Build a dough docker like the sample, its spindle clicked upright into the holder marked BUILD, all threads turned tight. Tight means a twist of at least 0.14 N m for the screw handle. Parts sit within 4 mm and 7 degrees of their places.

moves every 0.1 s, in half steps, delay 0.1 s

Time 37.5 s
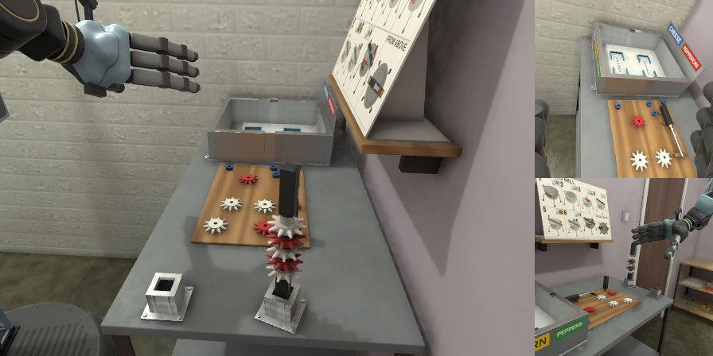C530 R441536411535546582593476474152t500408676i530590678m500590678r470590678e358406369

hold
Ri500503499r500503499
Ri500513494r500513494
Ri500520490r500520490
Ri500528482r500528482
Ri500522485r500522485
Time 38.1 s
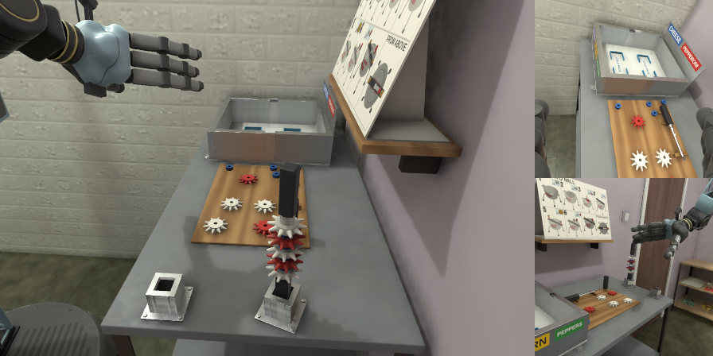C530 R441536411535546582593476474152t500408676i530609669m500590678r470609669e358406369

Ri500515489r500515489
Ri500508494r500508494
hold
hold
R509506504500500504500t500504500m500497500
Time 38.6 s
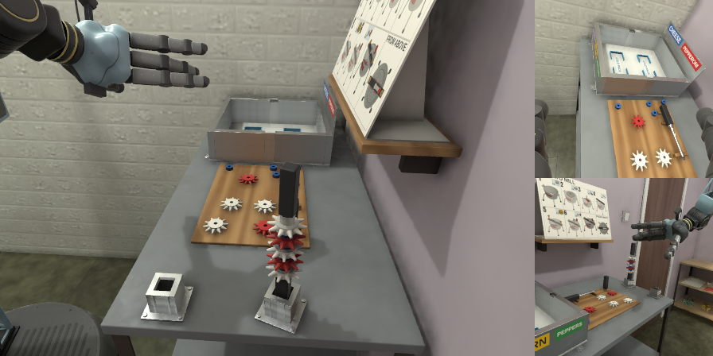C530 R441536411535546582593476474152t500407676i530624658m500590678r470624658e358406369

R523518508498500513500t500507500m500493500
R545536513498502524500t500510500m500490500
R565550520497502534500t500511500m500489500
R578560524497502539500t500510499m500490499
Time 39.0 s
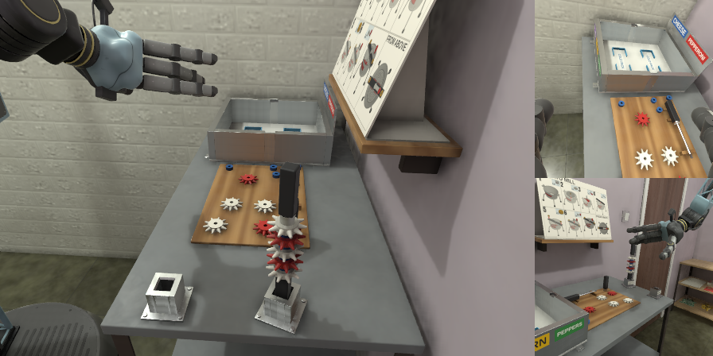C530 R448542413529551581596489473143t500416676i530624658m500581679r470624658e369410368

R583566528495502540500t500508499m500490499
R584566530493500536500t500507499m500489499
R584564530491498528500t500506500m500489500
R584564530488496519500t500507500m500489500
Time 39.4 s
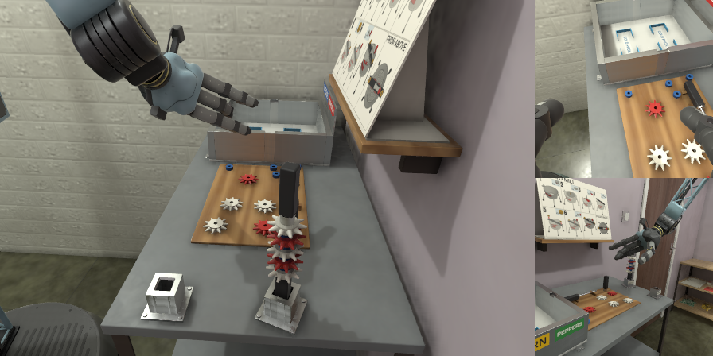C530 R465556419512560579595515474119t500425676i530624658m500568678r470624658e391423369

R583562533484494509500t500507500m500489500
R583560535485492502500t500508500m500488500
R582560538484490496500t500509500m500488500
R582560538482488489500t500509500m500488498e557556548
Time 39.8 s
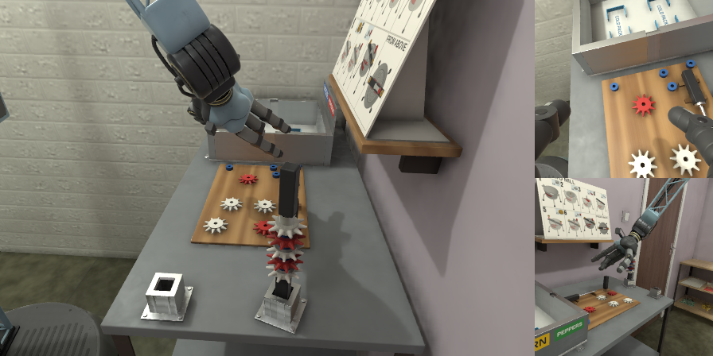C530 R483570426503568573595520478099t500433676i530624658m500555678r470624658e408436376

R581558541482486485500t500509500m500488492e553556552
R581558541481484483500t500509500m500488487
R582560538480484481500t500509500m500489485
R579562533484486484500t500509500m500496493
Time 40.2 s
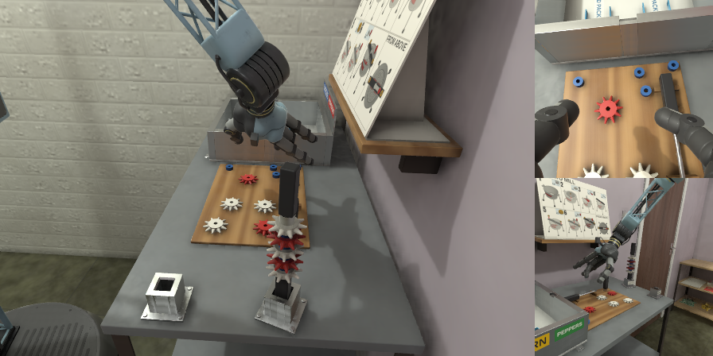C530 R501584434501577563599508488073t500442676i530624658m500539668r470624658e420450387

R574562524488490486500t500510497m500496495
R558554513492494491500t500511492
R540540502t500512487
R522522499t500511484m500499499
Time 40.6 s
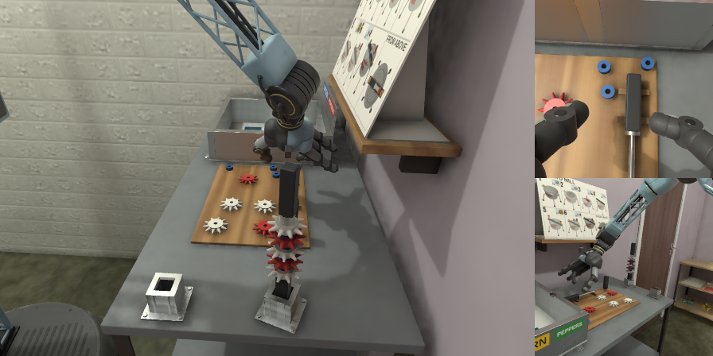C530 R515596439502582557600501495055t500455672i530624658m500534661r470624658e428463392

R508508498t500511492i500501499m500496498r500501499
Rt500511498i500498502m500483492r500498502
Rt500497501i500501499m500501500r500501499
Rt500498497i500502498m500504501r500502498
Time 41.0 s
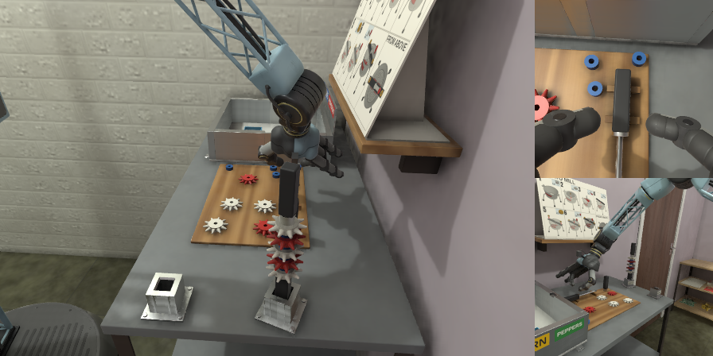C530 R517598439503582557600500494033t500468661i530622659m500525657r470622659e429465392

R499510498t500497497m500506504
R498524497t500501497m500500501
R498538497t500502500
R499542498500502500500t500502500m500498500
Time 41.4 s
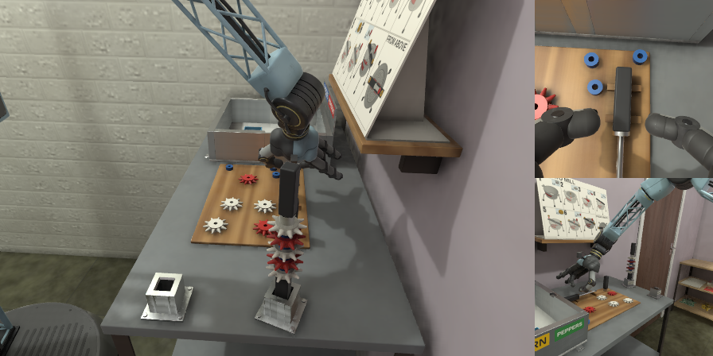C530 R517602438503582557600500494041t500466658i530622659m500530660r470622659e430467391

R498540501t500503500
R498534501t500505499i500499500m500494498r500499500e510522506
R500522500t500508497i500495504m500490496r500495504
Rt500501500i500503497m500499500r500503497
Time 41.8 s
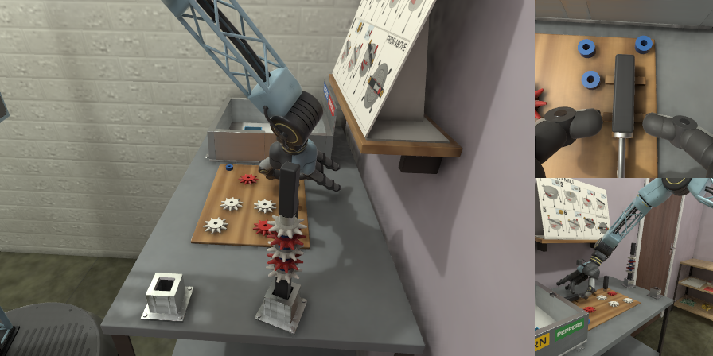C530 R517610438504582557600500494034t500469658i530620661m500526659r470620661e432472392

Rm500504502
Ri500510491r500510491
Rt500499501i500506495m500501502r500506495
Rt500504500m500496500
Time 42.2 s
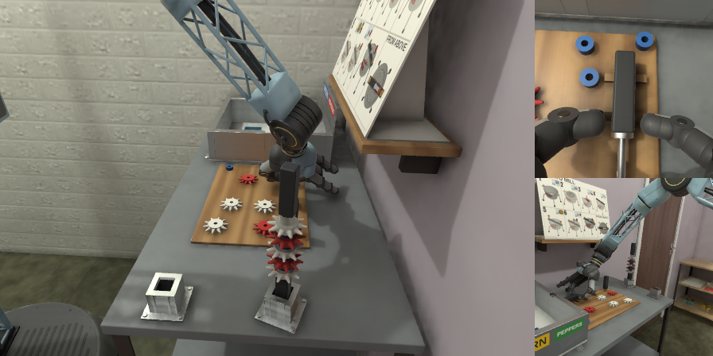C530 R517610438504582557600500493034t500470658i530621660m500527660r470621660e432472392

Rt500507500i500503497m500495500r500503497
Rm500495500
Rm500495500
Rm500495500
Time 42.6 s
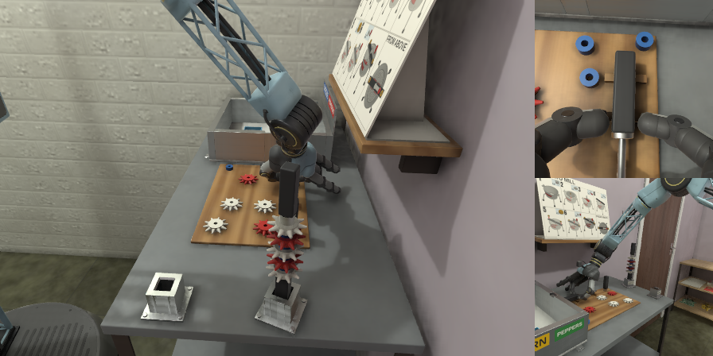C530 R517610438504582557600500493024t500475658i530622660m500522660r470622660e432472392

Rt500502500m500495500
Rt500503500m500498500
Rt500504497i500503497m500491495r500503497
Rt500514491i500499500m500476485r500500499
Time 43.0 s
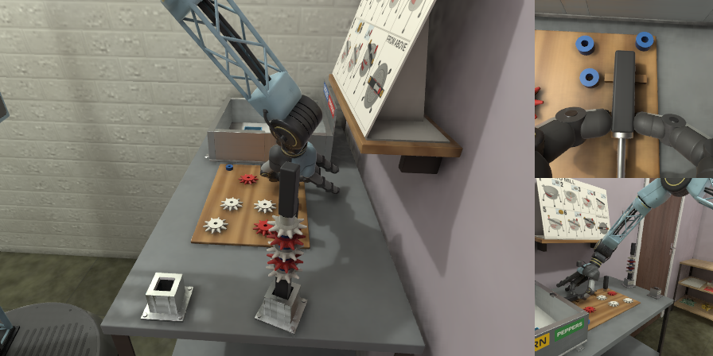C530 R517610438504582557600500493019t500477658i530621660m500519660r470621661e432472392

Rt500522485i500496503m500464473r500496503
R500488500t500524484i500494505m500463471r500494505
R499470498t500525485i500495504m500462471r500494504
R495448496499498498500i500496503r500496503
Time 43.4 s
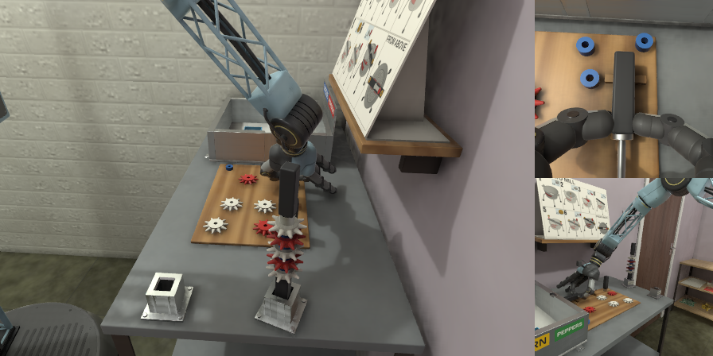C530 R517608438504582557600500494015t500479657i530613667m500517659r470613667e431470392

R489430488495494496500r500496502
R471432470490486487500i500497502m500461470r500494503
R448450449484474479500r500496502
R433468432478468474500i500498501r500493504
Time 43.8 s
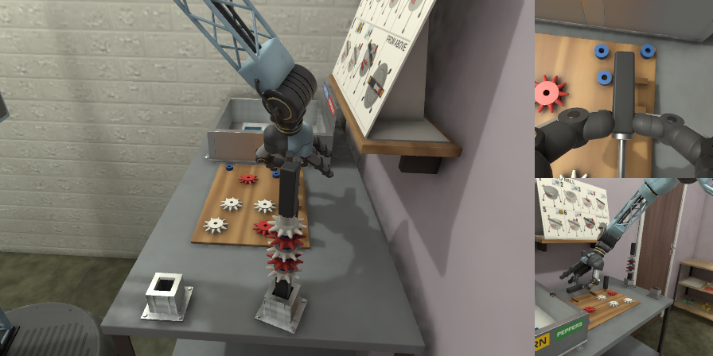C530 R510595432506585552599490504015t500479657i530609670m500517660r470606671e423455390

R429476428477466472500r500492504
R427478429477464472500i500498501e442424483
R426478427475464473500i500496502r500495503
R428480426473464474500i500495503m500461469r500495502
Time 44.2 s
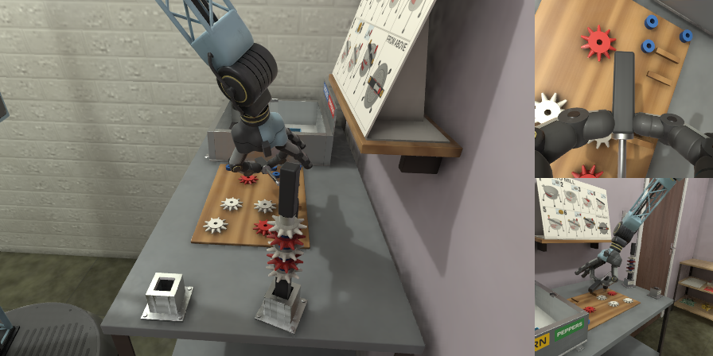C530 R495590416514591539590472532015t500479657i530606671m500517660r470599675e411439385

R428482424474464476500
R431482420473462477500i500496502r500498501
R432484419474462478500r500499500
R436486417473462481500
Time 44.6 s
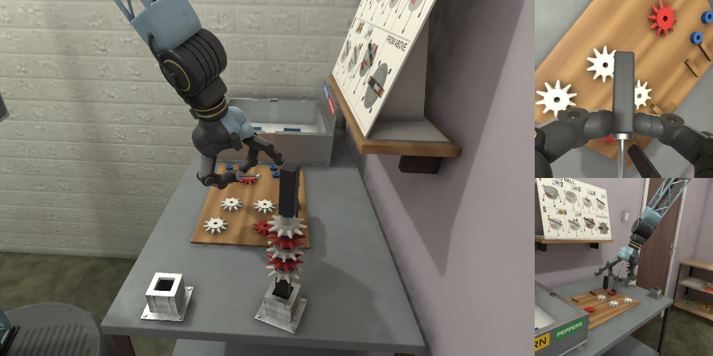C530 R480586399523594526571466561015t500479657i530601674m500517660r470595676e398427376

R438488413472460484500i500497501
R441490414471460486500
R443490413471462489500i500497501
R445492412470462492500i500496501
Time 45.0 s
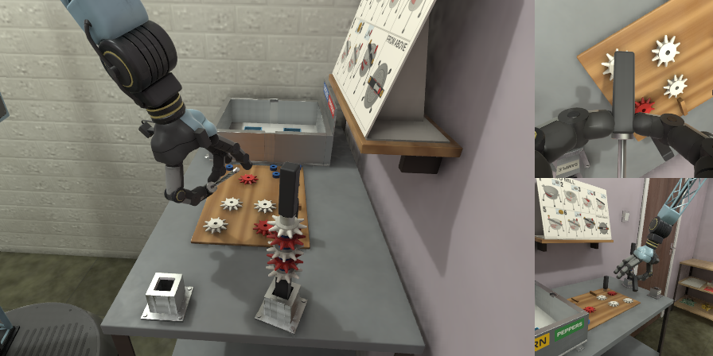C530 R467584380528595514545474585015t500479657i530598675m500517660r470594676e387420369

R445494409470460492500
R448494410470462492500
R448494414472464491500
R458496432475470493500
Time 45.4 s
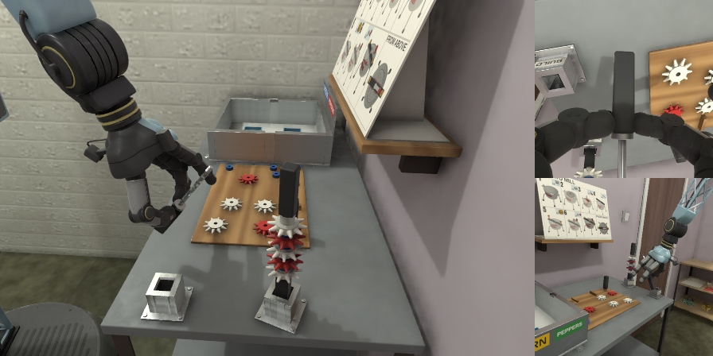C530 R456583361532595503516492598015t500479657i530594676m500517660r470594676e379415363

R472498451484480496500
R487498473490490499500
hold
hold
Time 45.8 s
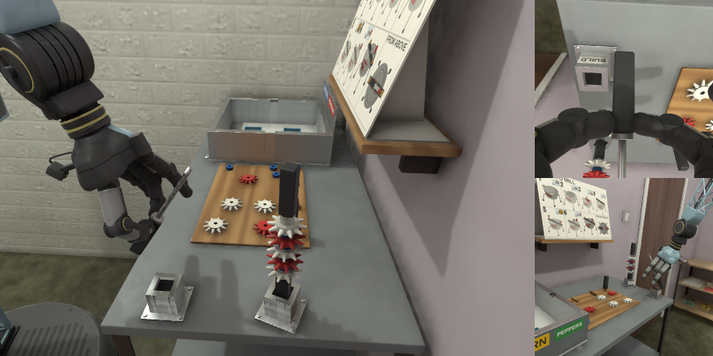C530 R452582354534594498506500600015t500479657i530594676m500517660r470594676e376414361

R500500500
hold
R499500498500500496500
R501500495499500491500
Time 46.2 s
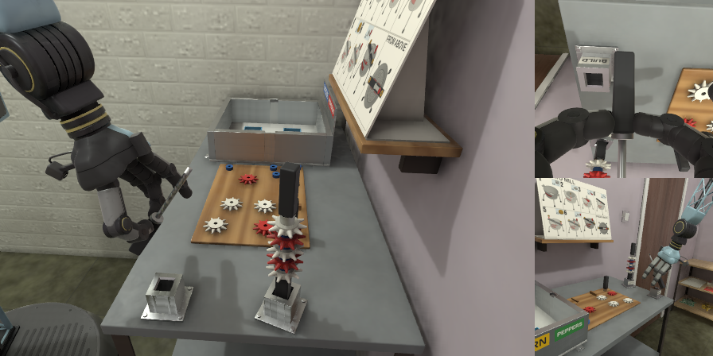C530 R452583354535594498506500600015t500479657i530594676m500517660r470594676e376414361

R500500488499500487500
R501500486499500482500
R501500486500500479500
R503500482499500475500
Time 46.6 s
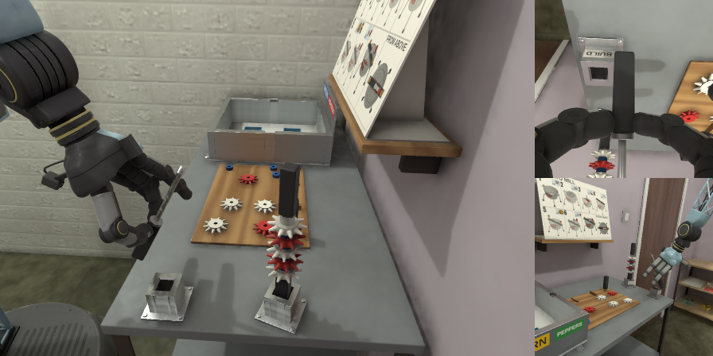C530 R453583351546589497507500600015t500479657i530594676m500517660r470594676e374415351

R506502478500498468500e492522426
R506504478501498465500
R506502478501498465500
R506502478501500465500
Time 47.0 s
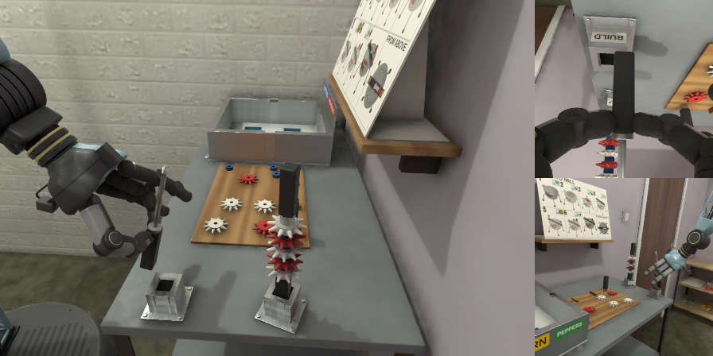C530 R455583346566575497506499600015t500479657i530594676m500517660r470594676e373421336

R503504477501500465500
R503506482500500468500
R503508485499498475500
R503514489500500484500
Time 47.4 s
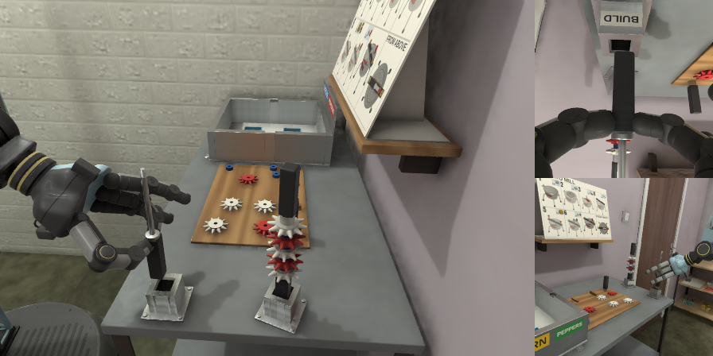C530 R456583342581559497505497600015t500479657i530594676m500517660r470594676e377431322

R501520495499500491500
R499520498e516528475
R500518500e510522481
R500516500e511518487
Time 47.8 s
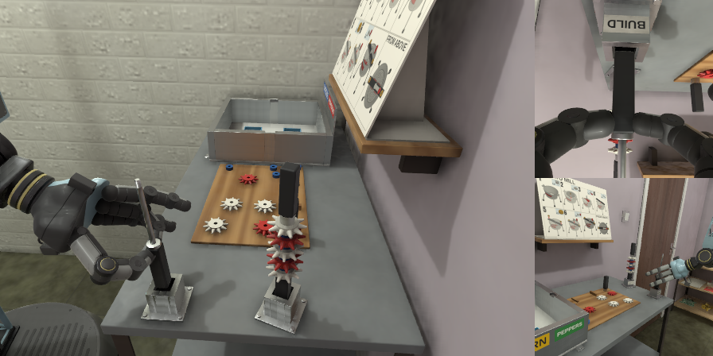C530 R456587341583556497505497600015t500479657i530594676m500517660r470594676e381437316

R500518500
R498514501
hold
hold
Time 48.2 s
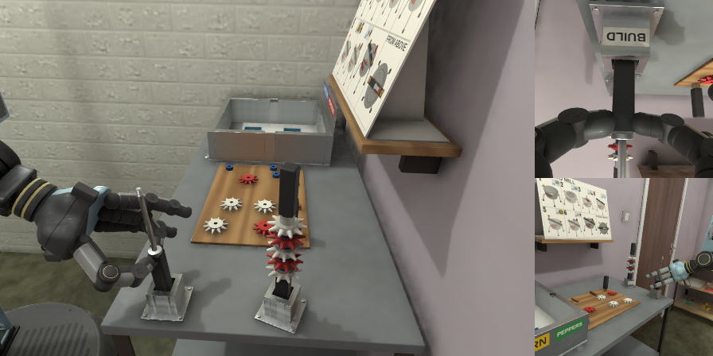C530 R456590341583556497505497600015t500479657i530594676m500517660r470594676e383440315

R500510500
R499524498
R499532498
R499530498
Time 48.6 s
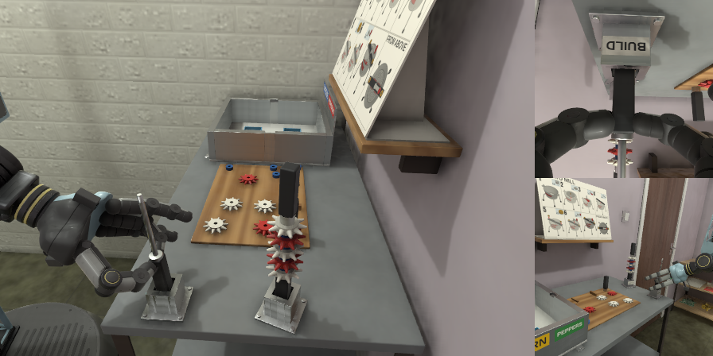C530 R456594341583556497505497600015t500479657i530594676m500517660r470594676e386445312

R497526499
R497520499
R497518499e509518488
R497518499e506518487
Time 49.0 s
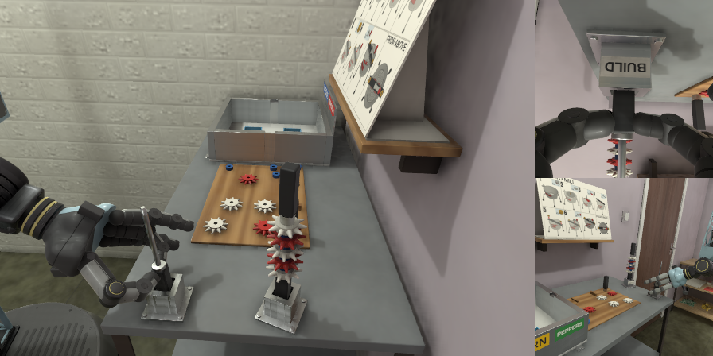C530 R457598341583556498505497600015t500479657i530594676m500518660r470594676e389449310

R495522499
R495528499
R495528499
R495528499
hold
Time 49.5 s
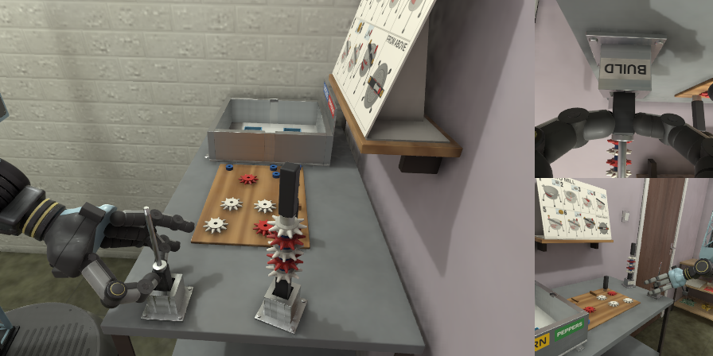C530 R457598342583555497505498600015t500479657i530594676m500518659r470594676e389450310

hold
R496518498
R496510498
R496500498
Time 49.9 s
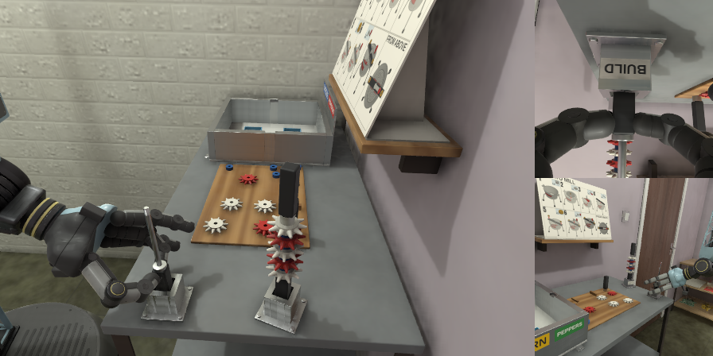C530 R457598342583556497505498600015t500479657i530594676m500518660r470594676e389449311

R497494499
R499494498
R499494498
hold
hold
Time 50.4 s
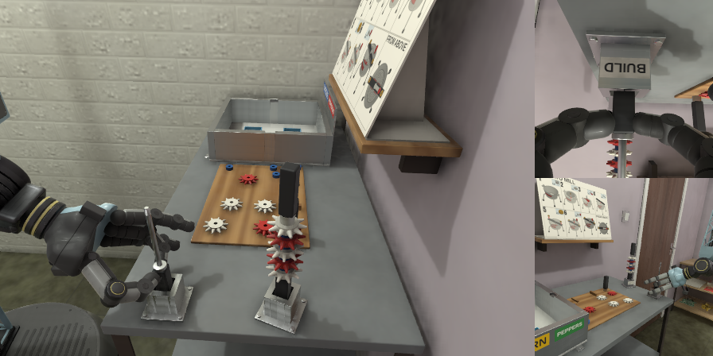C530 R457598342583556498505497600015t500479657i530594676m500518660r470594676e388448311

Rt500513493m500477487
R498496497t500500499m500499500
R498498497t500499500
Rm500499500
R499500498t500499499m500499499
R497498499t500499500i500502499m500500499r500502499
R488482500t500495500i500504498m500504499r500504498
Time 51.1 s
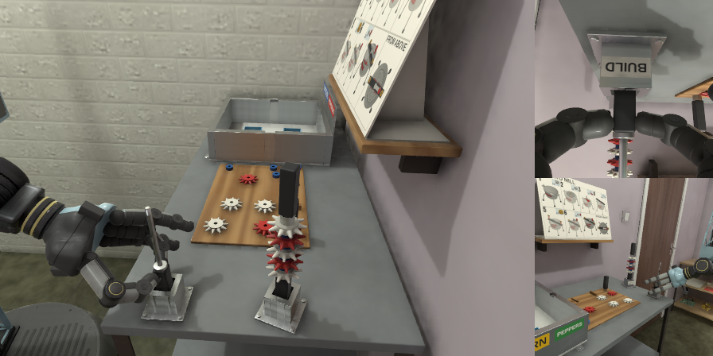C530 R456598341583556497505497600020t500478657i530594676m500520661r470594676e388448311

R480466502502502503500t500491500i500517491m500508498r500517491e467460510
R479460512511510515500t500489501i500520489m500512498r500520489e448436523
R484466521520518527500t500488501i500517490m500512499r500517490
R490476527528524537500t500489505i500515489m500510504r500514490
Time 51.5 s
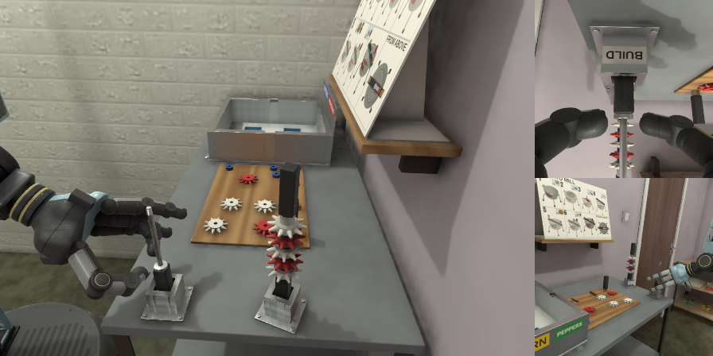C530 R452592342578562496511493599037t500469657i530611667m500529659r470611667e379436317

R496484530530526540500t500493503i500511492r500511492
R501488530532528544500t500496503
R504490530532528544500t500499501i500504497r500504496
R504492530530528540500i500501499
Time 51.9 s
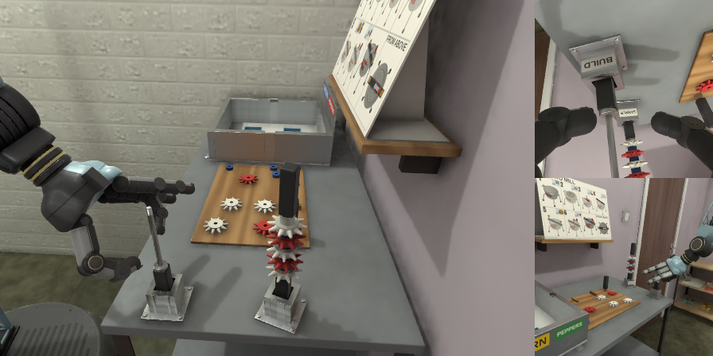C530 R451589349556583499534478591053t500461661i530624658m500537663r470623658e374423333

R504494528528526537500r500503497
R507496524526526533500
R508498526522526531500i500502498r500505496
R509498527521528529500r500505496e531498558
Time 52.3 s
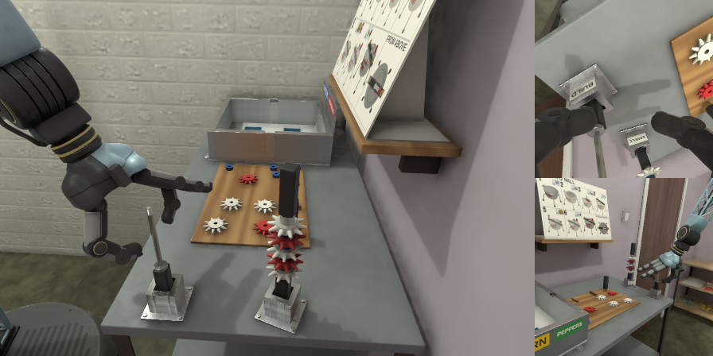C530 R451588355534594508558472577053t500461662i530622660m500537663r470621660e378419347

R511500531521534529500i500504496e534506547
R511504531521542532500r500501499e540512546
R516508539519548528500r500501499e545514550
R519512545515552526500e544516553
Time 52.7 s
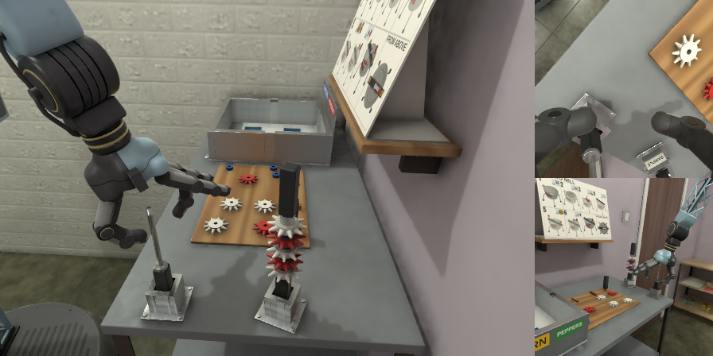C530 R453589362516597516582477552053t500461661i530622659m500537663r470624658e386421357

R521514544510554522500i500504496e542516557
R523514544506554518500
R526514545502554515500
R525514543497552511500
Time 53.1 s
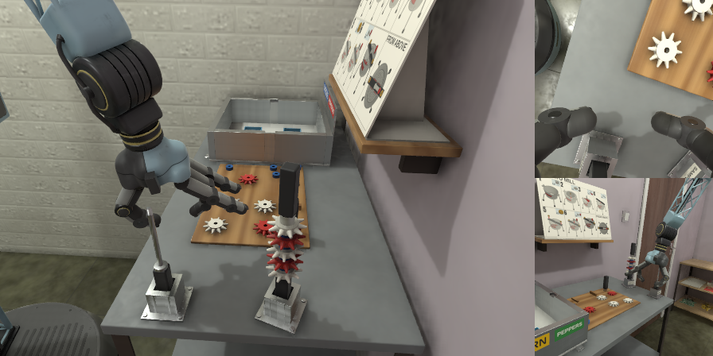C530 R458591371509598518598489513053t500461661i530622659m500537663r470624658e394425370

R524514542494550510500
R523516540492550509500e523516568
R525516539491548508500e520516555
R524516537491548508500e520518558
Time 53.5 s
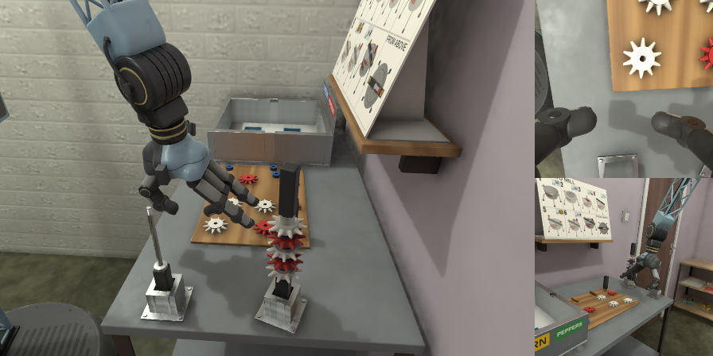C530 R463595380506599511597496476053t500461661i530622659m500537663r470624658e400428385

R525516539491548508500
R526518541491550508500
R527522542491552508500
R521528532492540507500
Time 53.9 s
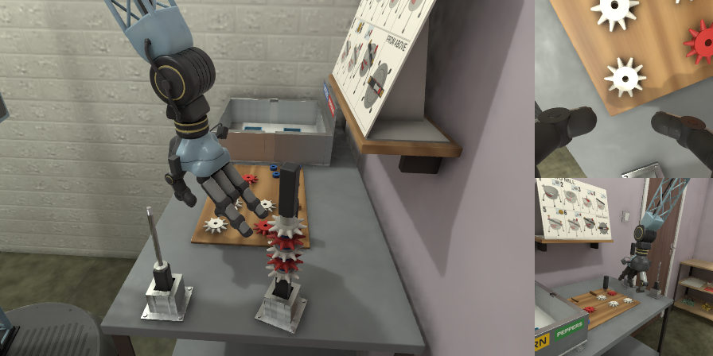C530 R469599388502600503581500442053t500461661i530622659m500537663r470624658e404435402

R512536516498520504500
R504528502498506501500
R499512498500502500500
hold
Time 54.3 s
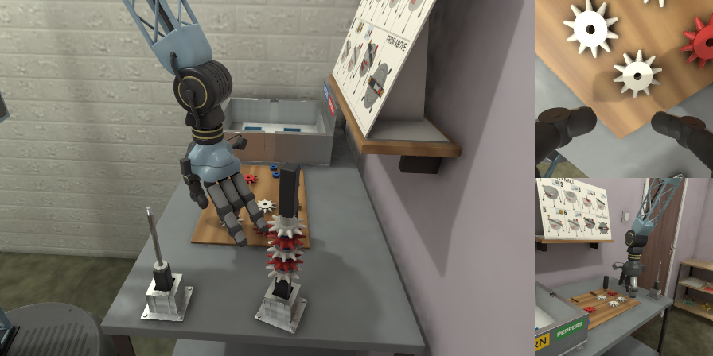C530 R471605391499600500572500431053t500461661i530622659m500537663r470624658e408440407

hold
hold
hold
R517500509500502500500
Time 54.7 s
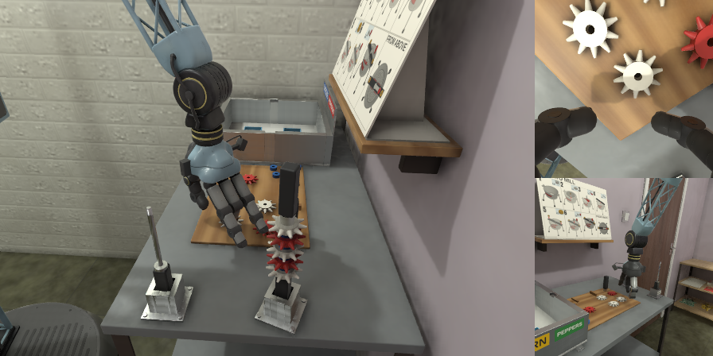C530 R471605391500600500572500430053t500461661i530622659m500537663r470624658e408439407

R534500515
R541500518500504500500
R537500516
R521500509
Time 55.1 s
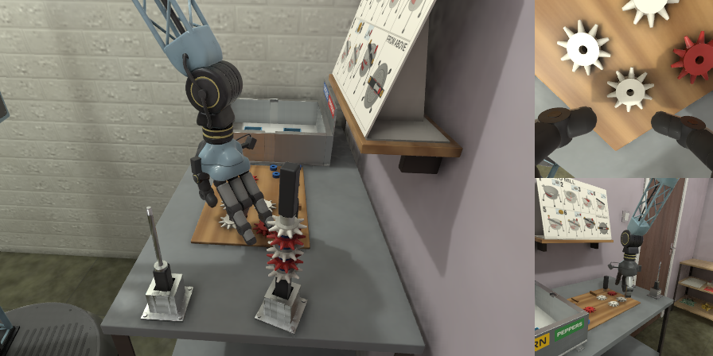C530 R477605394500600500571500429053t500461661i530622659m500537663r470624658e410442409

hold
R500500500
hold
R500502500
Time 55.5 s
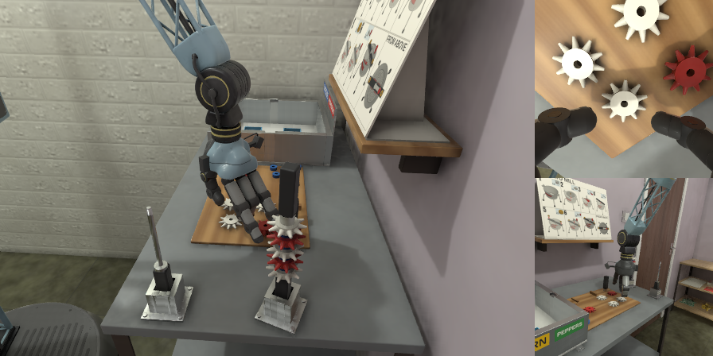C530 R479605395500600500570500429053t500461661i530622659m500537663r470624658e411443410

R500512500
R502522499
R503528501
R503530501
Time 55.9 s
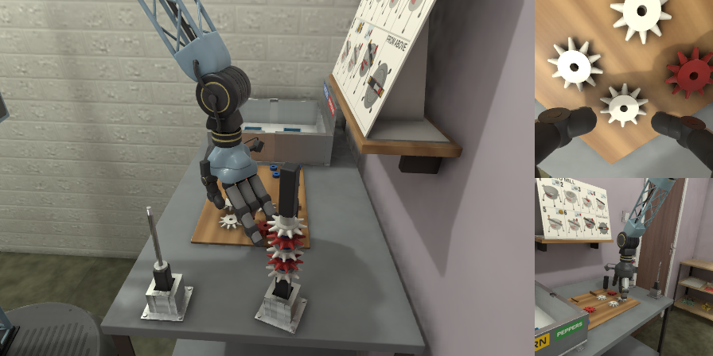C530 R480609395500600500570500429053t500461661i530622659m500537663r470624658e413446410

R500526500
R500520500
R498512501
hold
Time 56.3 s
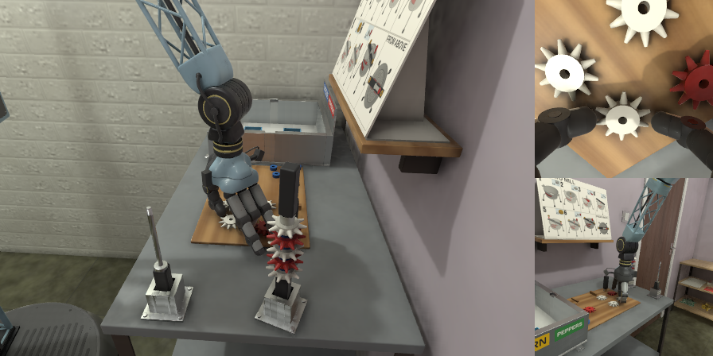C530 R480613395500600500570500429053t500461661i530622659m500537663r470624658e415449410

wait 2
Rt500502497i500503497m500498497r500501499
Rt500505497m500494497
Rt500508497m500491497
Rt500510499i500503497m500489499
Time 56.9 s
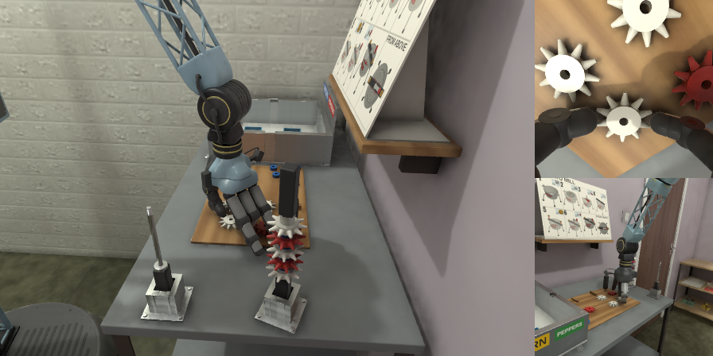C530 R480613395500600500570500429047t500464659i530621660m500534661r470623659e415449410

Rt500508499m500494499
Rt500506500m500495500
Rt500505499m500495498
Rt500510496i500501499m500488495r500499501
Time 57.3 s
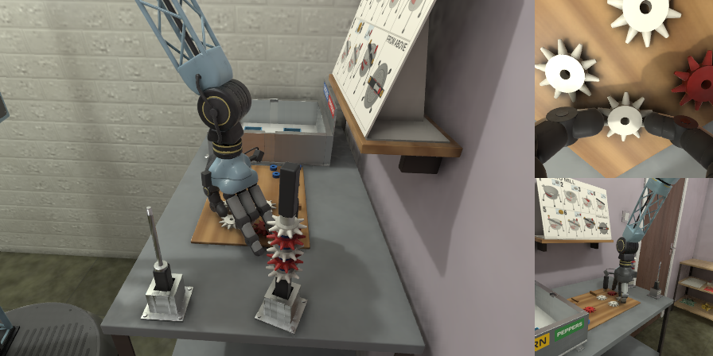C530 R480613395500600500570500429038t500469659i530621661m500530661r470623659e415449410

Rt500514494i500497502m500480491r500495504
Rt500515493i500494505m500478489r500492507
R500496500i500493505r500491507
R500482500i500495503r500492506
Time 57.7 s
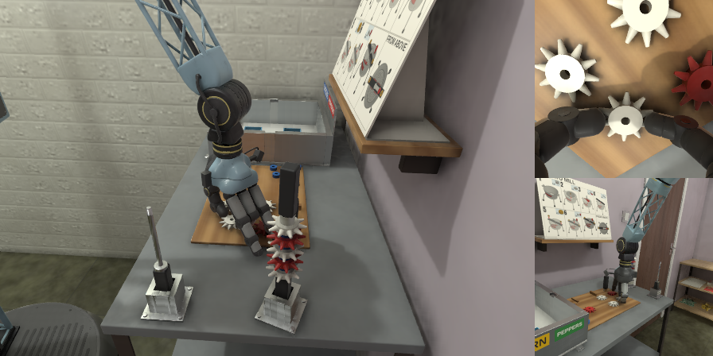C530 R480613395500600500570500429037t500470660i530614666m500530661r470617664e415449410

R499464498500502500500i500495503r500492506
R497446495500514500500i500493504r500493505
R495438491500530500500t500515492i500492505
R491440484500548500500i500492505r500499501
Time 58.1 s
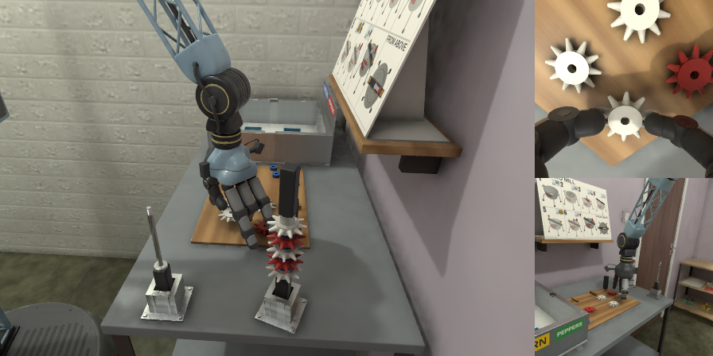C530 R479604395500600500565500424036t500470660i530607670m500530661r470608670e410442411

R488448479500562500500i500493504
R486454476499570503500
R487456477499570503500
R486456476500570500500
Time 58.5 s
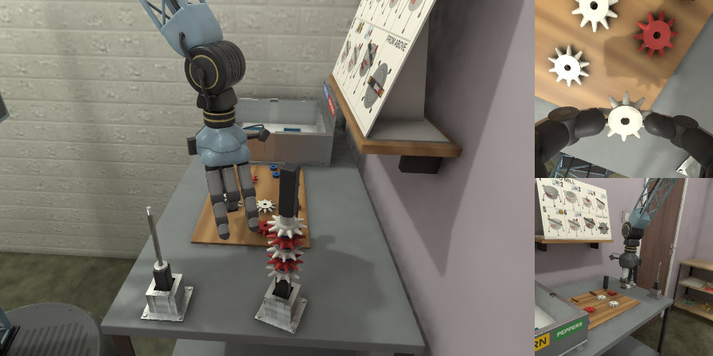C530 R477593390500600500523500403036t500470660i530600675m500530661r470607671e403437416

R484456472500570500500e473486529
R482454469498570501500e473486529
R480454470498570501500e474486522
R477452465500570500500e473484518
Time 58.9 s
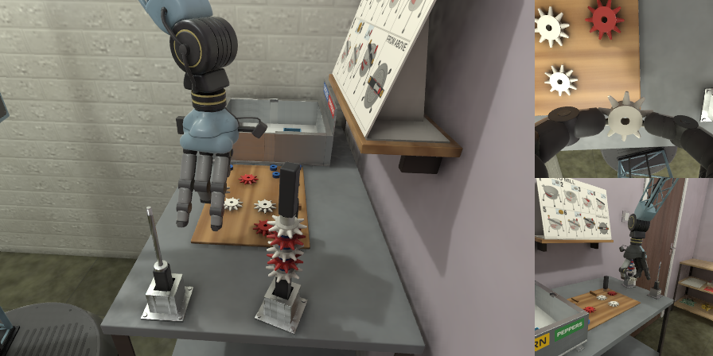C530 R473583384500600500470500405036t500470660i530599675m500530661r470607671e397434421

R476452458500570500500
R474450455499570503500
R472450451499570503500
R470448448500570500500
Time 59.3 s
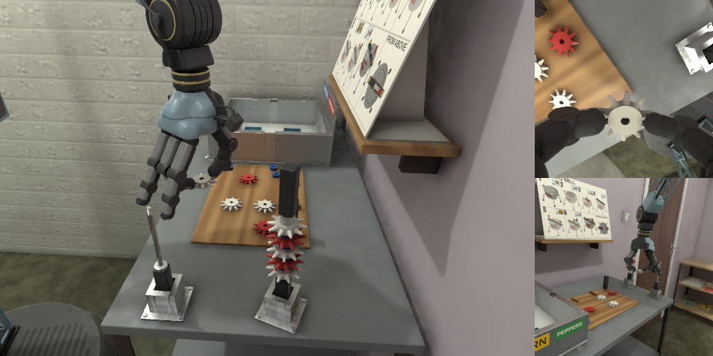C530 R468573375500600500425500433036t500470660i530599675m500530661r470607671e391430423

R469448446500570500500
R467448447499570503500
R470452444499568503500
R475460433498556501500
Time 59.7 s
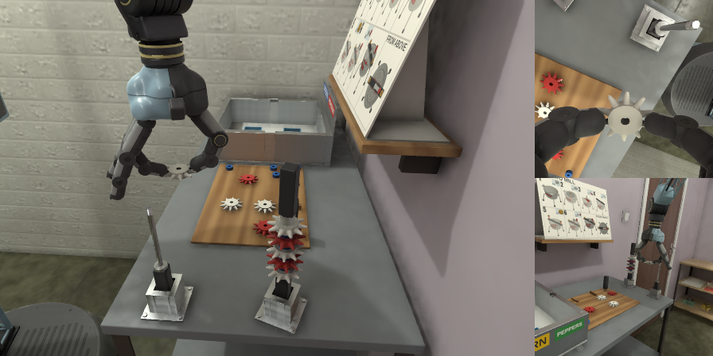C530 R461561364500600500402500481036t500470660i530599675m500530661r470607671e387427425

R479470424498540501500
R486484436500522500500
R496496456
R499500478
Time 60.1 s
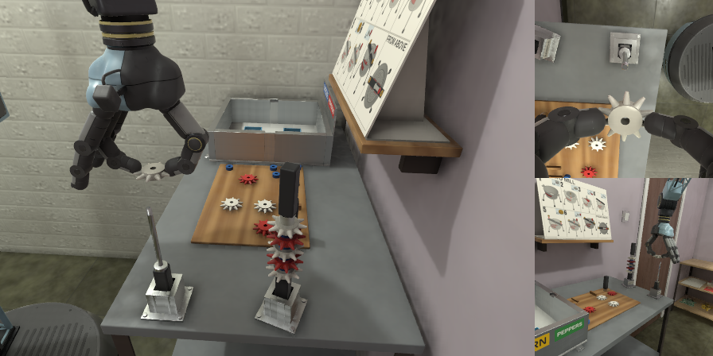C530 R457556350501600501400501507036t500470660i530599675m500530661r470607671e389427420

hold
hold
hold
R501508486498500501500
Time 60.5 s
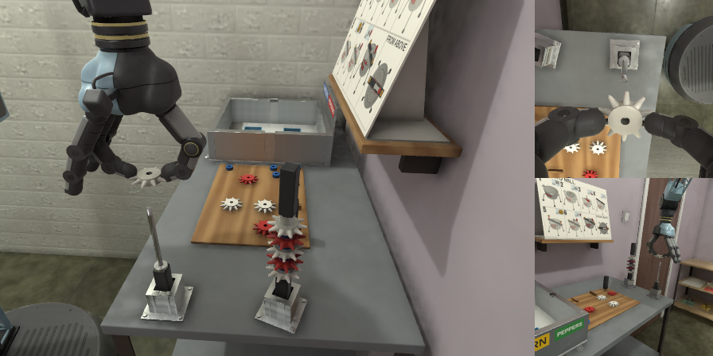C530 R457556348500600500400500506036t500470660i530599675m500530661r470607671e389427420

R500514472e522514494
R502520467
R501522469499500498500
R501522481
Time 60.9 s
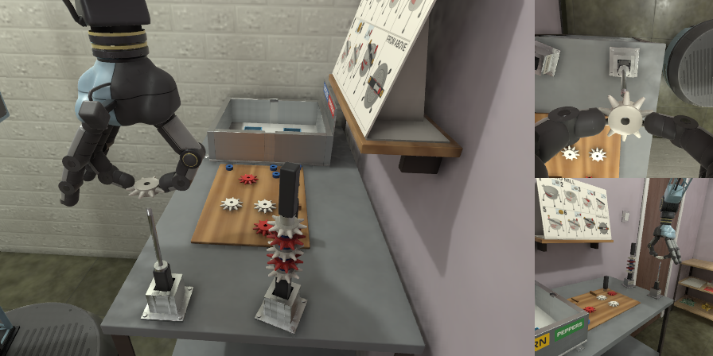C530 R457559343500600500400500506036t500470660i530599675m500530661r470607671e394430418

R499522494
R498520501
R500520500
R500518500
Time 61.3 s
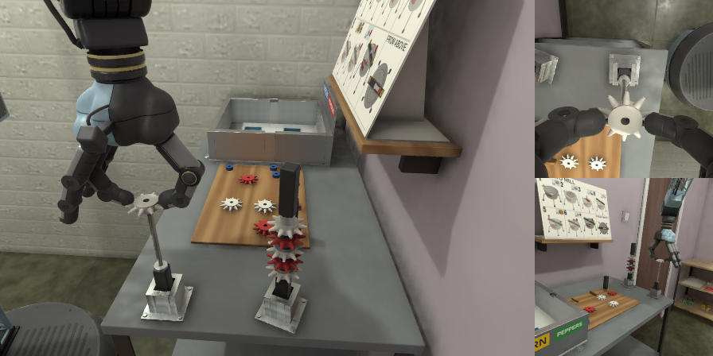C530 R457564341500600499400500506036t500470660i530599675m500530661r470607671e397432417

R500516500
R500510500
hold
hold
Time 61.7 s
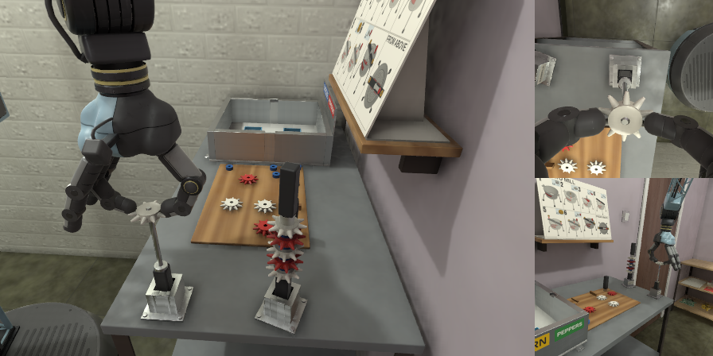C530 R457567341500600499400501506036t500470660i530599675m500530661r470607671e398433417

hold
R498516501
R500534500
R500550500
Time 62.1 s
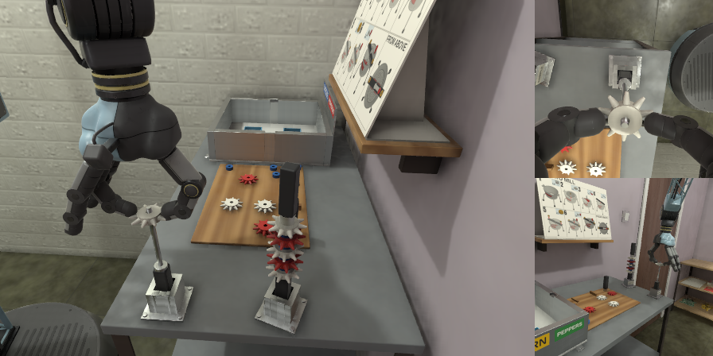C530 R457569341500600499400501506036t500470660i530599675m500530661r470607671e398433417

R500558500
R500564500
R500562500
R500552500
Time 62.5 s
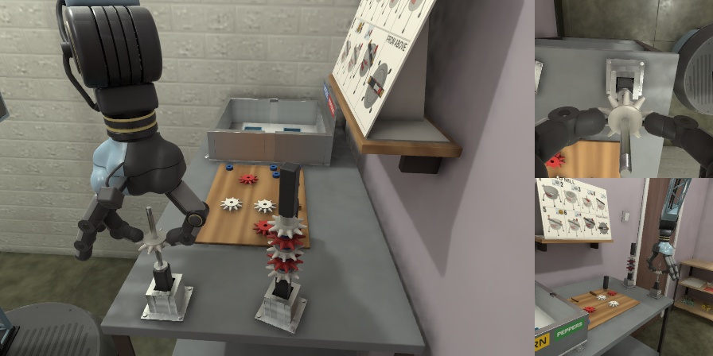C530 R457584341500600499400500506036t500470660i530599675m500530661r470607671e407440414

R500538500
R500528500
R500520500
hold
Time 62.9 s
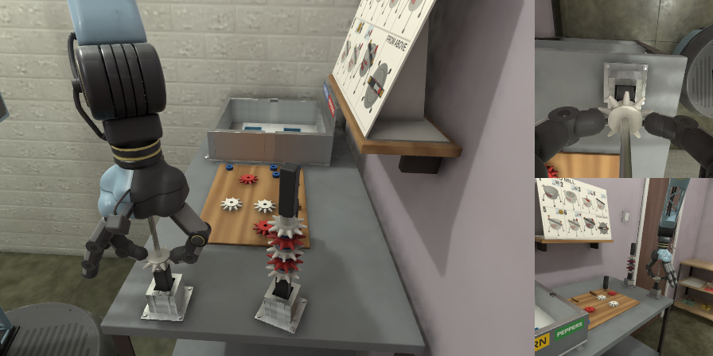C530 R457591341500600499400500506036t500470660i530599675m500530661r470607671e410443413

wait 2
R500500500
Ri500499500
Rt500509495i500506497m500485494r500505496
Rt500499499i500515491m500497499r500510493
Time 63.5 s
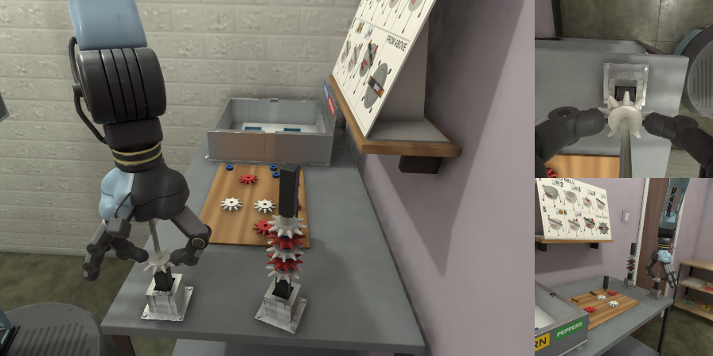C530 R457591341500600499400501506036t500470660i530599675m500530661r470607671e410443413

Rt500493500i500516490m500506502r500518486
Rt500491501i500514490m500508503
Rt500491501i500512490m500509503r500510491
Rt500495501i500511491m500505501r500504496
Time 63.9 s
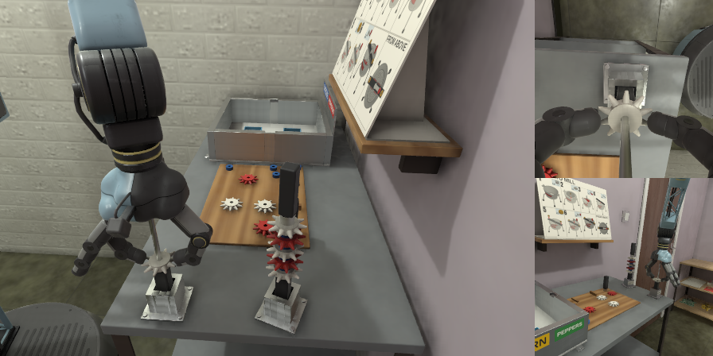C530 R457591341500600499400501506050t500463660i530617663m500536664r470623659e410443413

Rt500498501m500501500r500502498
R500498500
R500482500
R499466505
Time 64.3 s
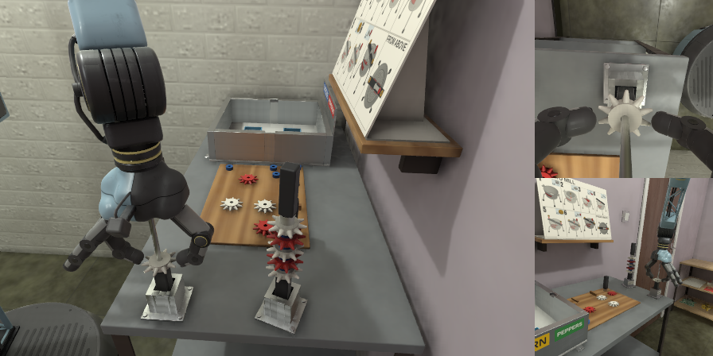C530 R457589341500600499400501506053t500461661i530625657m500537664r470625657e409443413

R500458532e469480534
R503462561
R506472587
R508482597
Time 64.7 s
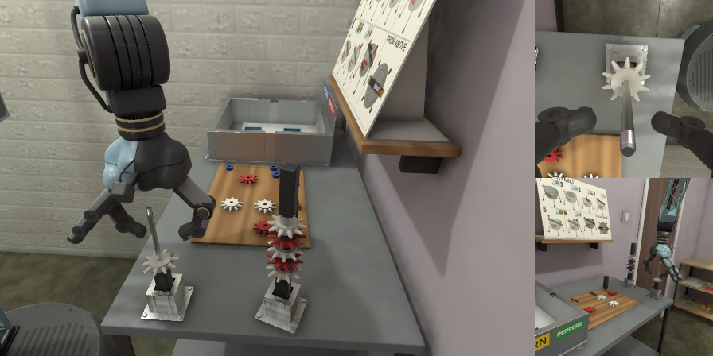C530 R458581353501600499400501506053t500461661i530625657m500537664r470625657e401438422

R511498602500498500500
R512514604
R512522601501498502500
R513524599501496502500
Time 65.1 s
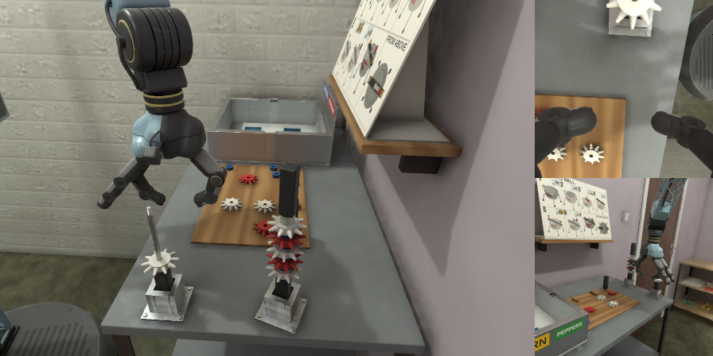C530 R460583375500600499400500505053t500461661i530625657m500537664r470625657e395439435

R514524600
R514524600502498499500e482522552
R513526599502498499500
R513526599502496499500
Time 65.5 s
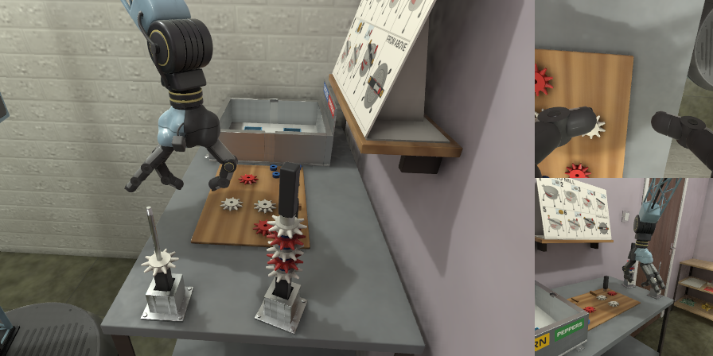C530 R463589396500600499400500503053t500461661i530625657m500537664r470625657e391444446

R514524600
R513524599500498500500
R514524600501496502500
R514524600
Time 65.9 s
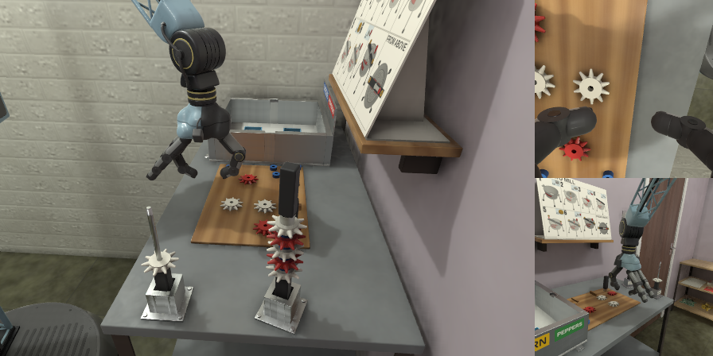C530 R466594418500600499400500501053t500461661i530625657m500537664r470625657e387449456

R513524599502498499500
R511524600502496499500e482534545
R514524600
R515524598502498499500
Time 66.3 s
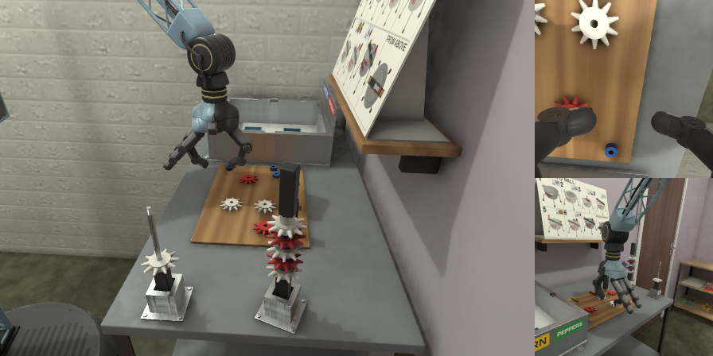C530 R469599440500600499400500499053t500461661i530625657m500537664r470625657e384457466

R513522594502498499500
R509520585
R507516565502498499500
R506512543
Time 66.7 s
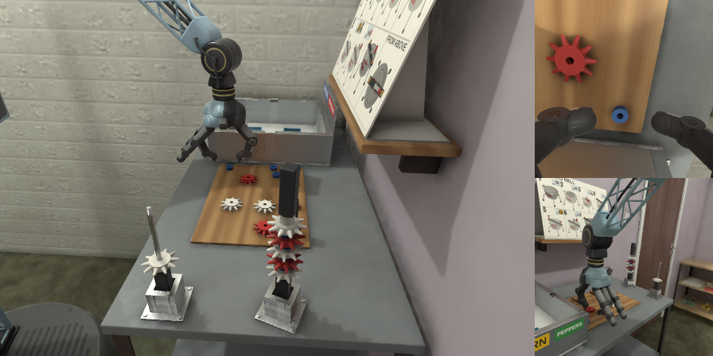C530 R472604458500600499400500498053t500461661i530625657m500537664r470625657e382464473

R505504520
hold
hold
hold
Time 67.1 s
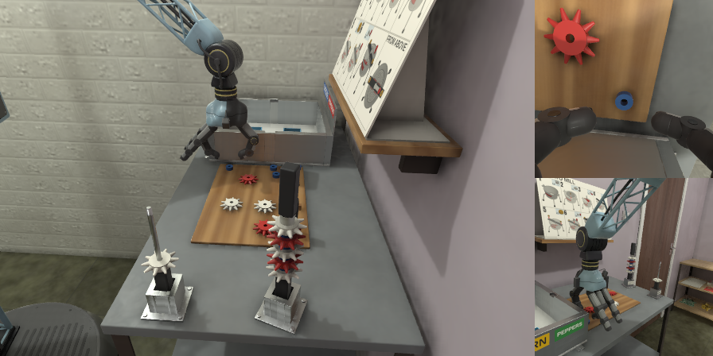C530 R472604461500600500400500498053t500461661i530625657m500537664r470625657e381465473

hold
R499512498t500502497m500498497
R497524495t500506497m500494497
R497530495t500509497m500491497
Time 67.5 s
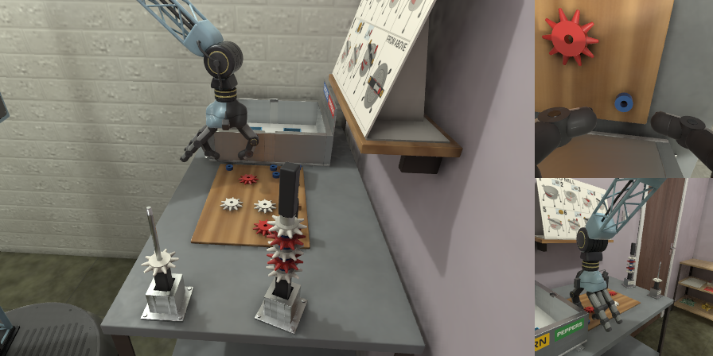C530 R472607460500600500400500498049t500463660i530625657m500535661r470625657e382466473

R498530497t500510498m500489498
R499526498t500508499m500490499
R500520500m500495500
R500512500t500505500m500495500
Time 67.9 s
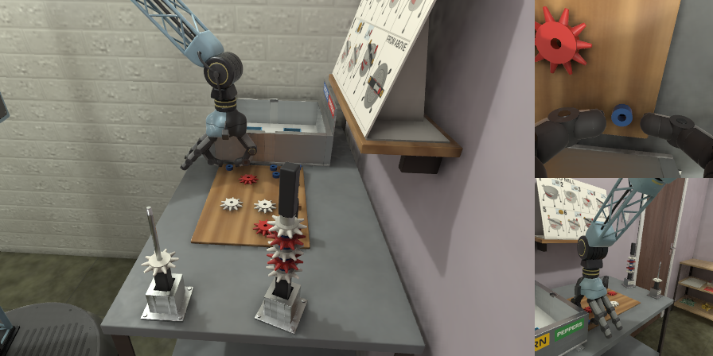C530 R472613460500600500400500498029t500472657i530625657m500524660r470625657e384469474

Rt500503500
Rm500497500
Rt500503500
Rt500500499i500499501m500497499r500499501
Rt500500501i500499500m500499500r500499500
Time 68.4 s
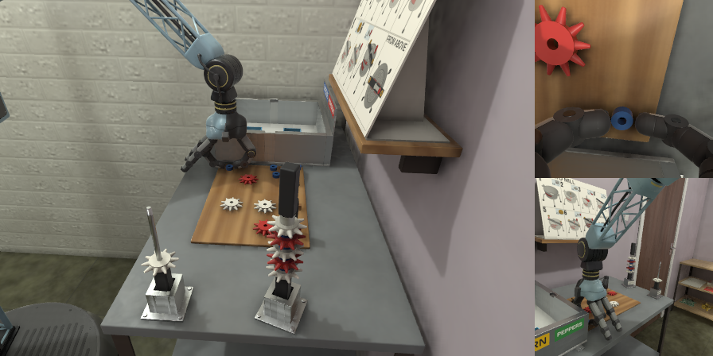C530 R472613460500600500400500498022t500476658i530625657m500521660r470625657e385469474

Rt500503500m500496500r500499500
Rt500504500i500501500m500496500r500501499
Rt500505500m500495500
Rt500505500m500495500r500501500
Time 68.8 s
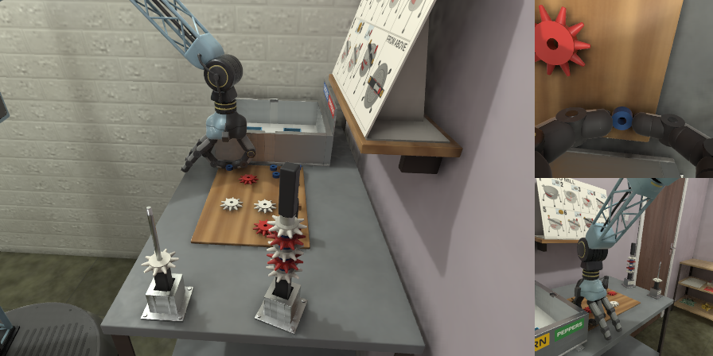C530 R472613460500600500400500498015t500478658i530625656m500517660r470625656e385469474

Rt500500499m500499500
Rt500502498i500497503m500495497r500496503
R500498500i500495505r500496504
R500482500t500503499i500494505m500495498r500496504e492494502
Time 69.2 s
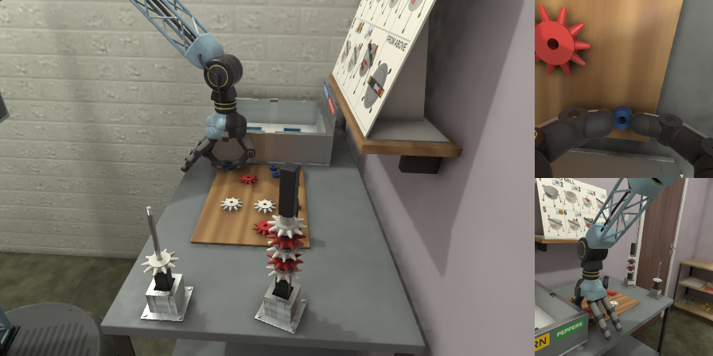C530 R472613460500600500400500498013t500479657i530623658m500515659r470622659e384469474

R500462496i500494505m500495498r500493506e487482501
R498446480t500504499m500494498r500495504
R493438460t500505498i500494504m500493497
R491442432i500494504m500492497r500500499
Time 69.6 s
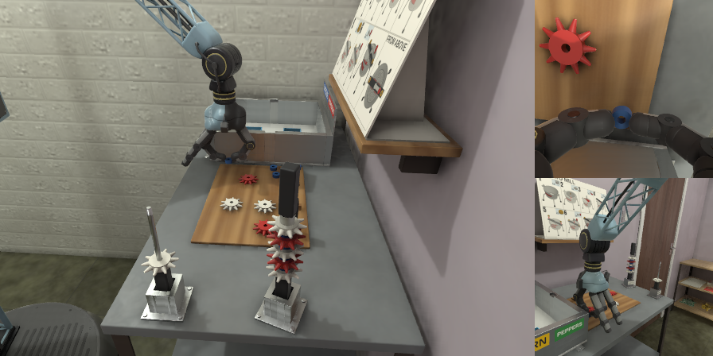C530 R471604457500600500400500498013t500479658i530617663m500515660r470615665e382465473

R488450410500502500500t500506497i500493505m500491496r500501499
R489456400t500507497i500493505r500501499
R488456399499504503500i500493504m500489495
R487456401t500508496i500494503m500489494r500502499e505464460
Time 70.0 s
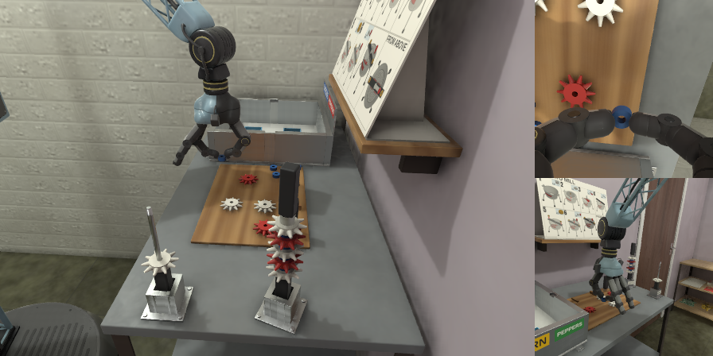C530 R468592435500600501400500499013t500479658i530608669m500515660r470610669e382451462

R487456401498502501500i500495503m500487494r500502499e503464461
R487454401t500509495i500496503m500487493r500501499e504462459
R486456400498502501500i500495503m500486492e505464456
R489458400500504500500t500510495i500495503m500485492r500499501e506468455
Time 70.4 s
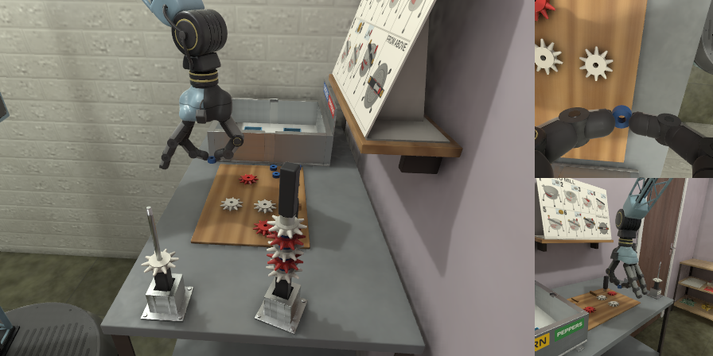C530 R465583414500600500400500500012t500479658i530602673m500515660r470609670e383442453

R489456400
R486454400498502501500i500496502r500501499
R486456400498502501500
R487456401498504501500t500510494m500485491r500499501
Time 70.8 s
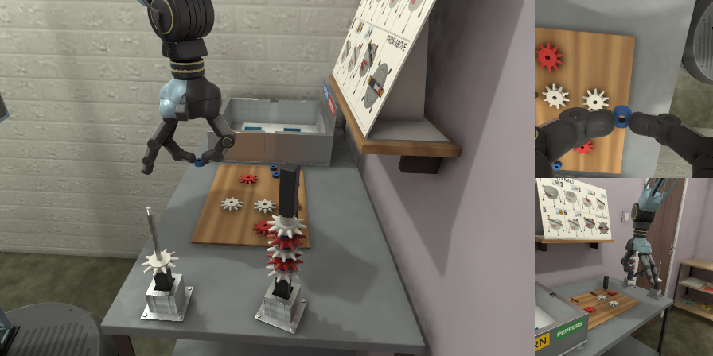C530 R463574395500600500400500502012t500479659i530598675m500515661r470609670e384436444

R487456401i500498501r500496502
R487456401
R489458400498502501500
R489456400500504500500i500498500r500496502
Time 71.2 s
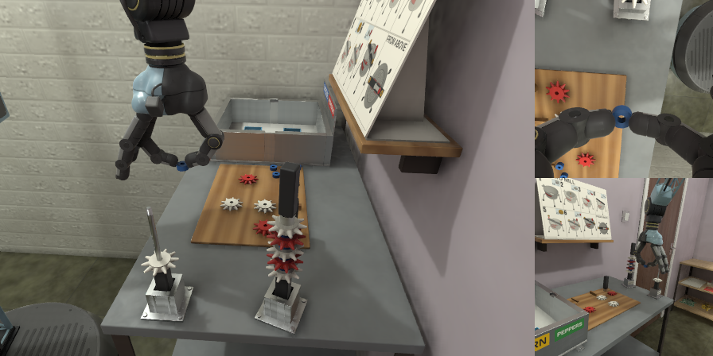C530 R460564371500600500400500504012t500479659i530596676m500515660r470604672e385429431

R487458401r500495503
R487466401498502501500
R491478408498502501500e523502464
R494490430
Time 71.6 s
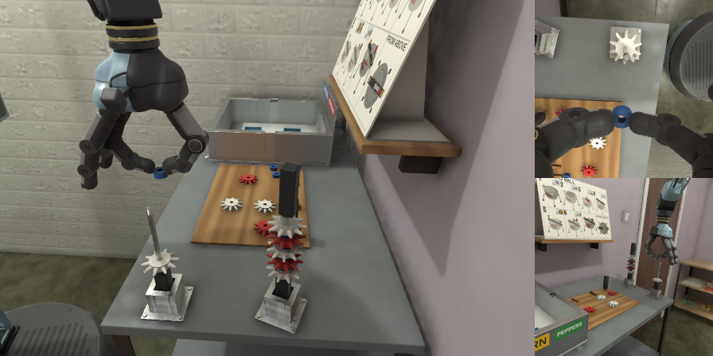C530 R457556350500600500400500506012t500479659i530594676m500515660r470600675e388427421

R497496451
R498498476
hold
hold
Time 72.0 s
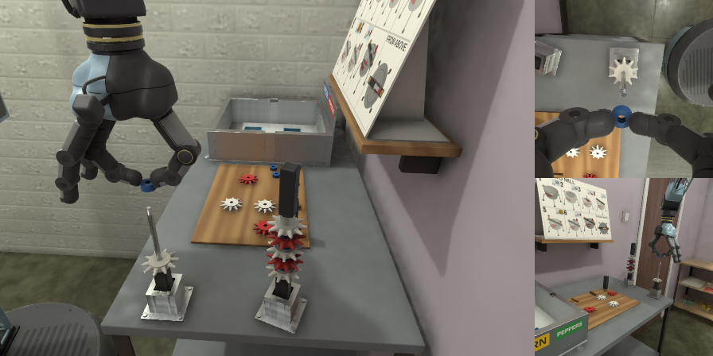C530 R457556344500600500400500506012t500479659i530594676m500515660r470599675e391427417

hold
hold
R498510492499500498500
R496520486496500498500
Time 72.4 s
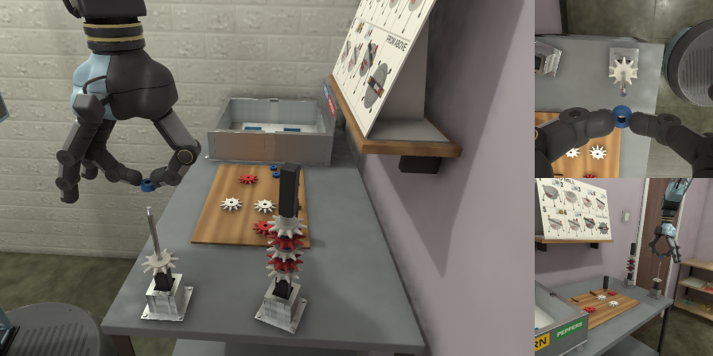C530 R457557343500600500400500506012t500479659i530594676m500515660r470599675e391428417

R498524485496500498500
R498522492
R498520497499500498500
R499518498
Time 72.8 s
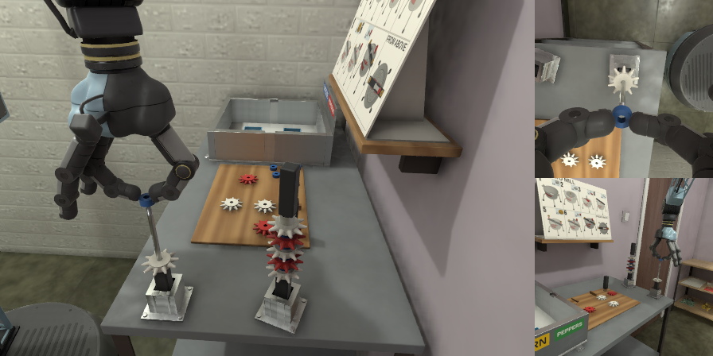C530 R456562341502600498400502506012t500479659i530594676m500515660r470599675e393429416

R500518500
R500516500
R500516500
R500514500
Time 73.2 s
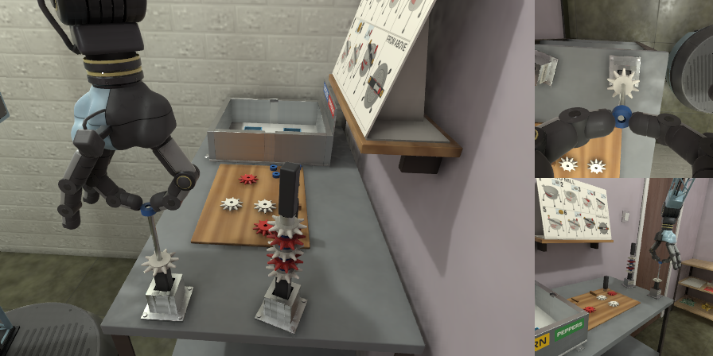C530 R456565341502600498400502506012t500479659i530594676m500515660r470599675e395430416

R500508500
hold
R500500500
hold
R500502500
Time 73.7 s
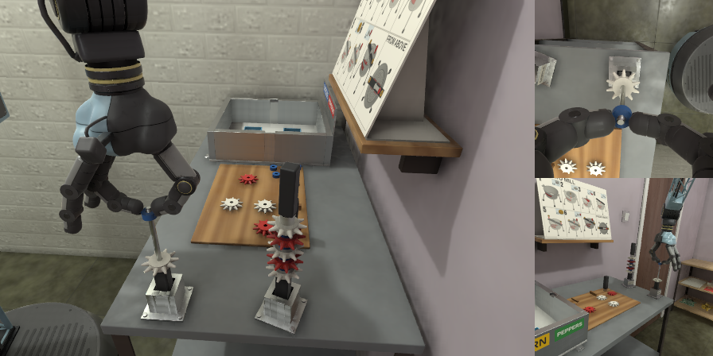C530 R456567341502600498400502506012t500479659i530594676m500515660r470599675e396431416

R500512500
R500528500
R500544500
R500554500
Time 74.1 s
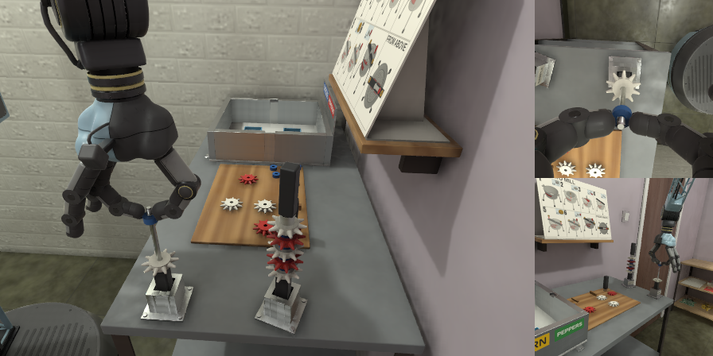C530 R457571341502600498400502506012t500479659i530594676m500515660r470599675e399433415

R500558500
R500556500
R498546501
R498534501
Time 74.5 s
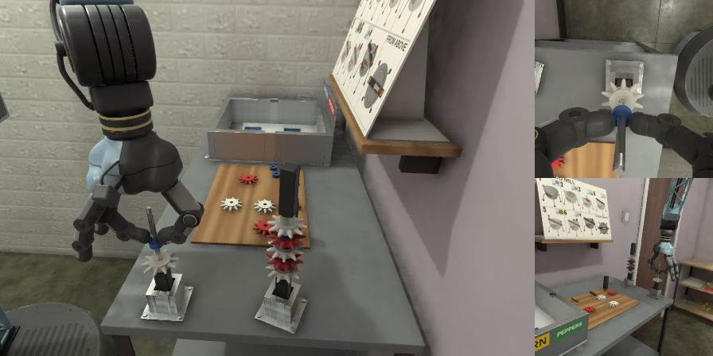C530 R457582341502600498400502506012t500479659i530594676m500515660r470599675e404437414

R500524500
R500518500
hold
hold
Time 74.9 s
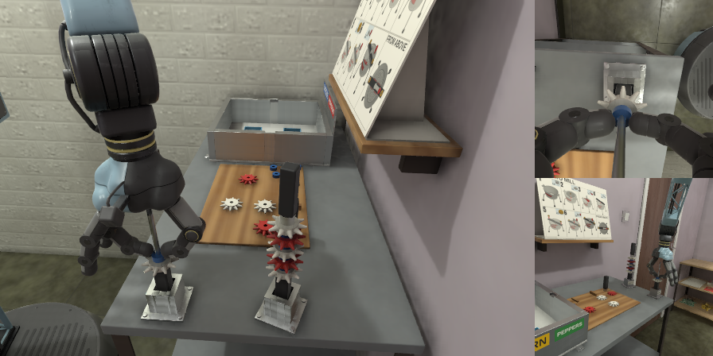C530 R456588341502600498400502506012t500479659i530594676m500515660r470599675e407440413

R500500500
hold
Rt500508496m500488494
Rt500503498m500496498
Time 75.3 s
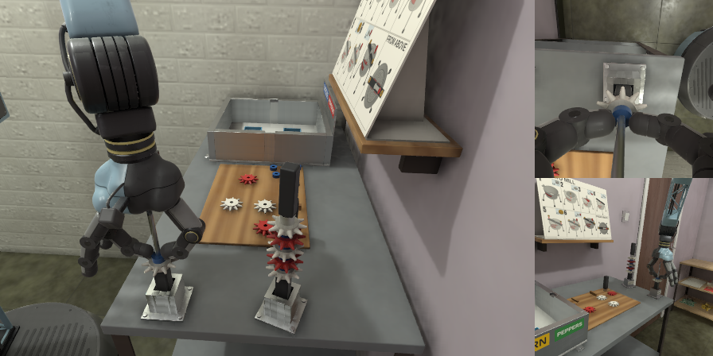C530 R456588341502600498400502506012t500479659i530594676m500515660r470599675e407440413

Rt500499500m500501500
hold
Rt500498500m500501500
Rt500498500i500506498m500503500r500505497
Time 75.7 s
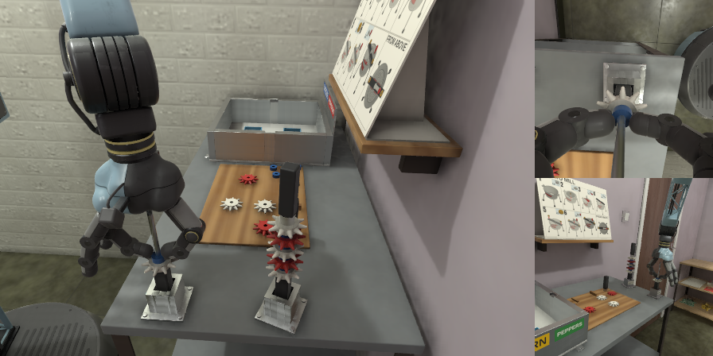C530 R456588341502600498400502506014t500479658i530594676m500516660r470599675e407440413

Rt500495500i500515492m500506500r500514491
Rt500493500i500517491m500509500r500519487
Rt500490500i500516490m500511500r500518487
Rt500489500i500515490m500512500r500513490
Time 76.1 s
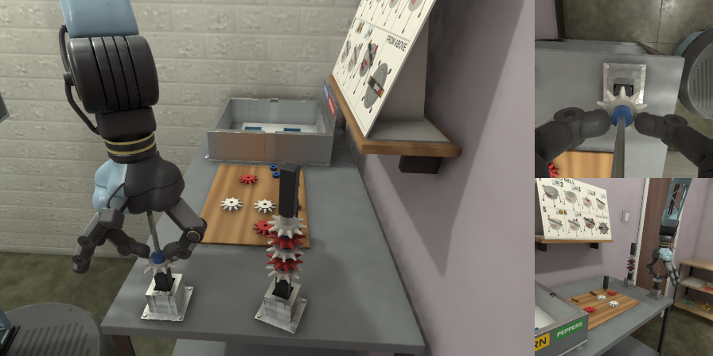C530 R456588341502600498400502506028t500473658i530611667m500524660r470616664e407440413

Rt500488503i500513490m500512501
Rt500491504m500510503r500504496
Rt500495503i500505496m500506503r500502498
hold
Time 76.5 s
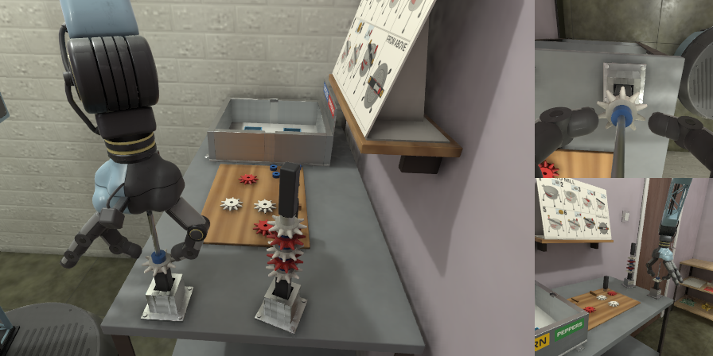C530 R456588341502600498400502506051t500462661i530623658m500536663r470623658e407440413

R500498500
R500484500
R500466504
R500458532
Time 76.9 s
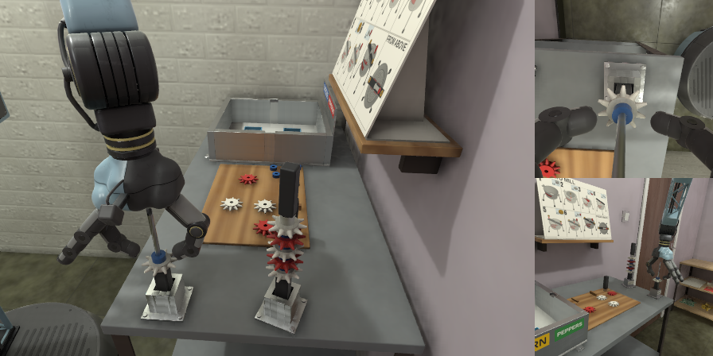C530 R457584341502600498400502506052t500461662i530625657m500537664r470624657e405438413

R504460563
R508470586e458486559
R511484595500498500500e464494562
R518504600501494502500
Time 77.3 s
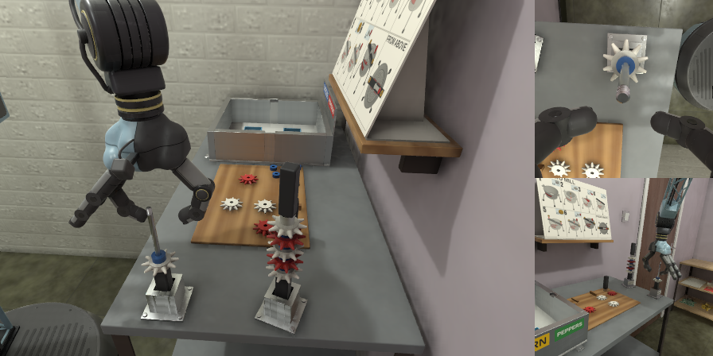C530 R458578358502600498400502506052t500461662i530625657m500537664r470624657e396435425

R526518598501490502500
R532528595501488502500
R533530594503488501500
R532530592502488499500
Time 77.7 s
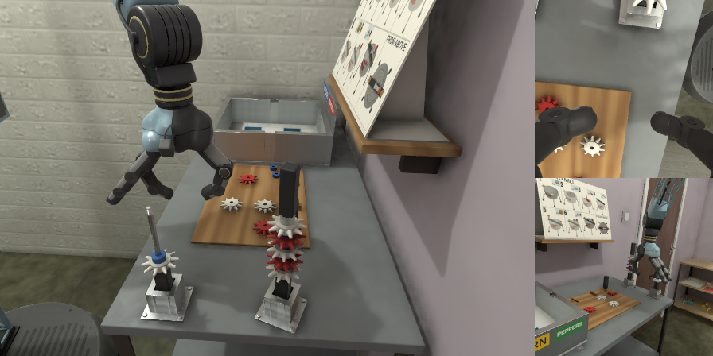C530 R464583379501600499400501498052t500461662i530625657m500537664r470624657e395439435

R532532592502488499500
R532532592500488500500
R533530594501488502500
R532530592503488501500
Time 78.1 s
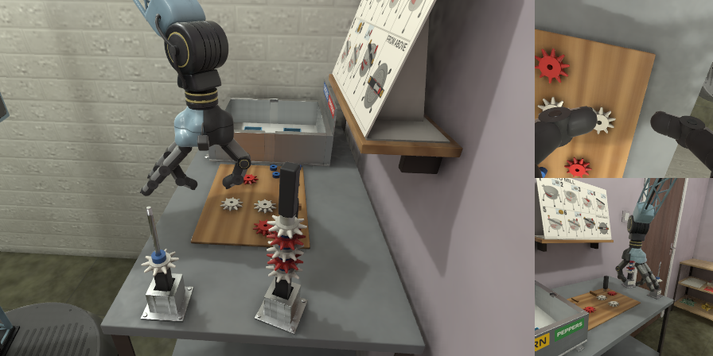C530 R471590399500600499401500489052t500461662i530625657m500537664r470624657e395445444

R532532592502488499500e502536540
R534530591502488499500e501540541
R533530594502488499500
R532530592502488499500
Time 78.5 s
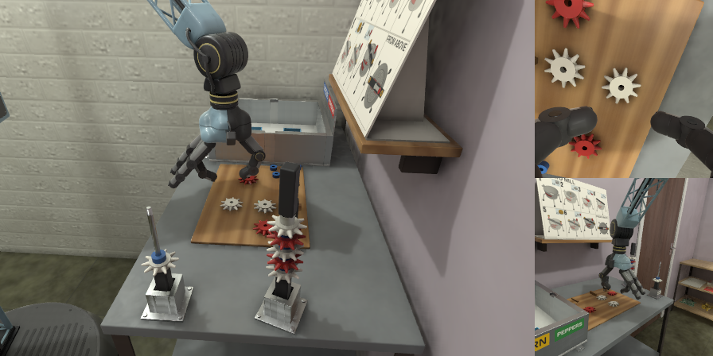C530 R479596419500600499402500480052t500461662i530625657m500537664r470624657e395454453

R531530590502488499500
R530530589500488500500
R530526580501490502500
R521518560502492499500
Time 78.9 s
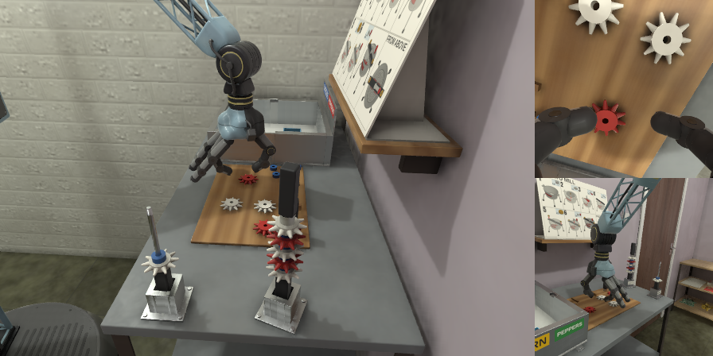C530 R485603438499600499404499472052t500461662i530625657m500537664r470624657e396463460

R513514539502494499500
R507506519
R503502505502500499500
hold
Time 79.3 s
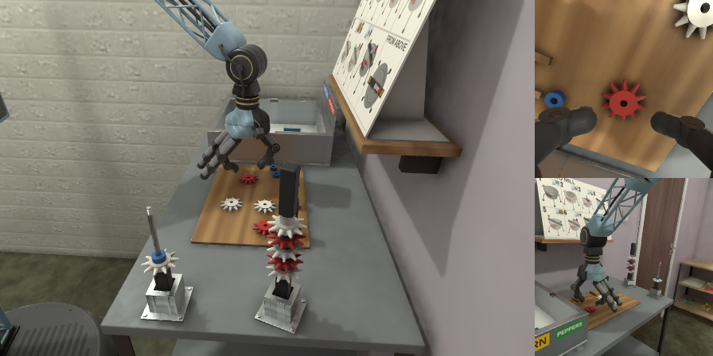C530 R487605443500600500405499469052t500461662i530625657m500537664r470624657e397466461

hold
hold
R500512496
R500524496
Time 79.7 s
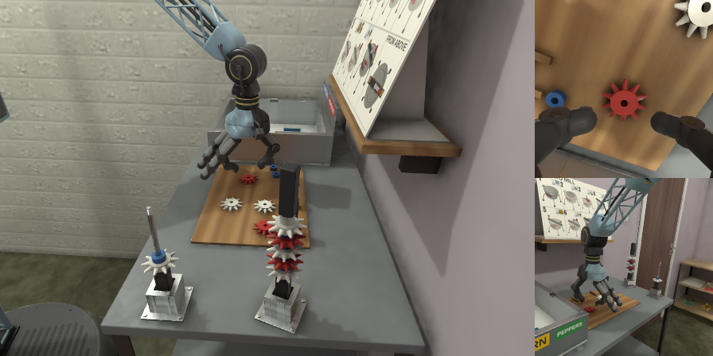C530 R487605443500600500405500469052t500461662i530625657m500537664r470624657e397466461

R500530496
R501530497
R499526498
R500520500
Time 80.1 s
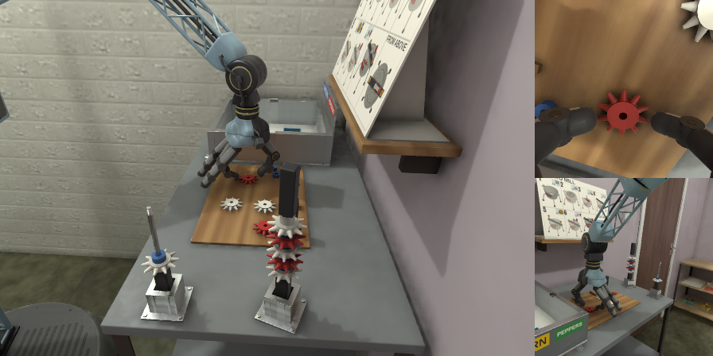C530 R487612442500600500405500469052t500461662i530625657m500537664r470624657e400469461

R500512500
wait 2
Rt500501497m500498498
Rt500505496m500495496
Rt500509497m500492497
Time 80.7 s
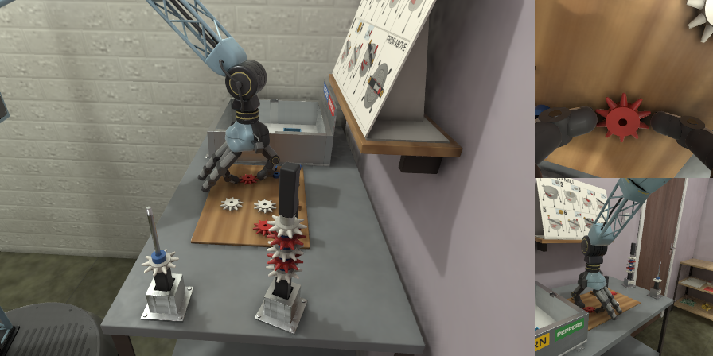C530 R487613443500600500405500469050t500462661i530625657m500536663r470624657e400470461

Rt500510498m500490498
Rt500508499m500494499
Rm500495500
Rt500506499m500494499
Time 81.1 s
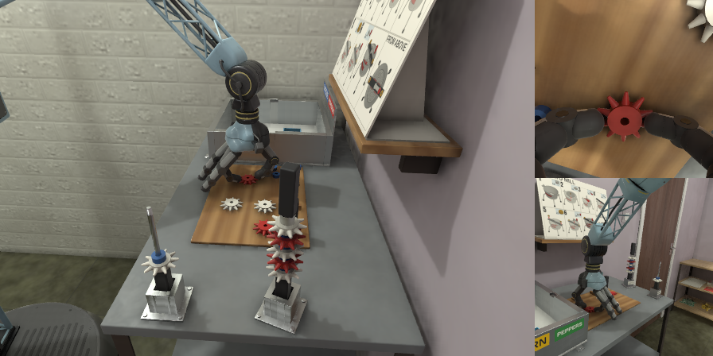C530 R487613442500600500405500469038t500469659i530625657m500530661r470624657e400470461

hold
Rm500493499
Rt500502498m500494497
Rt500507496i500496503m500486494r500495504
R500500500t500512494i500493506m500479490r500493506
R500496500t500514493i500493506m500478489r500492506
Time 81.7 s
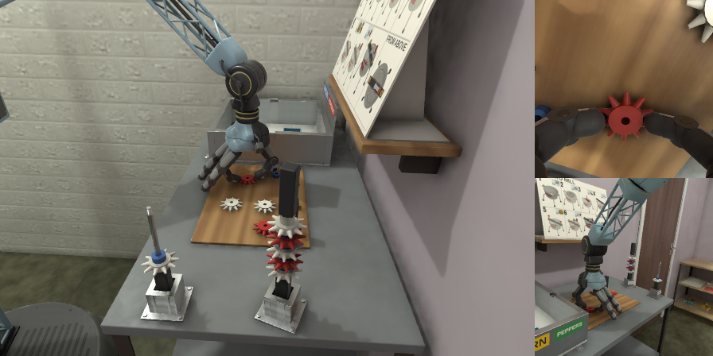C530 R487613443500600500405500469037t500469659i530622659m500530661r470622659e400470461

R500480500i500492506r500492506
R498464497i500492506r500492506
R494446485500502500500i500492506r500492505e482468497
R488436468500504500500i500492505r500492505e479458491
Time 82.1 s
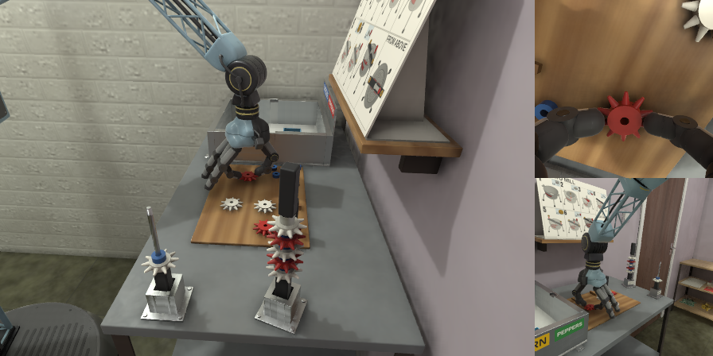C530 R487608442500600500405500470037t500469659i530613666m500529661r470613666e398466460

R480438442500506500500i500492505r500492505
R473446421500510500500i500493504r500492505
R470450409501512502500i500492504r500492504
R469450410499512503500i500493504r500492504
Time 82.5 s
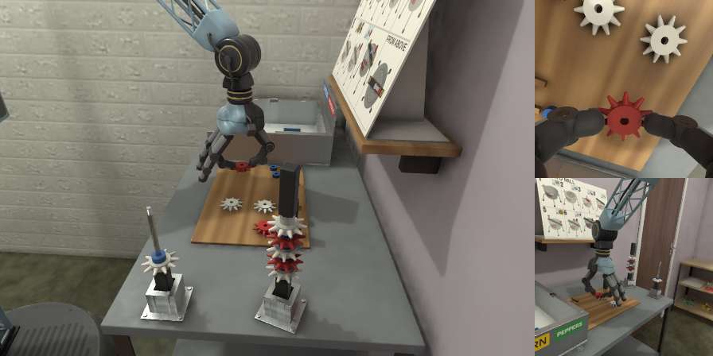C530 R482595428501600500403501475037t500469659i530605672m500529661r470603672e394454454

R469452410498510501500i500494503r500493504
R470452411498510501500i500495502r500495503
R470450411499512503500
R469450410499512503500i500497501
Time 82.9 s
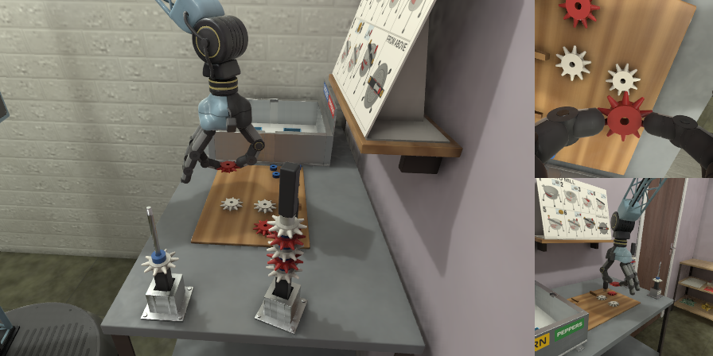C530 R476586412501600500402501482037t500469659i530598675m500529661r470596676e392446448

R469452410498512501500e488466468
R469450410500512500500e486468469
R470450411500510500500e489468465
R471450410498510501500e490468462
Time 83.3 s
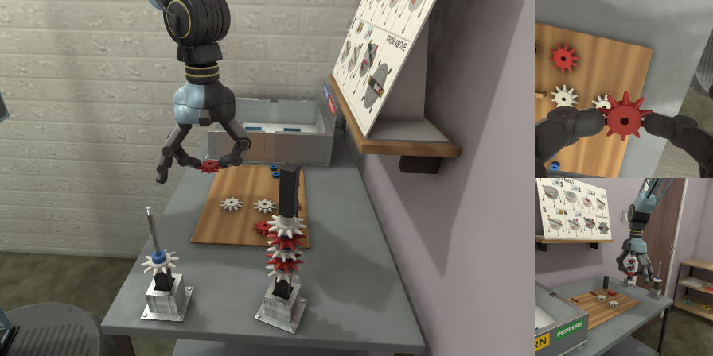C530 R469574390500600501400501492037t500469659i530595676m500529661r470595676e389435437

R471452410498512501500e490470462
R470452411498512501500
R469452410498512501500
R470452409499510503500
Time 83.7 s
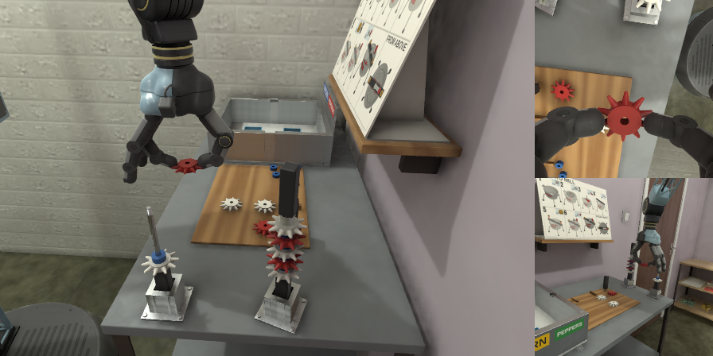C530 R462563370501600500400501500037t500469659i530595676m500529661r470595676e386429428

R476464410499508503500
R482476413500506500500
R489488433
R495496455
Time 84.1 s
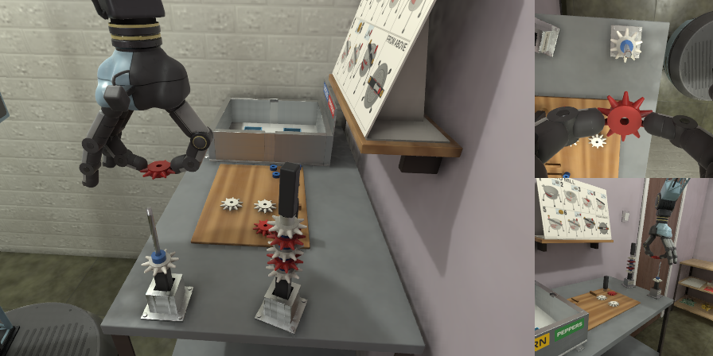C530 R458557354500600501400500506037t500469659i530595676m500529661r470595676e387426421

R499500478498500501500
hold
hold
hold
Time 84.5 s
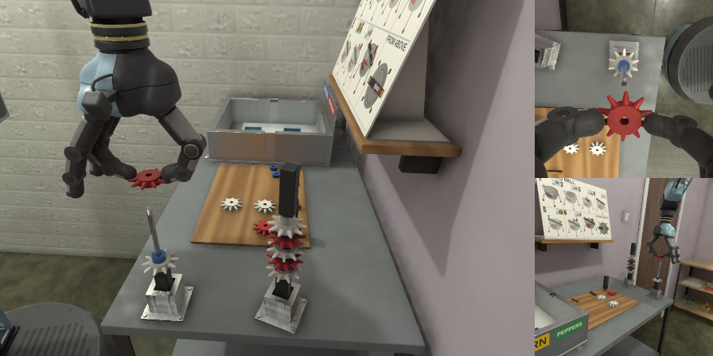C530 R457556347500600500400500506037t500469659i530595676m500529661r470595676e389426418

R502506487497500499500
R501514474
R501520469499500498500
R500524472498500497500
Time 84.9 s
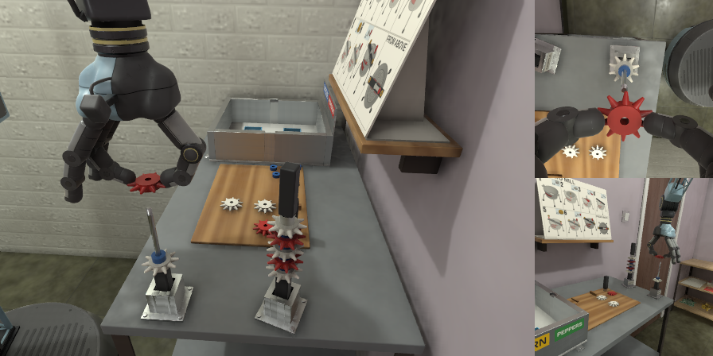C530 R457558344500600499400500506037t500469659i530595676m500529661r470595676e392428416

R499522487
R500520496
R500520500
R500520500
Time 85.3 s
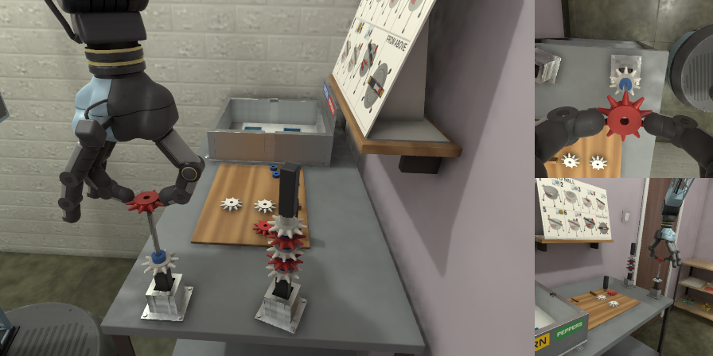C530 R457563341501600498400502506037t500469659i530595676m500529661r470595676e394429415

R500518500
R498516501
R497510499
hold
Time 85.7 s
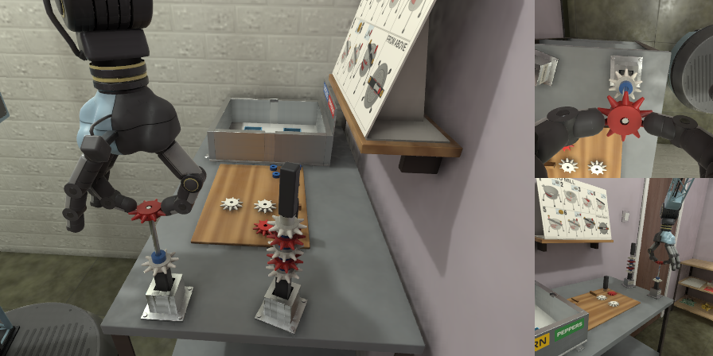C530 R457567341501600498400502506037t500469659i530595676m500529661r470595676e396431415

R500500500
hold
R500502500
R500516500
R500534500
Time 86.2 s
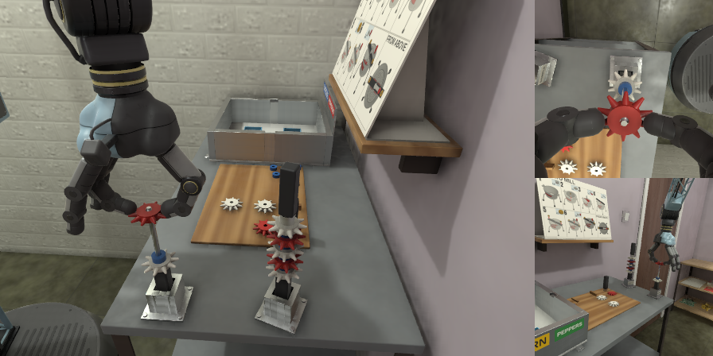C530 R457568341502600498400502506036t500469659i530595676m500529661r470595676e397431415

R503554501
R500562500
R500558500
R500546500
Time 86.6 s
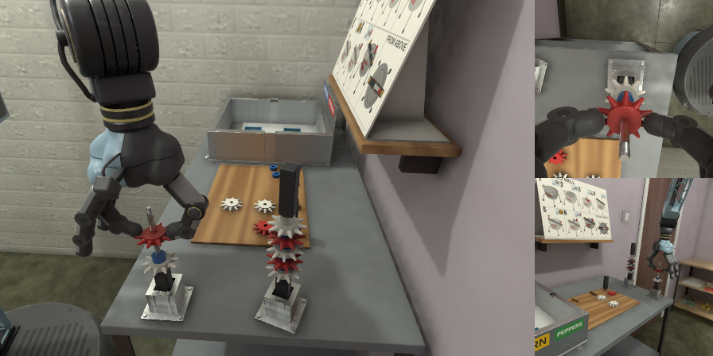C530 R457580341501600498400501506036t500469659i530595676m500529661r470595676e403437413

R499532498e521520500
R500522500e514514504
R500512500e507508500
Re502502499
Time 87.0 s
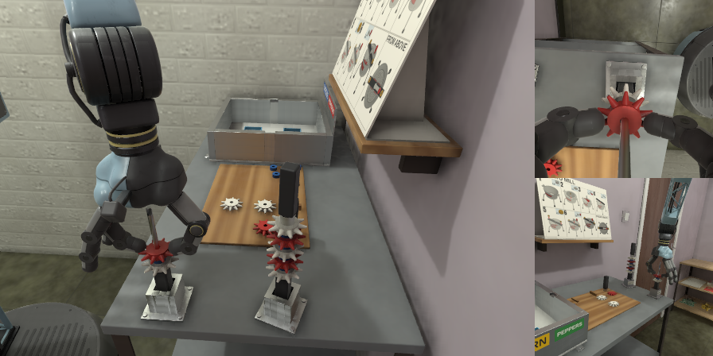C530 R457586341501600498400501506036t500469659i530595676m500529661r470595676e407440413

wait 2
Rm500479490
Rt500509496i500507496m500485494r500508496
Rt500499500i500520489m500498500r500517491
Rt500493502i500522487m500507503r500523486
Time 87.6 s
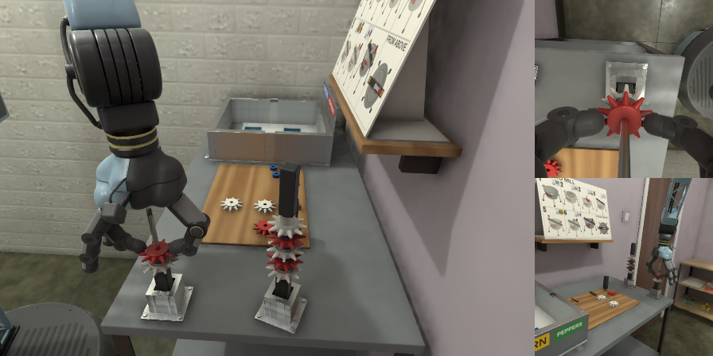C530 R457586341502600498400502506036t500469659i530598675m500529661r470598675e407440413

Rt500491502m500509503r500520486
Rt500491502i500514489m500509503r500513490
Rt500495501m500504501r500509492
Rt500498500
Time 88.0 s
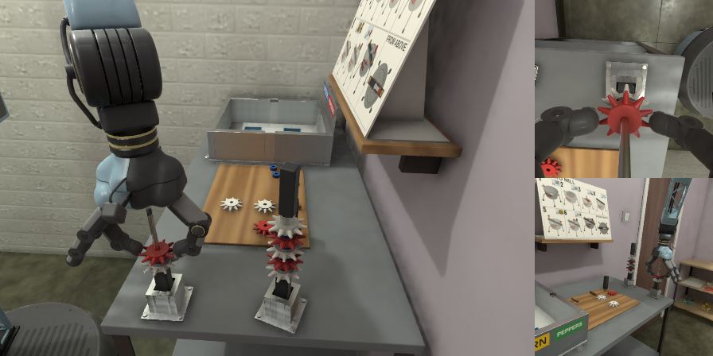C530 R457586341502600498400502506052t500461661i530620661m500537664r470621660e407440413

R498496501
R498482501t500501500
R500466504
R502460531
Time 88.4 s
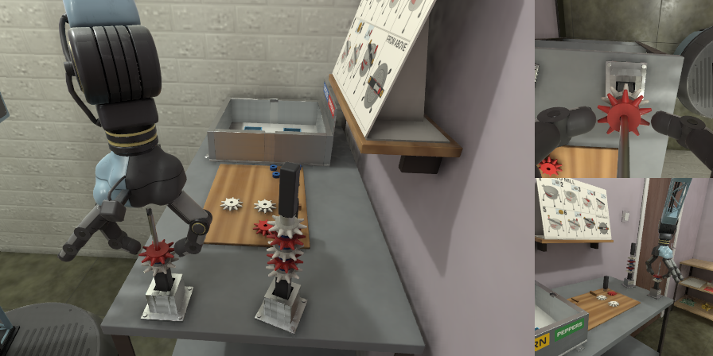C530 R457583341502600498400502506053t500461662i530625657m500537664r470624657e404438414

R504462563
R508470586
R512482597501498502500
R524500597501496502500
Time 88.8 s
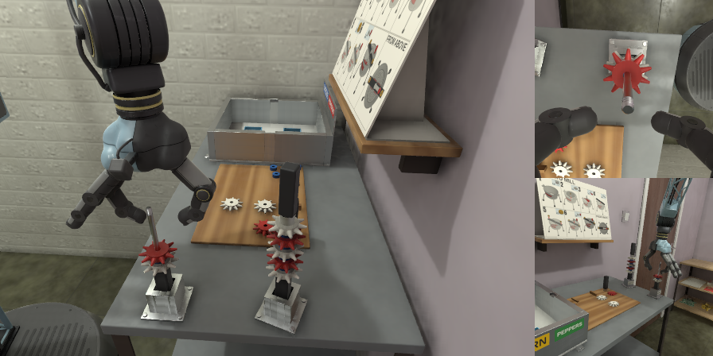C530 R458576355502600498400502506053t500462662i530625657m500537664r470625656e396434424

R534516596503494501500
R540524593504492500500
R543526591504490500500
R541526592504490500500
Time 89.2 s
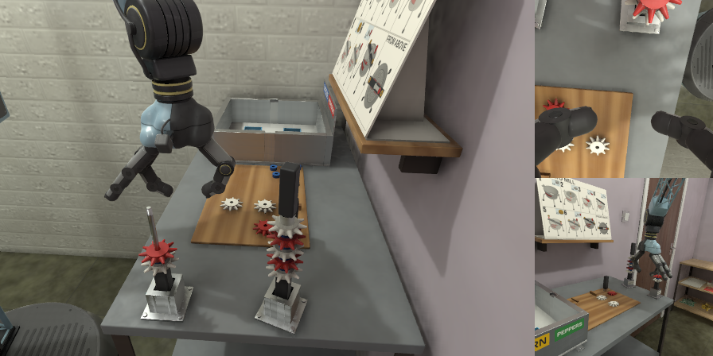C530 R466579376501600500400501501053t500462662i530625657m500537664r470625656e395438433

R543528591503490498500
R542528589503490498500
R542526589504492500500
R542526589504492500500e508534534
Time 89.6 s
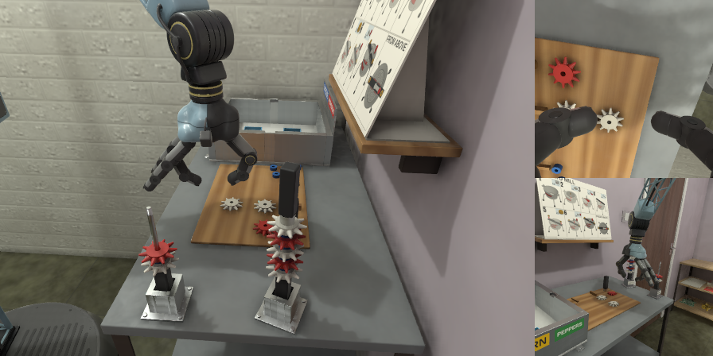C530 R475585395501600502400501494053t500462662i530625657m500537664r470625656e397444440

R541526592503490498500e507534535
R541526592503490498500e508534530
R542526589504492500500e511536526
R542526589506490499500e512538525
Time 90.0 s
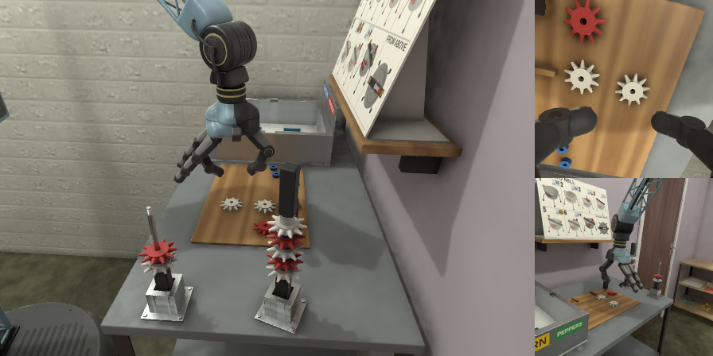C530 R484591415501600504401501487053t500462662i530625657m500537664r470625656e399453448

R542526589505490497500e512538525
R540526590503490498500
R542526589503492498500
R542526589504492500500
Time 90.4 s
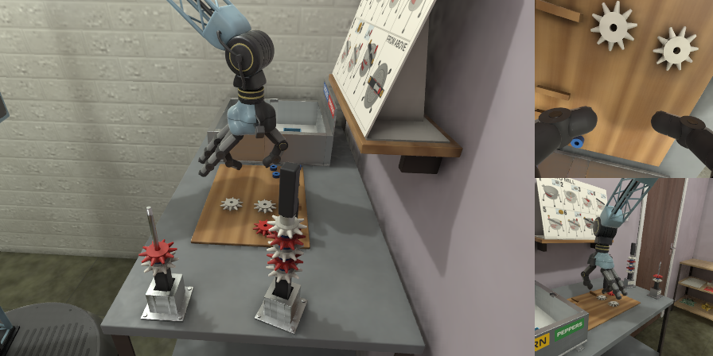C530 R493597435501600507402502480053t500462662i530625657m500537664r470625656e401462454

R542526589504492500500
R540524585503490498500
R536524579505492497500
R527518558503494498500
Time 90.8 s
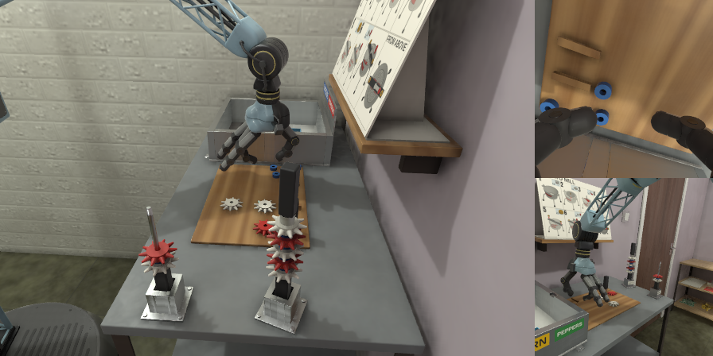C530 R502602454500600509404502474053t500462662i530625657m500537664r470625656e405473457

R518510536503496498500
R508504518
R503500505502500499500
hold
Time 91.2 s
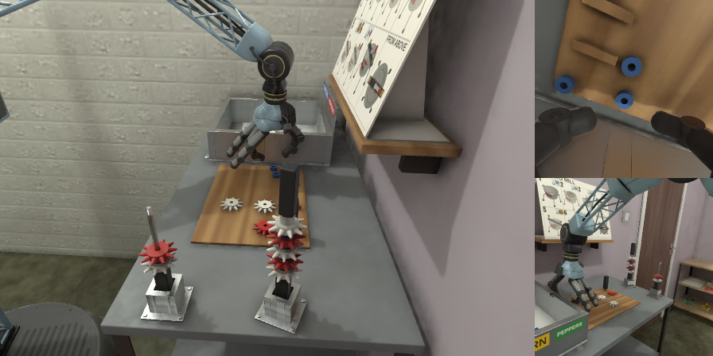C530 R505604461500599510404503472053t500462662i530625657m500537664r470625656e406476458

hold
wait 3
R499498498
hold
hold
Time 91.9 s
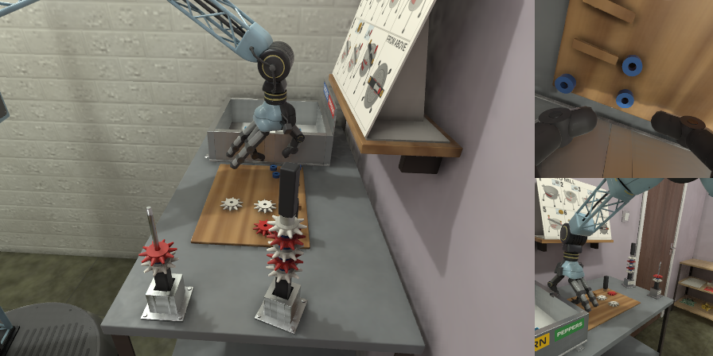C530 R505604461500599510404503472053t500462662i530625657m500537664r470625656e406475458

hold
R499508498494500501500t500503496m500496496
R499518498488500500500t500506496m500493496
R498530501487500501500t500509497m500490497
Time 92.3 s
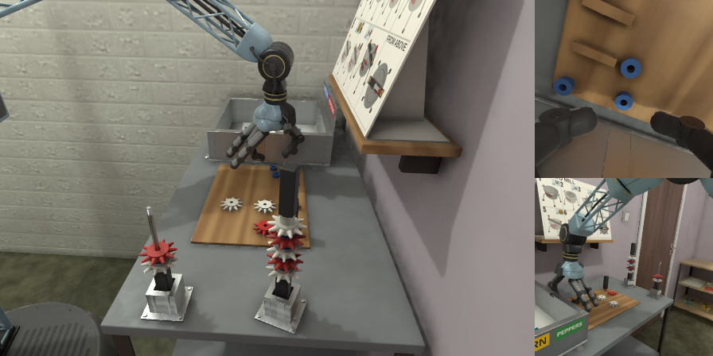C530 R505606460500600506404502472047t500464659i530625657m500534661r470625656e406478460

R500532500487500501500t500509499m500489499
R501532497m500489500
R499526498497500499500m500495500
R499514498t500505500m500496500
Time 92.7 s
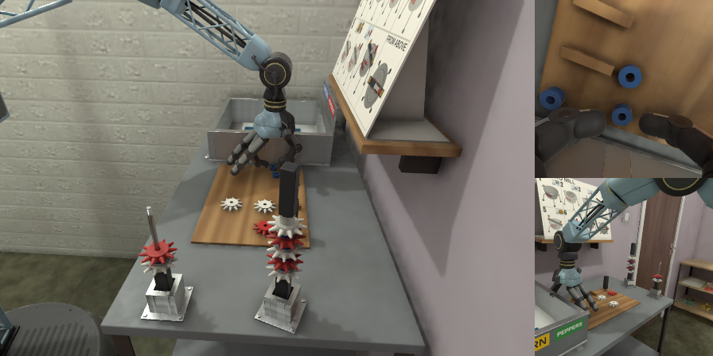C530 R505613460500600500404500472027t500472658i530625657m500523660r470625656e406484463

Rt500503500
Rt500503500
R500500500t500499500
Rt500501499i500498502m500495498r500498502
Rt500501500i500501500m500499500r500500501
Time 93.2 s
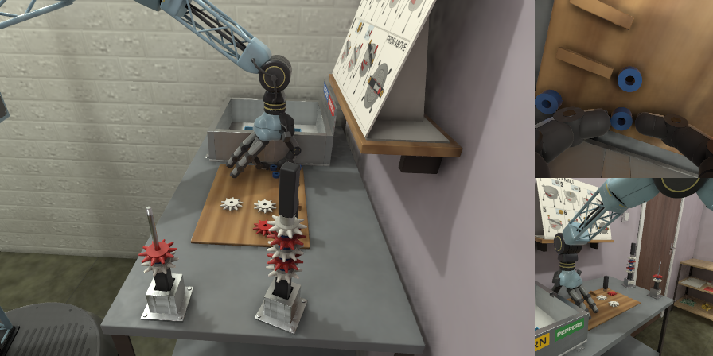C530 R505613460500600500404500472023t500475658i530625657m500521660r470625656e406484463

Rt500505500m500497500
Rt500505500m500496501
Rt500505500
Rt500504500m500495500
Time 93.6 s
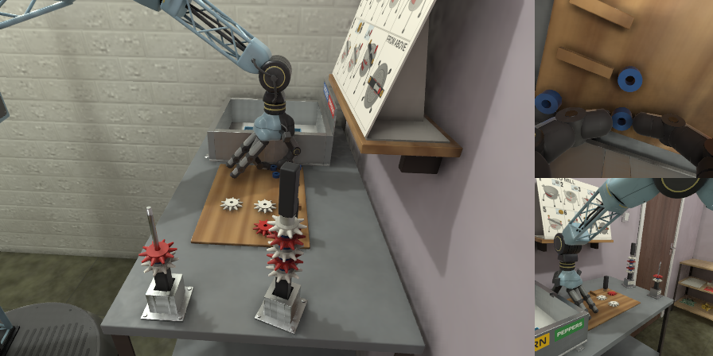C530 R505613460500600500404500472015t500478658i530624657m500517660r470625657e406484463

Rt500501499i500499500m500496498
Rt500502498i500498502m500495497r500497502
R500492500t500503498i500497503m500494497r500496504
R499474498504500500500i500498501r500495505e495482496
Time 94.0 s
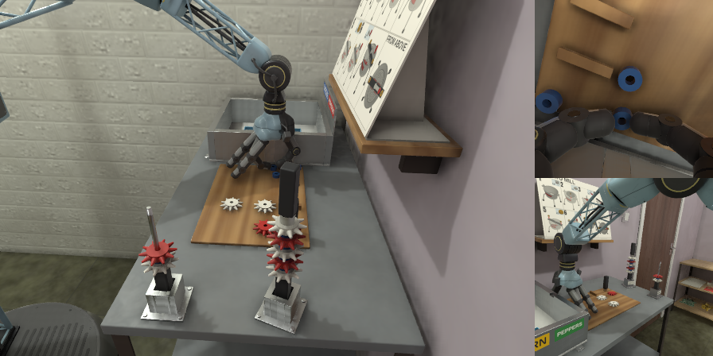C530 R505613460500600500404500472013t500479658i530621661m500515660r470623659e406484463

R496454489509500499500t500504498i500498502m500494497r500492506e493462488
R488440472509502499500t500505498i500497502m500493497r500495504e490442478
R481438451507504500500i500493505e487432473
R468448428503506501500t500506497i500494504m500492496r500502498
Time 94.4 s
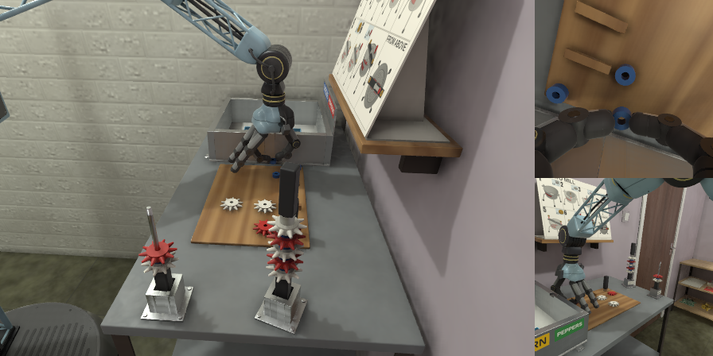C530 R504605458500600505404502472013t500479658i530619662m500515660r470613666e404476461

R462458414500508500500t500507497i500493505m500490496r500502498
R459460408498510501500i500493505m500490495r500502499
R460458407497510502500t500508496i500492505m500489494r500502498
R461460409497508502500m500488493r500502498
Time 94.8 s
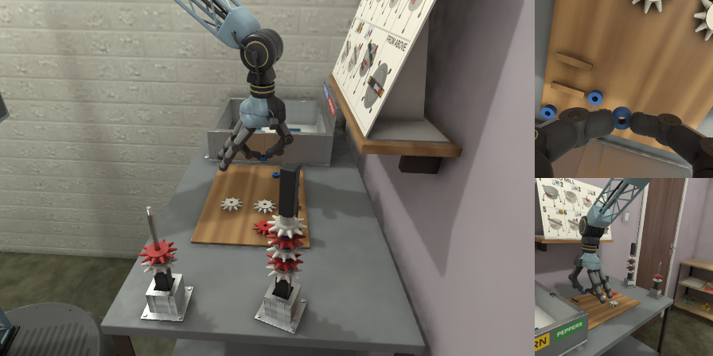C530 R495593438501600506402503479012t500480658i530609669m500515661r470611668e400459453

R461460409497508502500i500496502m500487493
R460460407497508502500t500509495i500495503m500486492r500494504
R459458408498508501500i500494503r500492505e484458472
R459458408498510501500t500510494i500494503m500485491r500492505
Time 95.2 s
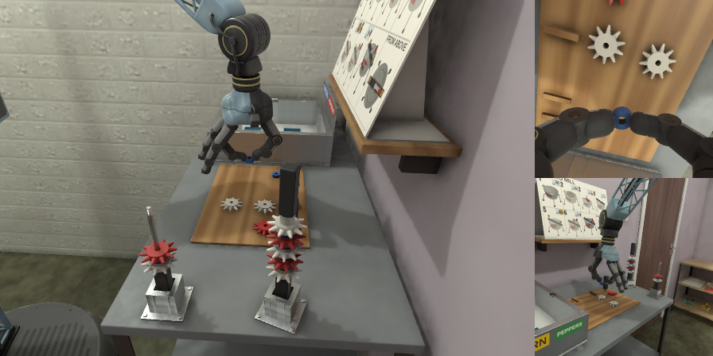C530 R487585418501600505401502484012t500480658i530603672m500515661r470610669e396448446

R460460410498510504500i500495502r500494504
R461460409498508504500i500496502r500494503
R460460407497508502500
R460458410497508502500
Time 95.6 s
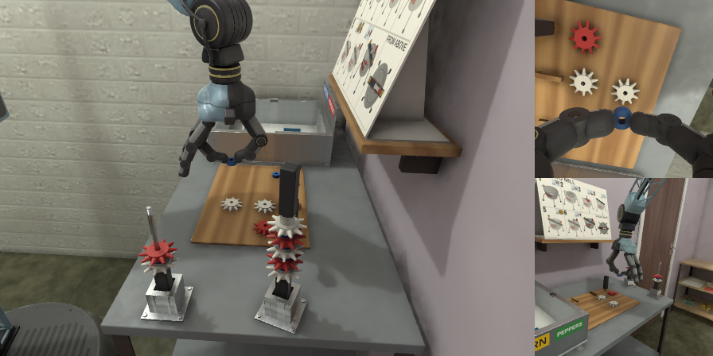C530 R478576399501600504400501491012t500480658i530597675m500515661r470601674e393439438

R460460410497508502500i500498501r500497501
R461462409497508502500r500496501
R460460407498510501500
R460458410498510501500
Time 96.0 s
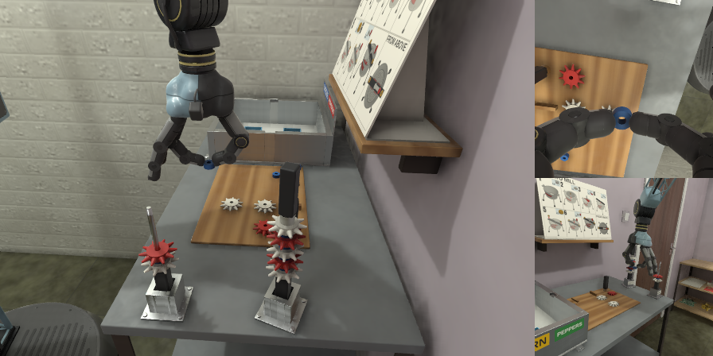C530 R469567379500600502400500497012t500480658i530595676m500515661r470596675e389432430

R459460408497508502500
R461460409497508502500e490480471
R466466409498508501500e498486469
R473474409498506501500
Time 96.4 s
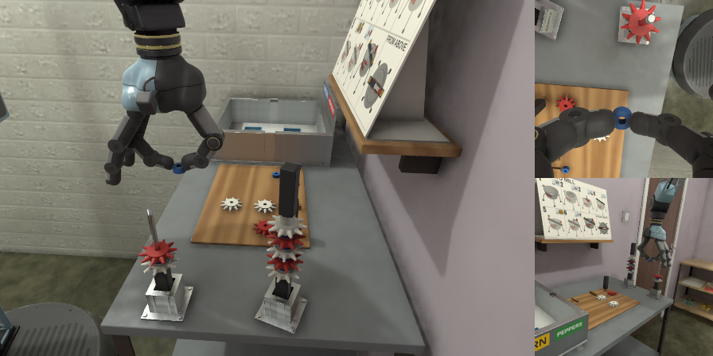C530 R460559359500600501400500504012t500480658i530595676m500515661r470595676e387427422

R482484420
R492494442
R496498465
R499500487
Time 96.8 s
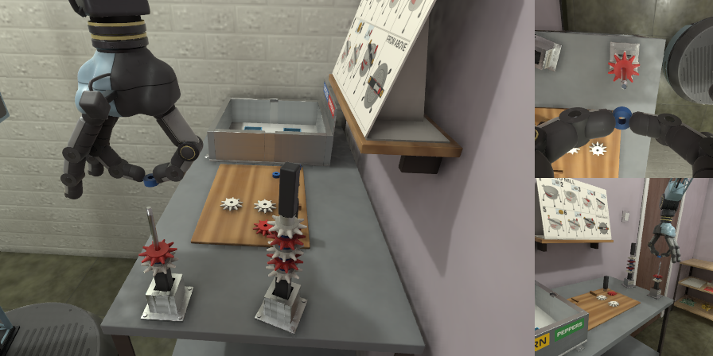C530 R457556344500600501400500506012t500480658i530595676m500515661r470595676e390426416

hold
hold
hold
hold
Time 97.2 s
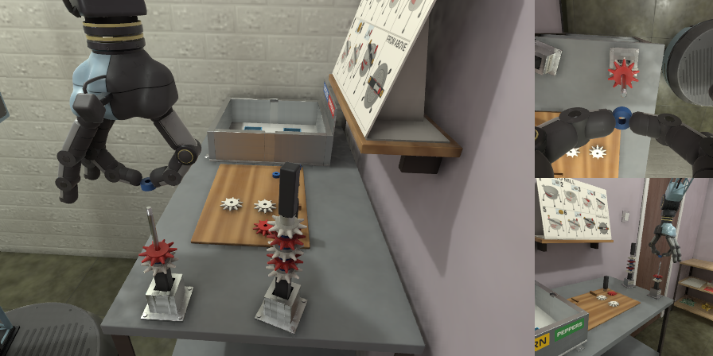C530 R457556343500600500400500506012t500480658i530595676m500515661r470595676e390426416

R499510491496500500500
R497518483493500500500
R498524485494500501500
R498522492496500500500
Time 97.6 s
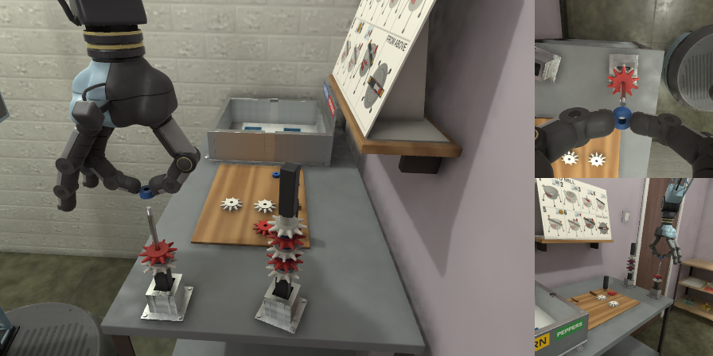C530 R457559341499600497400500506012t500480658i530595676m500515661r470595676e392428417

R500520496
R499518498
R500518500
R500518500
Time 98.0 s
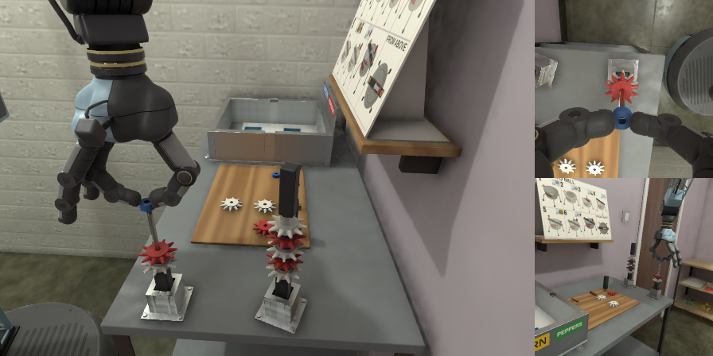C530 R457563340500600496400500506012t500480658i530595676m500515661r470595676e395430417

R500516500
R500514500
R500508500
hold
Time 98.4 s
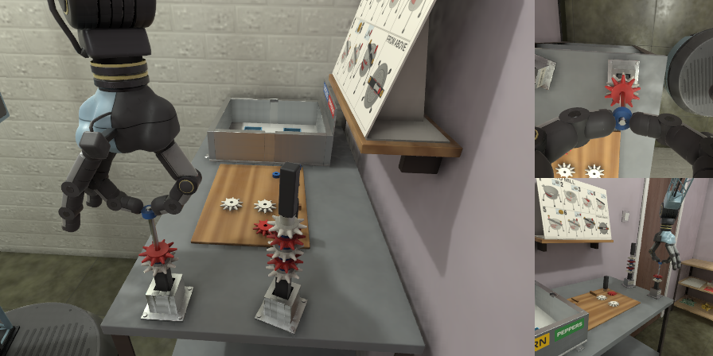C530 R457566340500600496400500506013t500480658i530595676m500515660r470595676e396431416

hold
R498500501
R498498501
R500498500
hold
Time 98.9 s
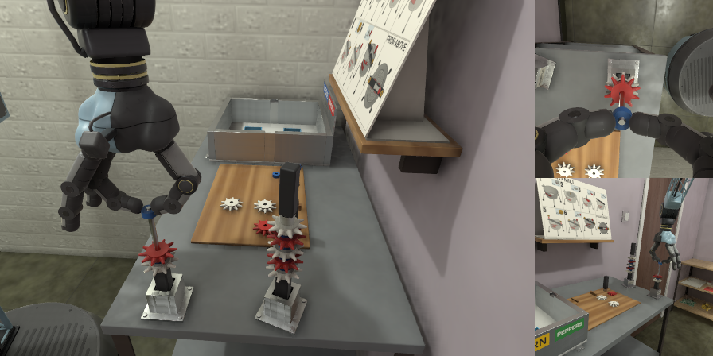C530 R457566340500600496400500506012t500480658i530595676m500515660r470595676e396431416

R500500500
R500502500
R500504500
R500504500
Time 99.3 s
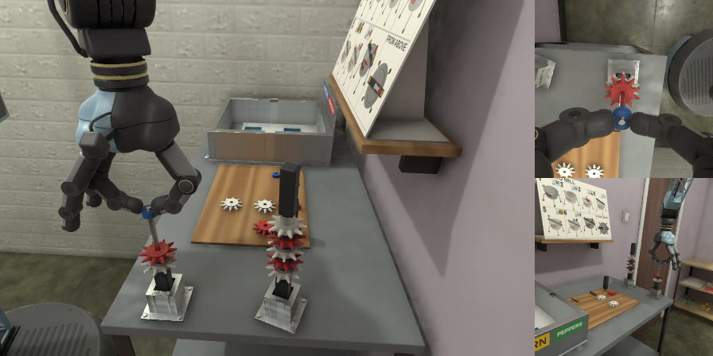C530 R457566340500600496400500506012t500480658i530595676m500515660r470595676e396431416

hold
hold
hold
R500516500
R500532500
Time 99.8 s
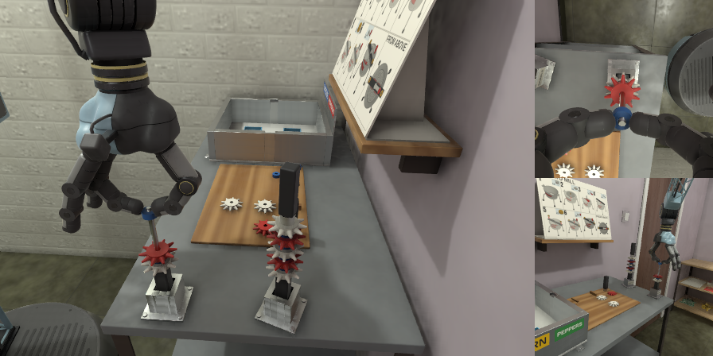C530 R457567340500600496400500506012t500480658i530595676m500515660r470595676e397432416

R500548500
R500554500
R500548500
R500536500
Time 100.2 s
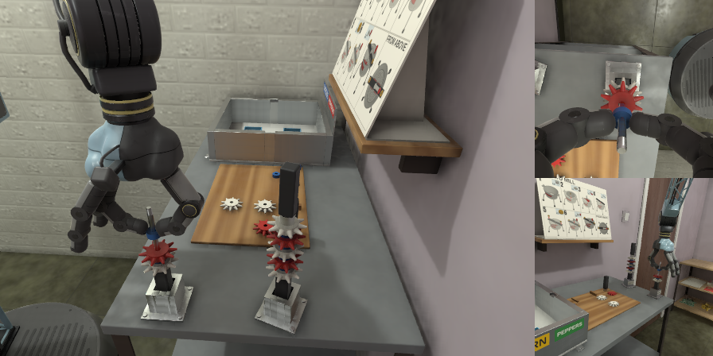C530 R457578340499600496400500506012t500480658i530595676m500515660r470595676e402436415

R500526500
R500518500
R500510500
hold
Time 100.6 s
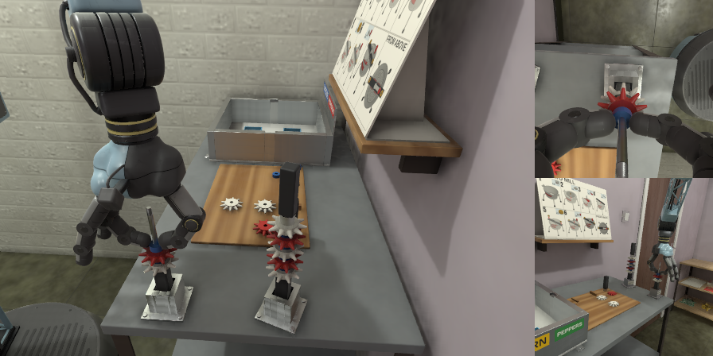C530 R457582340500600496400500506012t500480658i530595676m500515660r470595676e404438414

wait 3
Rt500505497m500492496
Rt500501500m500499500
Rt500499500m500501500
hold
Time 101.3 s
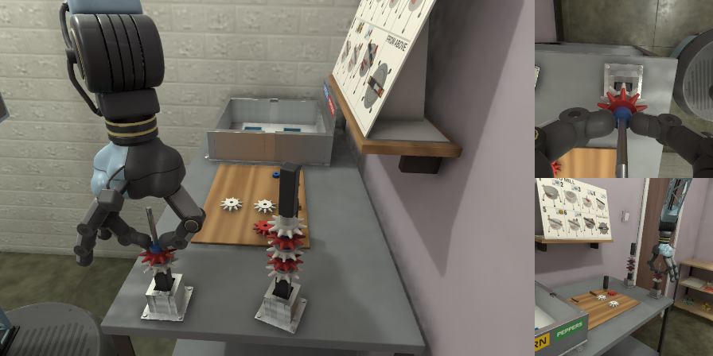C530 R457582340500600496400500506013t500479659i530595676m500515661r470595676e404438414

Rt500498500m500502500
Rt500496500i500511494m500505500r500511495
Rt500494500i500517491m500508500r500516491
Rt500491500i500517490m500510500r500521488
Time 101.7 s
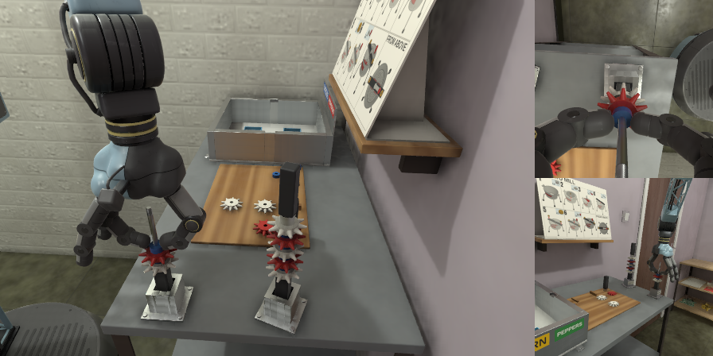C530 R457582340500600496400500506018t500477658i530599674m500518660r470600674e404438414

Rt500490500i500516489m500511500r500519487
Rt500489501i500514489m500511500r500514490
Rt500489504i500511491m500511503r500508493
Rt500493503
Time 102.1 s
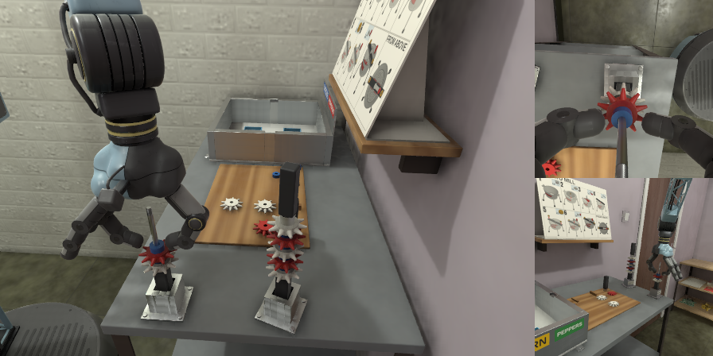C530 R457582340500600496400500506041t500467659i530619661m500531661r470622660e404438414

Ri500503497r500502498
Ri500502499
R500490500
R500470500
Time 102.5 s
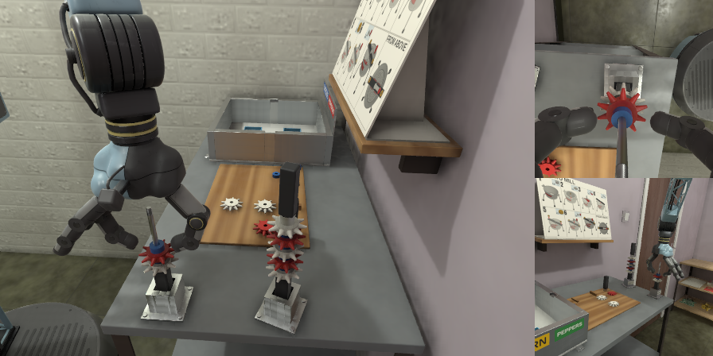C530 R457582340500600496400500506052t500461661i530625656m500537663r470624657e404438414

R500458521
R501458555
R506470587500498500500
R511484602501494502500
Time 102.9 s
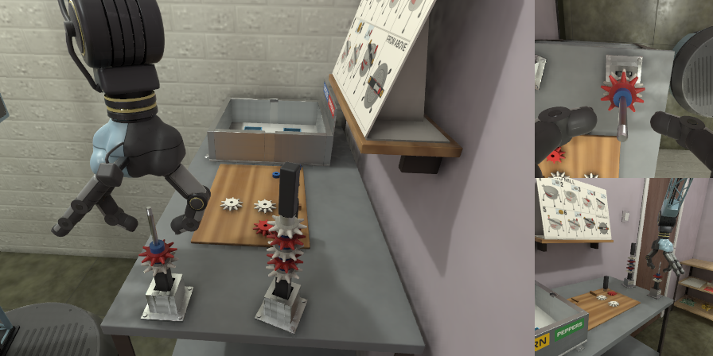C530 R457574348500600496400500506052t500461661i530625657m500537663r470624657e396433421

R517506601501488502500
R527534595503478501500
R534552591503472501500
R535556588503468501500e515530530
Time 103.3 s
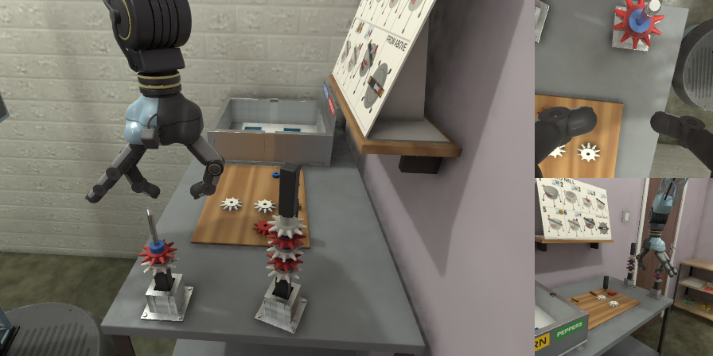C530 R462577369500600497400499493052t500461661i530625657m500537663r470624657e394436430

R535554588502468499500e517532529
R533554589502468499500e517530525
R534554587504468500500e520532523
R534556587504470500500e520534523
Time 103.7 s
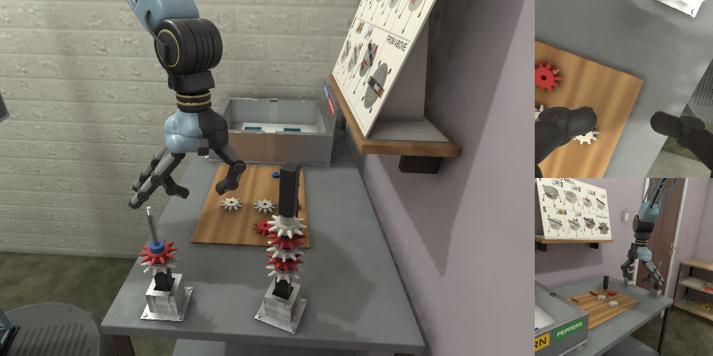C530 R469589389500600497405499470052t500461661i530625657m500537663r470624657e398443437

R534554587504470500500
R532550583502470499500
R526542568502476499500
R517532550502482499500
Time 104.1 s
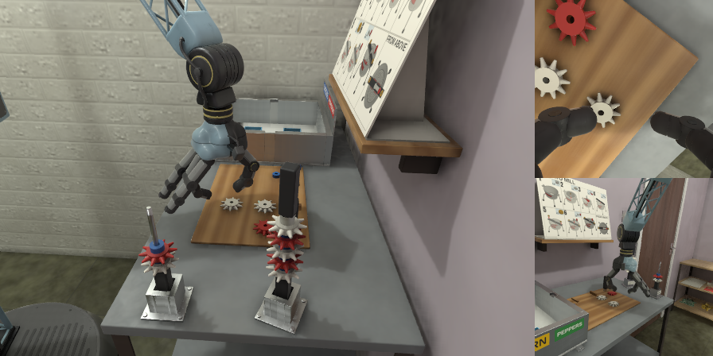C530 R476601407499600499414499449052t500461661i530625657m500537663r470624657e402451442

R512518528503490498500
R506506510502496499500
hold
hold
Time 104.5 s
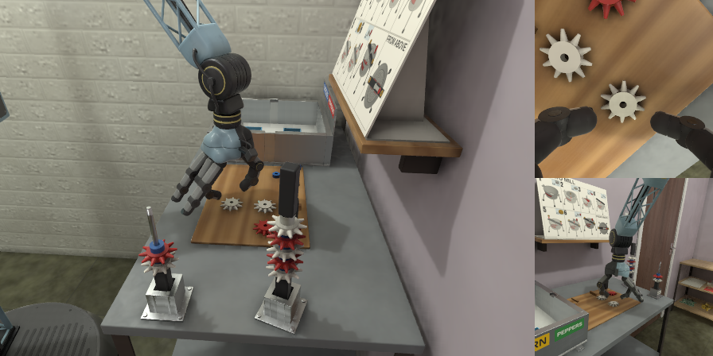C530 R478604412500600500417499444052t500461661i530625657m500537663r470624657e403453443

hold
R499512498
R501524497
R501530497
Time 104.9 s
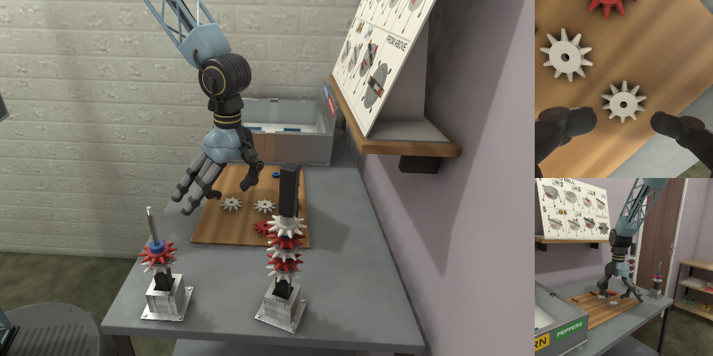C530 R478606412500600500417500444052t500461661i530625657m500537663r470624657e404454443

R501528497
R501526497
R500522500
R500512500
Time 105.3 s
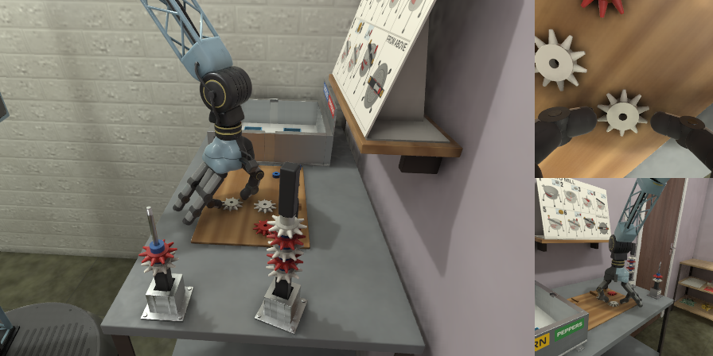C530 R478612412500600500417499444052t500461661i530625657m500537663r470624657e407458442

hold
hold
hold
Rt500504497m500497497
Rt500508497m500493497
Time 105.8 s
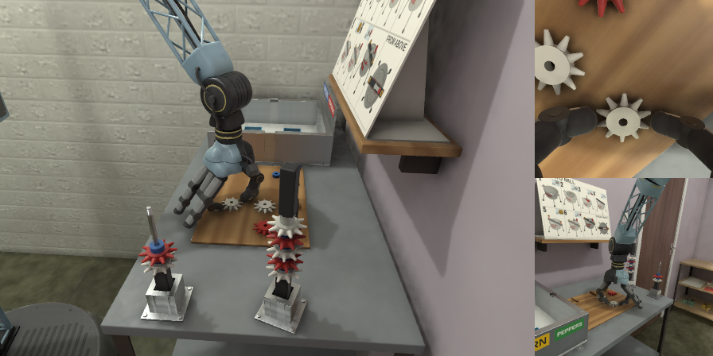C530 R478613412500600500417500444052t500461661i530625657m500537663r470624657e407458442

Rt500511497m500490497
Rt500509498m500489499
Rm500499499
Rt500505499
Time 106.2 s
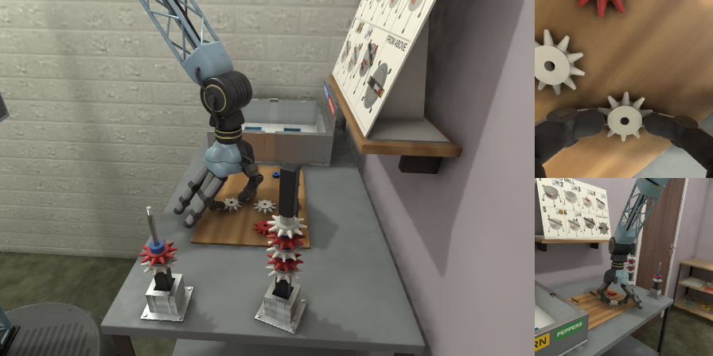C530 R478613412500600500417500444037t500469659i530625657m500530662r470624657e407458442

Rt500509497i500498501m500491496r500498502
Rt500512495i500495504m500482493r500493506
Rt500515493i500492506m500476489
Ri500492506r500492506
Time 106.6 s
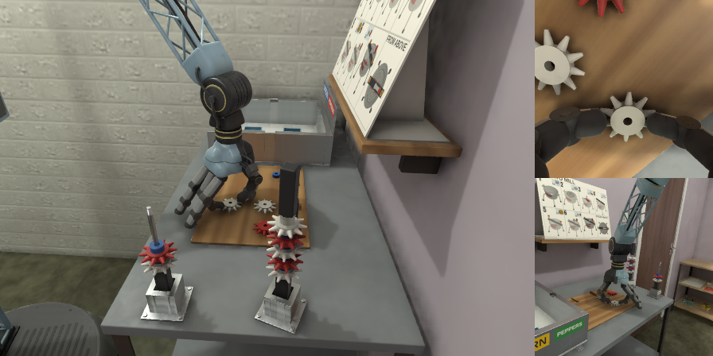C530 R478613412500600500417500444037t500471659i530620660m500532661r470620661e407458442

R500490500i500492506r500492506
R500474500i500492506r500492506
R497454495500502500500i500492505r500492505
R493438483500506500500i500492505r500492505
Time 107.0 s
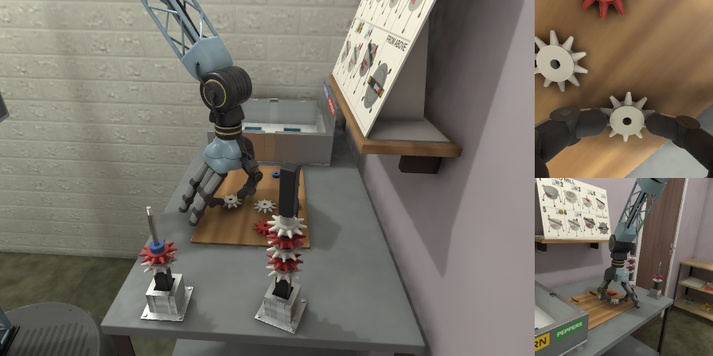C530 R478608412500600500417500444037t500471659i530611668m500531661r470611668e405455442

R486432464500512500500i500492505m500477490r500492505
R479432443500520500500i500492505r500492505
R472434428501524502500i500492504r500492505
R472436424501524502500i500492504r500494503
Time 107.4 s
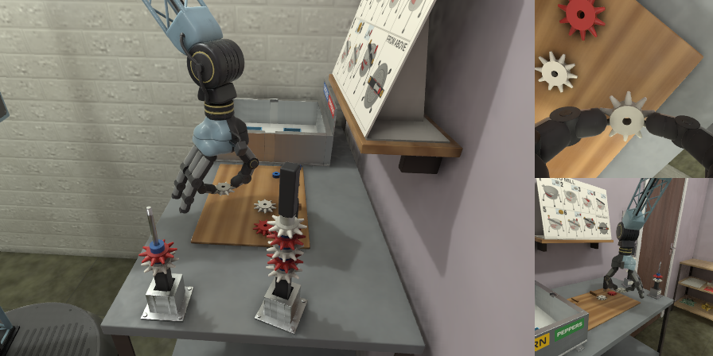C530 R474593401500600500410500456037t500471659i530601673m500531661r470601674e399444437

R472436424500526500500
R472436424498526501500e474466483
R472434424498526501500i500497501r500497501
R473436425499526503500
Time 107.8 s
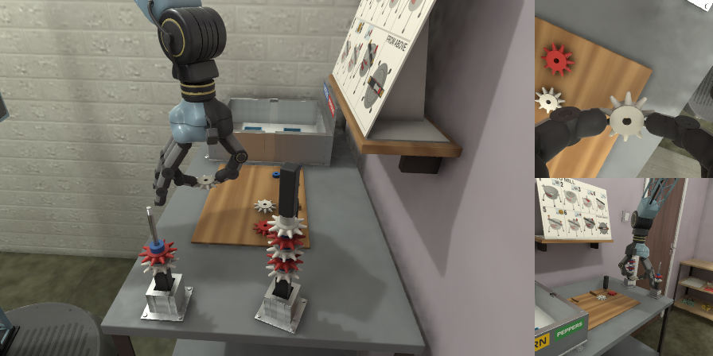C530 R468579384501600500403501474037t500471659i530596676m500531661r470597675e393435432

R472436424499526503500
R472436424498526501500
R472436424498524501500
R472436424500524500500
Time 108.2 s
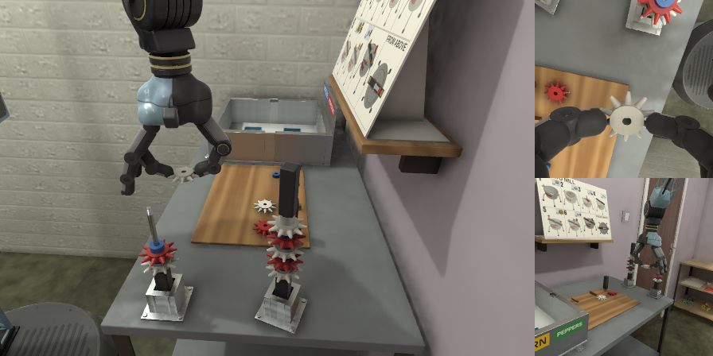C530 R462565368500600500400500493037t500471659i530594676m500531661r470595676e388428426

R476446422501522502500
R481460419499516503500
R489476428498508501500
R494490446
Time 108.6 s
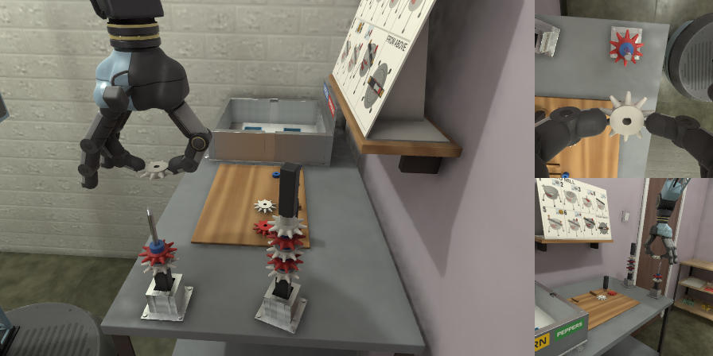C530 R458556351500600500400500505037t500471659i530594676m500531661r470595676e387425419

R498498469
R500502488
hold
hold
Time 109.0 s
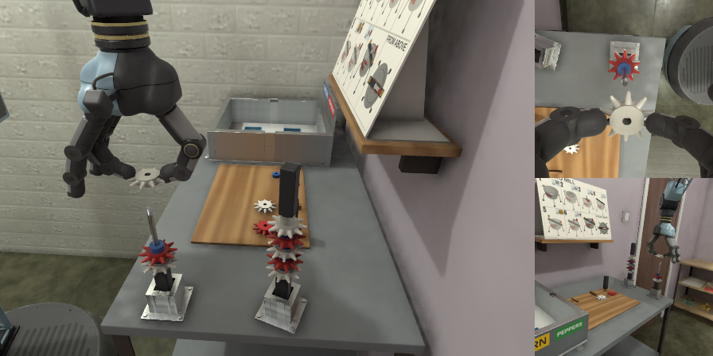C530 R457556347500600500400500505037t500471659i530594676m500531661r470595676e388425417

R500498500500502500500
hold
R500500500
hold
hold
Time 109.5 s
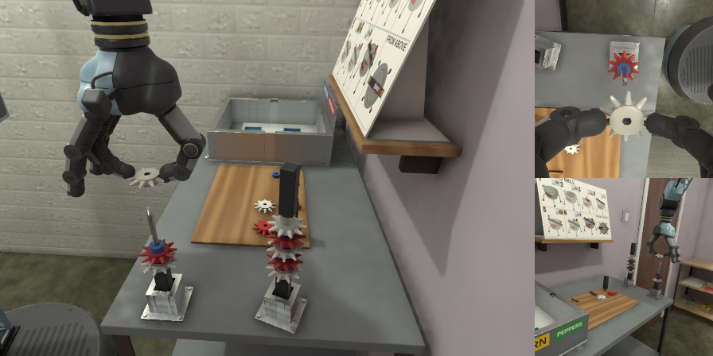C530 R457556347500600500400500506037t500471659i530594676m500531661r470595676e388425417

hold
R500500500
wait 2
R502508487
R501516474
R504522470
R502524476497500499500
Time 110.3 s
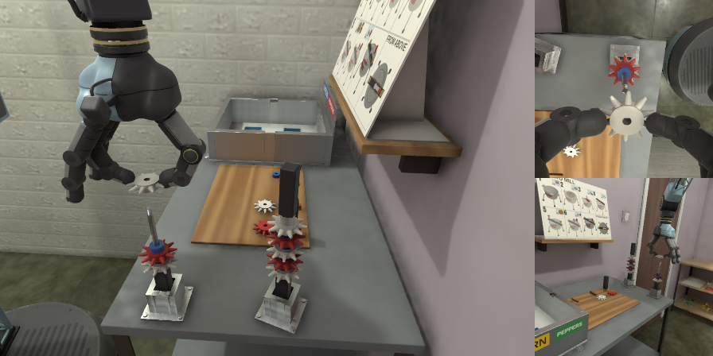C530 R458558344500600500400500506037t500471659i530594676m500531661r470595676e392427415

R499524487
R500522496
R499518498
R500518500
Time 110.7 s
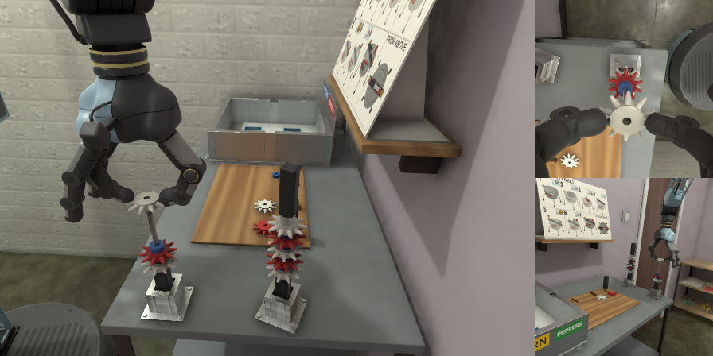C530 R458563341500600499400500506037t500471659i530594676m500531661r470595676e395429414

R501518502
R501518502
R500510500
hold
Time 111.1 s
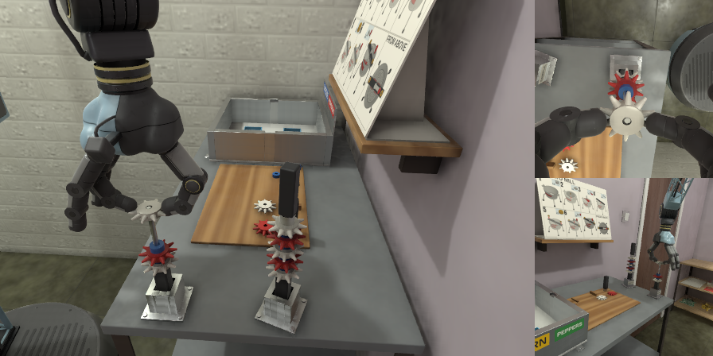C530 R458566341500600499400500506037t500471659i530594676m500531661r470595676e396431414

hold
R500500500
R500492500
hold
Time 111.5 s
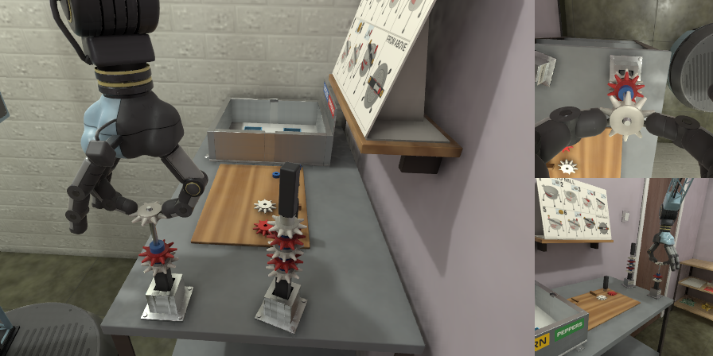C530 R458567341500600499400500506036t500471659i530594676m500531661r470595676e396431414

hold
R499500498
R499502498
R500504500
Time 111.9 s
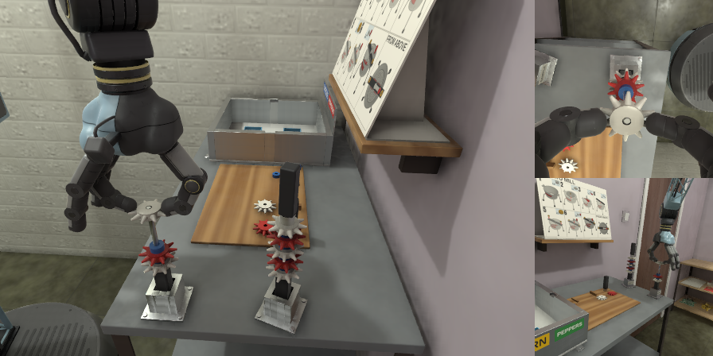C530 R458566341500600499400500506036t500471659i530594676m500531661r470595676e396430414

R500504500
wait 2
R500500500
hold
R500502500
R500512500
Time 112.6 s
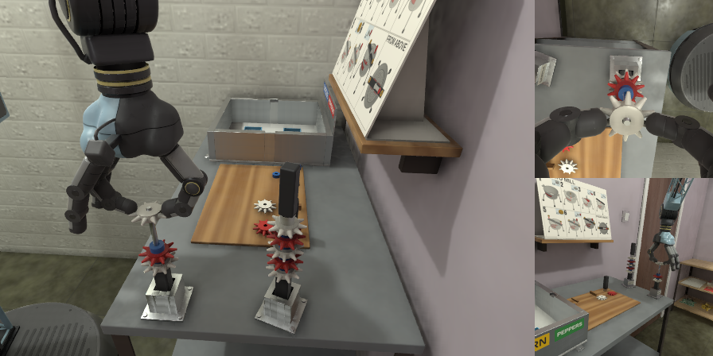C530 R458567341500600499400500506036t500471659i530594676m500531661r470595676e397431414

R500526500
R500540500
R500546500e527524498
R500540500e522522499
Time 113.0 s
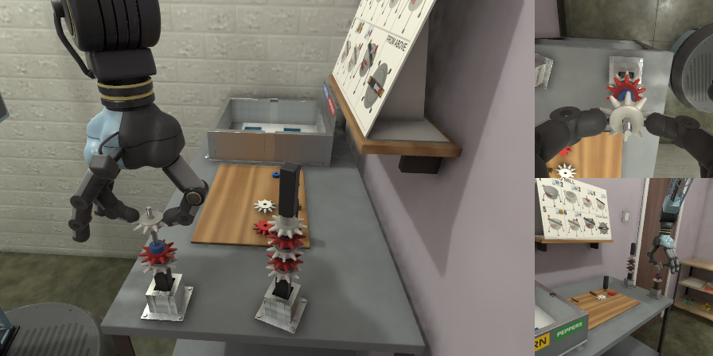C530 R458573341500600499400500506036t500471659i530594676m500531661r470595676e401434413

R498530501e516514495
R500522500e511510496
R500516500e510508497
R500508500e504504500
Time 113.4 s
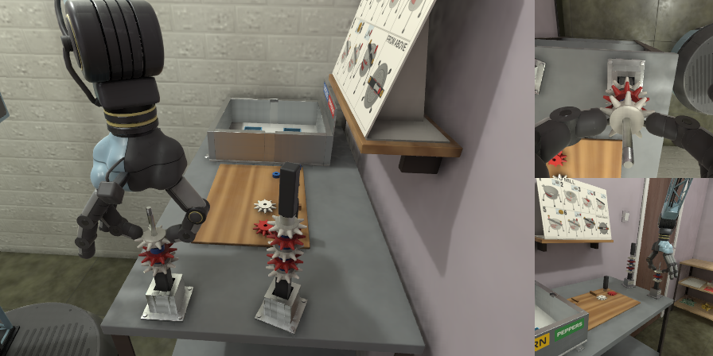C530 R458580341500600499400500506036t500471659i530594676m500531661r470595676e404437412

Re502500499
hold
hold
Ri500501500
Rt500509495i500508496m500484494r500507496
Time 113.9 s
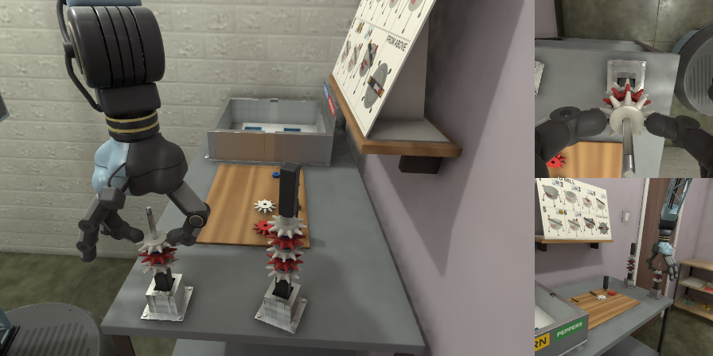C530 R458580341500600499400500506036t500471659i530594676m500531661r470595676e404437412

Rt500498500i500520489m500496500r500517491
Rt500491501i500527483m500505503r500522487
Rt500490501i500520487m500507503r500522485
Rt500489502i500513490m500508503r500515489
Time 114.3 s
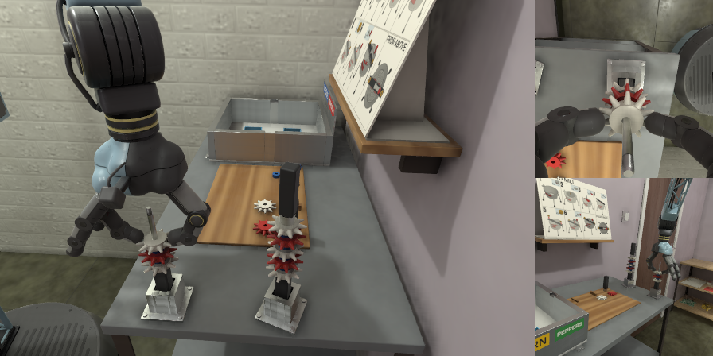C530 R458580341500600499400500506045t500466660i530619662m500534663r470616664e404437412

Rt500495501i500506495m500504501
Rt500498501m500501500
R500498500
R500482500r500501499
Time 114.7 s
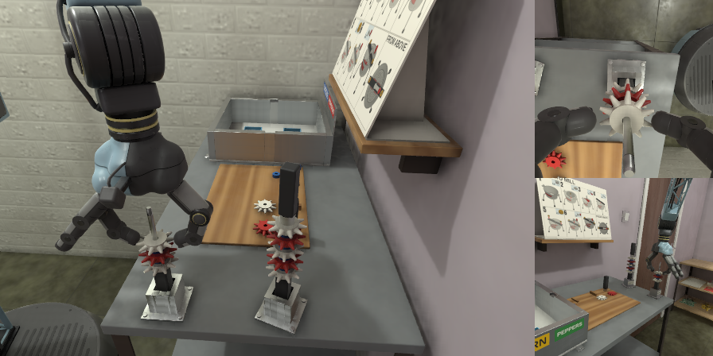C530 R458580341500600499400500506053t500461662i530625657m500537664r470624658e404437412

R500466507
R501458534
R503462565
R508472590500498500500
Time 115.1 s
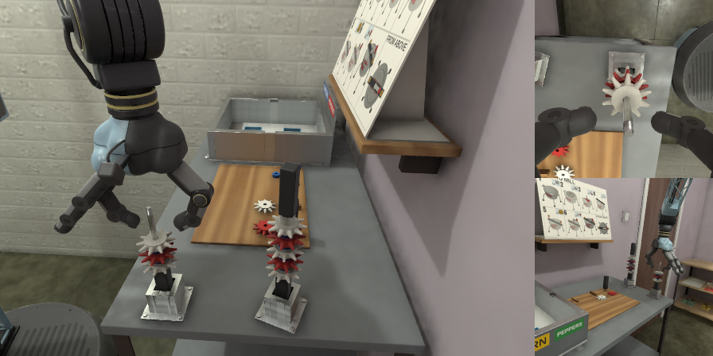C530 R458572348500600499400500506053t500461662i530625657m500537664r470625657e397432417

R515484598500494500500
R528506597501486502500
R541524594501480502500
R547532590500476500500
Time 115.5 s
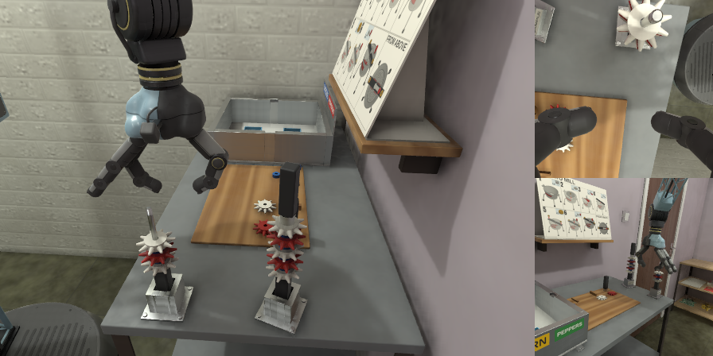C530 R464573369500600499400500497053t500461662i530625657m500537664r470625657e393433427

R546534589502476499500
R546534589502476499500e513532534
R548534588502476499500e514536536
R546534589502474499500
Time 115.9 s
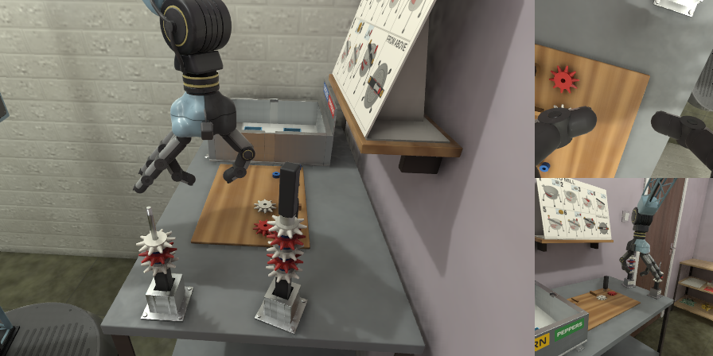C530 R474580388500600499402500479053t500461662i530625657m500537664r470625657e396440435

R545534587502474499500
R547534586500476500500
R548534588500476500500
R546534589502476499500
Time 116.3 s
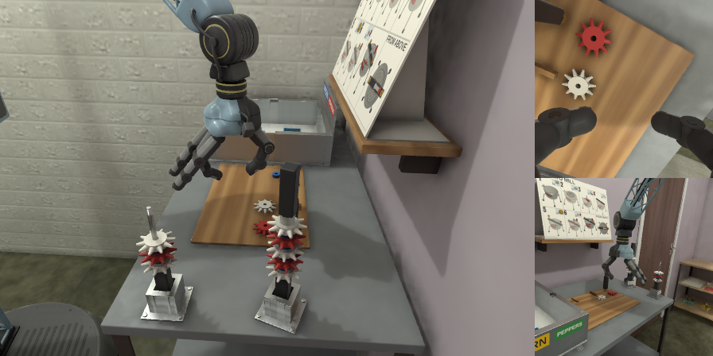C530 R485588407499600499408499461053t500461662i530625657m500537664r470625657e399449442

R546534589502476499500
R548534588502476499500
R546536589502476499500
R545534587502476499500
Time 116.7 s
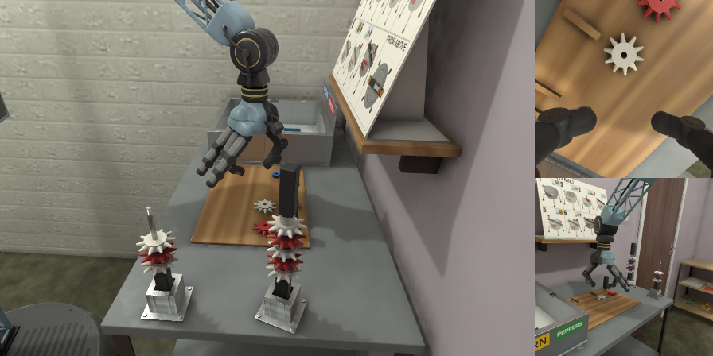C530 R495595426499600499417499445053t500461662i530625657m500537664r470625657e404459448

R547532586501476497500
R545532582501476497500
R541530576502478499500
R530522556503484498500
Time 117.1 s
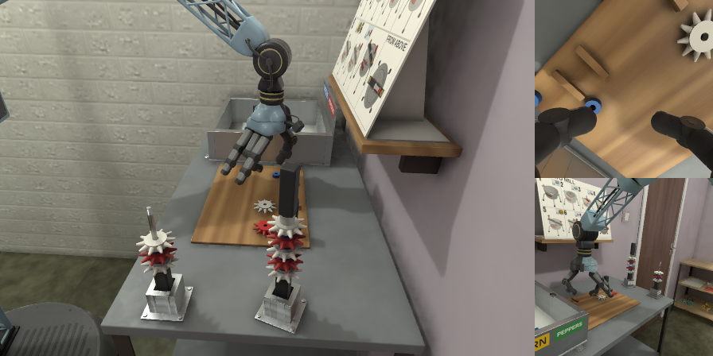C530 R504602444499600499428499431053t500461662i530625657m500537664r470625657e408470452

R519514537503490498500
R510506517502494499500
R503502505
hold
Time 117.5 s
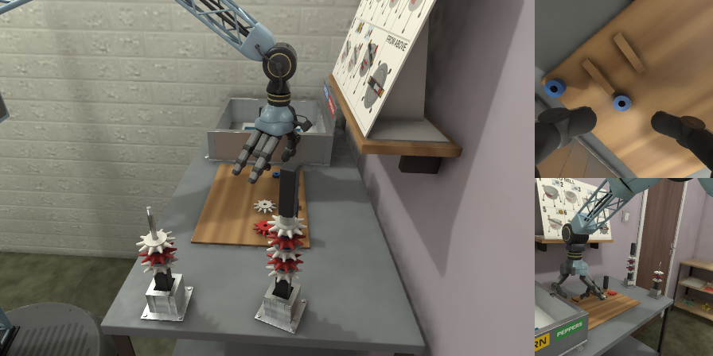C530 R507605450499600500432499427053t500461662i530625657m500537664r470625657e410474453

hold
hold
hold
R500512500t500503496m500496496
R502524499t500507496m500493496
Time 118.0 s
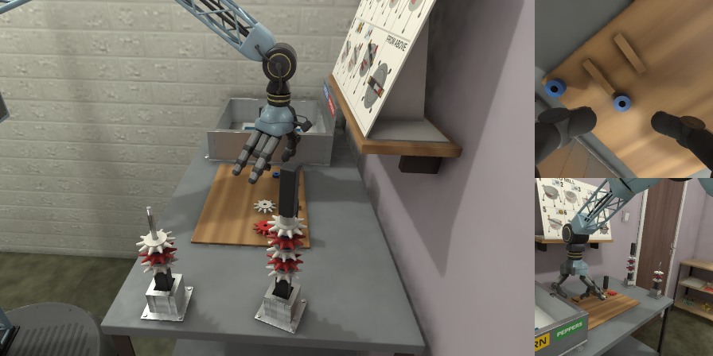C530 R507604450500600500431500427053t500461662i530625657m500537664r470625657e410474453

R502532499t500510497m500490497
R500530500t500509499m500489499
R499526498t500507500m500489500
R501522497m500495500e502516508
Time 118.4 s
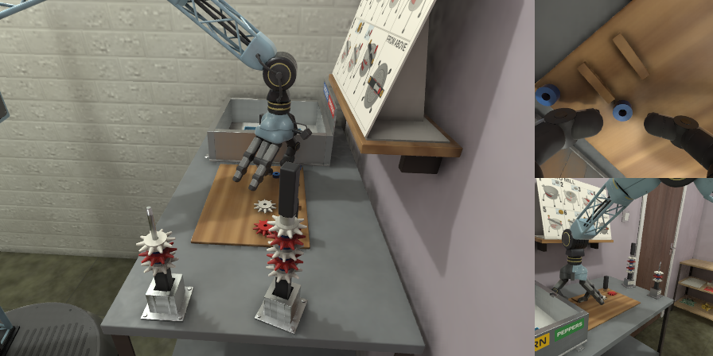C530 R507611450499600500431500427033t500470658i530625657m500526660r470625657e412478453

Rt500505500m500496500e500510507
R500502500t500503500
hold
R500502500t500503500
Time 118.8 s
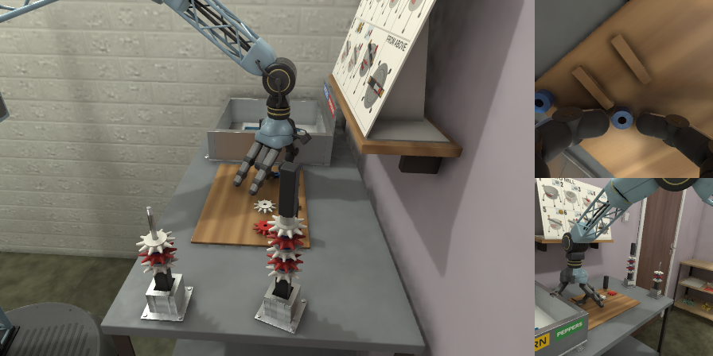C530 R507613449500600500431500427023t500475657i530625657m500521660r470625657e412479454

Rt500500499i500499501m500496499r500498501
Rt500503499i500495504m500492497r500494505
Rt500506497i500493506m500487494r500493506
Rt500508497i500493506m500486493r500492506
Rt500508497i500492506m500489495r500492506
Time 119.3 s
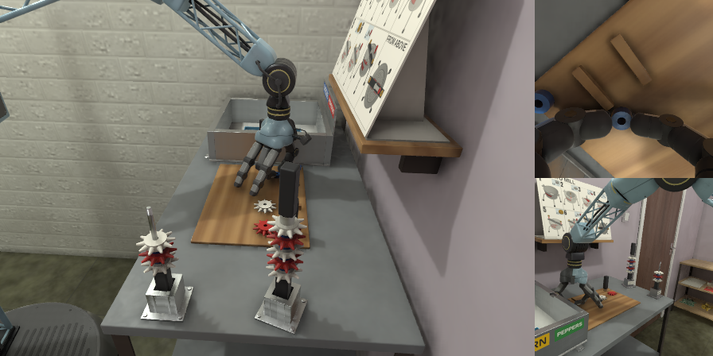C530 R507613449500600500431500427014t500477656i530620661m500514658r470619661e412479454

Ri500492506r500492506
R500498500t500509497i500492506m500488495r500492505
R500482500t500509496i500492505m500487494r500492505
R498462497t500510496i500492505r500492505
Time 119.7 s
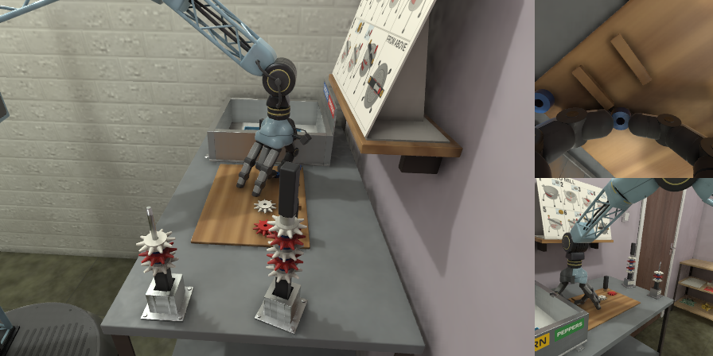C530 R507613449499600500431500427013t500478658i530611668m500514659r470610668e411478454

R490444483500504500500m500486493r500492505
R481438463500510500500i500494504r500492505
R470442439500516500500i500494503r500492504
R459450420500522500500
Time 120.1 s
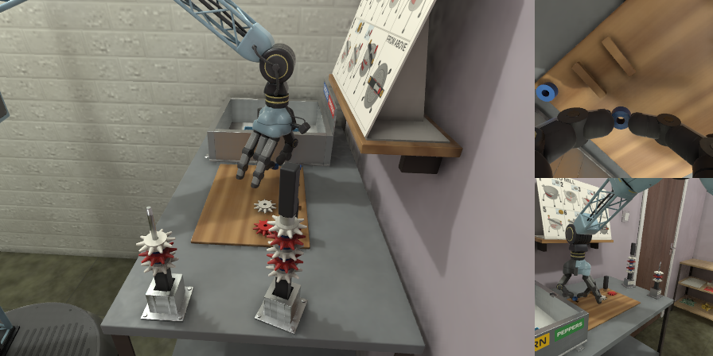C530 R505601444500600500428500431013t500478658i530603673m500514659r470600674e407467451

R454456411500524500500i500499500
R453456410499524503500i500498501r500497501
R454456409499522503500i500497501
R455456410498522501500
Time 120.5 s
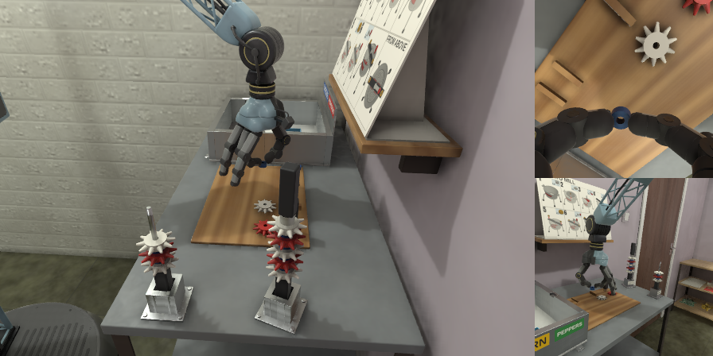C530 R495591425500600501417501444013t500478658i530599675m500514659r470595676e402454445

R455456410498524501500
R454456411499524503500i500498501
R454456409499524503500e479460475
R454456409498522501500e477462476
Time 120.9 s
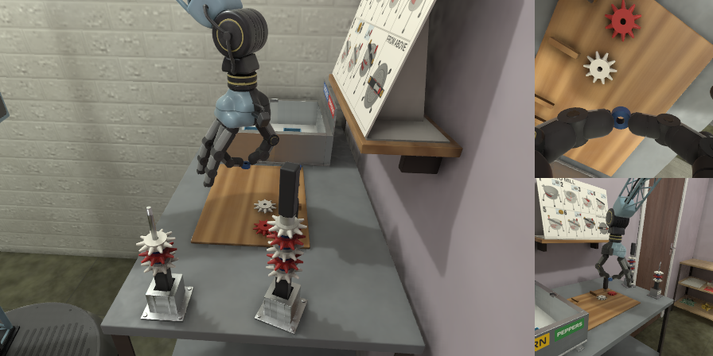C530 R485582406500600501408501460013t500478658i530596676m500514659r470594676e397443439

R454456411498522501500e478462474
R454456411499524503500e480464470
R454456409499524503500e482466469
R455456410498522501500e480468470
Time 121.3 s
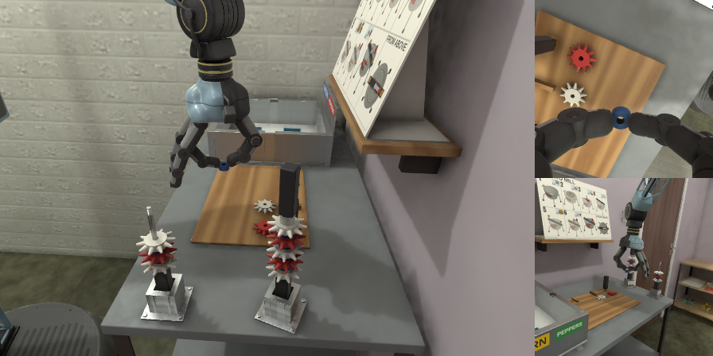C530 R475572386500600501403500477013t500478658i530595676m500514659r470594676e392435431

R455456410498522501500e481470472
R455456410498524501500
R455456410498524501500
R455458410501522502500
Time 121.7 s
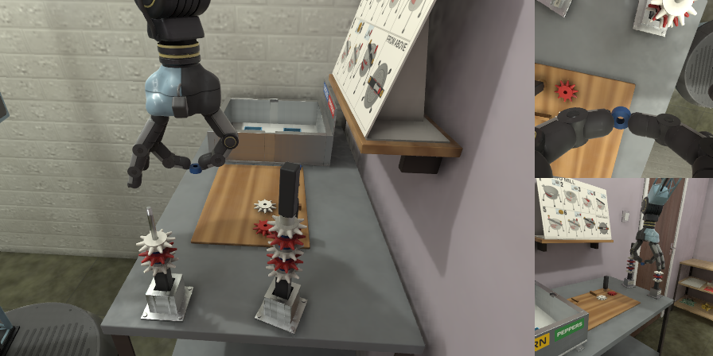C530 R465563367500600500400500494012t500478658i530595676m500514659r470594676e388428424

R462466411501518502500
R474476411498512501500
R485488430498506501500
R493496451
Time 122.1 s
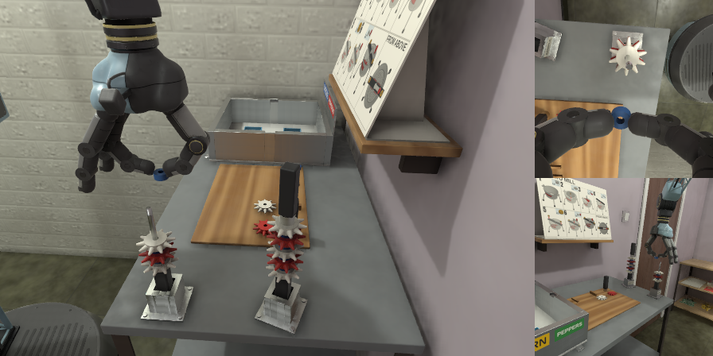C530 R458556348500600500400500506012t500478658i530595676m500514659r470594676e388425416

R499500475
hold
hold
hold
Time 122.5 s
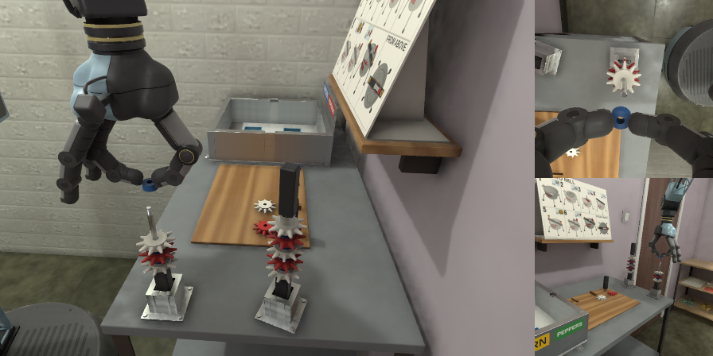C530 R457556344500600500400500506012t500478658i530595676m500514659r470594676e390426415

R498508492498500497500
R494516485498500492500
R492520486497500490500
R494522490
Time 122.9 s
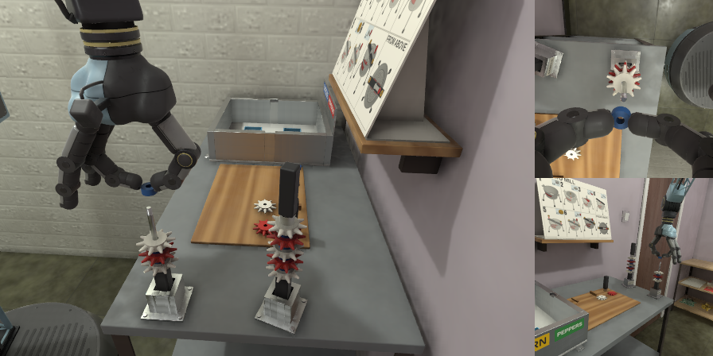C530 R457558341504600499400504506012t500478658i530595676m500514659r470594676e389425413

R498522497498500497500
R501522497
R499518498
R500516500
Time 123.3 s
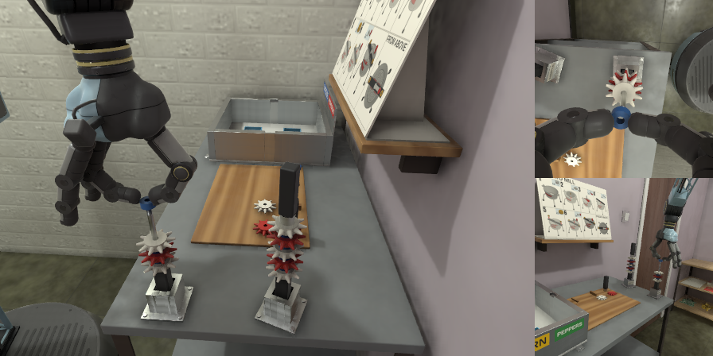C530 R456563340506600498400506506012t500478658i530595676m500514659r470594676e391426413

R501516502
R498516501
hold
R500502500
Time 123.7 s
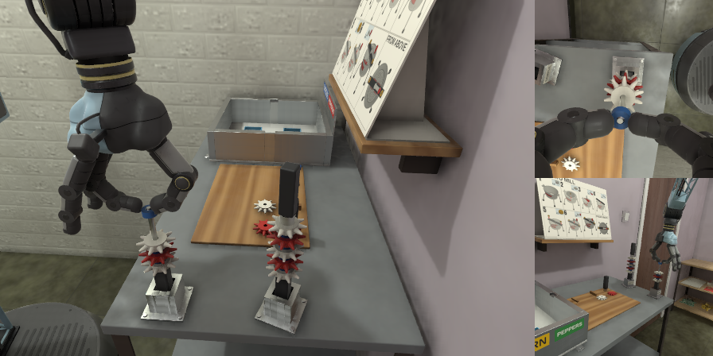C530 R456566340506600498400506506012t500478658i530595676m500514659r470594676e392427412

hold
Rt500511494m500487494
R500502500
R500516500
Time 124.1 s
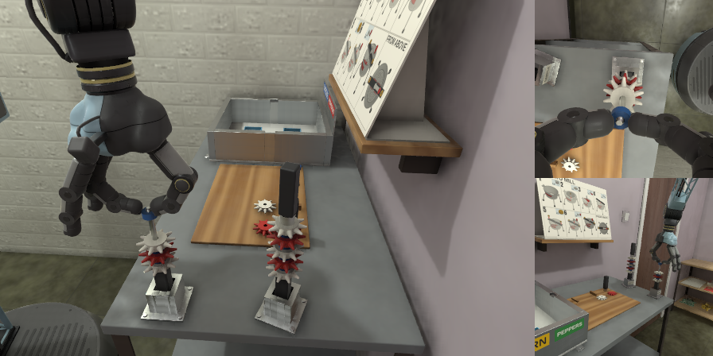C530 R456566341506600498400506506012t500479658i530595676m500514660r470594676e393427412

R500532500
R500540500
R498536501
R498528501
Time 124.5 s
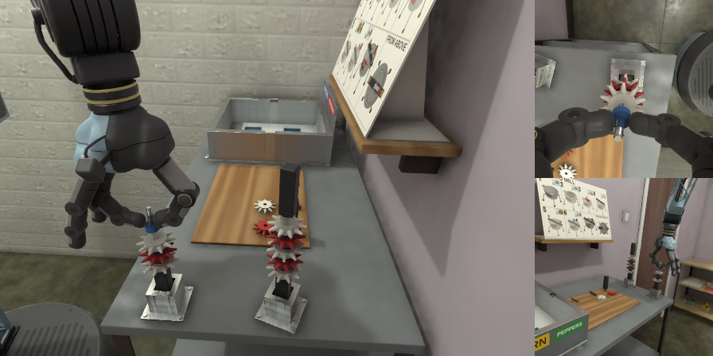C530 R456574340506600498400506506012t500479658i530595676m500515661r470594676e397430411

R498522501
R498512501
hold
hold
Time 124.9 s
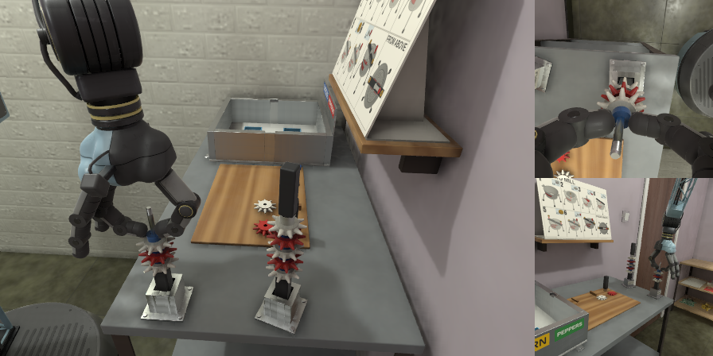C530 R456577340506600498400506506012t500479658i530595676m500514660r470594676e398431411

hold
Rt500505497m500493496
R500502500t500499500m500499500
Rm500501500
Rt500499500
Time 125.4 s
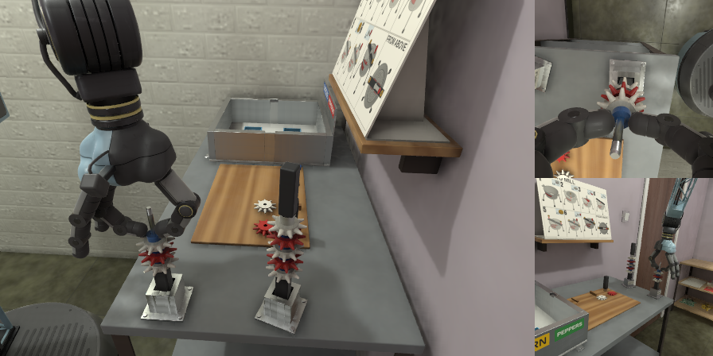C530 R456577340506600498400506506013t500478658i530595676m500514660r470594676e399431411

Rt500499500m500502500
Rt500497500i500511494m500505500r500511494
Rt500494500i500517491m500508500r500517491
Rt500492500i500520488m500511500r500517491
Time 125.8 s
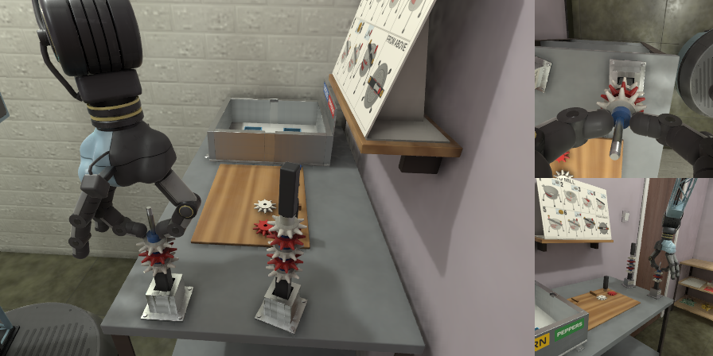C530 R456577340506600498400506506017t500477658i530599674m500517660r470599674e399431411

Rt500489501i500516489m500512500r500519487
Rt500489501i500513490m500512500r500514490
Rt500489505i500510492m500511503r500511491
Rt500493503r500506495
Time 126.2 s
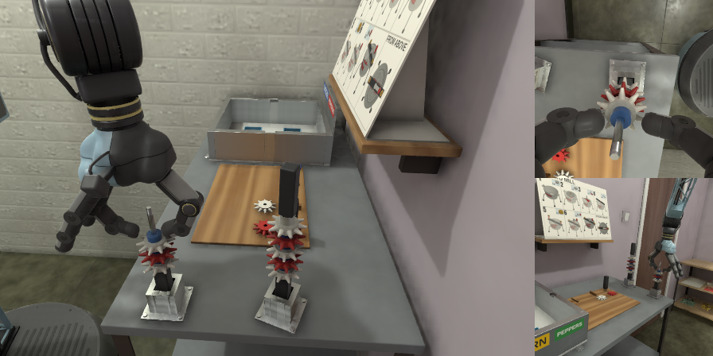C530 R456577340506600498400506506041t500466659i530620661m500531661r470620661e399431411

Rt500496502
hold
R500490500i500501499r500501499
R498470501
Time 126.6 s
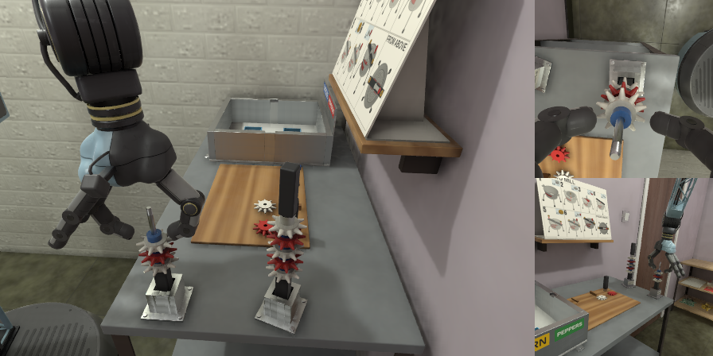C530 R456577340506600498400506506052t500461662i530624658m500536663r470624658e398431411

R500458521
R503458554
R511468584500496500500e460486551
R519482597500490500500e466494554
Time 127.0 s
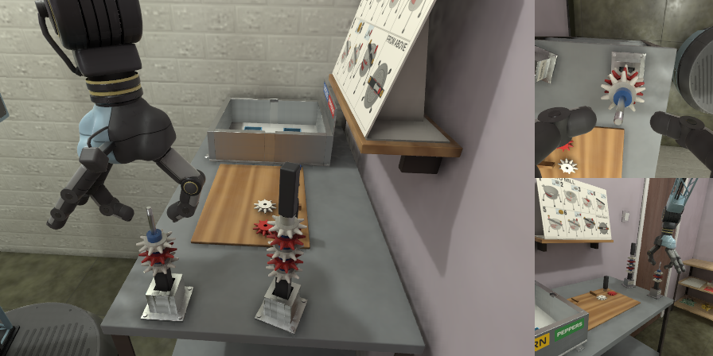C530 R457568348506600498400506506052t500461662i530625657m500536663r470624657e390427418

R539504591501476502500
R561528573501460502500
R576544560500448500500
R579552556500442500500
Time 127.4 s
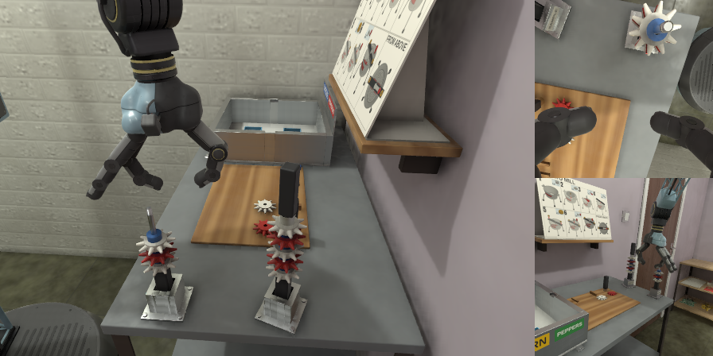C530 R467571366505600499402505483052t500461662i530625657m500536663r470624657e393431423

R575556554500442500500
R574564552501442502500
R569570548501442502500
R565574545499442503500
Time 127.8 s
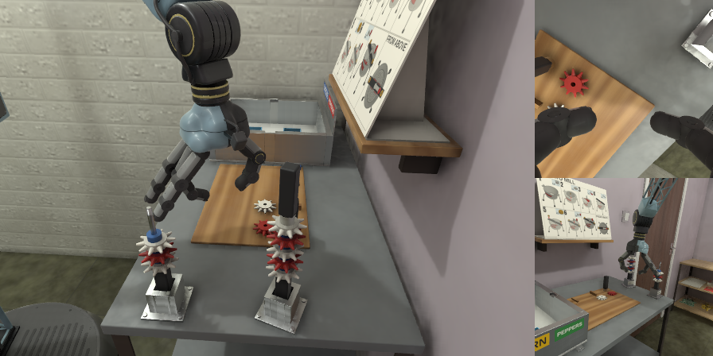C530 R483584378503600501418503443052t500461662i530625657m500536663r470624657e405442422

R563574545498446501500
R559574542498448501500
R549562534499456503500
R536544523500468500500
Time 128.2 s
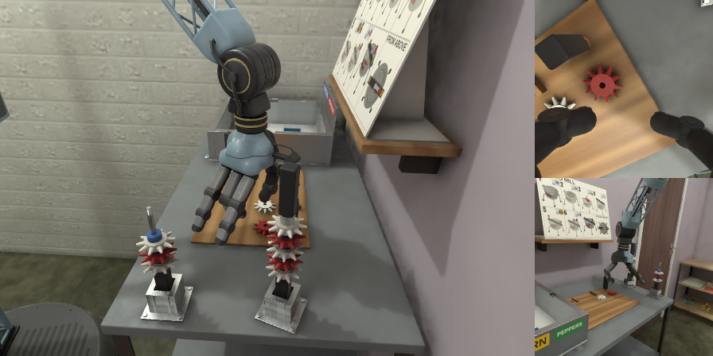C530 R496600387500600500447500415052t500461662i530625657m500536663r470624657e416456422

R521526513502480499500
R507510505
hold
hold
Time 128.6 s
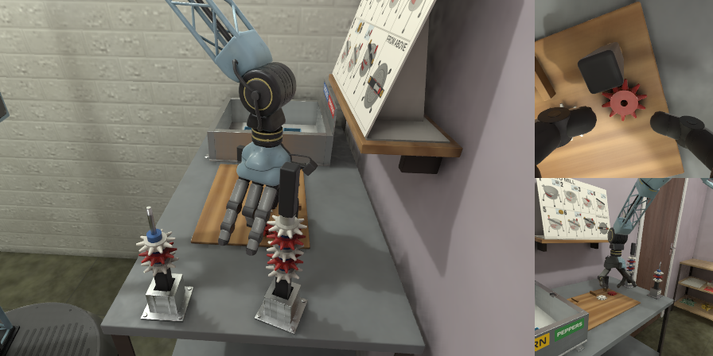C530 R500604390499600500458500409052t500461662i530625657m500536663r470624657e419459421

hold
hold
R502512499
R502524499500502500500
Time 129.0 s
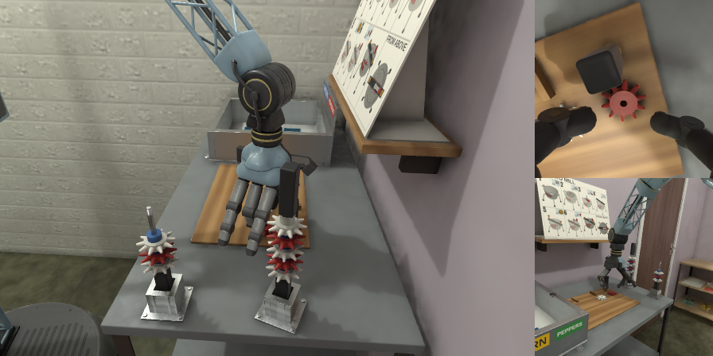C530 R499604390500600500457500409052t500461662i530625657m500536663r470624657e419459421

R502532499
R502530499499502498500
R502526499499502498500
R500522500
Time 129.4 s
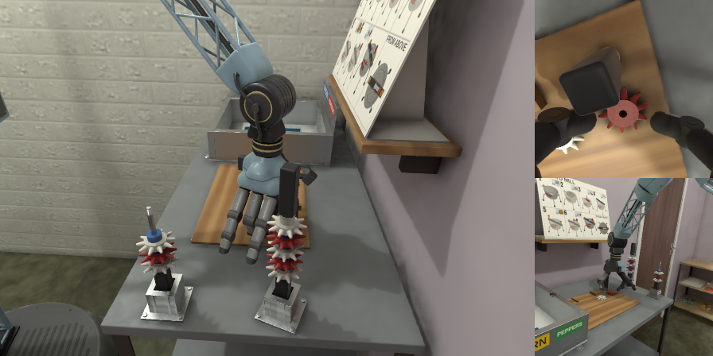C530 R500611390500600500456500410052t500461662i530625657m500536663r470624657e421463421

hold
R500502500
hold
hold
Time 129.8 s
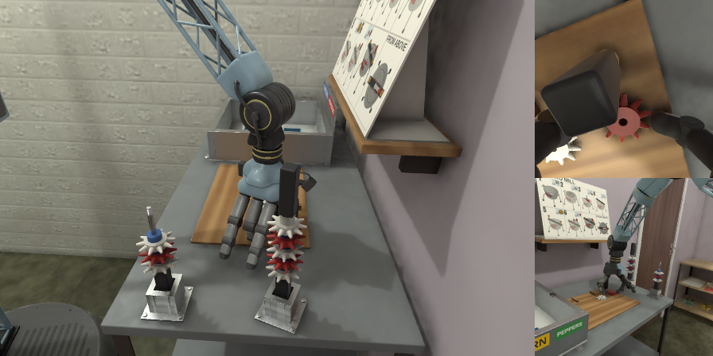C530 R500613390500600500456500410052t500461662i530625657m500536663r470624657e422464421

Rt500502497m500499498
Rt500506496m500495497
Rt500509497m500492497
Rt500511498m500490498
Rt500508499m500494499
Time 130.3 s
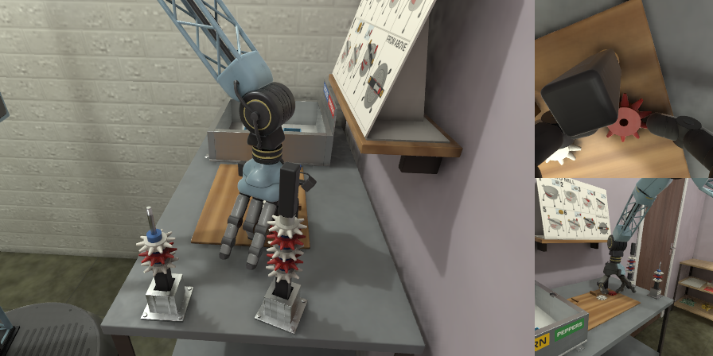C530 R500613390500600500456500410038t500468658i530625657m500530660r470624657e422464421

Rm500495500
Rt500505499m500494499
hold
Rt500502498m500495497
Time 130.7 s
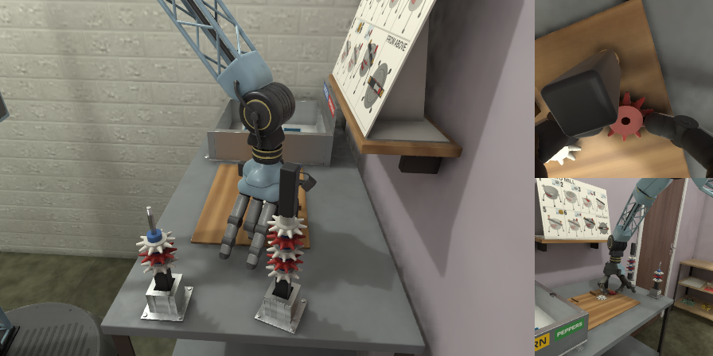C530 R500613390500600500456500410037t500470659i530625657m500530662r470624657e422464421

Rt500507496i500495504m500487494r500495504
Rt500511494i500493506m500480490r500493506
Rt500514493i500493506m500478489r500492506
R500498500i500492506r500492506
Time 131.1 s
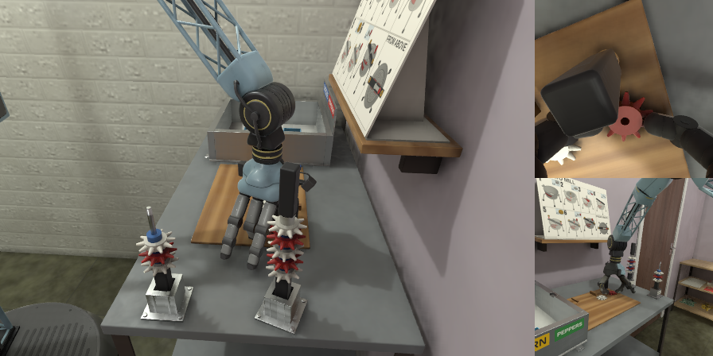C530 R500613390500600500456500410037t500469659i530619662m500529661r470619662e422464421

R500484500i500492506r500492506
R497466499i500492506r500492505
R493446495500506500500i500492505r500492505e478470510
R485434490501512502500i500492505r500492505
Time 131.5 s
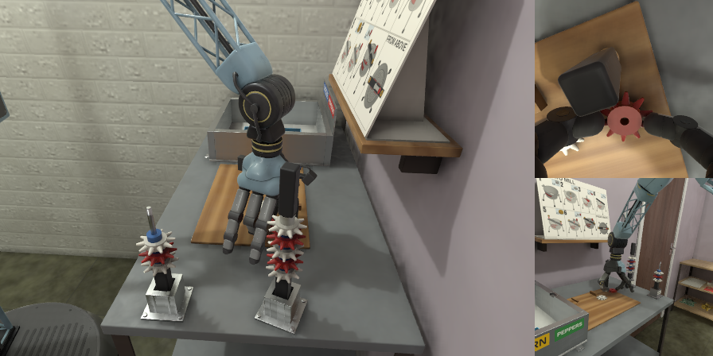C530 R499607389500600500454500411037t500469659i530610668m500529661r470609668e419460422

R472426479500526500500i500492505r500492505
R458424467500538500500i500492505r500492504
R449424460499546503500i500493504r500492504
R448424458499548503500i500496502r500493504
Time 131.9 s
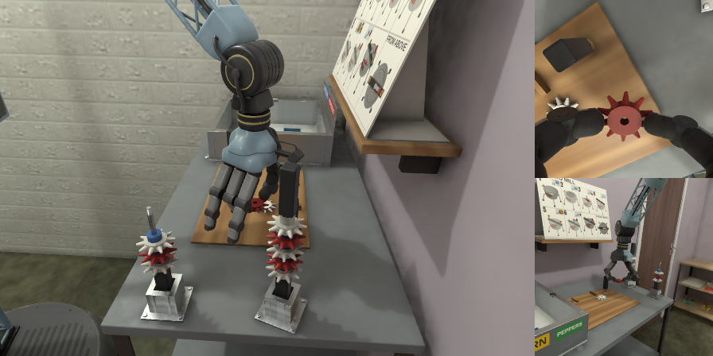C530 R491590383500600500433500426037t500469659i530601674m500529661r470600673e410448423

R448426458501546502500
R446426458500546500500i500498500r500497502
R443430457499548503500
R442434455499548503500i500497501
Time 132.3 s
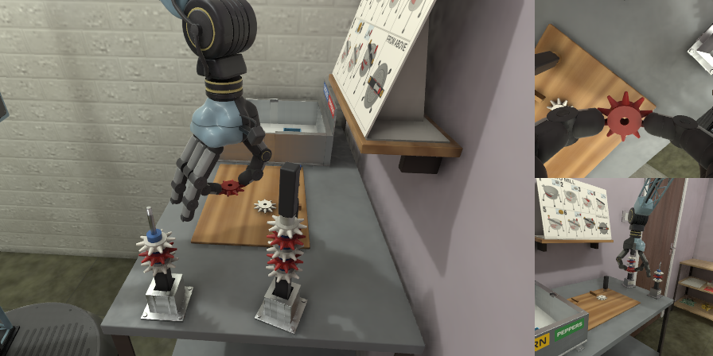C530 R479574374501600500411501453037t500469659i530597675m500529661r470595676e400437423

R440438452499548503500
R436442449499546503500
R434446446498546501500
R436452445498544501500
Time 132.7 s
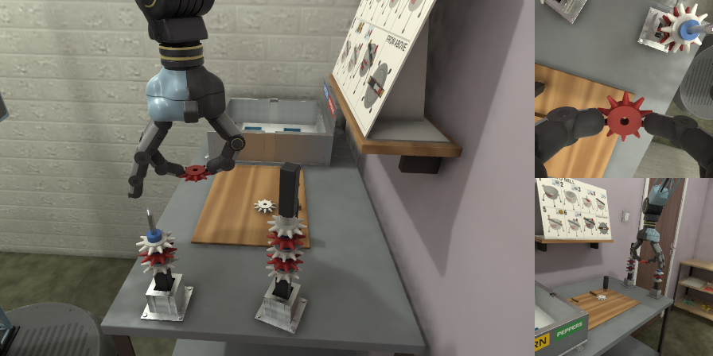C530 R466562363501600500401501487037t500469659i530596676m500529661r470595676e389428422

R447462436499534503500e481484490
R466476432499522503500e500494484
R484488440501512502500e510500481
R492496458
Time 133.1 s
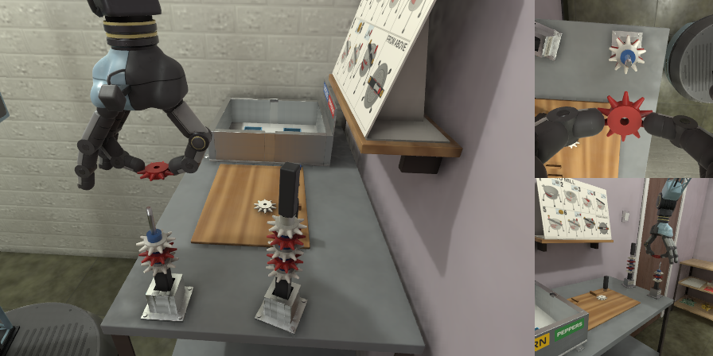C530 R458556350500600501400500506037t500469659i530595676m500529661r470595676e387425418

R497500479498500501500
hold
hold
R501508486
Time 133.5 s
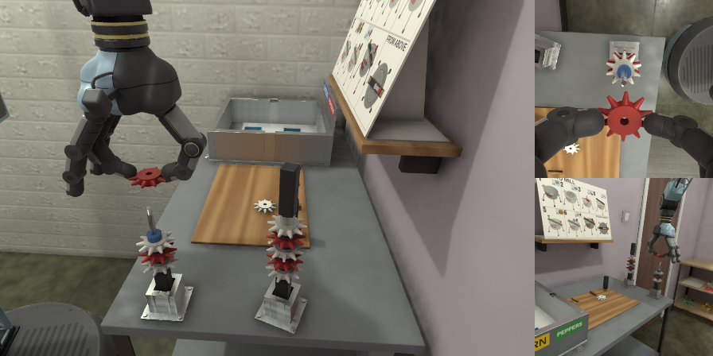C530 R457556347500600500400500506037t500469659i530595676m500529661r470595676e388426417

R501516474
R501522469499500498500
R500522472
R497522483
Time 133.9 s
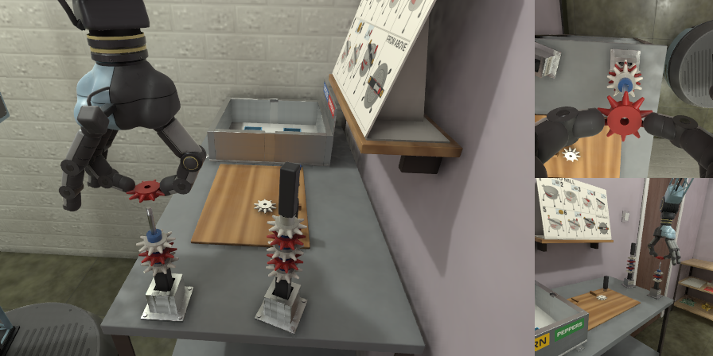C530 R457560342500600499400501506037t500469659i530595676m500529661r470595676e393428414

R501524495
R500522500
R500518500
R500518500
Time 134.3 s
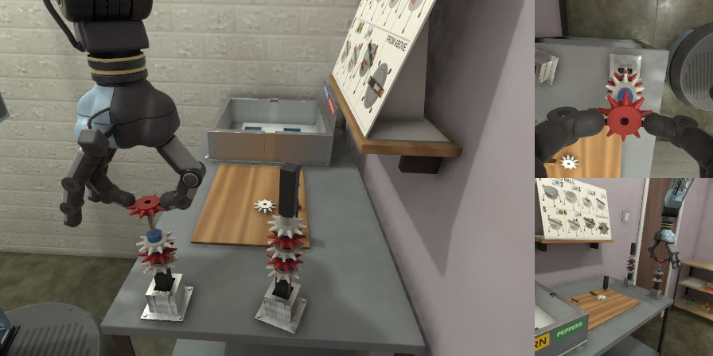C530 R457565341501600499400501506037t500469659i530595676m500529661r470595676e395430414

R500516500
R500510500
hold
hold
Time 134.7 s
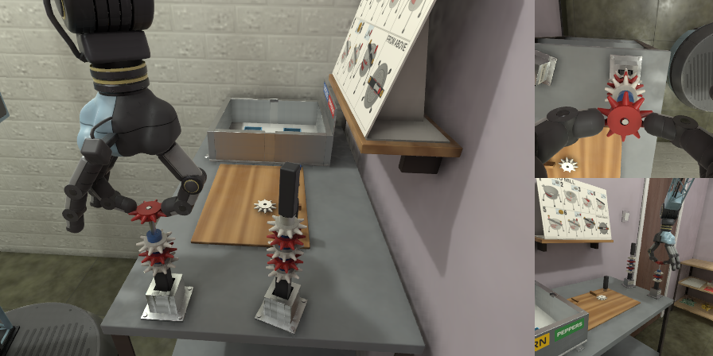C530 R457566341501600499400501506037t500469659i530595676m500529660r470595676e396430413

R500502500
R498498501
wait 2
R500502500
hold
R500502500
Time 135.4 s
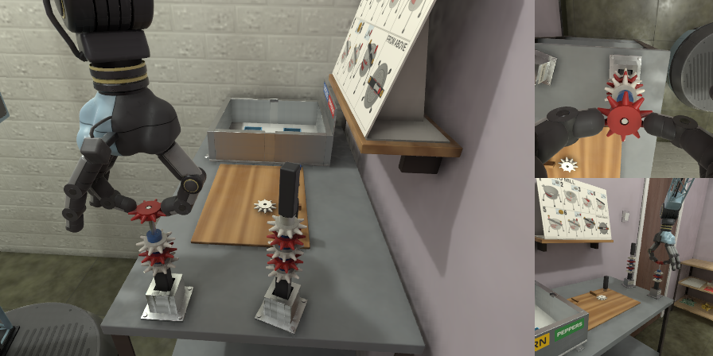C530 R457566341501600499400501506037t500469659i530595676m500529660r470595676e396430414

R500502500
hold
R500502500
hold
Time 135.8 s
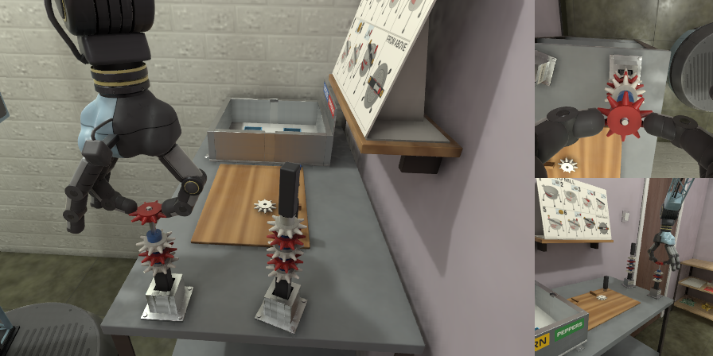C530 R457567341501600499400501506037t500469659i530595676m500529660r470595676e396430413

hold
R500512500
R500524500
R500530500
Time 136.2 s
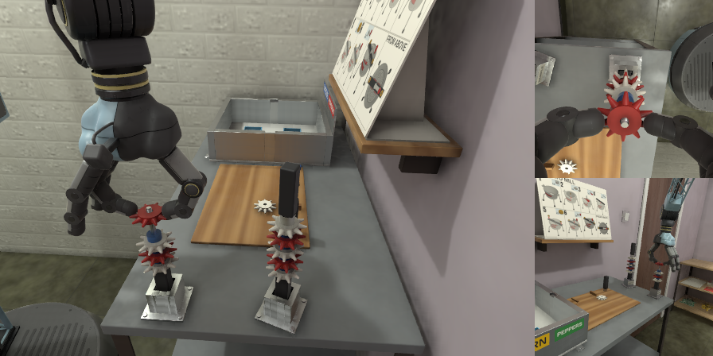C530 R457570341501600499400501506037t500469659i530595676m500529660r470595676e398432413

R500526500
R500522500
R500518500
hold
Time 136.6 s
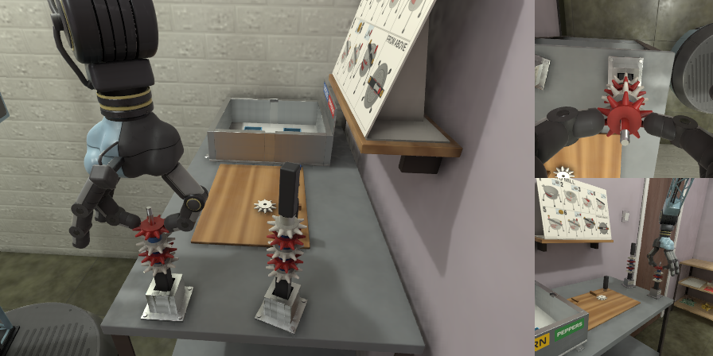C530 R457575341500600499400501506037t500469659i530595676m500529660r470595676e400434413

R500502500
hold
hold
Rt500512494i500502499m500481492r500502499
Rt500504498i500514493m500491497r500514492
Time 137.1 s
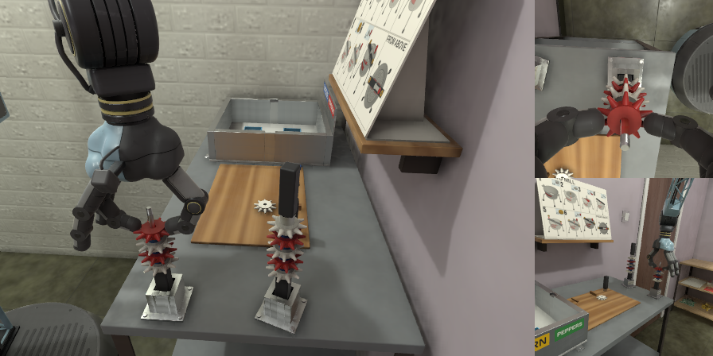C530 R457575341501600499400501506037t500469659i530596676m500529660r470595676e401434412

Rt500496500i500521488m500503502r500522487
Rt500493501i500517490m500508503
Rt500492501i500515489m500509503r500516489
Rt500493502i500512490m500508502r500511491
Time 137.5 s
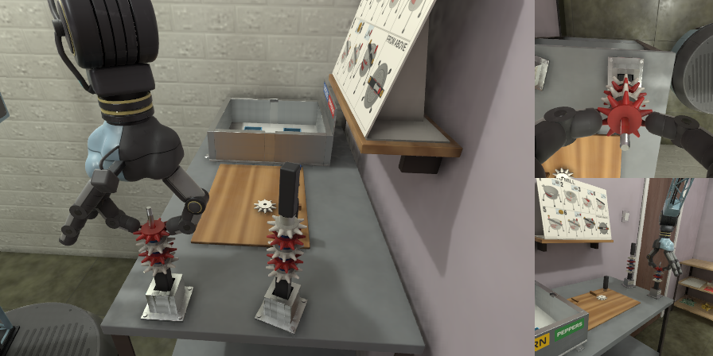C530 R457575341501600499400501506047t500464660i530616665m500535663r470617663e401434412

Rt500497502m500503501
Rt500499501
R500490500m500499500r500504496
R500472500
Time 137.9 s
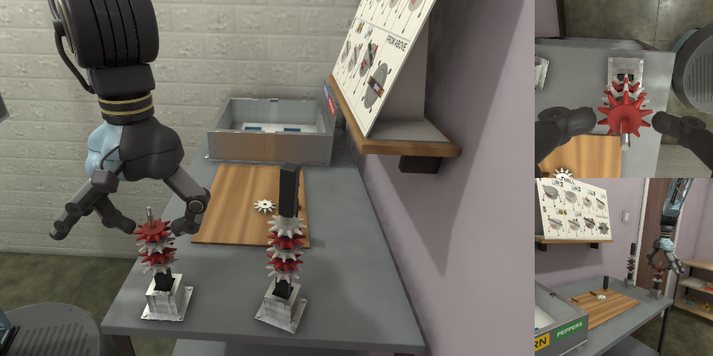C530 R457574341501600499400501506053t500461662i530625657m500538664r470621660e400434413

R500460521
R501458555
R507466584498494501500
R515476598498486501500
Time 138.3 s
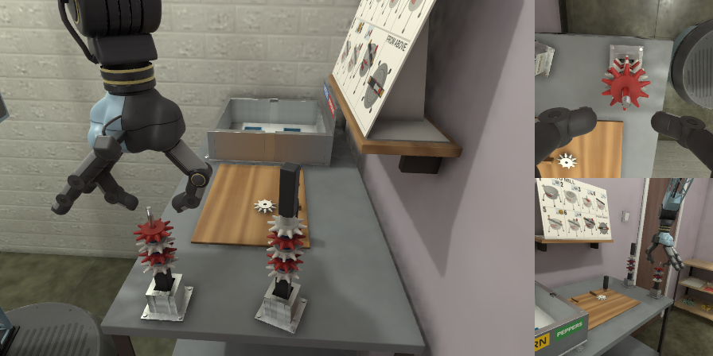C530 R458566351501600499400501504052t500461661i530625657m500537664r470622660e392429419

R526490598500468500500
R538506589500446500500
R547514581500432500500
R549518578500426500500
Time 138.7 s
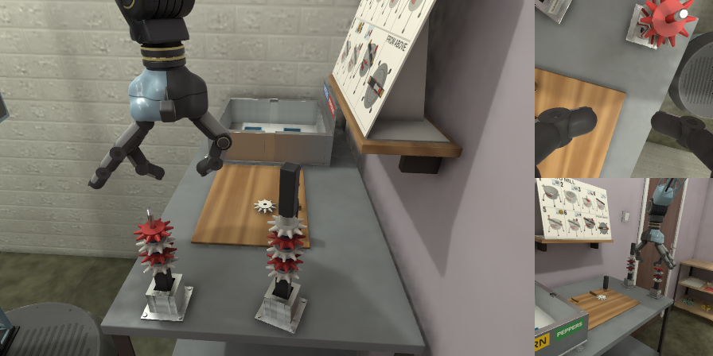C530 R466566371501600498405500469052t500461661i530625657m500537664r470622660e388428424

R548518576502426499500
R548516576502426499500
R551516577502426499500
R550520579502426499500
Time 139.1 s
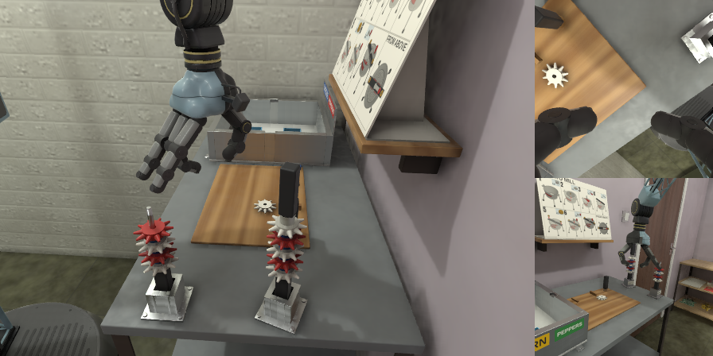C530 R477570388501600499437500423052t500461661i530625657m500537664r470622660e391430424

R550522579502426499500e525522507
R551524581502428499500e527526510
R552528583499428498500e531528505
R555532584501428497500e533532504
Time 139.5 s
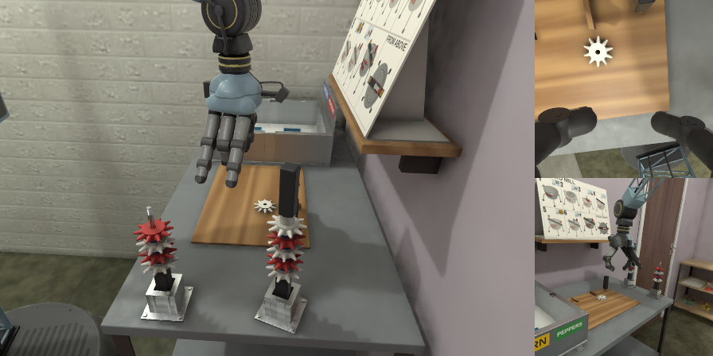C530 R488575405501600500487500401052t500461661i530625657m500537664r470622660e397436425

R555534584501430497500
R553536585501432497500
R553538585501434497500
R554540582501436497500
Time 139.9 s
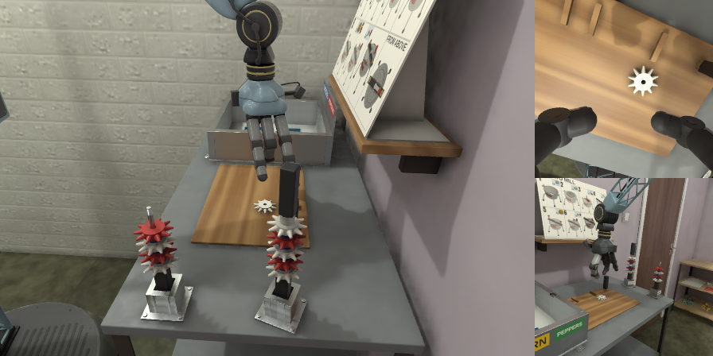C530 R500583424502600500539500408052t500461661i530625657m500537664r470622660e405445428

R554544582501438497500
R552546583501442497500
R551546581502444496500
R552548583501444495500
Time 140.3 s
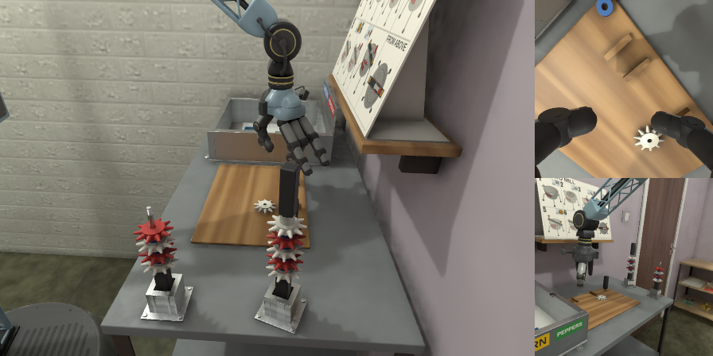C530 R511593442502600501576499435052t500461661i530625657m500537664r470622660e415459430

R552546578500444496500
R548544576501446497500
R542538561502456496500
R529528543502470496500
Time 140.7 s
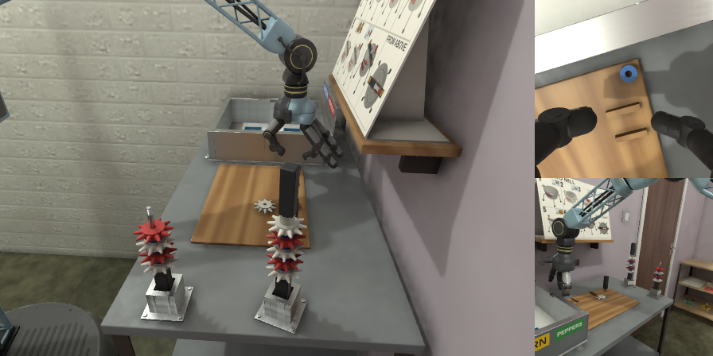C530 R522602458503600502595498469052t500461661i530625657m500537664r470622660e422474432

R518514527501482497500
hold
hold
hold
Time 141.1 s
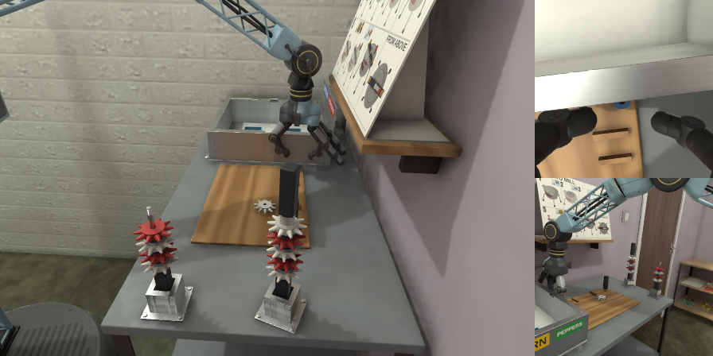C530 R524604462504600503597497477052t500461661i530625657m500537664r470622660e424478433

hold
R500514504497500499500t500503496m500496496r500503497
R501526506496500500500t500507496m500493496
R501532506496500500500t500510497m500490497
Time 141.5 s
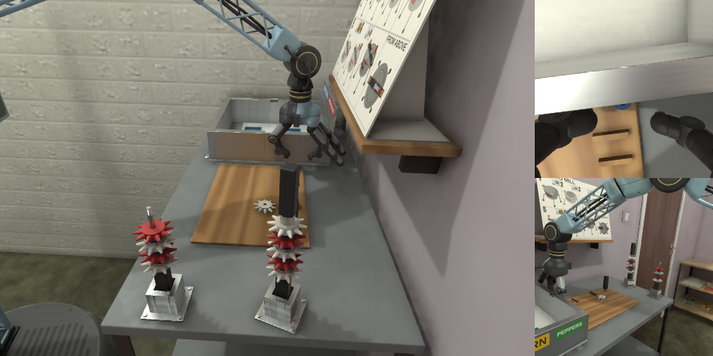C530 R524607462504600501597497477047t500464659i530625657m500534661r470621660e424481434

R504530502t500509499m500489499
R502526499497500499500m500489500
R500522500t500505500m500495500
R500512500500500500500t500504501m500496500
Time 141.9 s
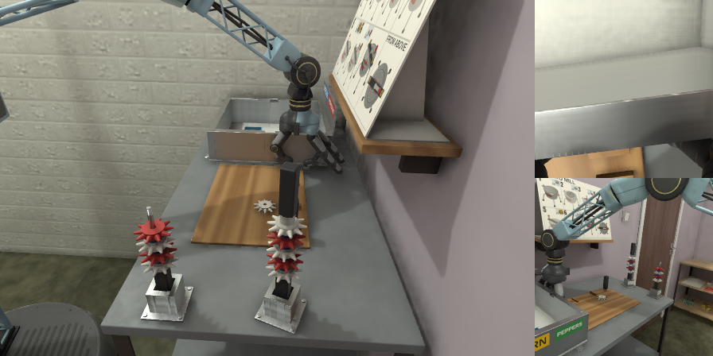C530 R524613463504600499597496477027t500472657i530625657m500522660r470621660e425485436

hold
Rt500503500
Rt500499499
Rt500500499m500499500
Rt500503500m500495500
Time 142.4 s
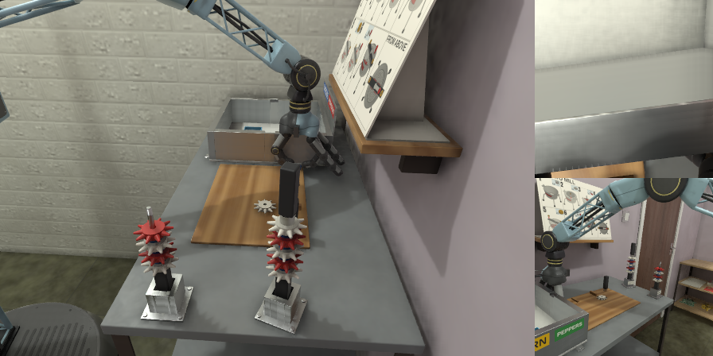C530 R524613463504600500597497477023t500475658i530625657m500521660r470621660e426486436

Rt500505500
Rt500505500m500495500
Rt500505500m500495500
Rm500495500
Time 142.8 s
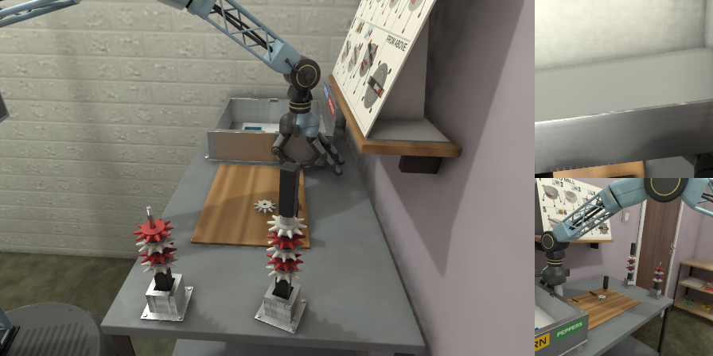C530 R524613463504600500597496477014t500479658i530625657m500516660r470621660e426486436

Rt500501499i500499501m500497498r500503497
Rt500504497i500494505m500491495r500500499
Rt500507495i500493506m500486491r500496503
Rt500508495i500493506r500494505
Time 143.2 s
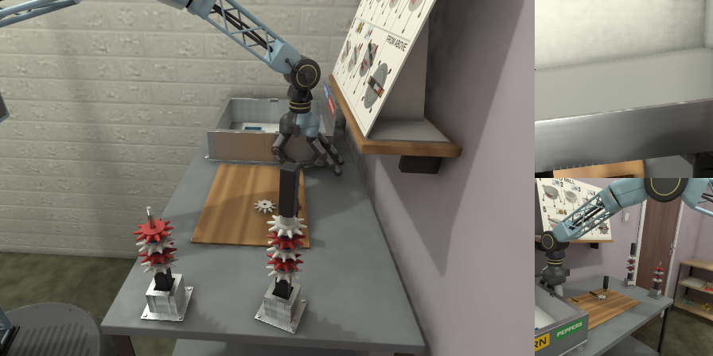C530 R524613463504600500597497477013t500479658i530621660m500515660r470617664e426486436

R500496500t500510495i500492506m500485492r500494504
R497482499i500492506r500496503
R494464494500502500500i500492506r500496503
R486446483500510500500i500492505r500494504
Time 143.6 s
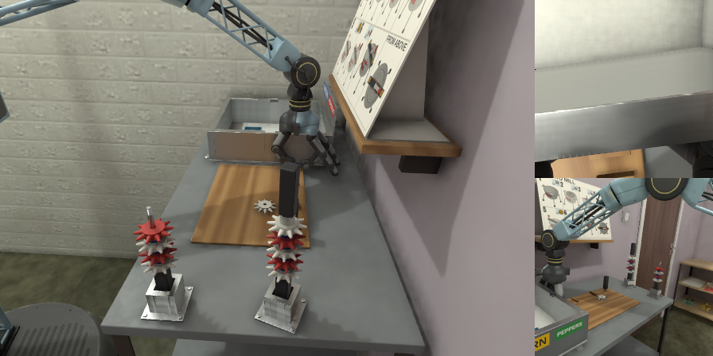C530 R524609462504600500597496476013t500479658i530612667m500515660r470611668e425482435

R475440468500524500500i500492505r500497502
R458446448500542500500i500492505
R447456431500558500500i500492505r500499500
R441462421499566503500
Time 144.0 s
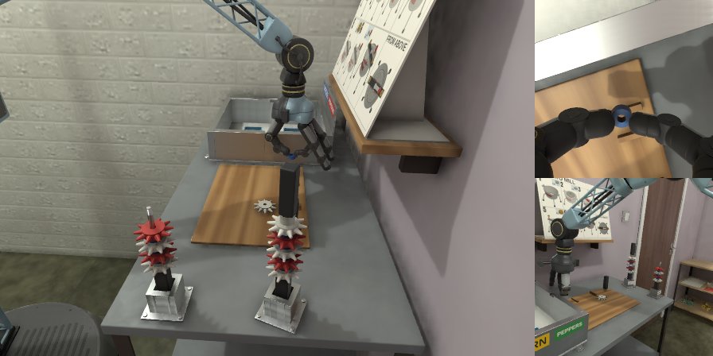C530 R516598452504600499586496449013t500479658i530603673m500515660r470607671e417466434

R440464419499566503500
R442464420500566500500r500495502e457438502
R442462420500566500500r500494503e457444502
R442462420499566503500r500494503
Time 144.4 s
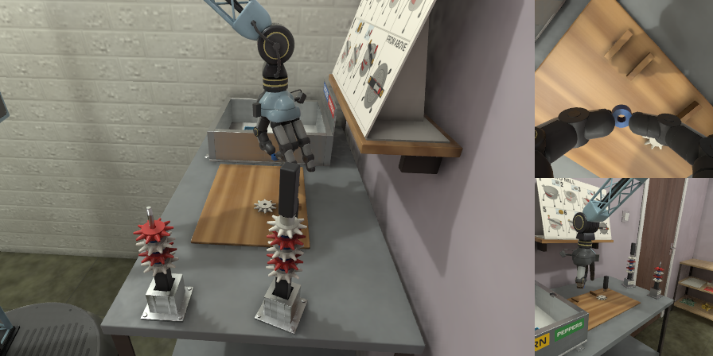C530 R503590434504600498551496414013t500479658i530599675m500515660r470602673e408452433

R445464416499568503500r500494503
R447464415499568503500
R448462414501566502500r500495502
R450462413501566502500
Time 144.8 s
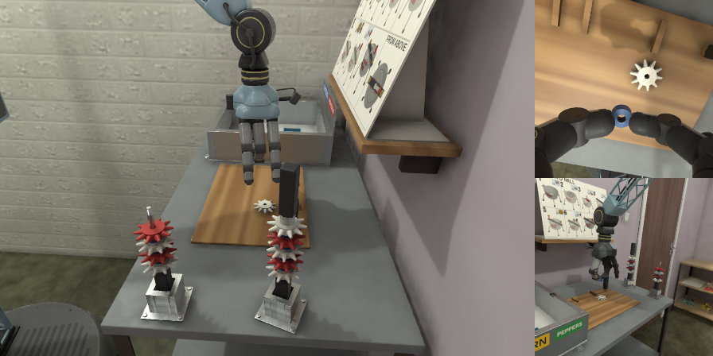C530 R491582416502600498503498400012t500479658i530599675m500515660r470596676e400441431

R450464413499566503500
R451464415498566501500
R453464414500566500500
R454462411501566502500
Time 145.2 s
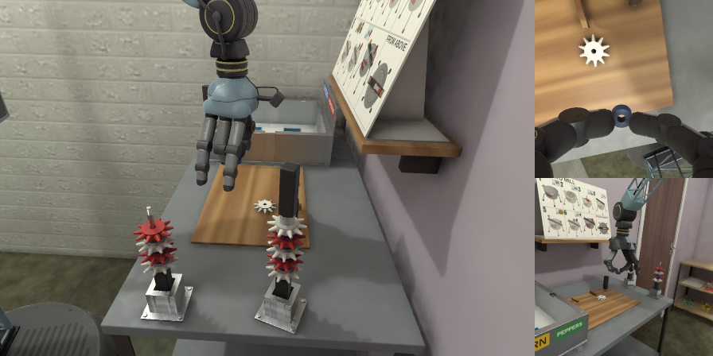C530 R481574397501600498454499411012t500479658i530599675m500515660r470594676e393434427

R455464410501566502500
R456464412500566500500
R454462411500566500500e484484496
R455462410501566502500e486488496
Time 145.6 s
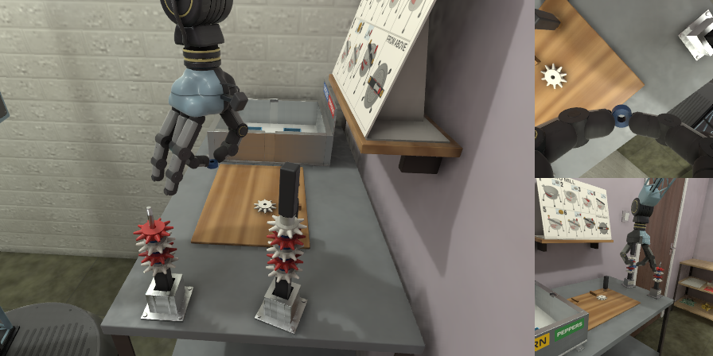C530 R470566378500600499417500444012t500479658i530599675m500515660r470594676e389429424

R456464412501566502500e490488490
R455466410500566500500
R457466409500562500500
R465472412501548502500
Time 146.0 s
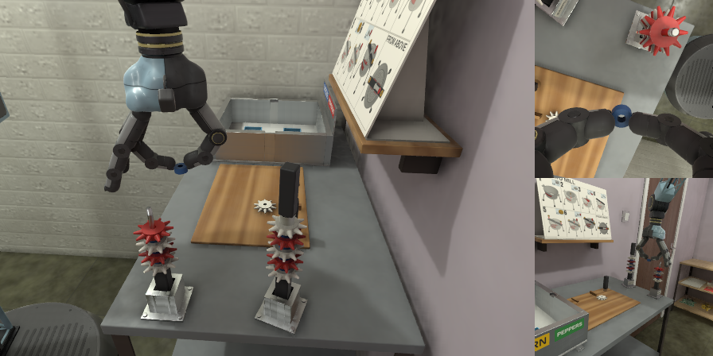C530 R461558359501600500400501490012t500479658i530599675m500515660r470594676e387426421

R476480415499532503500
R486492432498516501500
R495498455
R499500478
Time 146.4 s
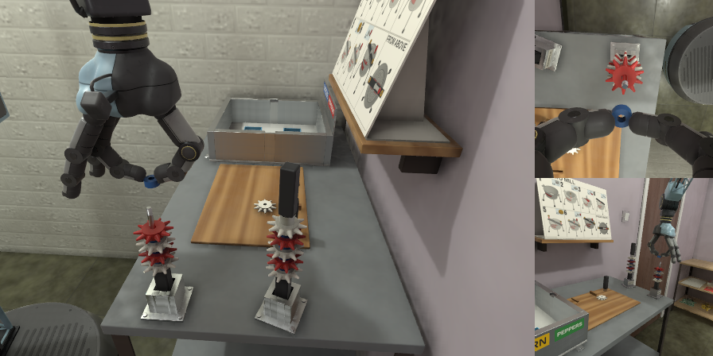C530 R457556344500600501400500506012t500479658i530599675m500515660r470594676e390426416

R500500493498500501500
hold
hold
R496514493498500501500
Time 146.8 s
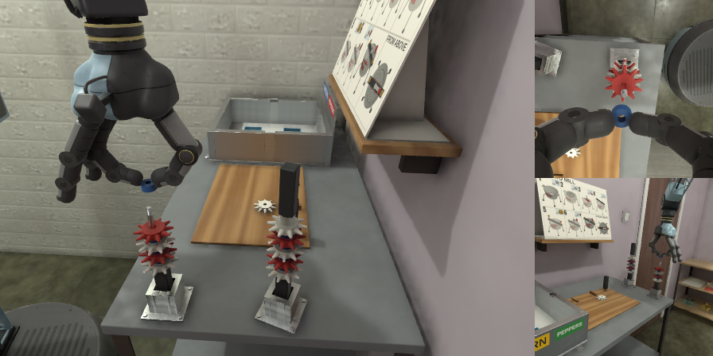C530 R457556343500600500400500506012t500479658i530599675m500515660r470594676e390426416

R494526485497500502500
R496530489
R497526495
R499522498
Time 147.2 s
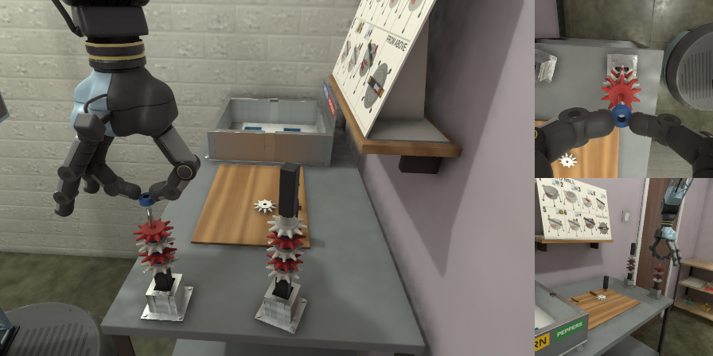C530 R456562341499600498400499506012t500479658i530599675m500515660r470594676e394429415

R500520500
R500520500
R500518500
R500512500
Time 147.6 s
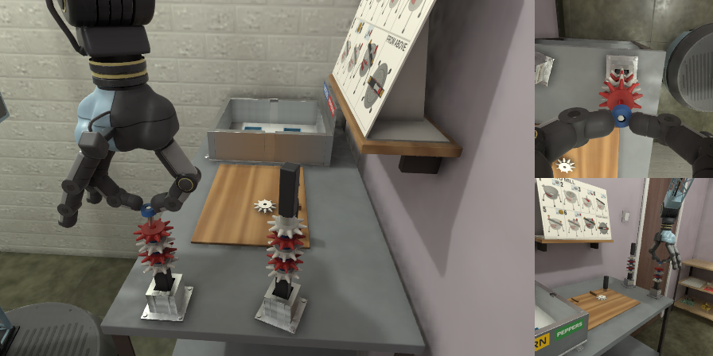C530 R456566341499600498400499506013t500479658i530599675m500515660r470594676e396431415

hold
hold
hold
hold
R500510500
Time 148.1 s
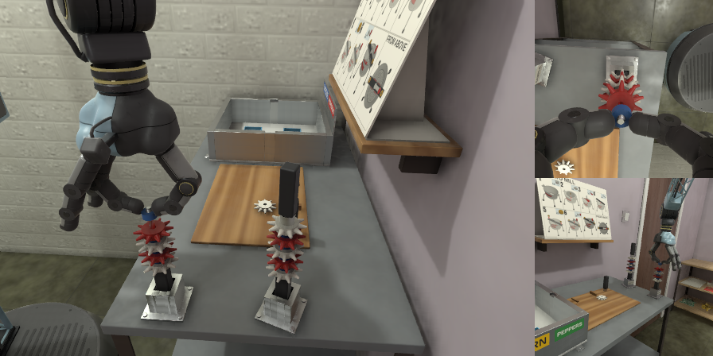C530 R456567341499600498400499506012t500479658i530599675m500515660r470594676e396431415

R500522500
R500524500
R500520500
hold
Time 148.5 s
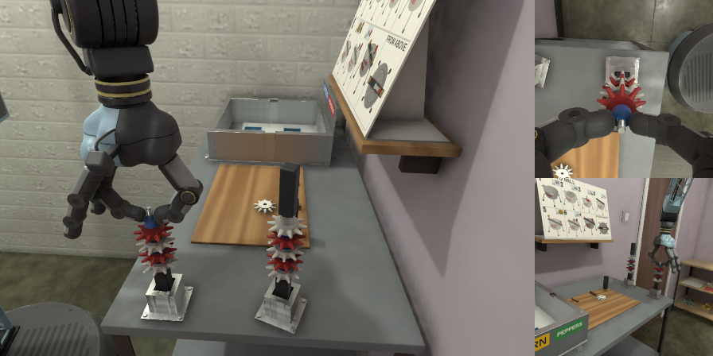C530 R456571341499600498400499506012t500479658i530599675m500515660r470594676e399433414

R499504498
hold
hold
Rt500508496m500489495
Rt500503499m500496499
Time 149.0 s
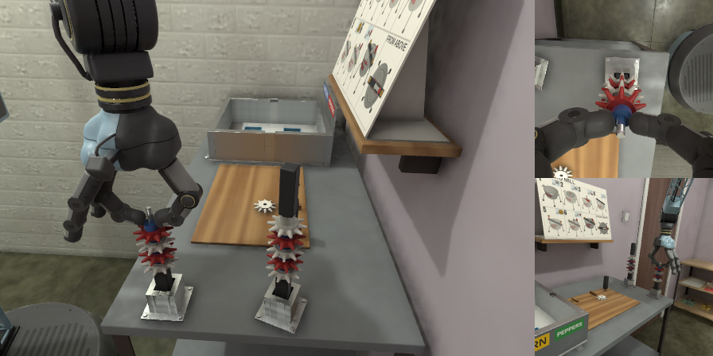C530 R456572341499600498400499506012t500479658i530599675m500515660r470594676e399433414

Rt500499500m500501500
hold
Rt500498500m500502500
Rt500498500i500505497m500504500r500506497
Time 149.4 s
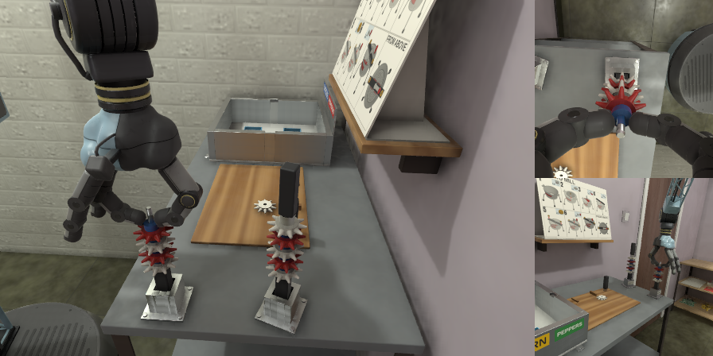C530 R456572341499600498400499506014t500478658i530599675m500516660r470594676e399433414

Rt500495500i500514491m500507500r500516491
Rt500493500i500519487m500509500r500517491
Rt500490500i500518487m500511500r500516490
Rt500488501i500513490m500511500r500514491
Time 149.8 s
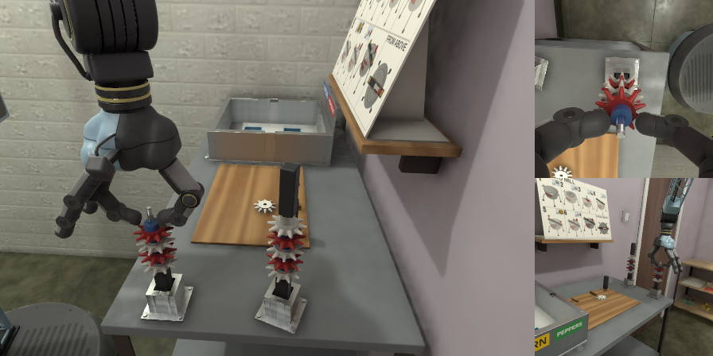C530 R456572341499600498400499506029t500472658i530616664m500524660r470611667e399433414

Rt500488504i500508494m500512502r500513490
Rm500509503
Rt500496502i500502498r500504496
Rr500505496
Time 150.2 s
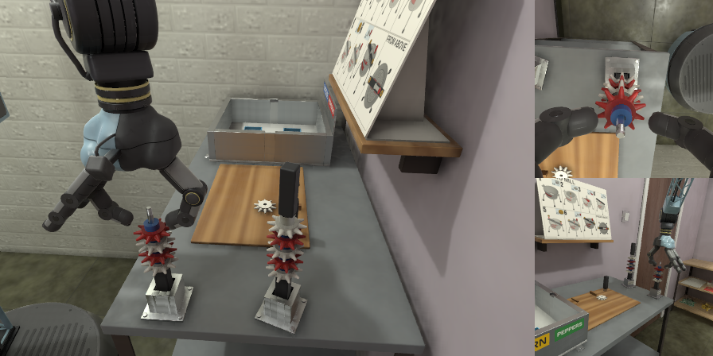C530 R456572341499600498400499506051t500461662i530624658m500536663r470620661e399433414

R500498500r500503497
R500484500r500505496
R500468504i500503497r500502498
R501458530i500503497r500501499
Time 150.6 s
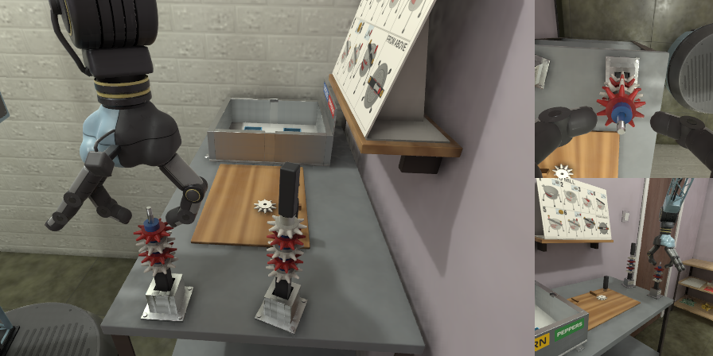C530 R456568341499600498400499506052t500462662i530620661m500536663r470624657e397431415

R503460558
R507472584500498500500i500503497
R513486591500496500500i500503497
R529512587500488500500i500506494
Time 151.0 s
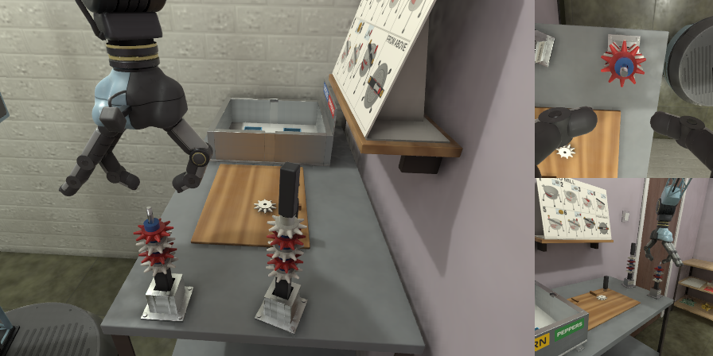C530 R458562357499600498400500505052t500462661i530618663m500536663r470624657e388428423

R542536577500480500500
R552552570501476502500t500499500
R552556567503474501500e536540523
R551556565502474499500
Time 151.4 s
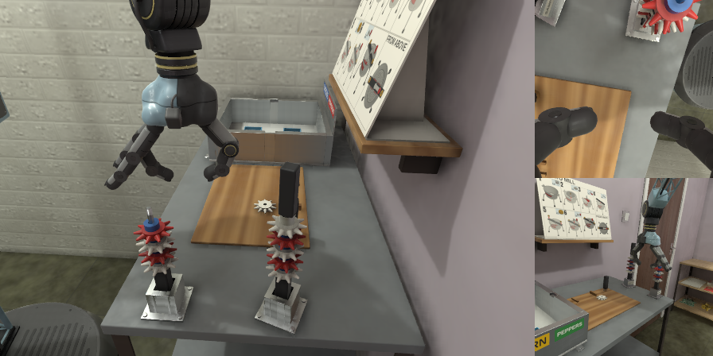C530 R468572373499600498401498488052t500461661i530619662m500536663r470624657e393435430

R553556564502474499500
R553556564502474499500
R553556564502474499500
R553554564502474499500
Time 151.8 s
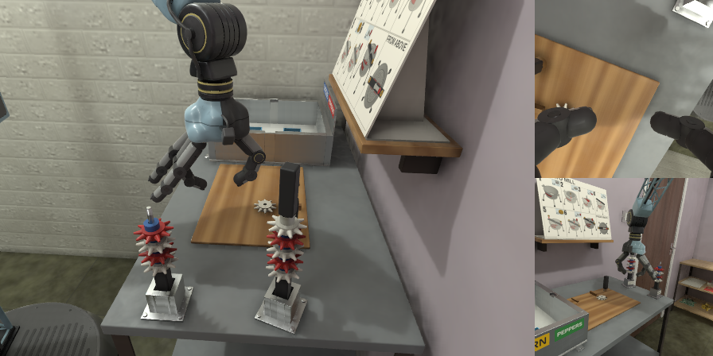C530 R480584387498600498405498469052t500461661i530619662m500536663r470624657e401444434

R553554564502474496500
R553556564502474496500
R552556562502474499500
R551552561502476499500
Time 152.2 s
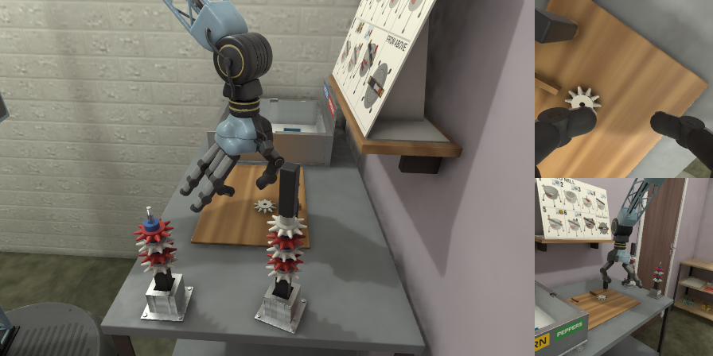C530 R491596401499600499413499451052t500461661i530619662m500536663r470624657e408455437

R545548555502478499500
R533534541501484497500
R522522526501490497500
R511510512502494499500
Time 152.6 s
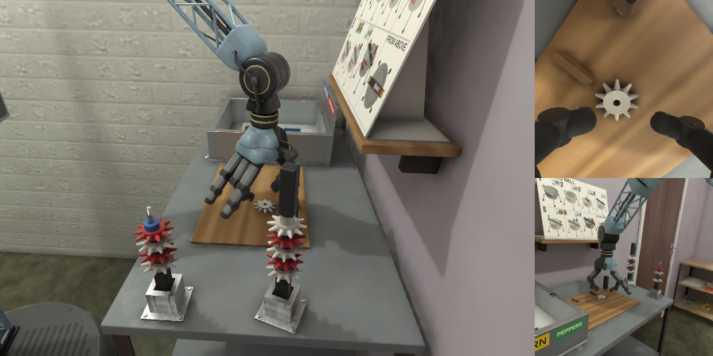C530 R499604410499600499420499440052t500461661i530619662m500536663r470624657e413463439

R504502502502498499500
hold
hold
hold
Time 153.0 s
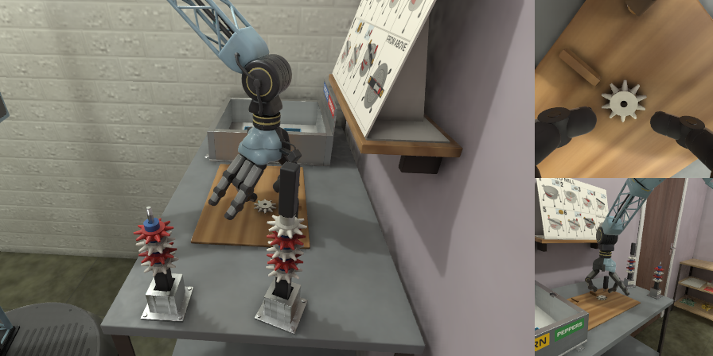C530 R499604411500600500421500439052t500461661i530619662m500536663r470624657e413464439

hold
R499512498
R501524497
R502532496
R501530497
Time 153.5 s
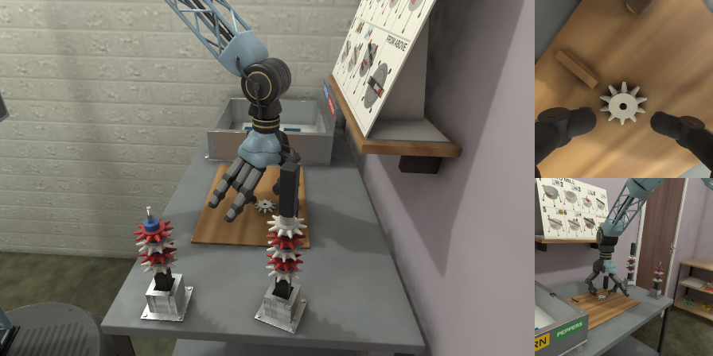C530 R499608410500600500421500439052t500461661i530619662m500536663r470624657e415466439

R499528498
R500522500
hold
hold
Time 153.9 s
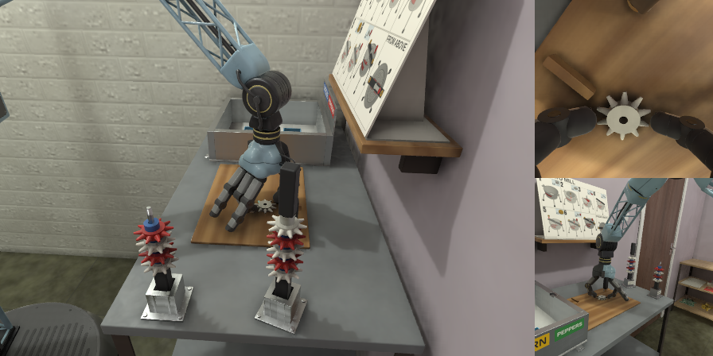C530 R500613410500600500421500439052t500461661i530619662m500536663r470624657e416469439

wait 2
Rt500502497m500498497
Rt500506497m500495497
Rt500509497m500492497
Rt500511498m500490499
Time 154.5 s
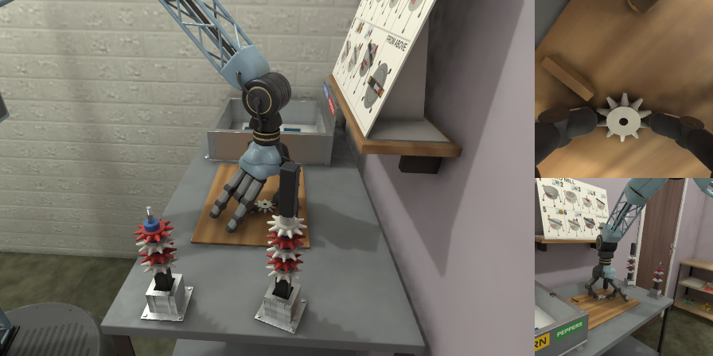C530 R499613410500600500421500439046t500464659i530619662m500534661r470624657e416469439

Rt500508499m500494499
Rm500495500
Rt500505500m500493499
hold
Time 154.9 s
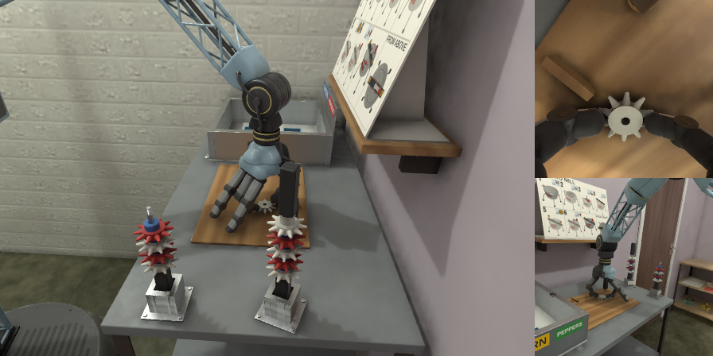C530 R499613410500600500421500439038t500469659i530619662m500530662r470624657e416469439

Rt500502498m500495497
Rt500507496i500503498m500487494r500495504
Rt500512494i500499501m500480490r500493506
Rt500514493i500495504m500478489r500493506
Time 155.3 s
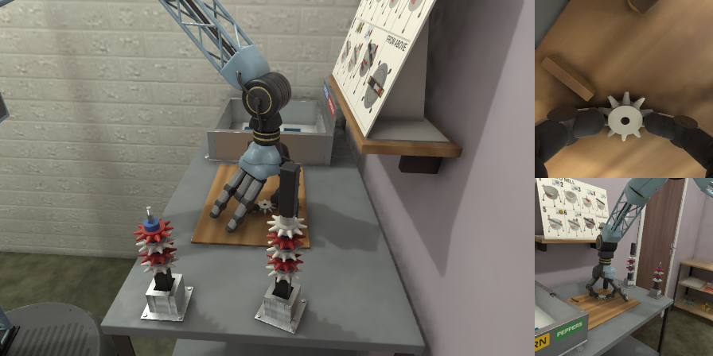C530 R499613410500600500421500439037t500469659i530620661m500530661r470622659e416469439

R500498500i500491507r500492506
R500482500i500491506r500492506
R498462497i500494505r500492506e484480505
R490442487500506500500i500495503r500492505
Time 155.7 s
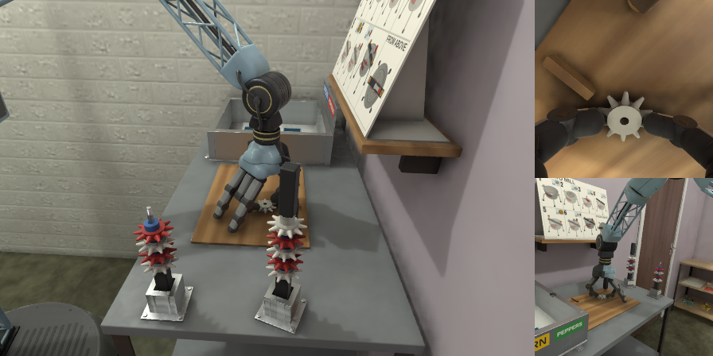C530 R500611410500600500421500439037t500469659i530611668m500529661r470613666e415466439

R478430474500510500500i500493504r500492505
R464428454500518500500r500492505
R451434436500524500500i500494504r500492505
R446438430501526502500i500494503r500493504
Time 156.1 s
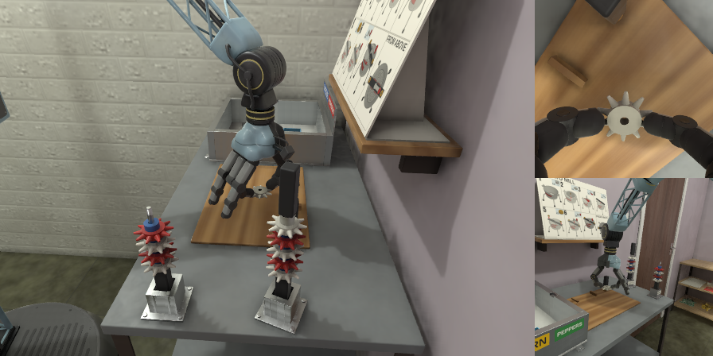C530 R495598405501600500416500446037t500469659i530605672m500529661r470605671e410458438

R444438426499528503500
R444436426499528503500i500498501
R444436431499526503500i500498501r500498500
R446436430498526501500
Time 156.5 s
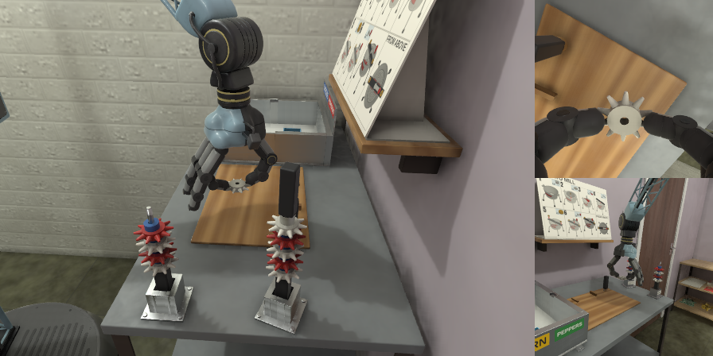C530 R482583387500600500406500466037t500469659i530600675m500529661r470598675e400442431

R445438428498528501500r500498501
R445438428501528502500r500498501e465458483
R445436428501528502500
R445436428499526503500
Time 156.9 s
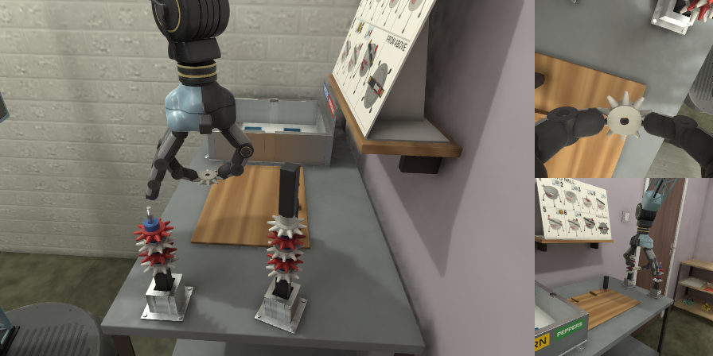C530 R469569372501600501401501486037t500469659i530598675m500529661r470596676e392432426

R446440427498526501500
R457452421498522501500
R467464419499516503500
R484482433
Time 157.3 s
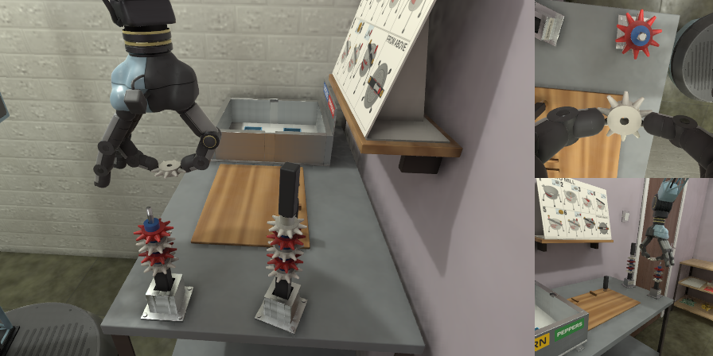C530 R459557356501600501400501504037t500469659i530598675m500529661r470595676e387425420

R494494453
R498500476
hold
hold
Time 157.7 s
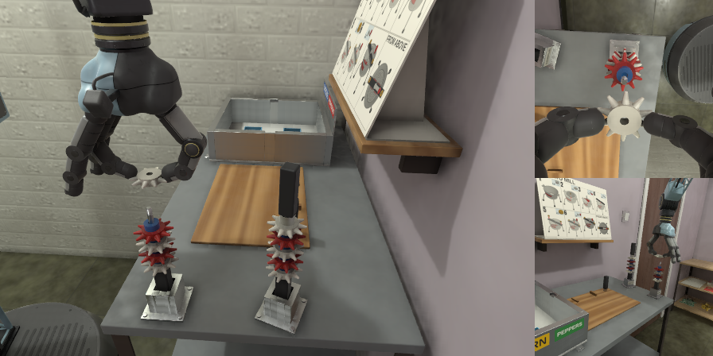C530 R457556347500600501400500506037t500469659i530598675m500529661r470595676e389426417

hold
R501508486497500499500
R500516472496500498500
R499522470
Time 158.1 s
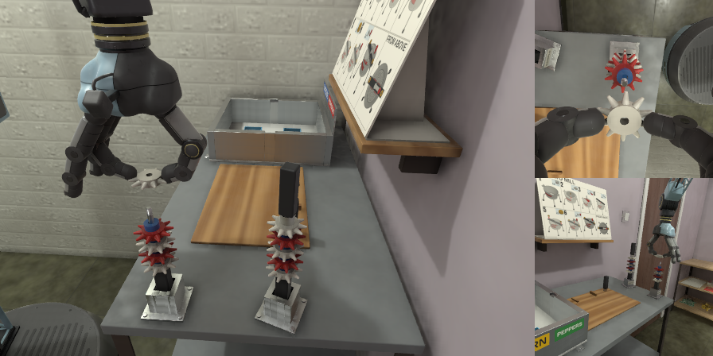C530 R457557345500600499400500506037t500469659i530598675m500529661r470595676e390427416

R498522476499500498500
R498522485
R500522496
R500520500
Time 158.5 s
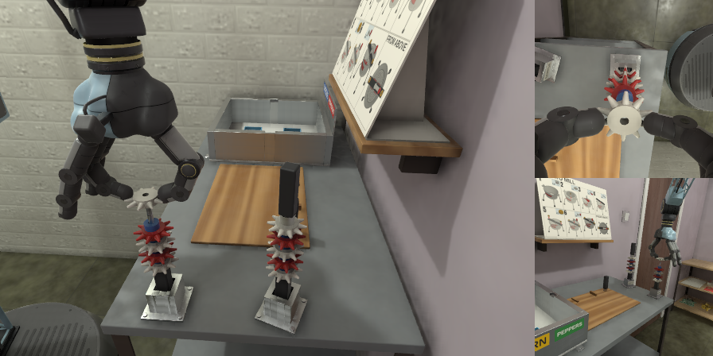C530 R457562341501600499400501506037t500469659i530598675m500529661r470595676e394428414

R500518500
R500518500
R498518501
hold
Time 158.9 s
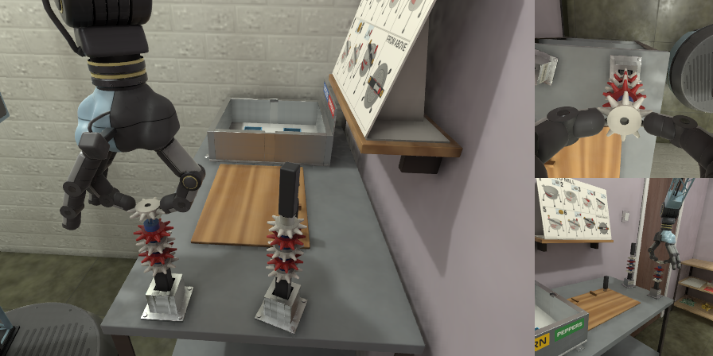C530 R457566341501600499400501506037t500469659i530598675m500529661r470595676e396430414

R500502500
hold
hold
R500506500
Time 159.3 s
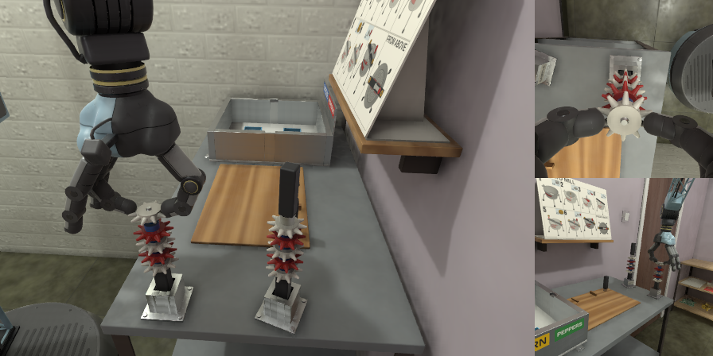C530 R457567341501600499400501506037t500469659i530598675m500529661r470595676e396430414

R500510500
R500512500
R500510500
hold
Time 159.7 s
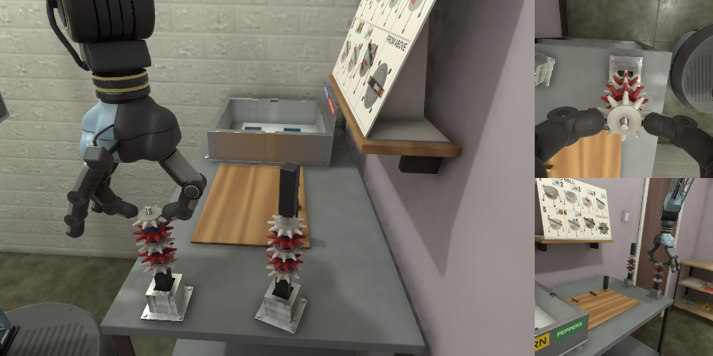C530 R457569341501600499400501506037t500469659i530598675m500529661r470595676e397431414

hold
R500500500
hold
Ri500499500
Rt500509496i500506496m500485494r500507496
Rt500500499i500516490m500497500r500519489
Rt500493501i500517490m500507502r500522486
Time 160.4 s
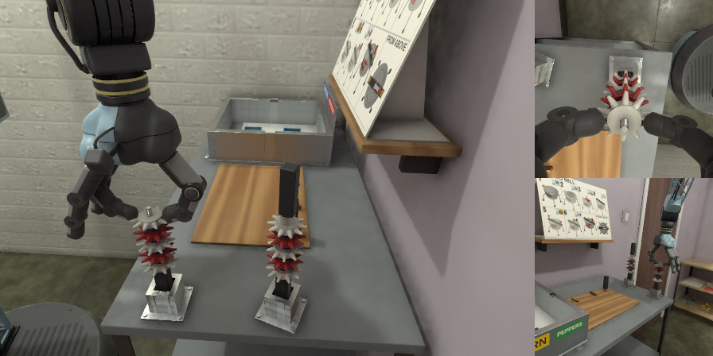C530 R457569341501600499400501506037t500469660i530603672m500529661r470601673e397431413

Rt500492502i500516489m500509503r500517489
Rt500491502i500514490m500510503r500513491
Rt500495501i500511491m500505501r500508494
Rm500501500r500506495
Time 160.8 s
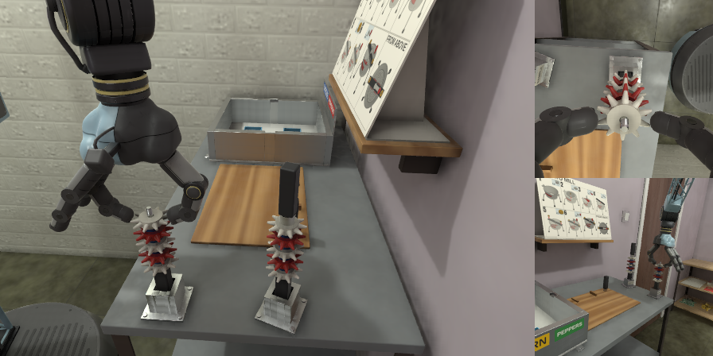C530 R457569341501600499400501506054t500461661i530623659m500538664r470622659e397431413

R500496500t500500501
R500482500t500501500r500505496
R499466505i500503497m500499500r500503497
R501460534t500500499i500503497r500504496
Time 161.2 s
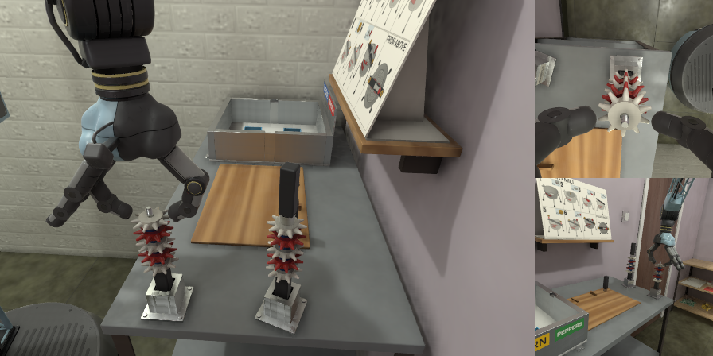C530 R457566341501600499400501506053t500461662i530620661m500538664r470623658e395429414

R504466567500498500500i500503497r500501499
R511478591500488500500i500503497r500501499
R519486593500474500500i500503497
R531496577500452500500i500503497
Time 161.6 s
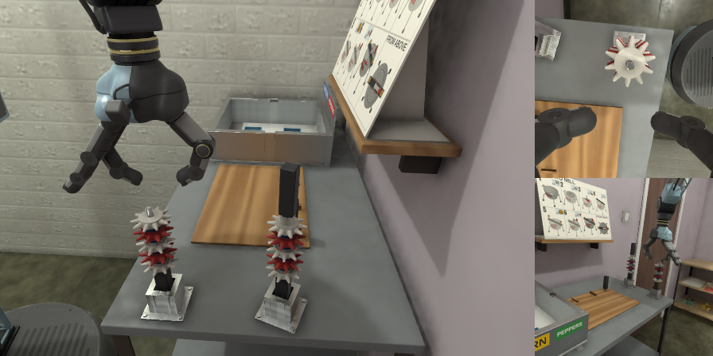C530 R460560358502600499400502496053t500461661i530618663m500537664r470624657e386426422

R537502557500436500500i500503497
R541506543500428500500
R541506539500426500500e510502485
R540508537500428500500e514504485
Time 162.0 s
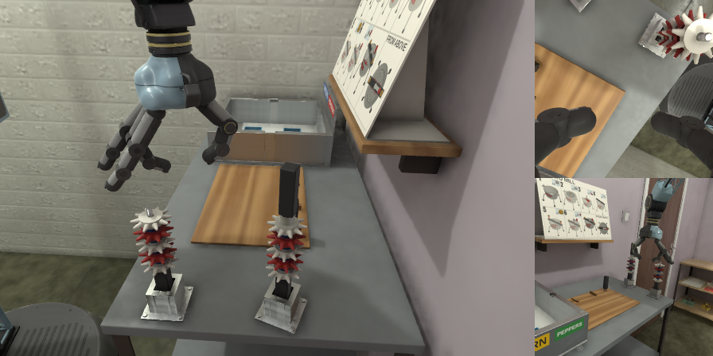C530 R468561369502600499415501447053t500461661i530616665m500537664r470624657e386425420

R540508537502428499500i500506495e515502482
R542508533502428499500e518504478
R541512532500428500500
R542514529500428500500i500505496
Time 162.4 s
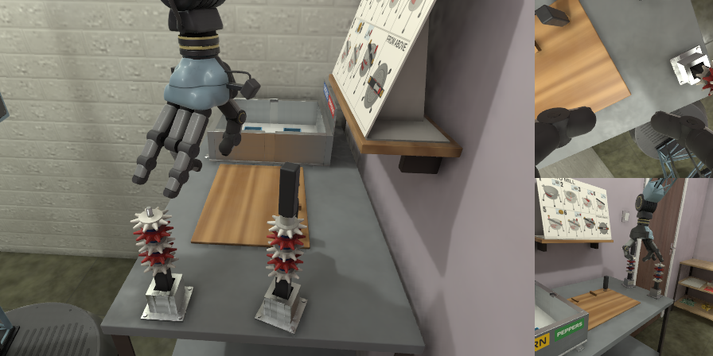C530 R477563377501600500456501410053t500461661i530618663m500537664r470624657e391427416

R543514526502428499500i500505496
R545516522502428499500i500505496
R546518520499428498500i500504496
R547522517499430498500i500503497
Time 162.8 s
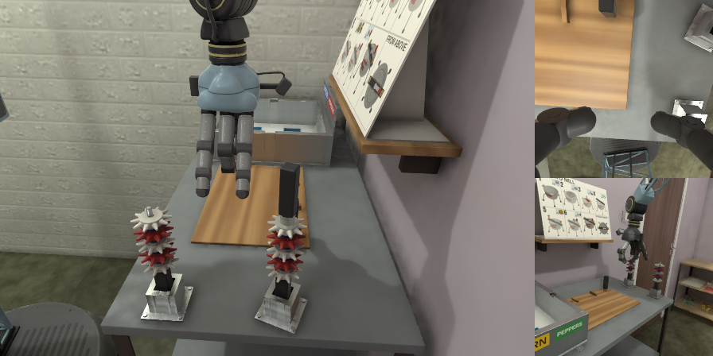C530 R487567382501600501509500400053t500461661i530622659m500537664r470624657e397430411

R546522515500430500500
R545524511500428500500
R547528510500428500500
R549528509501428497500
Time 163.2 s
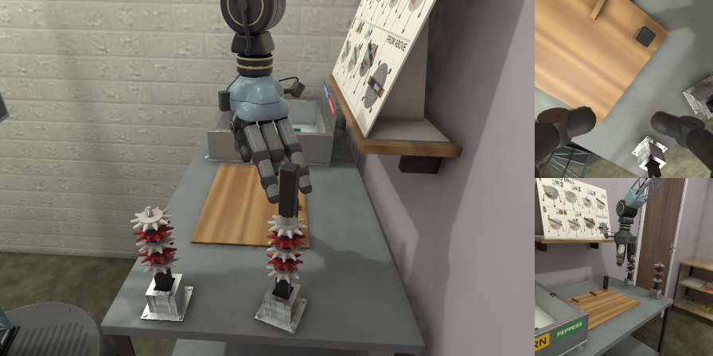C530 R497572385500600500560500420053t500461661i530624657m500537664r470624657e405436406

R550528506501428497500
R550526506500428500500
R548528507500430500500
R546530508499432498500
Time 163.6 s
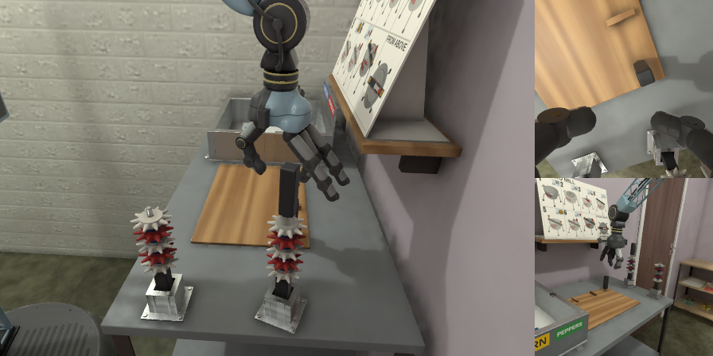C530 R508579387499600500593501462053t500461661i530624657m500537664r470624657e414444399

R541530507499438498500
R527532503499458498500
R514532501499480498500
R504518502
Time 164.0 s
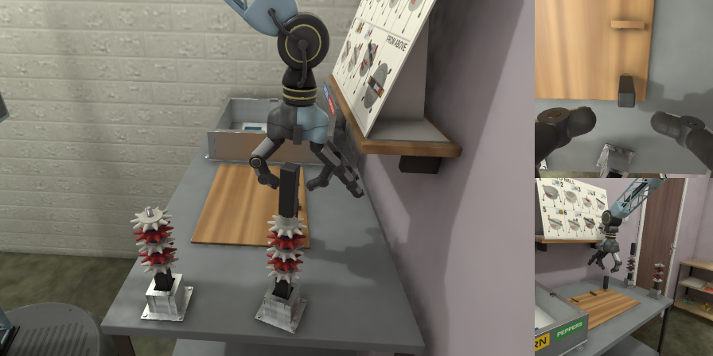C530 R514585387500600499600500495053t500461661i530624657m500537664r470624657e419450396

hold
R497500499502500499500
R499500498
hold
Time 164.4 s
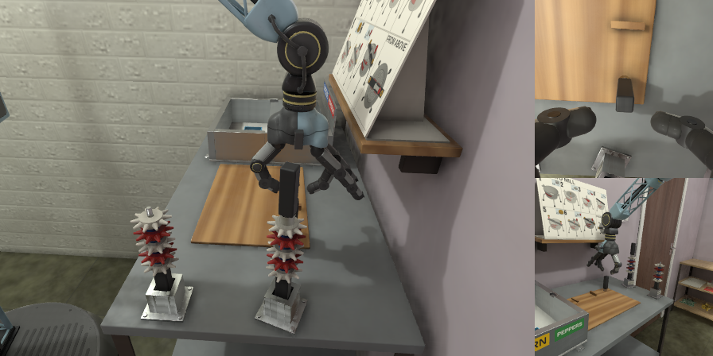C530 R514586388500600500600500495053t500461661i530624657m500537664r470624657e419450395

R501502502t500502497m500498497
R504514502t500505496m500495496
R504530502500502500500t500505497
R504544502m500496499
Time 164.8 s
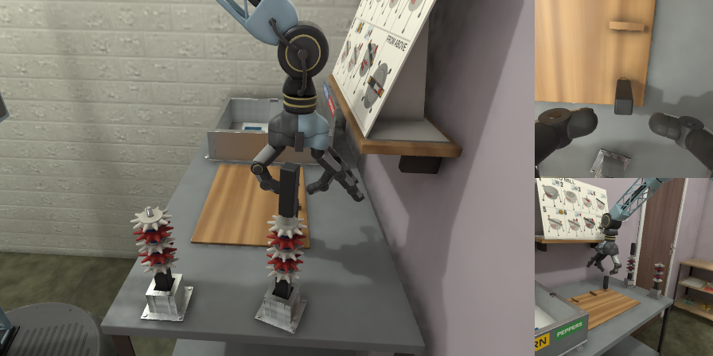C530 R515589388500600500600500495046t500464658i530624657m500533660r470624657e421452396

R501548502m500495500
R500544500t500501500m500495500
R500534500t500502501
R500518500t500503501
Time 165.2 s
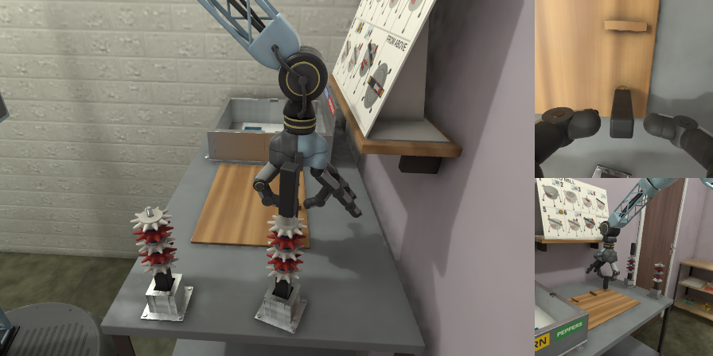C530 R515599388500600500600500494039t500466658i530624657m500528660r470624657e424458396

Rt500503500m500498499
Rt500506498i500496504m500493497r500496504
Rt500502500i500501500m500500501r500501500
Rm500502501
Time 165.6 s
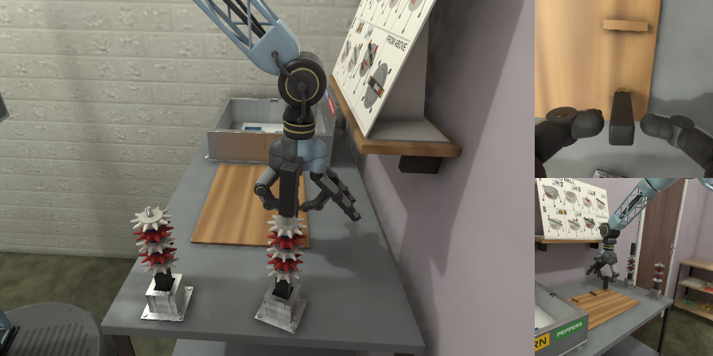C530 R515599388500600500600500494030t500471657i530623658m500524659r470623658e424458396

hold
Rt500502500m500497500
Rt500505500m500495500
hold
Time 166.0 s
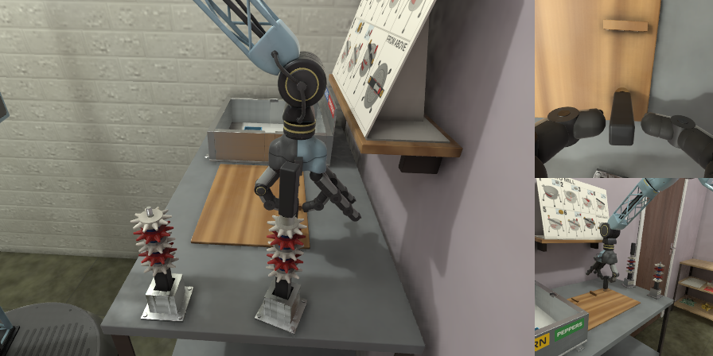C530 R515599388500600500600500494030t500471658i530624658m500524660r470624658e424458396

Rt500505500m500495500
Rm500495500
Rt500503500m500495500
Rt500503500m500495500
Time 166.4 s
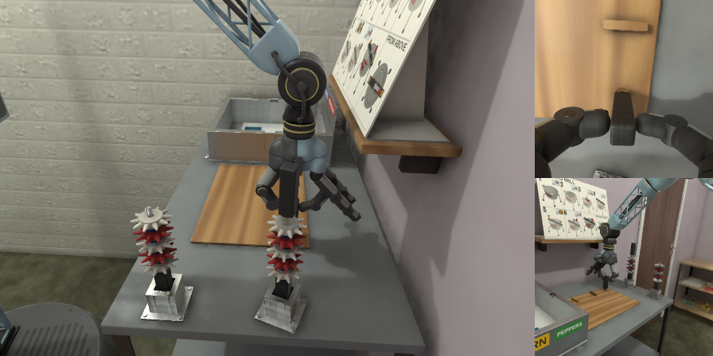C530 R515599388500600500600500494020t500476658i530624658m500519660r470624658e424458396

Rt500501498m500497498r500500499
Rt500506496i500497502m500488494r500497502
Rt500511493i500494505m500481488r500494505
R500492500t500513493i500491508m500479487r500493505
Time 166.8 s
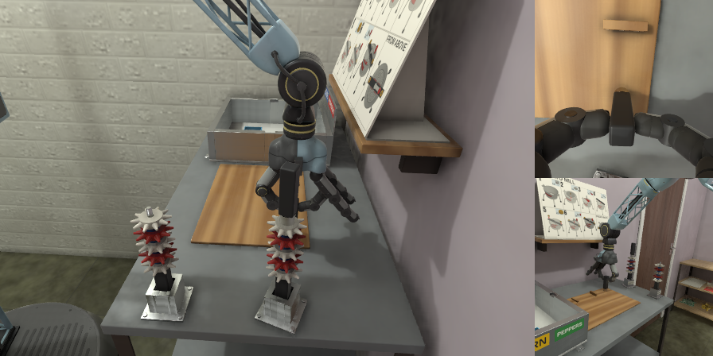C530 R515599388500600500600500494016t500477657i530619662m500517659r470617663e424458396

R500478500t500515493i500492506m500478488r500494504e492490509
R497458499500498500500t500514494i500494504r500495503e484478509
R495440499498496501500i500495503r500499501e478466501
R487434489500478500500i500494504r500501499e472456484
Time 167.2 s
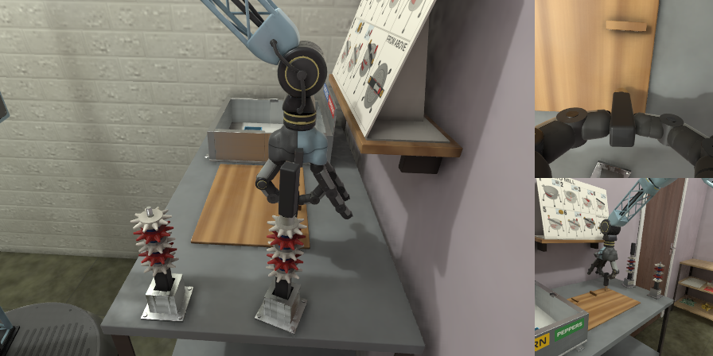C530 R514591388500600500600500496015t500478657i530610669m500517659r470605672e421453397

R470444476500452500500i500493504m500478487
R457454465500434500500i500493504
R453460462499428503500
R453464462499426503500i500495502
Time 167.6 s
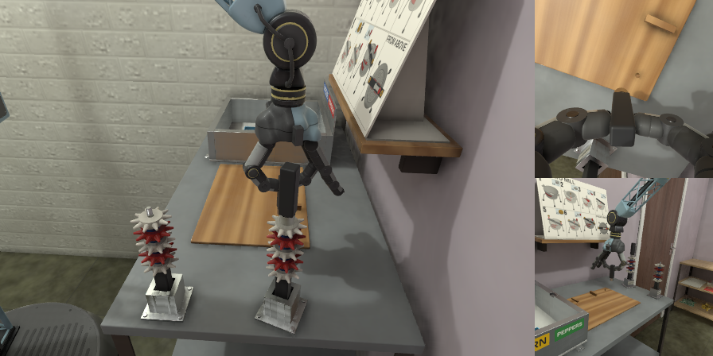C530 R506581382501600500592500539015t500478657i530603673m500517659r470603674e414442388

R454466464500426500500
R453464462500428500500i500495502
R453464462499428503500i500495502
R454466464499428503500
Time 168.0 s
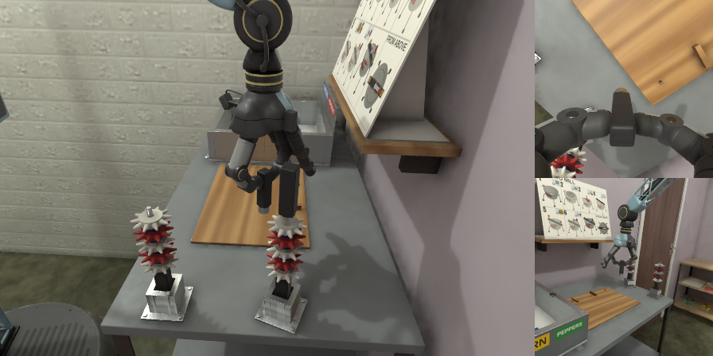C530 R496573374501600500558500582015t500478657i530597675m500517659r470602674e405433377

R453466462501428502500
R453464462500428500500
R453464462500428500500
R454466464499426503500
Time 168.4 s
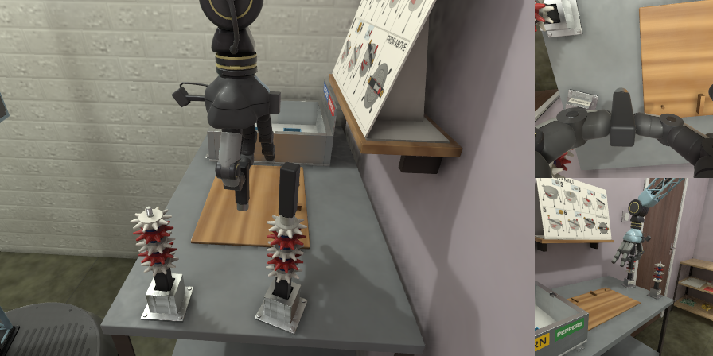C530 R486566366501600500506500600015t500478657i530595676m500517659r470602674e394425367

R454466464499426503500
R454466464500428500500
R451464463500428500500
R453464462499428503500
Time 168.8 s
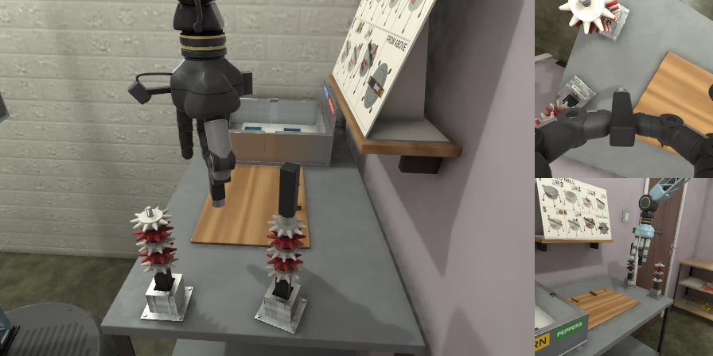C530 R476558358501600500453500588015t500478657i530595676m500517659r470602674e383419359

R454466464499428503500
R454466464501428502500
R453464462500426500500
R455468466500430500500
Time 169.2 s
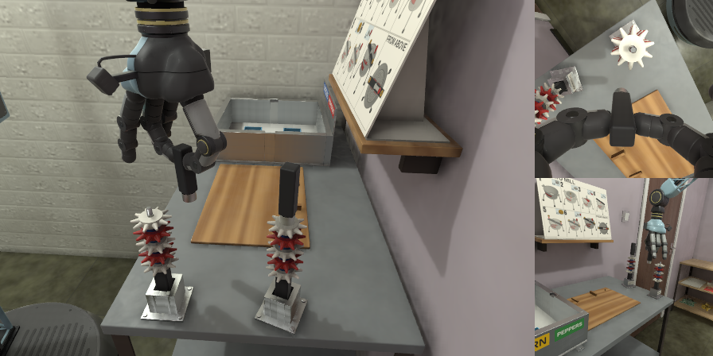C530 R466551350500600500413500550015t500478657i530595676m500517659r470602674e371414353

R462472471500440500500
R467476475501448502500
R477482483499464503500e472498468
R487490489499478503500e478506450
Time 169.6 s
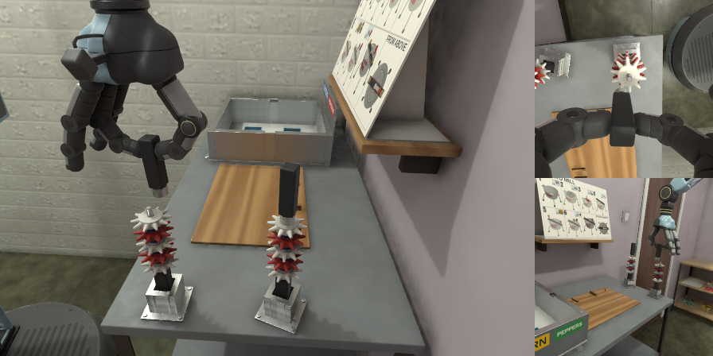C530 R459545345500600500401500514015t500478657i530595676m500517659r470602674e363411349

R491494489500486500500e480510445
R494496494500490500500e483508459
R495496499
hold
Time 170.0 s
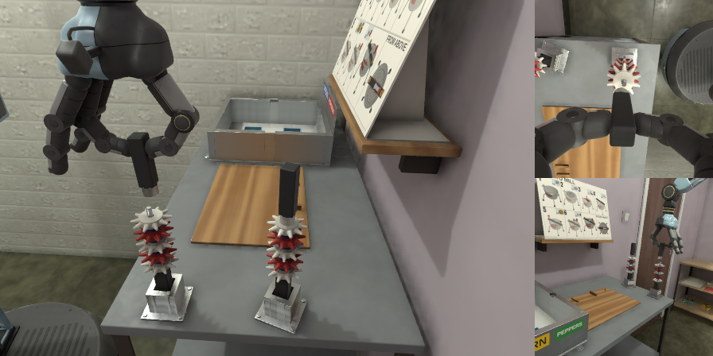C530 R457544344500600500400500506015t500478657i530595676m500517659r470602674e360413341

hold
R501502497
R497508490
R494514485
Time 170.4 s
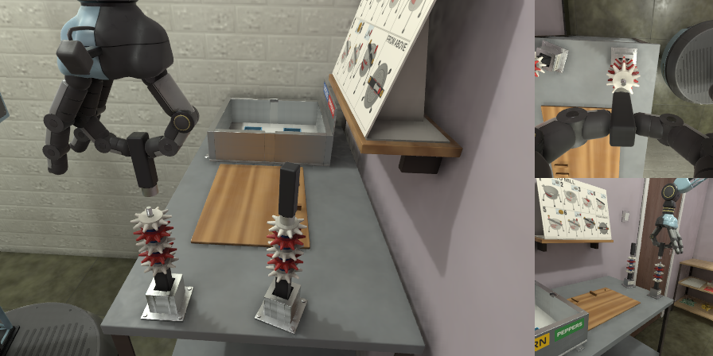C530 R457545343500600500400500506015t500478657i530595676m500517659r470602674e360413340

R495518487e500510477
R498518492e502512471
R501516497e503510477
R500514500e505510481
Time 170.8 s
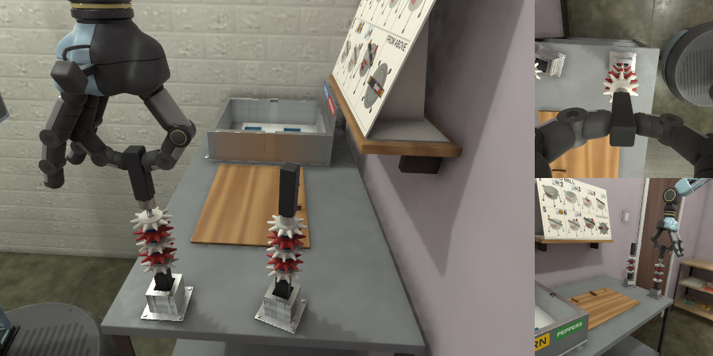C530 R456549341500600500400500506015t500478657i530595676m500517659r470602674e360415335

R501514502e504512479
R503514501e505512481
hold
hold
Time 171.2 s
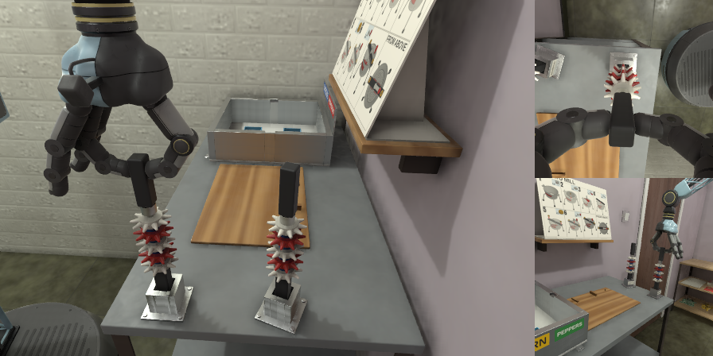C530 R457551341500600500400500506016t500478657i530595676m500517659r470602674e361417332

hold
R500506500502516499500
R500508500502534499500
R498508501500562500500
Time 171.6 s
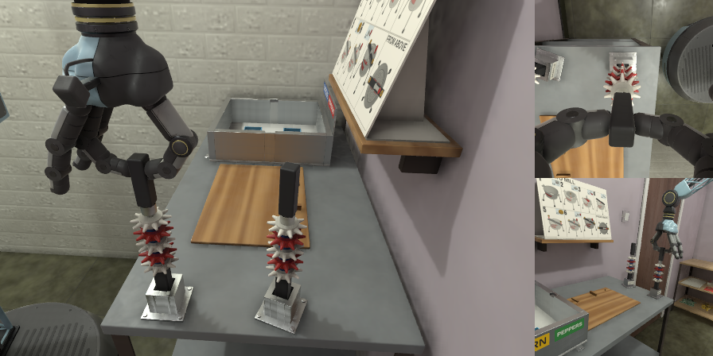C530 R457551341500600500402500518016t500478657i530595676m500517659r470602674e362417333

R499508503500584500500
R501508502499594498500
R500508500499594498500
R501508502500594500500
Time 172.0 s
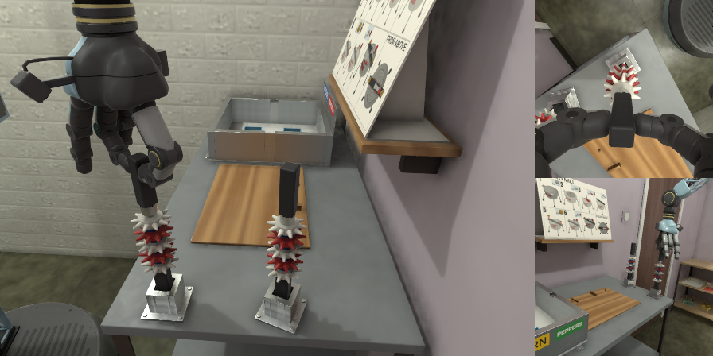C530 R457551341500600500433500574016t500478657i530595676m500517659r470602674e363414341

R501506502500594500500
R502506499500594500500
R502506499499594498500
R502506499499594498500
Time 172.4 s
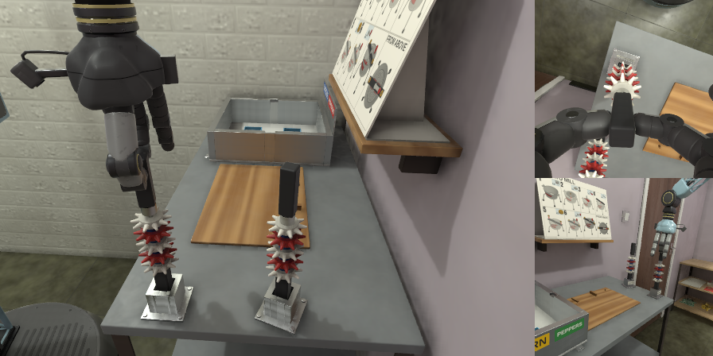C530 R457551342500600501496499600016t500478657i530595676m500517659r470602674e365412349

R502506499500592500500
R502506499500592500500
R501506497500594500500
R501506497498594501500
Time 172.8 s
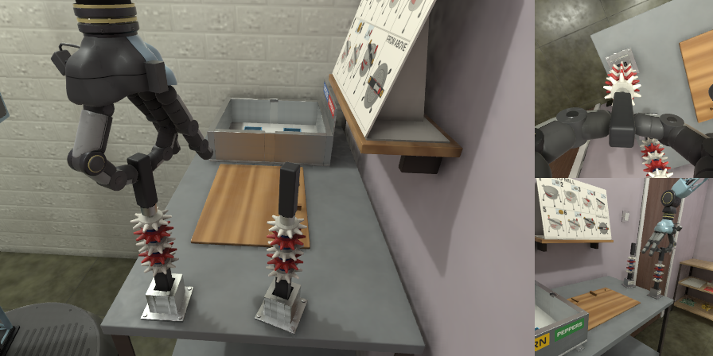C530 R457551342501600501561499579016t500478657i530595676m500517659r470602674e366411355

R501506497498594501500
R501506497500592500500
R499506498500590500500
R499506498500590500500e509500516
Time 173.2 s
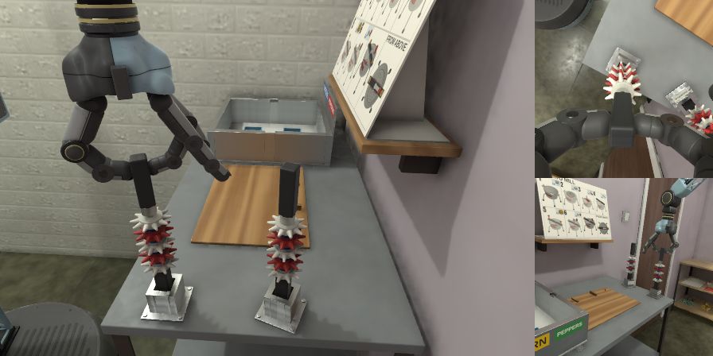C530 R457551342501600500597499523016t500478657i530595676m500517659r470602674e368411360

R498506497500590500500
R498506497501590502500
R498506497501590502500
R498506497500590500500
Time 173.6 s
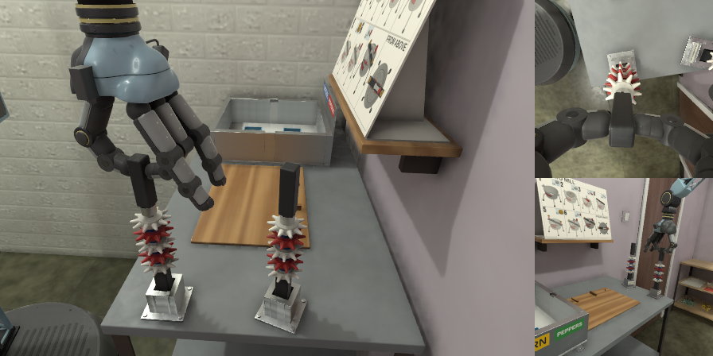C530 R458552341500600500591500458016t500478657i530595676m500517659r470602674e369411364

R496506498500590500500
R496506498501590502500
R496506498501588502500
R496506498500588500500
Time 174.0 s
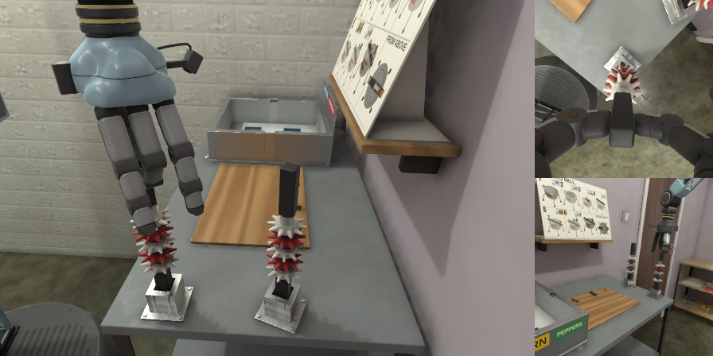C530 R458552341500600500545500411016t500478657i530595676m500517659r470602674e371411369

R496506500500590500500
R496506500500590500500
R496506500501590502500
R496506500503590501500
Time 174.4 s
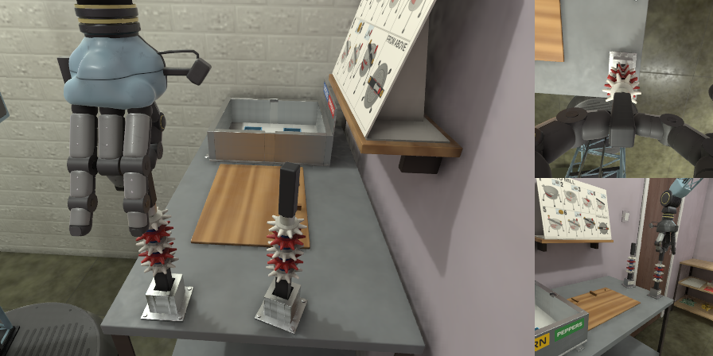C530 R457552341500600499480499402016t500478657i530595676m500517659r470602674e372411374

R496506500502590499500e506502515
R497506502500592500500
R497506502500594500500
R497506502500594500500
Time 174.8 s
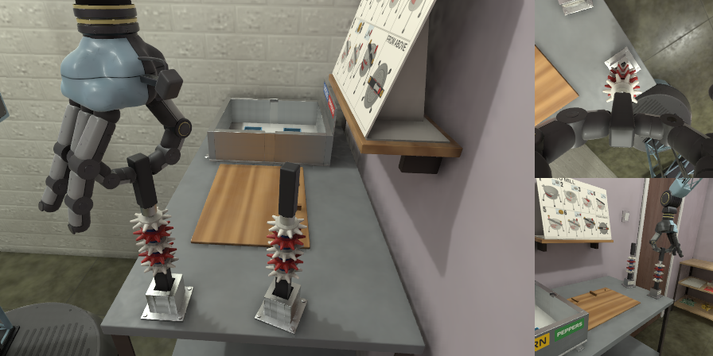C530 R457552341500600500423500436016t500478657i530595676m500517659r470602674e374411378

R497506502502592499500
R498506504502592499500
R499506503500594500500
R499506503500578500500
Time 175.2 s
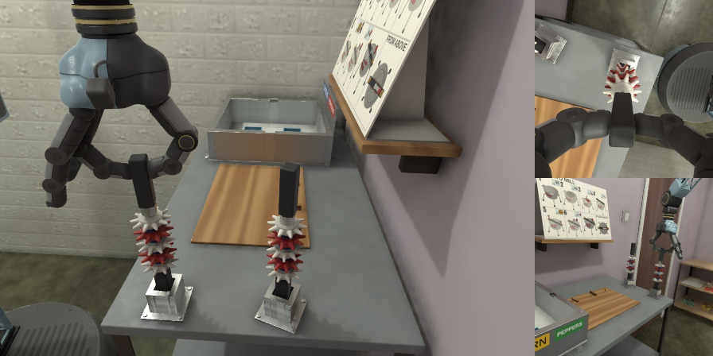C530 R457552341500600500400500492016t500478657i530595676m500517659r470602674e375412382

R499504503500550500500
R499504503500530500500
R499506503500524500500e501500502
R499504503499524498500
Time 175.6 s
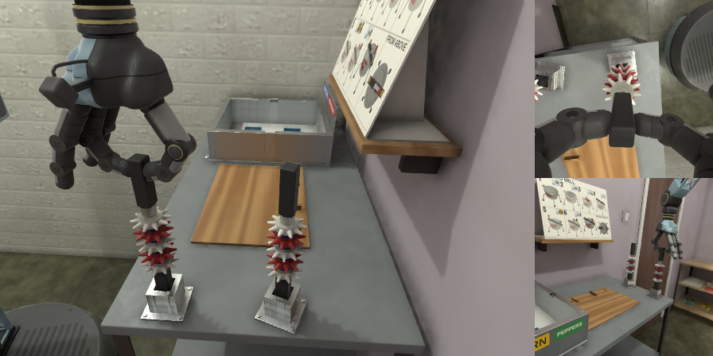C530 R457552341499600500404499529016t500478657i530595676m500517659r470602674e377413386

R501504502499524498500
R499506503500524500500e509506520
R499506503502524499500e520514542
R499506503500524500500e525520559
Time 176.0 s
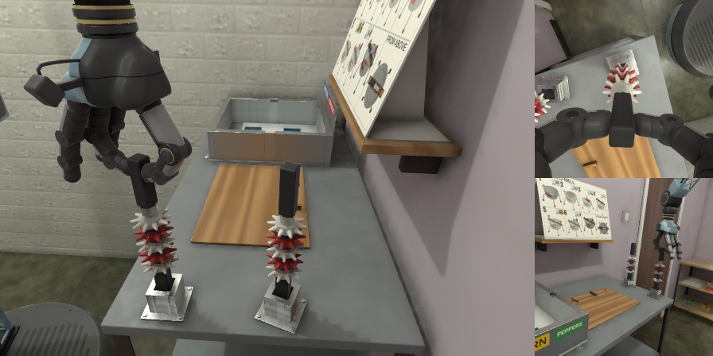C530 R457552341500600501411500546016t500478657i530595676m500517659r470602674e378414391

R499506503500524500500e529524566
R501506502500522500500e530526568
R501506502500522500500e530530568
R499506503499522498500e530534568
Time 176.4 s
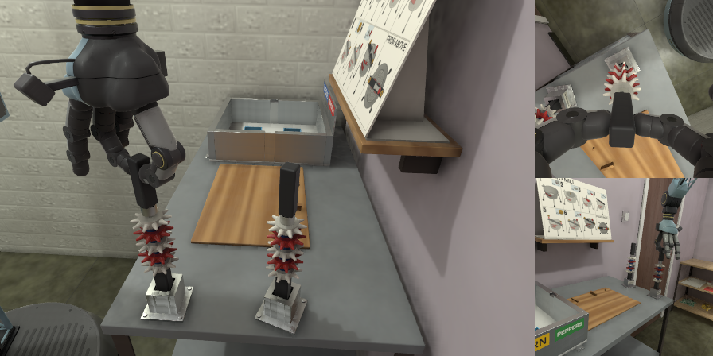C530 R457552341499600501420499560016t500478657i530595676m500517659r470602674e384419404

R501506502499522498500e531540570
R501506502500522500500e536546571
R501506502498524501500e539552572
R501506502498524501500e540560574
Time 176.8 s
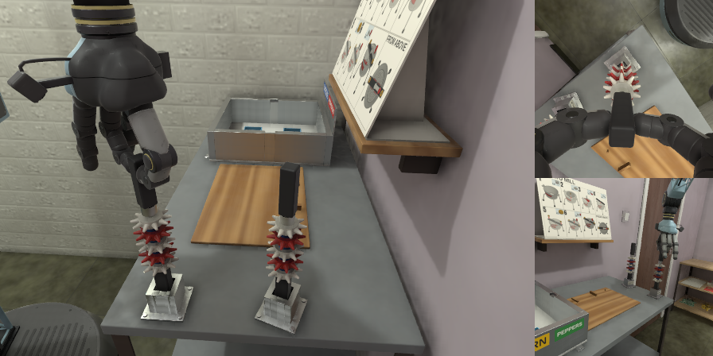C530 R457552341500600501430499571016t500478657i530595676m500517659r470602674e389425415

R499506503500522500500e543570575
R501508502500522500500e546580575
R501506502499520498500e544582569
R501506502499512498500
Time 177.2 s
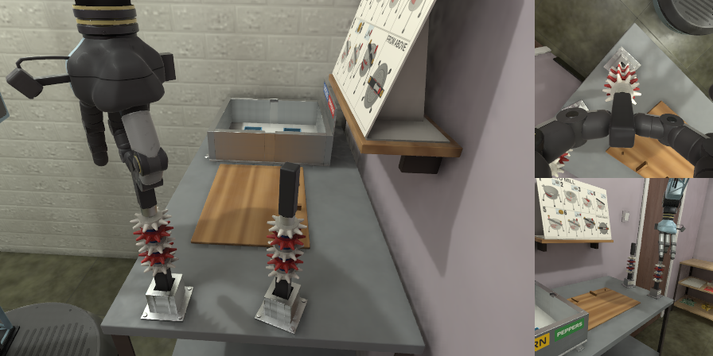C530 R457552341500600500444500583016t500478657i530595676m500517659r470602674e400443434

R501506502
Re504508507
hold
hold
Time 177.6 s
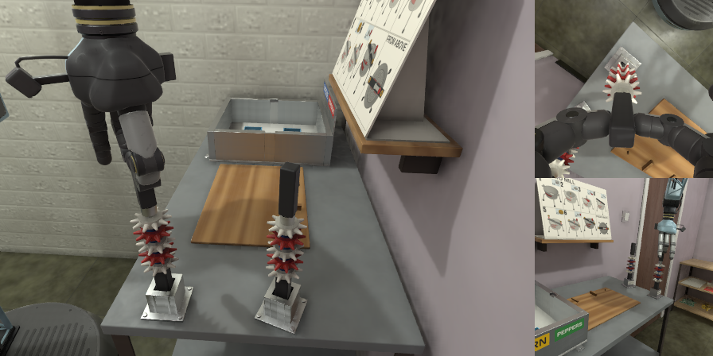C530 R457552341500600500446500584016t500478657i530595676m500517659r470602674e401446436

Rt500509496m500484492r500504498
Rt500503499m500495498r500501499
Rt500499500m500499500r500501500
Rm500501500r500499501
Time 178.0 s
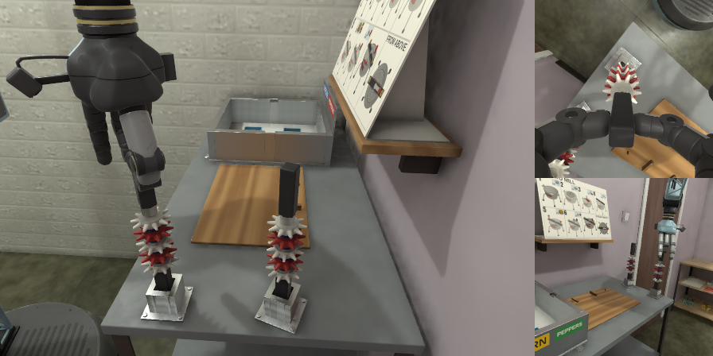C530 R457552341500600500446500584017t500477657i530595676m500517659r470603673e401446436

Rt500499500
Rm500501500
Rt500497500i500505497m500504500r500503498
Rt500492501i500514493m500510501r500509494
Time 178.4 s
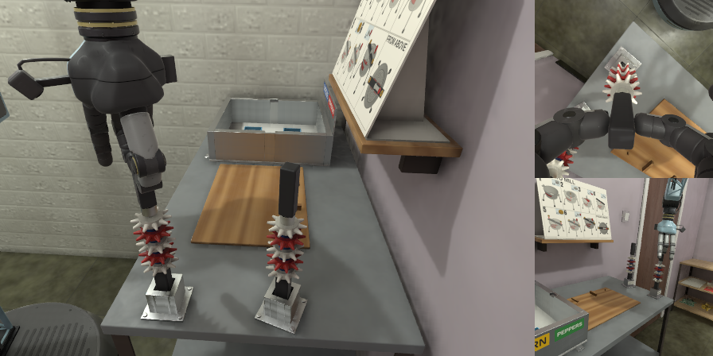C530 R457552341500600500445500584021t500475657i530595676m500519659r470601675e401446436

Rt500491501i500520489m500510501r500515490
Rt500493501i500517489m500507501r500512492
Rt500498500i500515489r500516488
Rt500501500i500511491r500510492
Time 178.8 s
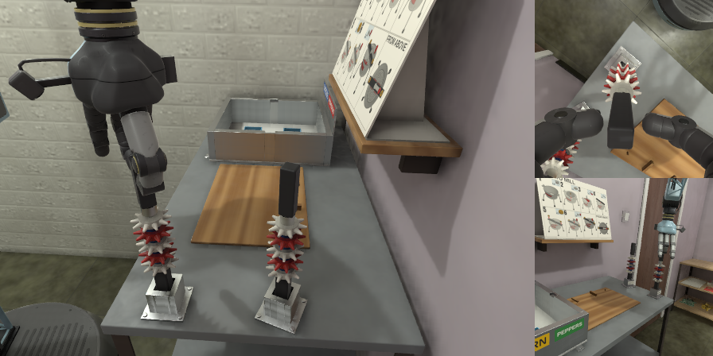C530 R457552341500600500445500584037t500468658i530616664m500528660r470615665e401446436

Rt500502500i500508494r500509492
Ri500505496
R500500500500496500500r500505496
R500500500500482500500
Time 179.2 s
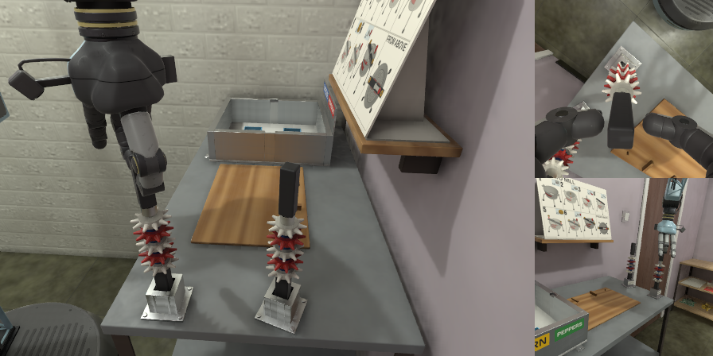C530 R457552341500600500444500583036t500469657i530624657m500528660r470620661e401446436

R499498498500464500500
R499498498500438500500
R499498498500416500500
R499498498500408500500
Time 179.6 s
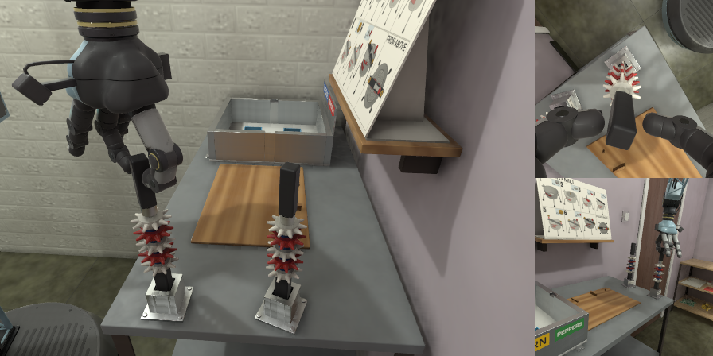C530 R457552341500600500414500552036t500469657i530624657m500528660r470625657e398439430

R499498498500406500500e474458459
R500500500500406500500
R502500499500406500500
R501498497500406500500
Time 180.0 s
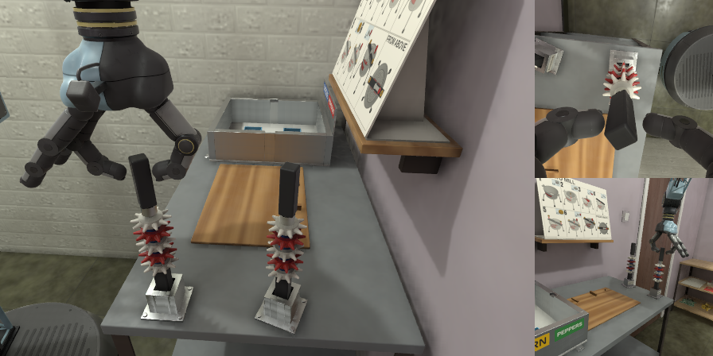C530 R457552341500600500401500483036t500469657i530624657m500528660r470625657e392430420

R501498497500404500500
R500500500499402498500
R501500502499402498500e477470456
R500498500500404500500
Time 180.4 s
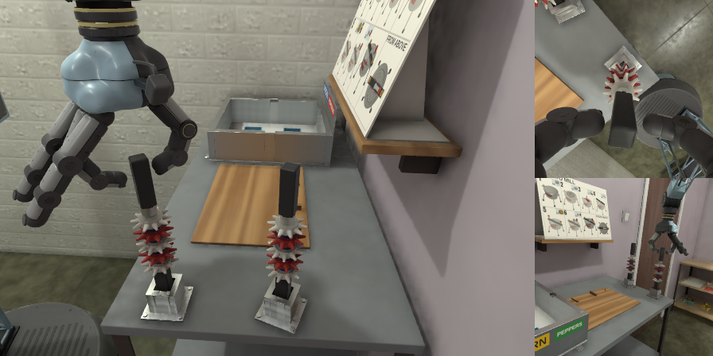C530 R457552341500600500439500421036t500469657i530624657m500528660r470625657e387422410

R502500499500404500500
R502500499500404500500
R500498500500406500500
R500498500500408500500
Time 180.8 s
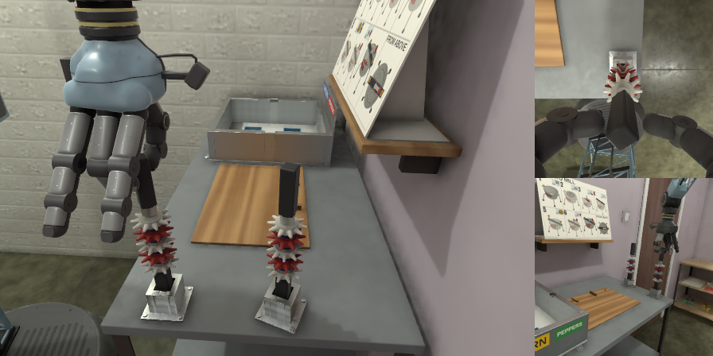C530 R457552341500600500506500400036t500469657i530624657m500528660r470625657e382417400

R500500500500408500500
R500500500500406500500e488490468
R501500502500406500500
R501500502500406500500
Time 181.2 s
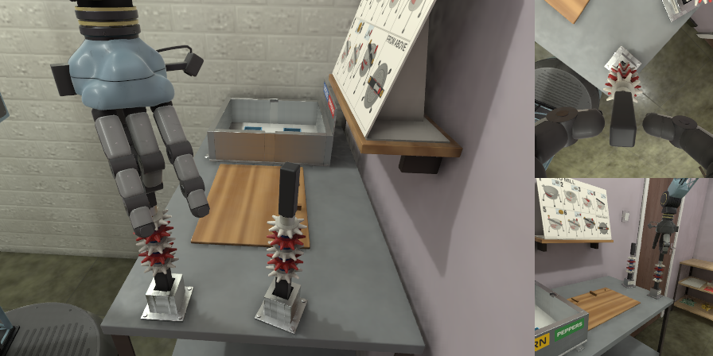C530 R457552341500600499570500428036t500469657i530624657m500528660r470625657e379414392

R500500500500406500500
R500498500500408500500
R499500503500410500500
R498500501500410500500
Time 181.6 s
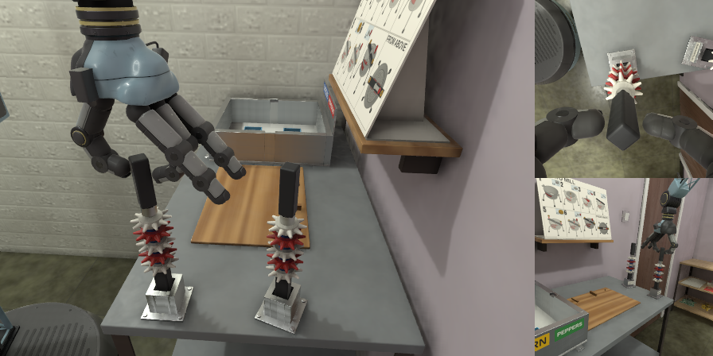C530 R457552341500600499600500490036t500469657i530624657m500528660r470625657e376412385

R500500500501410502500
R500500500501410502500
R500500500500410500500
R498498501500410500500e492496482
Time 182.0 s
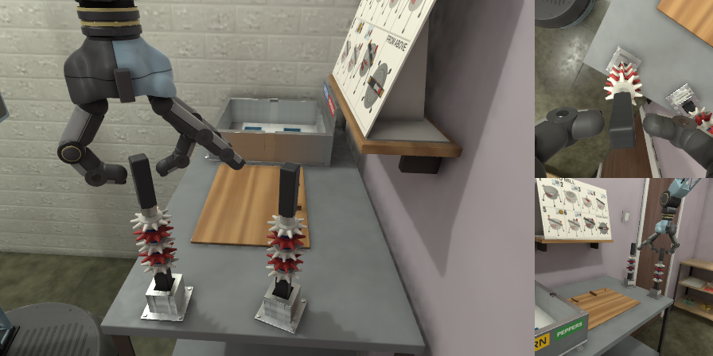C530 R457552341500600500583500556036t500469657i530624657m500528660r470625657e374411379

R498498501500412500500
R498500501500412500500
R497500499500410500500
R497500499500410500500
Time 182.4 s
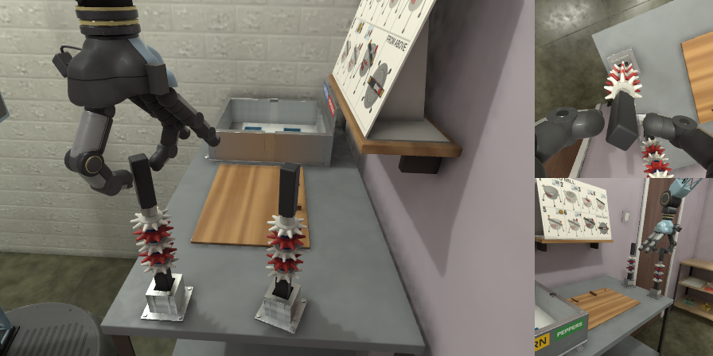C530 R457552342500600500530500595036t500469657i530624657m500528660r470625657e372411375

R500500500500410500500
R500500500500410500500
R499500498500410500500
R499500498500422500500
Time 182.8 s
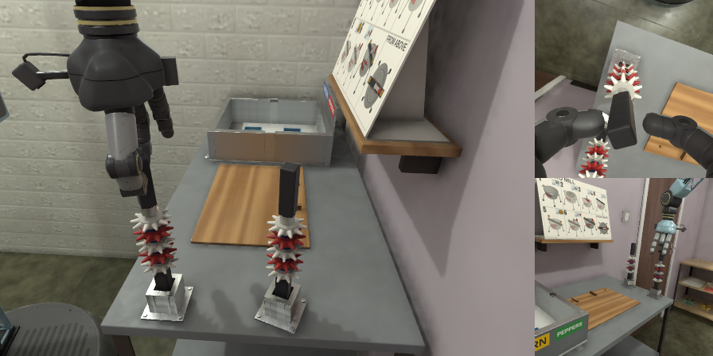C530 R457552341500600500463500593036t500469657i530624657m500528660r470625657e371410370

R500500500500456500500
hold
hold
hold
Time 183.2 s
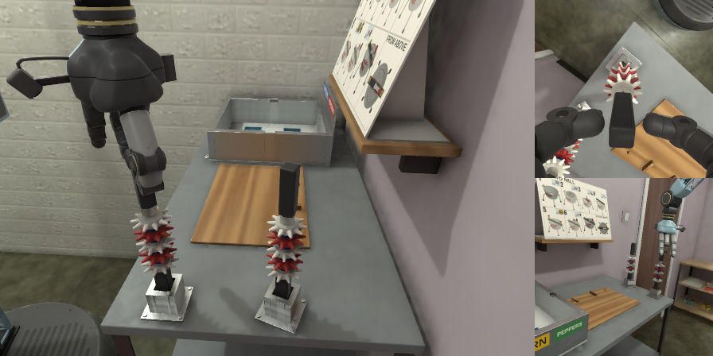C530 R457552341500600500445500584036t500469657i530624657m500528660r470625657e370410368

Rt500502500m500498500
Rt500505500m500495500
hold
Rm500495500
Rt500503500m500495500
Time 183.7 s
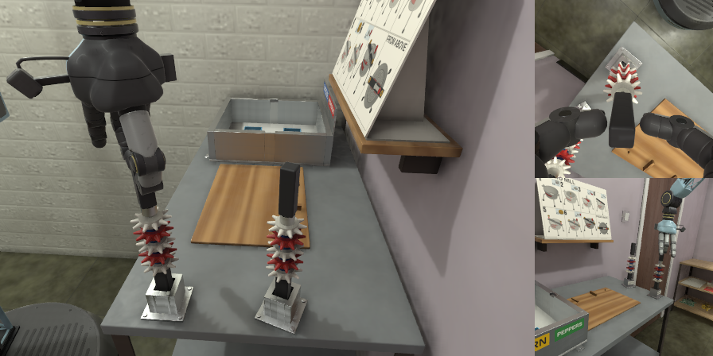C530 R457552341500600500446500584028t500473658i530624657m500524660r470625657e370410368

Rm500495500
Rt500503500m500495500
Rt500503500m500495500
Rt500504500m500495500
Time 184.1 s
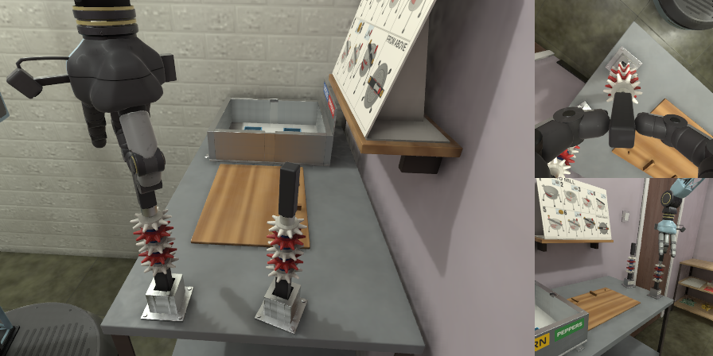C530 R457552341500600500446500584020t500476658i530624657m500519660r470625657e370410368

Rt500502498i500499501m500495497r500498501
Rt500508495i500493506m500487492r500495504
Rt500513492m500479486r500493506
R500500500500504500500i500492506m500479487r500492506
R500500500500518500500t500514494i500492506m500478488r500492506
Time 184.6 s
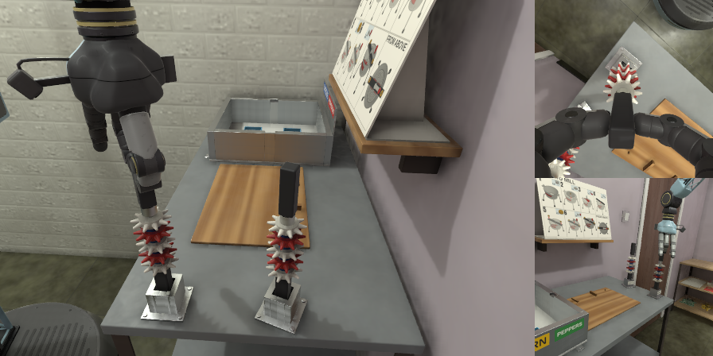C530 R457552341500600500447500585016t500478657i530618663m500517659r470618662e370410368

R500502500500538500500t500514494i500492506r500492506
R500502500500562500500i500492505r500492505e508502521
R501502502500582500500i500492505r500492505
R501502502500590500500i500492505r500492505
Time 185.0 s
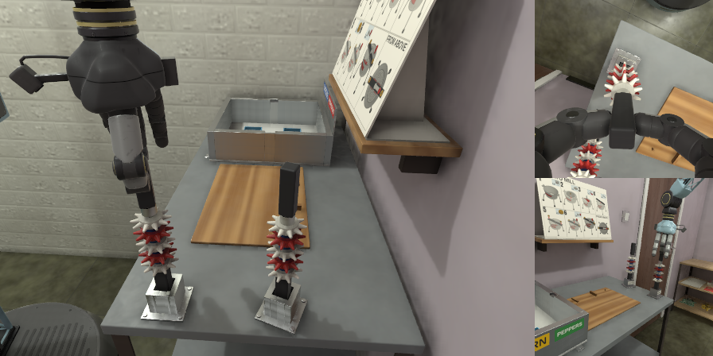C530 R457552342500600500487500599016t500478657i530608669m500517659r470608669e372411372

R500502500500592500500i500492505r500492505
R500502500500590500500i500492505r500492505
R500502500500590500500i500493503r500492504
R500502500500590500500
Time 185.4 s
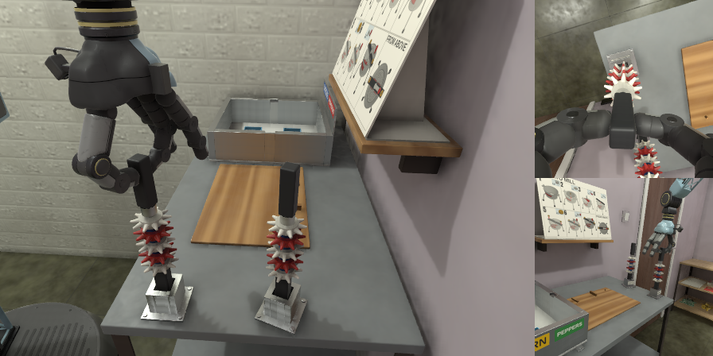C530 R457552342500600500552500585016t500478657i530599675m500517659r470599674e373411376

R502502499500590500500
R502502499500592500500i500497501m500477487r500497501e513506530
R499502498500592500500
R499502498500590500500
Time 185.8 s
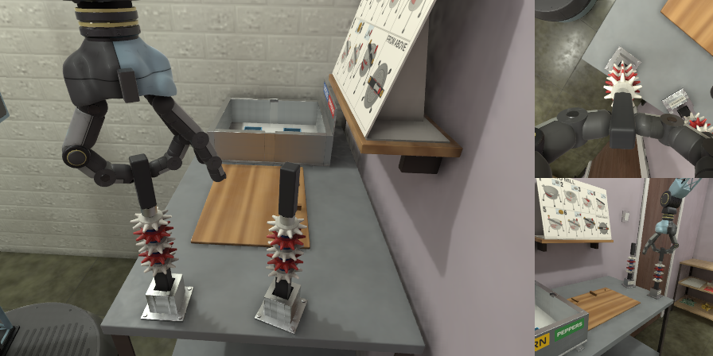C530 R457552341501600500595499533016t500478657i530595676m500517659r470595676e375412382

R499502498501590502500
R499502498501590502500
R499502498500590500500
R499502498500592500500e516508535
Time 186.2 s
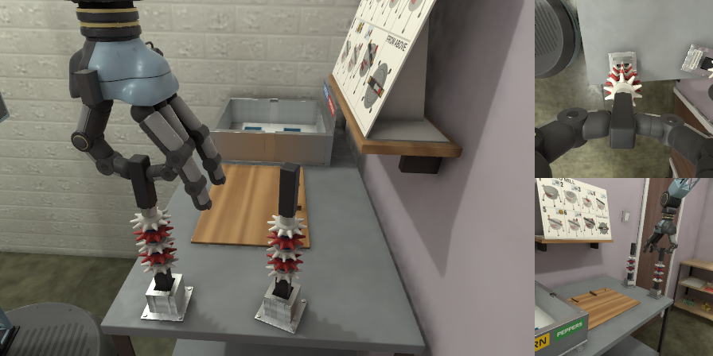C530 R457552341500600500594500466016t500478657i530595676m500517659r470594676e377413387

R499502498500594500500
R497502499501594502500
R497502499501594502500
R497502499500594500500
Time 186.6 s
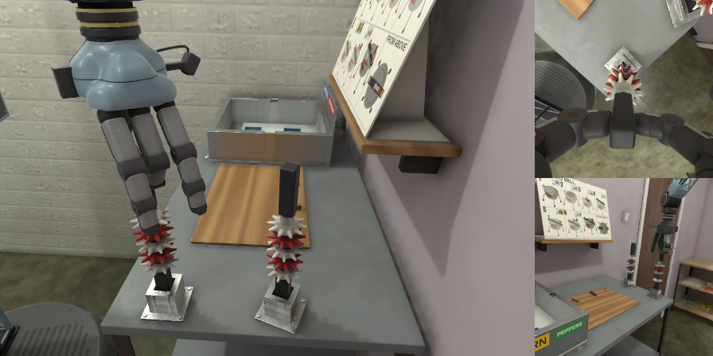C530 R457552341500600500549500413016t500478657i530595676m500517659r470594676e381415395

R497502499500594500500
R497502499500594500500e519520545
R497502499500596500500
R497502502500598500500
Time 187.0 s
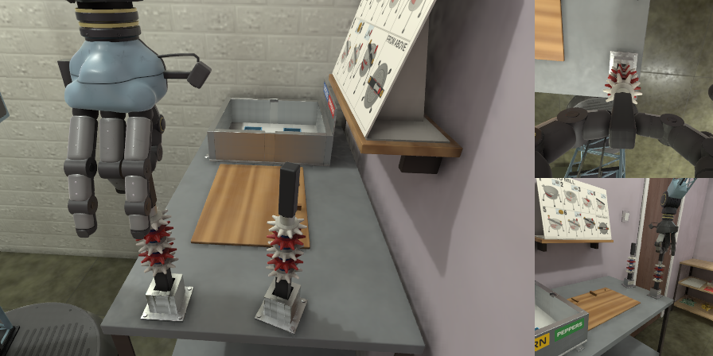C530 R457552341500600499480499402016t500478657i530595676m500517659r470594676e384419404

R496502500502598499500
R497502502502598499500
R497502502501598502500e528534553
R497502502501598502500
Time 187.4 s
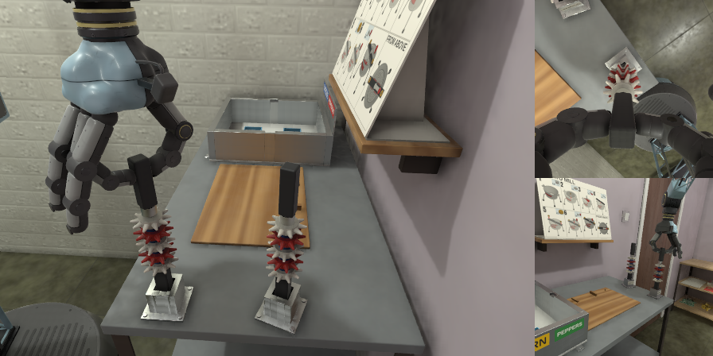C530 R457552341500600500419500442015t500478657i530595676m500517659r470594676e389425414

R498502504500598500500
R498502504500596500500
R499502503500594500500
R499502503500594500500e526546550
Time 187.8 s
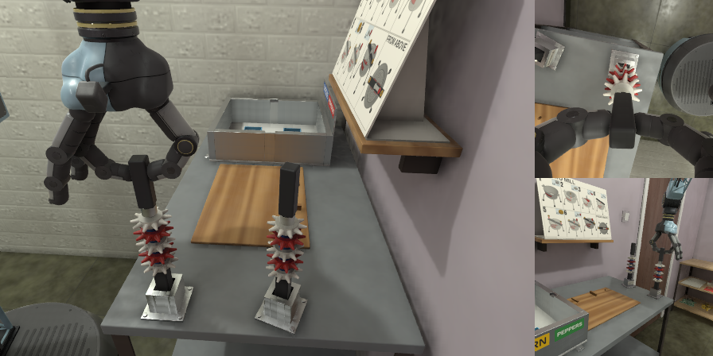C530 R457552341500600500401500511016t500478657i530595676m500517659r470594676e394433424

R498502504500594500500
R499502503500592500500
R499502503500592500500
R499502503500576500500e523544535
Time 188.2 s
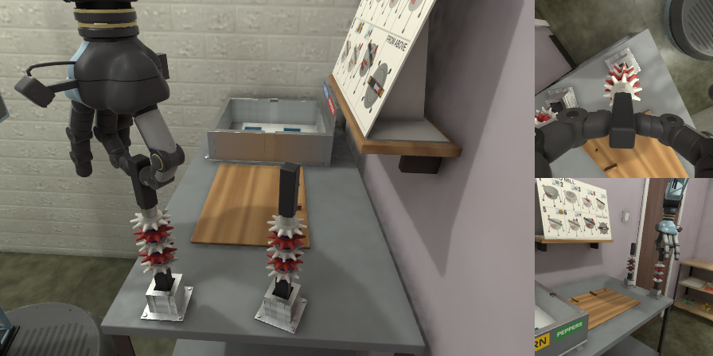C530 R457552341500600500431500572015t500478657i530595676m500517659r470594676e400443433

R499502503500540500500
R499502503500512500500
hold
hold
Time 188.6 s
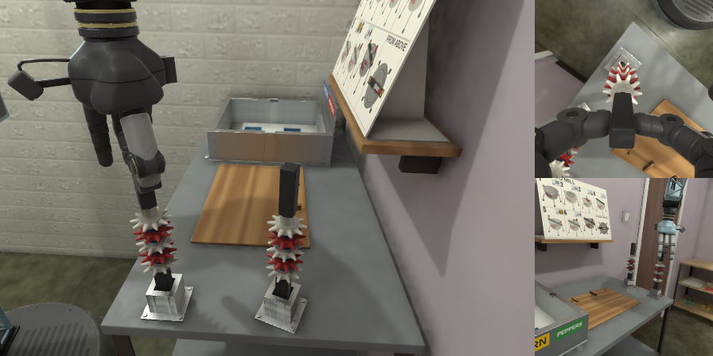C530 R457552341500600500446500584015t500478657i530595676m500517659r470594676e402446436

Rt500508496m500486493
Rt500501499m500497499
Rt500499500m500500501
Rm500501500
R500502500t500500499m500501500
Rt500499500
Rt500496500m500504500
Rt500492501i500513493m500510500r500514493
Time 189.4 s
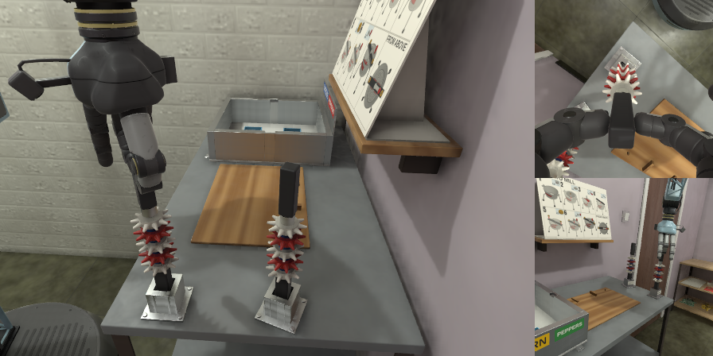C530 R457552341500600500446500584020t500475657i530595676m500519660r470594676e402446436

Rt500490501i500520489m500511500r500517491
Rt500494500m500507500r500517490
Rt500499500i500515490r500516489
Rt500502500i500512491r500514490
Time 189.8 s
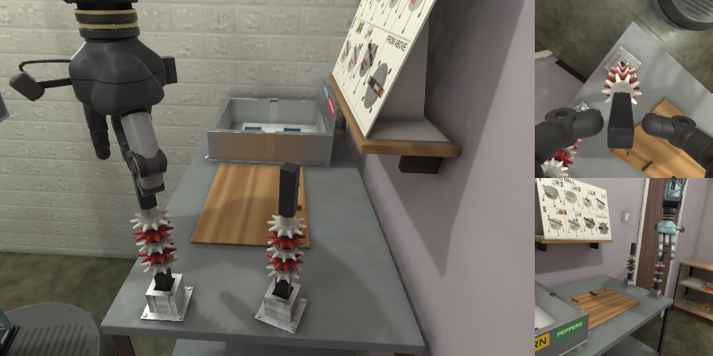C530 R457553341500600500445500584038t500467658i530613666m500529660r470611668e402446436

Ri500510492r500511492
Rr500506495
R500500500500494500500
R500500500500480500500r500501499
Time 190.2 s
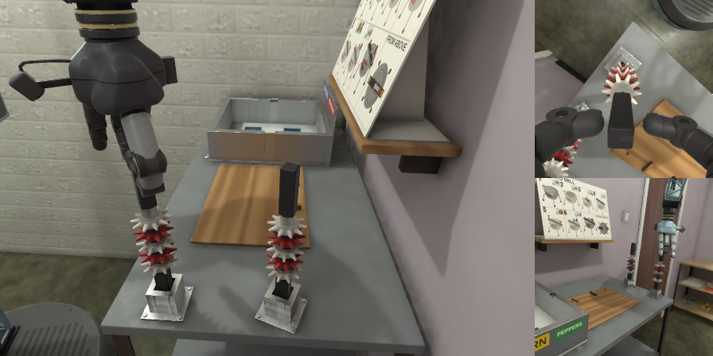C530 R457553341500600500445500583036t500469658i530623658m500529660r470623658e401446436

R499498498500458500500i500501499r500502498
R499498498500432500500r500503497
R499498498500414500500
R499498498500408500500e474454459
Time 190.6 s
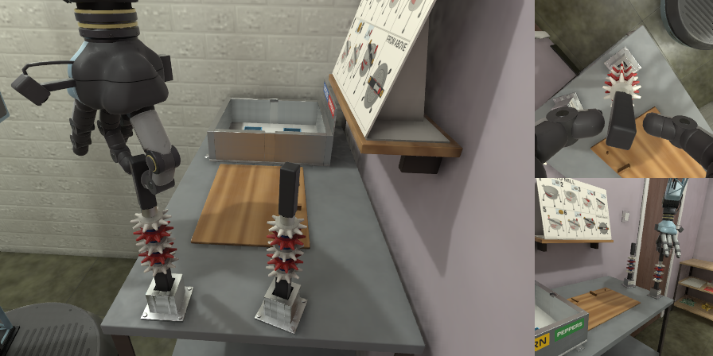C530 R457553341500600500417500556036t500469658i530624657m500529660r470622659e398439430

R500498500500406500500
R500500500500406500500
R501500497500406500500
R501498497500406500500e476464454
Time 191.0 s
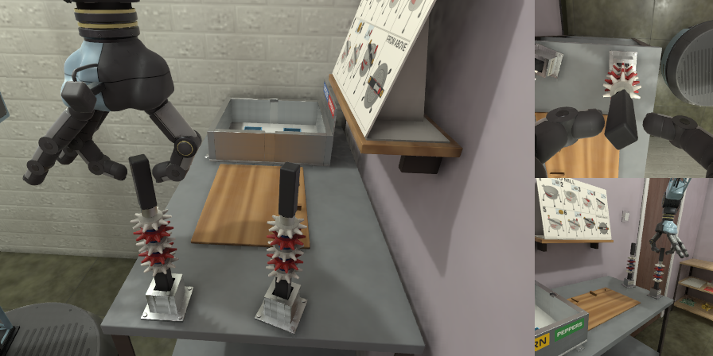C530 R457553341499600500401500489036t500469658i530624657m500529660r470622659e392429420

R502498499500404500500
R500498500500402500500
R502500499501402497500
R502500499502402499500e478474455
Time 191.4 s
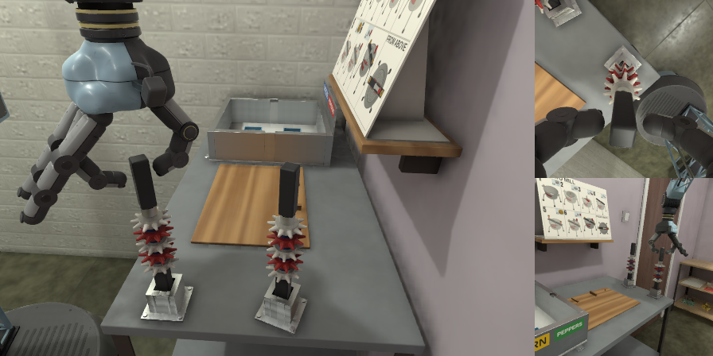C530 R457552341499600500434499425036t500469658i530625657m500529660r470622659e387422409

R500498500500404500500
R501498502500406500500
R500500500500406500500
R499500498500406500500
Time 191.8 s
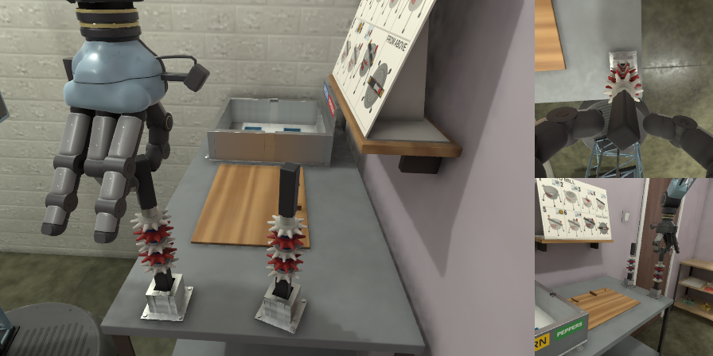C530 R457552341500600500501500400036t500469658i530625657m500529660r470622659e383417400

R500500500500408500500
R500498500500408500500
R501498502500406500500
R500500500500406500500e488490472
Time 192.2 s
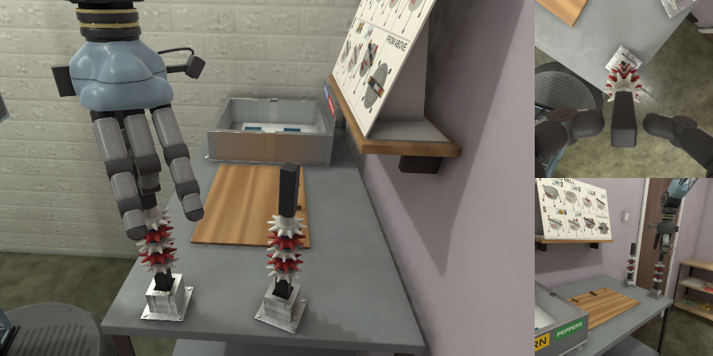C530 R457552341500600500566500425036t500469658i530625657m500529660r470622659e379414391

R500500500502406499500
R501500502500408500500
R500500500500410500500
R498500501500410500500
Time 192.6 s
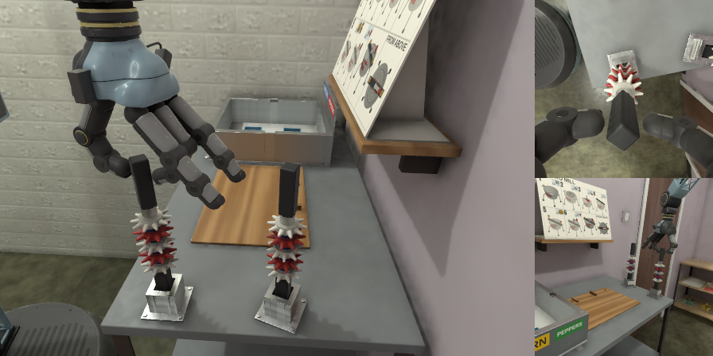C530 R457552341500600499599500485036t500469658i530625657m500529660r470622659e377413385

R498500501500410500500
R498500501500410500500
R500500500500410500500
R500500500500410500500
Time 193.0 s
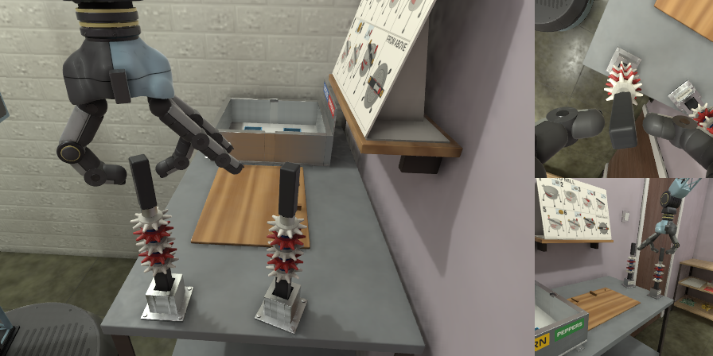C530 R457553342500600500586500551036t500469658i530625657m500529660r470622659e374411379

R498498501500412500500
R498498501500412500500e494498482
R497500499500410500500
R499502498500410500500
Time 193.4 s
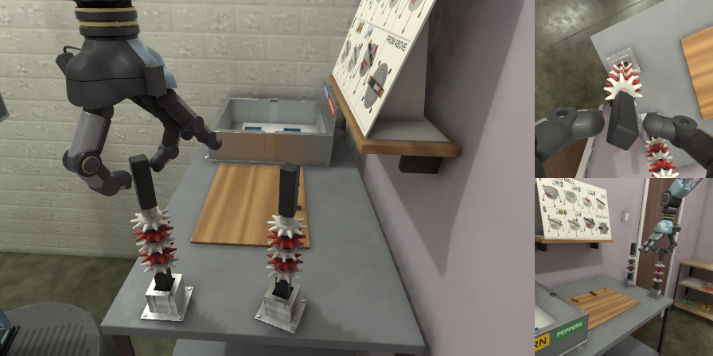C530 R457552342500600500535500594036t500469658i530625657m500529660r470622659e372411375

R499500498500410500500
R500500500500410500500
R500500500500410500500
R499500498500428500500
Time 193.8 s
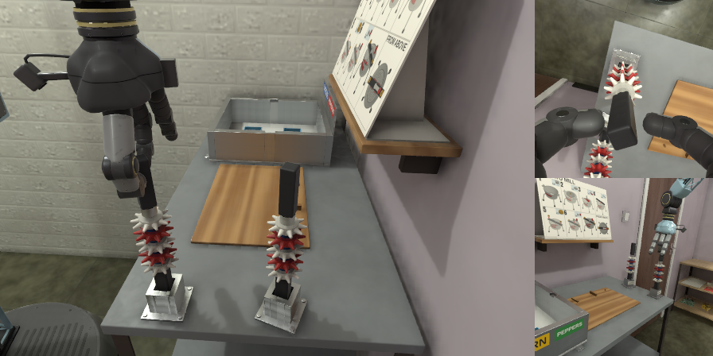C530 R457552342500600500467500595036t500469658i530625657m500529660r470622659e371410369

R499500498500464500500
hold
R501500502500500500500
hold
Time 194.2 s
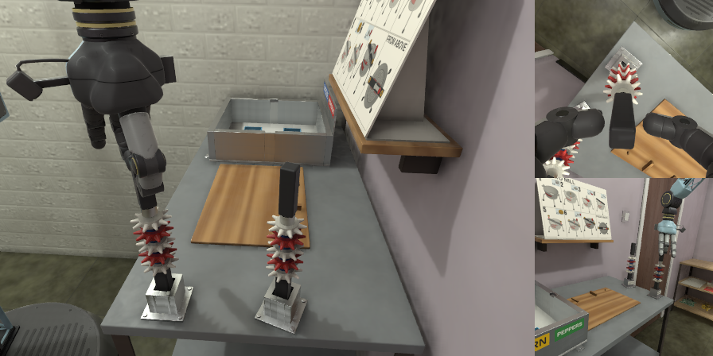C530 R457552341500600500445500584036t500469658i530625657m500529660r470622659e370410368

hold
Rt500503500m500497500r500503497
Rt500505500m500495500
hold
Rt500504500m500495500r500503497
Rt500503500m500495500
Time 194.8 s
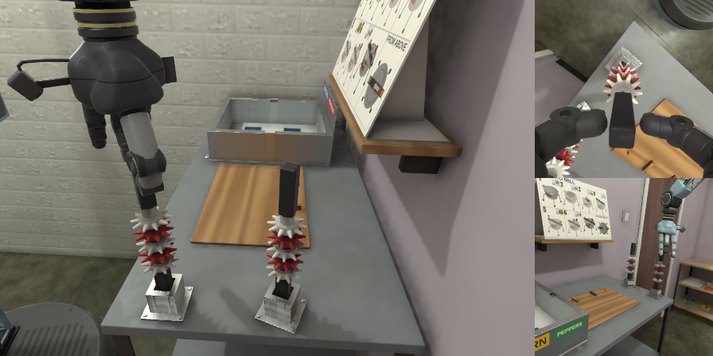C530 R457552341500600500445500584028t500473658i530625657m500524660r470622660e371410368

Rm500495500
Rt500503500m500495500
Rt500504500m500495500
Rm500495500
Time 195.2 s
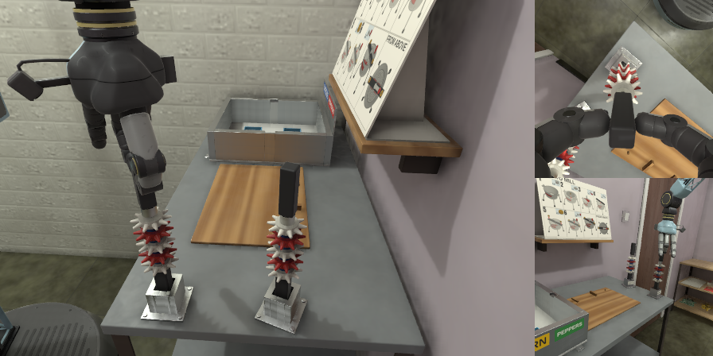C530 R457552341500600500445500584019t500476658i530625657m500519660r470621660e371410368

Rt500503497i500498502m500493496r500502498
Rt500508495i500494505m500485491r500499501
Rt500513492i500493506m500478486r500495504
R500500500500508500500i500492506r500493506
R500500500500522500500t500514493i500492506m500478487r500492506
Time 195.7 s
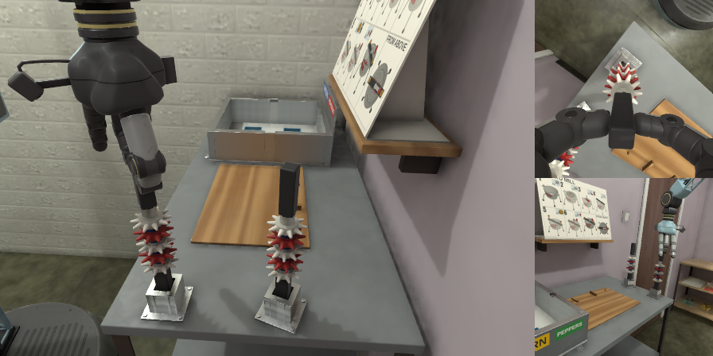C530 R457553341500600500446500584016t500477657i530619661m500517659r470618663e371411368

R500500500500542500500i500492506r500493505
R500500500500568500500i500492505r500495503
R500500500500584500500i500492505r500498501
R500500500500590500500i500492505e510502529
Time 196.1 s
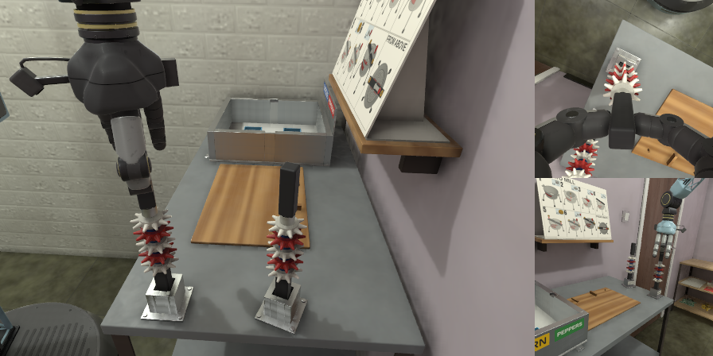C530 R457553342500600500482500598016t500478657i530610668m500517659r470606672e372411371

R500500500500590500500i500492505
R500500500500590500500i500492505
R500500500500590500500i500492504
R500500500500590500500
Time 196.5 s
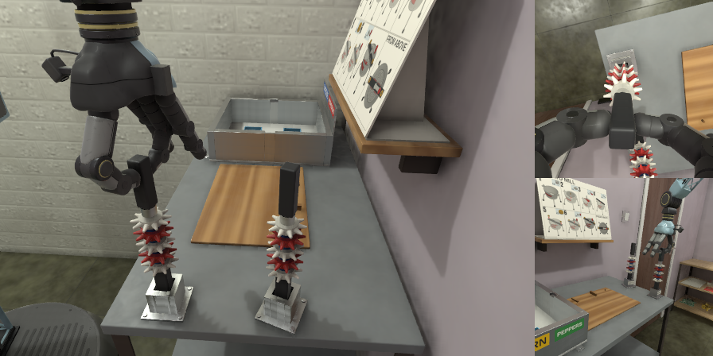C530 R457553342500600500540499591016t500478657i530602673m500517659r470603673e373411376

R500500500500590500500
R500500500500590500500i500497501
R499500498500590500500
R499500498501590502500
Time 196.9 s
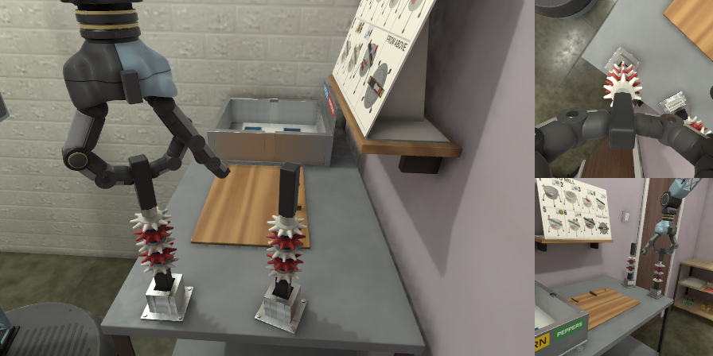C530 R457553341501600500593499538016t500478657i530595676m500517659r470603673e375412382

R499500498501590502500e515508533
R499500498500590500500
R499500498498590501500
R499500498500592500500
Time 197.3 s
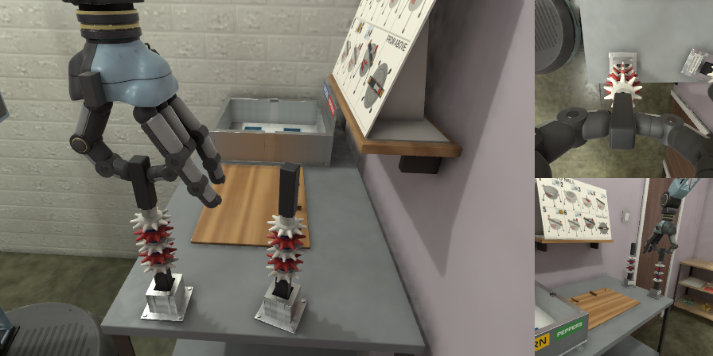C530 R457553341500600500596500471016t500478657i530594676m500517659r470603673e378414388

R499500498500594500500
R497500499500594500500
R497500499501594502500
R497500499501594502500e519516540
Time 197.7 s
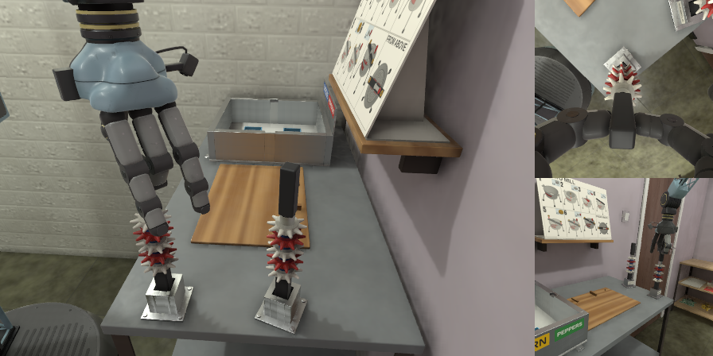C530 R457553341500600500554500416016t500478657i530594676m500517659r470603673e381416395

R497500499500594500500
R498500501500594500500
R498500501500596500500
R498500501500598500500
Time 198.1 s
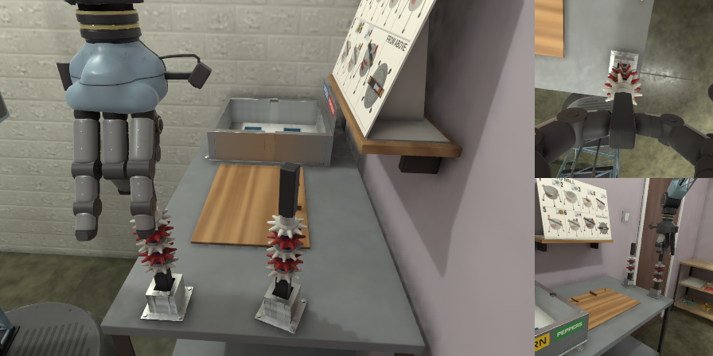C530 R457553341500600500485500401016t500478657i530594676m500517659r470603673e385419404

R497500502500598500500e522526550
R497500502500598500500
R497500502500598500500
R497500502500598500500
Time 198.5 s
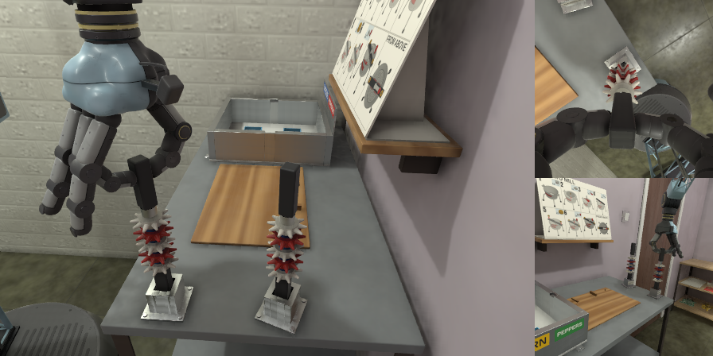C530 R457553341500600500422499437016t500478657i530594676m500517659r470603673e389425415

R498500501500598500500e525538552
R499500503500596500500
R499500503500594500500
R499500503500594500500
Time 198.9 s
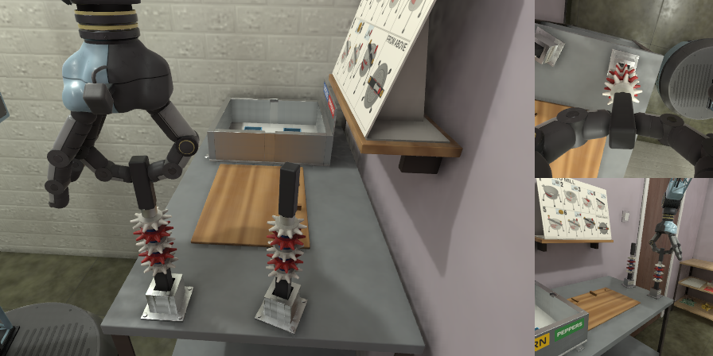C530 R457553341500600500400500506016t500478657i530594676m500517659r470603673e395434425

R499500503500594500500e527548547
R499500503500592500500
R499500503500590500500
R499500503500570500500
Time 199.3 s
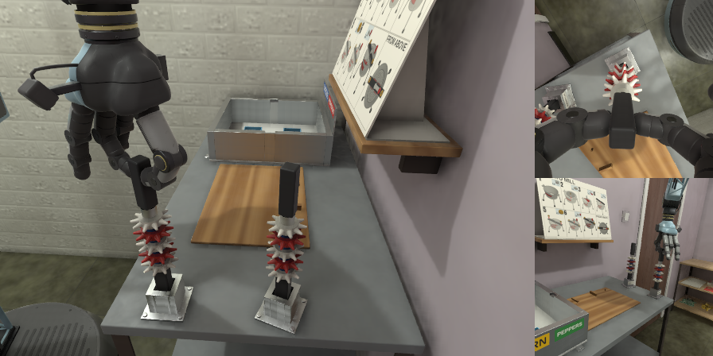C530 R457553341500600500427500569015t500478657i530594676m500517659r470603673e401444434

R499500503500534500500
R498500501
hold
hold
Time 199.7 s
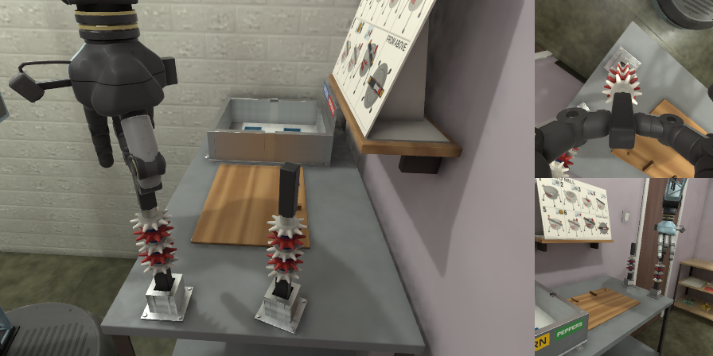C530 R457553341500600501446499584015t500478657i530594676m500517659r470603673e402446436

Rt500507497m500488494r500503498
Rt500501500m500499500r500501500
Rt500499500m500500501
Rm500501500
Rt500500499
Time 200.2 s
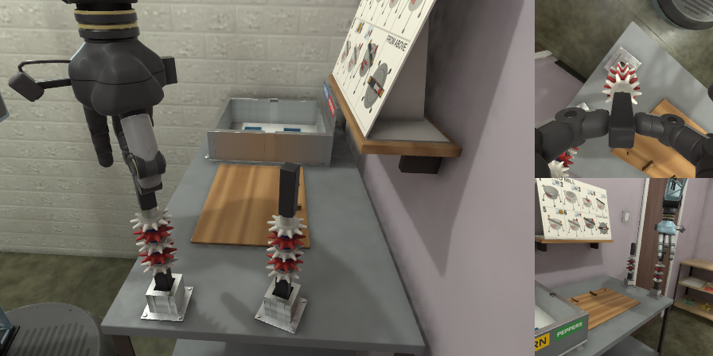C530 R457553341500600501446499584019t500476658i530594676m500518660r470603674e402446436

R500502500t500499499i500502499m500501499
Rt500496499i500506497m500506499r500503498
Rt500491501i500516492m500512500r500512492
Rt500491501i500517491m500510500r500513491
Rt500495501i500516490m500505501r500511492
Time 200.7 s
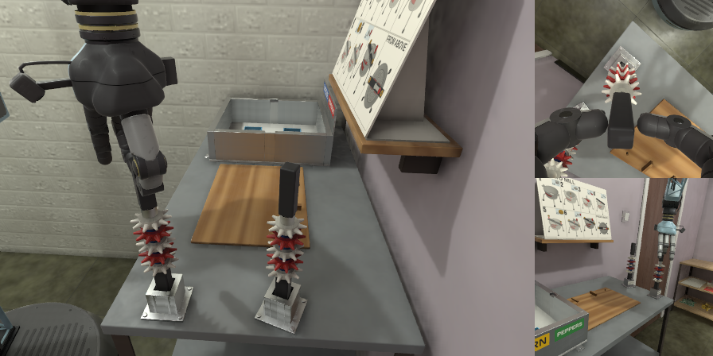C530 R457553341500600500445499584035t500469658i530607670m500527660r470613667e402446435

Rt500501500i500515489r500507494
Rt500502500i500512490r500505496
Ri500509493r500505496
Rr500505496
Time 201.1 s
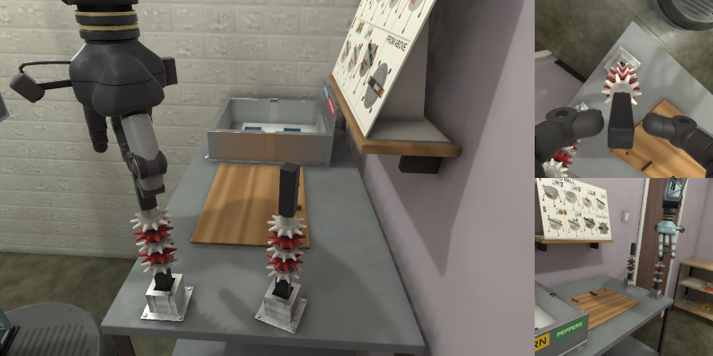C530 R457553341500600500445500584036t500469658i530622659m500528660r470617664e402446435

R500500500500492500500i500502498r500505496
R500498500500476500500r500505496
R499498498500454500500r500505496e488480486
R499498498499430498500r500504496
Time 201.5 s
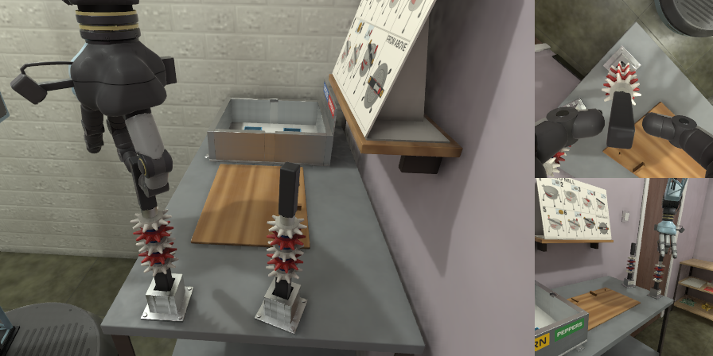C530 R457553341500600500431499572036t500469658i530620661m500528660r470622660e400444434

R499500498499414498500i500503497
R499498498500408500500i500503497
R499500498500408500500i500503497
R502500499500406500500i500503497e477460460
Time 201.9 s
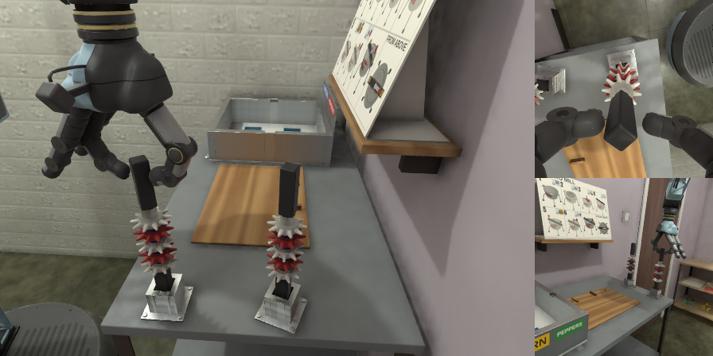C530 R457553341500600500401500513036t500469658i530618663m500528660r470624657e395434425

R500498500500406500500i500503497
R502498499500406500500i500503497
R501498497500404500500
R499498498499402498500i500505496
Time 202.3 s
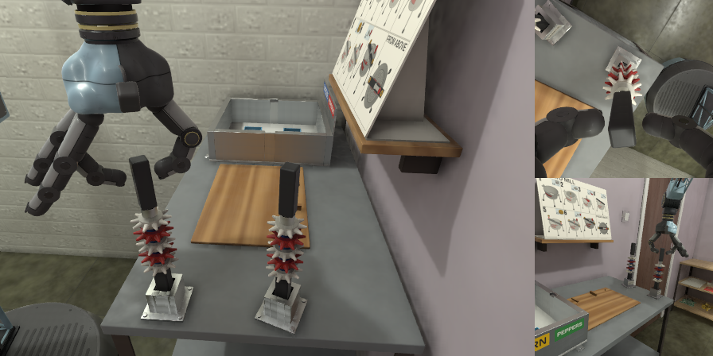C530 R457553341499600500417500444036t500469658i530615665m500528660r470624657e390426414

R500500500499402498500i500506495
R500500500500402500500
R502500499500402500500i500505496e483478459
R502498499500402500500i500505496
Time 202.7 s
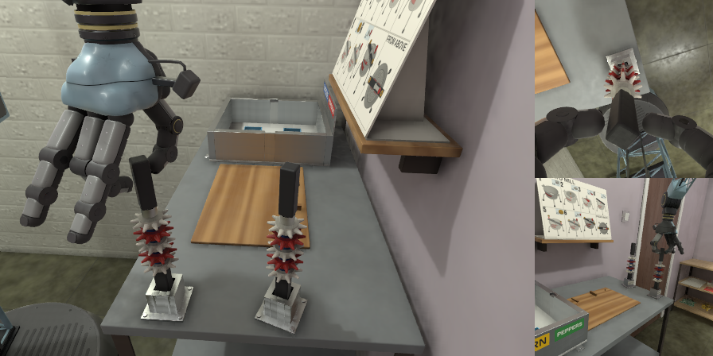C530 R457553341500600500477500403036t500469658i530619662m500528660r470624657e385419404

R501498502500404500500i500505496
R500500500500406500500i500504497
R500500500500406500500
R500500500500406500500
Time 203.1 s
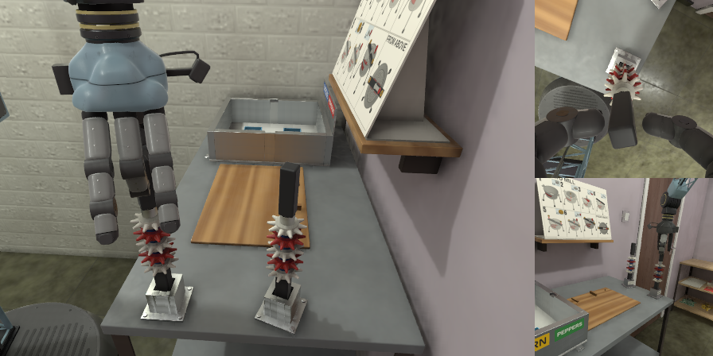C530 R457553341500600500547500412036t500469658i530624658m500528660r470624657e381416395

R500498500500408500500
R500498500500408500500
R501500502500406500500
R500500500500408500500
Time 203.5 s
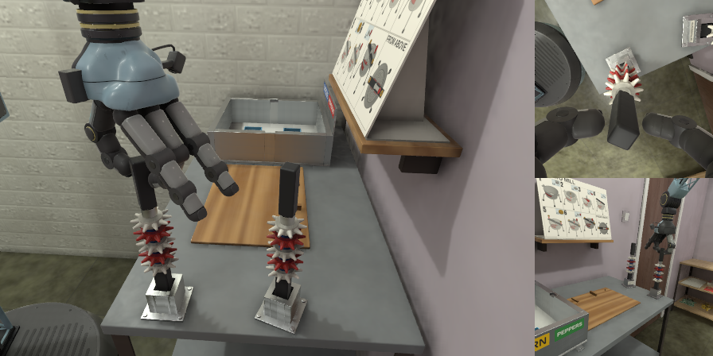C530 R457553341500600500593500464036t500469658i530624658m500528660r470624657e378413388

R500500500500410500500e491496477
R498500501500410500500
R498500501500410500500
R498498501500410500500
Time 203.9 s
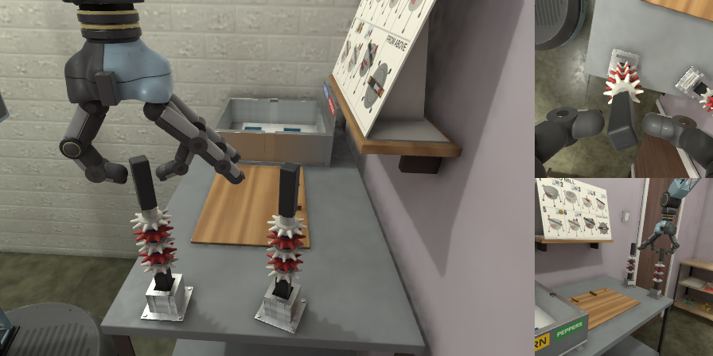C530 R457553341500600499595500531036t500469658i530624658m500528660r470624657e376412382

R500500500500410500500
R498500501500410500500
R498500501501412502500
R499500498500412500500
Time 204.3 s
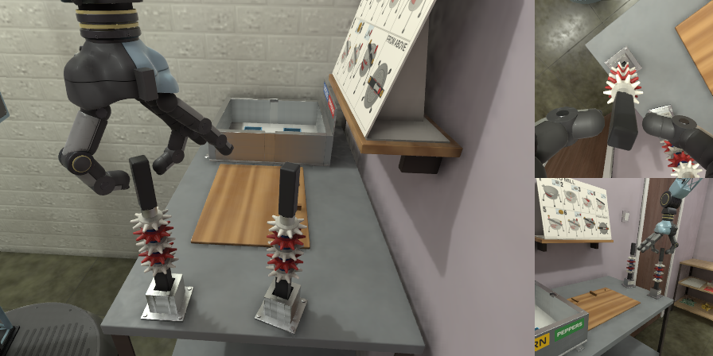C530 R457553342500600500554500584036t500469658i530624658m500528660r470624657e373411376

R499500498500410500500
R498498501500410500500
R500500500500410500500
R499500498500410500500e495500484
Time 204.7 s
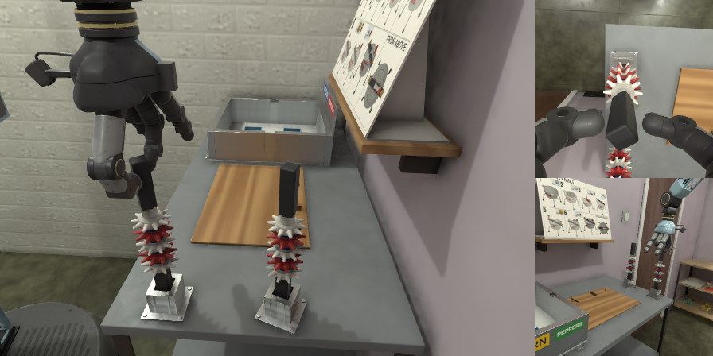C530 R457553342500600500489500599036t500469658i530624658m500528660r470624657e372411371

R499500498500412500500
R498500501500434500500
R500500500500470500500
hold
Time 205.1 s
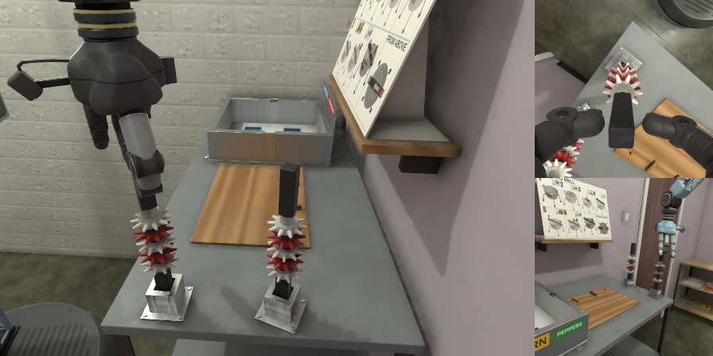C530 R457553341500600500445500583036t500469658i530624658m500528660r470624657e371411369

hold
hold
Rt500504500m500496500
Rt500505500m500495500
Rm500495500
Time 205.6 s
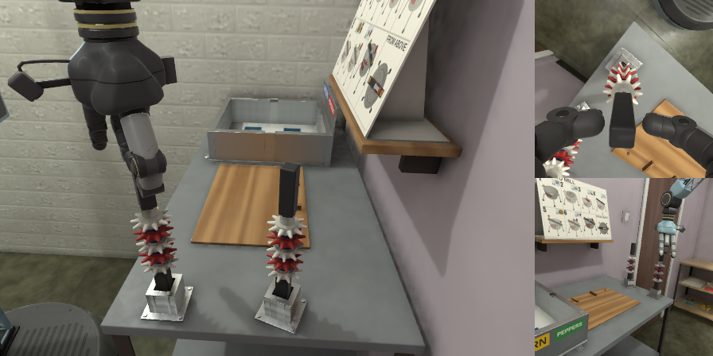C530 R457553341500600500445500584033t500471658i530624658m500527660r470624657e371411369

Rt500504500m500495500
Rm500495500
Rt500503500m500495500
Rt500503500m500495500
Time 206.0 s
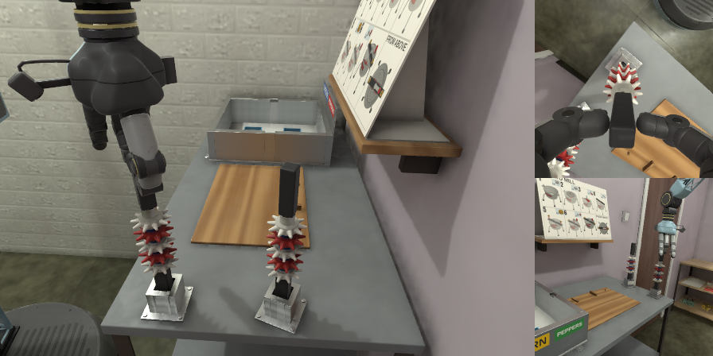C530 R457553341500600500445500584024t500475658i530624658m500521660r470624657e371411369

Rt500504500m500495500
Rt500502498m500495497r500499501
Rt500507495i500497502m500487492r500494505
Rt500512493i500494505m500479487r500493506
Rt500513493i500491507m500478487r500492506
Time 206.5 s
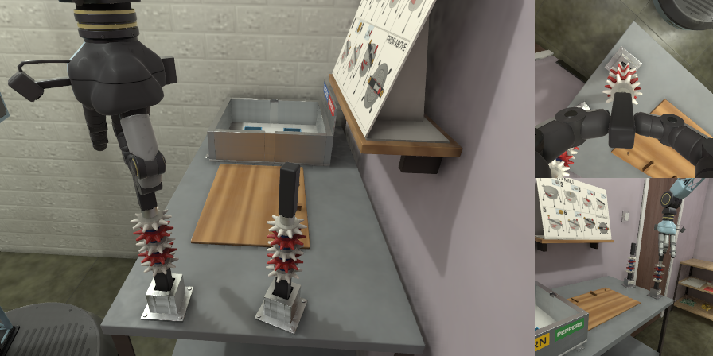C530 R457553341500600500445500584016t500477657i530619662m500517659r470620660e371411369

R500500500500510500500t500514493i500493506m500478487r500492506
R500500500500524500500i500495504r500492506
R500500500500546500500t500514493i500497502r500492505
R500502500500570500500r500492505
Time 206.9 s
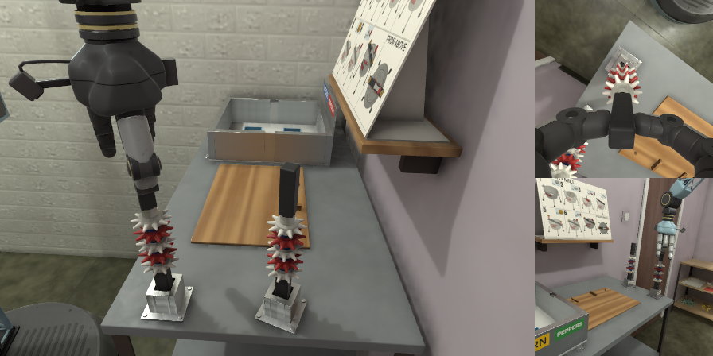C530 R457553341500600500462500593016t500478657i530610669m500517659r470611667e371411370

R500500500500586500500i500498501r500492505
R500500500500590500500i500498501r500492505
R500500500500590500500i500497502r500492505
R500500500500592500500i500495503r500491504
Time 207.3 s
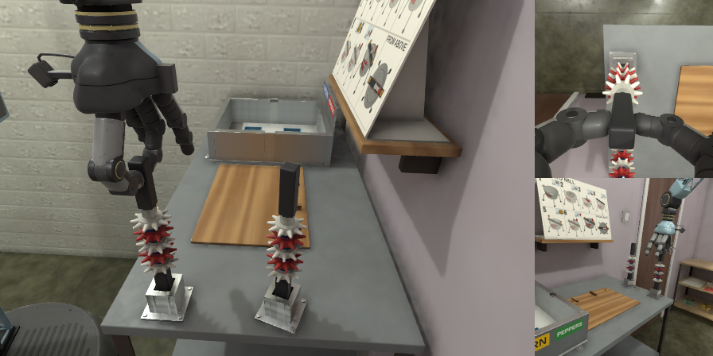C530 R457553342500600501527499596016t500478657i530607670m500517659r470602673e373411374

R502500499500592500500
R500500500500592500500i500498501m500477487r500495502e511504531
R500500500500592500500i500498501
R500500500498590501500
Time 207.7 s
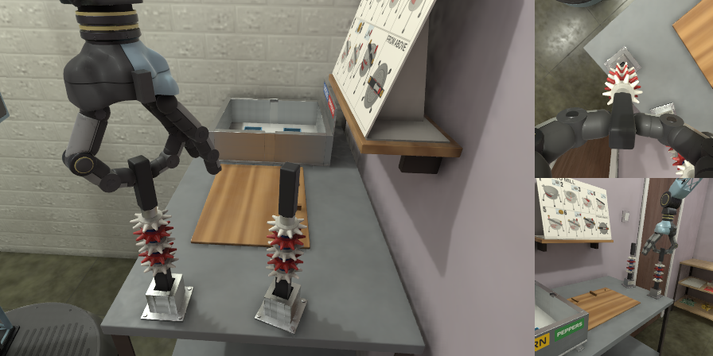C530 R457553342501600500582499557016t500478657i530603673m500517659r470595676e375412380

R499500498498590501500
R499500498500592500500i500498501
R499500498500592500500
R499500498500592500500
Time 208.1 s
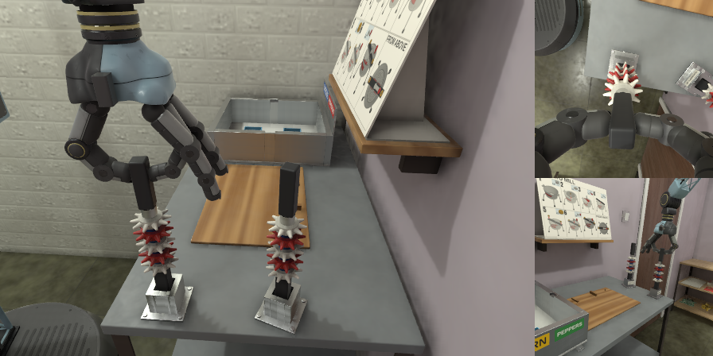C530 R457553341500600500600500500016t500478657i530602673m500517659r470594676e376413384

R499500498500590500500i500498501
R497500499500590500500e516510535
R497500499500592500500
R497500499500594500500
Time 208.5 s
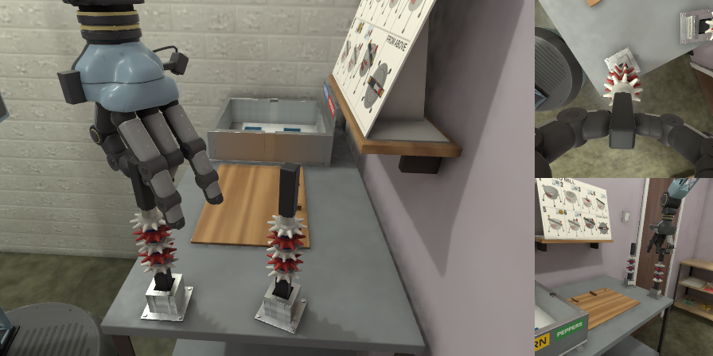C530 R458553341500600499571499430016t500478657i530600674m500517659r470594676e380415392

R497500499503596501500
R497500499501596502500
R497500499500596500500
R497500502500594500500e517520546
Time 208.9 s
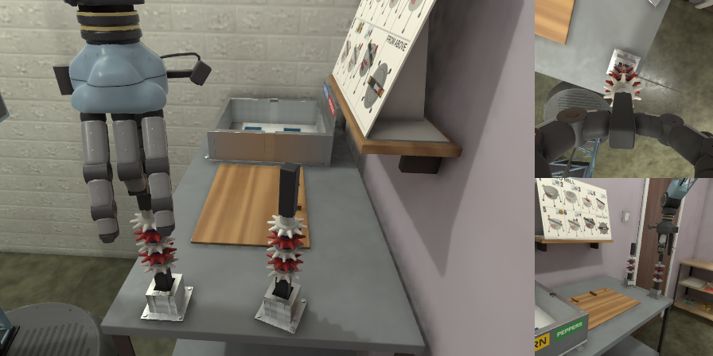C530 R457553341500600500507500400016t500478657i530600674m500517659r470594676e383417400

R497500502500594500500
R498500501500596500500
R497500502500596500500
R497500502500596500500
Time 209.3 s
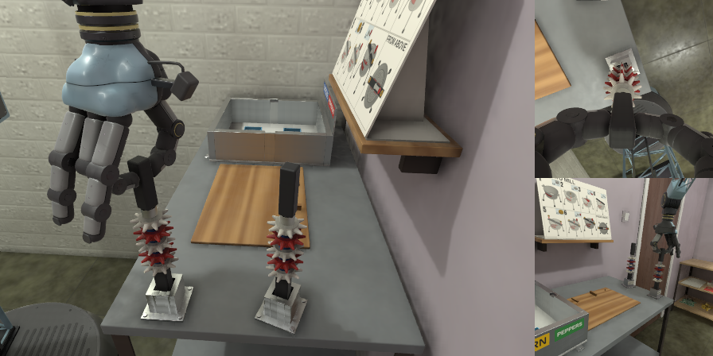C530 R457553341500600500439500421016t500478657i530600674m500517659r470594676e387423410

R497502502500596500500e524532551
R498500501502590499500
R499500503502582499500
R499500503500572500500
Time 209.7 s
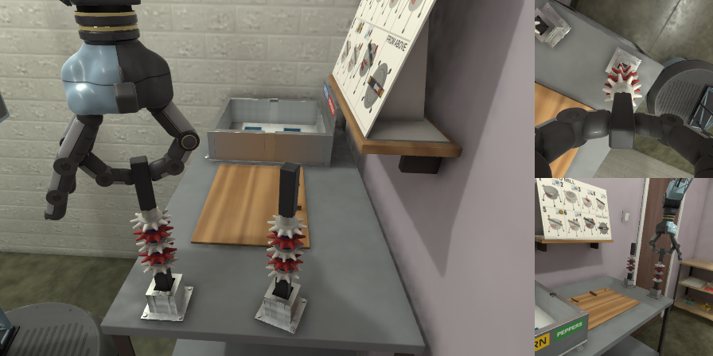C530 R457553341500600500403500477016t500478657i530600674m500517660r470594676e392429419

R499500503500560500500e518530536
R499500503500550500500
R498500501500540500500
R499500503500532500500
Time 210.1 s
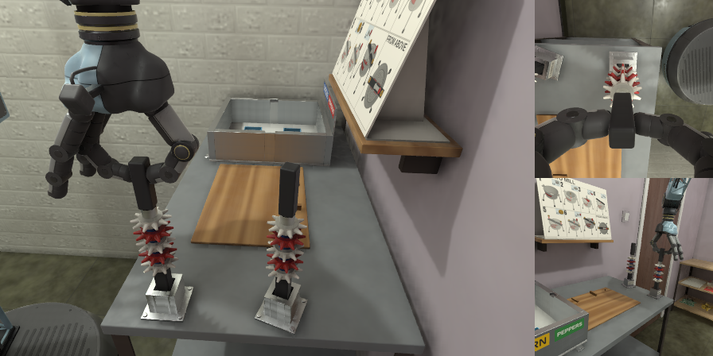C530 R457553341500600500401500515016t500478657i530600674m500517660r470594676e396435426

R499500503500524500500
R500502500500518500500
hold
hold
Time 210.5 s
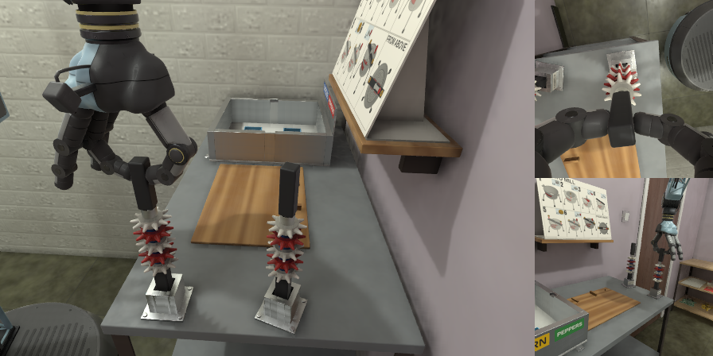C530 R457553341499600500404499526017t500477658i530600674m500517660r470594676e396436427

Rt500512494i500499500m500480489
Rt500505498m500492496
Rt500499500i500501500m500499500
Ri500501500m500501500
Rt500499500
Rt500499500m500501500
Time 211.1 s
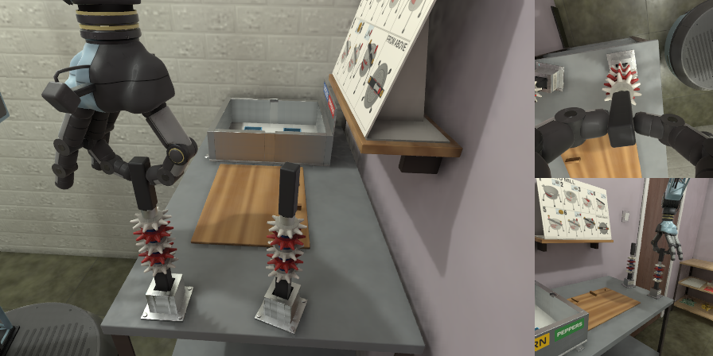C530 R457553341499600500404499527020t500476658i530600674m500519661r470594676e397436427

Rt500497500m500502500
Rt500493500i500507496m500508500r500509496
Rt500489500i500513492m500512499r500517491
Rt500491500i500518488r500517491
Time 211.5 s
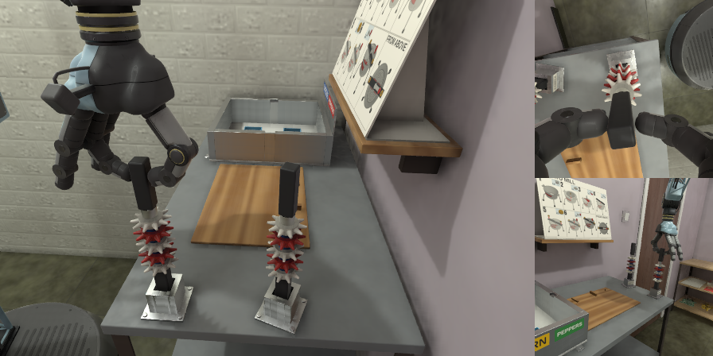C530 R457553341499600500404499528032t500470658i530606672m500525661r470602673e397437427

Rt500496500i500516488m500506500r500516489
Ri500512490m500502500r500515489
Rt500501500r500512491
Ri500505496
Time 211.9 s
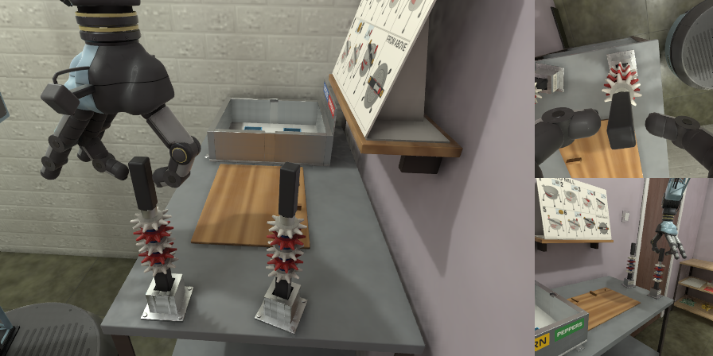C530 R457553341499600500404499528042t500466658i530622659m500531660r470622660e397437427

R498498501r500503497
R498486501
R500468500
R500452500r500504496
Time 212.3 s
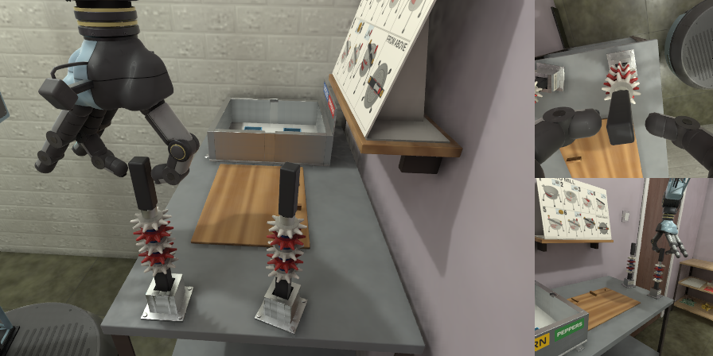C530 R457550341499600500404499528041t500467658i530625657m500531660r470621660e395435428

R496442500
R480438505
R459440510
R442450515r500503497
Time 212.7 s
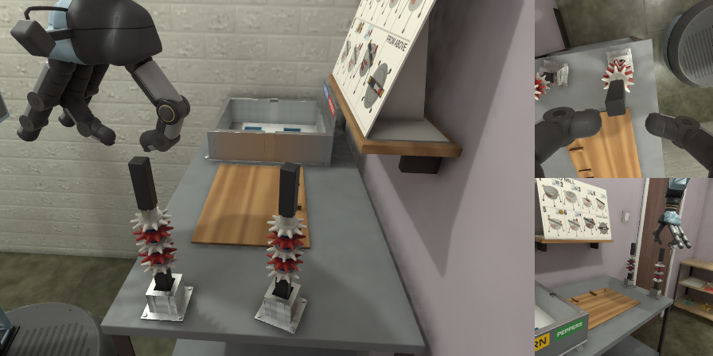C530 R452537342500600500404500528041t500467658i530625657m500531660r470622660e386429429

R432462518e435468519
R442476515e448478518
R462484510e466486513
R481492504r500503497
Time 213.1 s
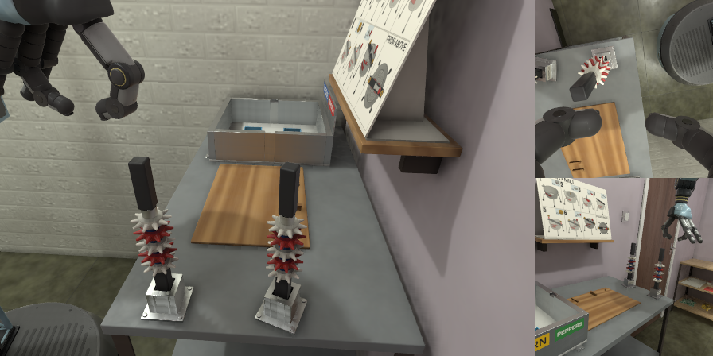C530 R440531345500600500404500528041t500467658i530625657m500531660r470621661e374423432

hold
hold
R500500500500500500500r500503497
hold
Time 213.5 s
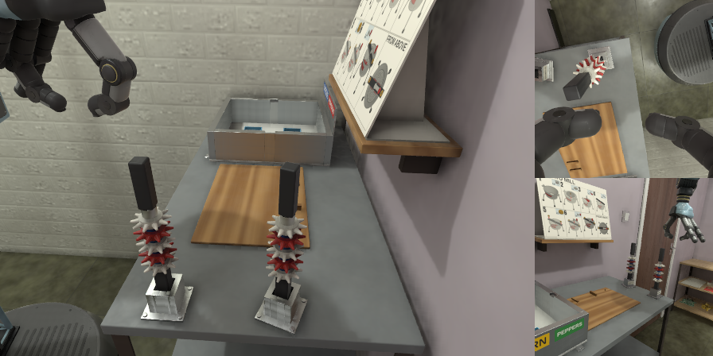C530 R440531346500600500404500528041t500467658i530625657m500531660r470619662e374423432

Rr500503497
Rr500503497
Rr500506494
hold
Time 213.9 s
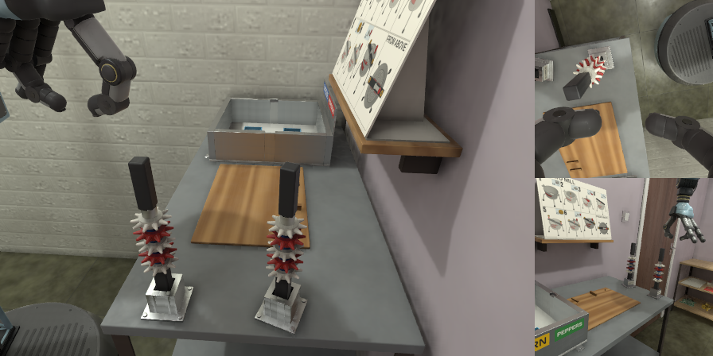C530 R440531346500600500404500528041t500467658i530625657m500531660r470617663e374423432

hold
hold
hold
hold
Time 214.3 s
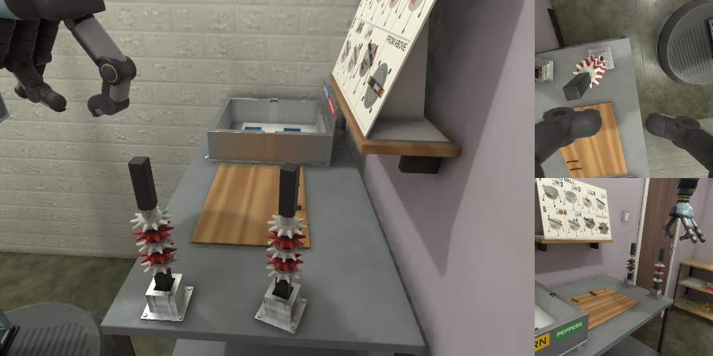C530 R440531346500600500404500528041t500467658i530625657m500531660r470619662e374423432

done
